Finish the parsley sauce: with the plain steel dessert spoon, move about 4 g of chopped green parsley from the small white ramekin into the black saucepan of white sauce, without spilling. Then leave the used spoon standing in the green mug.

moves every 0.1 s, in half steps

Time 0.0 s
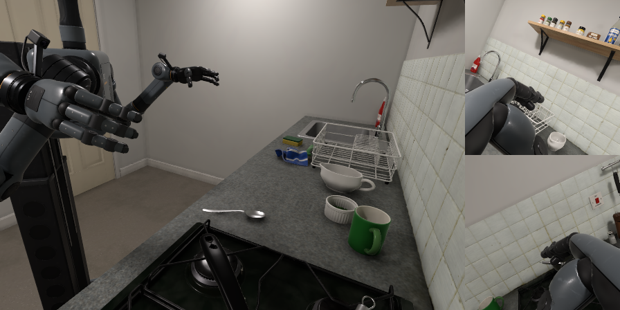C521 R456524352583543536545487412096t517487622i529606624m506607625r482607621e357574390 L470520519555532423417529452096t517513622i529394624m506393625r482393621e362576561

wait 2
Rr501490501
Rr504458495
Rr505437468
Rr503450449
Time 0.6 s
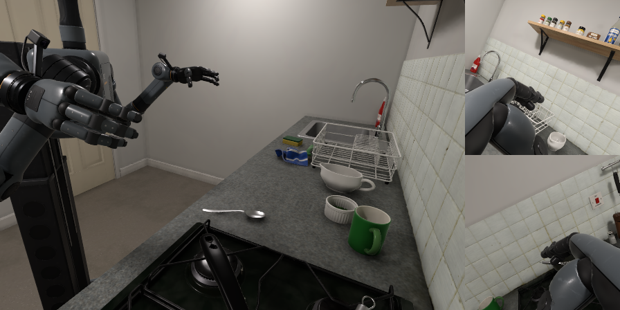C521 R456524352583543536545487412096t517487622i529606624m506607625r486561613e357574390 L470520519555532423417529453096t517513622i529394624m506393625r482393621e362576561

Rr501479455
hold
Rr500500493
hold
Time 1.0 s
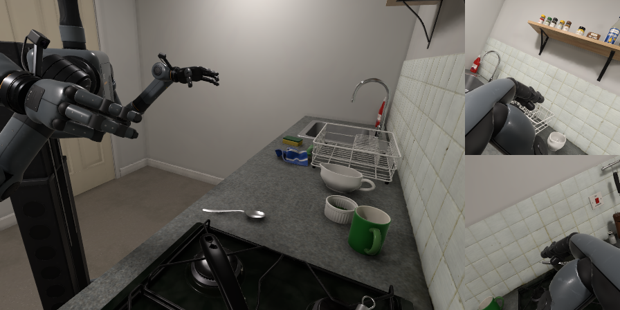C521 R456524352583543536545487412096t517487622i529606624m506607625r487540568e357574390 L470520519555532423417529453096t517513622i529394624m506393625r482393621e362576561

R500506500r500500499 L500506500
R500518500e500518500 L500518500e500518500
R500534500e500536500 L500536500e500536500
R500548500e500546504 L500548500e497546498
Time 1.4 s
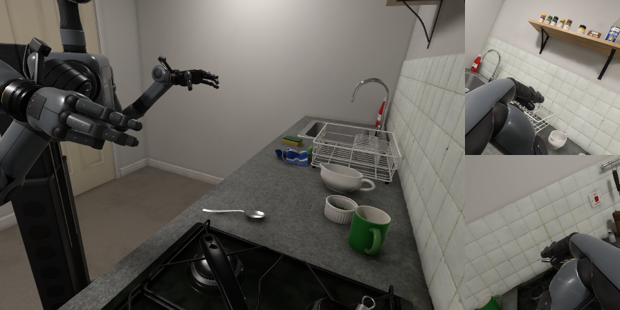C521 R456528352583543536545487412096t517487622i529606624m506607625r487540567e357578390 L470525519555532423417529453096t517513622i529394623m506393625r482393621e362580560

R500552500e501546510 L500550500e493544496
R500548500e501544505 L500546500e497542498
R500542500e500542500 L500542500e500542500
R500534500e500538493 L500536500e505540503
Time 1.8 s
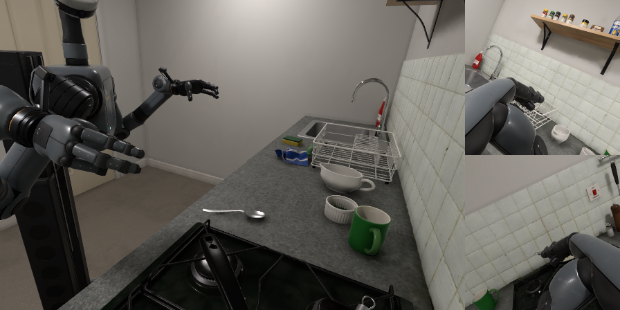C521 R456539352583543536545487412096t517487622i529606624m506607625r487540567e357588392 L470535519555532423417529453096t517513622i529394623m506393625r482393621e361590560

R500522500e499530483 L500522500e512534507
hold
hold
hold
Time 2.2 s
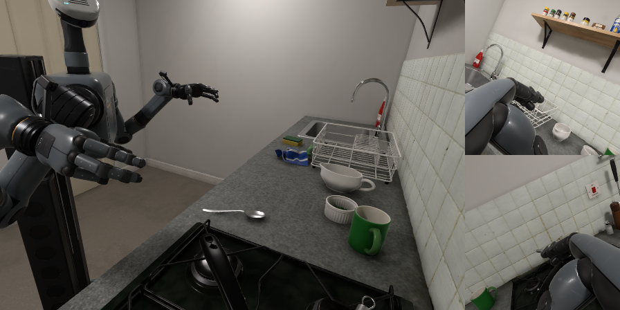C521 R456542352583543536545487412096t517487622i529606624m506607625r487540567e357592389 L470537519555532423417529452096t517513622i529394623m506393625r482393621e363594561

hold
L500502500
R509498505503498499500t500505501i500496501m500495500
R521490515505490499500t500510502i499490501m500489500
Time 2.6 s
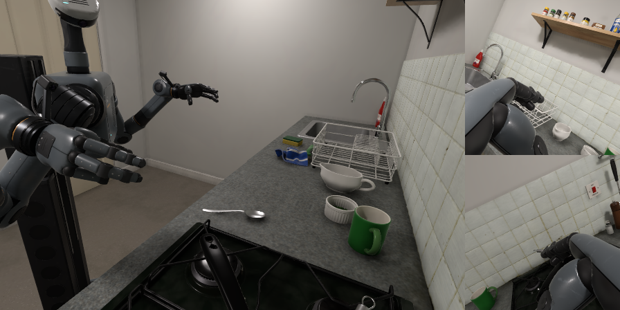C521 R456541352583542537546488412096t517488622i529605624m506606625r487540567e357592389 L470538519555532423417529453096t517513622i529394623m506393625r482393621e362594561

R537480527509482501500t500514502i499488501m500488500
R555474540516476505500t500511501i499488500m500488500
R566472553519472507500t500507500i499489500m500488500
R568476562520470510500i499489500m500488500
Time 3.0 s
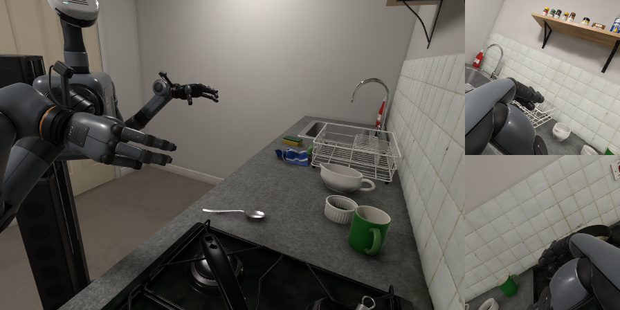C521 R465537359576540552558496419072t517502626i528590625m506592625r487540567e363587373 L470538519555532423417529453096t517513622i529394623m506393625r482393621e362594561

R565482567519472516500t500504498i499489500m500488500
R560490571517474519500t500509500i499489500m500488500
R556498570514476523500t500511500i499488500m500488500
R553504571514480527500t500511500i499489500m500489500
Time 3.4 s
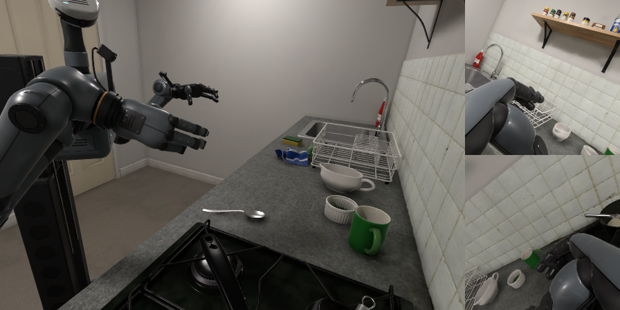C521 R480534376555539573574517435046t517511624i526574625m506574625r487540567e375578356 L470538519555532423417529452096t517513622i529394623m506393625r482393621e362594561

R549512574512482530500t500510500i499494500m500495500
R543518572509486531500t500510500i500497500m500497500
R540526570506488534500t500501499i500498499m500498499
R535532567503492534500t501511498i499493498m500493498r500500498
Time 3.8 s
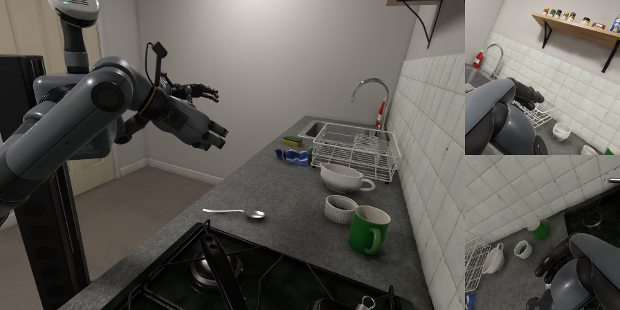C521 R490538392536544582574540446029t517522624i525567625m506568624r487540567e389565345 L470538519555532423417529452096t517513622i529394623m506393625r482393621e362594561

R531536565502494536500t500504500i500500499m500499500r500500499
R529542561499496537500i500502501
R525546557496500537500t500504499i500499500m500499500
R520550552493504535500t501515496i499493498m500493497r500500498
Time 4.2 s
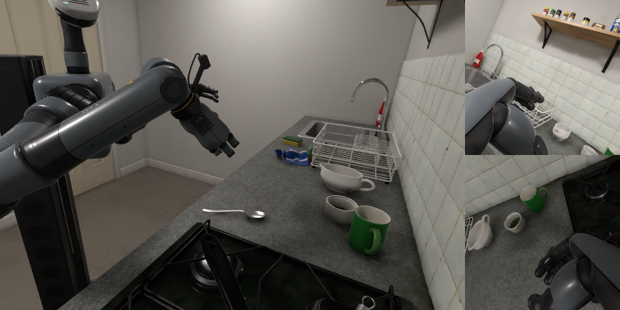C521 R495546404522550583564557448024t517526623i525566624m506566624r487540566e402551340 L470538519555532423417529452096t517513622i529394623m506393625r482393621e362594561

R516554547491506534500t499500500i500501500m500502500r500500501
R511556539488508535500
R510556534485510533500t499492502m500505502
R509558528483512529500
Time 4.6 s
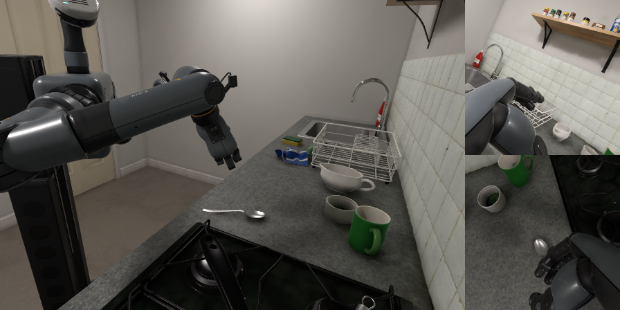C521 R498558413511560579544568441021t517529623i525566624m506566624r487540567e414535340 L470538519555532423417529452096t517513622i529394623m506393625r482393621e362594561

R505560524481514528500
R501558517479516527500
R503556511477516523500
R502554504476518521500
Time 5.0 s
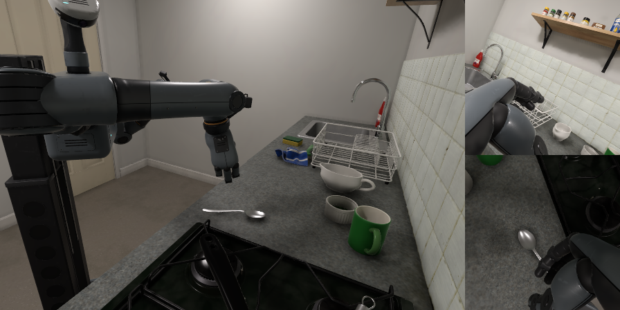C521 R500573417505574567520565426024t517527623i525567624m506567625r487540567e425515347 L470538519555532423417529452096t517513622i529394623m506393625r482393621e362594561

R501552498474518520500
R500550496472518516500
R502548492471520513500
R503544488471520510500
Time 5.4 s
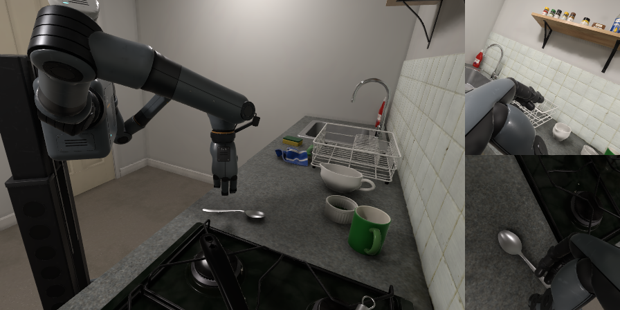C521 R500585416502587550501550413024t517527623i525567624m506567625r487540567e435496362 L470538519555532423417529452096t517513622i529394623m506393625r482393621e362594561

R502538485470520508500e542474567
R502534480469520505500e541494552
R504528481470516503500e536508538
R505520484477512500500e527508530
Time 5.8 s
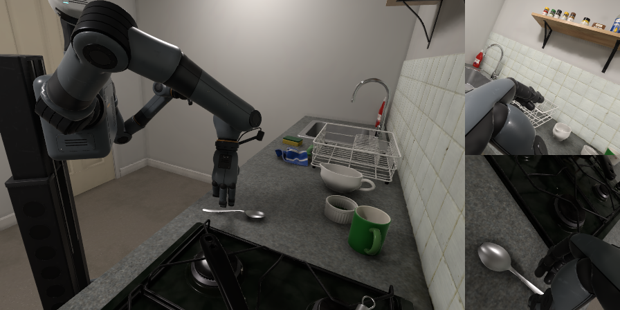C521 R500592412503595531487531406024t517527623i525567624m506567625r487540567e444494374 L470538519555532423417529452096t517513622i529394623m506393625r482393621e362594561

R502512489486508501500e516502521
R500504496493504500500
hold
hold
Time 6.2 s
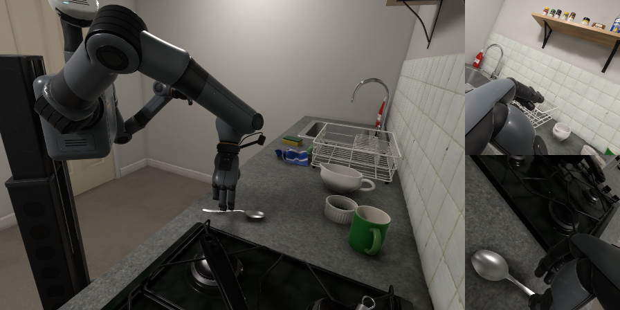C521 R501594410504598522482522404024t517527623i525567624m506567625r487540567e446494377 L470538519555532423417529453096t517513622i529394623m506393625r482393621e362594561

hold
R504506505
R506514510500502500500
R504520512
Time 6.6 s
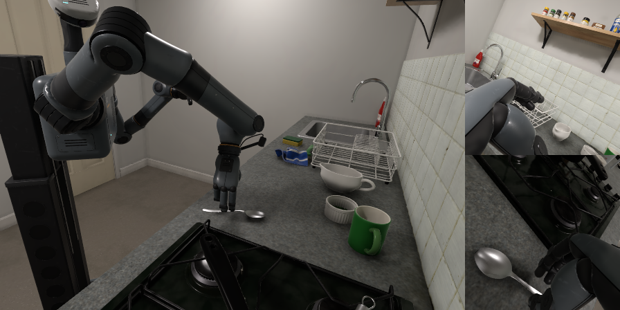C521 R502596411504598522481522404024t517527623i525567624m506567625r487540567e447494379 L470538519555532423417529453096t517513622i529394623m506393625r482393621e362594561

R502520508
R501512503
hold
hold
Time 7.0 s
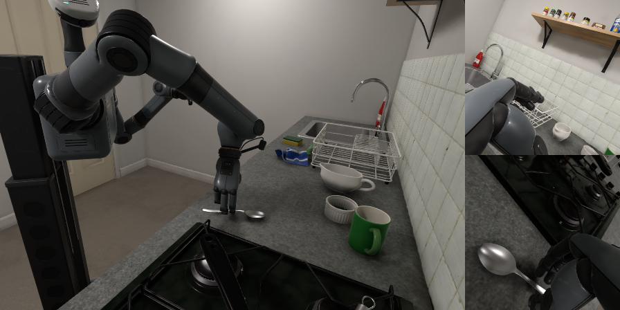C521 R502598411504598522481522404024t517527623i525567624m506567625r487540567e449495381 L470538519555532423417529453096t517513622i529394623m506393625r482393621e362594561

hold
R500502500
R500504500
R500508500
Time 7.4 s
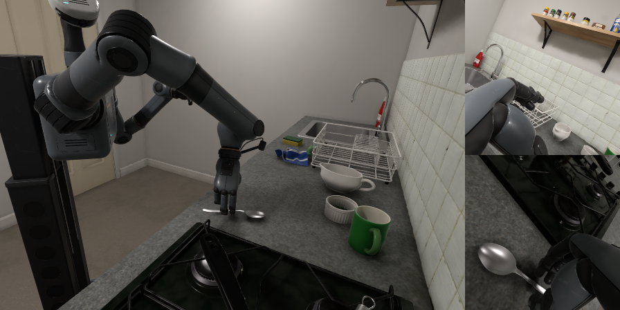C521 R502599412504598522481522404024t517527623i525567624m506567625r487540567e449495381 L470538519555532423417529453096t517513622i529394623m506393625r482393621e362594561

R500508500
R500510500
R500510500
R500510500
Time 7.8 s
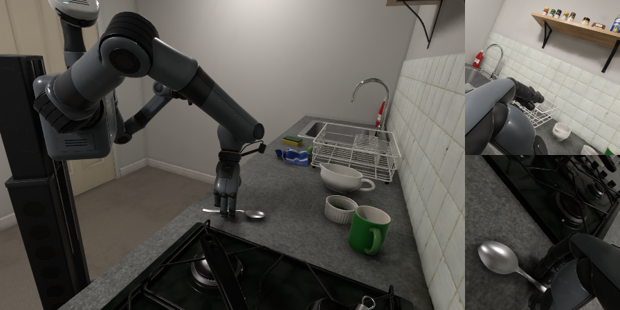C521 R502601411504598522481522404024t517527623i525567624m506567625r487540567e450496382 L470538519555532423417529452096t517513622i529394623m506393625r482393621e362594561

R500510500
R498512499
R500500500
Ri500502501
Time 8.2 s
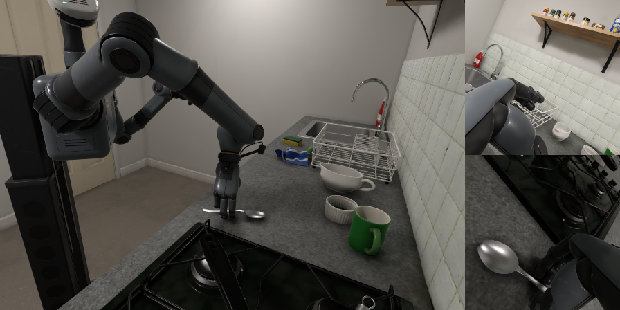C521 R502601411504598522481522404023t517527623i525566624m506567624r487540567e450496382 L470538519555532423417529453096t517513622i529394623m506393625r482393621e362594561

R500500500
hold
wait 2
R500502500t500502500i500498500m500497500
R500504500t500505500i500496500m500495500
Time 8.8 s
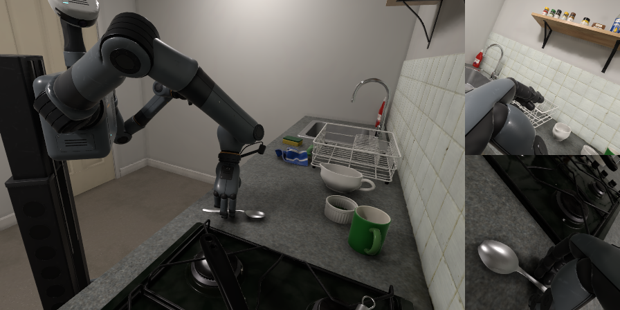C521 R502602411504598522481522404021t517528623i525565624m506565625r487540567e450496382 L470538519555532423417529452096t517513622i529394623m506393625r482393621e362594561

R500506500i500496500m500495500
R500506500t500504500i500496500m500495500
R500506500t500503500i500497500m500495500
Rt500503500i500497500m500495500
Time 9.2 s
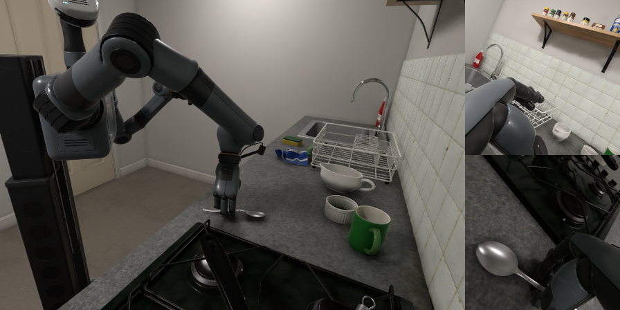C521 R502602411504598521481522404009t517533623i525559624m506559625r487540567e451496382 L470538519555532423417529453096t517513622i529394623m506393625r482393621e362594561

Rt500504500i500497501m500495500
Rt500504500i500498501m500495500
Rt500499500i500497501m500500499
Ri500496500m500501499
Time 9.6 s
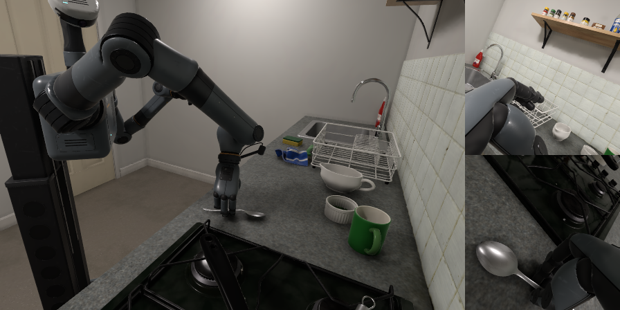C521 R502602411504598522481522404005t516533624i524555625m506556625r487540567e451496382 L470538519555532423417529453096t517513622i529394623m506393625r482393621e362594561

Rt501504499i500501500m500497499
Rt501509498i500500499m500495499r500500498
Rt501513497i500499499m500494498r500500497
R499498502i500497499m500494498r500500497
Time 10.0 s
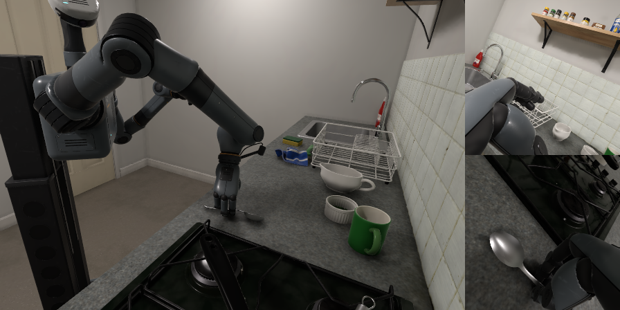C521 R502602411504598522481522404000t517538623i524554624m506554624r487540565e451496382 L470538519555532423417529452096t517513622i529394623m506393625r482393621e362594561

R500492500m500495498r500500497
R500488500i500495498m500495498r500500497
R500484500r500500497
R500482500i500494498r500500497
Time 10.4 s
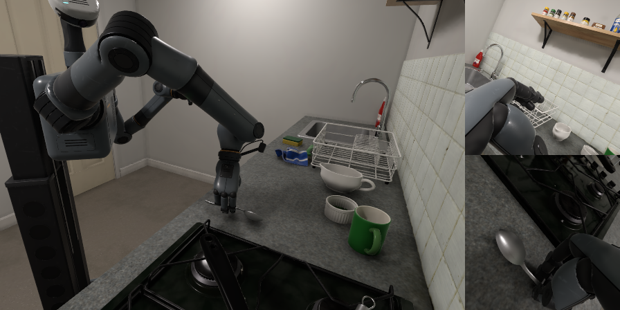C521 R502600411504598522481522404000t517539623i524554624m506552624r487540561e450495381 L470538519555532423417529453096t517513622i529394623m506393625r482393621e362594561

R500480500r500500497
R500478500
R500478500r500501498
R500486500
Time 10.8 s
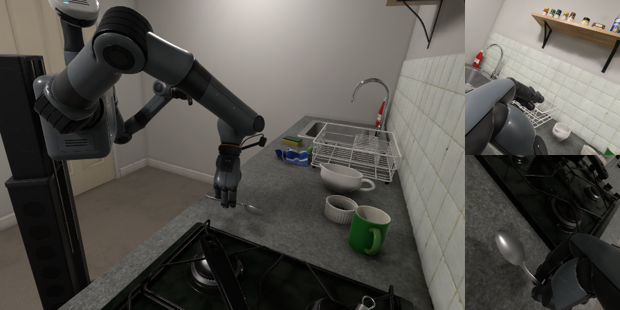C521 R502595411504597522481522404000t517538623i524554624m506552624r487541558e448494380 L470538519555532423417529453096t517513622i529394623m506393625r482393621e362594561

hold
Rr500501499
hold
R501496498501500498500
R511482490501504494500
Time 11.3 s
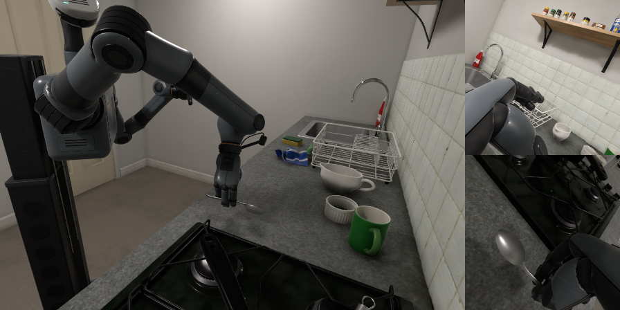C521 R502594411505597522481523404000t517538623i524554624m506552624r487542557e447494379 L470538519555532423417529453096t517513622i529394623m506393625r482393621e362594561

R523464481503508488500
R539442470502514480500
R550428460503518476500e471498459
R555422454505520473500
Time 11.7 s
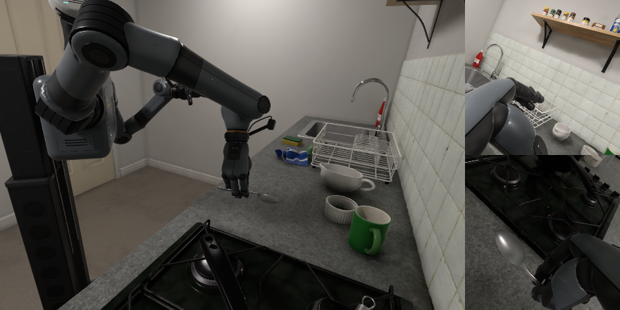C521 R512581404522595523474528408000t517538623i524554624m506552624r487542557e442493373 L470538519555532423417529453096t517513622i529394623m506393625r482393621e362594561

R556424449506520471500
R555424447504520470500
R553426446504520470500
R550426444507522469500
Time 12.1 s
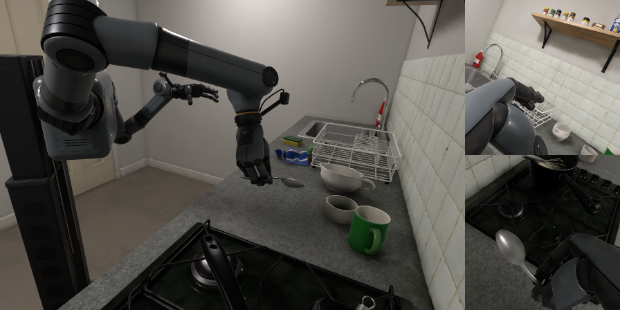C521 R524565392546586521468538413000t517538623i524554624m506552624r487542557e436494365 L470538519555532423417529453096t517513622i529394623m506393625r482393621e362594561

R548426443507522469500
R547426440507520469500
R544428438508520470500
R542428437510522468500t499507498r500501500
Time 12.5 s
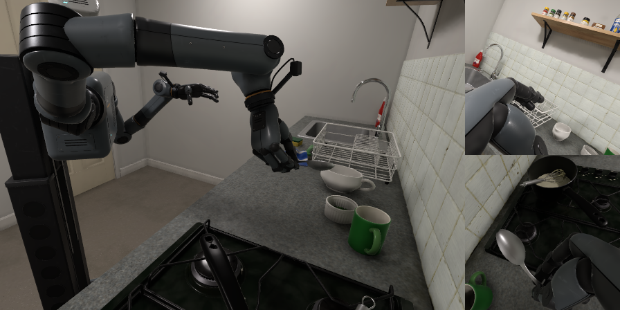C521 R534549378567572517465551421000t517538623i524554624m506552624r487542557e431497358 L470538519555532423417529453096t517513622i529394623m506393625r482393621e362594561

R541430436510522468500
R537432434511520469500
R534434432511520469500
R529436431511520469500
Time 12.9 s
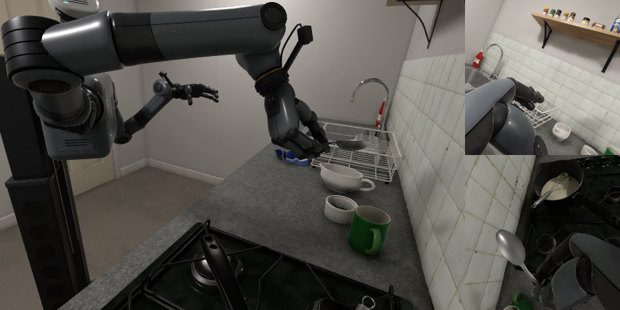C521 R542535365582556512467563430000t516538623i524554624m506552624r486543557e428502354 L470538519555532423417529453096t517513622i529394623m506393625r482393621e362594561

R528438430512520468500
R527442432514520469500
R524448433516518470500
R520452435516518470500
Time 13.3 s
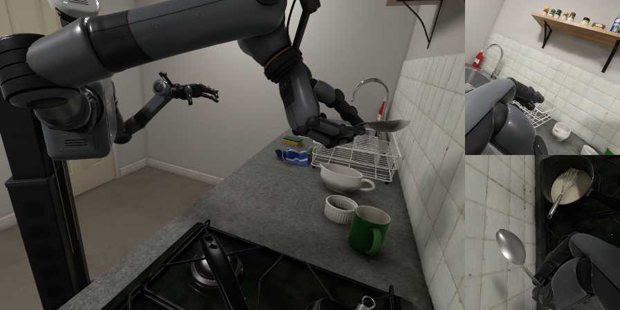C521 R548521348594533503475578443000t516538623i524554624m506552624r486543557e427507350 L470538519555532423417529453096t517513622i529394623m506393625r482393621e362594561

R519458437517518468500
R518462439517516468500
R516470442518514469500e494522490
R516478446520514470500e496522491
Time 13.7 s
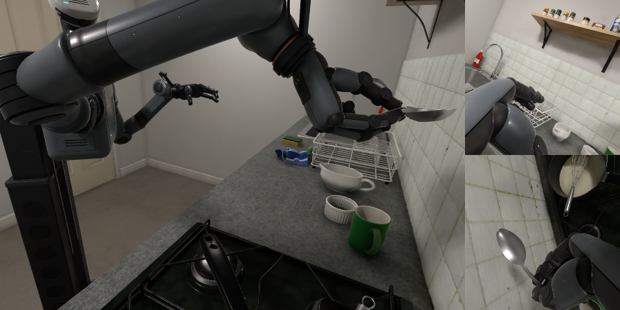C521 R552513334599510494488589456000t516538623i524553624m506552624r486543557e426513347 L470538519555532423417529453096t517513622i529394623m506393625r482393621e362594561

R515486451522512471500e496526491
R517492459523508469500e497530489
R516502465523508469500
R519512476525504470500
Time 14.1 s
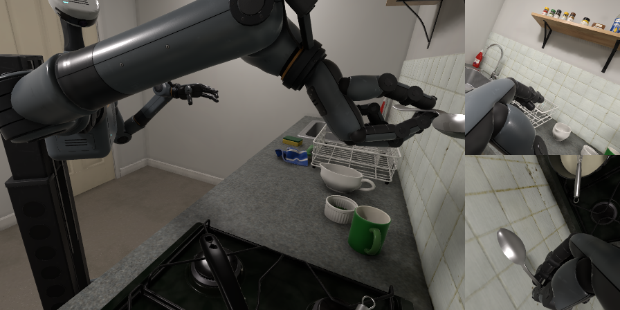C521 R555511326599490488507596472000t516538623i524553624m506552624r486543557e425519345 L470538519555532423417529453096t517513622i529394623m506393625r482393621e362594561

R521520489525502473500
R522528502527498474500
R526536515529494475500
R529546526528490477500
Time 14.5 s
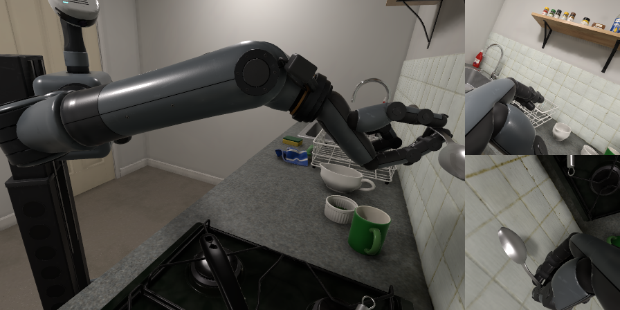C521 R560518327595473486526596492000t516538623i524553624m506552624r486543557e426527344 L470538519555532423417529453096t517513622i529394623m506393625r482393621e362594561

R531548542528486477500
R532552556528482480500
R530552567528480484500
R531552577524476487500
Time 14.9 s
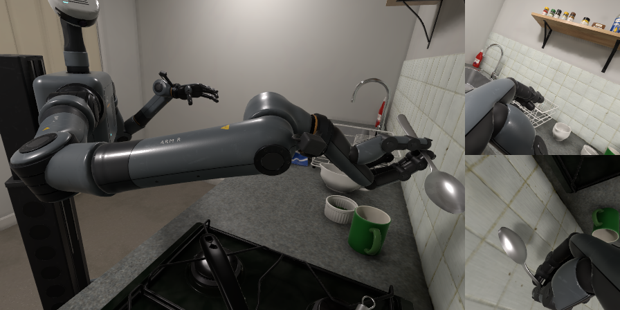C521 R567528339592463492538591516000t516538623i524553624m506552624r486543557e430542345 L470538519555532423417529452096t517513622i529394623m506393625r482393621e362594561

R529552585523474488500
R527552591523472488500
R524548593521470492500
R521546594519468495500
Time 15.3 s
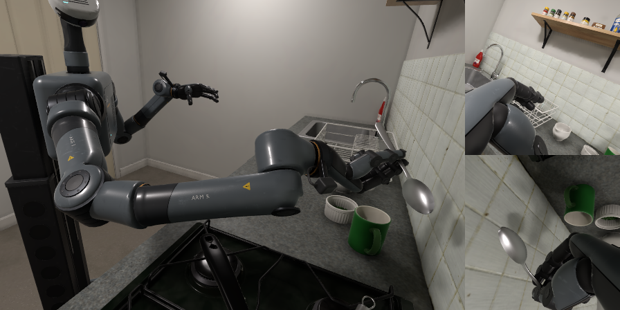C521 R574539359590456504539583539000t516538623i524553624m506552624r486543557e437560354 L470538519555532423417529452096t517513622i529394624m506393625r482393621e362594561

R517544596516468496500
R513544596515468498500
R510542597514468499500
R507540597513466501500
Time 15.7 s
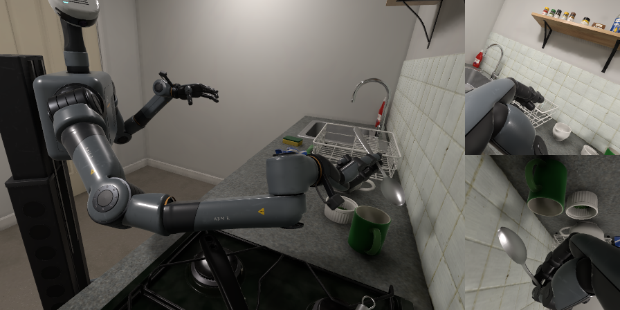C521 R576547378587454518530578555000t516538623i524553624m506552624r486543557e443571365 L470538519555532423417529452096t517513622i529394623m506393625r482393621e362594561

R504540598511464502500
R500542598509464505500
R497542596506464506500
R491544593503462507500
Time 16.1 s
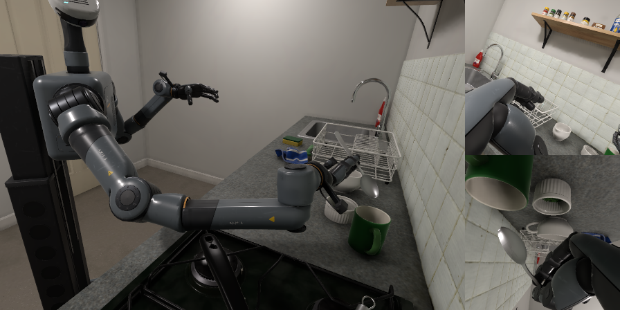C521 R577557403580455540509574567000t516538623i524553624m506552624r486543557e449574374 L470538519555532423417529452096t517513622i529394623m506393625r482393621e362594561

R486546590501462510500t501507497
R485552584498464511500
R484558577496466511500
R487552557495472509500
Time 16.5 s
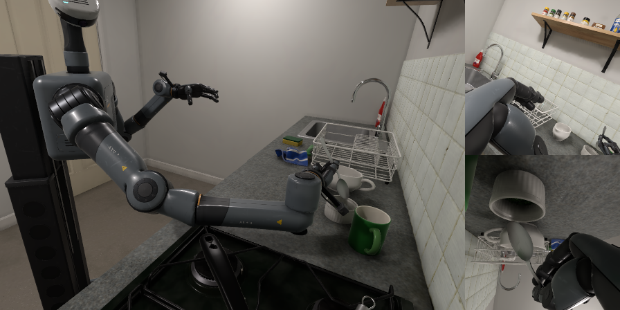C521 R574569421570461560485574565000t517539622i524553624m506552624r486543557e455573381 L470538519555532423417529452096t517513622i529394623m506393625r482393621e362594561

R491540539496480507500
R492522521
hold
hold
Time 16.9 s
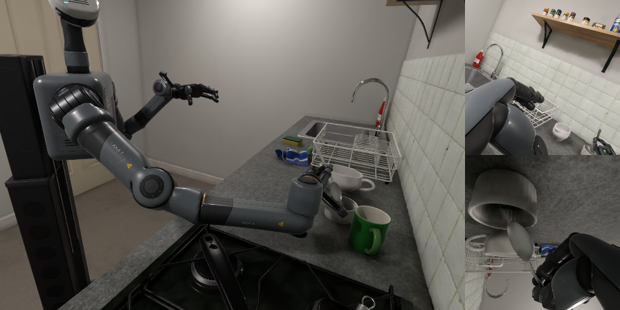C521 R572574425567463565480575563000t517539622i524553624m506552624r486543557e457573384 L470538519555532423417529452096t517513622i529394623m506393625r482393621e362594561

hold
L500498500
R502490501e503490507 L500490500e502492501
R500474500e503474507 L500474500e500474500
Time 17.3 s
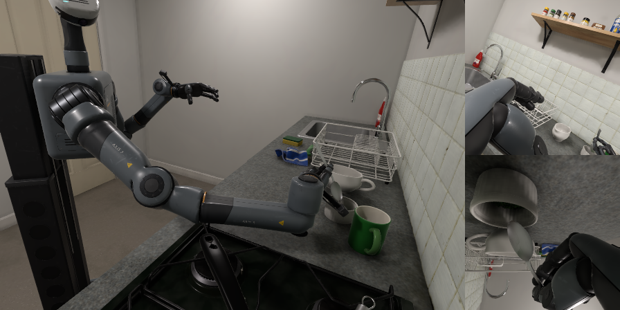C521 R573572425567463565480575563000t517539622i524553624m506552624r486543557e457572384 L470536519555532423417529453096t517513622i529394623m506393625r482393621e362593561

R500456500e502458504 L498458499e500460500
R498448499e502454501 L497450501e503454502
R498448499e501454498 L497448501e504454505
R499456502t500506499m500496498e501456498 L500456500e501456503
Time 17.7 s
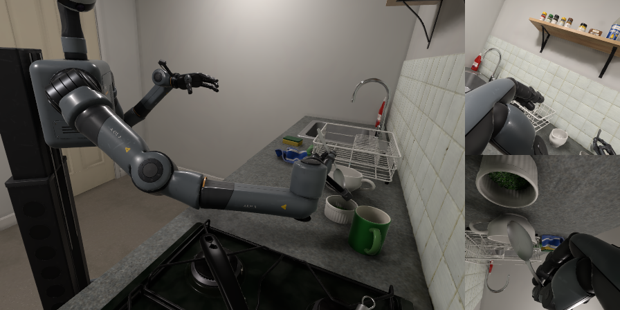C521 R572562425567463565480575563000t517539622i524553624m506552624r486543557e457563385 L470527519555532423417529453096t517513622i529394623m506393625r482393621e363583561

R500470500e501460503 L500470500e493462496
R500486500 L500486500
hold
hold
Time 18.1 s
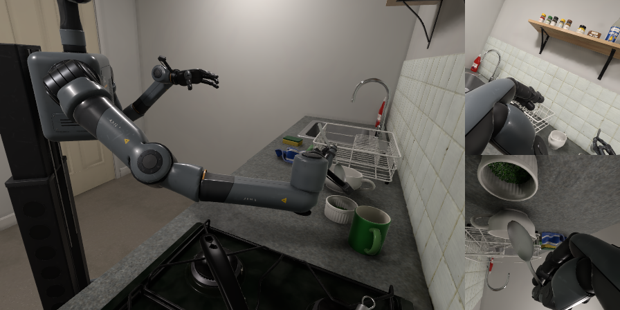C521 R572559425567463565480575563000t516539623i524553624m506552624r486543557e457558385 L470523519555532423417529452096t517513622i529394623m506393625r482393621e362579561

hold
hold
R502498501501506498500
R503500502504514498500
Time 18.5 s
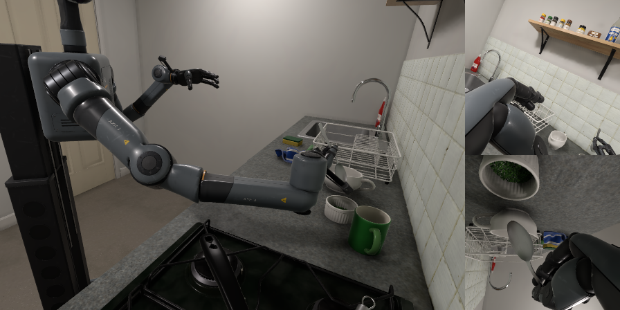C521 R573559425568463563482575564000t516539623i524553624m506552624r486543557e457559385 L470523519555532423417529453096t517513622i529394623m506393625r482393621e362579561

R506506506504522498500
R508506507507528497500
R510506506508532495500
R510506506508534495500
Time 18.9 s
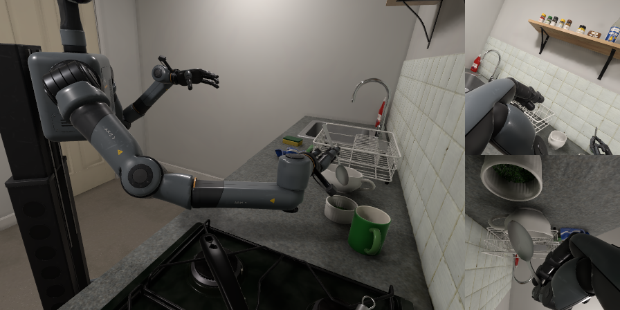C521 R575560426579458545498572570000t516539623i524553624m506552624r486543557e451566385 L470523519555532423417529453096t517513622i529394623m506393625r482393621e362579561

R510506506508534495500
R510508506508532495500
R510510506508532495500
R511512509508532495500
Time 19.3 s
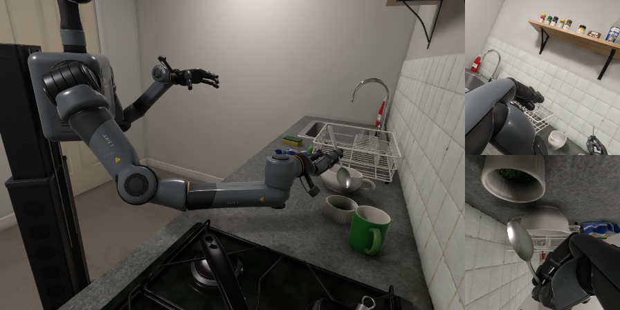C521 R578562426585453523518568571000t516539623i524553624m506552624r486543557e446573390 L470523519555532423417529453096t517513622i529394623m506393625r482393621e362579561

R511512509508534495500
R512514507508534495500
R512520507508532495500
R512526507508530495500
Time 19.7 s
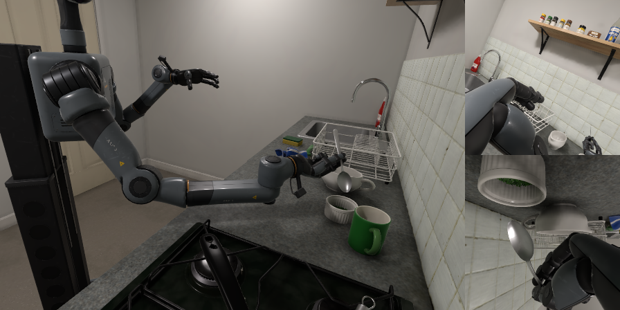C521 R581565427586449499538563568000t516539623i524552624m506552624r486543557e444578401 L470523519555532423417529453096t517513622i529394623m506393625r482393621e362579561

R510530506504524498500
R506532506503516499500
R501520503503508499500
hold
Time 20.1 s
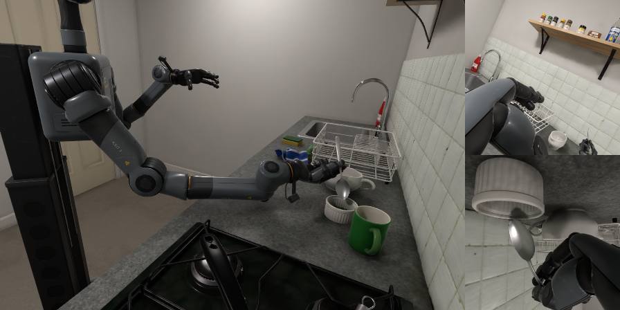C521 R582570427585449490545561565000t516539623i524552624m506552624r486543557e443580415 L470523519555532423417529452096t517513622i529394623m506393625r482393621e362579561

hold
Rt500505498
Rt500504499i500497499m500497499
Lr500502500
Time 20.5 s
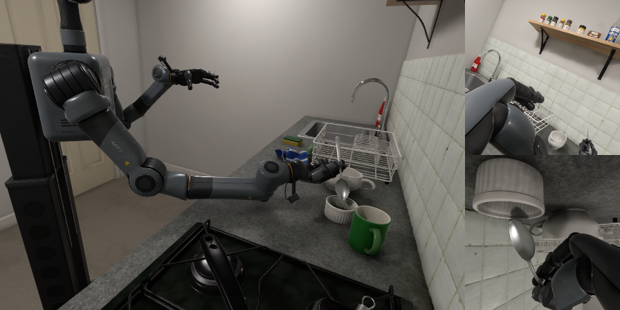C521 R582570427585449490545561565000t516538623i524552624m506552624r486543557e442580415 L470523519555532423417529453096t517513622i529394623m506393625r482393621e362579561

Lr502520501
Lr504551488
Lr505561459
L500500500r503541450
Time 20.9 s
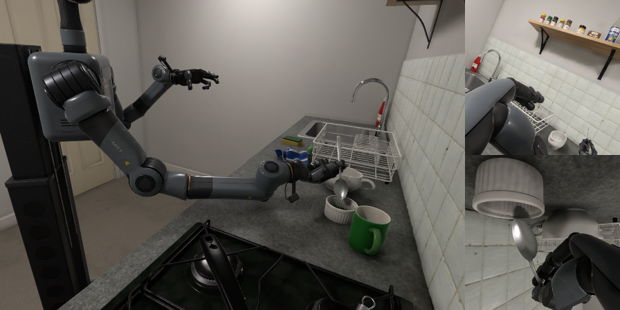C521 R582570427585449490545561565000t516538623i524552624m506551624r486543557e443580415 L470523519555532423417529453096t517513622i529394623m506393625r487455594e362579561

hold
hold
Lr500500494
R500498500498500499500t500505499i500499500m500496499 Lt500497501i500502501m500503500r500499496
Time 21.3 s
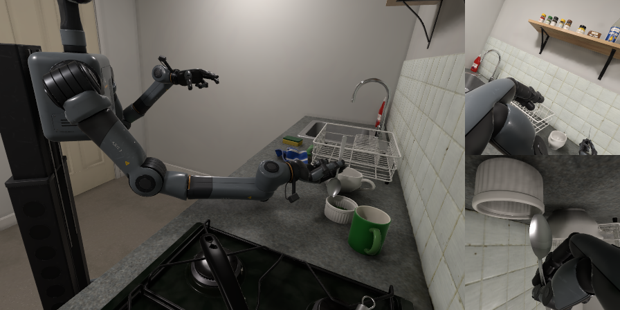C521 R582570427585448490545561565000t517539623i524551624m506551624r486543557e443580415 L470523519555532423417529453096t517513622i529394624m506393625r487460569e362579561

R494490499495496497500 Lt500492502i499508501m500508500
R484482500491490492500m500496498 L500500500t500488502i499511501m500512500
R475476499484484488500t500505498i500497499 L509504496493502503500t500490501i499512500m500512500
R468474499479478485500t500506498 L518508492486506508500t500489500i499511500m500512500
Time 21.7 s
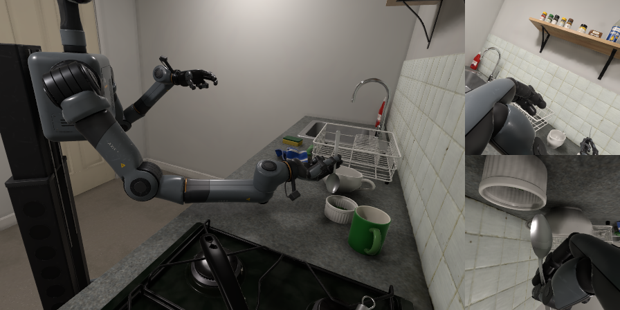C521 R578566428582443502543564563000t517539623i524552624m506550624r486543557e441581410 L471523518553530421416526453076t517500624i528408625m506407625r487459567e363579561

R465478500479476485500i500497499 L532514486477508514500t500491500i499512500m500512500
R467482501478476482500t500507498i500497499 L544520482473510519500t500490500i499512500m500512500
R467484501478474482500t500508497i500496499m500496498 L549524476472512520500t500490500i499511500m500512500
R467486501478474482500t500509497 L547524472473514521500t500491500i499512500m500512500
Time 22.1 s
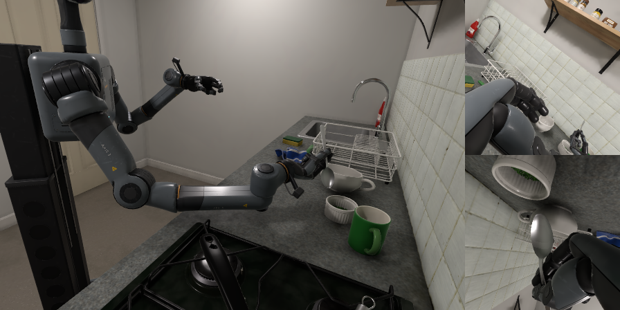C521 R570562429572436526540570560000t516539623i524551624m506550624r486543557e438582402 L480527513543521412410504457048t517488624i526423625m506423625r487459567e371580559

R465488500478476482500 L546526467474514524500t500491500i500505500m500510500e551504484
R466490498477476484500 L544528461474514524500t500491500i499506500m500505500
R468492499477476484500 L544528457476514525500t500501500i500502500m500501500
R467494501478476482500 L545530452477512526500t500492499i499508499m500506499r500500498
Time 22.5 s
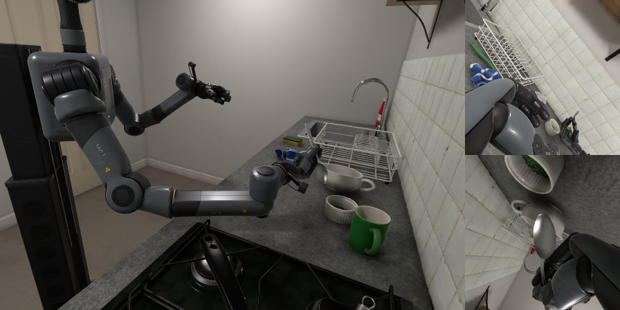C521 R562560430558435549538575554000t516539623i524551624m506550624r486543557e436581395 L489533504529511405407480469035t517481624i526430625m506429625r487459567e382580556

R467498501478476482500 L542532448478512529500t500497500i500501500m500502500r500500499
R468498502478476482500 L542534446480514530500t500494499i500503500m500502500
R468502502478474482500 L538536441482514531500t500498500i500498500m500498500e550496474
R468504502477474484500 L537538438486512531500e548496470
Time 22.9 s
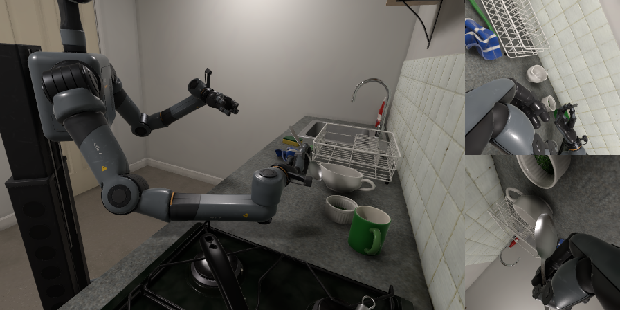C521 R555561431539439569538579548000t516540623i524551624m506550624r486543557e437579389 L497540492518502402412455483027t517475624i525432625m506432624r487459566e393579551

R469506500477476484500 L534542434488512532500m500499500
R468508502478476482500 L531544432489512533500
R467512504478476482500 L528546433490512536500
R467512504477476484500 L526548434493510535500
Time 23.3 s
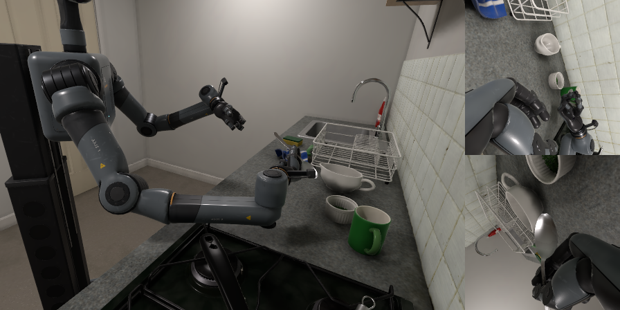C521 R548563433522447582539581543000t516540623i524551624m506550624r486543557e438576384 L503549479509498400424436494027t517475624i526431624m506431624r487459566e403577545

R468514502477476484500 L522550432497508536500e543488470
R467518504478476482500 L518552431499508537500e543484470
R467520504478476482500t501506498m500497499 L516556435503508539500e545472487
R469522505477474484500 L515560439505506538500e547462500
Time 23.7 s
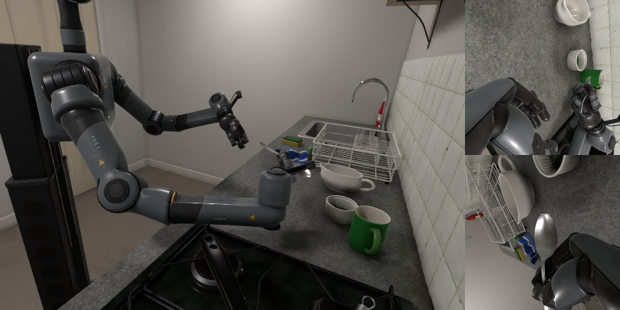C521 R539568434498462593543583535000t516539623i524551624m506550624r486543557e440573380 L507562462503500400447415499027t517475624i526431624m506431624r487459566e412573540

R469526505479474485500 L513562447508502537500e542462500
R469528505477476484500 L512564453511500537500e542462492
R466532506477476484500t500505499m500498499 L510564459515498534500e544456493
R469532505480476483500t500506498 L508562467516496533500e542456492
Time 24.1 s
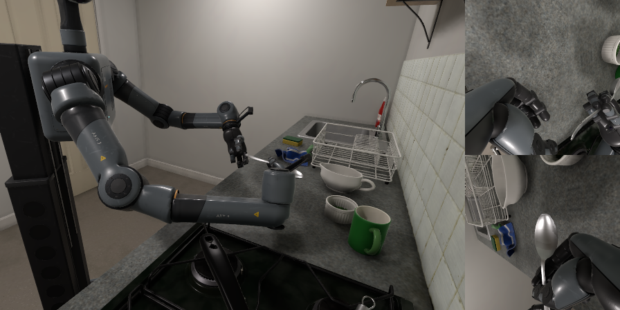C521 R532575435477479595546584529000t517539623i524551624m506550624r486543557e442569377 L510576452502509400471405491027t517475624i526431624m506431624r487459566e422564538

R474532505482480487500 L507552481514496527500e532466489
R481528505487486490500 L506536490512496519500
L505518496
R497504501497498498500
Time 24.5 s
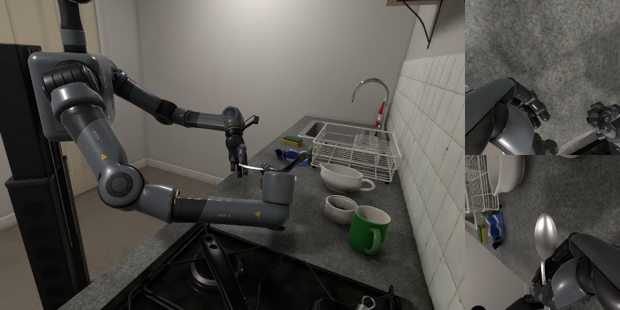C521 R528580436468488594549583527000t516539623i524551624m506550624r486543557e442569377 L511583450503516401483403484027t517475624i526431624m506431624r487459566e427559536

hold
hold
R499500502 L502496501500502504500
L505494503498506511500
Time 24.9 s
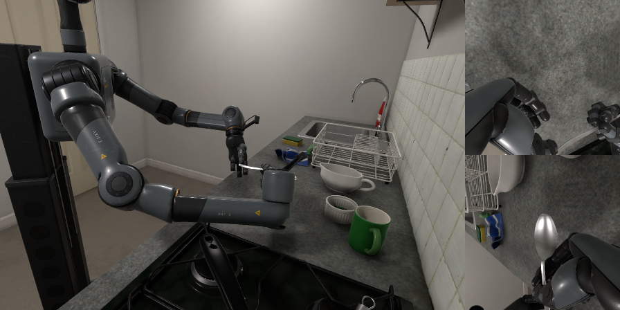C521 R528580436468489594549583526000t516539623i524551624m506550624r486543557e442568376 L511583450501516401485402484027t517475624i526431624m506431624r487459566e427559535

L509490505497510517500
L510488506496514519500
L511486502497514521500
L510486499497514521500
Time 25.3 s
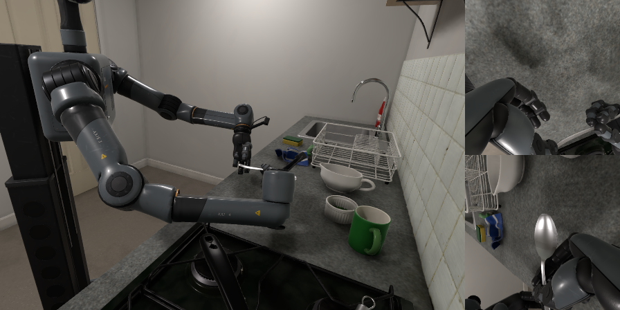C521 R528580436468489594549583526000t516539623i524551624m506550624r486543557e442568376 L513580451490512401498401488027t517475624i526431624m506431624r487459566e433552529

L508488491496512519500
L504492481496510514500
L498496476499506509500
L495498474500502504500
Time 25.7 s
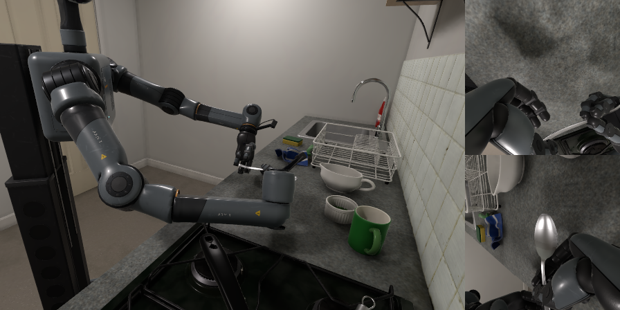C521 R528580436468489594549583526000t516539623i524551624m506550624r486543557e442568376 L513579446482509402507401489027t517475624i526431624m506431624r487459566e438544518

L496502479
L497502486
L499500495
hold
L500500500
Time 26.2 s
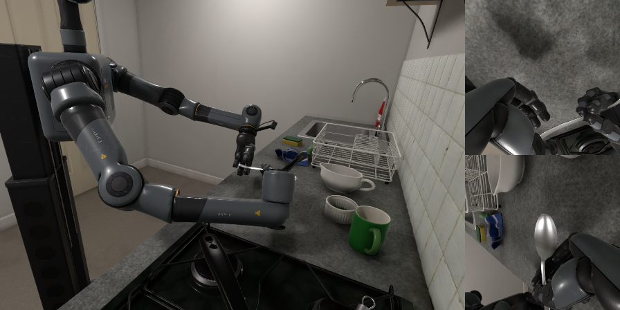C521 R528580436468489594549583526000t516539623i524551624m506550624r486543557e442568376 L513579444482509402507401490027t517475624i526431624m506431624r487459566e438544517

hold
Lt500497500i500502500m500502500
Lt500494500i500504500m500505500
L500498500i500504500
Lt500495500i500504500m500505500e502492504
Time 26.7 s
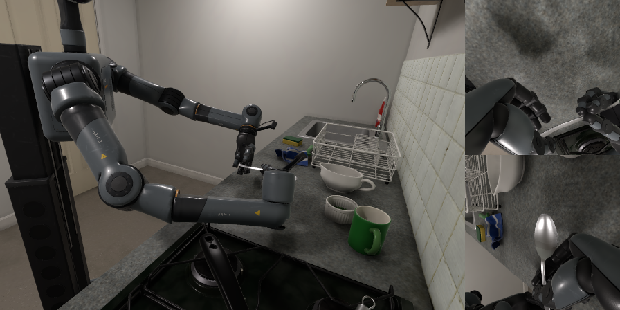C521 R528580436468489594549583526000t516539623i524551624m506550624r486543557e442568376 L513579444482509402507401490018t517470624i525435624m506436624r487459566e438544516

Lt500495500i500504500m500505500
Lt500496500i500504500m500505500
Lt500495500i500505500m500505500
Lt500495500i500505500m500505500
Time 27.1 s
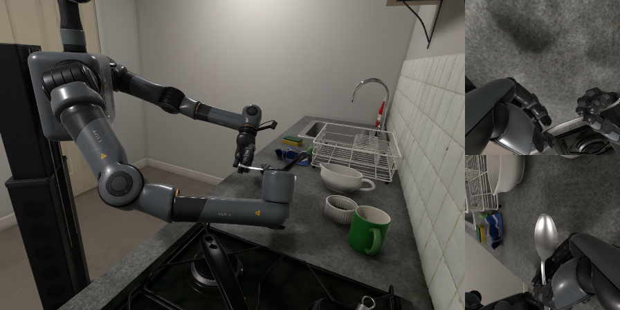C521 R528580436468489594549583526000t516539623i524551624m506550624r486543557e442568377 L513579444482509402507401490007t517464624i525440625m506442625r487459566e438543517

Lt500495500i500505500m500505500
Lt500495500i500505500m500505500
Lt500495500i500505500m500505500
Rt501507498 Lt500498499i500502500m500501499
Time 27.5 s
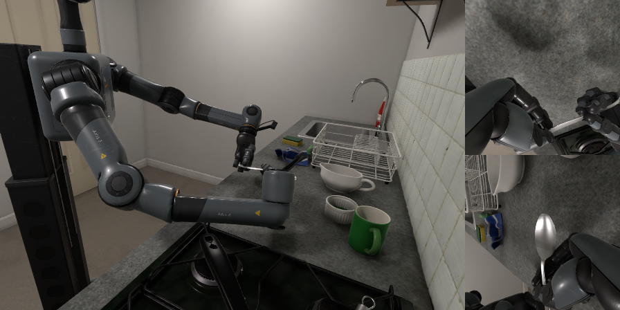C521 R528580436468489594549583526000t516539623i524551624m506550624r486543557e442568377 L513579444482509402507401490000t517461625i524445625m506446625r487459566e438543517

Lt501490496i500503498m500504497r500500499
Lt502481492i499507496m500508495r500500497
Lt503476489i499510495m500511494
Lt503478490r500500497
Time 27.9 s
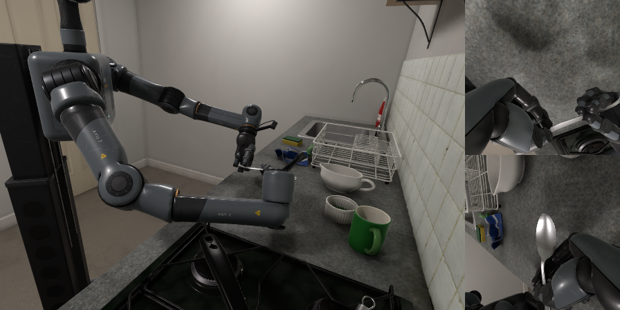C521 R528580436468489594549583526000t516540623i524551624m506550624r486543557e442568377 L513579444482509402507401490000t517459623i524445624m506446624r487459564e438543517

Lm500511494r500500497
hold
Lr500500497
Rt501505499i500497499m500499500
Rt500502500i500499500 Lt503479491r500499497
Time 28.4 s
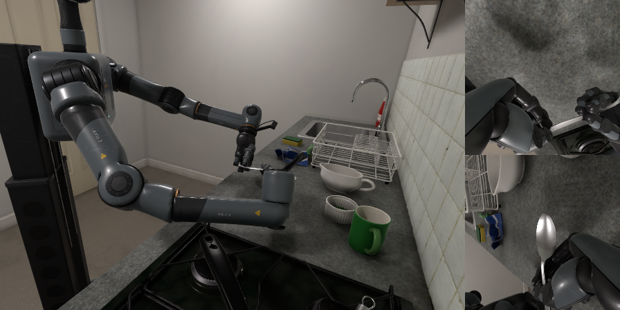C521 R528580436468489594549583526000t517539623i524551624m506551624r486543557e442568377 L513579444482509402507401490000t517459623i524446624m506446624r487459559e438543517

Rt500499500i500501500m500501500
Rt500499500i500501500
Rt500498500i500502500m500502500 Li499510496r500499499
Rt500497500i500503500m500502500
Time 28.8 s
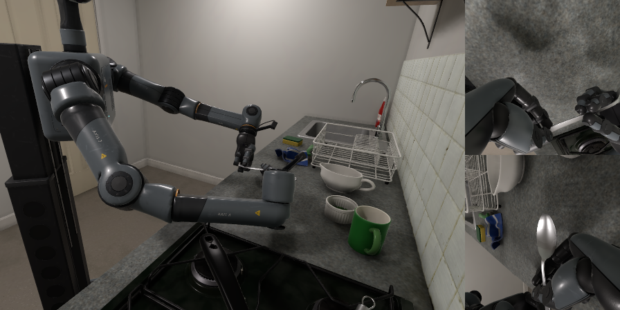C521 R528580436468489594549583526000t516538624i524553624m506553625r486543557e442568377 L513579444482509402507401490000t517459623i524445624m506446624r487458557e438543517

Rt500494500i501507500m500508500r500499501
Rt500489500i501515500m500514500r500499505
Rt500490500i502517499m500513500r500497507
Ri501515499r500498507
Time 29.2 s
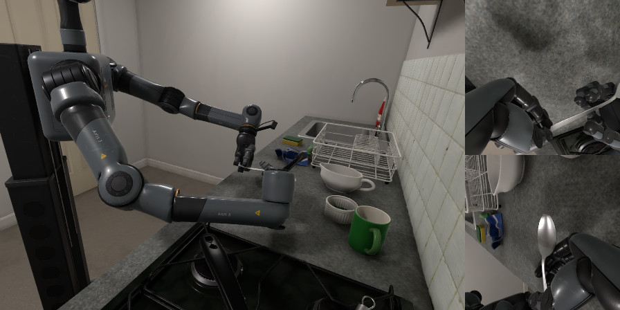C521 R528580436468489594549583526024t516527624i526569624m506566624r487540563e442568377 L513579444482509402507401490000t517459623i524445624m506446624r486457557e438543517

Ri501509499r500499505
hold
Ri500501501
Ri500498501
Ri500497501
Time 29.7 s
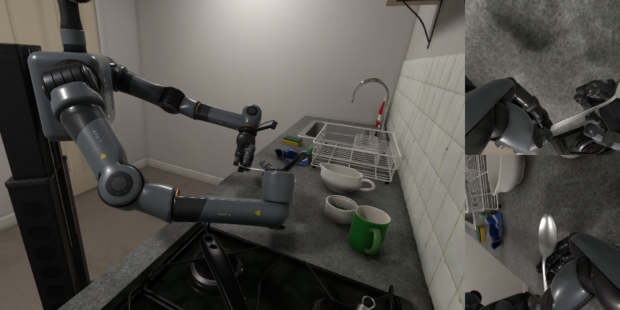C521 R528580436468489594549583526029t516525624i526574624m506568625r487540566e442568377 L513579444482509402507401490000t517459623i524445624m506446624r486457557e438543517

Ri500496501
Ri500496501
R497500501501506503500i500496500
R494500499500514507500i500496500e476516493
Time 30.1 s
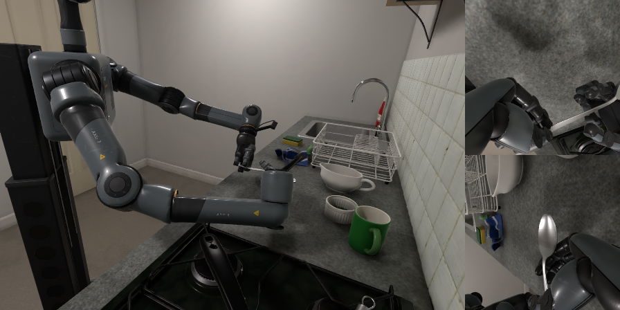C521 R528580436471488595548584525027t516525624i526570625m506568625r487540566e441569376 L513579444482509402507401490000t517459623i524445624m506446624r486457557e438543517

R488500497497520512500
R485498498496526514500i500498500
R483500497497530517500
R483500497499530518500i500501500
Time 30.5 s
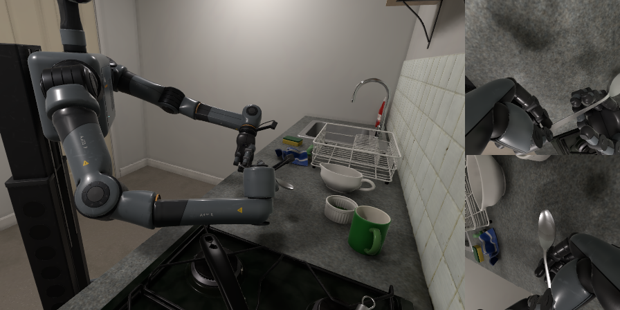C521 R526580436492488599542590514026t516525624i525567625m506568625r487540566e432572372 L513579444482509402507401490000t517459623i524444624m506448624r486457557e438543517

R484500500497530517500i500501500 Li499512495m500509495
R484498500497530517500
R484498500500528516500
R484500500500528516500
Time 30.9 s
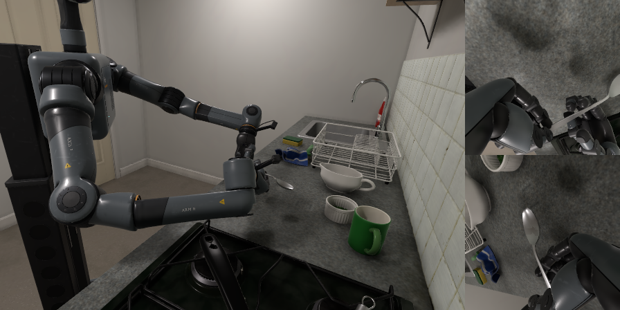C521 R523580435515490598533594505026t516525624i525568625m506568625r487540566e422573367 L513579444482509402507401490000t518459623i524444624m506448624r486457557e438543517

R484500500497528517500
R486498501497530517500e470496480
R486498501497530517500e474494482
R485500502497528517500e479490481
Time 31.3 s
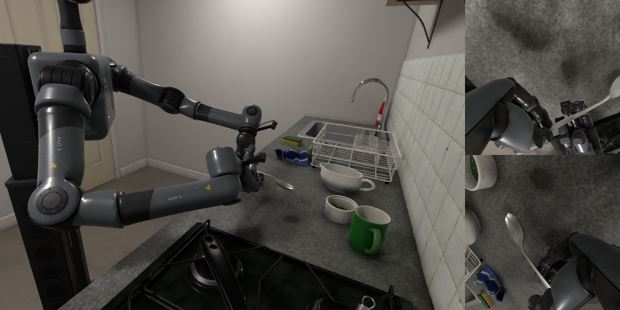C521 R521580435535494593522597498027t516525624i526569625m506568625r487540566e416572363 L513579444482509402507401490000t517459623i524444624m506448624r486457557e438543517

R485498502497528517500e484484479
R486498501497528517500i500499499e488486481
R488498500498524515500
R492498502498518511500
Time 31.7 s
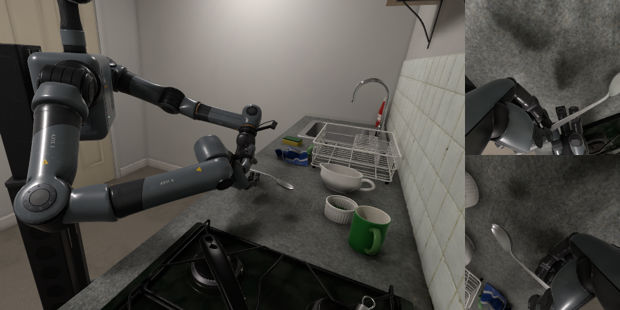C521 R519580435555502584509599492026t516525624i525568624m506568625r487540566e413569359 L513579444482509402507401490000t518459623i524444624m506448624r486457557e438543517

R495500501
Ri500500501
hold
hold
R500502500504500509500t501503500i500497500m500497500
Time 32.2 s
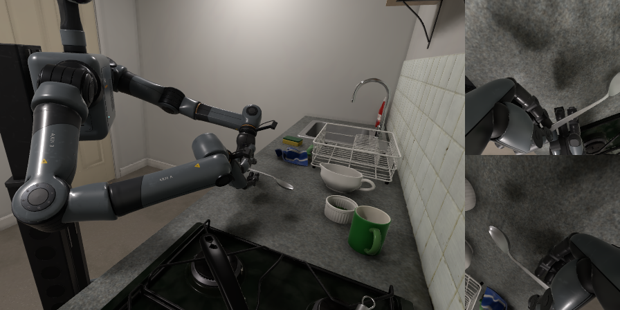C521 R519580435557503582508599492026t516525624i525568625m506568625r487540566e413569359 L513579444482509402507401489000t518459623i524444624m506448624r486457557e438543517

R502506501507500516500t501505500i499495500m500495500
R502508501508500518500 Lt502479491i499513495m500508496
R501508503508500518500t500503499i500497499m500499499
R501506503508500518500t500507499i500495499m500497499r500500498
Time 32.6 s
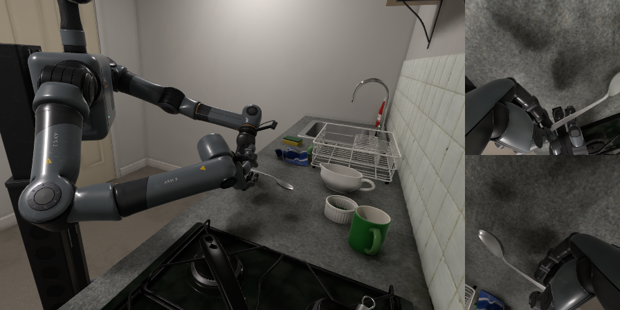C521 R519582436556505583495600497016t517530623i525563625m506563624r487540566e415569359 L513579444482509402507401489000t518459623i524444625m506447624r486457557e438543517

R502508501507500516500t499500500i500499500m500499500r500500501
R500504500504500509500t500502500i500498500m500498500r500501500
Rt500498501i500502500m500501501r500500501
hold
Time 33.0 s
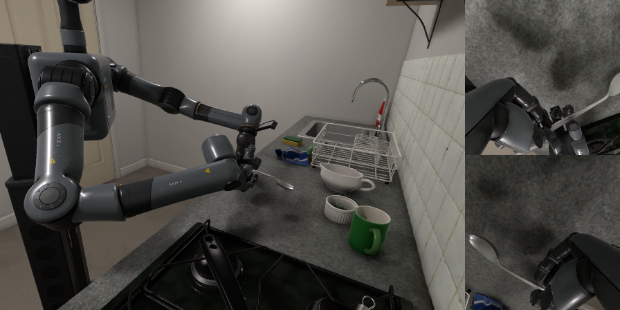C521 R519583436556506583487599501013t517532623i525561624m506562624r487540566e417569360 L513579444482509402507401489000t517459623i524444625m506447624r486457557e438543517

hold
R501500503t500503500i500498500m500497500
Rt500506500i500496500m500495500
Rt500506500i500496500m500495500
Rt500505500i500496500m500495500
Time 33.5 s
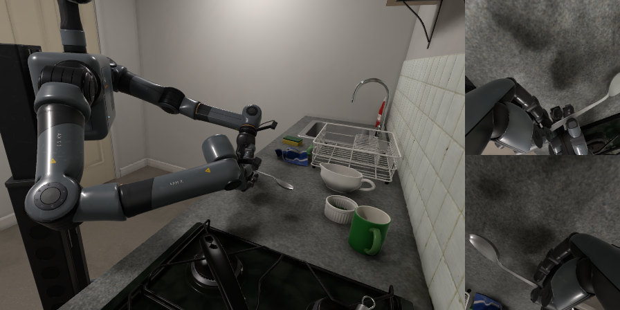C521 R519583436556507583487599501006t517536624i525559624m506558625r487540566e417569360 L513579444482509402507401489000t518459623i524444625m506447624r486457557e438543517

R500500500t500505500i500496500m500495500
Rt500501500i500495500m500494500
Ri500495500
Rt501505499i500499500m500498499 Li499514494
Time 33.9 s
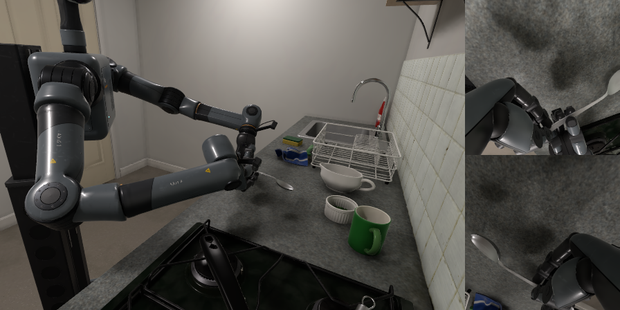C521 R519583436556507583487599501001t516537624i524554625m506553626r487540566e417569360 L513579444482509402507401489000t518459623i524444625m506447624r486457557e438543517

Rt501514495i500498498m500496497r500500498
Rt502520493i500495497m500493496r500500497
Rt502520492i499492496m500491495r500500497
Rr500500497
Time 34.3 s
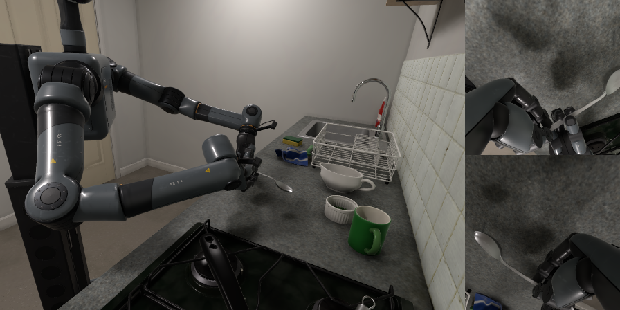C521 R519583436556507583487599501000t516540623i524555624m506554625r487540563e417569360 L513579444482509402507401489000t518459623i524444625m506448624r486457557e438543517

Rr500500497
Rt503518493r500500497
Rr500500497 Lt501484494i499511496m500505498
Lt500495498i500504498m500502499
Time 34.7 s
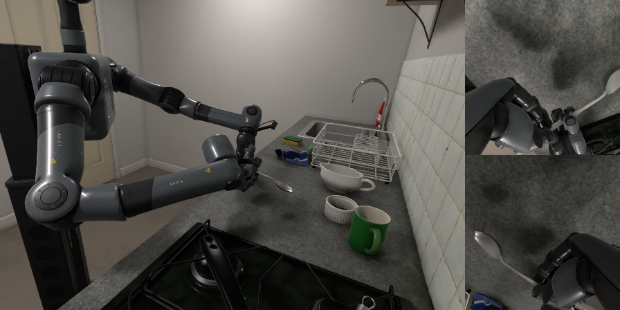C521 R519583436556507583487599501000t516540623i524555624m506554625r487540559e417569360 L513579444482509402507401489000t518459623i524444625m506448624r486457557e438543517

Rr500501498 Lt500501500i500499500m500499500
Lt500501500i500499500m500499500
Lt500501500i500498500m500498500
Rr500501499 Lt500502500i500498500m500497500
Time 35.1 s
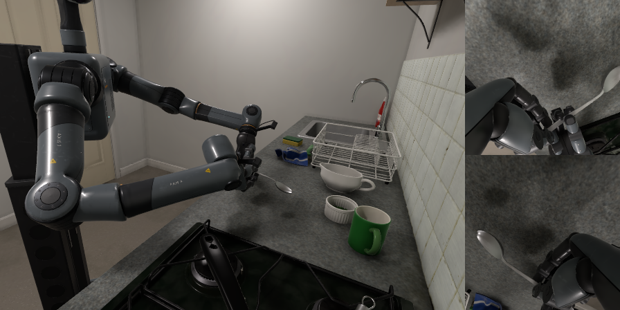C521 R519583436556507583487599501000t517540623i524555624m506553625r487541558e417569360 L513578444482509402507401490001t518462624i525442625m506446624r486457557e438543517

Lt500506500i501495500m500494500r500501501
Lt499513499i501490500m500488500r500501505
Lt499513500i501490500m500487501r500502506
Lr500501506
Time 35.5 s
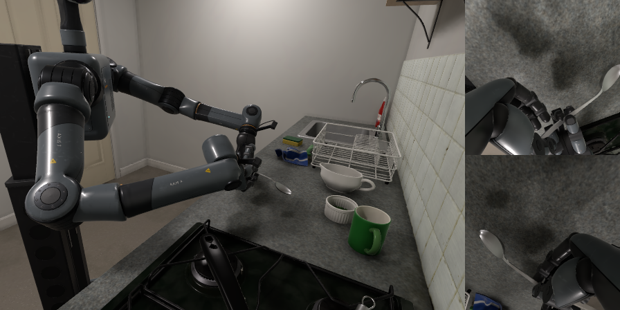C521 R519583436556507583487599501000t517540623i524556624m506553624r487542557e417569360 L513579444482509402507401490022t517472623i525433625m506435624r487459561e438543517

Lr500501505
Lm500498500
hold
Lr500500501
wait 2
L499500502
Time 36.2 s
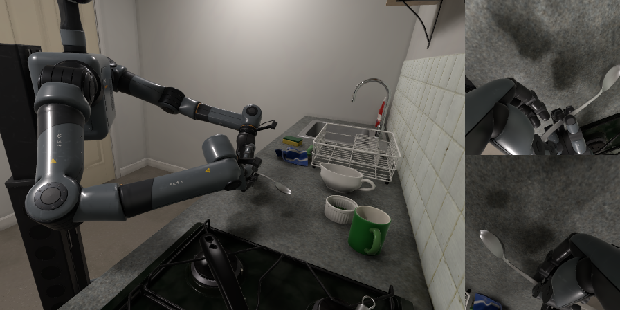C521 R519583436556507583487599501000t517540623i524556624m506553624r487542557e417569360 L513579444482509402507401490030t517477624i526430625m506430625r487460567e438543517

L499496521
L499492544
L491486569500498500500
L476480583500496500500
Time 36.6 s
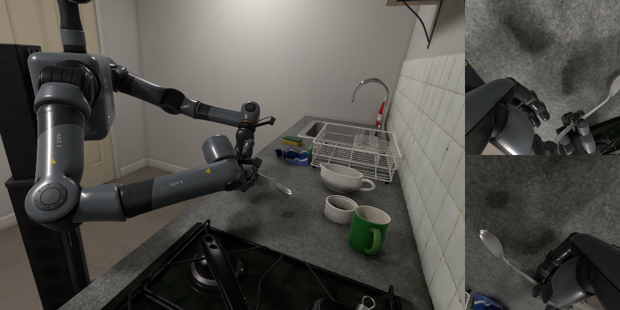C521 R519583436556507583487599501000t517540623i524556624m506553624r487542557e417569360 L512576454484510402507401489030t517477624i526430625m506430625r487460567e437545525

L459472588500492500500
L447466580497490501500
L438462573497488501500
L432460567500486500500
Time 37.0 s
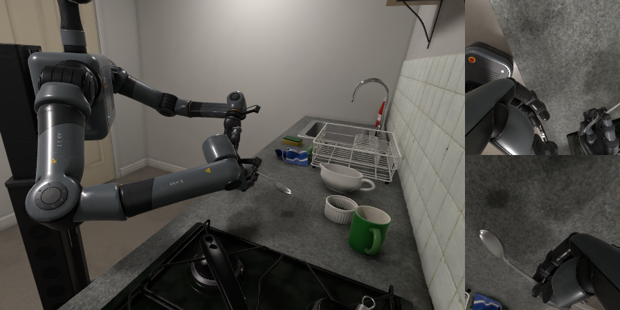C521 R519583436556507583487599501000t517540623i524556624m506553624r487542557e417569360 L501569472493509401508401490030t517477624i526430625m506430625r487460567e426553547

L428458562500482500500
L427458559499480502500
L425458555499480502500
L425456555497480501500e417512558
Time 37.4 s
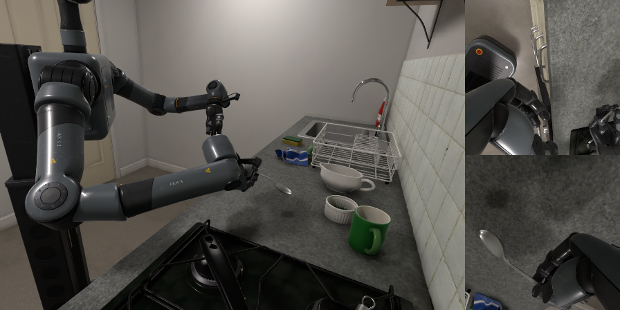C521 R519583436556507583487599501000t517540623i524556624m506553624r487542557e417569360 L486560485509510401509401491030t517477624i526430625m506430625r487460567e410556565

L424454553497478501500e414508551
L426456549500478500500
L439464540500482500500
L455474529499488502500
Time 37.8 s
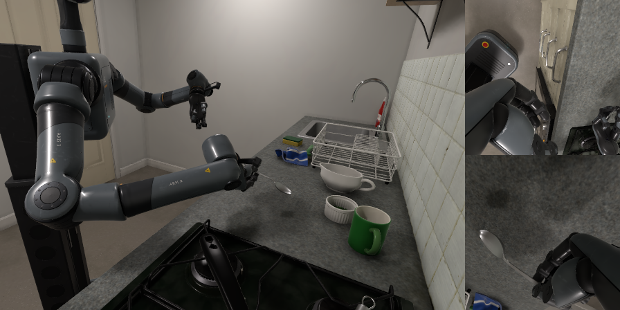C521 R519583436556506583487599501000t517540623i524556624m506553624r487542557e417569360 L473553494523510403510401492030t517477624i526430625m506430625r487460567e392556576

L477486514499494502500
hold
hold
hold
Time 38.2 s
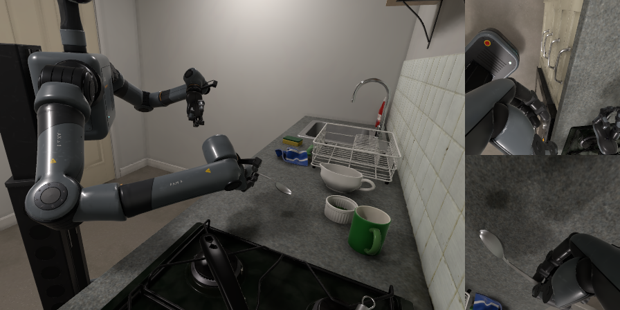C521 R519583436556507583487599501000t517540623i524556624m506553624r487542557e417569360 L471551496525510404511401493030t517477624i526430625m506430625r487460567e389556577

R508480498505500503500
R520458493511502504500
R539440486516504507500t501517493i499490496m500492496r500501499
R556430480524504510500
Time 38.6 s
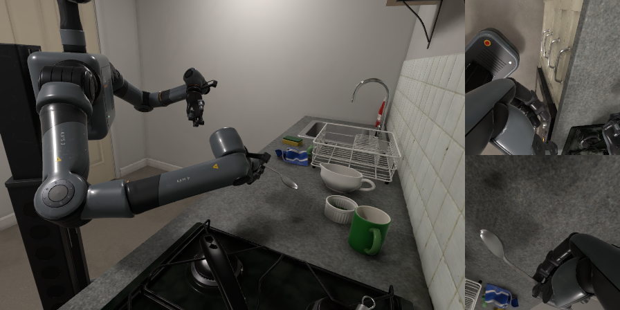C521 R525573433557501582483598511000t517541623i524556624m506553624r486543557e421568361 L470551496525509404511401493030t517477624i526430625m506430625r487460567e389556577

R566430479531506511500
R567440477532506512500
R568454475534506513500
R571468475534506513500e549504543
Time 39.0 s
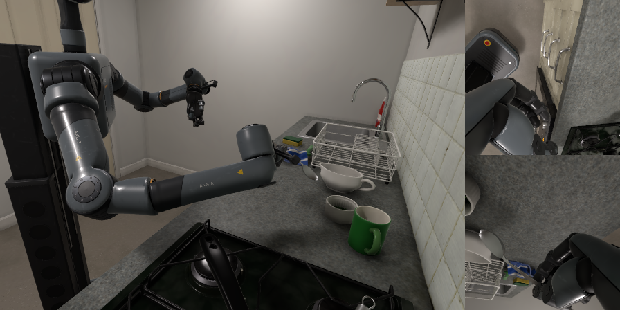C521 R540561428561487578475590535000t517541623i524556624m506553624r486543556e433567366 L471551496525509404511401493030t517477624i526430625m506430625r487460567e389556577

R571486475534508513500e547506546
R570502476532508512500
R571518475532508512500
R567532477532508512500
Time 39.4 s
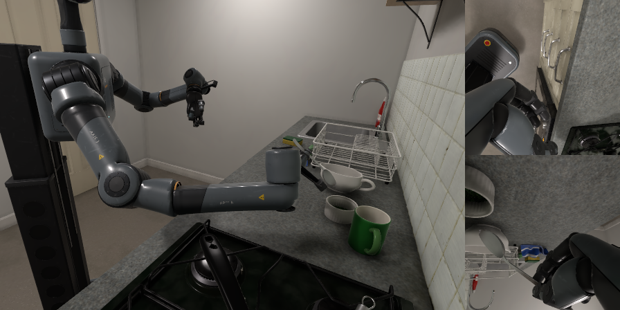C521 R556562422566474570469576557000t517541623i524556624m506553625r486543556e443567376 L471551496525510404511401493030t517477624i526430625m506430625r487460567e389556577

R554538483524506510500
R538536488516504507500
R517522494
R504508498
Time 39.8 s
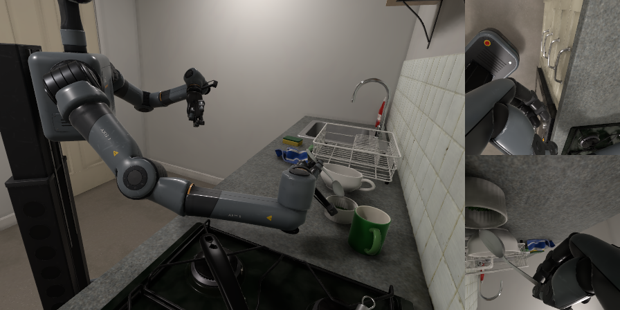C521 R562568420569470566467568566000t517541623i524556624m506553625r486543556e450565383 L471551496525510404511401493030t517477624i526430625m506430625r487460567e389556577

R498500499500502500500
hold
R500500500
R505506503502502504500
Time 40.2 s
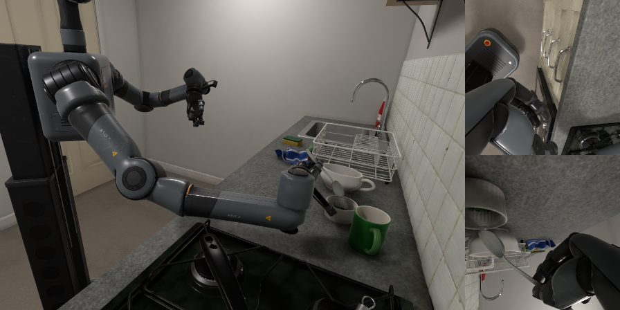C521 R562568420570470565467568566000t517541623i524556624m506553625r486543556e450566383 L471551496525509404511401493030t517477624i526430625m506430625r487460567e389556577

R509512505503502507500
R512520507506506510500
R513526510508508514500
R507532509507506511500
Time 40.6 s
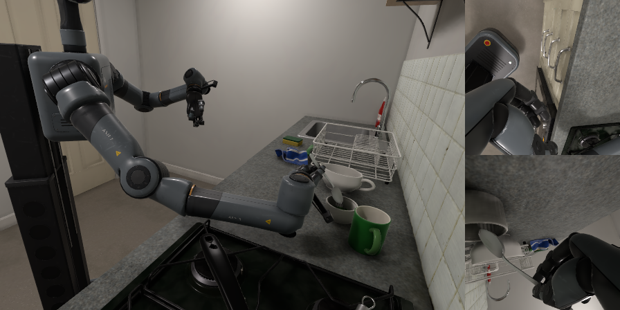C521 R565573421575473561465561571000t517541623i524556624m506553625r486543556e451566385 L471551496525509404511401493030t517477624i526430625m506430625r487460567e389556577

R502532501
R500530496501502498500
R503522490500500493500
R507516488499502490500
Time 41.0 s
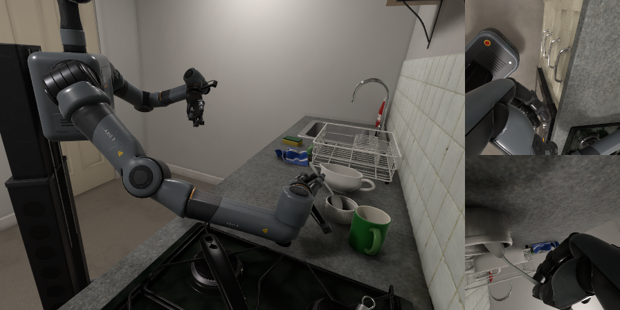C521 R566579420574470560467562571000t516541623i524556624m506553625r486543556e451566387 L471551496525509404511401493030t517477624i526430625m506430625r487460567e389556577

R511510486499504490500
R513506487500506493500
R513504487499508495500
R509504489500514496500
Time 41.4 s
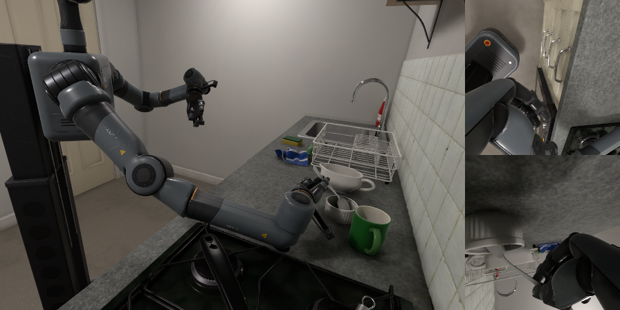C521 R568580417575467557473564572000t516541623i524556624m506553625r486543556e453565388 L471551496525509404511401493030t517477624i526430625m506430625r487460567e389556577

R505504491499518497500
R500502500499524497500
R498502508499528497500
R496502514499530497500
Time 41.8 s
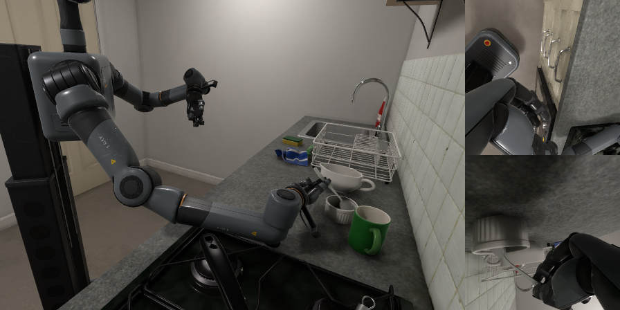C521 R569581417584465542489565575000t517541623i524556624m506553624r486543556e445573388 L470551496525509404511401493030t517477624i526430625m506430625r487460567e389556577

R497502517499530497500
R497514521498532499500e457540526
R505504496500500500500
hold
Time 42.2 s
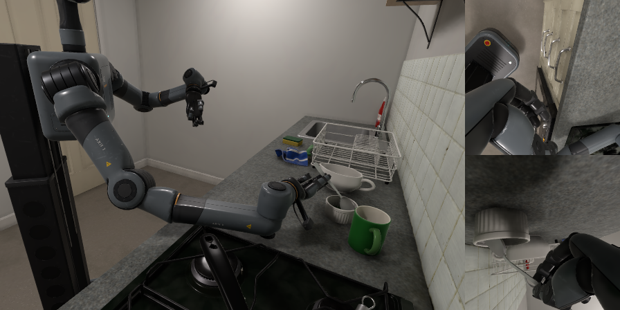C521 R569578418586464536496565575000t516541623i524556624m506553625r486543556e441576389 L470551496525509404511401493030t517477624i526430625m506430625r487460567e389556577

hold
hold
R504506498
hold
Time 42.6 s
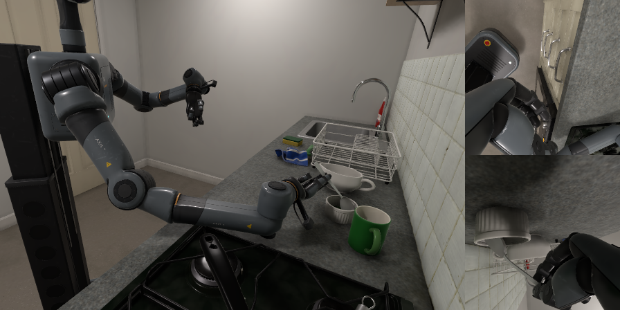C521 R569578418586464536496566575000t516541623i524556624m506553625r486543556e441576389 L470551496525509404511401493030t517477624i526430625m506430625r487460567e389556577

hold
hold
hold
hold
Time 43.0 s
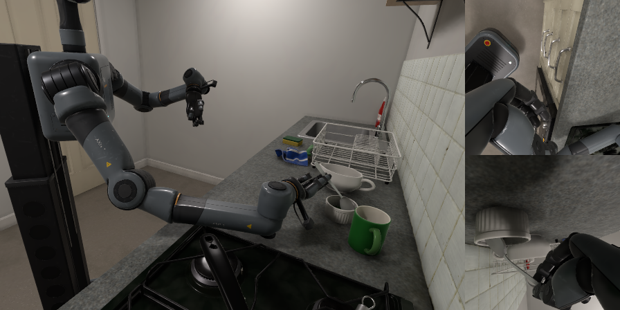C521 R569578418586464536496566575000t516541623i524556624m506553625r486543556e442576389 L470551496525509404511401493030t517477624i526430625m506430625r487460567e389556577

R502504497491490504500
R500504496482480508500
R501498494476474505500
R496498495475476504500
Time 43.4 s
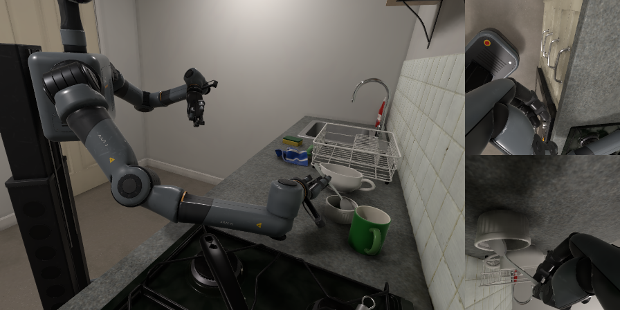C521 R569579417581472552484574565000t517541623i524556624m506553625r486543556e445571385 L471551496525510404511401493030t517477624i526430625m506430625r487460567e389556577

R491500499473480498500
R487508502472482493500
R487512506471484490500
R487516506470488487500
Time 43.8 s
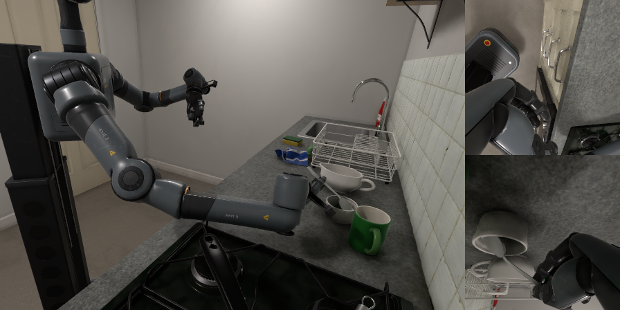C521 R566580419573480565480585548000t516541623i524556624m506553625r486543556e448566381 L471551496525509404511401493030t517477624i526430625m506430625r487460567e389556577

R484518507471492483500
R483516509471494483500
R486518508472496481500
R488518509472498481500
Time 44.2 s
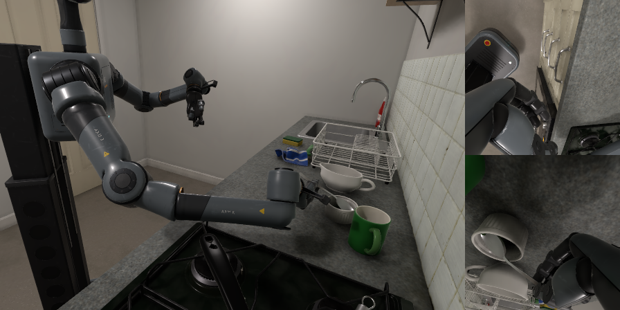C521 R563585421568487573491597525000t516541623i524556624m506553625r486543556e445567377 L470551496525509404511401493030t517477624i526430625m506430625r487460567e389556577

R488520509473500479500
R490518508473502479500
R490520508473504479500
R493516508472504481500e482506491
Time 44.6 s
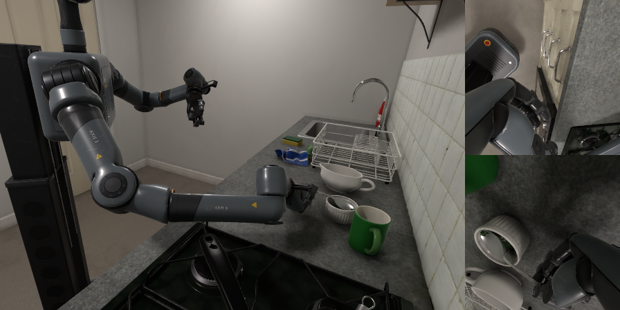C521 R561590423567493574507600504000t517541623i524556624m506553624r486543556e440568374 L471551496525509404511401493030t517477624i526430625m506430625r487460567e389556577

R496510511471506483500
R499504513471508485500
R501498514476508486500t502516494i499489496
R501492514481506484500
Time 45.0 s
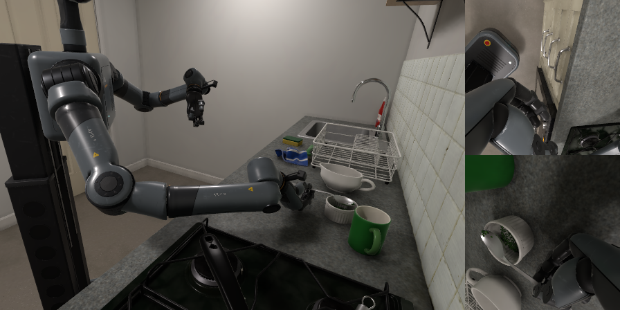C521 R561590425571499571517597484000t517541623i524556624m506553624r486543556e438567371 L471551496525509404511401493030t517477624i526430625m506430625r487460567e389556577

R500492512487504487500
R499494509492502490500
hold
hold
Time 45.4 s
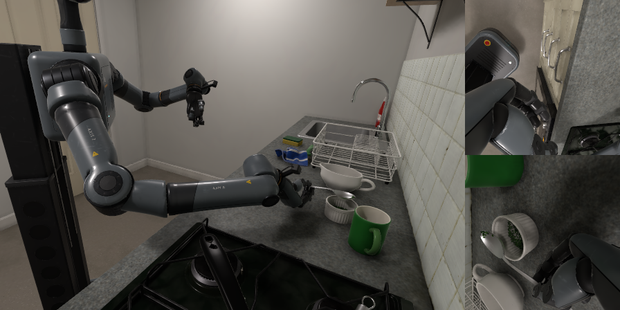C521 R561589427571499570523595479000t517540623i524556624m506553624r486543556e438567370 L471551496525509404511401493030t517477624i526430625m506430625r487460567e389556577

hold
hold
hold
hold
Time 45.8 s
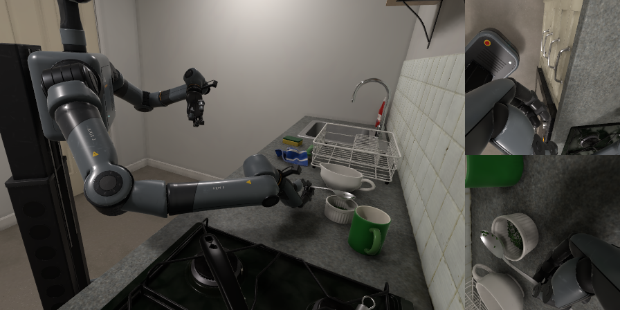C521 R561589427571499570523595479000t517540623i524556624m506553624r486543556e438567370 L471551496525509404511401493030t517477624i526430625m506430625r487460567e389556577

hold
hold
hold
hold
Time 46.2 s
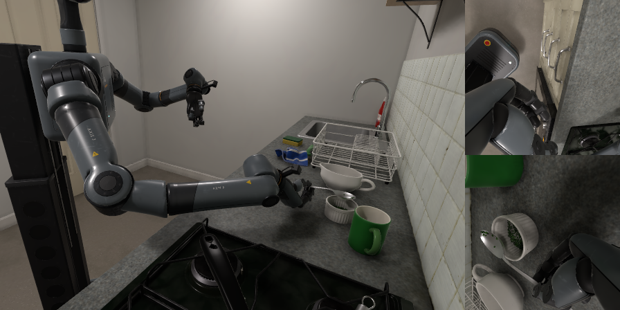C521 R561589427571499570523595479000t517540623i524556624m506553624r486543556e438567370 L471551496525509404511401493030t517477624i526430625m506430625r487460567e389556577

R500490500e500492500 L500492500e500492500
R500476500e500478500 L500476500e500476500
R498460499e500462500 L500460500e500462500
R498452499e498456499 L498454499e500456500
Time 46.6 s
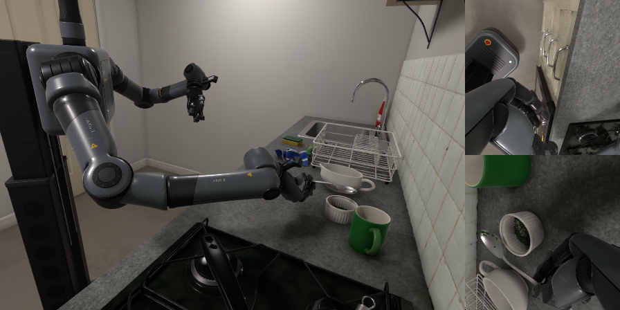C521 R561583427571499570523595479000t517540623i524556624m506553624r486543556e438562370 L471545496525509404511401493030t517477624i526430625m506430625r487460567e389551577

R498454499e500456500 L498454499e500456500
R499464502e500460500 L498464499e498460499
R499480502e500476500 L500478500e498476499
hold
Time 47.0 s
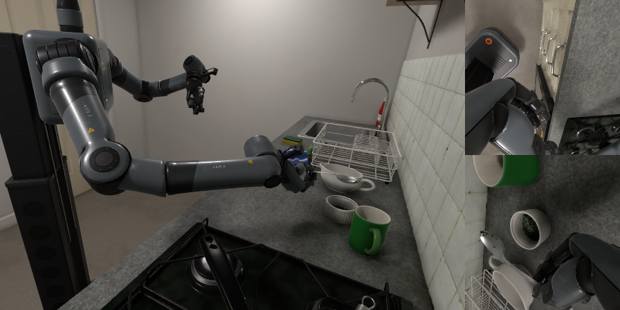C521 R561577427571499570523595479000t517540623i524556624m506553624r486543556e438554370 L470539496525510404511401493030t517477624i526430625m506430625r487460567e389543577

R500500500
hold
hold
hold
R498500503505500503500 L499500502
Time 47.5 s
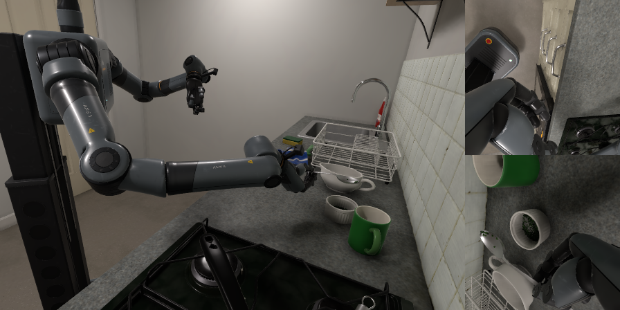C521 R561577427571499570523595479000t517540623i524556624m506553624r486543556e438554370 L471539496525509404511401493030t517477624i526430625m506430625r487460567e389543577

R498500508515500506500
R498498511523500512500
R498494511529500515500
R498490511530500516500
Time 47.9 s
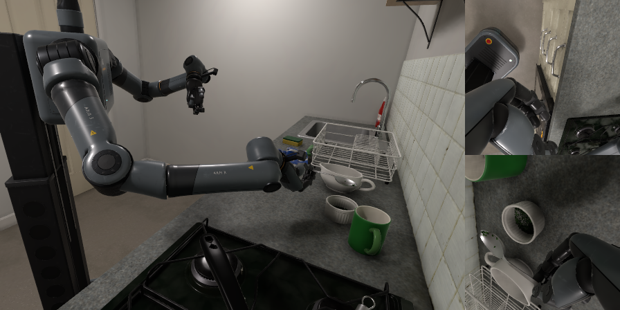C521 R561576429572493569515599494000t517540623i524556624m506553624r486543556e438556373 L471539496525509404511401493030t517477624i526430625m506430625r487460567e389543577

R499490506532500517500
R501488503533500515500
R502488501533498515500
R503486499533498515500
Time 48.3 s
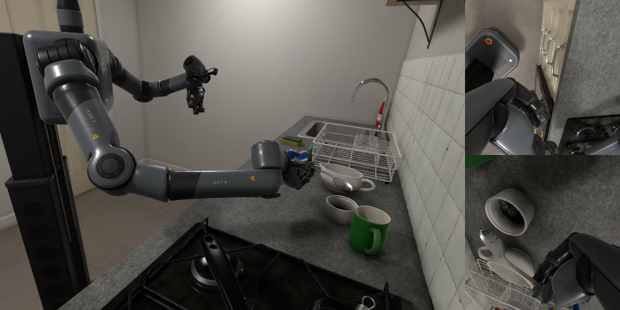C521 R561574430573485567503598518000t517540623i524556624m506553624r486543556e439559376 L471539496525509404511401493030t517477624i526430625m506430625r487460567e389543577

R505486496532500517500
R506488494532500517500
R504490493532500517500
R506490490533500515500
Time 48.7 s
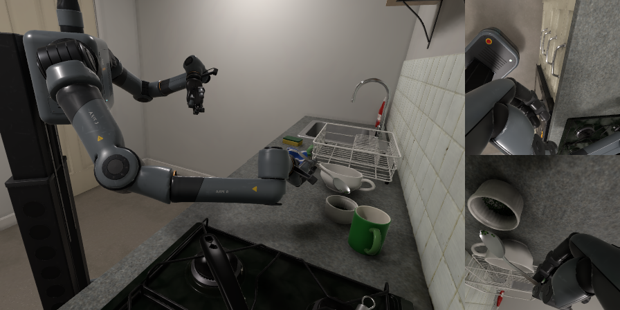C521 R562571428575478562492590542000t517540623i524555624m506553624r486543556e440560380 L471539496525509404511401493030t517477624i526430625m506430625r487460567e389543577

R509492489531500514500
R510492487530500516500
R508494486530500516500
R507496488525500513500
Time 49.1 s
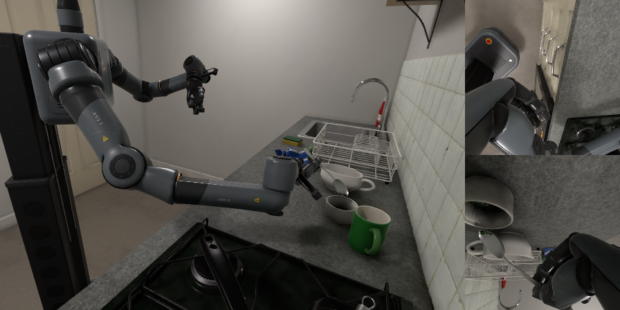C521 R564569426578473556482577562000t517540623i524555624m506553624r486543556e443560384 L471539496525509404511401493030t517477624i526430625m506430625r487460567e389543577

R505498491518500509500
R503498495511500504500
R501498498503500502500
hold
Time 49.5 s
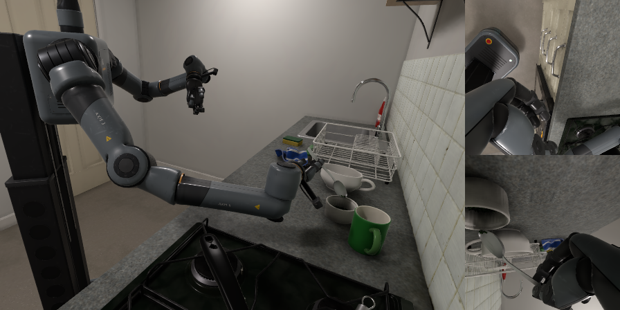C521 R565569424579471554479570569000t517540623i524555624m506553624r486543556e444559385 L471539496525509404511401493030t517477624i526430625m506430625r487460567e389543577

hold
hold
hold
hold
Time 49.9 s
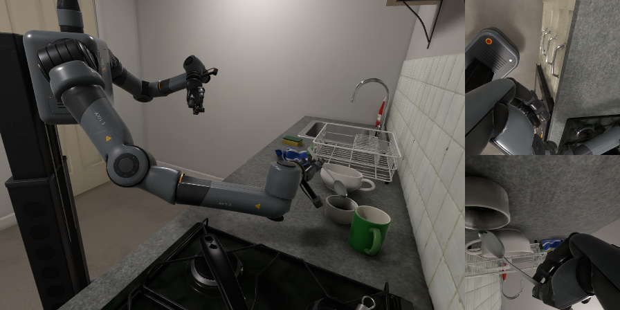C521 R565569424579471554479570568000t517540623i524555624m506553624r486543556e444559385 L471539496525509404511401493030t517477624i526430625m506430625r487460567e389543577

hold
R502506501502504504500
R505514503505506508500
R508522507510510511500
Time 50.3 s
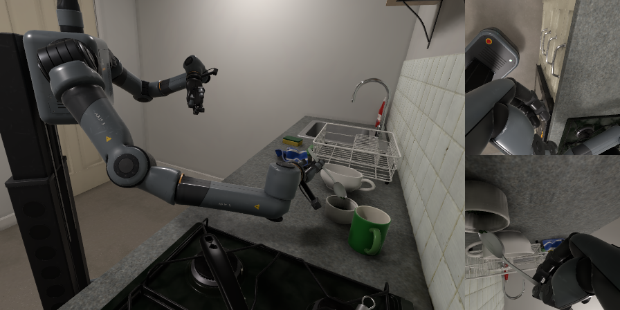C521 R565570424581472552478568570000t517540623i524555624m506553624r486543556e444560386 L471539496525509404511401493030t517477624i526430625m506430625r487460567e389543577

R510526506511512513500
R509528505508506514500
R510524499502500513500
R511518493502500508500
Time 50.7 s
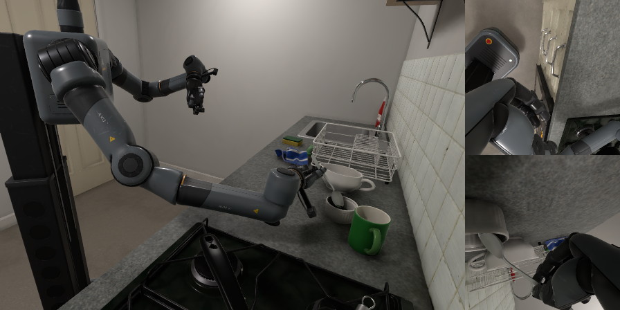C521 R568576425586478546476562575000t517540623i524555624m506553624r486543556e445560388 L471539496525509404511401493030t517477624i526430625m506430625r487460567e389543577

R512512488502504504500
R513506487503506502500
R516500481502506501500
R516498481500508500500
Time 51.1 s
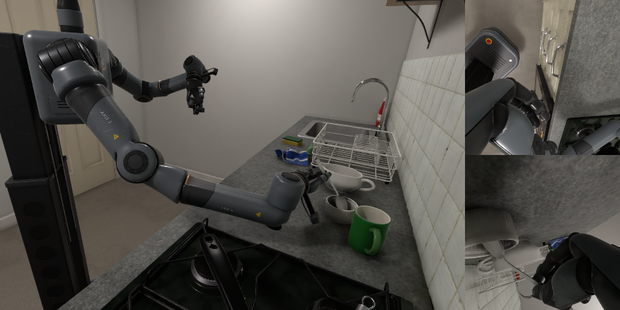C521 R571578422588479543477560577000t517540623i524555624m506553624r486543556e448558389 L471539496525509404511401493030t517477624i526430625m506430625r487460567e389543577

R515498483500510500500
R509500485500512500500
R503502488498516499500
R498502496498522499500e468528507
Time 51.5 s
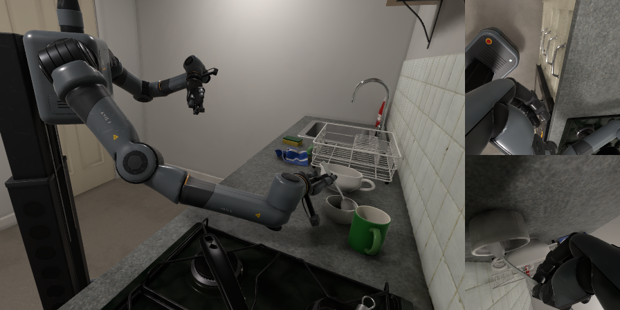C521 R573578418591479535484560578000t517540623i524555624m506553624r486543556e447559389 L471539496525509404511401493030t517477624i526430625m506430625r487460567e389543577

R498500503500528500500
R501500510502532501500
R503500514502532501500
R503500514500530500500
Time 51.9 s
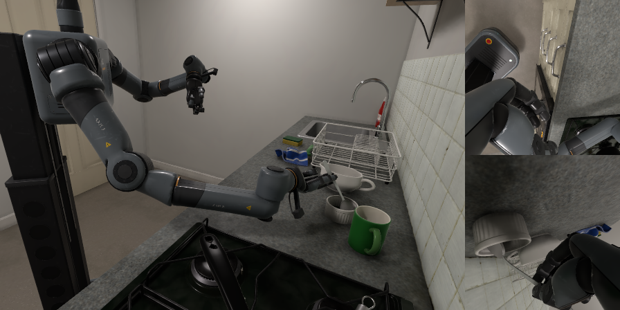C521 R573578419597479514501560580000t517540623i524555624m506553624r486543556e440565392 L470539496525509404511401493030t517477624i526430625m506430625r487460567e389543577

R501502514496528500500
R493506512489518498500
R483510509483504497500t501516494i499488495
R481512505479492499500
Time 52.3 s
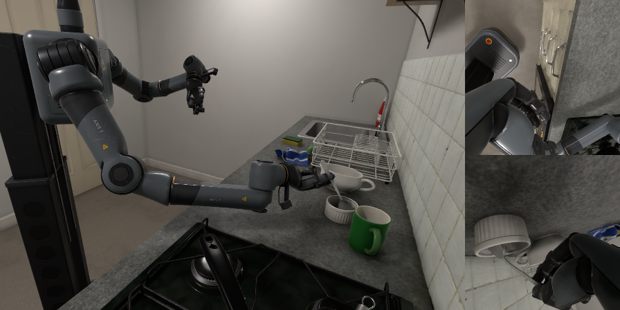C521 R572579421598478503512566574000t517540623i524555624m506553624r486543556e436567391 L471539496525509404511401493030t517477624i526430625m506430625r487460567e389543577

R484512504478486498500
R488512504477482500500
R491512507476480502500
R493512508476480502500 L500500500
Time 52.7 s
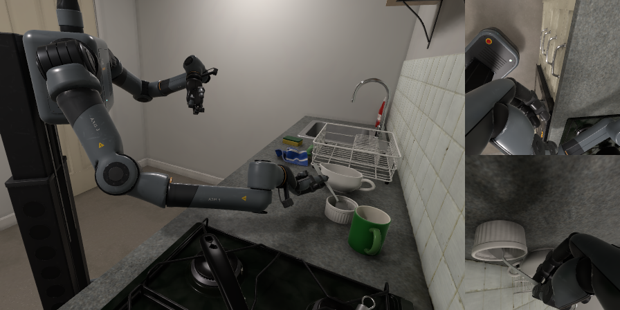C521 R569582423596480518504578563000t517540623i524555624m506553624r486543556e436565386 L471539496525509404511401493030t517477624i526430625m506430625r487460567e389543577

R493512508476482502500
R491514507475484499500
R490518508474484496500
R489520510471486494500
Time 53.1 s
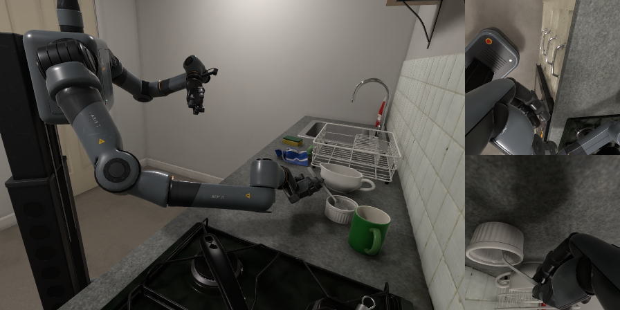C521 R567585425593485534497588547000t516540623i524555624m506553624r486543556e438562382 L471539496525509404511401493030t517477624i526430625m506430625r487460567e389543577

R489518510470490492500
R492516509471492490500
R495516509472494488500
R494512506469494489500
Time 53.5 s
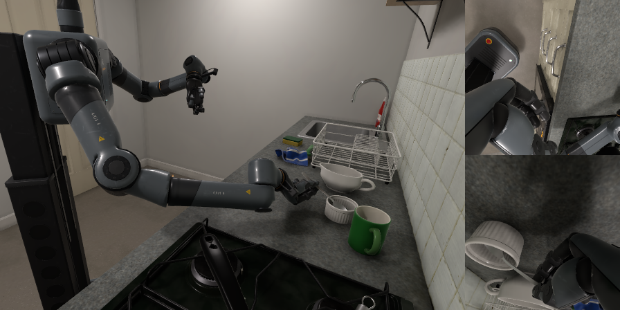C521 R565589428589487543501596527000t516540623i524555624m506553624r486543556e438561380 L471539496525509404511401493030t517477624i526430625m506430625r487460567e389543577

R491510507468492490500
R492506505471494494500e505488487
R495504501479496497500e505490491
R497500501
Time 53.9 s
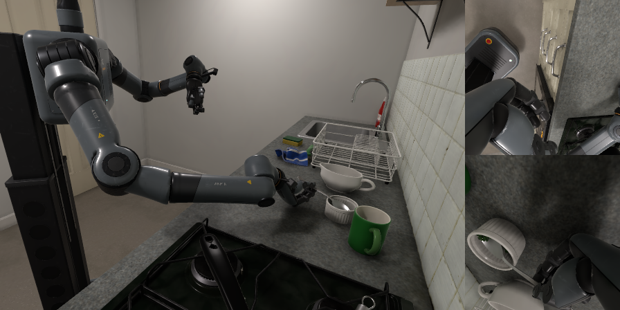C521 R564591429587492549505600507000t516540623i524555624m506553624r486543556e439558377 L471539496525509404511401493030t517477624i526430625m506430625r487460567e389543577

R499500502497498501500
R500500500
hold
hold
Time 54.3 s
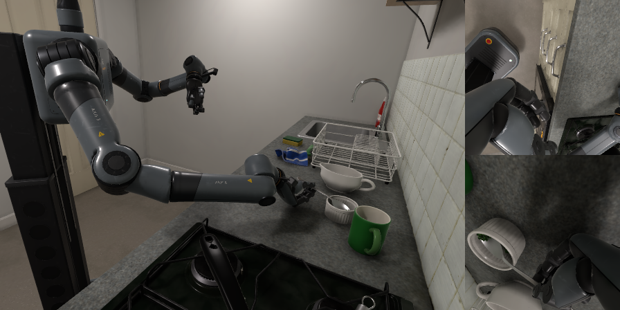C521 R564591429587493550505600506000t516540623i524555624m506553624r486543556e439558377 L471539496525509404511401493030t517477624i526430625m506430625r487460567e389543577

hold
hold
hold
hold
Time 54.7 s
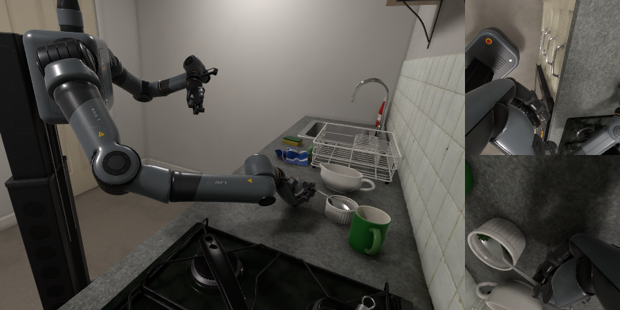C521 R564591429587493550505600506000t516540623i524555624m506553624r486543556e439558377 L471539496525509404511401493030t517477624i526430625m506430625r487460567e389543577

R499498502492500498500
R497496501482498494500
R497494501475498492500
R499496502468498488500
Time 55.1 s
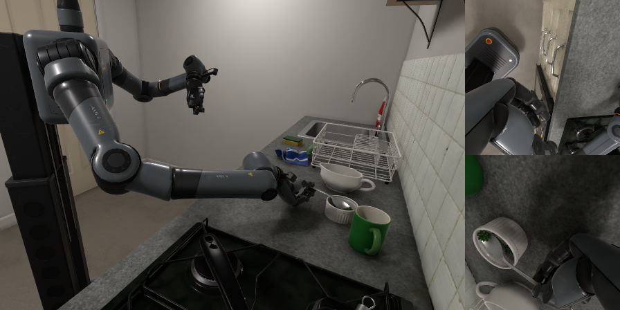C521 R563591429586496551508600494000t516540623i524555624m506553624r486543556e440556375 L471539496525509404511401493030t517477624i526430625m506430625r487460567e389543577

R503496507465498484500
R506496510468500483500
R503492514475500483500
R498484515481500484500
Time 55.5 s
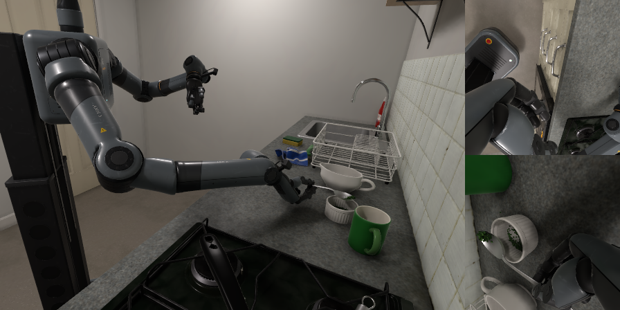C521 R564590431585498552518595474000t516540623i524555624m506553624r486543556e441555375 L471539496525509404511401493030t517477624i526430625m506430625r487460567e389543577

R495468509489502491500
R496454500
R497444493500504500500
R494440490500506500500
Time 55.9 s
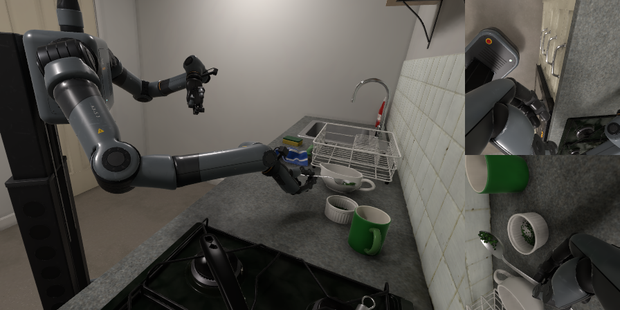C521 R563581432586497551523592467000t516540623i524555624m506553624r486543556e440555374 L471539496525509404511401493030t517477624i526430625m506430625r487460567e389543577

R491440480500512500500
R487440471501516498500
R482446459501522498500
R480452448500526500500
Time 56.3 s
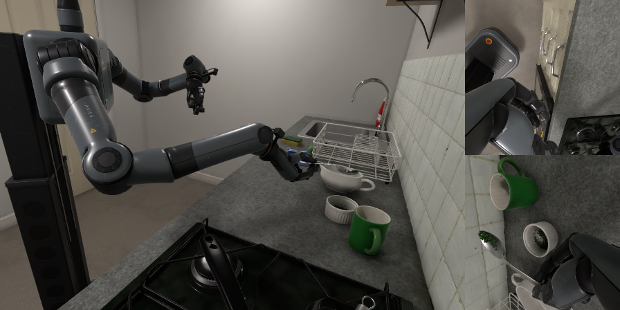C521 R561570427590496543520592465000t516540623i524555624m506553624r486543556e438555371 L471539496525509404511401493030t517477624i526430625m506430625r487460567e389543577

R478462440502530501500
R475468432503532499500
R475476425501534498500e492468458
R476482423500536500500e505432438
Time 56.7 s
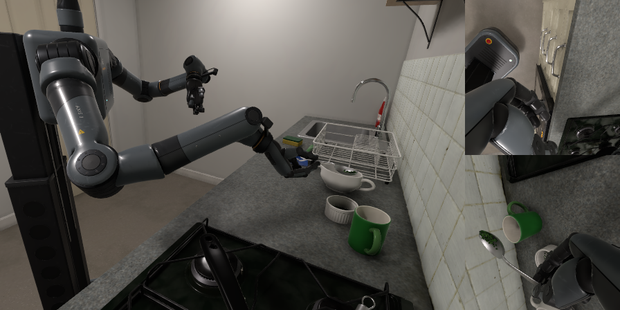C521 R555561410598496519511592462000t516540623i524555624m506553624r486543556e434553366 L471539496525509404511401493030t517477624i526430625m506430625r487460567e389543577

R476486418502536501500e505424440
R476490416502534501500e499436455
R477492414502534501500e493452465
R477494414502534501500e489464472
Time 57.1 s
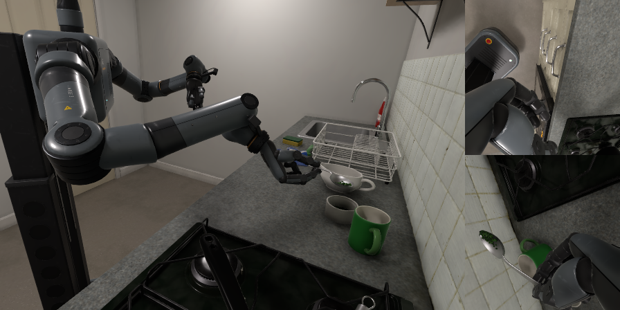C521 R550559391600496493501592462000t516540623i524555624m506553624r486543556e434539355 L471539496525509404511401493030t517477624i526430625m506430625r487460567e389543577

R478494412503532499500e486472477
R477496410503532499500e487464476
R478498408502532501500e493444473
R476500407502532501500e501426475
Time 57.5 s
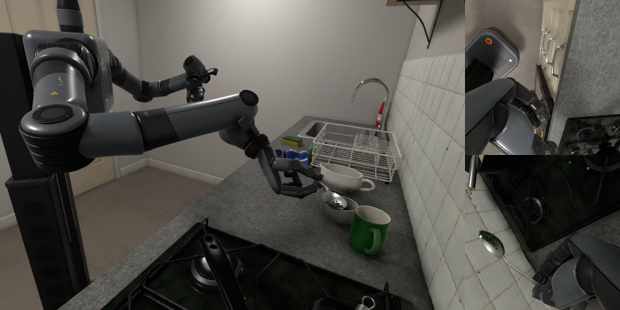C521 R544558371595497470492593464000t516540623i524555624m506553624r486543556e431530349 L471539496525509404511401493030t517477624i526430625m506430625r487460567e389543577

R476500404503532499500e494432478
R474502403503530499500e487454483
R474504403504530500500
R475504401505528499500
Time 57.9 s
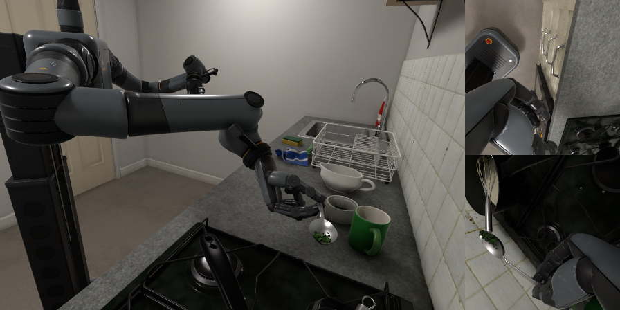C521 R538558350586497449485594469000t516540623i524555624m506553624r486543556e428519345 L471539496525509404511401493030t517477624i526430625m506430625r487460567e389543577

R473508400505526499500
R474508407505524499500
R483504443505516499500
R492500482
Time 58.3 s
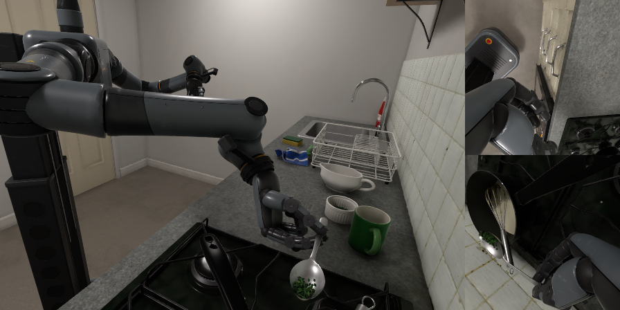C521 R532560331577498436482595476000t516540623i524555624m506553624r486543556e424516343 L471539496525509404511401493030t517477624i526430625m506430625r487460567e389543577

hold
hold
R502500501
hold
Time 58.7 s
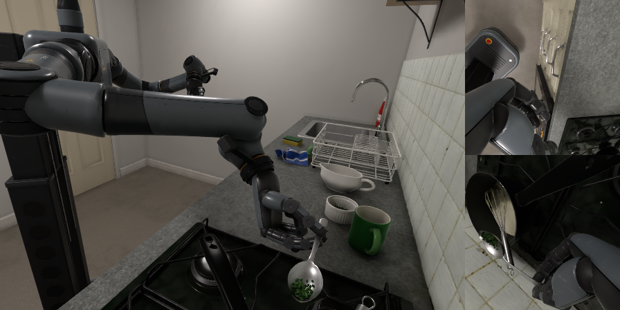C521 R532560331576498435482596476000t516540623i524555624m506553624r486543556e424516343 L471539496525509404511401493030t517477624i526430625m506430625r487460567e389543577

Ri499488495m500494497
hold
hold
hold
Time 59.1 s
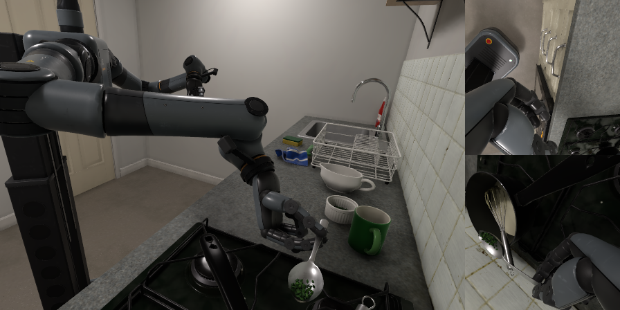C521 R532560331576498435482596476000t516540623i524555624m506553624r486543556e424516343 L471539496525509404511401493030t517477624i526430625m506430625r487460567e389543577

hold
R488510462508508495500
R475518429517514491500
R477518437526510488500
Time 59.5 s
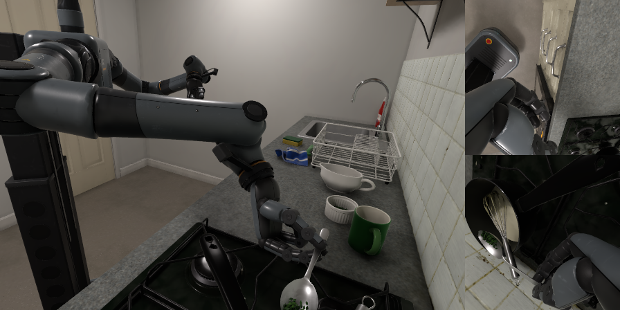C521 R530562324573500431484597483000t516540623i524555624m506553624r486543556e421515342 L471539496525509404511401493030t517477624i526430625m506430625r487460567e389543577

R485508466531504483500
R492492486532502482500
R495476492532500482500
R495470492533500480500
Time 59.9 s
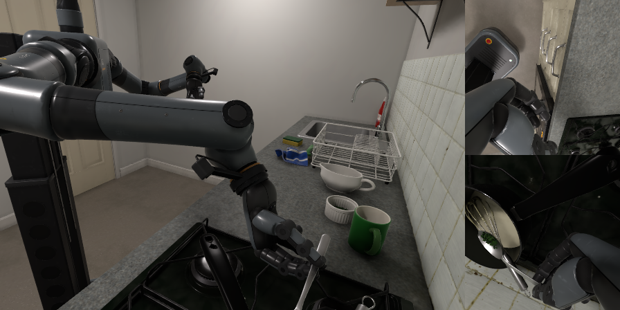C521 R527561319572506431497600507000t516540623i524555624m506553624r486543556e413516340 L471539496525509404511401493030t517477624i526430625m506430625r487460567e389543577

R493470489531500479500
R490472485531500479500
R490472482532498482500
R490474482532498482500
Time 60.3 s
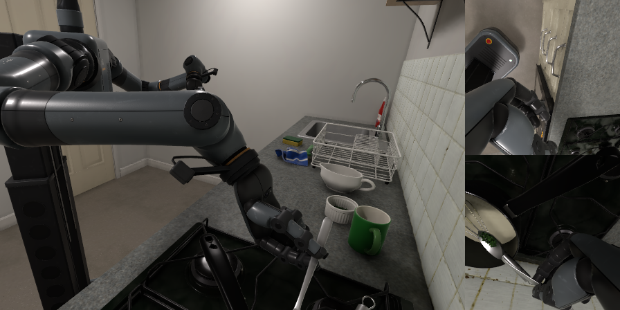C521 R525555316573512433512594530000t516540623i524555624m506553624r486543556e404520340 L470539496525509404511401493030t517477624i526430625m506430625r487460567e389543577

R490474482531500479500
R489476479531500479500
R487478476530500481500
R485480475533500480500
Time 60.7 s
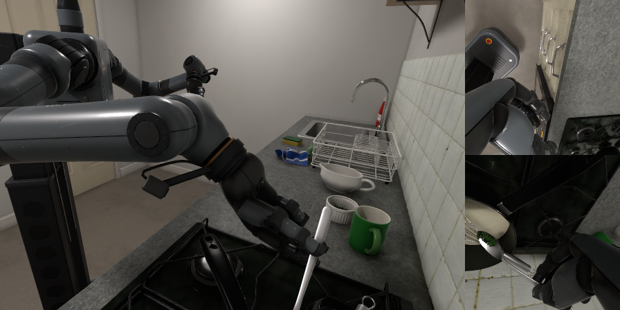C521 R523550312575516436526582551000t516540623i524555624m506553625r486543556e398528341 L471539496525509404511401493030t517477624i526430625m506430625r487460567e389543577

R485482475533500480500
R485484475531500479500
R485486475530500481500
R483488474532500482500
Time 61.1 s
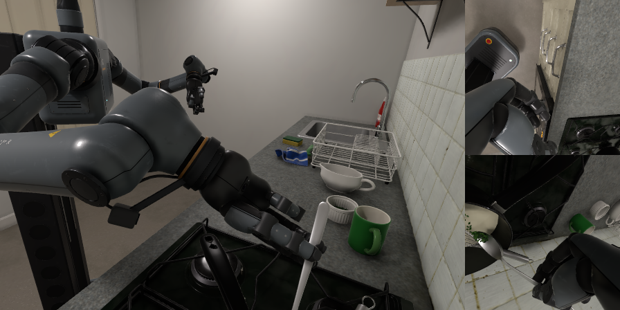C521 R519547306578520441537562569000t516540623i524555624m506553625r486543556e395536344 L471539496525509404511401493030t517477624i526430625m506430625r487460567e389543577

R482490471533500480500
R482494468531500479500
R482496471530500481500
R487496476525500485500
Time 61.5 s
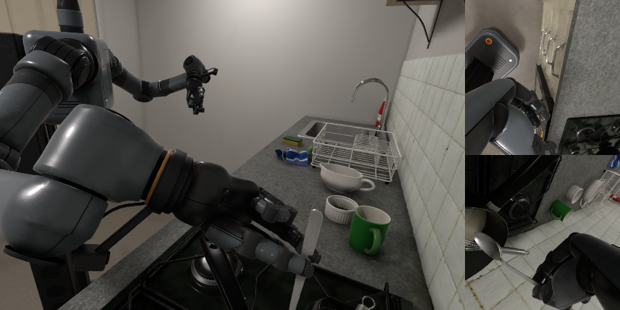C521 R516546301581521445544541580000t516540623i524555624m506553625r486543556e395544348 L471539496525509404511401493030t517477624i526430625m506430625r487460567e389543577

R490498482518500490500
R493498491509500493500
hold
hold
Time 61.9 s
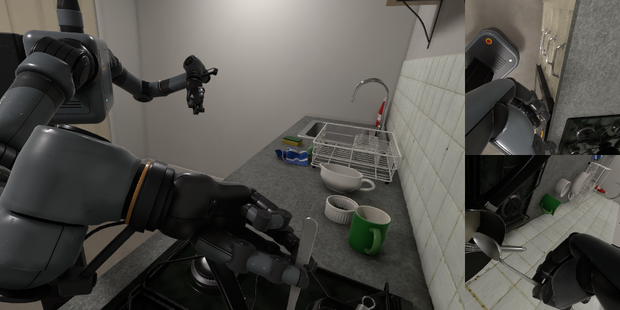C521 R514545298582521448546528584000t516540623i524554624m506554625r486543556e396547349 L471539496525509404511401493030t517477624i526430625m506430625r487460567e389543577

hold
R502478504
R503452511
R508430530500498500500
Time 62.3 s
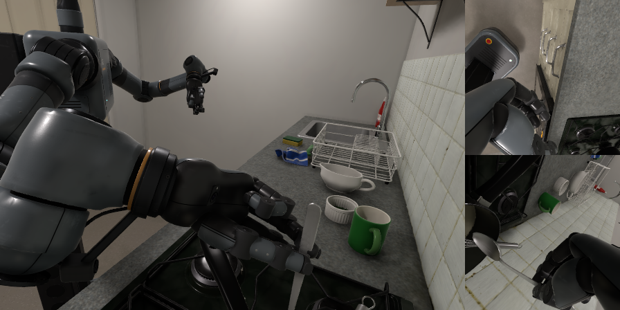C521 R515540299582521447546528584000t516540623i524554624m506554625r486543556e396544348 L471539496525510404511401493030t517477624i526430625m506430625r487460567e389543577

R515424553498494499500t503516495m500492496
R524434577498492499500
R532454591498492499500e509486493
R538472597497492501500e514492497
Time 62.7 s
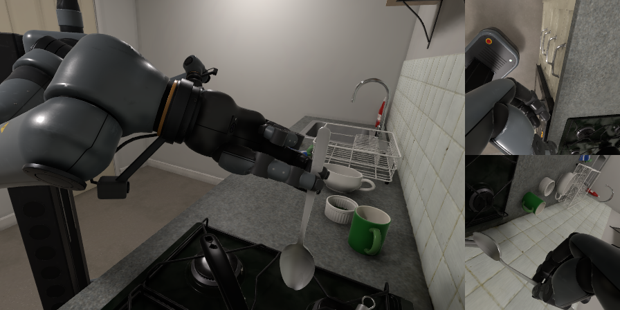C521 R520527314585520451542529586000t517540624i524554624m506553625r486543556e396539345 L470539496525509404511401493030t517477624i526430625m506430625r487460567e389543577

R539480598497492498500
R541492599498490499500
R543496600498490499500
R543500600497492501500
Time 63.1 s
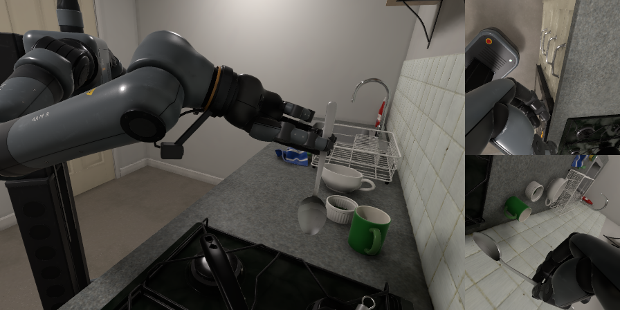C521 R530525335588519456537531587000t517540624i524554624m506553625r486543556e401537344 L471539496525509404511401493030t517477624i526430625m506430625r487460567e389543577

R544504598496492500500
R544508598497490498500
R545512597498490499500
R548514596498490499500
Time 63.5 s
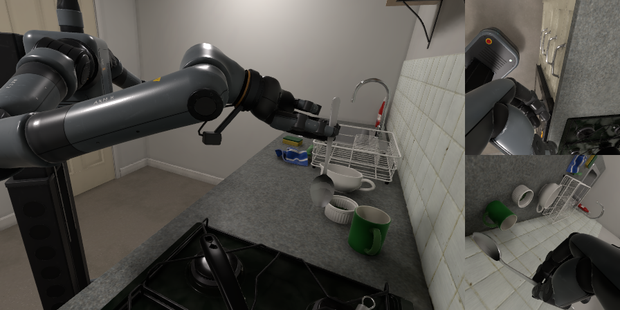C521 R540526356590517461532533589000t517540624i524554624m506553625r486543556e409533344 L471539496525510404511401493030t517477624i526430625m506430625r487460567e389543577

R549516594498490499500
R549520594497490501500
R549522594497492501500
R550524592498492499500e565502524
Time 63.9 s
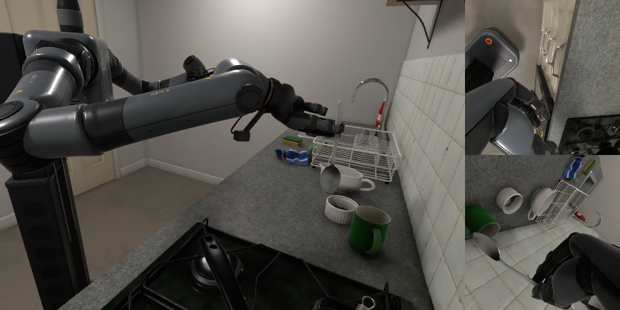C521 R550530374592517466527534590000t517540624i524554624m506553625r486543556e422530346 L471539496525510404511401493030t517477624i526430625m506430625r487460567e389543577

R551526591498490499500e564514533
R551530591497490501500e565516539
R551530591497490501500e566520546
R552534589497490498500
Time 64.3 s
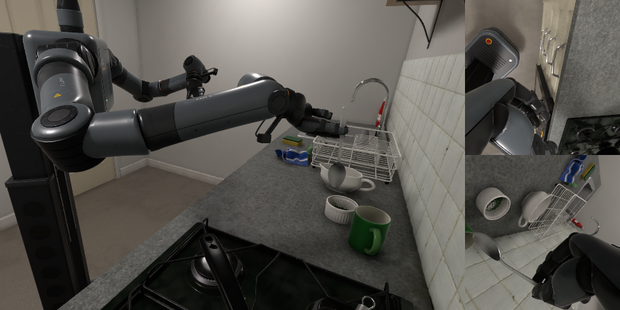C521 R563536396595516472521536591000t517540624i524554624m506553625r486543556e436533354 L471539496525510404511401493030t517477624i526430625m506430625r487460567e389543577

R553538587497490498500
R552544585497490501500
R552550580497488501500
R549560574498488499500
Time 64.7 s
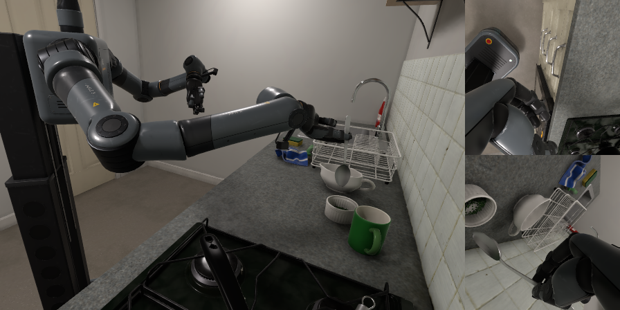C521 R575546414597515478515538591000t517540624i524554624m506553625r486543556e449538366 L471539496525510404511401493030t517477624i526430625m506430625r487460567e389543577

R544568566498490499500
R530566543497492501500
R516554521
R503532507
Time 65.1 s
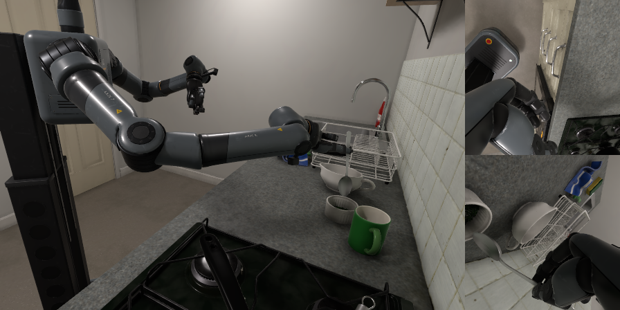C521 R582559424598515484509540591000t517540624i524554624m506553625r486543556e454543377 L471539496525509404511401493030t517477624i526430625m506430625r487460567e389543577

hold
hold
R500500500
hold
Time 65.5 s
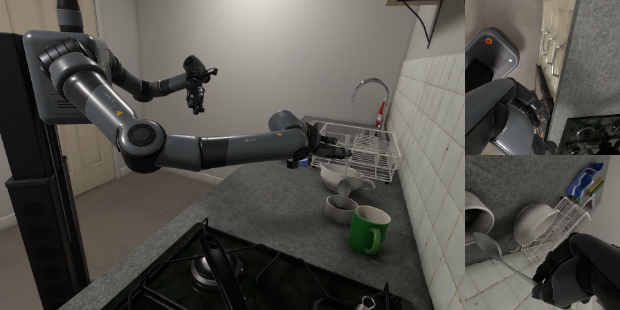C521 R582560424598514484509540591000t517540624i524554624m506553625r486543556e454544378 L471539496525510404511401493030t517477624i526430625m506430625r487460567e389543577

hold
R503500495506502501500
R504500489516504505500
R506504482525508505500
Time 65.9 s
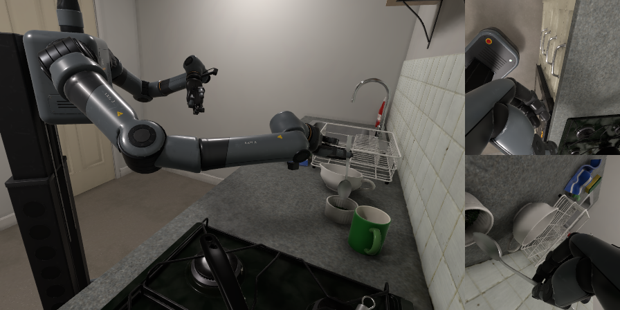C521 R583560423597517483510535593000t517540624i524554624m506553625r486543556e454545379 L471539496525509404511401493030t517477624i526430625m506430625r487460567e389543577

R509508477531510507500
R510510476534512509500
R507514476534512509500
R503522479534514506500
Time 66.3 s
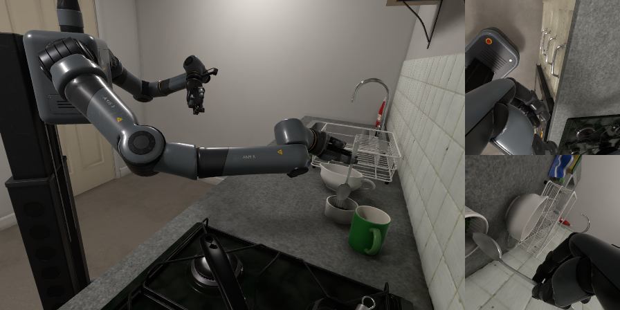C521 R584563418594527481517512598000t517540624i524554624m506553625r486543556e453548381 L471539496525509404511401493030t517477624i526430625m506430625r487460567e389543577

R502528480530514504500
R499534486522512502500
R496538491516510500500
R493530491t502517493
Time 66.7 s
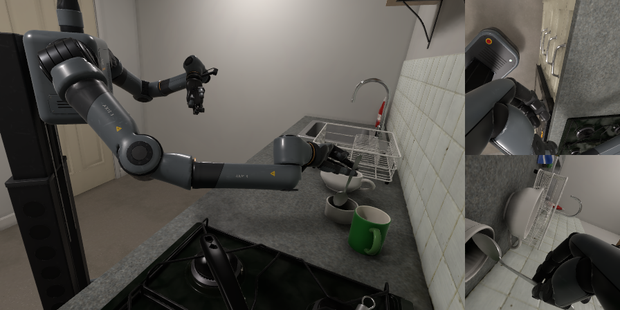C521 R584570414592532478525494597000t517540624i524554624m506553625r486543556e450554386 L471539496525510404511401493030t517477624i526430625m506430625r487460567e389543577

R491518488
R490508482500498500500
R492502479500494500500
R495500476500488500500
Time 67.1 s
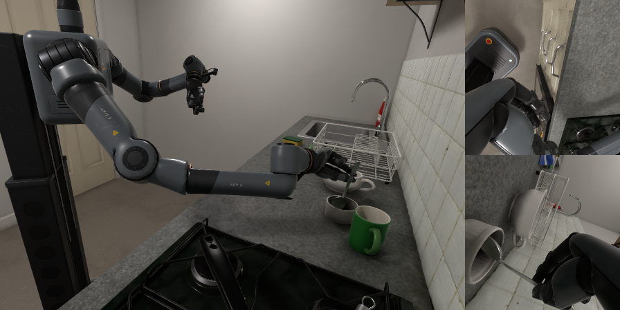C521 R582573411592533479524493597000t516540624i524554624m506553625r486543556e448556386 L470539496525509404511401493030t517477624i526430625m506430625r487460567e389543577

R498502476500482500500
R504500477498478499500
R509498477497476498500
R509496482498480496500
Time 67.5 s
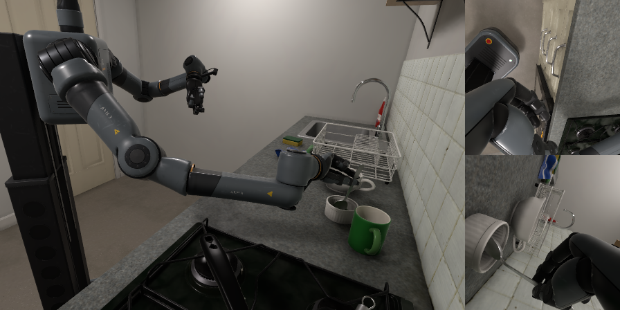C521 R583573407595532494509494599000t516540624i524554624m506553625r486543556e451554387 L471539496525509404511401493030t517477624i526430625m506430625r487460567e389543577

R507492488499486495500
R506484506498502496500
R506478522498516499500
R507484532502520501500
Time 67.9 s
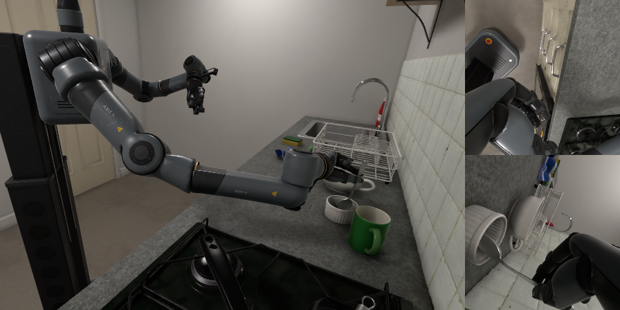C521 R584571406596529495506496600000t516540624i524554624m506553625r486543556e452553387 L471539496525510404511401493030t517477624i526430625m506430625r487460567e389543577

R509492536504518500500
R508508533503516499500
R505518526501512498500
R499518509
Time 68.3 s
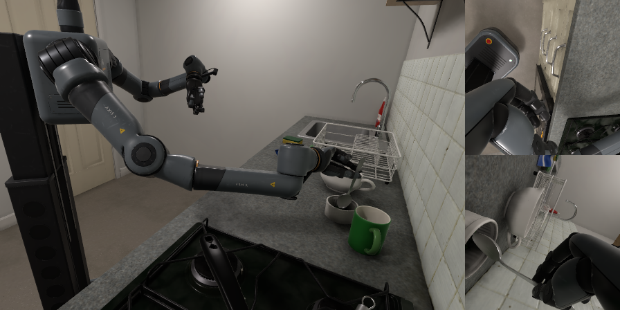C521 R586571414594529483520494598000t516540624i524554624m506553625r486543556e452555390 L471539496525509404511401493030t517477624i526430625m506430625r487460567e389543577

R494512490
R494506478500498500500
R494502475500494500500
R496500475500490500500
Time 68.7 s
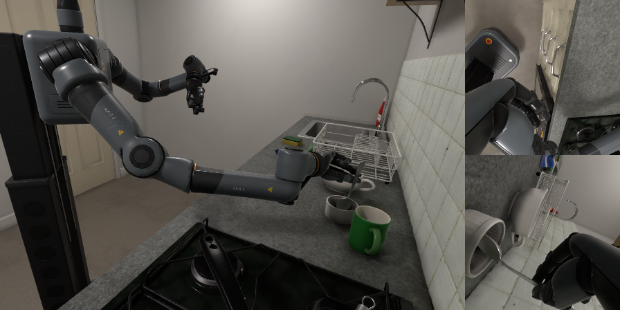C521 R585573411594529484519494598000t516540624i524554624m506553625r486543556e451556390 L470539496525509404511401493030t517477624i526430625m506430625r487460567e389543577

R499500474500486500500
R501498475498486499500
R501498479497486498500
R499496495491488495500
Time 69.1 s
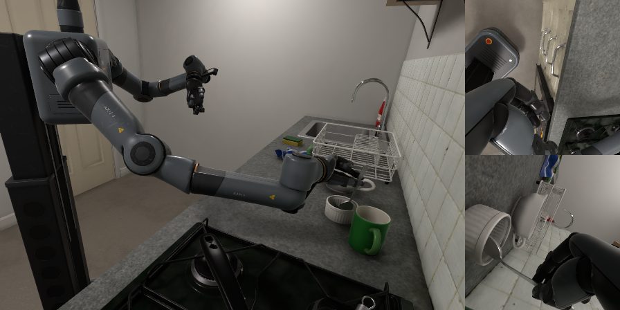C521 R585573406596528494508495600000t516540624i524554624m506553625r486543556e453553389 L471539496525509404511401493030t517477624i526430625m506430625r487460567e389543577

R495494509485490494500
R491494523479494492500
R487494530476498490500
R484496535473500486500
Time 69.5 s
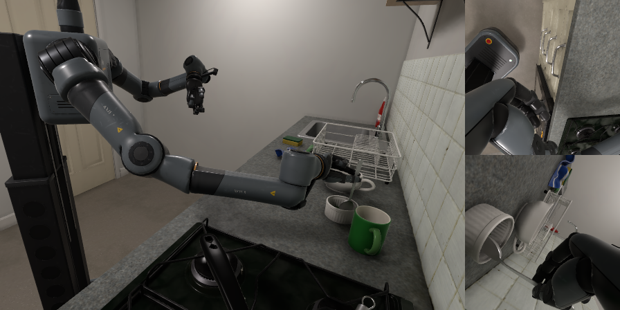C521 R584571409597522495503509600000t516540624i524554624m506553625r486543556e451554387 L471539496525509404511401493030t517477624i526430625m506430625r487460567e389543577

R480500537471500483500
R476504540469500482500e474526501
R476506540468502479500e473526502
R477508535469504477500
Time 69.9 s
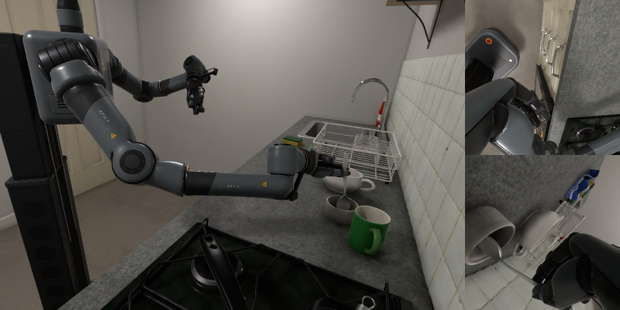C521 R580571416599510491506528596000t516540624i524554624m506553625r486543556e446559386 L471539496525509404511401493030t517477624i526430625m506430625r487460567e389543577

R477514535472504476500
R476518532472504476500
R478520529475504476500
R482516522480504479500
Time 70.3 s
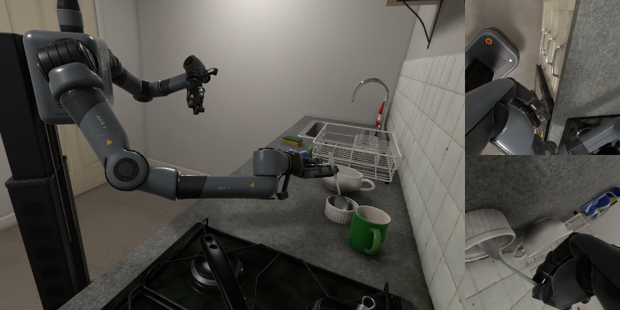C521 R575574424599488488516548586000t516540624i524554624m506553625r486543556e440565390 L471539496525510404511401493030t517477624i526430625m506430625r487460567e389543577

R486514515486502485500
R491506507492502490500
R496504502
hold
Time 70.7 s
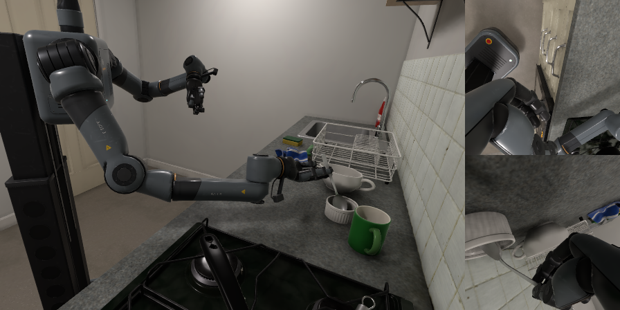C521 R573576427597479488521553582000t516540624i524554624m506553625r486543556e436569395 L471539496525509404511401493030t517477624i526430625m506430625r487460567e389543577

hold
hold
hold
hold
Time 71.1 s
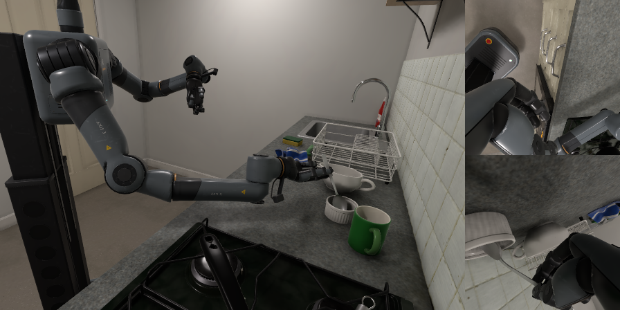C521 R573576427597479488521553582000t516540624i524554624m506553625r486543556e436569395 L471539496525509404511401493030t517477624i526430625m506430625r487460567e389543577

hold
hold
R501502503497500501500
R499506506496502500500
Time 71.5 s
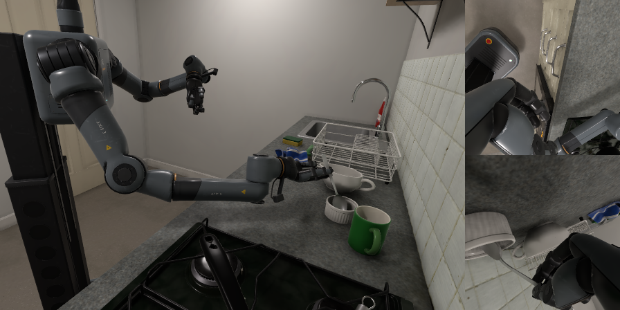C521 R573576427597479488521553582000t516540624i524554624m506553625r486543556e437568395 L471539496525509404511401493030t517477624i526430625m506430625r487460567e389543577

R496510502495504497500
R495512497495504497500
R496506488
R496502484497500498500
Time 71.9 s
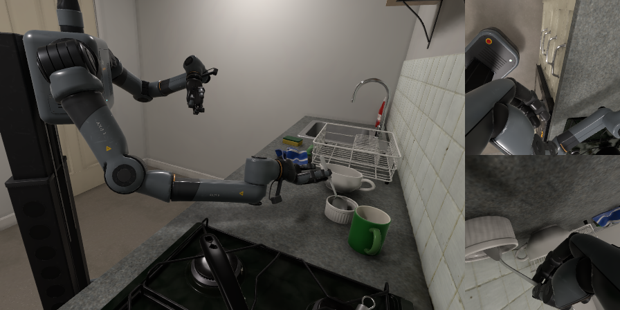C521 R572578426597478487524556580000t516540624i524554624m506553625r486543556e435569396 L471539496525509404511401493030t517477624i526430625m506430625r487460567e389543577

R496502479
R497504482496496500500
R496506491488490500500
R494508499483484501500
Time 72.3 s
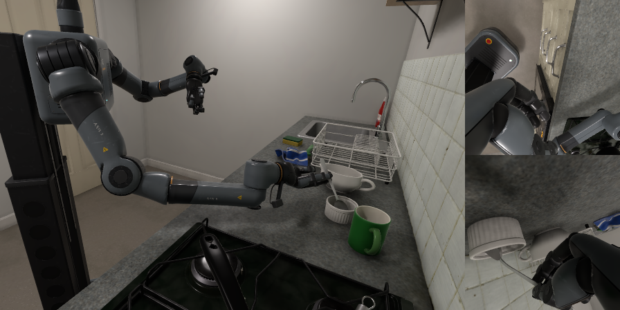C521 R571579423597476491521559578000t516540624i524554624m506553625r486543556e434570395 L471539496525509404511401493030t517477624i526430625m506430625r487460567e389543577

R492510505479480504500
R493512508477480503500
R492512509477482500500
R492512509477482500500
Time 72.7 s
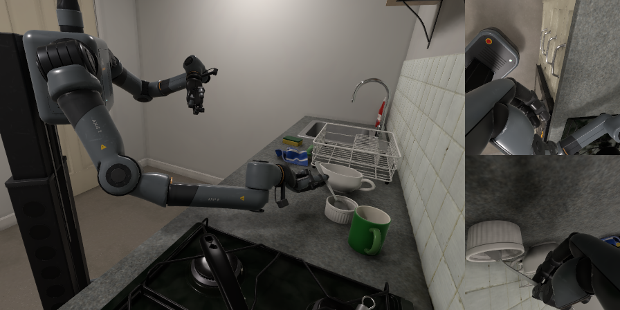C521 R570581425597478509510572569000t516540624i524554624m506553625r486543556e436567389 L471539496525509404511401493030t517477624i526430625m506430625r487460567e389543577

R491512511475484499500
R492512509473486498500t504517494i499490496
R492512509472488497500
R492512509472488497500
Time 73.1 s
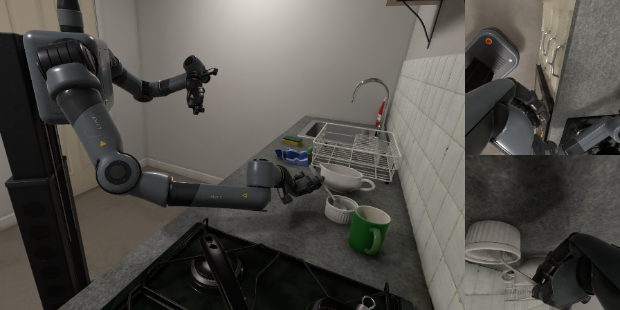C521 R568584428595481523504584554000t517540624i524554624m506553625r486543556e437564385 L471539496525509404511401493030t517477624i526430625m506430625r487460567e389543577

R492512509472490497500
R495512509470490496500
R495510509469490498500
R493510508466490498500e510482483
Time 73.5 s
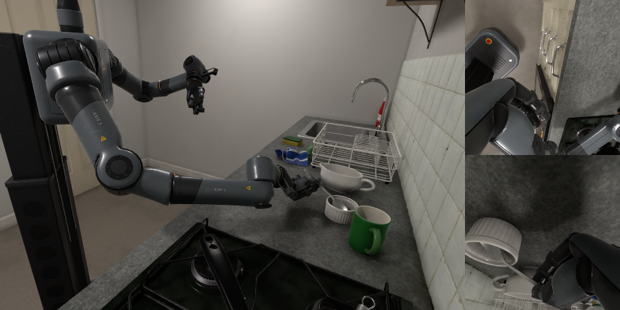C521 R567587430593485534502594534000t517540624i524555624m506553624r486543556e439560380 L471539496525509404511401493030t517477624i526430625m506430625r487460567e389543577

R491510507466490498500e512480484
R493508508467490501500e516476484
R494506510467492501500
R496506511465494500500t502517493
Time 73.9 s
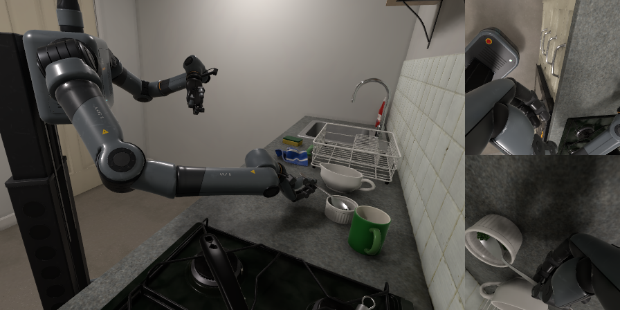C521 R565590432590495543501600510000t517540624i524555624m506553624r486543556e442556377 L471539496525509404511401493030t517477624i526430625m506430625r487460567e389543577

R498504511465496496500
R501502510467498492500
R499502509475500492500
R501500505482500494500
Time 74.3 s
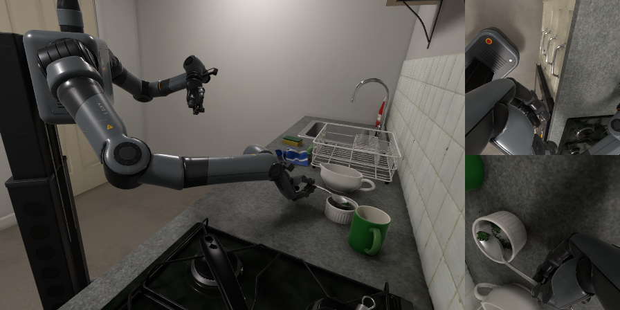C521 R565591434589501545505599487000t517540624i524555624m506553624r486543556e445554377 L471539496525509404511401493030t517477624i526430625m506430625r487460567e389543577

R499502502490500497500
R500500500
hold
hold
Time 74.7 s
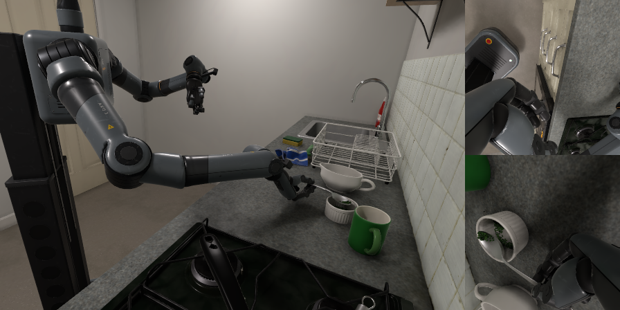C521 R565591434589502545507598482000t517540624i524555624m506553624r486543556e445554377 L471539496525509404511401493030t517477624i526430625m506430625r487460567e389543577

hold
hold
R498496499496498495500
R499490497491496492500
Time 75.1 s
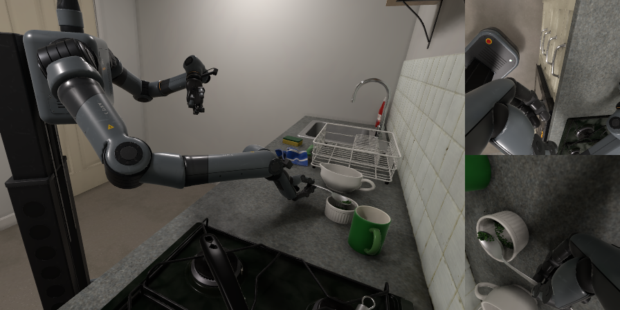C521 R565591434589501546508598481000t517540624i524555624m506553624r486543556e445554377 L471539496525509404511401493030t517477624i526430625m506430625r487460567e389543577

R499486495487494487500
R499484495484494484500
R500484493482494483500
R501478491482494483500
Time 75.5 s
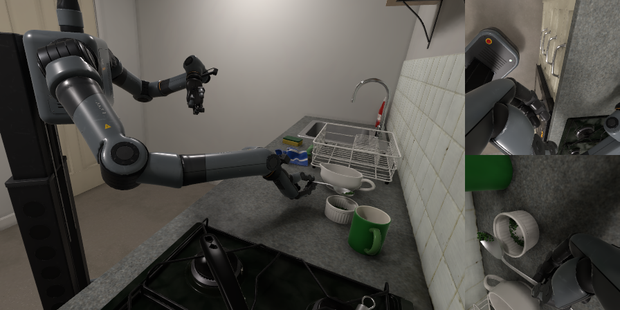C521 R565587433587498550519594471000t517540624i524555624m506553624r486543556e444553375 L471539496525509404511401493030t517477624i526430625m506430625r487460567e389543577

R500468493487496490500t501517494
R497454493
R494444490500504500500
R491442483502508501500
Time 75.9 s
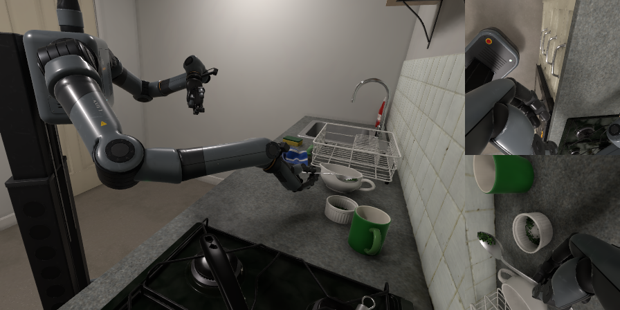C521 R564578431586497550523591466000t516540624i524555624m506553624r486543556e443551372 L471539496525509404511401493030t517477624i526430625m506430625r487460567e389543577

R486438473505512503500
R480438460507518504500
R474446445509524505500
R472454434509528505500
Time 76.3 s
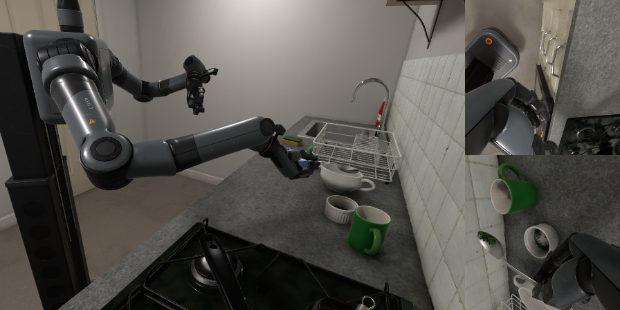C521 R561567425591497541517593467000t516540624i524555624m506553624r486543556e440548366 L471539496525509404511401493030t517477624i526430625m506430625r487460567e389543577

R470464429509528505500
R470472426507530504500
R472478423507532504500
R473482421508532502500
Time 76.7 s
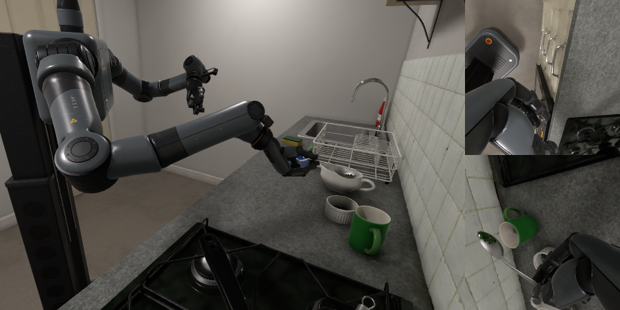C521 R554559406598499518506595471000t516540624i524555624m506553624r486543556e433547360 L471539496525509404511401493030t517477624i526430625m506430625r487460567e389543577

R474484419508532502500
R475488417508532502500
R476490416506532501500
R477492414506532501500
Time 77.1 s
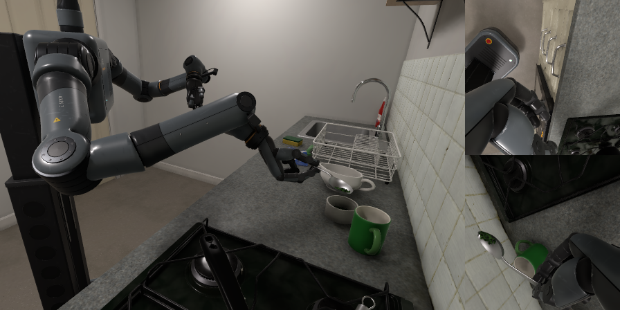C521 R548556388600500495498597475000t516540624i524555624m506553624r486543556e427546356 L471539496525509404511401493030t517477624i526430625m506430625r487460567e389543577

R478496412504532500500
R476500411500532500500e478482478
R477502410500532500500e484454465
R477502410500532500500e488442462
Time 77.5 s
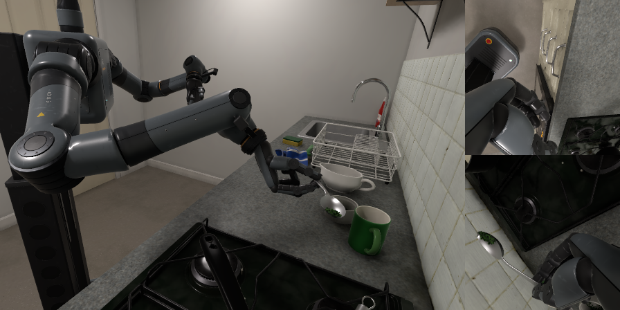C521 R542556368596501472493597478000t516540624i524555624m506553624r486543556e423541351 L471539496525509404511401493030t517477624i526430625m506430625r487460567e389543577

R476504407500532500500e489442468
R477506405500530500500e490444473
R478508403500530500500e493446477
R478510403500532500500e495448481
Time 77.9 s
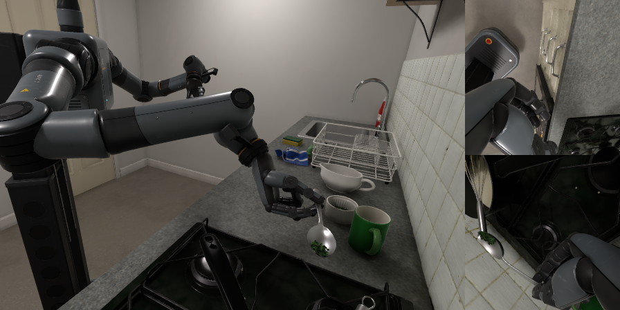C521 R536557347587500451489597480000t516540624i524555624m506553624r486543556e420529345 L471539496525509404511401493030t517477624i526430625m506430625r487460567e389543577

R477512405503530499500e496464488
R479512411505528499500e490488494
R487508443504518500500
R493504480
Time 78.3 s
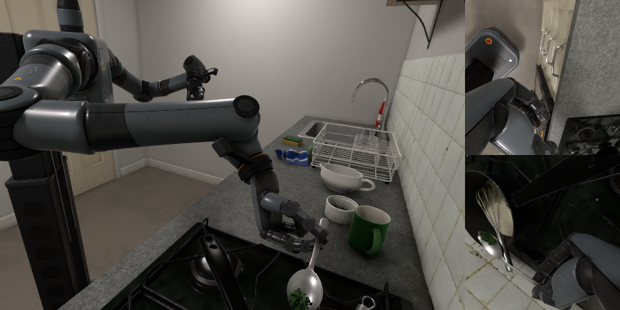C521 R531560328576502435486598486000t516540624i524555624m506553624r486543556e419525343 L471539496525509404511401493030t517477624i526430625m506430625r487460567e389543577

hold
R500498504498500499500
R501498503
hold
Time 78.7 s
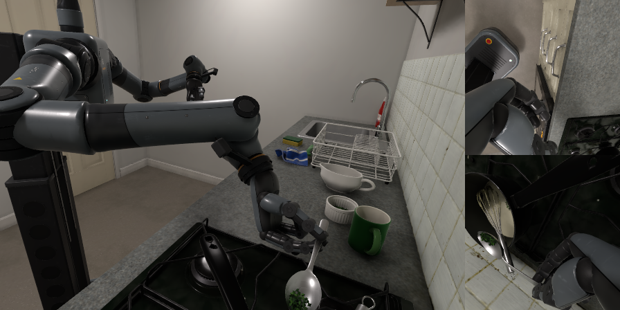C521 R531560329576501435486598485000t516540624i524555624m506553624r486543556e419525343 L471539496525509404511401493030t517477624i526430625m506430625r487460567e389543577

hold
hold
hold
R493506473513508494500
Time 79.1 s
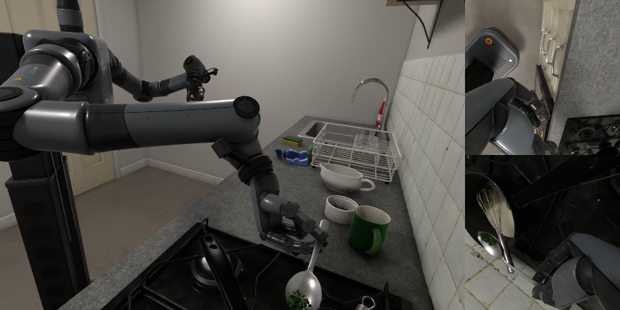C521 R531560328576501435486598485000t516540624i524555624m506553624r486543556e419525343 L471539496525509404511401493030t517477624i526430625m506430625r487460567e389543577

R489510449524514487500
R487506455528512484500
R489496475531504483500
R492482486532500482500i499489495m500494497
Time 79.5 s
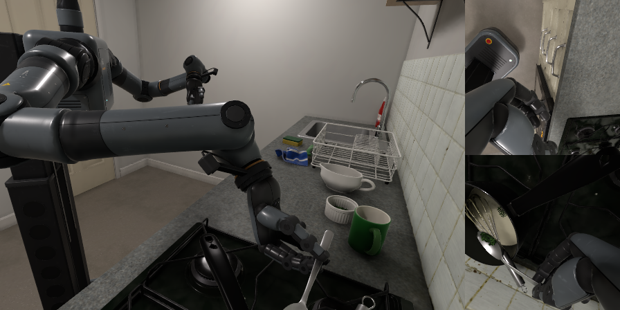C521 R529561320571506430497600506000t516540624i524555624m506553624r486543556e413528343 L471539496525510404511401493030t517477624i526430625m506430625r487460567e389543577

R493474489533500480500
R493472489533500480500
R491472488530500481500
R491474483530500481500
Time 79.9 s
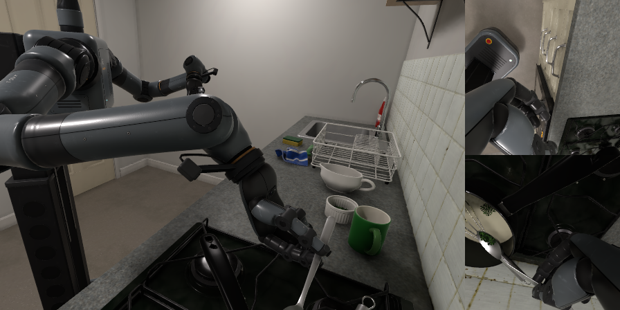C521 R527556318573512432512595529000t516540624i524554624m506553624r486543556e406532343 L471539496525509404511401493030t517477624i526430625m506430625r487460567e389543577

R490474482530500481500
R486476480530500481500
R487478478533500480500
R486480477533498480500
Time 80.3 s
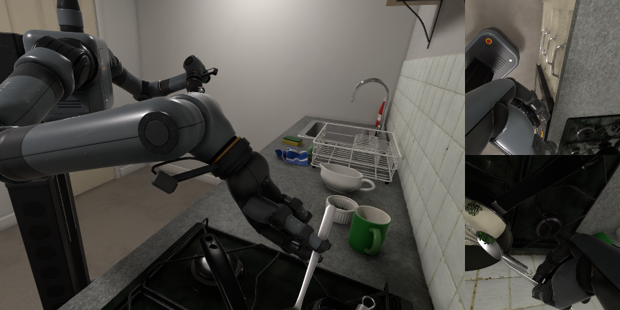C521 R525551314575517436525582551000t516540624i524554624m506553625r486543556e402537345 L471539496525509404511401493030t517477624i526430625m506430625r487460567e389543577

R487480476530498481500
R485484475530500481500
R485486475530500481500
R484488472530500481500
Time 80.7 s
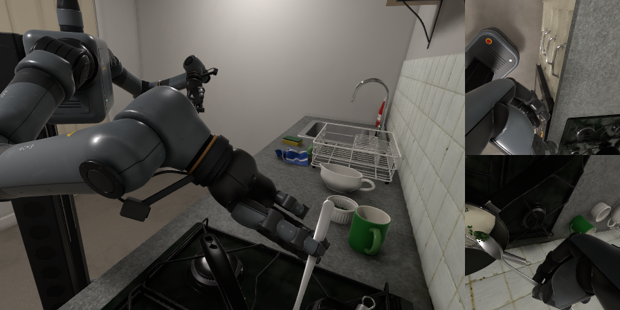C521 R521547309578520440536564568000t516540624i524554624m506553625r486543556e399543348 L471539496525509404511401493030t517477624i526430625m506430625r487460567e389543577

R482490471533500480500
R482492471533500480500
R482494471530500481500
R487496476524500484500
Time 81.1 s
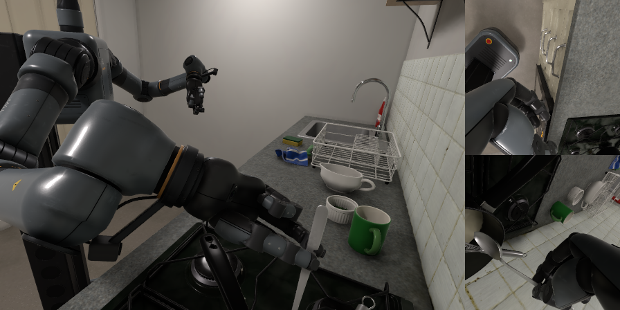C521 R518546302581522446543540581000t516540624i524554624m506553625r486543556e400549351 L471539496525509404511401493030t517477624i526430625m506430625r487460567e389543577

R489498484518500490500
R495496492
hold
R500500500500502500500
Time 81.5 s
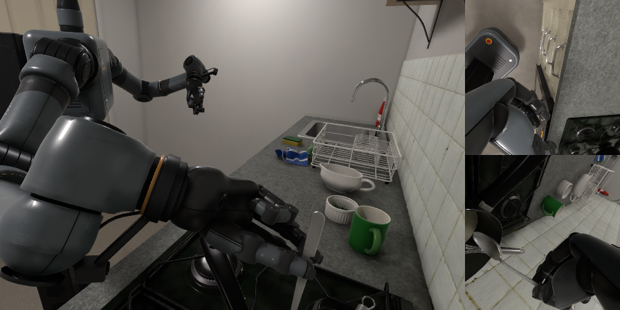C521 R516545300582522448545531584000t516540624i524554624m506553625r486543556e401550352 L471539496525509404511401493030t517477624i526430625m506430625r487460567e389543577

hold
hold
R500478504
R501452510501498498500
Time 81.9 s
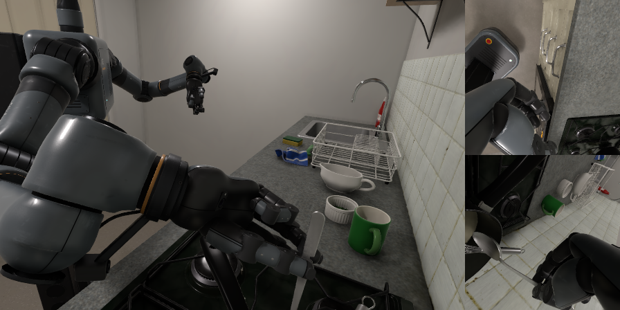C521 R516544300582522447546531583000t516540624i524554624m506553625r486543556e401550352 L471539496525510404511401493030t517477624i526430625m506430625r487460567e389543577

R510430527504498500500e511480486
R516422547507496500500
R526432566510496499500t503517494i499490496
R533452578512496500500
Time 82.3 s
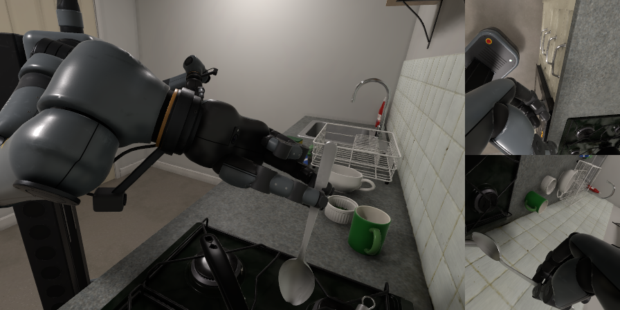C521 R520529310583524450544526586000t516540624i524554624m506553625r486543556e403545349 L471539496525509404511401493030t517477624i526430625m506430625r487460567e389543577

R537470583512494500500
R540482585510494499500
R542490586510494499500
R542496586512494500500
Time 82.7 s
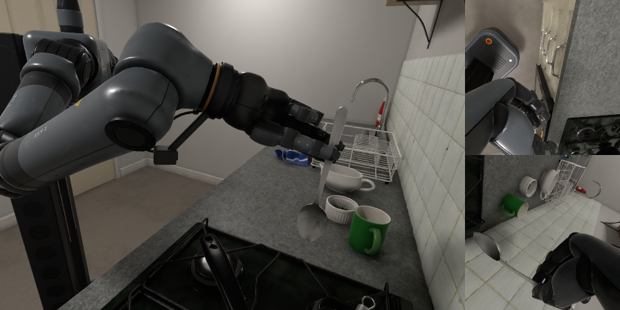C521 R529525328585528455541519589000t517540624i524554624m506553625r486543556e408544349 L471539496525510404511401493030t517477624i526430625m506430625r487460567e389543577

R545500585513494498500
R545504585513494498500
R546508583512494500500e537508515
R546510583512494500500
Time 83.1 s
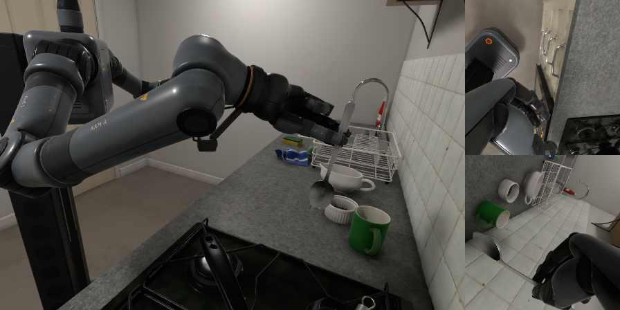C521 R540526346587531461538511592000t517540624i524554624m506553625r486543556e415545351 L471539496525510404511401493030t517477624i526430625m506430625r487460567e389543577

R549514583512494500500
R550516581510496499500
R550520581511496497500
R551522579513494498500
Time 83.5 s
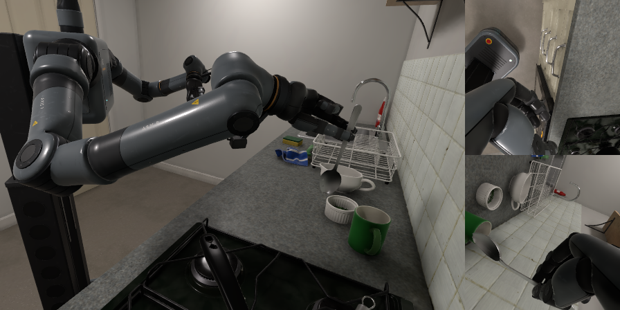C521 R549529361588533465535504593000t516540624i524554624m506553625r486543556e424546355 L471539496525510404511401493030t517477624i526430625m506430625r487460567e389543577

R552524577512494500500
R552528577512494500500
R553532576513494498500e547522549
R554534574513494498500
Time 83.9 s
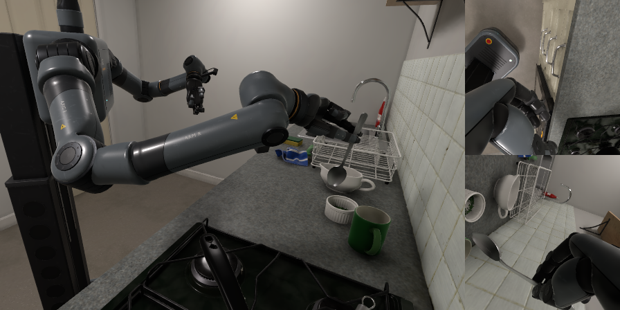C521 R563535380589536473531494595000t516540624i524554624m506553625r486543556e434549363 L471539496525510404511401493030t517477624i526430625m506430625r487460567e389543577

R555536572513494498500
R556540570513494498500
R555546568514494499500
R554552565514496499500
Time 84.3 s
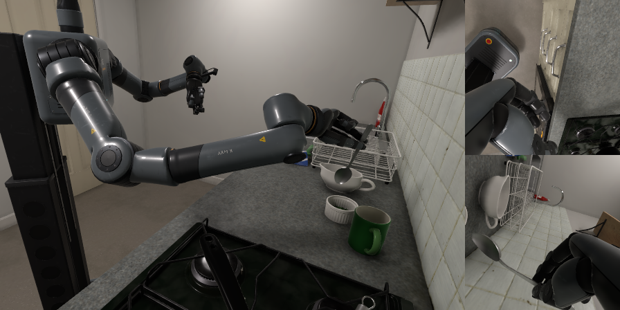C521 R575544396591537481527485595000t516540624i524554624m506553625r486543556e445552375 L471539496525510404511401493030t517477624i526430625m506430625r487460567e389543577

R552562557514496499500
R549570548512494500500
R534568529509496501500
R518556513505498499500
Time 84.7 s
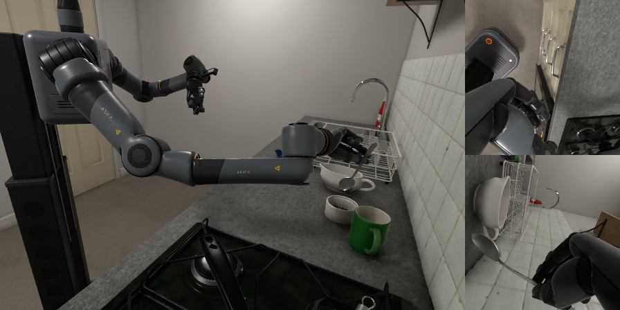C521 R586558406591539487523476594000t516540624i524554624m506553625r486543556e452554389 L471539496525509404511401493030t517477624i526430625m506430625r487460567e389543577

R503532502
R498512499
hold
hold
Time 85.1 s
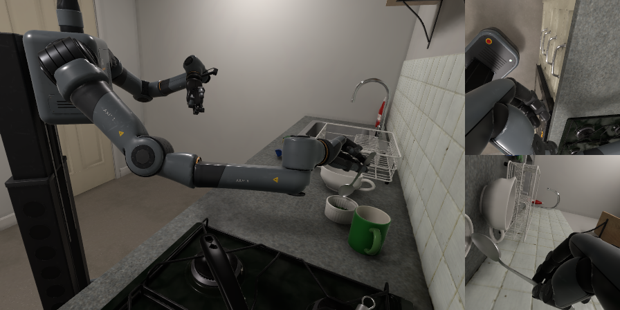C521 R586562407592538488523475594000t516540624i524554624m506553625r486543556e453555392 L470539496525510404511401493030t517477624i526430625m506430625r487460567e389543577

R499510497506500501500
R500522493513500501500
R500538493519500500500
R500548493521500501500
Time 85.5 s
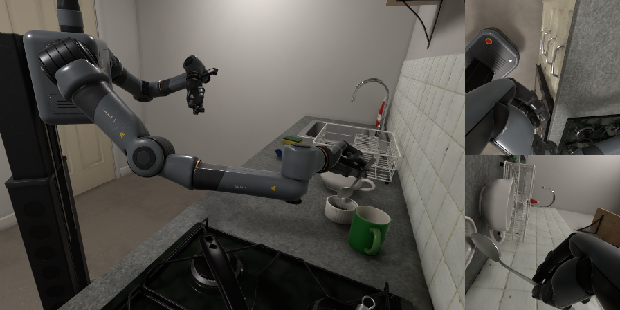C521 R586567405592539491523467592000t516540624i524554624m506553625r486543556e453556394 L471539496525509404511401493030t517477624i526430625m506430625r487460567e389543577

R499552497515500502500
R501546503
R498526511491498504500
R497500512480494507500
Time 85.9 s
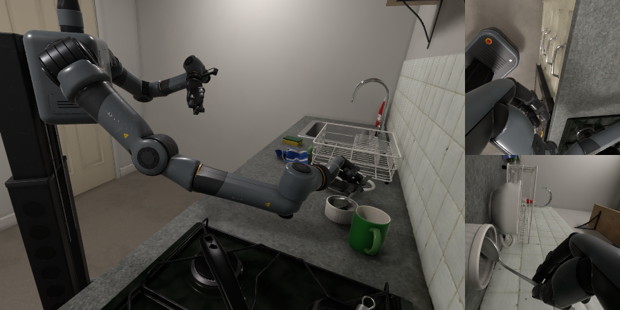C521 R586576406591541494522464591000t516540624i524554624m506554625r486543556e454556398 L471539496525509404511401493030t517477624i526430625m506430625r487460567e389543577

R496488514474490508500
R497488517472486509500
R496490519469486509500
R497490517472486509500e514476485
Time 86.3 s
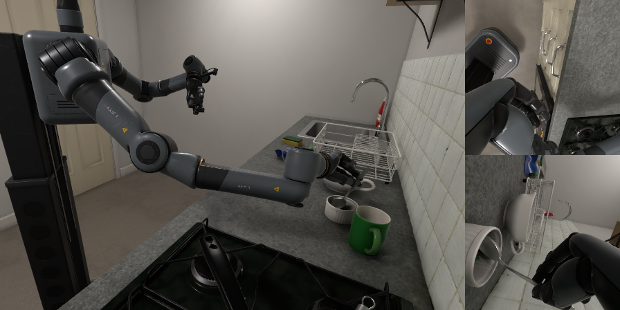C521 R586574409589545493517482597000t516540624i524554624m506553625r486543556e455552392 L470539496525509404511401493030t517477624i526430625m506430625r487460567e389543577

R499494506479482504500e516478496
R499496495486480496500
R492498486492478486500
R486498480498480480500
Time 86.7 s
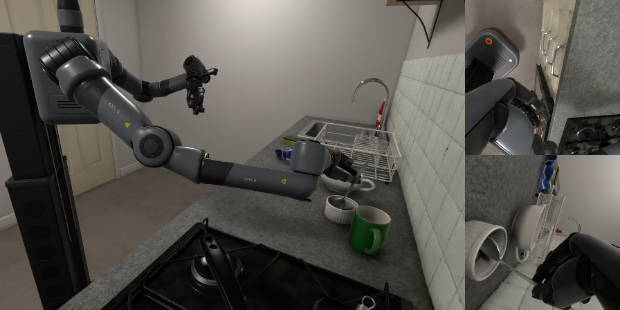C521 R585573410590544498504497600000t516540624i524554624m506553625r486543556e457549391 L471539496525509404511401493030t517477624i526430625m506430625r487460567e389543577

R482500480500486477500m500492496
R483500481500494472500
R486502485499500471500
R488500488498502473500
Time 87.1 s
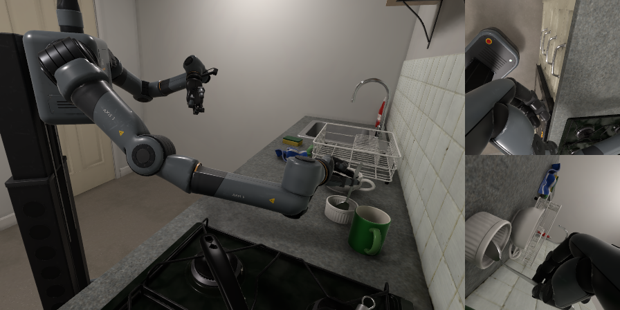C521 R582572406596527506495498600000t516540624i524554624m506553625r486543556e453554391 L471539496525510404511401493030t517477624i526430625m506430625r487460567e389543577

R492490493498502480500
R496480500502504489500
R505480503513506501500
R511492504524510510500
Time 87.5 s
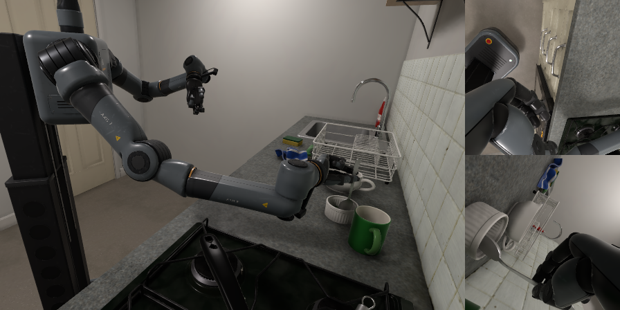C521 R581569405599515503497498600000t516540624i524554624m506553625r486543556e451557393 L471539496525509404511401493030t517477624i526430625m506430625r487460567e389543577

R515498506531512514500
R515504506533514515500
R511506504532516512500
R509510505531514511500
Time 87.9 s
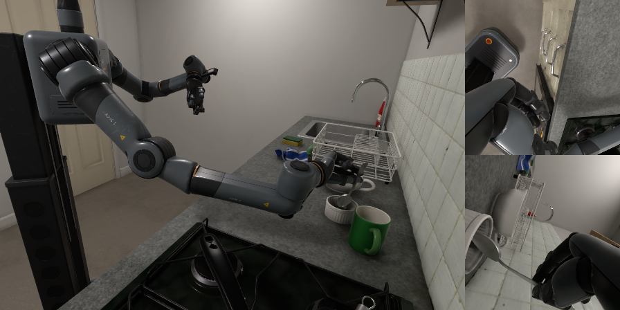C521 R584570406597525498509473596000t516540624i524554624m506553625r486543556e452557397 L471539496525509404511401493030t517477624i526430625m506430625r487460567e389543577

R506522506521510508500
R503532507
R499524506494498494500
R497506510485490486500
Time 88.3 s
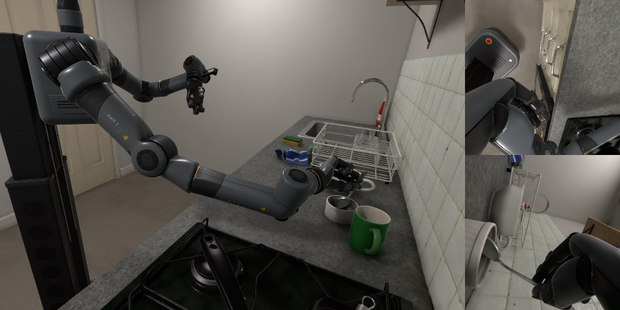C521 R585575408596527497513466593000t516540624i524554624m506553625r486543556e453557400 L471539496525509404511401493030t517477624i526430625m506430625r487460567e389543577

R494496510479488481500
R493492512477488479500
R492494514476490481500
R493494512475496483500
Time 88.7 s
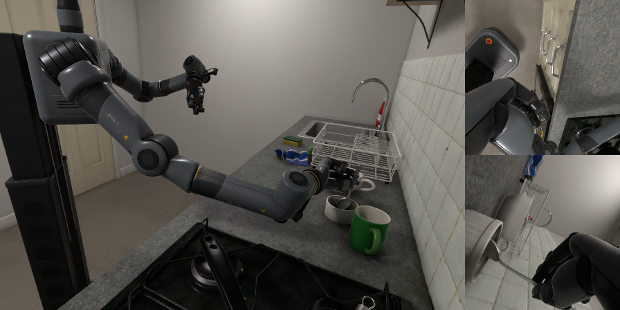C521 R584574410599513502501481598000t516540624i524554624m506553625r486543556e453557400 L471539496525509404511401493030t517477624i526430625m506430625r487460567e389543577

R494498510478510489500
R493498508485524498500e464534521
R492496505488530500500
R495496501491528499500
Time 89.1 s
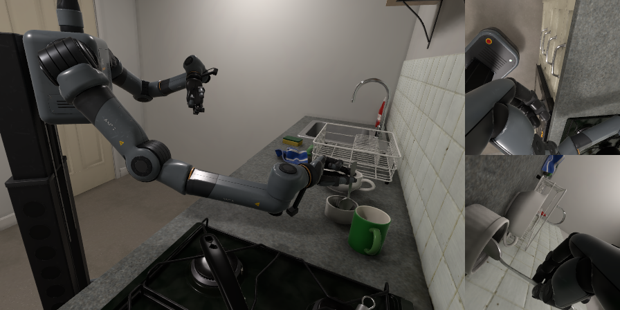C521 R582573411599509487514494599000t517540624i524554624m506553625r486543556e447563403 L471539496525509404511401493030t517477624i526430625m506430625r487460567e389543577

R493498491492512498500
R492498482492492498500
R491500472495476497500
R490500471498470496500
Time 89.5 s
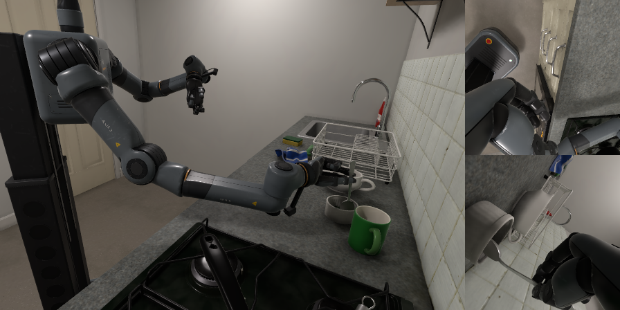C521 R581573409599507485515499599000t516540624i524554624m506553625r486543556e446563401 L471539496525509404511401493030t517477624i526430625m506430625r487460567e389543577

R490492478498472496500
R490484489497478498500
R489480510489488496500
R487482530478494494500
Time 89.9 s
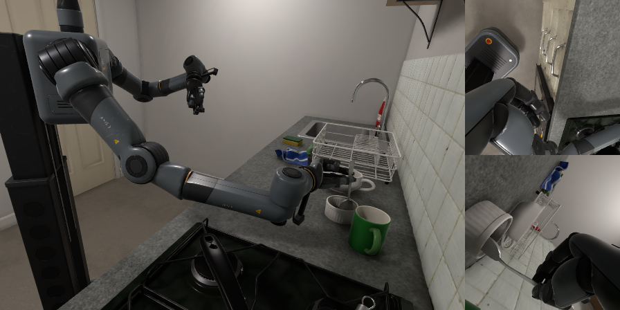C521 R579570407600504504496503600000t516540624i524554624m506553625r486543556e448560395 L471539496525509404511401493030t517477624i526430625m506430625r487460567e389543577

R483488544470496492500
R480496549467498489500
R478506549466498487500
R479512548466496487500
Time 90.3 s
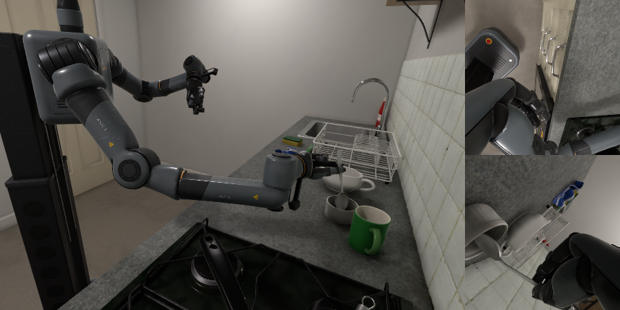C521 R575569415600499505495524597000t517540624i524554624m506553625r486543556e443564394 L471539496525509404511401493030t517477624i526430625m506430625r487460567e389543577

R478516545466498487500
R479520543469498486500e477518507
R481518535475498487500
R488514523482500491500
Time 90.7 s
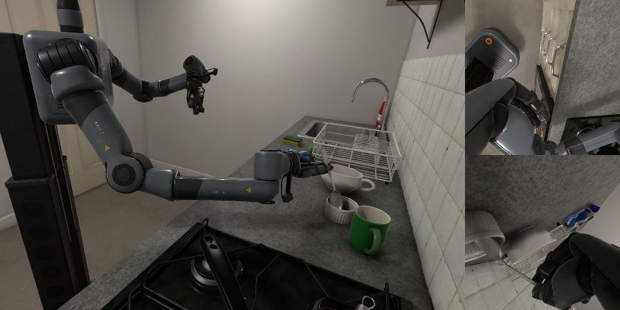C521 R571573426599490508498549587000t517540624i524554624m506553625r486543556e438568395 L471539496525509404511401493030t517477624i526430625m506430625r487460567e389543577

R495508513
R498504503
R498500499500500500500
hold
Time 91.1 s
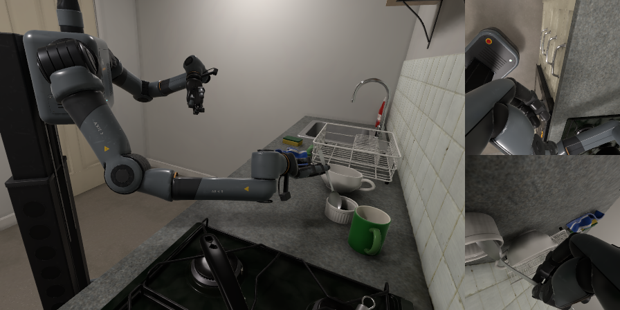C521 R570574427599489508499553585000t517540624i524554624m506553625r486543556e437568395 L471539496525509404511401493030t517477624i526430625m506430625r487460567e389543577

R500500500
R502504501498502499500
R502510501497504501500t503518493i499491496
R500514496497502501500
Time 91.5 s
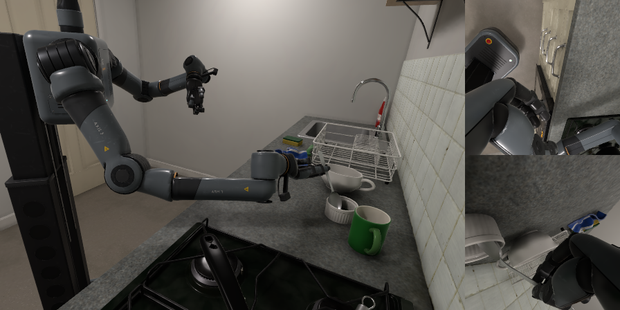C521 R570575428599489507500554584000t517540624i524554624m506553625r486543556e437568395 L471539496525509404511401493030t517477624i526430625m506430625r487460567e389543577

R500514488496496500500
R501510482494492499500
R504504477495490497500
R504506474496488495500
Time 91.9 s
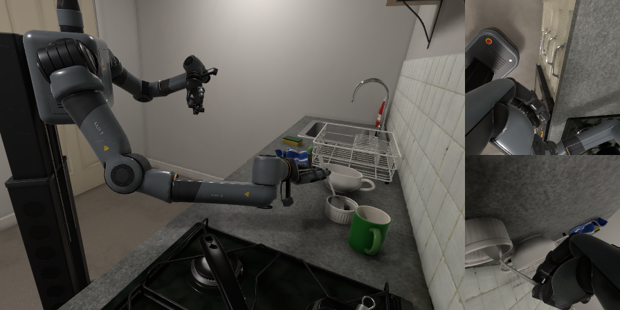C521 R571577424599488512496557582000t517540624i524554624m506553625r486543556e438567394 L470539496525509404511401493030t517477624i526430625m506430625r487460567e389543577

R503506476494486494500
R503506476492486493500
R502506478491486492500
R497512489486484492500
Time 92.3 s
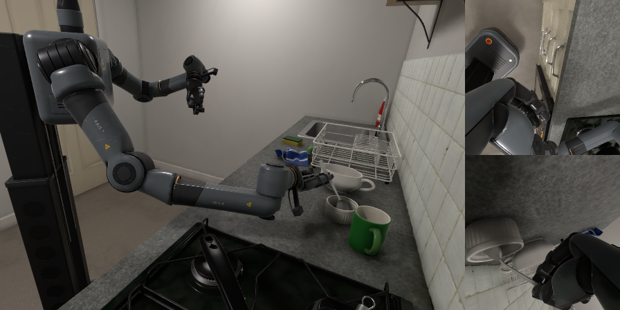C521 R571578420596484524491561578000t517540624i524554624m506553625r486543556e440565393 L471539496525509404511401493030t517477624i526430625m506430625r487460567e389543577

R495516501479484492500
R494516510474484494500
R496516514472484497500
R498514515470484499500
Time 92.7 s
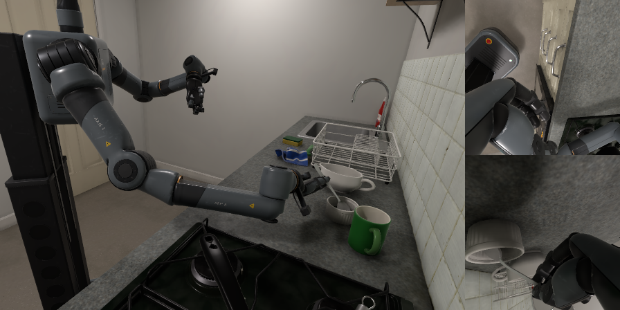C521 R569581422591486538485575565000t517540624i524554624m506553625r486543556e442563390 L470539496525509404511401493030t517477624i526430625m506430625r487460567e389543577

R498516515469484500500
R500516516468486502500
R502514515467488504500
R502512515469492505500
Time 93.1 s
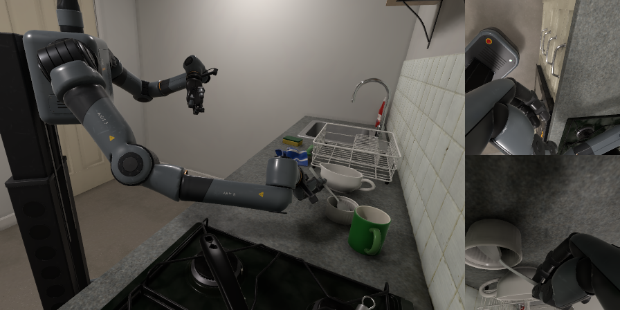C521 R569585426587497549478587543000t517540624i524554624m506553625r486543556e446559387 L471539496525509404511401493030t517477624i526430625m506430625r487460567e389543577

R501512517473496507500
R506508517481504505500
R509506517490514501500
R506504513501522494500e487518511
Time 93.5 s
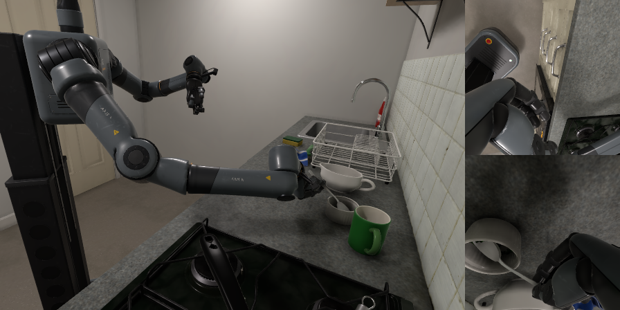C521 R571588429588507546476592531000t516540624i524554624m506554625r486543556e448556386 L471539496525509404511401493030t517477624i526430625m506430625r487460567e389543577

R501502510510526487500
R499502506514528485500
R497500505515528483500
R496502507513526482500
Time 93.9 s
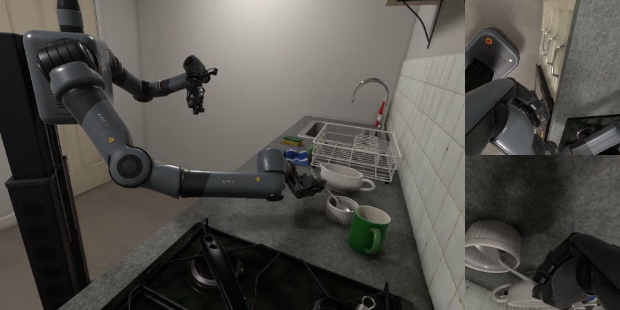C521 R571588430596494528494591541000t517540624i524554624m506554625r486543556e442562389 L470539496525509404511401493030t517477624i526430625m506430625r487460567e389543577

R496502507513526482500
R496500507513526482500
R496500507510522483500
R495498504499508497500
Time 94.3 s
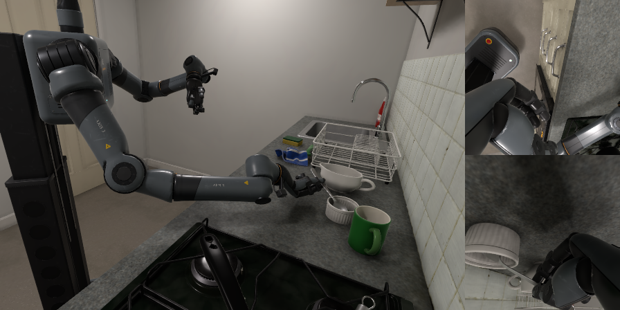C521 R571587431598481511512587548000t517540624i524554624m506554625r486543556e437567393 L471539496525509404511401493030t517477624i526430625m506430625r487460567e389543577

R496496500487492513500
R499494495482482519500
R500494496481480521500
R498496499477482519500
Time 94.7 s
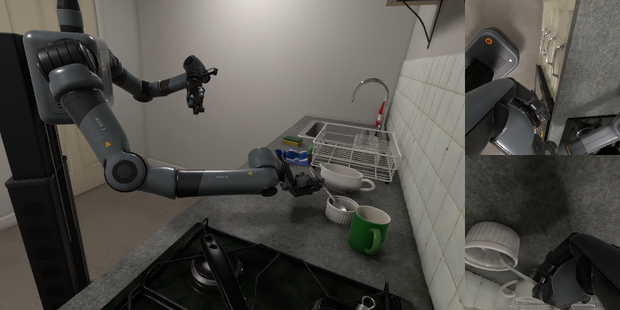C521 R570587431598493520499592539000t517540624i524555624m506553625r486543556e440564390 L471539496525509404511401493030t517477624i526430625m506430625r487460567e389543577

R499496502473484514500
R498502503468486507500e518482492
R499506506465488500500
R495512509465490493500
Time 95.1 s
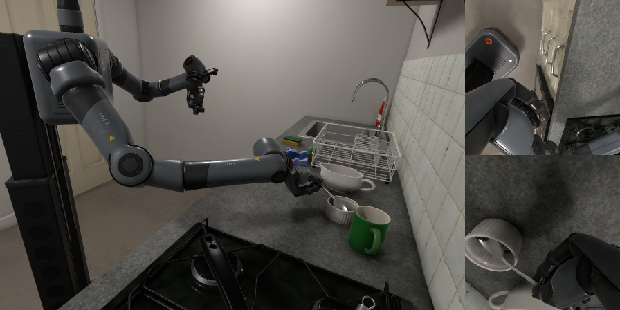C521 R569588432595505530490598516000t517540624i524555624m506553625r486543556e444560387 L471539496525509404511401493030t517477624i526430625m506430625r487460567e389543577

R495512509467492489500
R492512509467494485500
R490510513469494482500
R490508513471494483500
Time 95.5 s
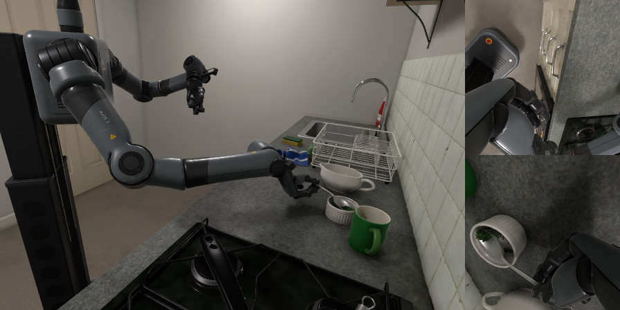C521 R568590434594503534500600491000t517540624i524555624m506553625r486543556e444560386 L471539496525509404511401493030t517477624i526430625m506430625r487460567e389543577

R491502511473492484500
R493496508479494488500
R495494504488496493500
hold
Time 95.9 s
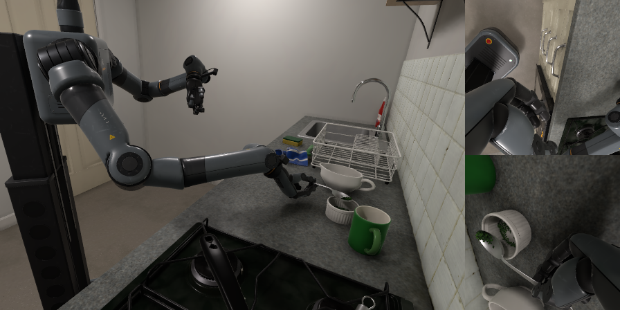C521 R567590436592500538509597477000t517540624i524555624m506553625r486543556e443560385 L471539496525509404511401493030t517477624i526430625m506430625r487460567e389543577

hold
hold
hold
Rt502517493m500492495
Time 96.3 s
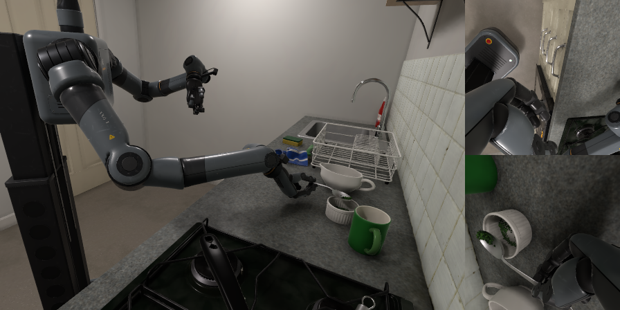C521 R567590436592500539510597476000t517540624i524555624m506553625r486543556e443560385 L471539496525509404511401493030t517477624i526430625m506430625r487460567e389543577

hold
R498498496498496496500
R495496492494490490500
R493492484490482485500
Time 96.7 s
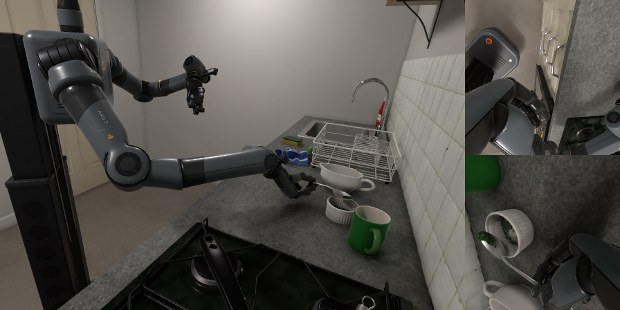C521 R566589436591498542514596474000t517540623i524555624m506553624r486543556e442560383 L471539496525509404511401493030t517477624i526430625m506430625r487460567e389543577

R492490479488476481500
R493484477488476481500
R493476480490480485500
R495464485494488490500
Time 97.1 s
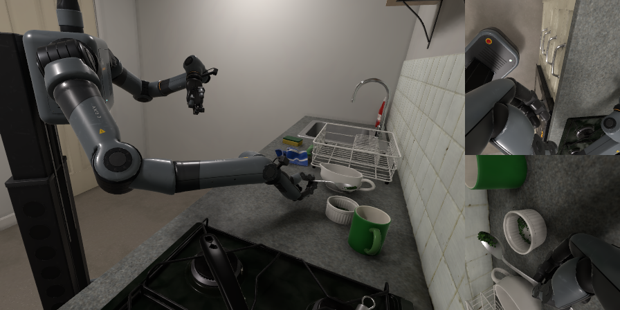C521 R564586432582492556530591470000t517540623i524555624m506553624r486543556e441555374 L471539496525509404511401493030t517477624i526430625m506430625r487460567e389543577

R495452492
R491442488500504500500
R487434478502512504500
R480436463506518506500
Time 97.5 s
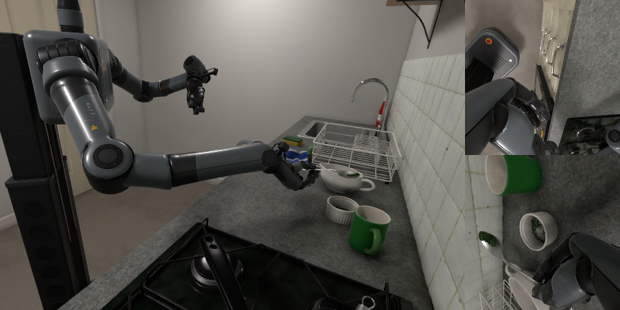C521 R563576429583491556530590469000t517540623i524555624m506553624r486543556e438553369 L471539496525509404511401493030t517477624i526430625m506430625r487460567e389543577

R475440448509524508500
R471450439511528509500
R471456431512530507500
R471466427510532506500t501517494m500493497
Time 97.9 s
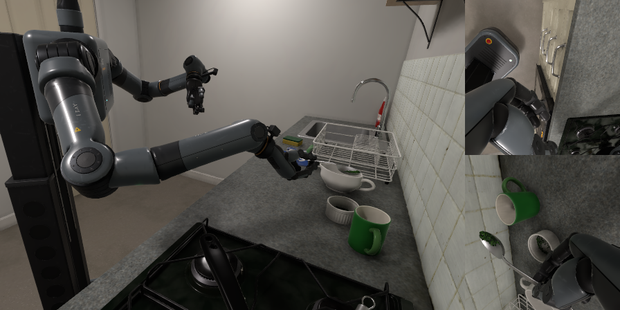C521 R557564417592493540520594471000t517540623i524555624m506553624r486543556e432553365 L471539496525509404511401493030t517477624i526430625m506430625r487460567e389543577

R472472423511534504500
R473478421510534503500
R475482417510534503500e473512495
R476486416510536503500
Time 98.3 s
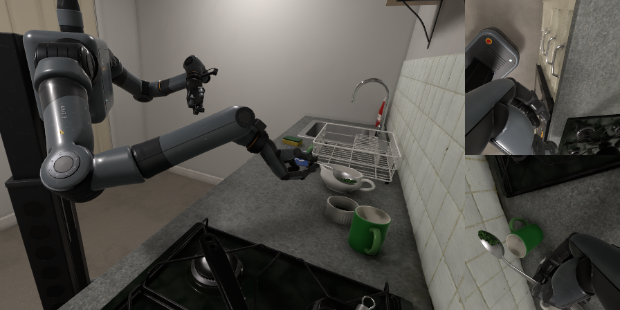C521 R551558400598494516510596474000t516540624i524555624m506553624r486543556e425554362 L471539496525509404511401493030t517477624i526430625m506430625r487460567e389543577

R476488416510536503500
R478492412506534501500
R479496411504534500500
R480500409503534499500
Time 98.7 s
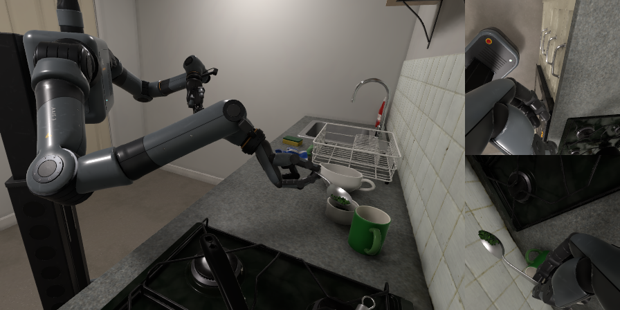C521 R545556378599495488502598479000t516540624i524555624m506553624r486543556e421555360 L471539496525509404511401493030t517477624i526430625m506430625r487460567e389543577

R478502408500534500500e486482477
R479504406500534500500e490456459
R478504403500534500500e492446455
R478506403500534500500e493448461
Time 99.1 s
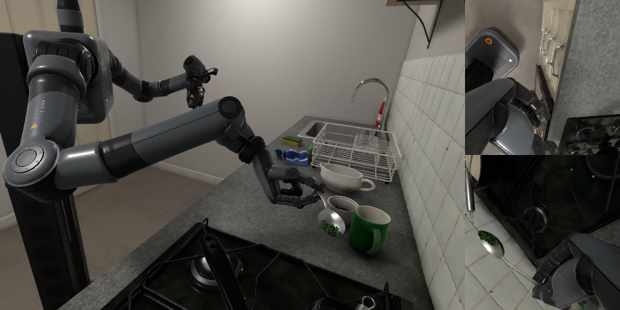C521 R540557357593495464497598479000t516540624i524555624m506553624r486543556e417548353 L471539496525509404511401493030t517477624i526430625m506430625r487460567e389543577

R479508402500534500500e495452469
R479512402500534500500e498458476
R479514402503534499500e498466480
R485510431503524499500e500480488
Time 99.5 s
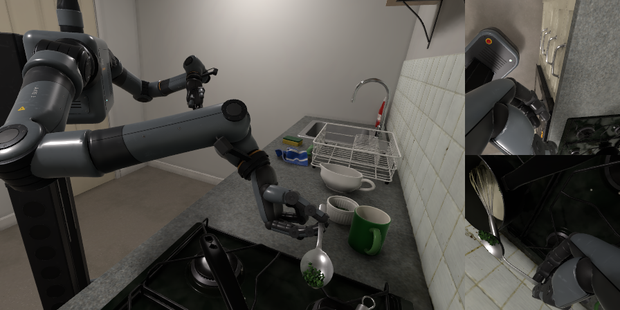C521 R534559335581495442493598481000t516540624i524555624m506553624r486543556e416539348 L471539496525509404511401493030t517477624i526430625m506430625r487460567e389543577

R492504470
hold
hold
hold
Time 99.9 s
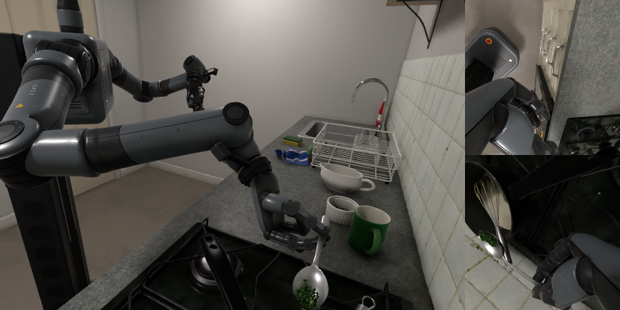C521 R533560331578495438492598482000t516540624i524555624m506553624r486543556e416538347 L471539496525509404511401493030t517477624i526430625m506430625r487460567e389543577

hold
hold
R493506468510510494500e496480491
R486508441521518489500e490464482
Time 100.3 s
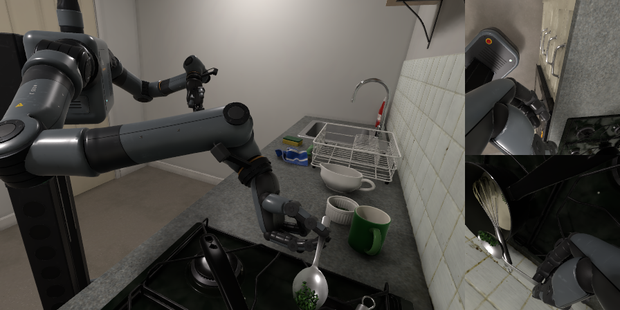C521 R533560329577496436493599485000t516540624i524555624m506553624r486543556e416537347 L471539496525509404511401493030t517477624i526430625m506430625r487460567e389543577

R488506446528514484500e484472484
R491502469532508482500e476496493
R491488483534502483500
R493476489532500482500
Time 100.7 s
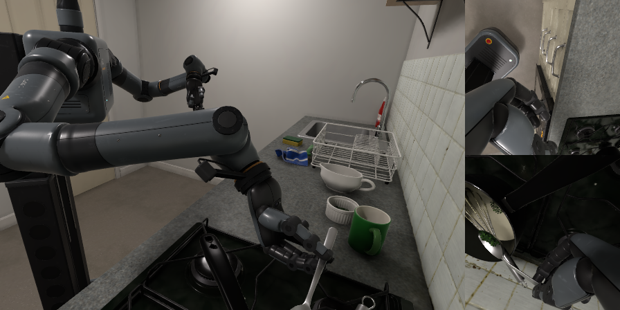C521 R530560320572502430505600508000t516540624i524555624m506553624r486543556e411534345 L471539496525510404511401493030t517477624i526430625m506430625r487460567e389543577

R493470489533500480500
R492472486533500480500
R490472482533498480500
R488476481533500480500
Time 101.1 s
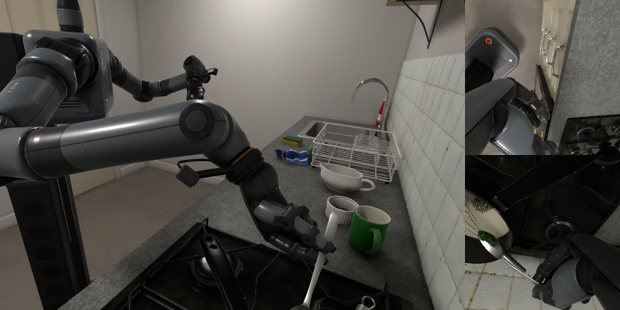C521 R528555317572508432520593532000t516540624i524555624m506553624r486543556e406537345 L471539496525509404511401493030t517477624i526430625m506430625r487460567e389543577

R488476481531500479500
R486476480530500481500
R486478477530500481500
R487480476533500480500
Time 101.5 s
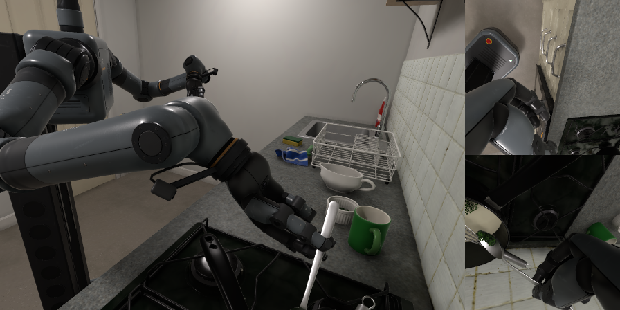C521 R525550313574513434533578552000t516540624i524555624m506553624r486543556e402542347 L471539496525509404511401493030t517477624i526430625m506430625r487460567e389543577

R486484473533500480500
R484486472531500479500
R484488472531500479500
R482488471533500480500
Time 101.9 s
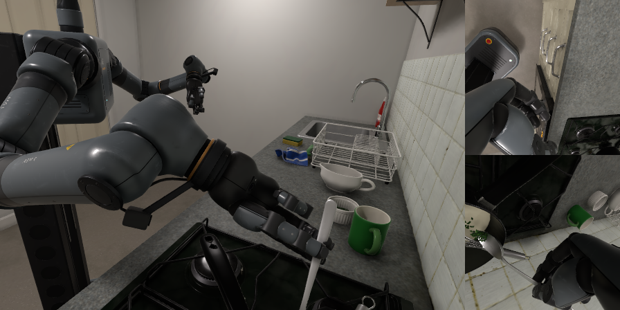C521 R522547308576517437544557569000t516540624i524555624m506553625r486543556e400548350 L471539496525509404511401493030t517477624i526430625m506430625r487460567e389543577

R482490471533500480500
R482494471530500481500
R486496477524500484500
R489498484518500490500
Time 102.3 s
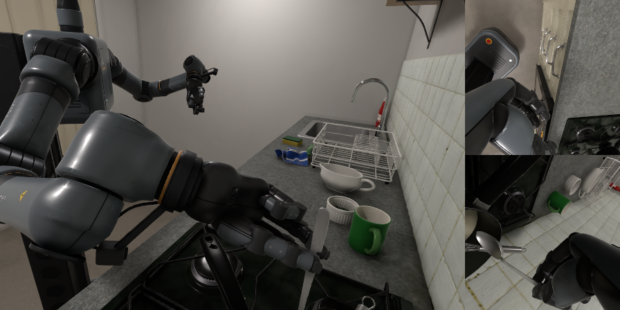C521 R518546302579520442550534579000t516540624i524555624m506553625r486543556e401552354 L471539496525510404511401493030t517477624i526430625m506430625r487460567e389543577

R493498491509500493500
hold
hold
hold
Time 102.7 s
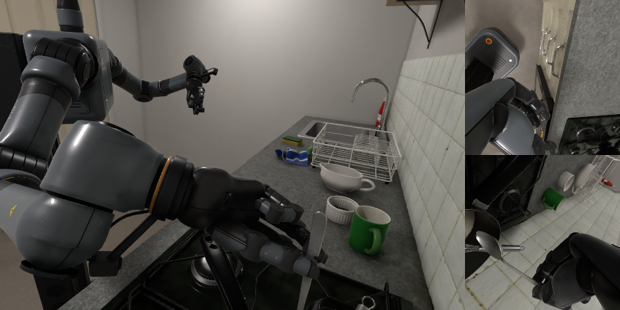C521 R518545301579519442551529581000t516540624i524555624m506553625r486543556e402553355 L471539496525509404511401493030t517477624i526430625m506430625r487460567e389543577

R501478503
R502454508502500501500
R508430526504498500500
R515422546507496500500
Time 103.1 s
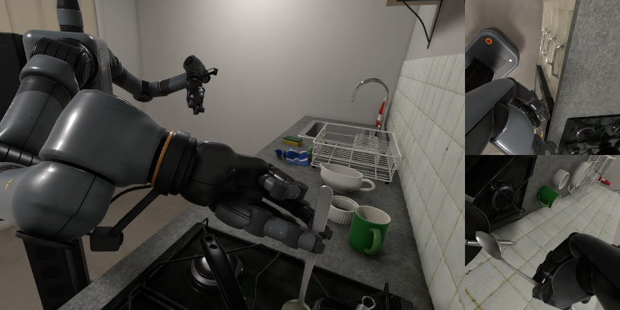C521 R519537303580520443551528581000t516540624i524555624m506553625r486543556e402550352 L471539496525510404511401493030t517477624i526430625m506430625r487460567e389543577

R522432564508494498500e516482489
R529450576510492499500e521492496
R535468582510492499500
R536480584510492499500
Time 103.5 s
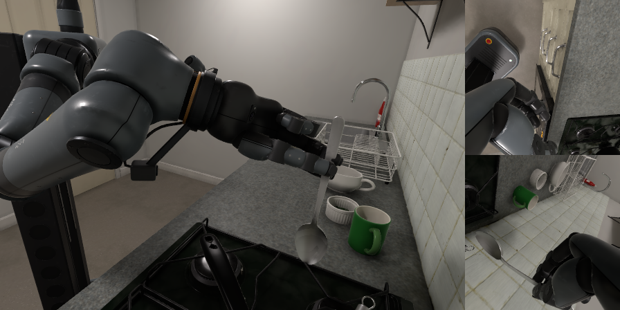C521 R525526319582523448547522585000t516540624i524555624m506553625r486543556e406547350 L471539496525509404511401493030t517477624i526430625m506430625r487460567e389543577

R538488585512492500500
R540494585512494500500
R543500584510494499500
R543504584511492497500
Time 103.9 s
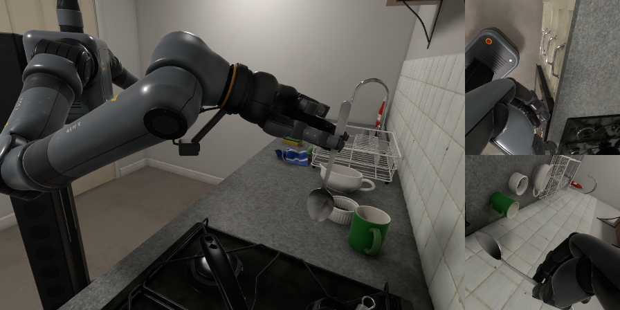C521 R534524337585527454543515589000t516540624i524555624m506553625r486543556e411546351 L470539496525510404511401493030t517477624i526430625m506430625r487460567e389543577

R543508584511492497500
R544512582510492499500
R545514580510492499500e541512522
R545516580512492500500
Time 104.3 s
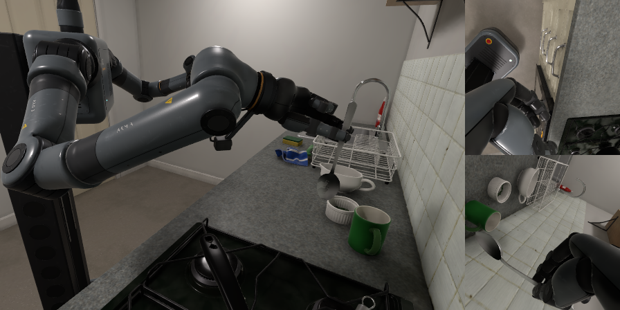C521 R543526352587529460539508592000t516540624i524555624m506553625r486543556e419548354 L471539496525510404511401493030t517477624i526430625m506430625r487460567e389543577

R547520581513492498500
R549522578511494497500
R549526578510494499500
R550526576512492500500
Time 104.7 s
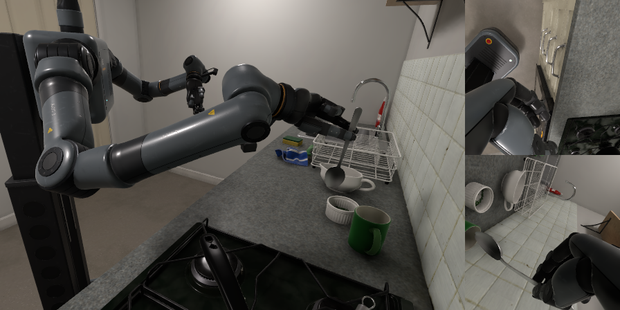C521 R555531370589531467535500594000t516540624i524555624m506553625r486543556e428550360 L471539496525510404511401493030t517477624i526430625m506430625r487460567e389543577

R551530575513492498500
R551532575511492497500t503517493
R552538573512492500500
R551540570512492500500
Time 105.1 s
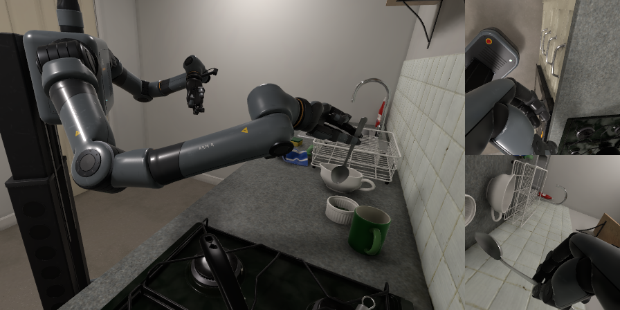C521 R568539388591534476529490595000t517540624i524555624m506553625r486543556e438553369 L471539496525510404511401493030t517477624i526430625m506430625r487460567e389543577

R553544567513492498500
R554550562513492498500
R553562555513492498500e537514578
R547570546513494498500e534512580
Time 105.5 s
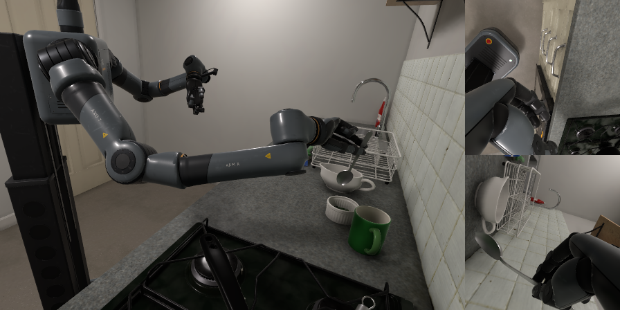C521 R580550402593534485523481596000t517540623i524555624m506553625r486543556e448555383 L471539496525510404511401493030t517477624i526430625m506430625r487460567e389543577

R530568532508496498500
R515554514504498498500
R503530502
hold
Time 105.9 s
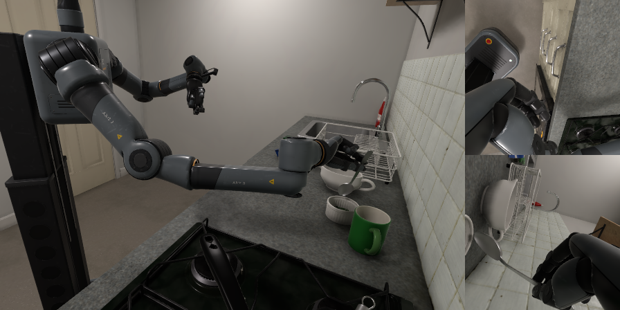C521 R585562406593534489520477595000t517540623i524555624m506553625r486543556e451557393 L471539496525509404511401493030t517477624i526430625m506430625r487460567e389543577

hold
hold
R498512499504500500500
R496524500508500498500
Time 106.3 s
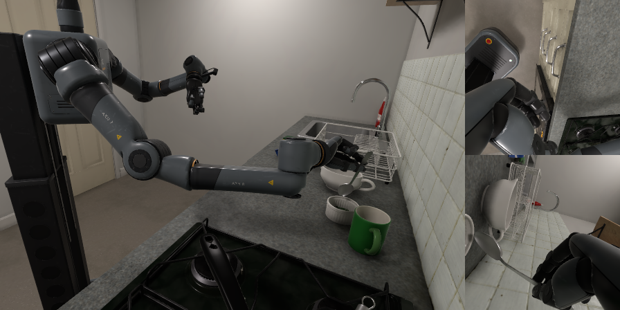C521 R584562406593534489520476595000t517540623i524555624m506553625r486543556e450557393 L471539496525509404511401493030t517477624i526430625m506430625r487460567e389543577

R493538500510500494500
R491548499511502493500
R492552502
R496546502501498498500
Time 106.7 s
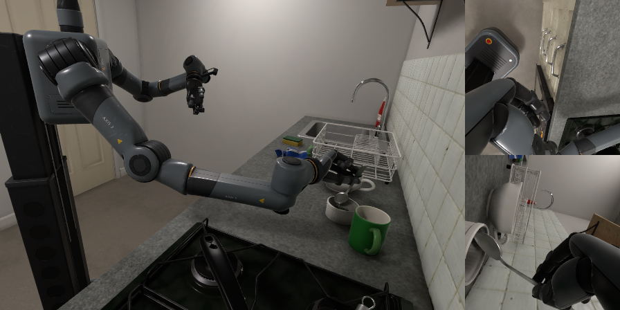C521 R583572407595531491520469593000t517540623i524555624m506553625r486543556e449561399 L471539496525509404511401493030t517477624i526430625m506430625r487460567e389543577

R498528496499486497500
R495510492499474497500
R496494491494472499500
R498492496487474502500
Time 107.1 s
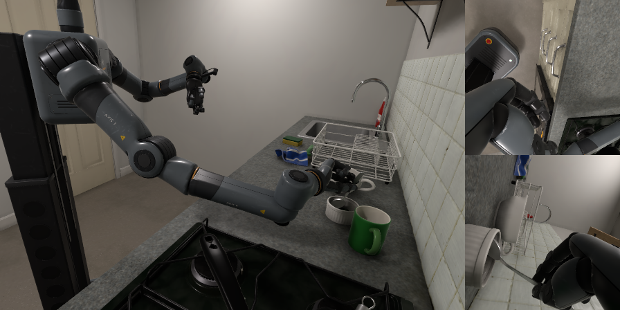C521 R582575406595529504505470595000t517540623i524555624m506553625r486543556e453556396 L471539496525509404511401493030t517477624i526430625m506430625r487460567e389543577

R501488505479480504500
R504486512471484506500
R505488515469488505500
R504488512470488503500
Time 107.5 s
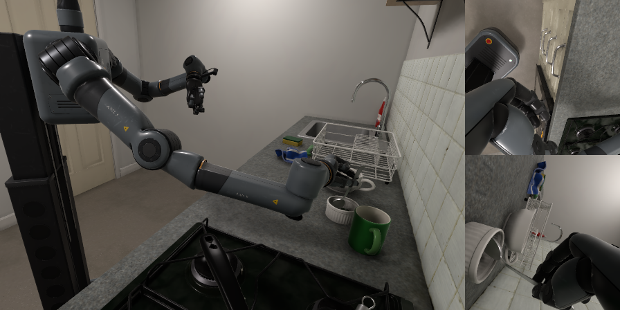C521 R583573408593534510493489599000t517540623i524555624m506553625r486543556e457550392 L471539496525509404511401493030t517477624i526430625m506430625r487460567e389543577

R504492505476490502500
R505494496484494500500
R503498488492498493500
R500500481497498486500
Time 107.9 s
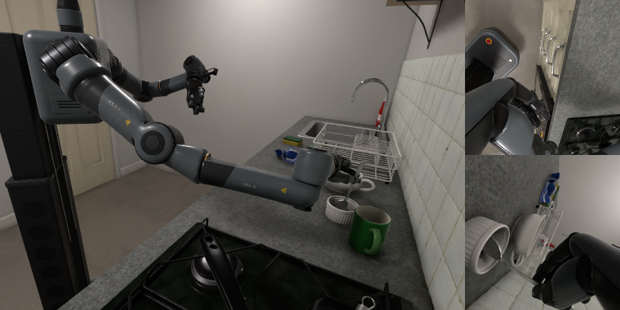C521 R584572408593534510488502599000t517540623i524555624m506553625r486543556e459546390 L471539496525509404511401493030t517477624i526430625m506430625r487460567e389543577

R495504481501500482500
R496500484501500479500
R497488493500500484500
R496476507497498489500
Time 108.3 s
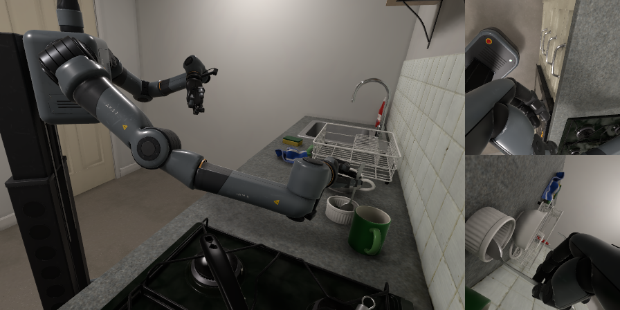C521 R583571404597522511488504599000t517540623i524555624m506553625r486543556e457549391 L471539496525510404511401493030t517477624i526430625m506430625r487460567e389543577

R491478523486490489500
R487488534477484488500
R483496536474482485500
R480502537473480484500e491512504
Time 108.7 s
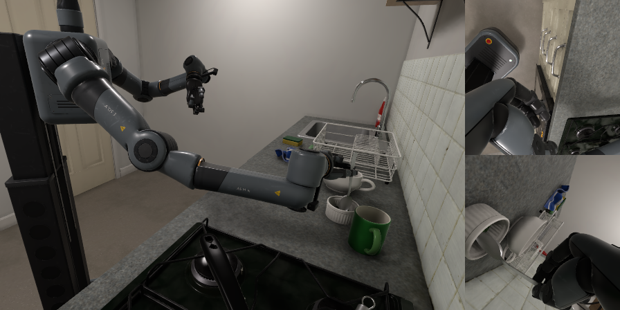C521 R581568411597515517480520596000t517540623i524555624m506553625r486543556e455551390 L471539496525509404511401493030t517477624i526430625m506430625r487460567e389543577

R479504536474480482500
R478506533475482480500
R475512534473482479500
R474514531474482477500
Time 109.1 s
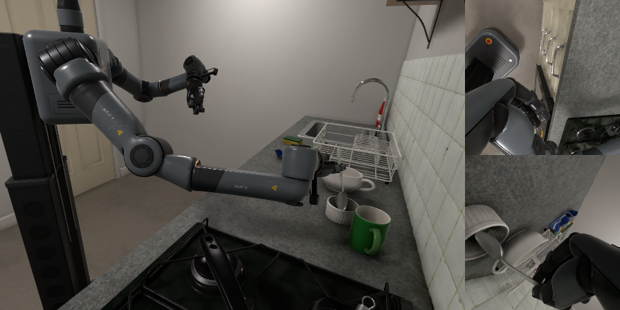C521 R576569419596507529471542586000t517540623i524555624m506553625r486543556e452554390 L471539496525509404511401493030t517477624i526430625m506430625r487460567e389543577

R472518528477484477500
R473520526478484478500
R476520521481488482500t501517494m500492496
R483516513488492486500
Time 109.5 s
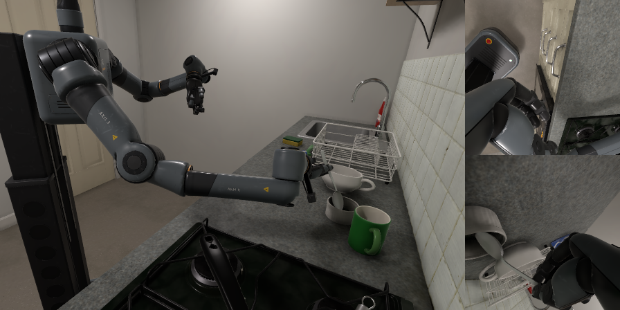C521 R570573425592498539470560574000t517540623i524555624m506553625r486543556e447559389 L471539496525509404511401493030t517477624i526430625m506430625r487460567e389543577

R491508507493494491500
hold
hold
hold
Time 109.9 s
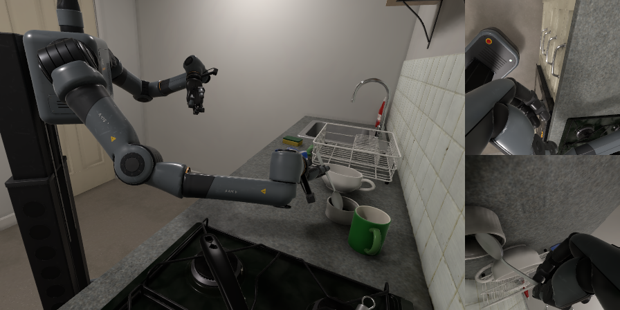C521 R569574426591495541471564571000t516540624i524555624m506553625r486543556e446559389 L471539496525509404511401493030t517477624i526430625m506430625r487460567e389543577

R500504500
R500510500
R503516499499502497500
R505518496499502495500
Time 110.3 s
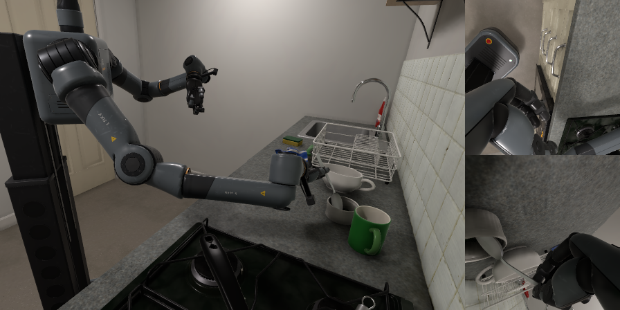C521 R570576426591495541472564571000t516540624i524555624m506553625r486543556e446560390 L471539496525509404511401493030t517477624i526430625m506430625r487460567e389543577

R508516495493504491500
R509512496489506487500
R507514500488506486500
R504516500486504485500
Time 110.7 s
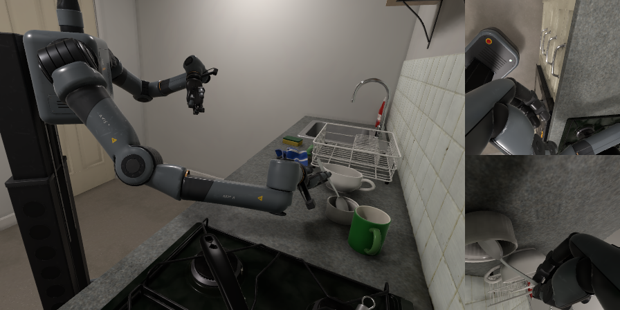C521 R572579425592490539479571568000t516540624i524555624m506553625r486543556e446561391 L471539496525509404511401493030t517477624i526430625m506430625r487460567e389543577

R505518503483502485500
R504520505480498486500
R498516503478488489500
R492514502477478496500
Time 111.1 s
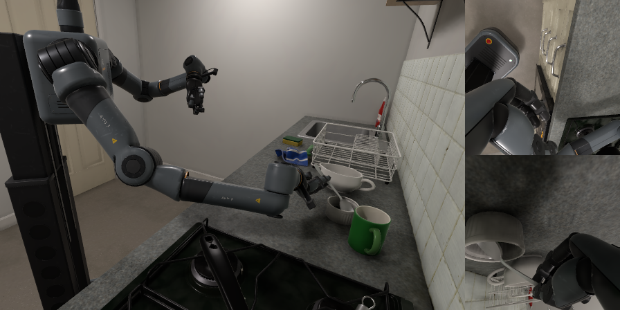C521 R572583426589487543485581556000t516540624i524555624m506553625r486543556e446561392 L471539496525509404511401493030t517477624i526430625m506430625r487460567e389543577

R491510499478474498500
R491508499478472501500
R494506499479472504500
R495506497479472504500
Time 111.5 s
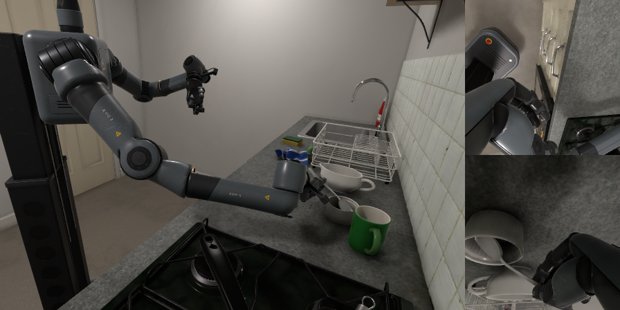C521 R570585426578496562475589538000t516540624i524555624m506553625r486543556e451555389 L471539496525509404511401493030t517477624i526430625m506430625r487460567e389543577

R493506496479472504500
R490506497479472504500
R493504496479472504500
R495504497479476504500
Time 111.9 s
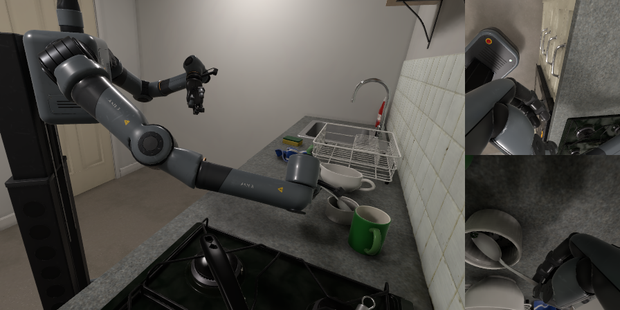C521 R567587426564508577466592518000t516540624i524554624m506553625r486543556e458547389 L471539496525509404511401493030t517477624i526430625m506430625r487460567e389543577

R502502501486498503500t503517493i499492497m500491495
R507500509495520501500
R507500511497532501500
R509498512500536500500e474532494
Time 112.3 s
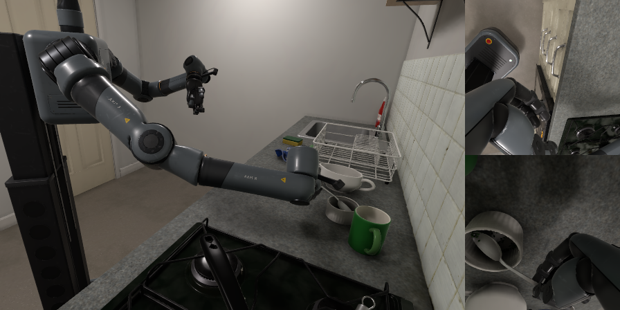C521 R569588427570515570466593515000t516540623i524555624m506553625r486543556e456548387 L471539496525509404511401493030t517477624i526430625m506430625r487460567e389543577

R509500512500536500500e476528497
R511502513502536501500
R509500512503534499500
R506500510505534496500
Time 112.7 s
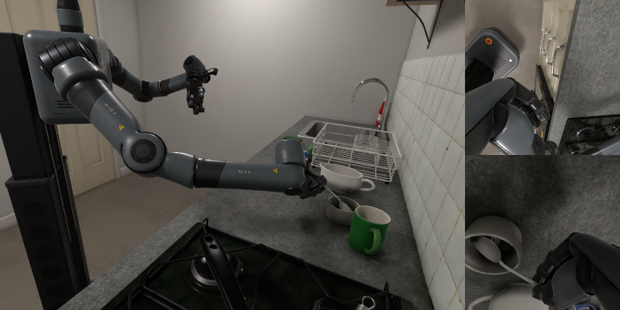C521 R572588429586514549471593524000t516540623i524554624m506553624r486543556e452553387 L471539496525509404511401493030t517477624i526430625m506430625r487460567e389543577

R502500508508532491500
R499502506513528487500
R497502505515526483500
R495500504513526482500
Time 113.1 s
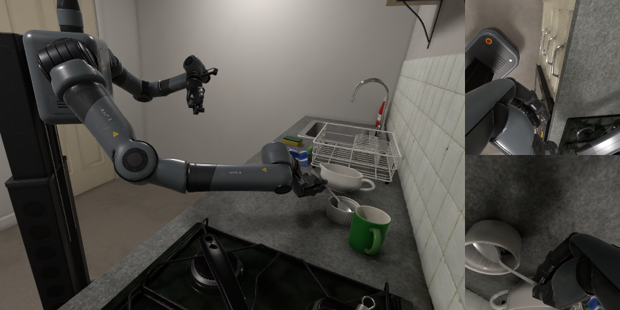C521 R572588430596502529487593535000t516540623i524554624m506553624r486543556e446558387 L471539496525509404511401493030t517477624i526430625m506430625r487460567e389543577

R497500505514526480500
R497500505515526479500
R497500505514524480500
R497500505511522481500
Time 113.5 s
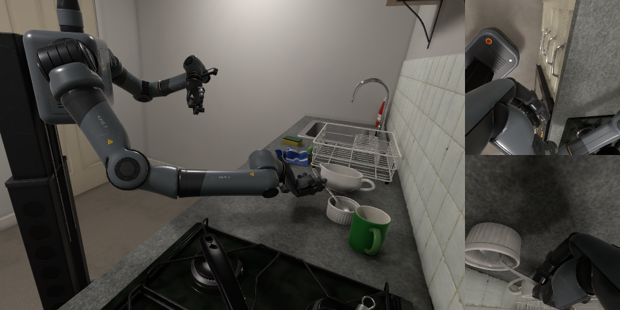C521 R572587430598486510508589545000t516540623i524555624m506553624r486543556e440564390 L471539496525509404511401493030t517477624i526430625m506430625r487460567e389543577

R495504504497512489500
R494506506484498500500
R495504504477490507500
R495504504473486510500
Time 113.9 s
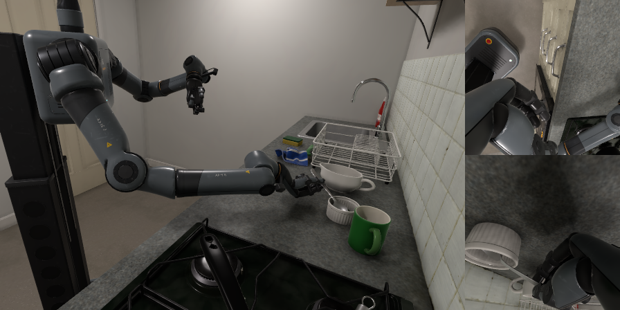C521 R571588431598484510511592537000t517540623i524555624m506553624r486543556e439566391 L471539496525509404511401493030t517477624i526430625m506430625r487460567e389543577

R495506504470484512500
R495506504468484514500
R498506503468486514500
R499506502468486514500
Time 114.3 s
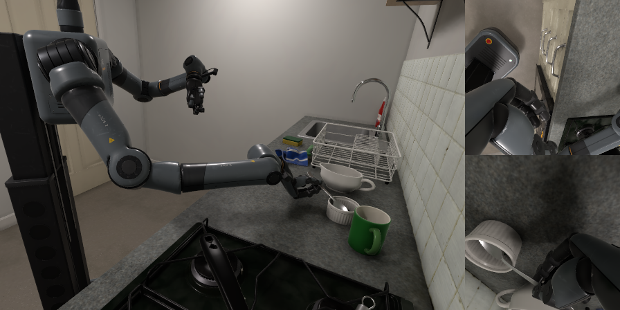C521 R570590433597497523499599516000t517540623i524555624m506553624r486543556e443562388 L471539496525509404511401493030t517477624i526430625m506430625r487460567e389543577

R499506502468488511500
R498506503467490508500
R496502507470490496500e504496500
R494496510475492483500
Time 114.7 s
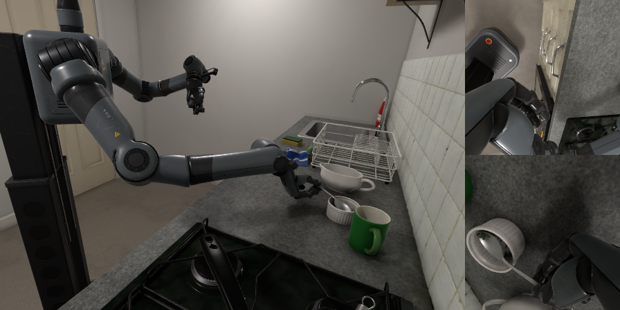C521 R570591433595508530493600495000t517540623i524555624m506553624r486543556e446559387 L471539496525509404511401493030t517477624i526430625m506430625r487460567e389543577

R489496510479494481500
R490490508482492483500
R492492505485492486500
R496494502490494489500
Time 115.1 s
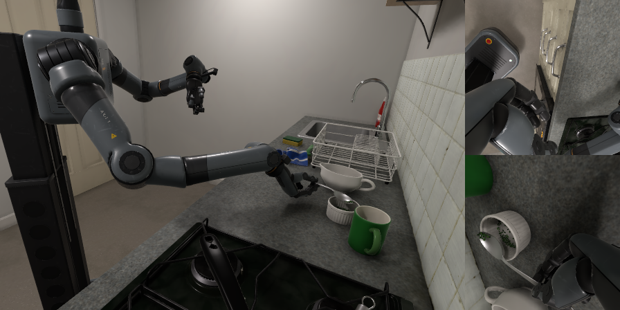C521 R568590436594501535507597479000t517540623i524555624m506553624r486543556e444560386 L471539496525509404511401493030t517477624i526430625m506430625r487460567e389543577

hold
hold
hold
hold
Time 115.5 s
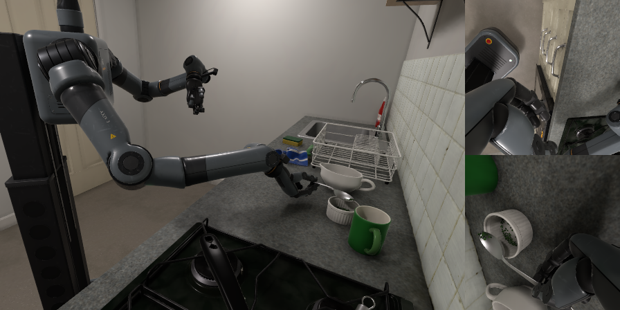C521 R567589436593499537510597477000t517540623i524555624m506553624r486543556e443560386 L471539496525509404511401493030t517477624i526430625m506430625r487460567e389543577

hold
R498498499498500499500
hold
Rt502517494i499490496m500493496
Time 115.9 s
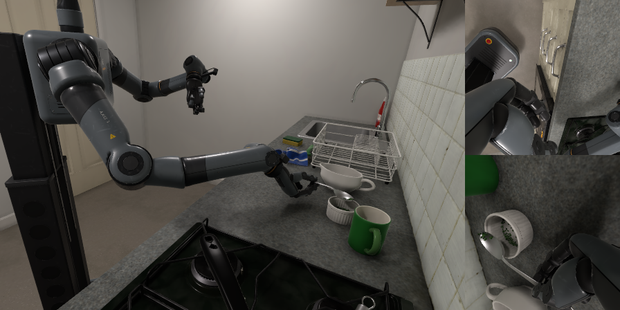C521 R567589436593499537510597476000t517540623i524555624m506553624r486543556e443560385 L471539496525509404511401493030t517477624i526430625m506430625r487460567e389543577

hold
hold
hold
hold
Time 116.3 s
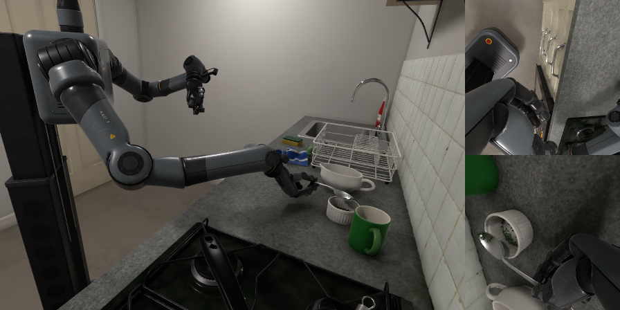C521 R567589436593499537510597476000t517540624i524555624m506553624r486543556e443560385 L471539496525509404511401493030t517477624i526430625m506430625r487460567e389543577

hold
hold
R500500500
hold
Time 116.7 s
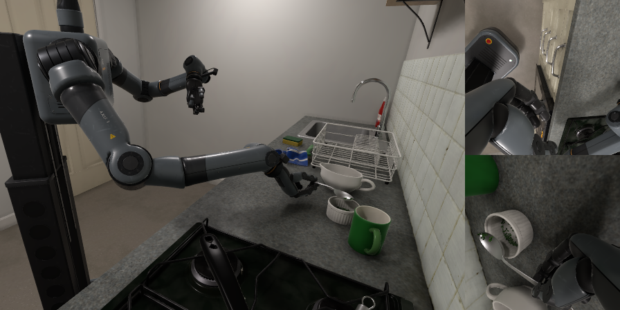C521 R567589436593499537510597476000t517540624i524555624m506553624r486543556e443560385 L471539496525509404511401493030t517477624i526430625m506430625r487460567e389543577

R499498502503500499500
R501492503511500502500
R501488505520500502500
R501482505528500500500
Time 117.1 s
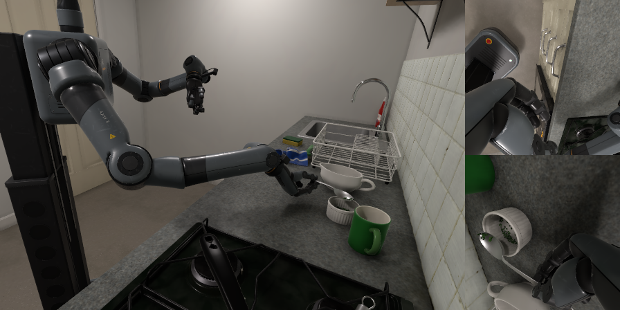C521 R568588436593497536509598484000t517540624i524555624m506553624r486543556e443560385 L471539496525509404511401493030t517477624i526430625m506430625r487460567e389543577

R500480507535502500500
R501478505538504499500
R504478505537504501500
R503480502537504501500
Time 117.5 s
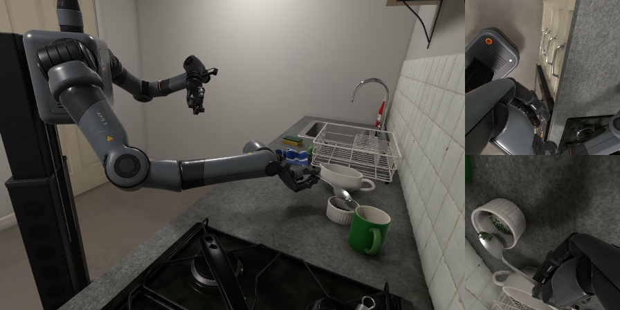C521 R568583437594488532509599510000t517540624i524555624m506553624r486543556e442561385 L471539496525509404511401493030t517477624i526430625m506430625r487460567e389543577

R504480500537506501500
R505482499535508500500
R507480497535510500500
R506482494535512500500
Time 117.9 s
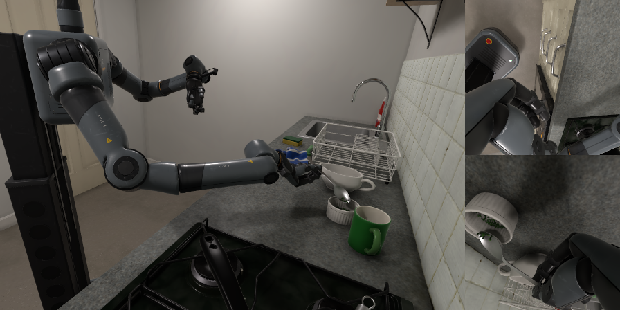C521 R570579437596480522511593536000t517540624i524555624m506553624r486543556e441563387 L471539496525509404511401493030t517477624i526430625m506430625r487460567e389543577

R507482492535512500500
R509484493536512503500
R510486492534514502500
R511488490533516503500
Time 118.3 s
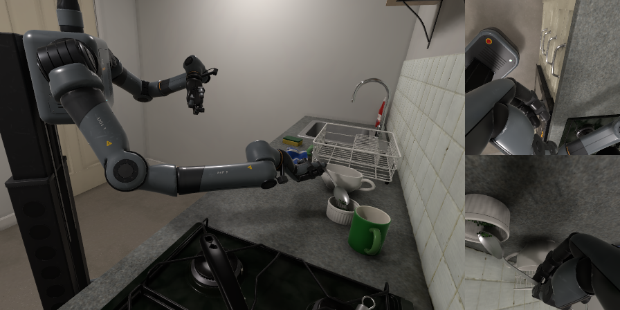C521 R572575435597478507515580558000t517540624i524555624m506553624r486543556e439565391 L471539496525509404511401493030t517477624i526430625m506430625r487460567e389543577

R511492490533516503500
R512498491533518503500
R513504489528518503500
R512508491521516503500
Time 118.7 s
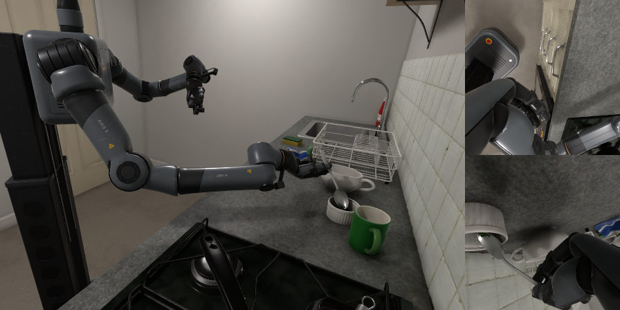C521 R574575432597480489521565573000t517540624i524555624m506553624r486543556e439567396 L471539496525509404511401493030t517477624i526430625m506430625r487460567e389543577

R509512493515514502500
R504512498509512501500
R498512499500510500500
R490514501489504498500
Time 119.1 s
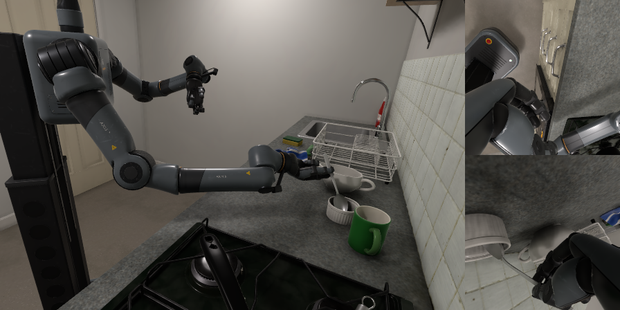C521 R575577430596482479528560575000t517540624i524555624m506553624r486543556e439569402 L471539496525510404511401493030t517477624i526430625m506430625r487460567e389543577

R486516501480498495500
R487516499477498496500
R490518497476500497500
R497518498478504498500
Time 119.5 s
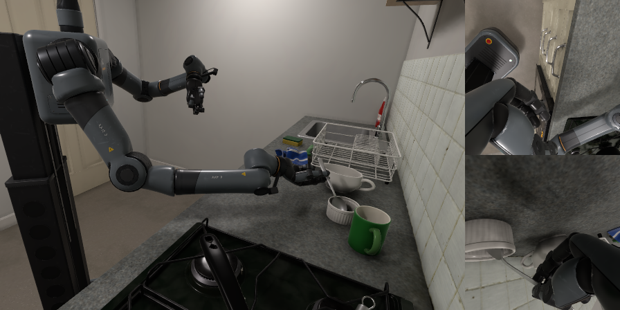C521 R573581430596477483529571565000t517540624i524555624m506553624r486543556e436570403 L471539496525510404511401493030t517477624i526430625m506430625r487460567e389543577

R501518498478506498500
R503518499477504500500
R499518497476498502500
R496514495478488506500
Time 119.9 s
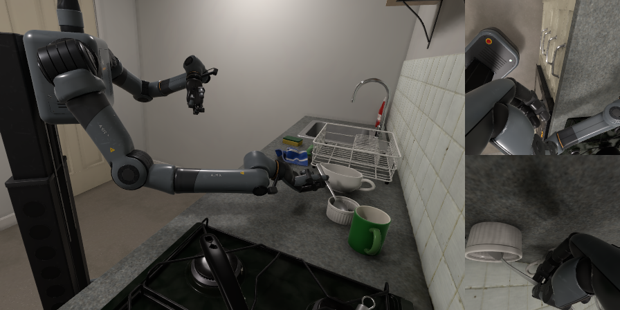C521 R573584430595474486530581551000t517540624i524555624m506553624r486543556e435571406 L471539496525509404511401493030t517477624i526430625m506430625r487460567e389543577

R491510495480478509500t501517494i499489496m500493497
R488508493485472510500
R490508494485472510500
R494510494482476508500
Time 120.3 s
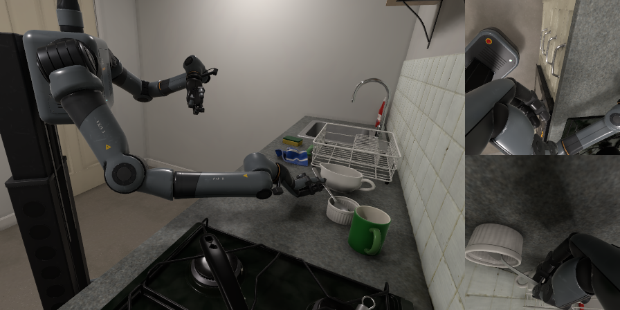C521 R571587430598479503517588545000t516540624i524555624m506553625r486543556e438567392 L471539496525509404511401493030t517477624i526430625m506430625r487460567e389543577

R501506498480480507500
R504502500481486505500
R503500502479488504500
R495500504474486508500
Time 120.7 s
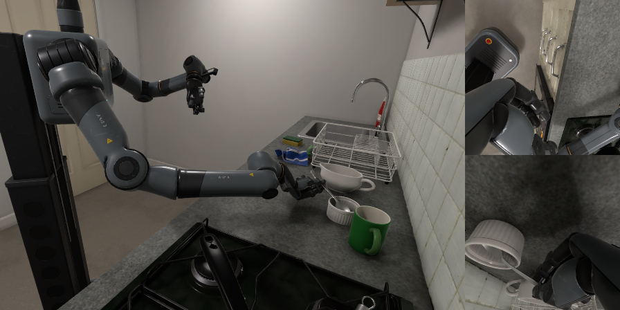C521 R571588430597486520507595531000t516540624i524555624m506553625r486543556e441562387 L471539496525509404511401493030t517477624i526430625m506430625r487460567e389543577

R490502501471484510500
R488504500468484511500
R489506503468486511500
R489506503467486508500
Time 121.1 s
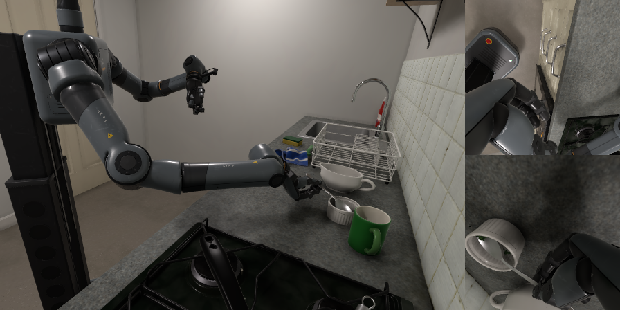C521 R569590431595500533497599509000t516540624i524555624m506553625r486543556e444558383 L471539496525509404511401493030t517477624i526430625m506430625r487460567e389543577

R489508503467488501500
R488504504471490490500
R489500507476490481500
R489496507480488479500
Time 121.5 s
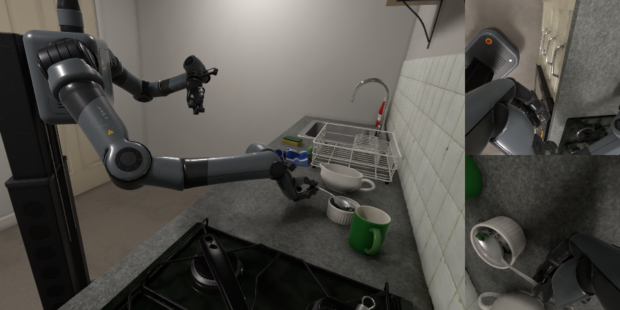C521 R566591432592503540502599487000t516540624i524555625m506553625r486543556e444557381 L471539496525509404511401493030t517477624i526430625m506430625r487460567e389543577

R491492504482488483500
R495492501487490487500
R497494501492494490500
hold
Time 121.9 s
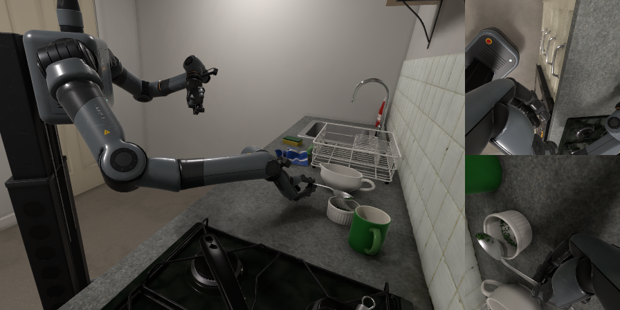C521 R565589433589498546513597478000t516540624i524555625m506553625r486543556e442557378 L471539496525509404511401493030t517477624i526430625m506430625r487460567e389543577

hold
hold
hold
hold
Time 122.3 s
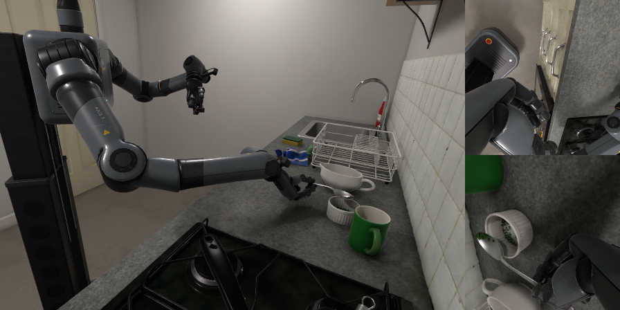C521 R565589433589498546514596477000t516540624i524555625m506553625r486543556e442557378 L471539496525509404511401493030t517477624i526430625m506430625r487460567e389543577

hold
R500496496496496495500
R500492493492492490500
R500488488487488483500
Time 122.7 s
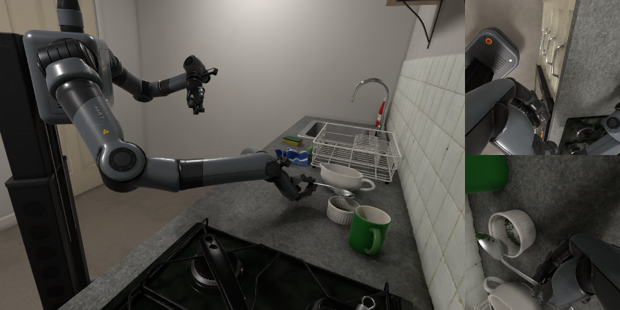C521 R565589433587497549518595475000t516540624i524555625m506553625r486543556e442556377 L471539496525509404511401493030t517477624i526430625m506430625r487460567e389543577

R499484486484486479500
R498474487488490486500
R499462490493496491500
R496450491498502496500
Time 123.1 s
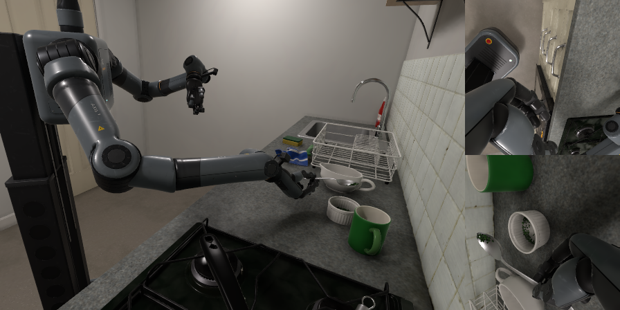C521 R565583430583492555529590469000t516540624i524555625m506553625r486543556e441554373 L471539496525509404511401493030t517477624i526430625m506430625r487460567e389543577

R492442486500506500500
R486438477503510502500
R479438464506516506500
R474442450509524508500
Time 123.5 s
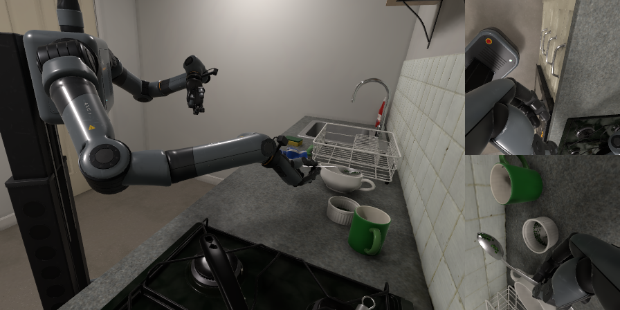C521 R563572426586492550526591468000t516540624i524555625m506553625r486543556e438552368 L471539496525509404511401493030t517477624i526430625m506430625r487460567e389543577

R471450439511528509500e476496474
R470460433512530507500e473496475
R470466429510532506500
R472474425509534505500
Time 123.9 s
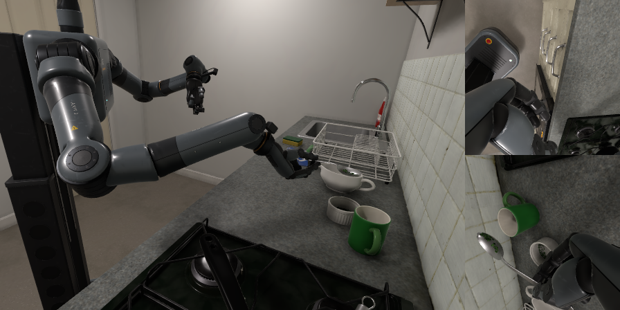C521 R555561410596495528513595472000t516540624i524555624m506553625r486543556e432552363 L471539496525509404511401493030t517477624i526430625m506430625r487460567e389543577

R472478423510534503500
R473482421510532503500
R474486419510532503500
R476488418508534502500
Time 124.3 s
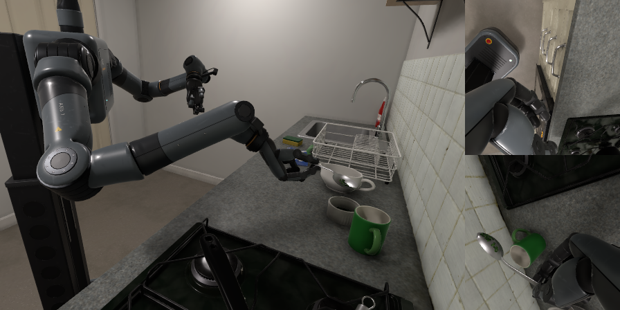C521 R550557395600496507505597475000t516540624i524555624m506553625r486543556e426552360 L471539496525509404511401493030t517477624i526430625m506430625r487460567e389543577

R477490417508534502500
R477496414506534501500
R476500411503534499500e480490483
R477502410500534500500e485462466
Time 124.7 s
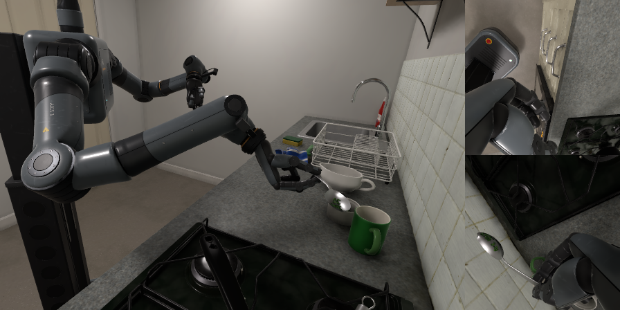C521 R544556373598497480499598480000t516540624i524555624m506553625r486543556e421551357 L471539496525509404511401493030t517477624i526430625m506430625r487460567e389543577

R478504408500534500500e493438454
R478506408500534500500e495428453
R479506406500532500500e497424459
R480508404500532500500e498422464
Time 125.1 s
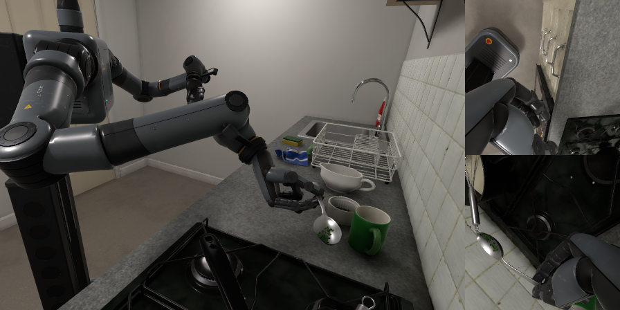C521 R538557352590497456494598481000t516540624i524555624m506553625r486543556e419537348 L471539496525509404511401493030t517477624i526430625m506430625r487460567e389543577

R478510403500532500500e505422473
R478512403503532499500e504436481
R479512411505530499500t503517493i499489495m500494497e503448488
R487508443504518500500e501470494
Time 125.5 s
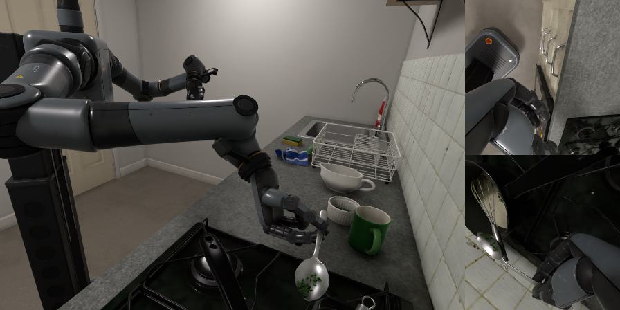C521 R533559331577497437491598484000t516540624i524555624m506553625r486543556e419523343 L471539496525509404511401493030t517477624i526430625m506430625r487460567e389543577

R495502481502506501500
R498500499
hold
hold
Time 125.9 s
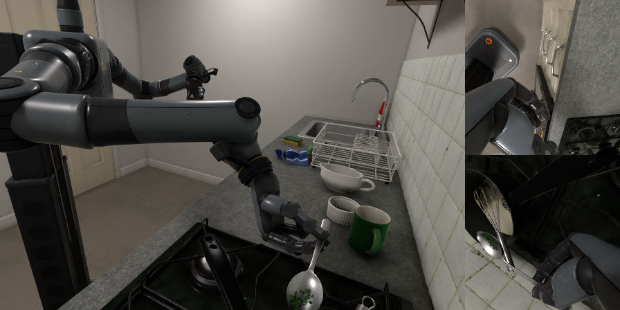C521 R532560329576498435490598485000t517540624i524555624m506553625r486543556e419521343 L471539496525509404511401493030t517477624i526430625m506430625r487460567e389543577

hold
hold
hold
R493504473510510494500
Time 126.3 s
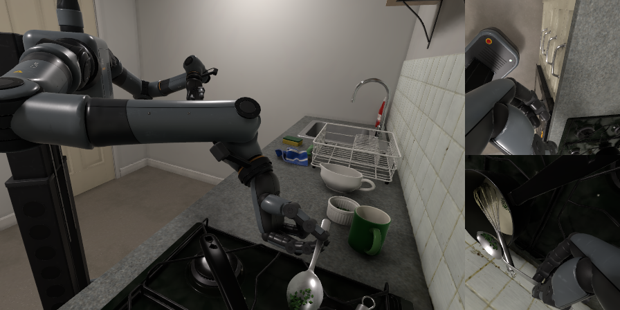C521 R532560329576498435490598485000t517540624i524555624m506553625r486543556e419521343 L471539496525509404511401493030t517477624i526430625m506430625r487460567e389543577

R489510449523516488500
R488506453531512483500
R490496473532506482500
R492484486530502481500
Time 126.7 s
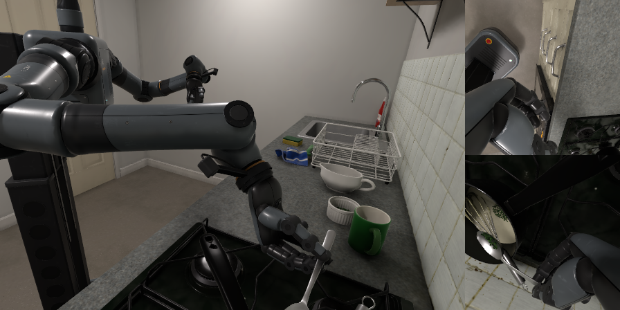C521 R529561320570504428501600506000t517540624i524555624m506553625r486543556e414524342 L471539496525510404511401493030t517477624i526430625m506430625r487460567e389543577

R493474491530500481500
R492472490532498482500
R492472486533498480500
R491474480531500479500
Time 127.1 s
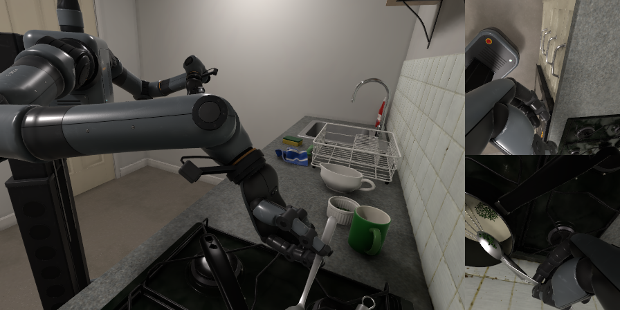C521 R528556318571510430516594530000t517540624i524555624m506553625r486543556e407528342 L471539496525509404511401493030t517477624i526430625m506430625r487460567e389543577

R489474479530500481500
R488476481530500481500
R488478481530500481500
R487480478533500480500
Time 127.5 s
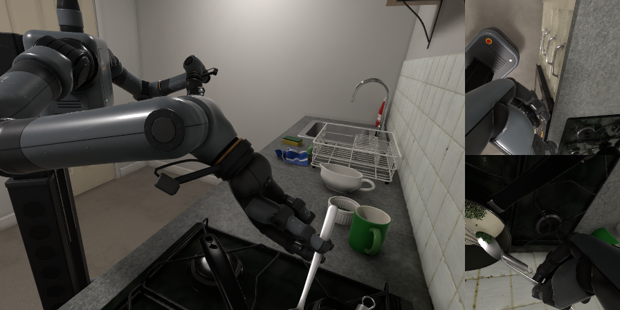C521 R526551314572514433528584548000t517540624i524555624m506553625r486543556e401533343 L471539496525509404511401493030t517477624i526430625m506430625r487460567e389543577

R485480475533500480500
R485482475530500481500
R484486472530500481500
R484488472531500479500
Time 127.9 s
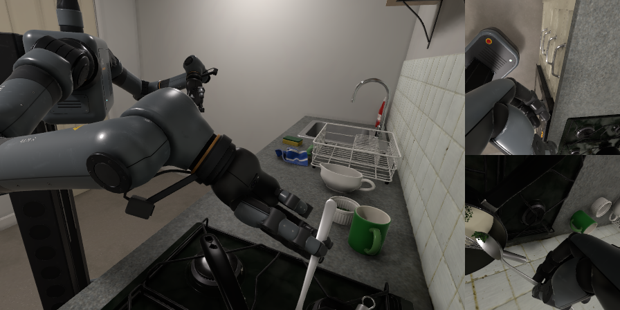C521 R522547308575520437540562567000t517540624i524555624m506553625r486543556e398540346 L471539496525509404511401493030t517477624i526430625m506430625r487460567e389543577

R482490471531500479500
R482492471532500482500
R484494472530500481500
R486496477524500484500
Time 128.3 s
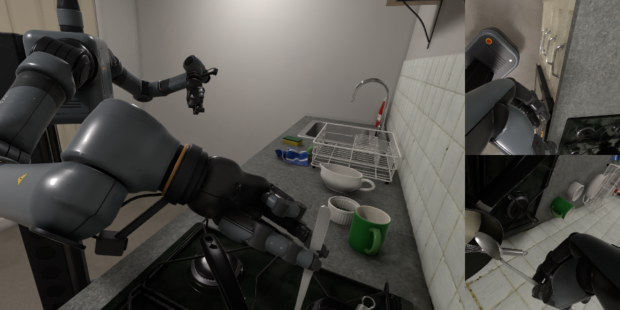C521 R518546302579522442548538579000t517540624i524555624m506553625r486543556e398547350 L471539496525509404511401493030t517477624i526430625m506430625r487460567e389543577

R489498484518500490500
R493498491510500494500
R499498497
hold
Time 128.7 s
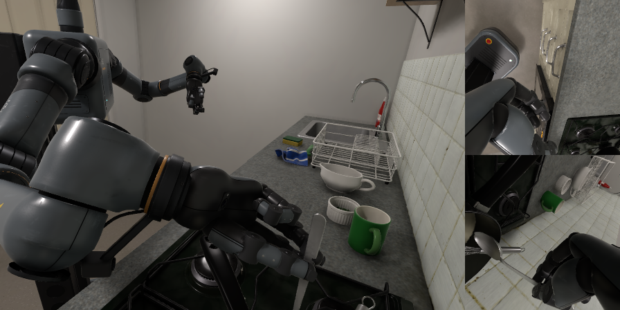C521 R517545300580523444549528582000t517540624i524555624m506553625r486543556e399549351 L471539496525509404511401493030t517477624i526430625m506430625r487460567e389543577

Rt501517494
R499496502
R500478504
R502454508
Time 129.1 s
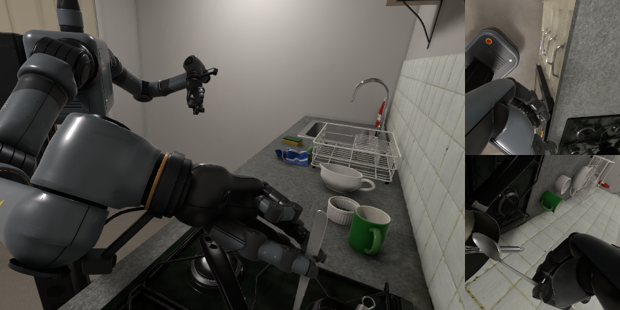C521 R517544300580523444549528582000t516540624i524554624m506554625r486543556e399548351 L471539496525510404511401493030t517477624i526430625m506430625r487460567e389543577

R508432526503496499500
R513422545507494497500
R520434563509494496500
R528450577509494496500e516492496
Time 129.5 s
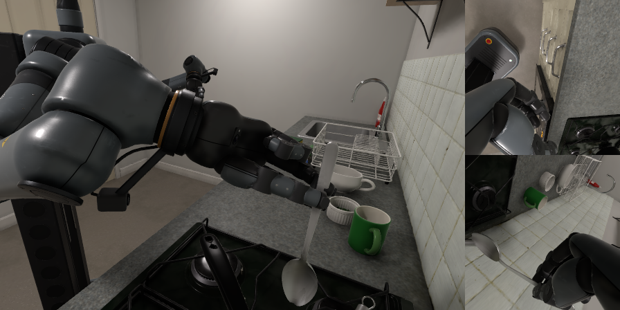C521 R520529309582524448547524585000t516540624i524554624m506554625r486543556e400543347 L470539496525509404511401493030t517477624i526430625m506430625r487460567e389543577

R534468583509492496500e521500501
R538482585511492497500e523504504
R540490585511492497500
R540494585509492496500
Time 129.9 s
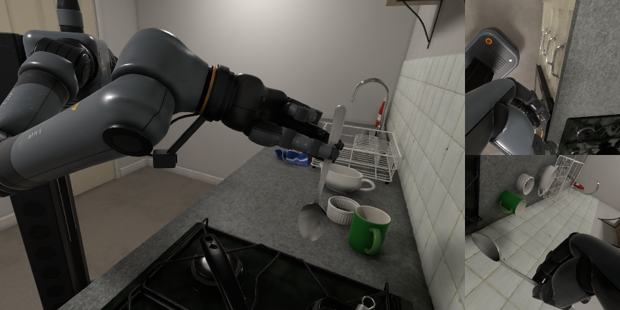C521 R528524325585525453544517588000t516540624i524554624m506554625r486543556e405543348 L471539496525509404511401493030t517477624i526430625m506430625r487460567e389543577

R540500585509492496500
R541504583512492496500
R544508582512492496500
R545512580509492496500
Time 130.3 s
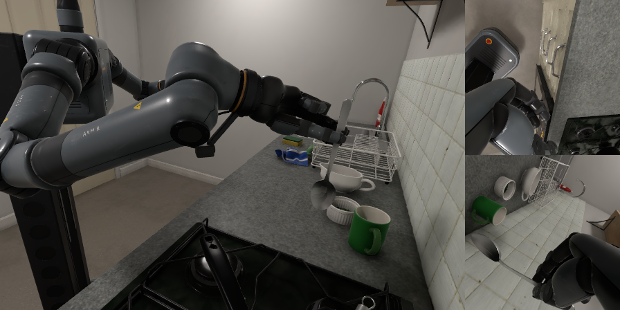C521 R537525343588526460539509592000t516540624i524554624m506554625r486543556e411545350 L470539496525510404511401493030t517477624i526430625m506430625r487460567e389543577

R547516581509492496500
R547518581509492496500
R548520580509492496500
R547522577512492496500t503517493i499490496m500492496
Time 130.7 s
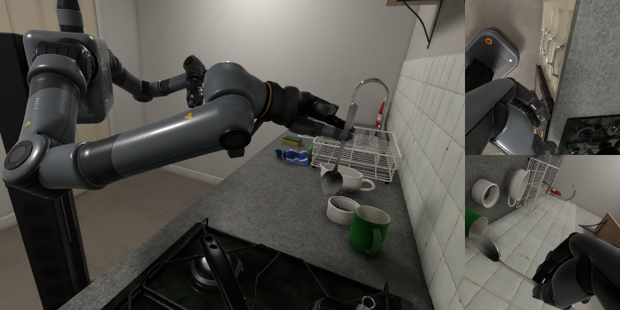C521 R550529363591526467534501594000t516540624i524554624m506554625r486543556e420547354 L471539496525510404511401493030t517477624i526430625m506430625r487460567e389543577

R547526577512492496500e546526539
R550528576511492497500e546526544
R550530576509492496500
R551534575510492494500
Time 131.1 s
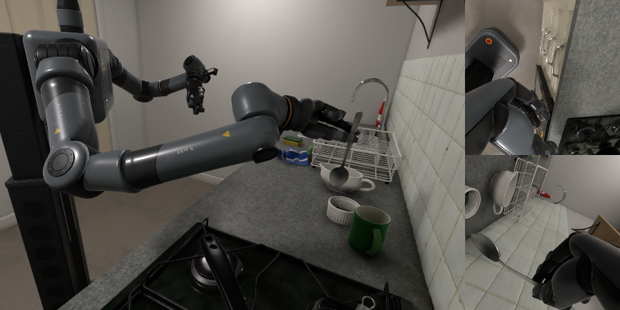C521 R561535380593526475528492596000t516540623i524554624m506554625r486543556e430552362 L471539496525510404511401493030t517477624i526430625m506430625r487460567e389543577

R553538571512492496500
R552540568512492496500
R553544564512492496500
R552552561512492496500
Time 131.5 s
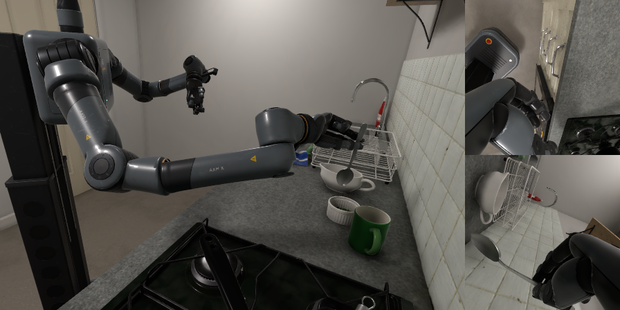C521 R573544394595525483522483596000t516540623i524554624m506554625r486543556e440557376 L471539496525510404511401493030t517477624i526430625m506430625r487460567e389543577

R551562556512492496500
R547570546512492496500
R533566531508494498500
R514554515
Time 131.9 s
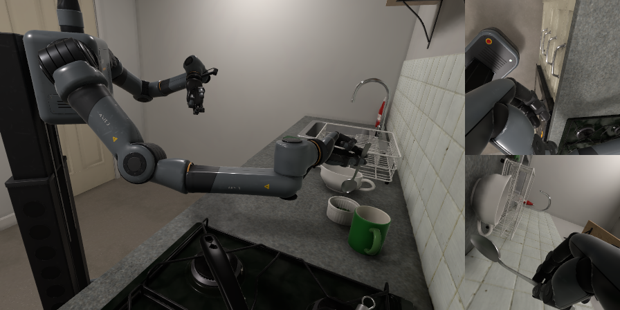C521 R583558405597523490515475595000t516540623i524554624m506554625r486543556e449559392 L471539496525509404511401493030t517477624i526430625m506430625r487460567e389543577

R503530502501500498500
R499510497
hold
hold
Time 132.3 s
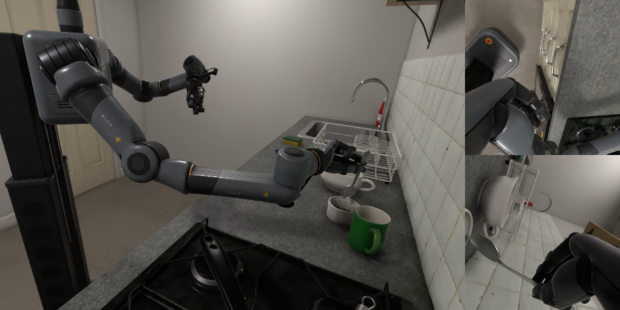C521 R584562405597522491515474595000t516540623i524554624m506554625r486543556e449559394 L470539496525510404511401493030t517477624i526430625m506430625r487460567e389543577

R501510503503498499500
R501524505508498498500
R502540508511496497500
R502548508509496496500
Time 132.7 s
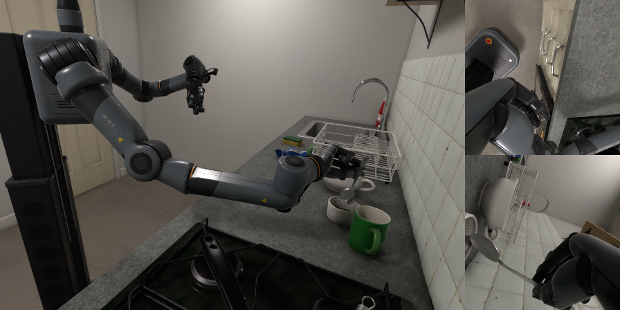C521 R584565406597522493514470594000t516540623i524554624m506554625r486543556e450559398 L471539496525509404511401493030t517477624i526430625m506430625r487460567e389543577

R502546508
R500538504498504496500
R495520504492512490500
R492504505485518486500
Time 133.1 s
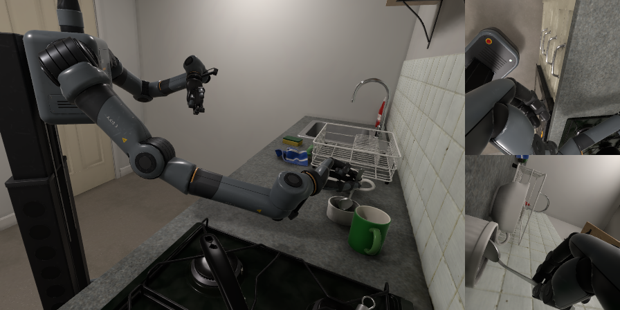C521 R584575408598517491514469594000t516540623i524554624m506554625r486543556e450560402 L471539496525510404511401493030t517477624i526430625m506430625r487460567e389543577

R491494507476514486500
R492492509472506488500
R496494511469500493500e490508501
R495496509468498495500
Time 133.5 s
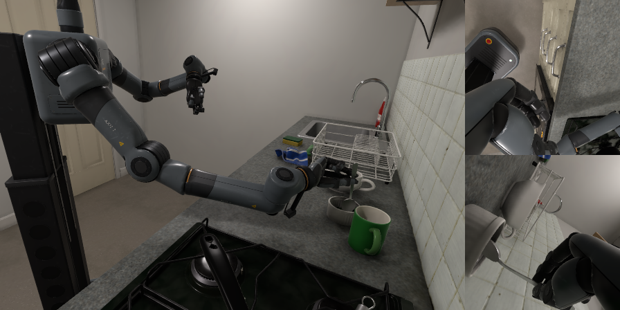C521 R583573409598506483518487598000t516540623i524554624m506554625r486543556e446564405 L471539496525509404511401493030t517477624i526430625m506430625r487460567e389543577

R492496498478498498500
R491496488488498500500
R490490485
R492486486501498503500
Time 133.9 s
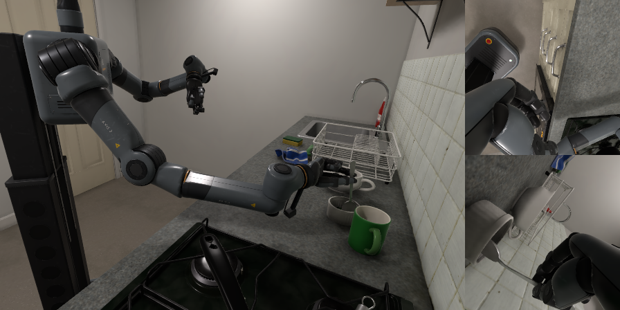C521 R581572408599504483517498599000t516540623i524554624m506554625r486543556e444565401 L471539496525509404511401493030t517477624i526430625m506430625r487460567e389543577

R498480492509498508500
R505480499521496512500
R512486500529496515500
R514494497532496517500
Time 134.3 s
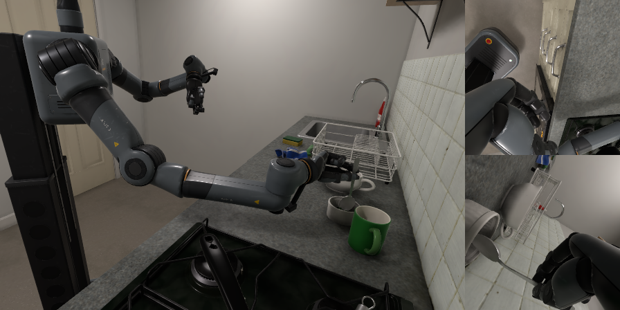C521 R582569407598513487515487598000t516540623i524554624m506554625r486543556e446563398 L471539496525509404511401493030t517477624i526430625m506430625r487460567e389543577

R514502497533498519500
R514506497531500518500
R511518502522500513500
R505530503514500508500
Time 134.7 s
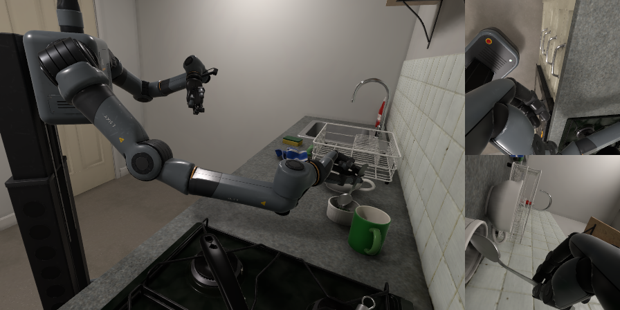C521 R585571406596528492517468593000t516540623i524554624m506554625r486543556e450559398 L471539496525509404511401493030t517477624i526430625m506430625r487460567e389543577

R497526501505492503500
R491512495499486502500
R489500491495482501500
R490496494490482501500
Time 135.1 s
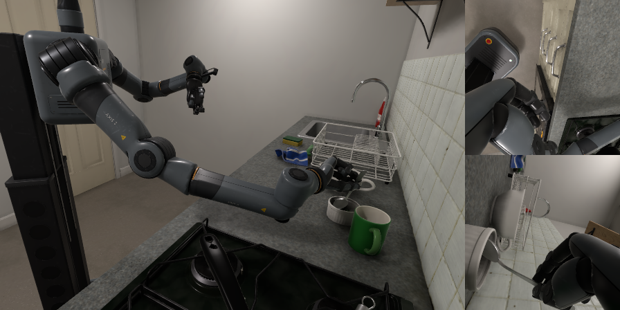C521 R583575406595530501510467594000t516540623i524554624m506554625r486543556e452557396 L471539496525509404511401493030t517477624i526430625m506430625r487460567e389543577

R496492500483486506500
R506490506475490511500t504517494i499491496m500491495
R514488508473492514500
R518490506472494516500
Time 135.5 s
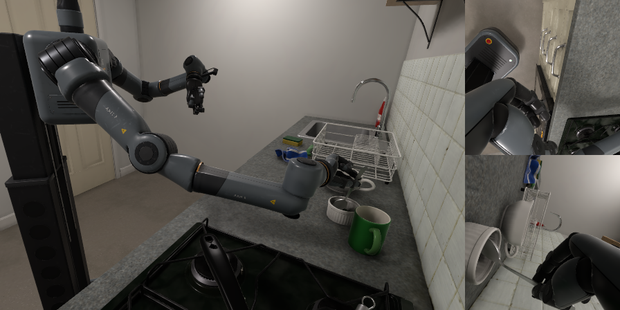C521 R584573407593537503503483599000t517540624i524554624m506553624r486543556e455551391 L471539496525509404511401493030t517477624i526430625m506430625r487460567e389543577

R516492500476494513500
R511496493483494506500
R500498488491494492500
R489498487497494477500
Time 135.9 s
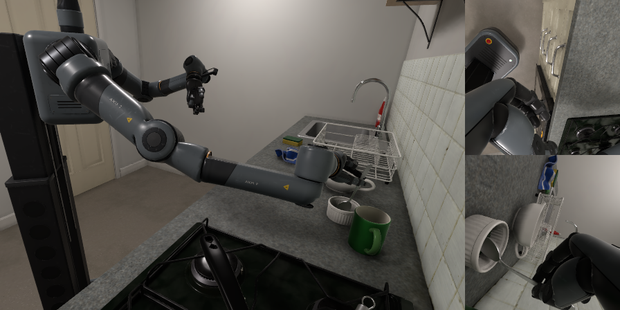C521 R587572406591541501500497600000t517540624i524554624m506553624r486543556e459546390 L471539496525509404511401493030t517477624i526430625m506430625r487460567e389543577

R482502487501492470500
R483500490502492469500
R487490495501496475500
R489480503499498483500
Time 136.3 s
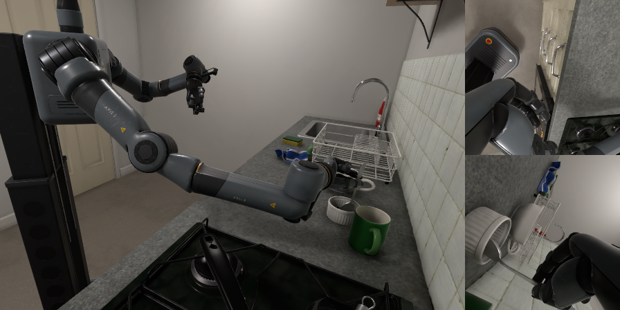C521 R583571404598520507494497600000t517540624i524554624m506553624r486543556e455552390 L471539496525510404511401493030t517477624i526430625m506430625r487460567e389543577

R486478520486496485500
R479488539474494485500e476526502
R476496548469496482500
R474502547467496481500
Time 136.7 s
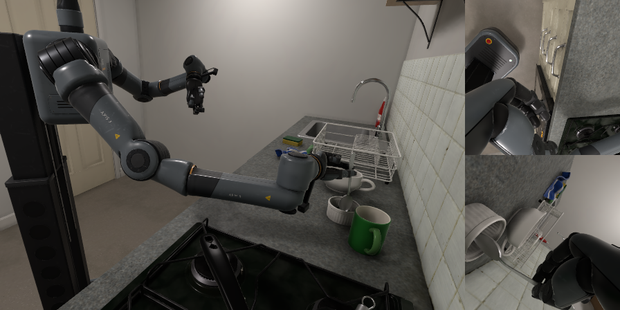C521 R580568409599512507491511599000t517540624i524554624m506553624r486543556e449557391 L471539496525509404511401493030t517477624i526430625m506430625r487460567e389543577

R474510547467496481500
R475512546468498479500
R473520545468498479500
R474522543470498480500
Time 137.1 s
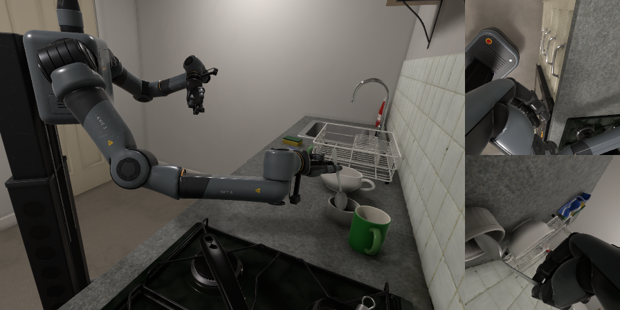C521 R574570421600497508493539592000t517540624i524555624m506553624r486543556e442563391 L471539496525509404511401493030t517477624i526430625m506430625r487460567e389543577

R481520533477500484500t502517493m500492496
R486516524484500488500
R493510512492500493500
hold
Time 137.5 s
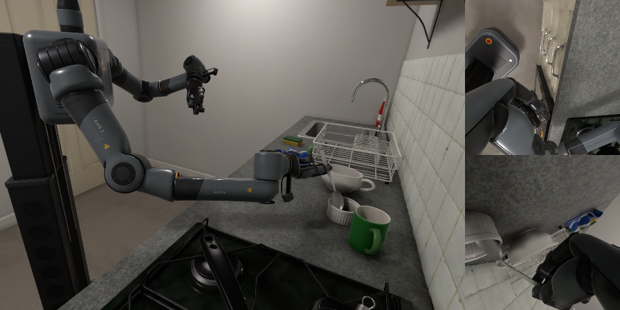C521 R571573426599489509497551586000t517540623i524554624m506553624r486543556e439566392 L471539496525509404511401493030t517477624i526430625m506430625r487460567e389543577

R500500500500500500500
hold
hold
R501504503499504502500
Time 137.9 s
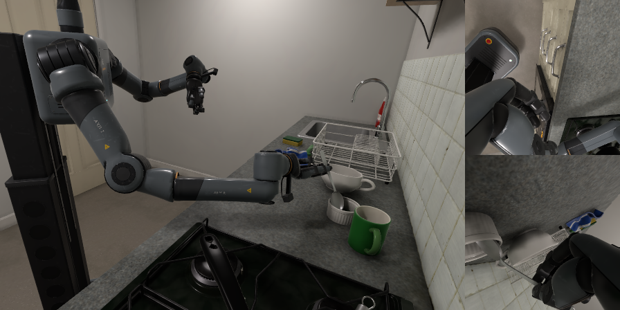C521 R571574426599489509497552586000t517540623i524554624m506553624r486543556e439566392 L471539496525509404511401493030t517477624i526430625m506430625r487460567e389543577

R502508504497506501500
R503512499493502500500
R501516494491496499500
R502512485490492497500
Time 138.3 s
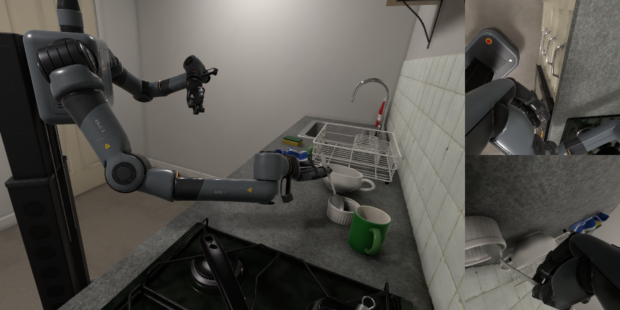C521 R572576426599490509498555583000t517540623i524555624m506553624r486543556e439566392 L471539496525509404511401493030t517477624i526430625m506430625r487460567e389543577

R503506479493490496500
R503502476493490496500
R503504476493490496500
R501506475493488496500
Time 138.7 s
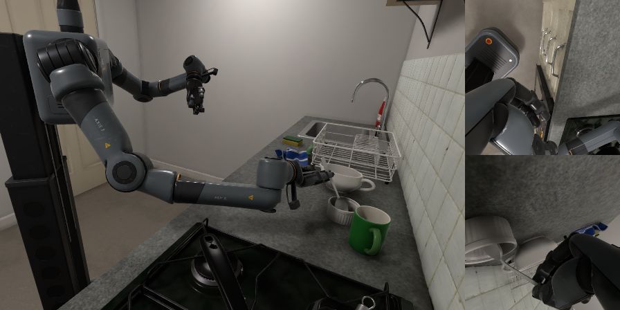C521 R572577422598488516494559580000t517540623i524554624m506553624r486543556e440565391 L471539496525509404511401493030t517477624i526430625m506430625r487460567e389543577

R500504477494488494500
R499508483489488491500
R499512490483488490500
R497514501477486491500
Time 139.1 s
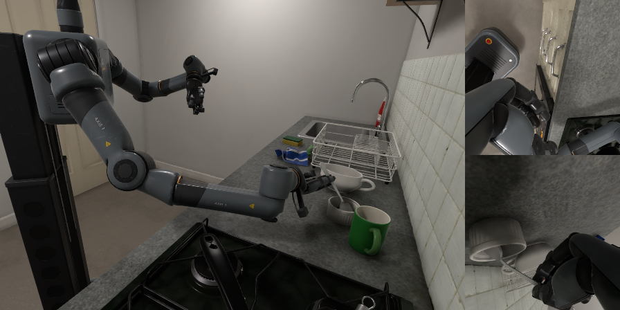C521 R572579419595484526490565575000t517540623i524554624m506553624r486543556e442563390 L471539496525509404511401493030t517477624i526430625m506430625r487460567e389543577

R495516509474484494500
R496516514470484496500
R498516515469486498500
R497514517469488500500
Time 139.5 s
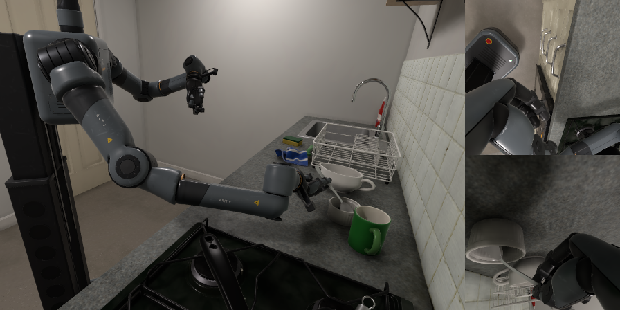C521 R571583422590488541485581556000t517540623i524555624m506553624r486543556e444560387 L471539496525509404511401493030t517477624i526430625m506430625r487460567e389543577

R500514516468488502500
R501512517467490504500
R501514517467492504500e519480495
R503512518472496504500e519482500
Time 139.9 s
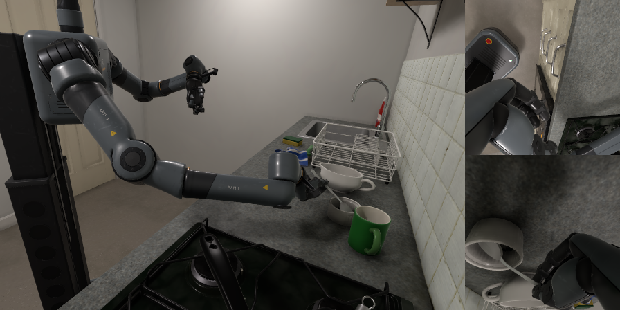C521 R571586425588500548480591537000t517540623i524555624m506553624r486543556e447556385 L471539496525509404511401493030t517477624i526430625m506430625r487460567e389543577

R508510518476504505500e518484501
R508506514489516498500
R506502510505524491500
R499502509513528487500
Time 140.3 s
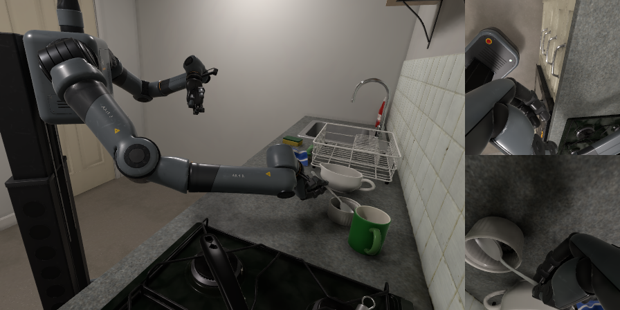C521 R573588428592504540483594528000t517540623i524555624m506553624r486543556e448556385 L471539496525509404511401493030t517477624i526430625m506430625r487460567e389543577

R499500506514530485500
R496502507515528483500
R496500507514526480500
R496500507514526480500
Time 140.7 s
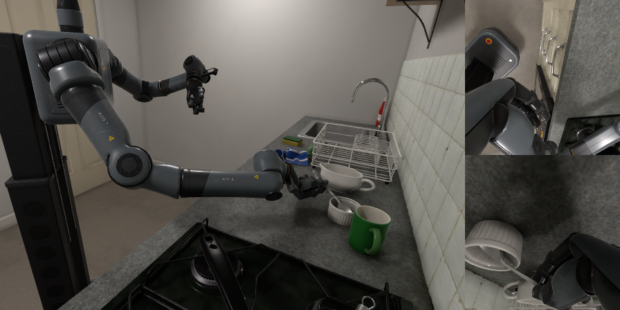C521 R572588429597489520503592539000t517540623i524555624m506553624r486543556e442562387 L471539496525509404511401493030t517477624i526430625m506430625r487460567e389543577

R496500507512526484500
R495498504504514493500
R497496501496500502500
R498494499490488513500
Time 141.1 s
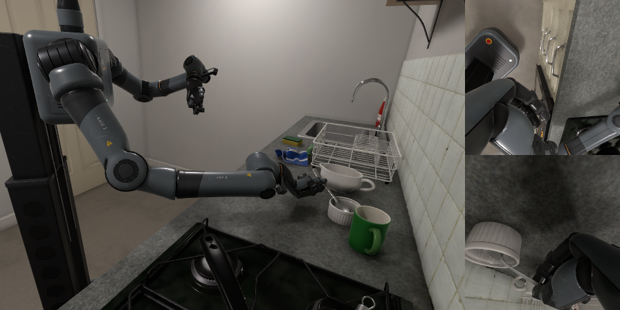C521 R572587430598482509513590542000t517540623i524555624m506553624r486543556e440565390 L471539496525509404511401493030t517477624i526430625m506430625r487460567e389543577

R498496499485482521500
R498494499481480521500
R498496499478480517500
R498500503472482511500
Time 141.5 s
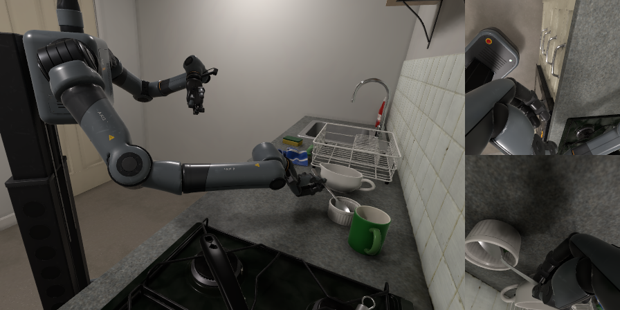C521 R571587430597498524494595530000t517540623i524555624m506553624r486543556e444559385 L471539496525509404511401493030t517477624i526430625m506430625r487460567e389543577

R496506507466486503500
R496510507465490493500
R493514508465492488500e500500500
R491512511467494485500
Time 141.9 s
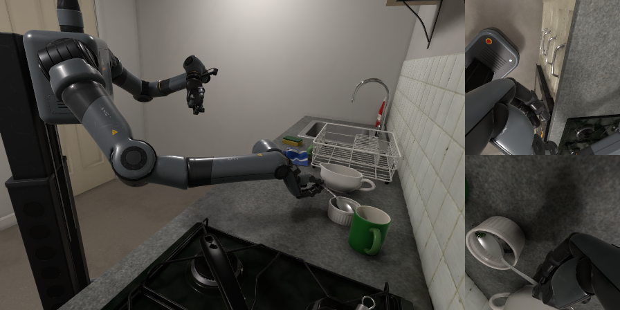C521 R570589432595503531495600504000t517540623i524555624m506553624r486543556e446557384 L471539496525509404511401493030t517477624i526430625m506430625r487460567e389543577

R490512513468494483500
R491506511469494482500
R492500509473494484500
R493496508479494488500
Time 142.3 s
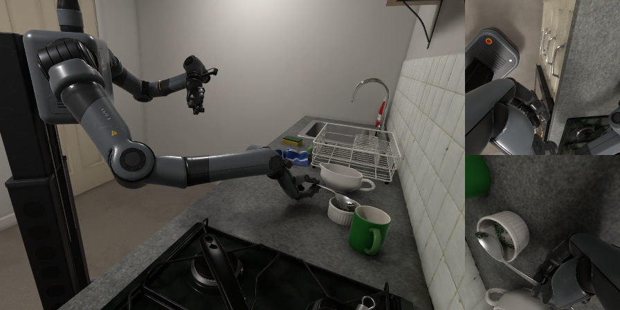C521 R569590434593499536508598482000t517540623i524555624m506553624r486543556e445558384 L471539496525509404511401493030t517477624i526430625m506430625r487460567e389543577

R495494504488496493500
R497496501495498497500
hold
hold
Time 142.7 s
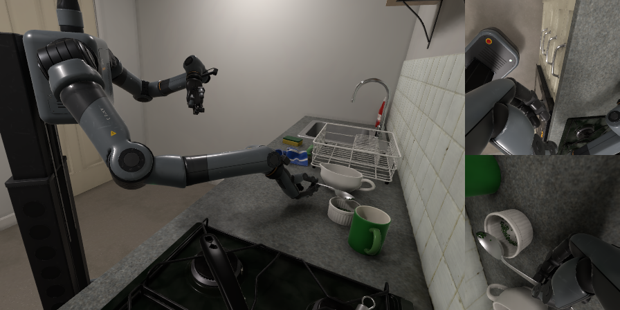C521 R568590435593499538511596476000t517540623i524555624m506553624r486543556e444558383 L471539496525509404511401493030t517477624i526430625m506430625r487460567e389543577

Rt501517494m500493497
hold
hold
hold
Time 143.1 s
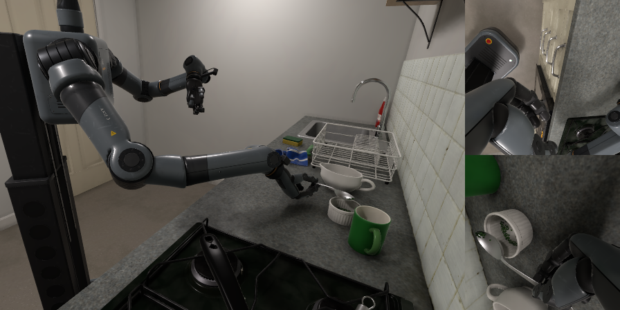C521 R568590435593499538511596476000t516540624i524555624m506553625r486543556e444558383 L471539496525509404511401493030t517477624i526430625m506430625r487460567e389543577

hold
hold
hold
hold
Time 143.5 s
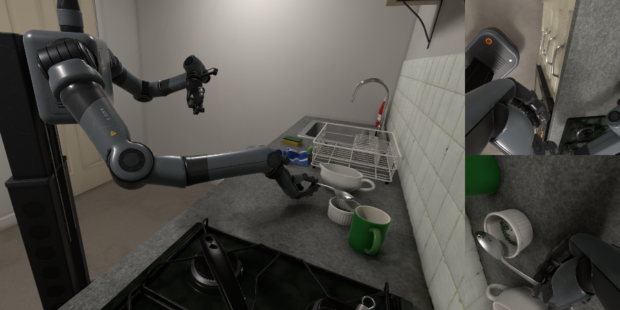C521 R568590435593499538511596476000t516540624i524555624m506553625r486543556e444558383 L471539496525509404511401493030t517477624i526430625m506430625r487460567e389543577

hold
R501494503506502501500
R503486507516504505500
R506476510523506509500
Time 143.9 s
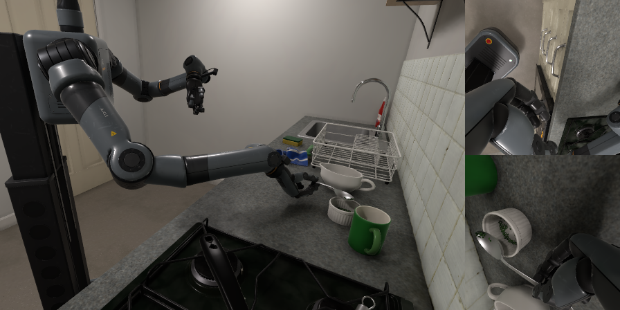C521 R568588435593498536509598481000t516540624i524555624m506553625r486543556e445558384 L471539496525509404511401493030t517477624i526430625m506430625r487460567e389543577

R506470510531510511500
R508470510533512511500
R509472508533510511500
R510472506533510511500
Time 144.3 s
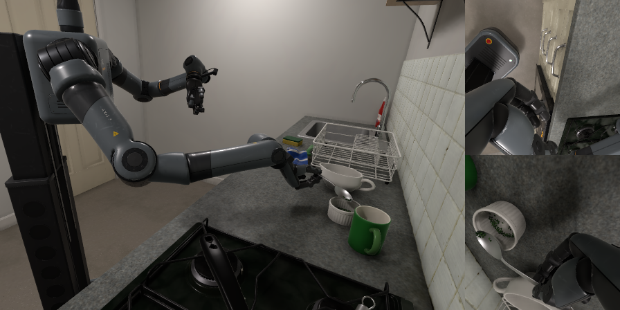C521 R570582437596498528501600505000t516540624i524555624m506553625r486543556e446558386 L471539496525509404511401493030t517477624i526430625m506430625r487460567e389543577

R511474502533512511500
R512476500533514511500
R513476498534514509500
R512480496533514508500
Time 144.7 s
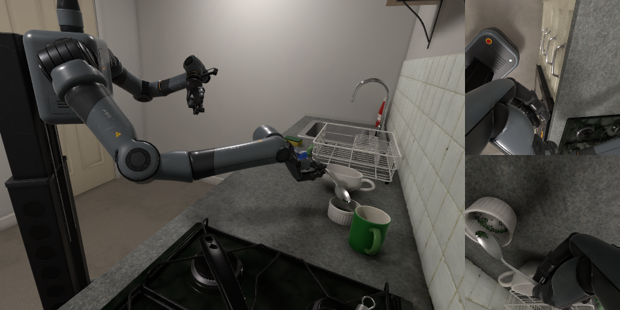C521 R572578437598499519496596527000t516540624i524555624m506553625r486543556e448558389 L471539496525509404511401493030t517477624i526430625m506430625r487460567e389543577

R511482493533514508500
R511484493533514508500
R513486489533514508500
R513490487533514508500
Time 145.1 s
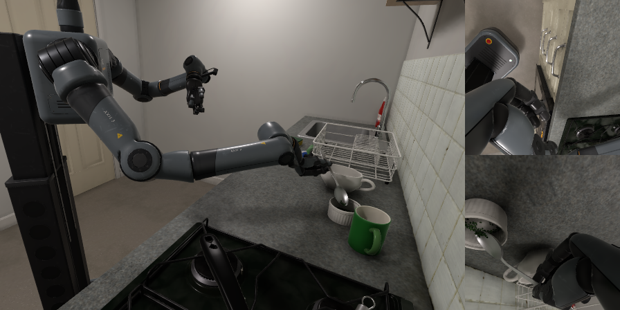C521 R576574435600501507495585553000t516540624i524555624m506553625r486543556e448559392 L471539496525509404511401493030t517477624i526430625m506430625r487460567e389543577

R513494487533516508500e500508519
R512502484530514508500e500508519
R509508485526512506500
R507512484520510505500
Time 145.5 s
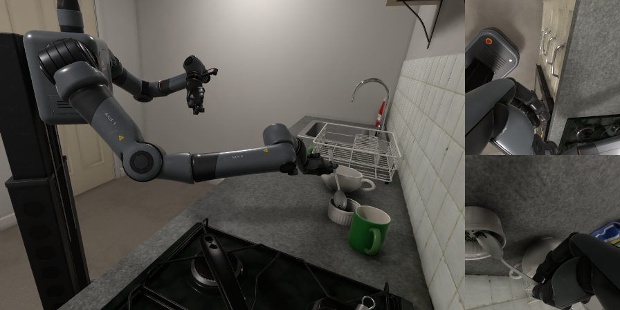C521 R578574431600506498497570571000t516540624i524555624m506553625r486543556e448560395 L471539496525509404511401493030t517477624i526430625m506430625r487460567e389543577

R506514490514508504500
R510510492506514506500
R512504496501522510500
R515500495499524513500
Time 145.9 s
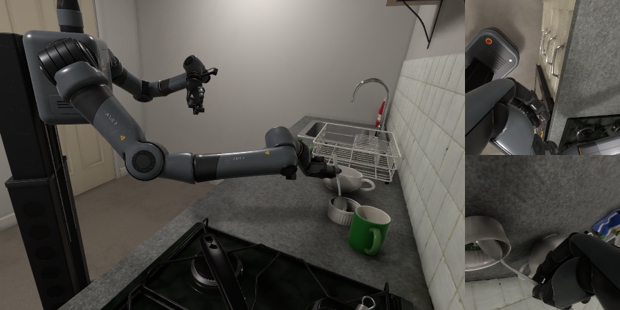C521 R580576429599510490501565576000t516540624i524555624m506553625r486543556e450559397 L471539496525510404511401493030t517477624i526430625m506430625r487460567e389543577

R515500490499524513500
R514498485501524514500
R510498483502518513500
R506500485499504509500
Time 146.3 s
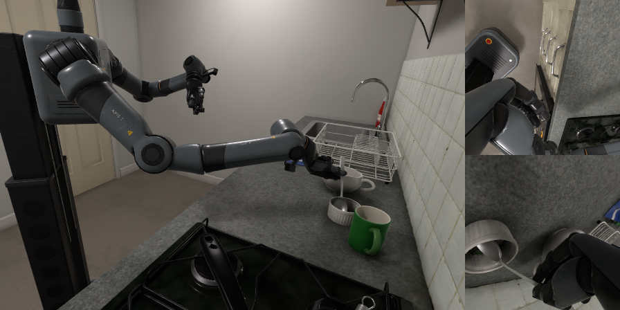C521 R583577425594521472508565575000t516540624i524555624m506553625r486543556e454556400 L471539496525509404511401493030t517477624i526430625m506430625r487460567e389543577

R502500489496490507500
R495502492492478505500t503517494m500492496
R490506497492470502500
R489506498492468502500
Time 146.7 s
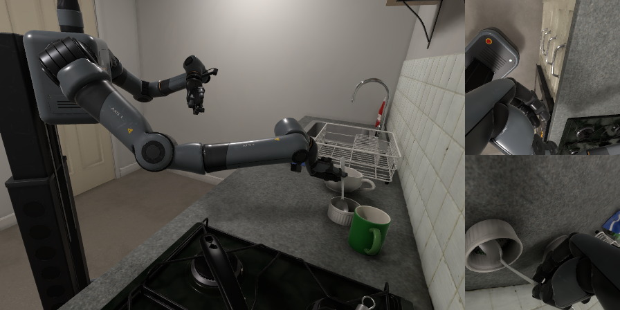C521 R583577424595523481498568573000t516540624i524555624m506553625r486543556e455554397 L471539496525509404511401493030t517477624i526430625m506430625r487460567e389543577

R489506498490468501500
R487506499491468499500
R485508498491468499500
R486506496489468498500
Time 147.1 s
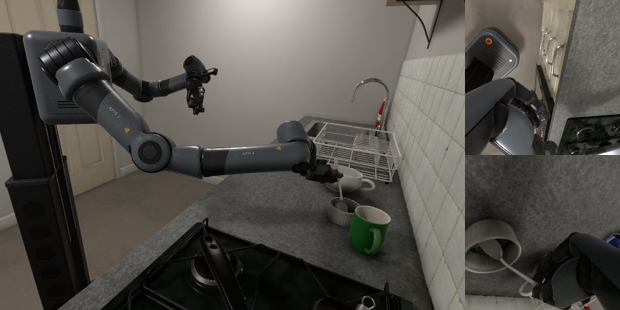C521 R579579425597523506478573564000t516540624i524555624m506553625r486543556e455553394 L471539496525509404511401493030t517477624i526430625m506430625r487460567e389543577

R486506496489468498500
R487506495491468499500
R485506494492468498500
R485506494490468497500
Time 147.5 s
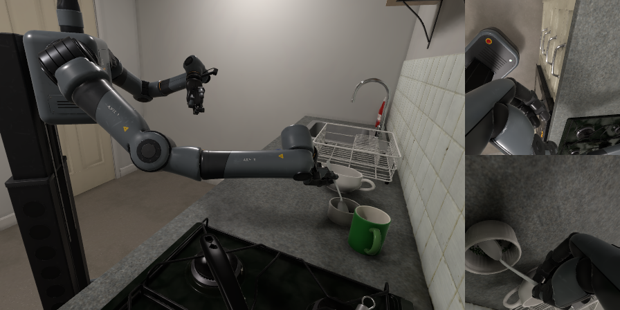C521 R576580425593523527465578552000t516540624i524555624m506553625r486543556e455552392 L471539496525509404511401493030t517477624i526430625m506430625r487460567e389543577

R485506494491468495500
R488506493493468496500
R489506491494466494500
R490506489495468492500
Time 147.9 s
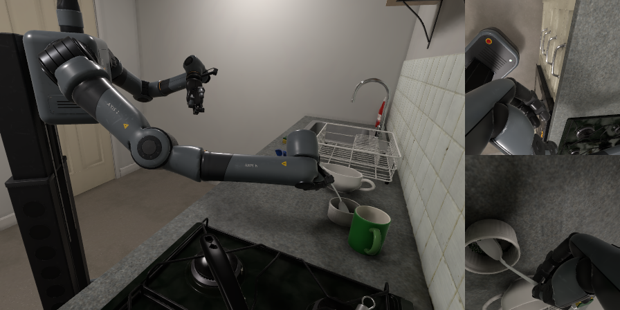C521 R573581424585522548457582538000t517540624i524555624m506553625r486543556e457549390 L471539496525509404511401493030t517477624i526430625m506430625r487460567e389543577

R492508486496468491500
R495508485497468489500
R497508486497470489500
R496510495494478487500
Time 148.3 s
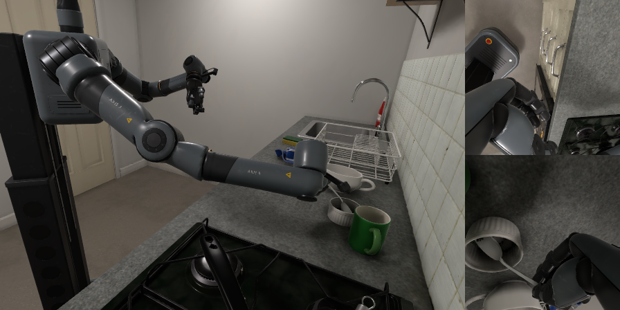C521 R571583422573518566456586526000t516540624i524555624m506553625r486543556e460545390 L471539496525509404511401493030t517477624i526430625m506430625r487460567e389543577

R498514503488486486500
R496516511481488484500
R494512515477490484500e487520502
R492514514477492484500
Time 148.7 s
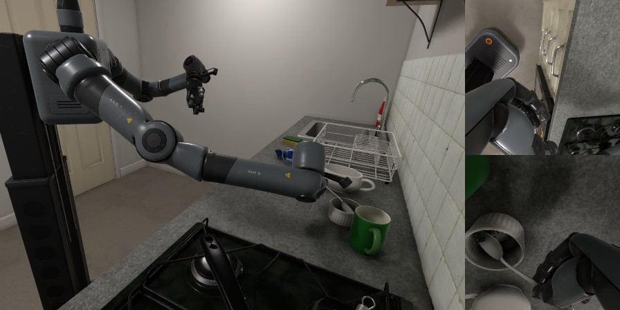C521 R570586424568519571464593510000t517540624i524555624m506553625r486543556e459547390 L471539496525509404511401493030t517477624i526430625m506430625r487460567e389543577

R489514510478494482500
R485514505480496474500
R482512499483498469500
R481514500485502466500
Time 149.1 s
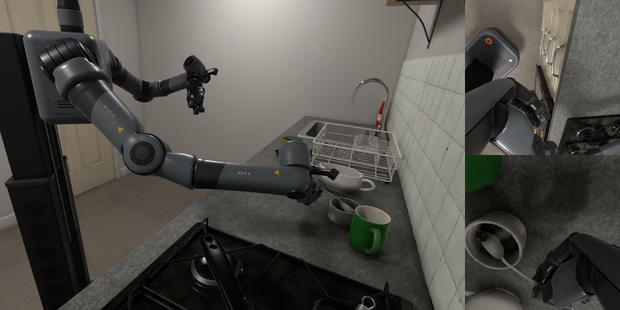C521 R567589425569518571480598494000t517540624i524555624m506553625r486543556e451554387 L471539496525509404511401493030t517477624i526430625m506430625r487460567e389543577

R484512507488508465500
R489510519491516469500
R495504527491520472500
R499498530490520473500
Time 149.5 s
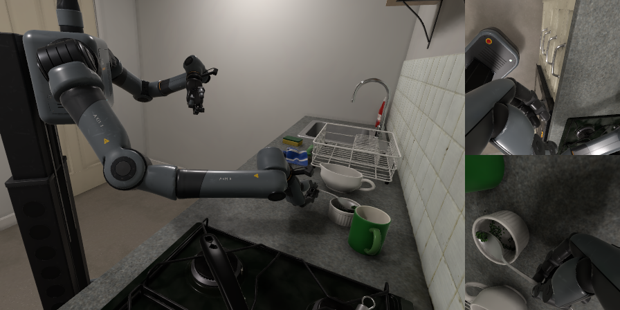C521 R566591428578507562503599486000t517540624i524555624m506553625r486543556e441562386 L471539496525509404511401493030t517477624i526430625m506430625r487460567e389543577

R499494525491518476500
R499492513495510485500
R500496504499504495500
hold
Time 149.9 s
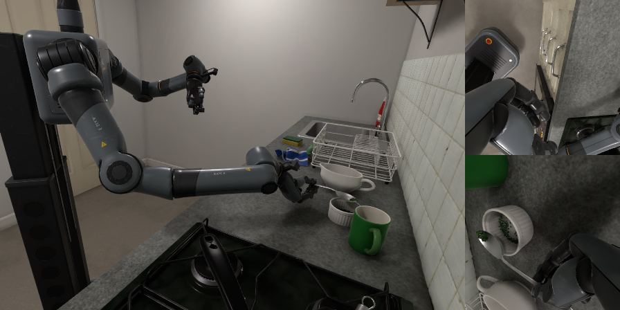C521 R566589431583500555513597481000t517540624i524555624m506553625r486543556e438565387 L471539496525509404511401493030t517477624i526430625m506430625r487460567e389543577

R500500500
hold
hold
hold
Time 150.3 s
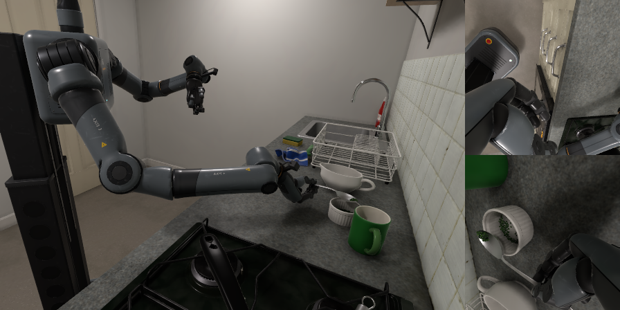C521 R566589431584500555513597481000t517540624i524555624m506553625r486543556e438565387 L471539496525509404511401493030t517477624i526430625m506430625r487460567e389543577

R499498497495496492500
R500496493490494485500
R498496487484492479500
R499492486482490475500e487504487
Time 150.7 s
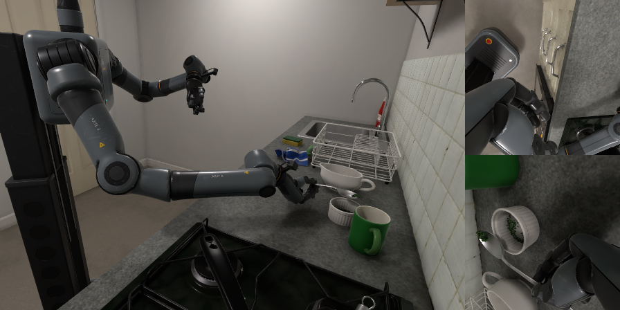C521 R566589430582497558520595477000t517540624i524555624m506553625r486543556e437565386 L471539496525509404511401493030t517477624i526430625m506430625r487460567e389543577

R498480487487492478500
R498464492494496487500
R498452492496500495500
R493444489498506499500
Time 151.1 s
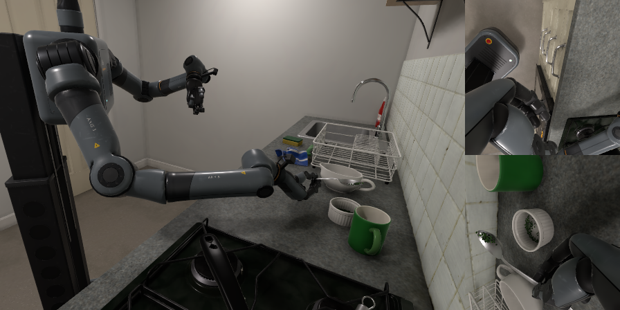C521 R565582428578492562533589469000t517540624i524555624m506553625r486543556e435565383 L471539496525509404511401493030t517477624i526430625m506430625r487460567e389543577

R486436480503510502500
R481434470506516506500
R476438455508522507500
R470446445509528508500i500491497m500492496e474510496
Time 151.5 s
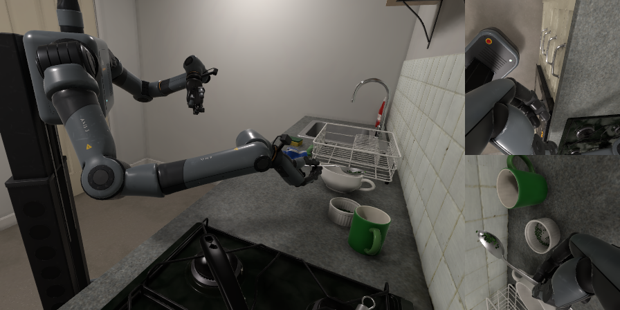C521 R561568421585493552526591469000t517540624i524555624m506553625r486543556e432565380 L471539496525509404511401493030t517477624i526430625m506430625r487460567e389543577

R468456437511530509500e472512500
R467464434511532509500
R469472428510534506500
R471476427509534505500
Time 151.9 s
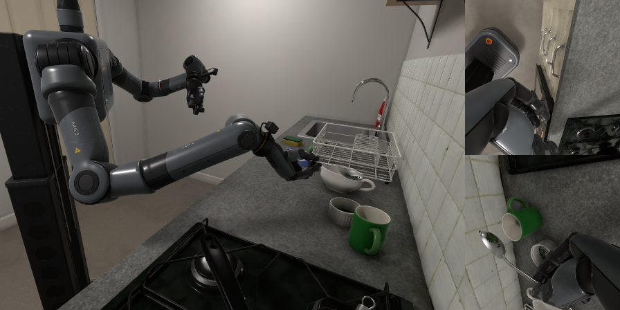C521 R554560406595495530514595472000t517540624i524556624m506553625r486543556e426567379 L471539496525509404511401493030t517477624i526430625m506430625r487460567e389543577

R472480425510534503500
R474484422510536503500
R474488419510536503500
R475490417508534502500e489490472
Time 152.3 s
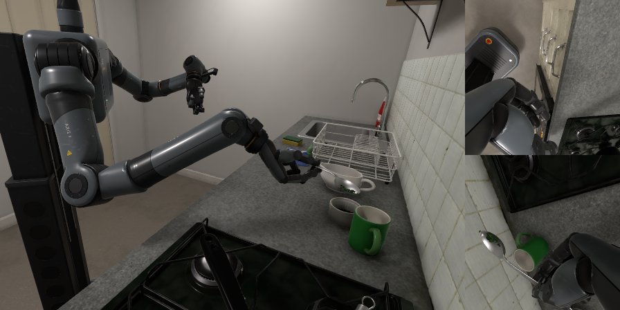C521 R548556388600496505505597476000t517540624i524556625m506553625r486543556e422569379 L471539496525509404511401493030t517477624i526430625m506430625r487460567e389543577

R475494417506534501500e489464433
R477496414503534499500e489442412
R478500412502534501500e490434415
R479504411502534501500e493432426
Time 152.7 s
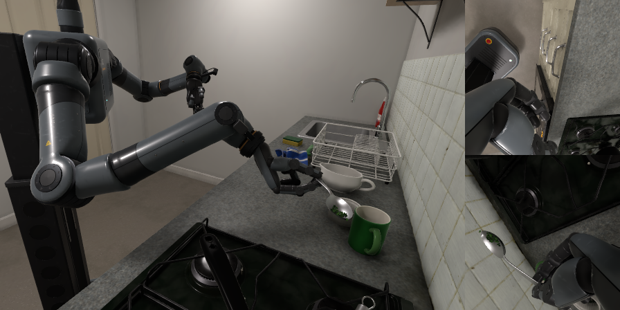C521 R543556369598496479499598478000t517540624i524556625m506553625r486543556e418558363 L471539496525509404511401493030t517477624i526430625m506430625r487460567e389543577

R479504411500534500500e492436439
R478506408500534500500e494440452
R477508405500534500500e496446460
R477510402502534501500e498452468
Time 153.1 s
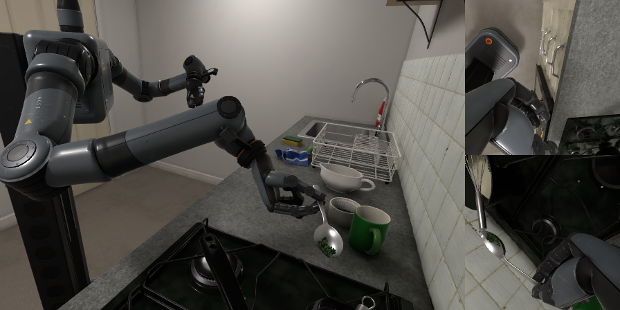C521 R537557348589496455494598479000t517540624i524556625m506553625r486543556e416546352 L471539496525509404511401493030t517477624i526430625m506430625r487460567e389543577

R477512402502534501500t501517493m500493496e497462477
R479512411503532499500e499474486
R486510445503520499500e500486493
hold
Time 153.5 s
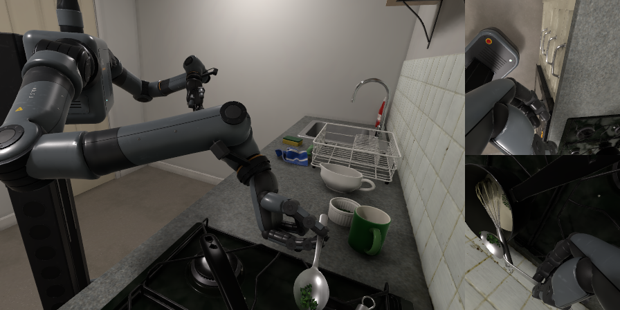C521 R532559331579497438490598482000t517540624i524556625m506553624r486543556e416540348 L471539496525510404511401493030t517477624i526430625m506430625r487460567e389543577

hold
R501498503
hold
hold
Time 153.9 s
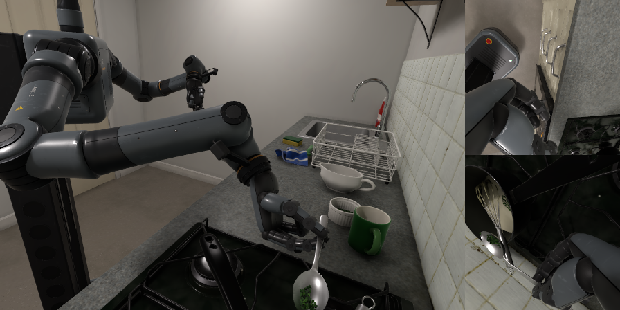C521 R532560330578497437490598483000t517540624i524556625m506553624r486543556e416539348 L471539496525509404511401493030t517477624i526430625m506430625r487460567e389543577

hold
R492506470510510494500e494484490
R486510445523518488500e490470482
R488504453530514485500e482472483
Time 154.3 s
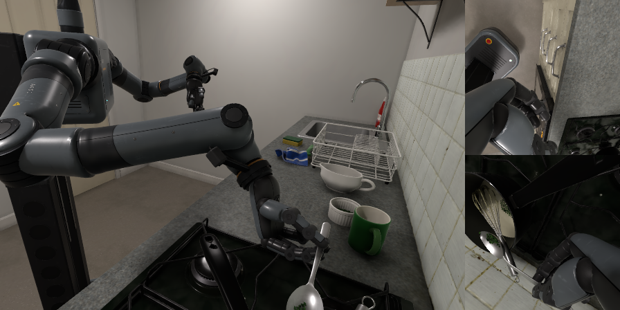C521 R531561324573499432493599491000t517540624i524556625m506553624r486543556e415536346 L471539496525509404511401493030t517477624i526430625m506430625r487460567e389543577

R490498473532506482500e477492491
R493486484533502480500
R493476489532500482500
R492470490530498481500
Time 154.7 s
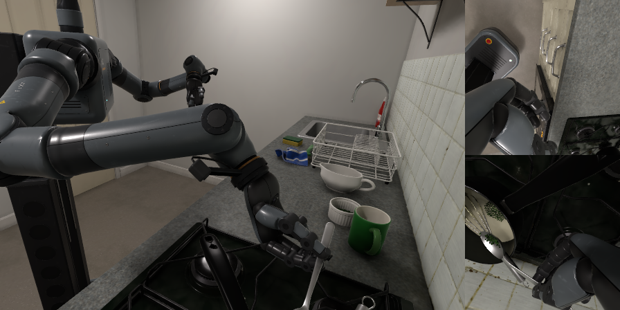C521 R529559320572505430508599515000t517540624i524556625m506553624r486543556e410536345 L471539496525509404511401493030t517477624i526430625m506430625r487460567e389543577

R491472488531498479500
R491472483533500480500
R489476479532500482500
R489476479530500481500
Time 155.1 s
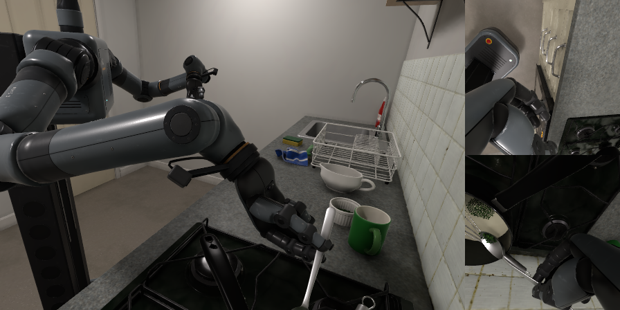C521 R527553316573511433522590538000t517540624i524556625m506553624r486543556e405540346 L471539496525509404511401493030t517477624i526430625m506430625r487460567e389543577

R486478480531500479500i499489496
R486478477531500479500
R485482475532500482500
R485484475532498482500
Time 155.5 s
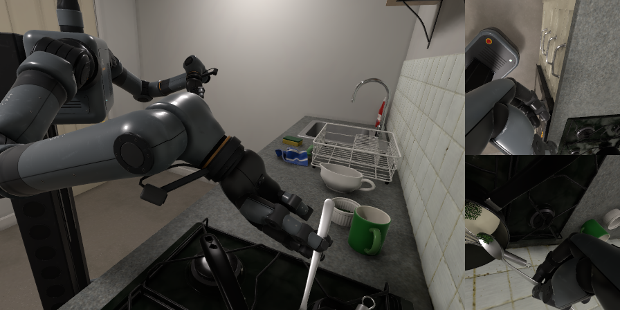C521 R524549312575515436535574558000t517540624i524555625m506553624r486543556e401545349 L471539496525509404511401493030t517477624i526430625m506430625r487460567e389543577

R483486474531500479500
R484486472531500479500
R484488472530500481500
R482492471532500482500
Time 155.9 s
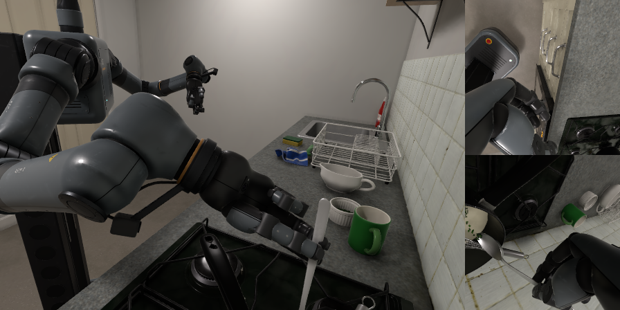C521 R520546306578518440544552573000t517540624i524555624m506553624r486543556e401550352 L471539496525509404511401493030t517477624i526430625m506430625r487460567e389543577

R482496471530500481500
R485498475526500483500
R490496482519500488500
hold
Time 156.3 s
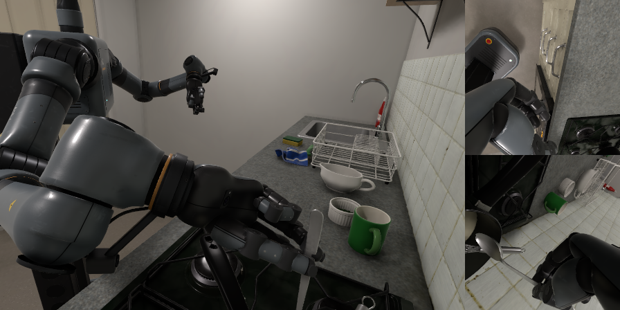C521 R517545301580520444549531581000t516540624i524555624m506553624r486543556e402554355 L471539496525510404511401493030t517477624i526430625m506430625r487460567e389543577

hold
hold
hold
R500478504
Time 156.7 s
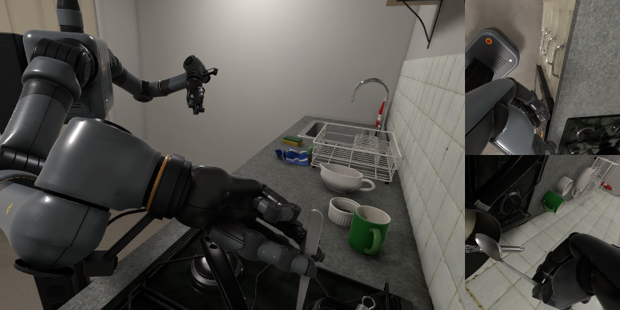C521 R517545301580520444549531581000t516540624i524555624m506553624r486543556e403554355 L471539496525509404511401493030t517477624i526430625m506430625r487460567e389543577

R501454510500498500500
R506432529498492499500
R512426554497488498500e512484488
R518436576495484497500
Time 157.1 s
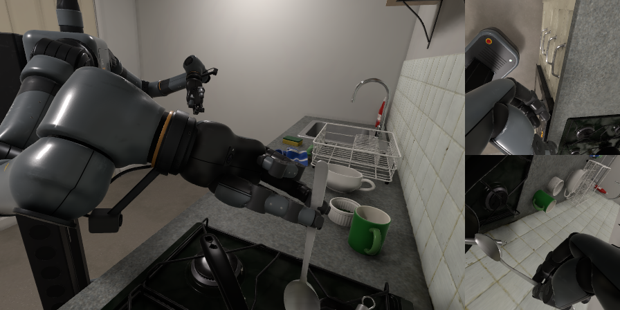C521 R519533307583519448546531583000t516540624i524555624m506553624r486543556e403550352 L470539496525510404511401493030t517477624i526430625m506430625r487460567e389543577

R526454590495482497500
R532472596494480499500
R533484597492478498500
R533492597493478496500
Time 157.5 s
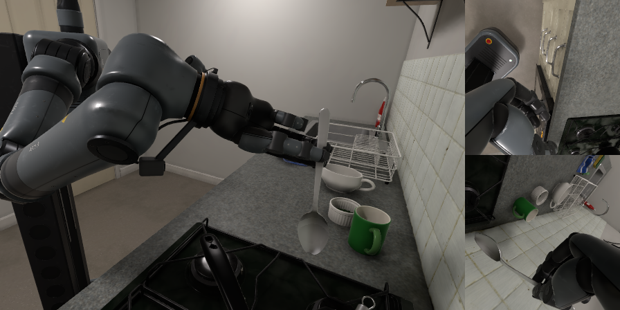C521 R526525328590515459534535587000t516540624i524555624m506553624r486543556e407549352 L471539496525509404511401493030t517477624i526430625m506430625r487460567e389543577

R535498598495478497500
R538502597495478497500
R538506597493478496500e533508515
R540510596493480496500e536510517
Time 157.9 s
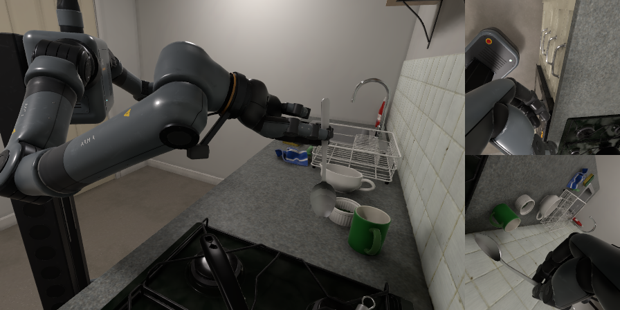C521 R534526349596511473521538590000t516540624i524555624m506553624r486543556e412551354 L471539496525510404511401493030t517477624i526430625m506430625r487460567e389543577

R540514596494480499500e538508518
R541516595494478499500
R540518594495478497500
R541522592495478497500
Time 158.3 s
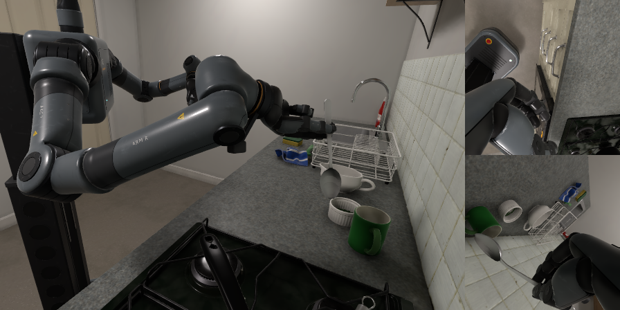C521 R544529370599509488507542590000t516540624i524555624m506553624r486543556e421552358 L471539496525510404511401493030t517477624i526430625m506430625r487460567e389543577

R542524590493478496500
R545526589492478498500
R546530588492478498500
R544532587493478496500
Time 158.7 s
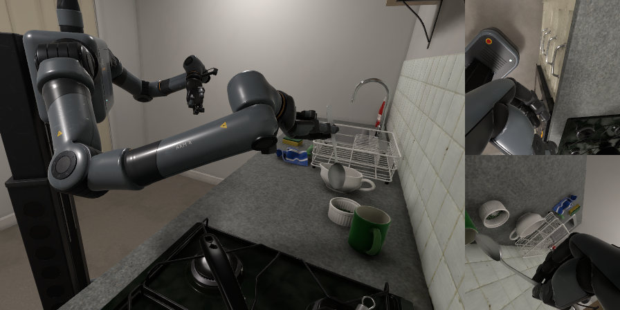C521 R554535390600507504494547588000t516540624i524555624m506553624r486543556e431553364 L471539496525510404511401493030t517477624i526430625m506430625r487460567e389543577

R543534584495478497500
R544536582494478499500e552504550
R545540580492476498500
R544546578492476498500
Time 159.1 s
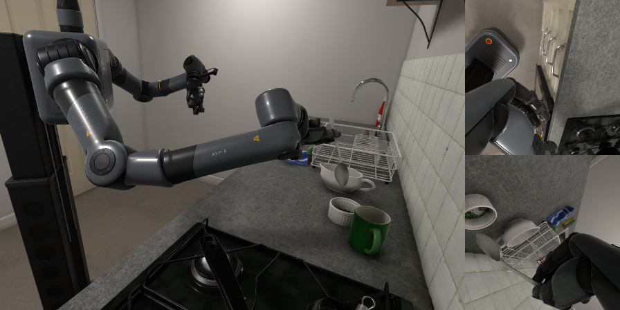C521 R564543408598505520480552583000t516540624i524555624m506553624r486543556e442553373 L471539496525510404511401493030t517477624i526430625m506430625r487460567e389543577

R545552573493476496500
R543562565493476496500
R537570555492478498500
R524564533494484499500
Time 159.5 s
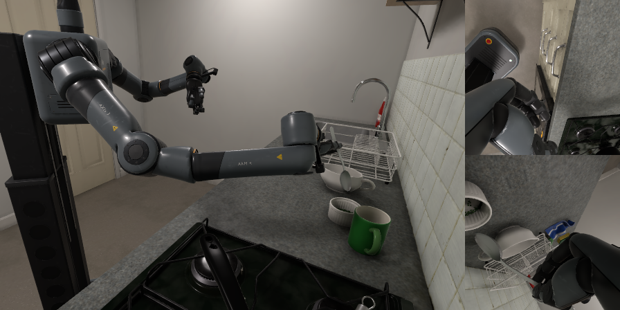C521 R574556423593505537467557575000t516540624i524555624m506553624r486543556e453551385 L471539496525510404511401493030t517477624i526430625m506430625r487460567e389543577

R511552516497490498500
R502530504
hold
hold
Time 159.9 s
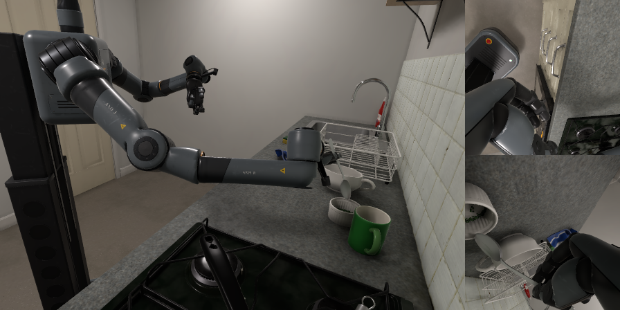C521 R575563425591504542464558573000t516540624i524555624m506553624r486543556e455550388 L471539496525509404511401493030t517477624i526430625m506430625r487460567e389543577

hold
R503506499501502503500
R505516499501502505500
R507526500501502505500
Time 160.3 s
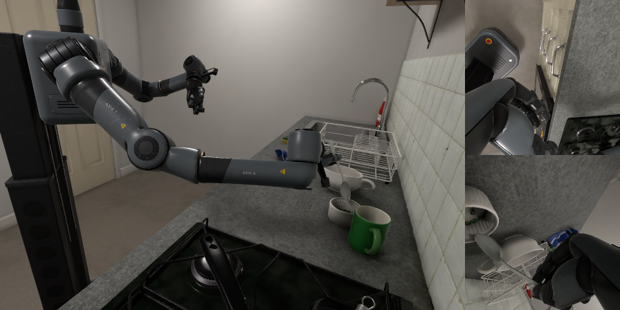C521 R576565425591506541463557574000t516540624i524555624m506553624r486543556e455550388 L471539496525509404511401493030t517477624i526430625m506430625r487460567e389543577

R507530500501502505500
R504532500501502503500t502517494m500494497
R502530501500504500500
R500528500499504497500
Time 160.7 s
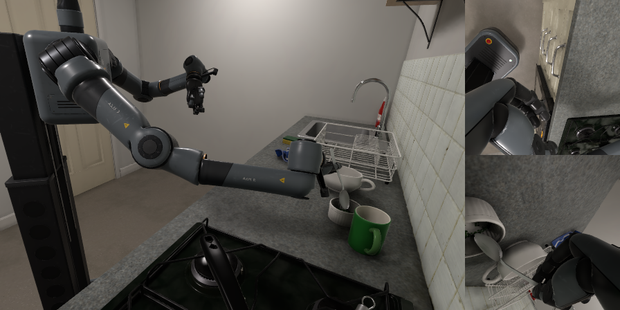C521 R577572425592508539464556575000t516540624i524555624m506553625r486543556e456550391 L471539496525509404511401493030t517477624i526430625m506430625r487460567e389543577

R501524498499502495500
R500518500491496492500
R502514501483490490500
R503512499477486488500
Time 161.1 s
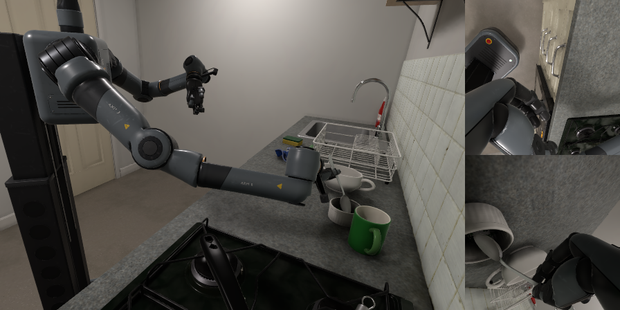C521 R577576425591505541465562570000t516540624i524555624m506553625r486543556e456550391 L471539496525509404511401493030t517477624i526430625m506430625r487460567e389543577

R502514501475484492500
R501512498474488494500
R499512497474492496500
R501512498474496496500
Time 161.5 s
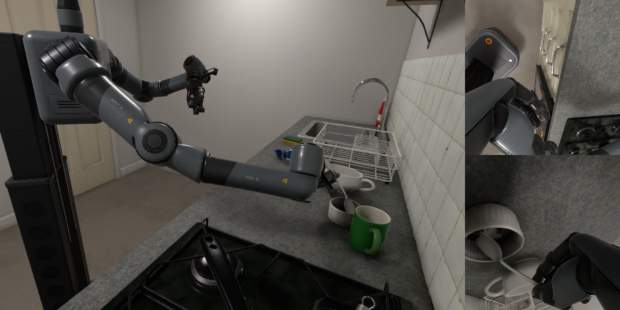C521 R577579425587509548462576553000t516540624i524555624m506553625r486543556e458547390 L471539496525509404511401493030t517477624i526430625m506430625r487460567e389543577

R501510498476500497500
R495512497479500497500
R486512496482498494500e484516488
R483514497483496490500
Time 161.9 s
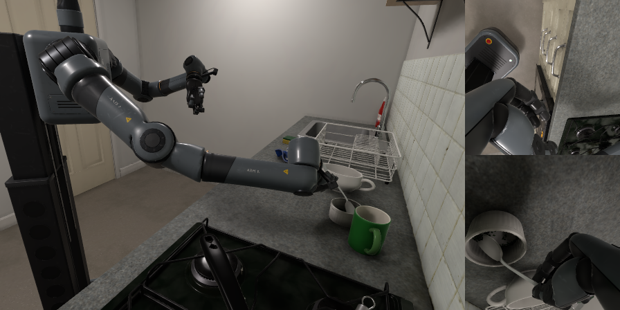C521 R577582424587514547464584541000t516540624i524555624m506553625r486543556e457548388 L471539496525509404511401493030t517477624i526430625m506430625r487460567e389543577

R483514501484496488500
R485514505482496487500
R488516509481498484500
R488518512480498483500
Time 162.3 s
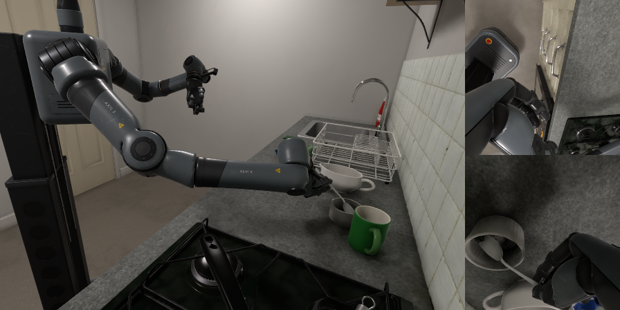C521 R573585425587512548472592527000t516540624i524555625m506553625r486543556e452552385 L471539496525509404511401493030t517477624i526430625m506430625r487460567e389543577

R489518510480498483500
R489516507479498481500
R487516506478498478500
R486514508477498477500
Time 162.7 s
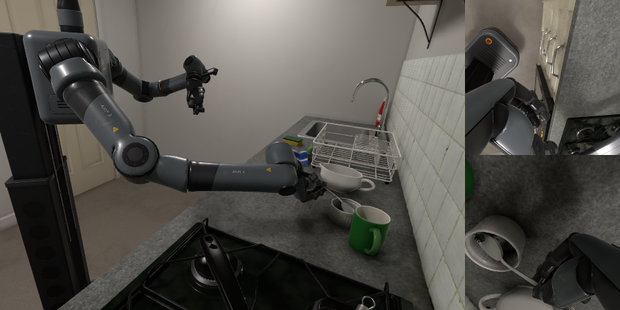C521 R571589427588508547486598511000t516540624i524555625m506553625r486543556e448555383 L471539496525509404511401493030t517477624i526430625m506430625r487460567e389543577

R488508509475500476500
R489506514473504475500
R490508520472506476500e488510500
R491502518475504480500e491512504
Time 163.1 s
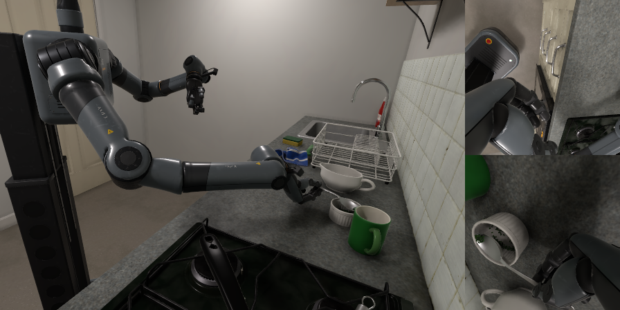C521 R569591430589501545503599490000t516540624i524555625m506553625r486543556e444557381 L471539496525509404511401493030t517477624i526430625m506430625r487460567e389543577

R492496514478502482500
R495492509482500487500
R497492505489500491500
hold
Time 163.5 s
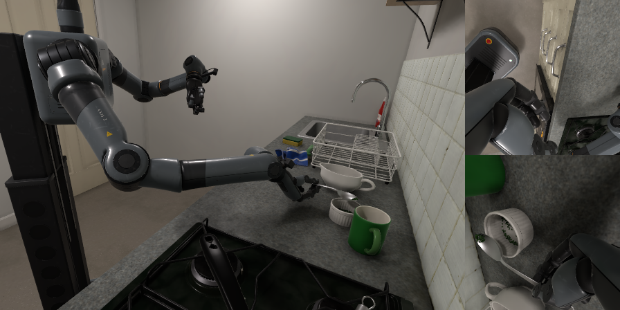C521 R568589432590498544513597477000t516540624i524555625m506553625r486543556e443558381 L471539496525509404511401493030t517477624i526430625m506430625r487460567e389543577

hold
hold
hold
hold
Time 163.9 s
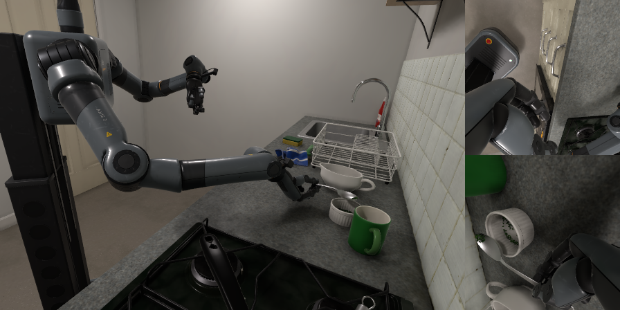C521 R568589432590498544513596477000t516540624i524555625m506553625r486543556e443558381 L471539496525509404511401493030t517477624i526430625m506430625r487460567e389543577

hold
R499496495496496495500
R496492491492490490500
R494488483488484486500
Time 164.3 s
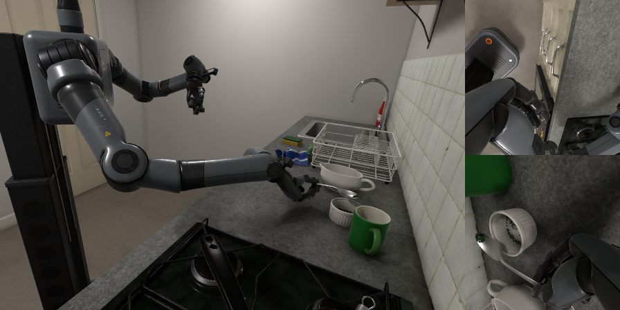C521 R567589432589497546516596476000t516540624i524555625m506553625r486543556e442558379 L471539496525509404511401493030t517477624i526430625m506430625r487460567e389543577

R495482481487482483500
R496472484489486487500
R496460491
R493450491498500496500
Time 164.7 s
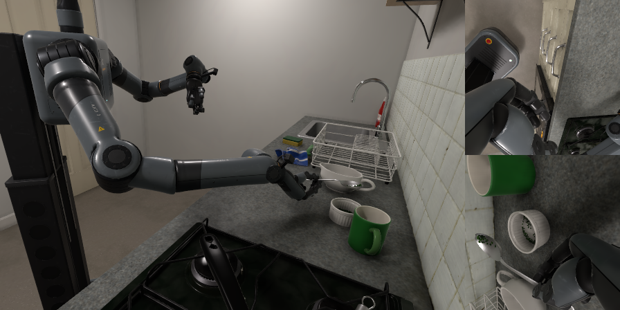C521 R566583428583493556528591470000t516540624i524555625m506553625r486543556e441554373 L471539496525510404511401493030t517477624i526430625m506430625r487460567e389543577

R492442486498504499500
R486438477502510504500
R479436464508518507500
R473444451509524508500
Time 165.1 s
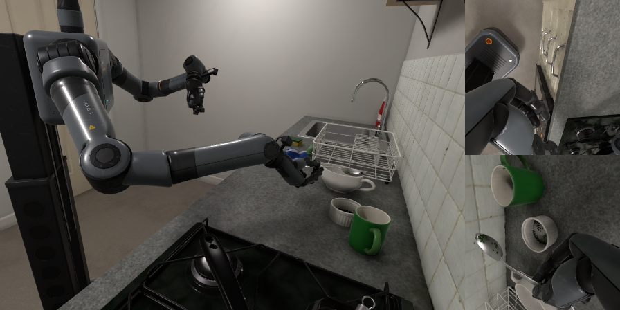C521 R563570423587494549524592470000t516540624i524555625m506553625r486543556e438552368 L471539496525509404511401493030t517477624i526430625m506430625r487460567e389543577

R469450442511528509500
R469458435510530506500
R469466430510532506500
R470474426510534506500
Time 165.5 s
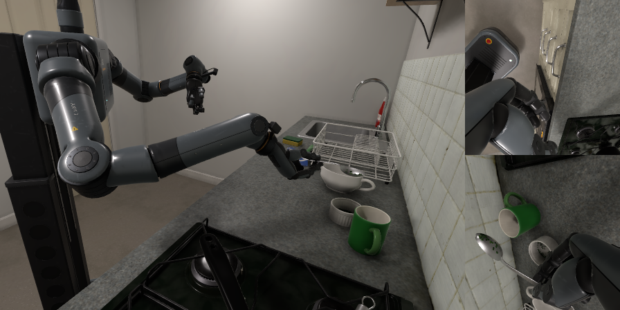C521 R556561409596496529512596473000t516540624i524555625m506553625r486543556e432552364 L471539496525509404511401493030t517477624i526430625m506430625r487460567e389543577

R471480424510534503500
R472484423510534503500
R474486422510534503500
R475486420510534503500
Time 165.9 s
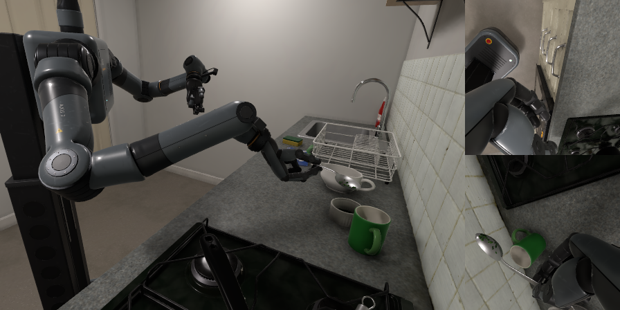C521 R550557392600497505504598478000t516540624i524555625m506553625r486543556e426553361 L471539496525509404511401493030t517477624i526430625m506430625r487460567e389543577

R475490417508534502500e479508497
R474496415504536500500
R475500413503536499500e481490484
R478502412500534500500e488460462
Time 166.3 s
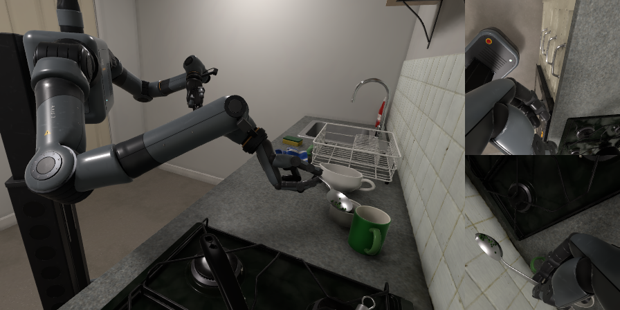C521 R545556375598498482498598482000t516540624i524555625m506553625r486543556e421553358 L471539496525509404511401493030t517477624i526430625m506430625r487460567e389543577

R477504410500534500500e490438450
R477506410500534500500e492430451
R476506407500534500500e495426457
R476508407500532500500e498424464
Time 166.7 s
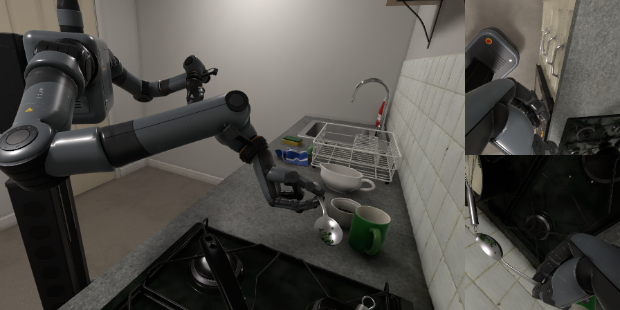C521 R538557352590498456494598483000t516540624i524555625m506553625r486543556e419538348 L471539496525509404511401493030t517477624i526430625m506430625r487460567e389543577

R477510405502532501500e501424470
R477512405504532500500e501440479
R479514411505530499500e504448486
R487508443503520499500e502468492
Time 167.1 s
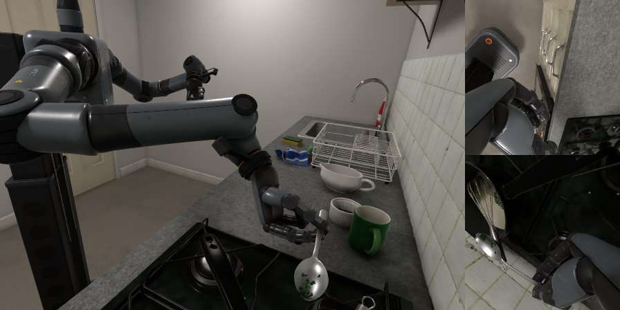C521 R533559332577499436491599487000t516540624i524555625m506553625r486543556e419525343 L471539496525509404511401493030t517477624i526430625m506430625r487460567e389543577

Re501490498
hold
hold
R499500502
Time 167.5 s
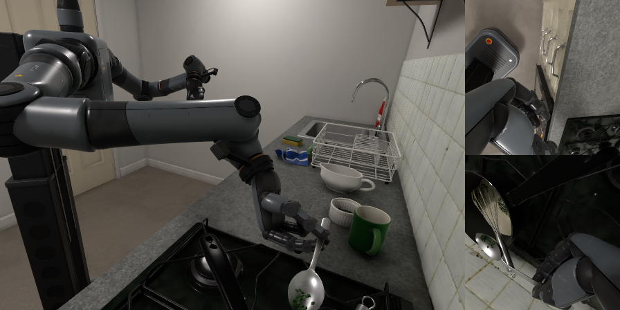C521 R532559329575499434491599488000t516540624i524555625m506553625r486543556e419523343 L471539496525509404511401493030t517477624i526430625m506430625r487460567e389543577

hold
hold
hold
hold
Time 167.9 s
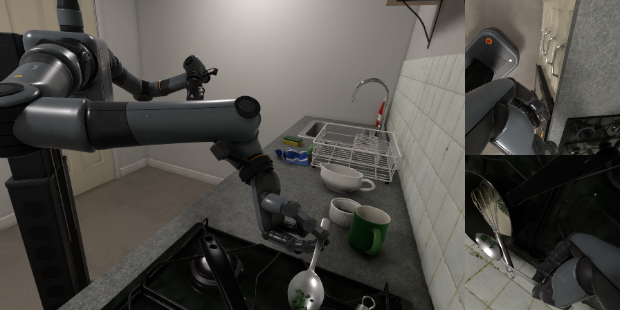C521 R532560329575499434491599488000t516540624i524555625m506553625r486543556e419523343 L471539496525510404511401493030t517477624i526430625m506430625r487460567e389543577

hold
R493506473511508493500t503516494i499489495
R487510451524514487500
R487506455530512485500
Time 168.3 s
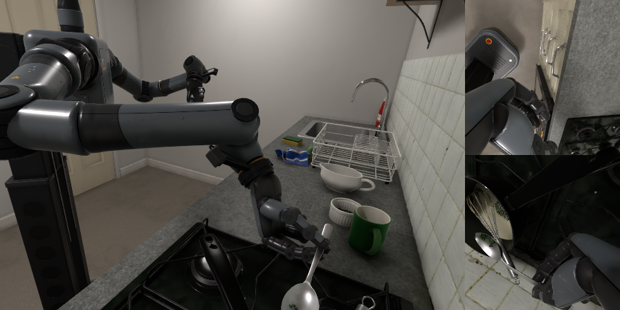C521 R531561324571501430495600496000t517540624i524555624m506553625r486543556e417525343 L471539496525509404511401493030t517477624i526430625m506430625r487460567e389543577

R491494476531506483500
R494484487532502482500
R494474490531500479500
R491472488531498479500
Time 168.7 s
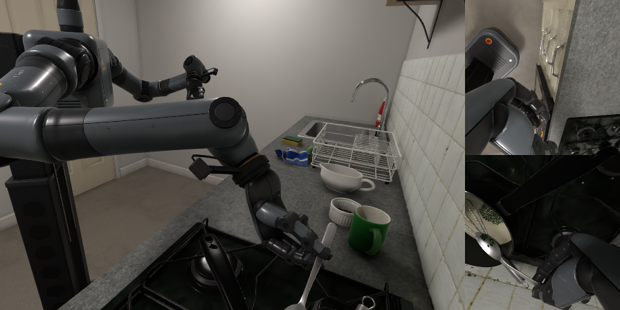C521 R529558320570508429509598520000t517540624i524555624m506553625r486543556e410528342 L471539496525509404511401493030t517477624i526430625m506430625r487460567e389543577

R489472487530498481500
R490474482532500482500
R491474480533500480500
R489476479530500481500
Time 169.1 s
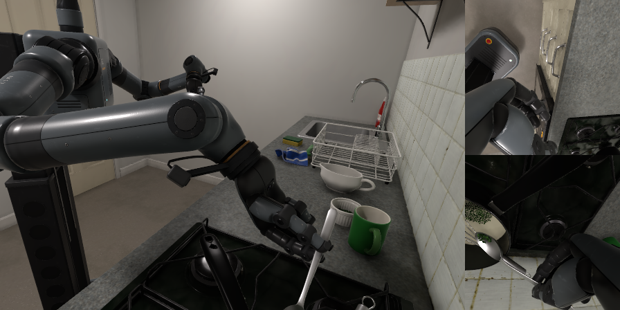C521 R527553316572514432523587543000t517540624i524555624m506553625r486543556e404533343 L471539496525509404511401493030t517477624i526430625m506430625r487460567e389543577

R486478480530500481500
R486480477531500479500
R485482475533500480500
R485484475532500482500
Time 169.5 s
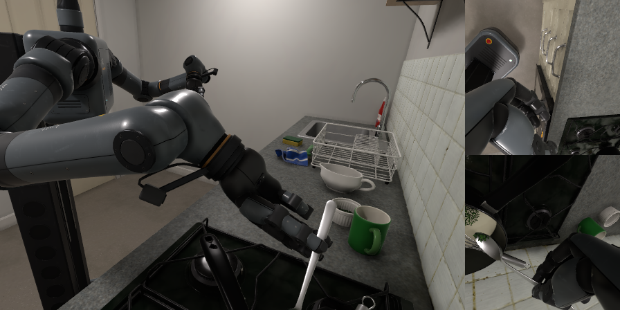C521 R523549312574519436535571561000t517540624i524555624m506553625r486543556e400539345 L471539496525509404511401493030t517477624i526430625m506430625r487460567e389543577

R485486475530500481500
R484488472530500481500
R482490471531500479500
R482492471531500479500
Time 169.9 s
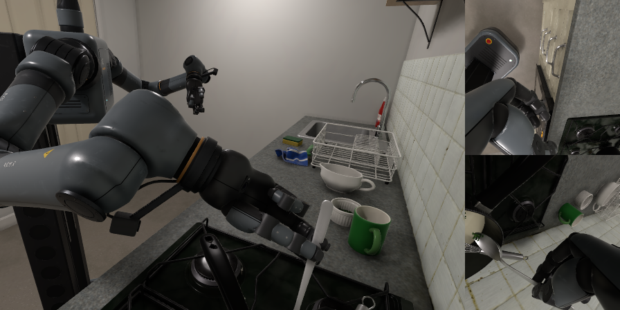C521 R520546306577522440544548575000t517540624i524555624m506553625r486543556e399545349 L471539496525509404511401493030t517477624i526430625m506430625r487460567e389543577

R482494471530500481500
R486496477525500485500
R490498485518500490500
R496498491509500493500
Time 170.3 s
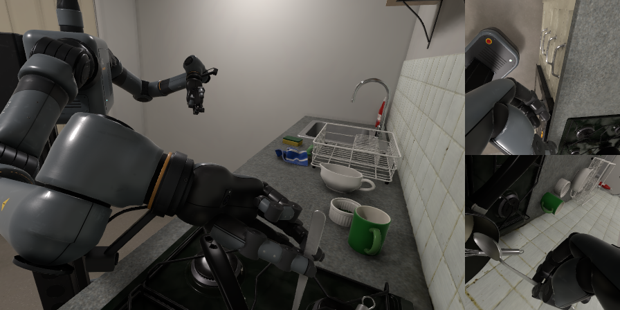C521 R517545302580524445549529582000t517540624i524554624m506553625r486543556e400550352 L471539496525510404511401493030t517477624i526430625m506430625r487460567e389543577

hold
hold
hold
R501478503
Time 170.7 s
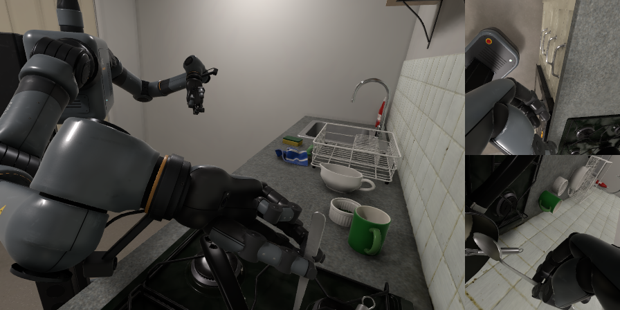C521 R517545301580523445549527583000t517540624i524554624m506553625r486543556e400550352 L471539496525509404511401493030t517477624i526430625m506430625r487460567e389543577

R502452508502500501500
R512428526
R523420547503500502500
R538430565
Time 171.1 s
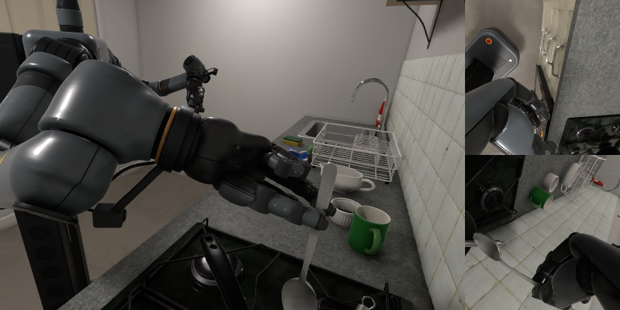C521 R520532306580525445549526583000t517540624i524554624m506553625r486543556e401544348 L470539496525510404511401493030t517477624i526430625m506430625r487460567e389543577

R549452578506502501500e529478490
R558470583506502501500
R562482583506500501500
R564490585506500501500t501516494
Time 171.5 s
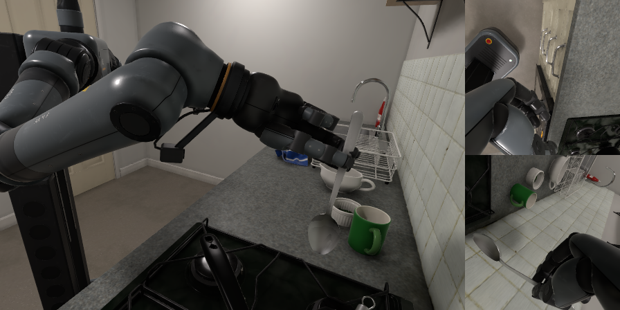C521 R532525323579528445550523584000t517540624i524554624m506553625r486543556e408539346 L471539496525509404511401493030t517477624i526430625m506430625r487460567e389543577

R564498585506500501500
R566502581506500501500
R569506580506500501500
R570510579506500501500
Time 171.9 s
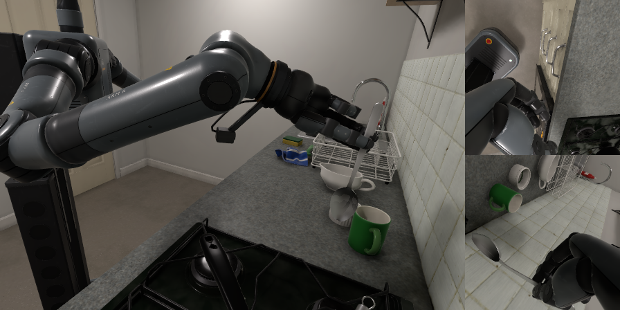C521 R547525340578531446550520584000t516540624i524554624m506554625r486543556e419534347 L470539496525510404511401493030t517477624i526430625m506430625r487460567e389543577

R571514577506500501500e564492522
R572514575506500501500e569496529
R573516576506500501500e572496536
R575520573506500501500e572498543
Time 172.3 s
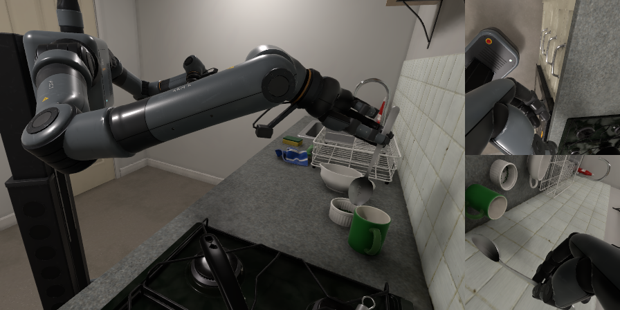C521 R563528356577534447551516585000t516540624i524554624m506554625r486543556e434532352 L471539496525510404511401493030t517477624i526430625m506430625r487460567e389543577

R576524571506500501500e572502552
R576526568506502501500e572504559
R577530567506502501500
R577542562508500502500
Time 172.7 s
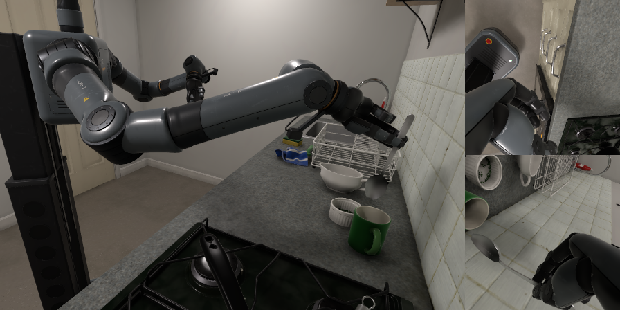C521 R580534370576538447552513584000t516540624i524554624m506554625r486543556e450532364 L471539496525510404511401493030t517477624i526430625m506430625r487460567e389543577

R570550554508500502500
R548554536
R524550519
R508534507
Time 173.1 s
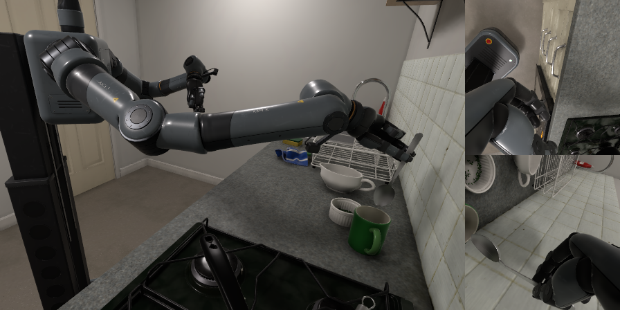C521 R591545378575540448552511585000t516540624i524554624m506554625r486543556e458533375 L471539496525509404511401493030t517477624i526430625m506430625r487460567e389543577

hold
R498500499
R498500499502500501500
R500500500
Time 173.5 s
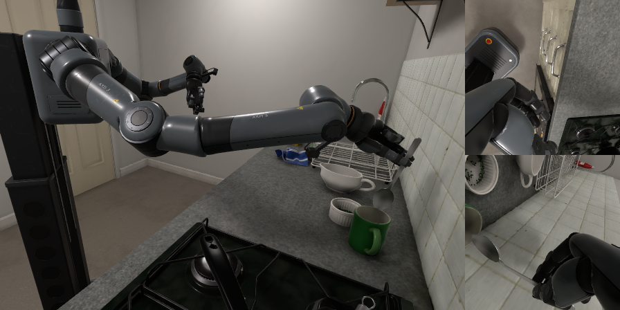C521 R591546378575541449552511585000t516540624i524554624m506554625r486543556e458534375 L471539496525509404511401493030t517477624i526430625m506430625r487460567e389543577

hold
R500502500
R497510501502500501500
R495520501
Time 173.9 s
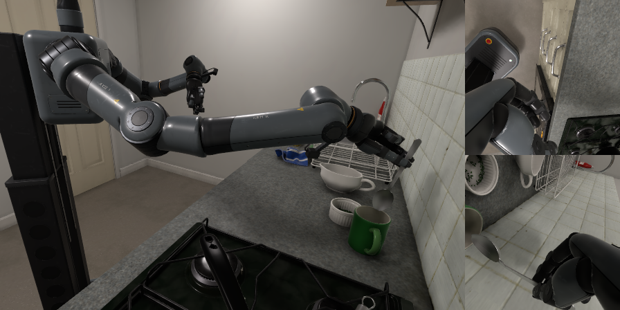C521 R591547378575541449552510585000t516540624i524554624m506554625r486543556e458534375 L471539496525509404511401493030t517477624i526430625m506430625r487460567e389543577

R495534501504500500500
R496544502
R497548501
R498548499502500501500
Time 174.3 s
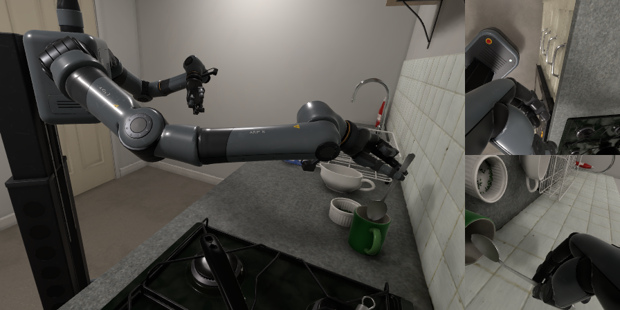C521 R590556378575543450552509585000t516540624i524554624m506554625r486543556e457538376 L471539496525509404511401493030t517477624i526430625m506430625r487460567e389543577

R498550499t503516494i499490496
R500548500
R500540500
R500528500
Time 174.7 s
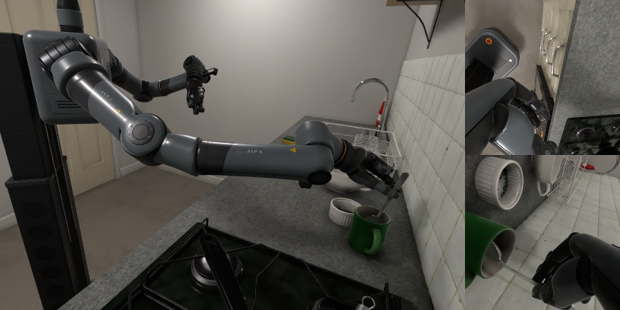C521 R590566378575543450552508585000t517540624i524554624m506554625r486543556e457541379 L471539496525509404511401493030t517477624i526430625m506430625r487460567e389543577

R498514499
hold
hold
hold
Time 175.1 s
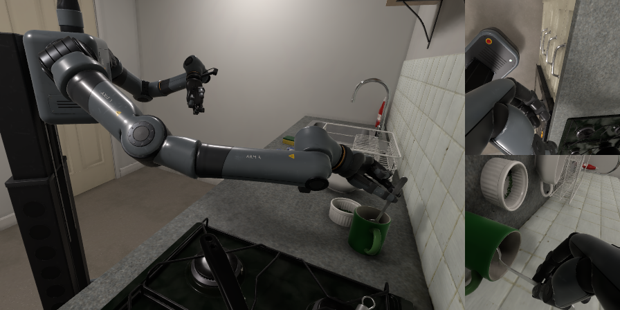C521 R590568378575543450552508585000t517540624i524554624m506554625r486543556e456542379 L471539496525509404511401493030t517477624i526430625m506430625r487460567e389543577

R500500500
R500504500
R500508500
R500510500
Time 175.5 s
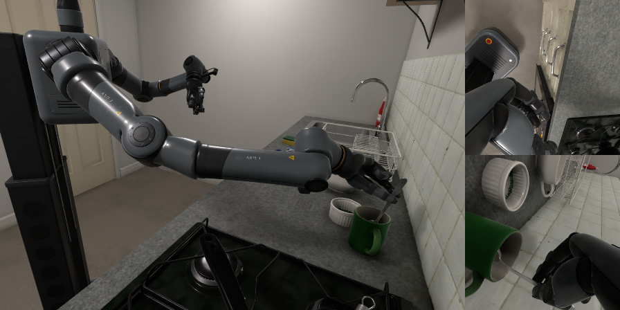C521 R590569378575543450552508585000t517540624i524554624m506554625r486543556e456542380 L471539496525509404511401493030t517477624i526430625m506430625r487460567e389543577

R500510500
R500512500
R500512500
R499510502
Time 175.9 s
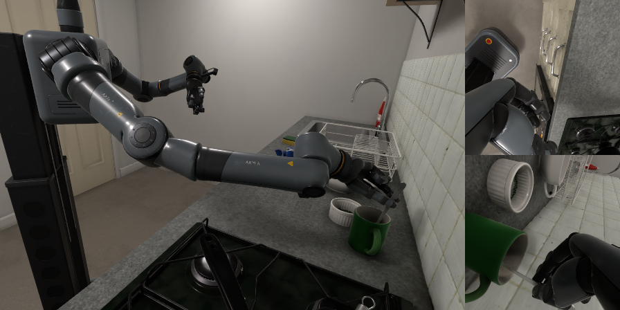C521 R590571378575543450552508585000t517540624i524554624m506554625r486543556e457543381 L471539496525509404511401493030t517477624i526430625m506430625r487460567e389543577

R499510502
hold
hold
hold
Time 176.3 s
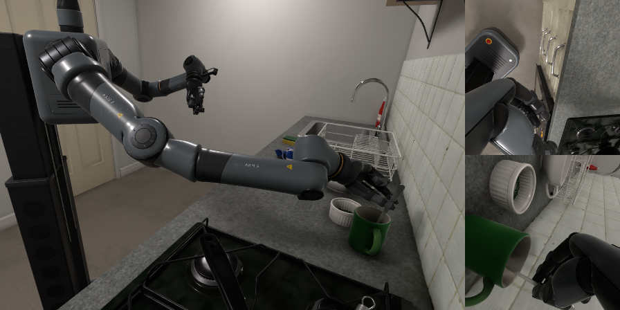C521 R590573378575543450552508585000t517540624i524554624m506554625r486543556e457543381 L471539496525509404511401493030t517477624i526430625m506430625r487460567e389543577

hold
hold
hold
hold
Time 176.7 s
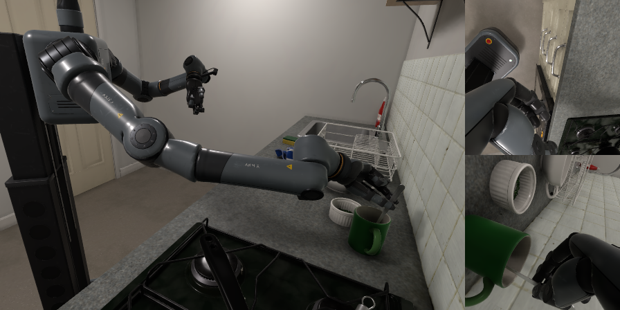C521 R590573378575543450552508585000t517540624i524554624m506554625r486543556e457543381 L471539496525509404511401493030t517477624i526430625m506430625r487460567e389543577

hold
Rt501509497i500495498m500496498
Rt500501500i500499500m500499500
Rt500499500i500501500m500501500
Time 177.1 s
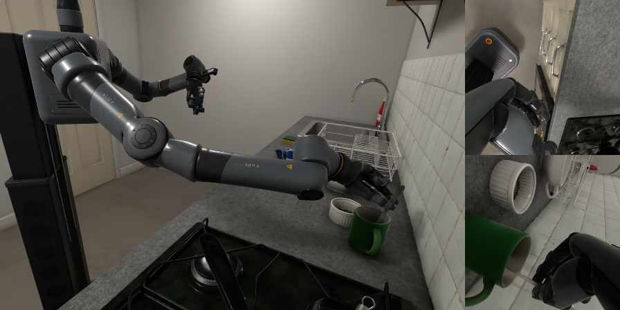C521 R590573378575543450552508585000t516539624i524555624m506554625r486543556e457543381 L471539496525509404511401493030t517477624i526430625m506430625r487460567e389543577

Rt500499500i500502500m500502500
Rt500499500i500502500m500502500
Rt500498500i500503500m500503500
R500498500t501492499i501508500m500508499r500499503
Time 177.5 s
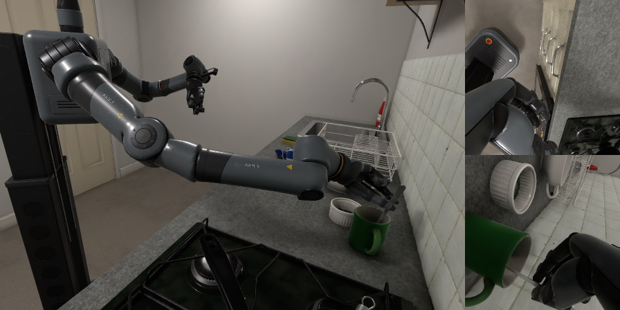C521 R590573378575543450552508585003t516537624i524557624m506557625r486543556e457543381 L471539496525509404511401493030t517477624i526430625m506430625r487460567e389543577

Rt501489499i501511500m500511499r500499505
Ri501507500m500508500r500499505
Rr500499505
Rr500499505
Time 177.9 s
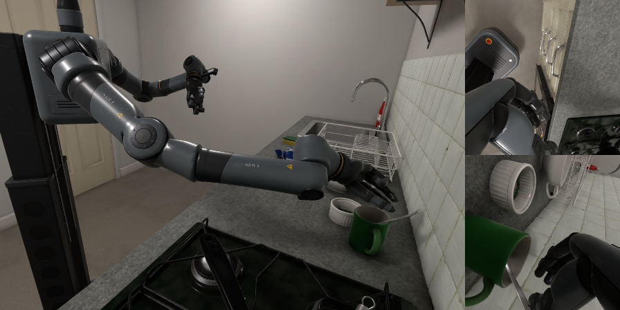C521 R590573378575543450552508585023t517527623i525567624m506567624r487541562e457543381 L471539496525509404511401493030t517477624i526430625m506430625r487460567e389543577

Rr500499504
hold
hold
Rr500500501
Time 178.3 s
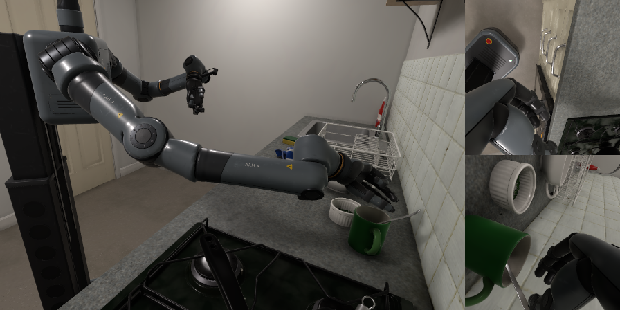C521 R590573378575543450552508585024t517526623i525567624m506567625r487540566e457543381 L471539496525509404511401493030t517477624i526430625m506430625r487460567e389543577

R496498502
R489492507
R478484510
R468476514
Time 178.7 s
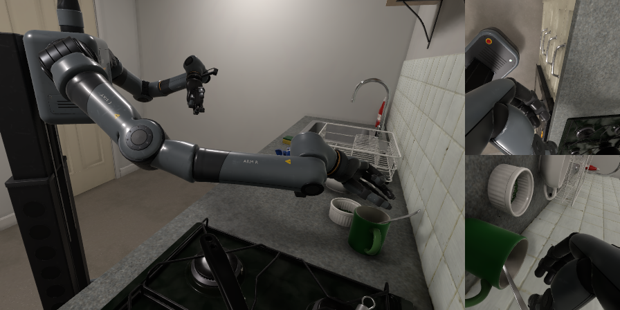C521 R589572379575543450552508585024t517526623i525567624m506567625r487541567e454544378 L471539496525509404511401493030t517477624i526430625m506430625r487460567e389543577

R458466517
R448458518
R441452516
R439448517
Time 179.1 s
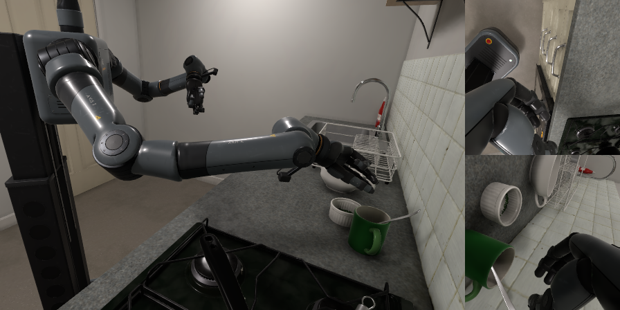C521 R578563383575543450552508585024t517526623i525567624m506567625r487541567e446545369 L471539496525509404511401493030t517477624i526430625m506430625r487460567e389543577

R438446514
R437446512
R438446510
R444450508
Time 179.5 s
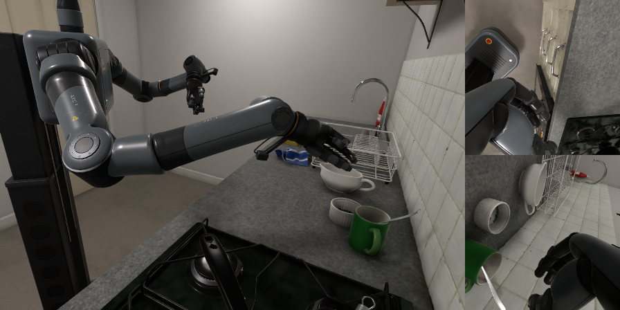C521 R564551387575543450552508585024t517526623i525567624m506567625r487541567e437545361 L471539496525509404511401493030t517477624i526430625m506430625r487460567e389543577

R455460506
R472474504
R490488501
hold
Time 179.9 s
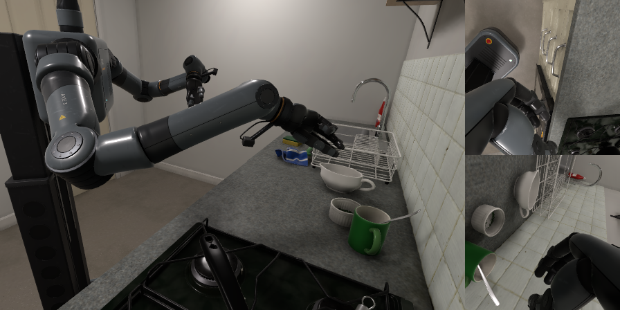C521 R557545388575543450552508585024t517526623i525567624m506567625r487541567e433544358 L470539496525509404511401493030t517477624i526430625m506430625r487460567e389543577

R500500500
hold
hold
hold
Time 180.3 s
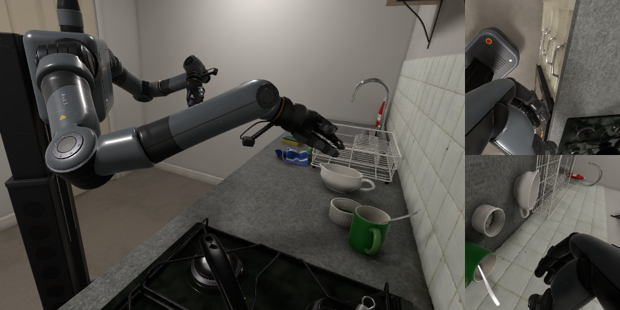C521 R557545388575543450552508585024t517526623i525567624m506567625r487541567e433544358 L471539496525509404511401493030t517477624i526430625m506430625r487460567e389543577

hold
hold
hold
hold
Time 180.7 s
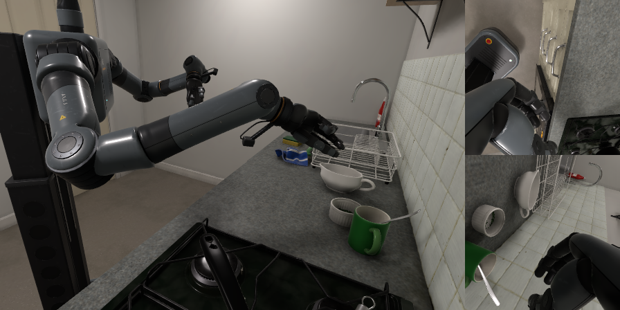C521 R558545388575543450552508585024t517526623i525567624m506567625r487541567e433544358 L471539496525509404511401493030t517477624i526430625m506430625r487460567e389543577

hold
hold
hold
hold
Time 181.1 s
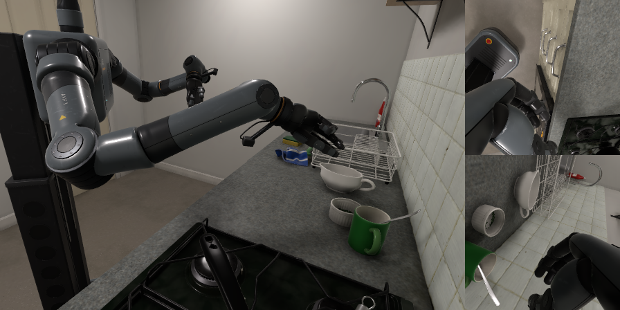C521 R557545388575543450552508585024t517526623i525567624m506567625r487541567e433544358 L471539496525509404511401493030t517477624i526430625m506430625r487460567e389543577

hold
hold
hold
hold
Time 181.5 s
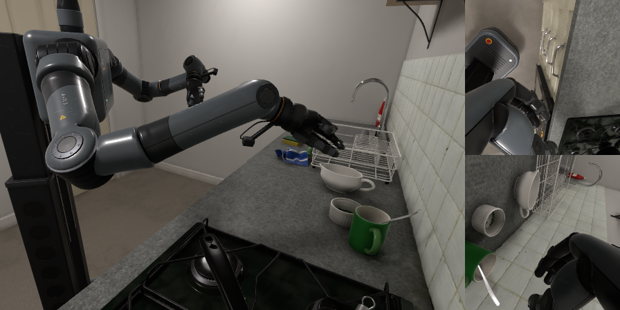C521 R557545388575543450552508585024t517526623i525567624m506567625r487541567e433544358 L471539496525509404511401493030t517477624i526430625m506430625r487460567e389543577

done
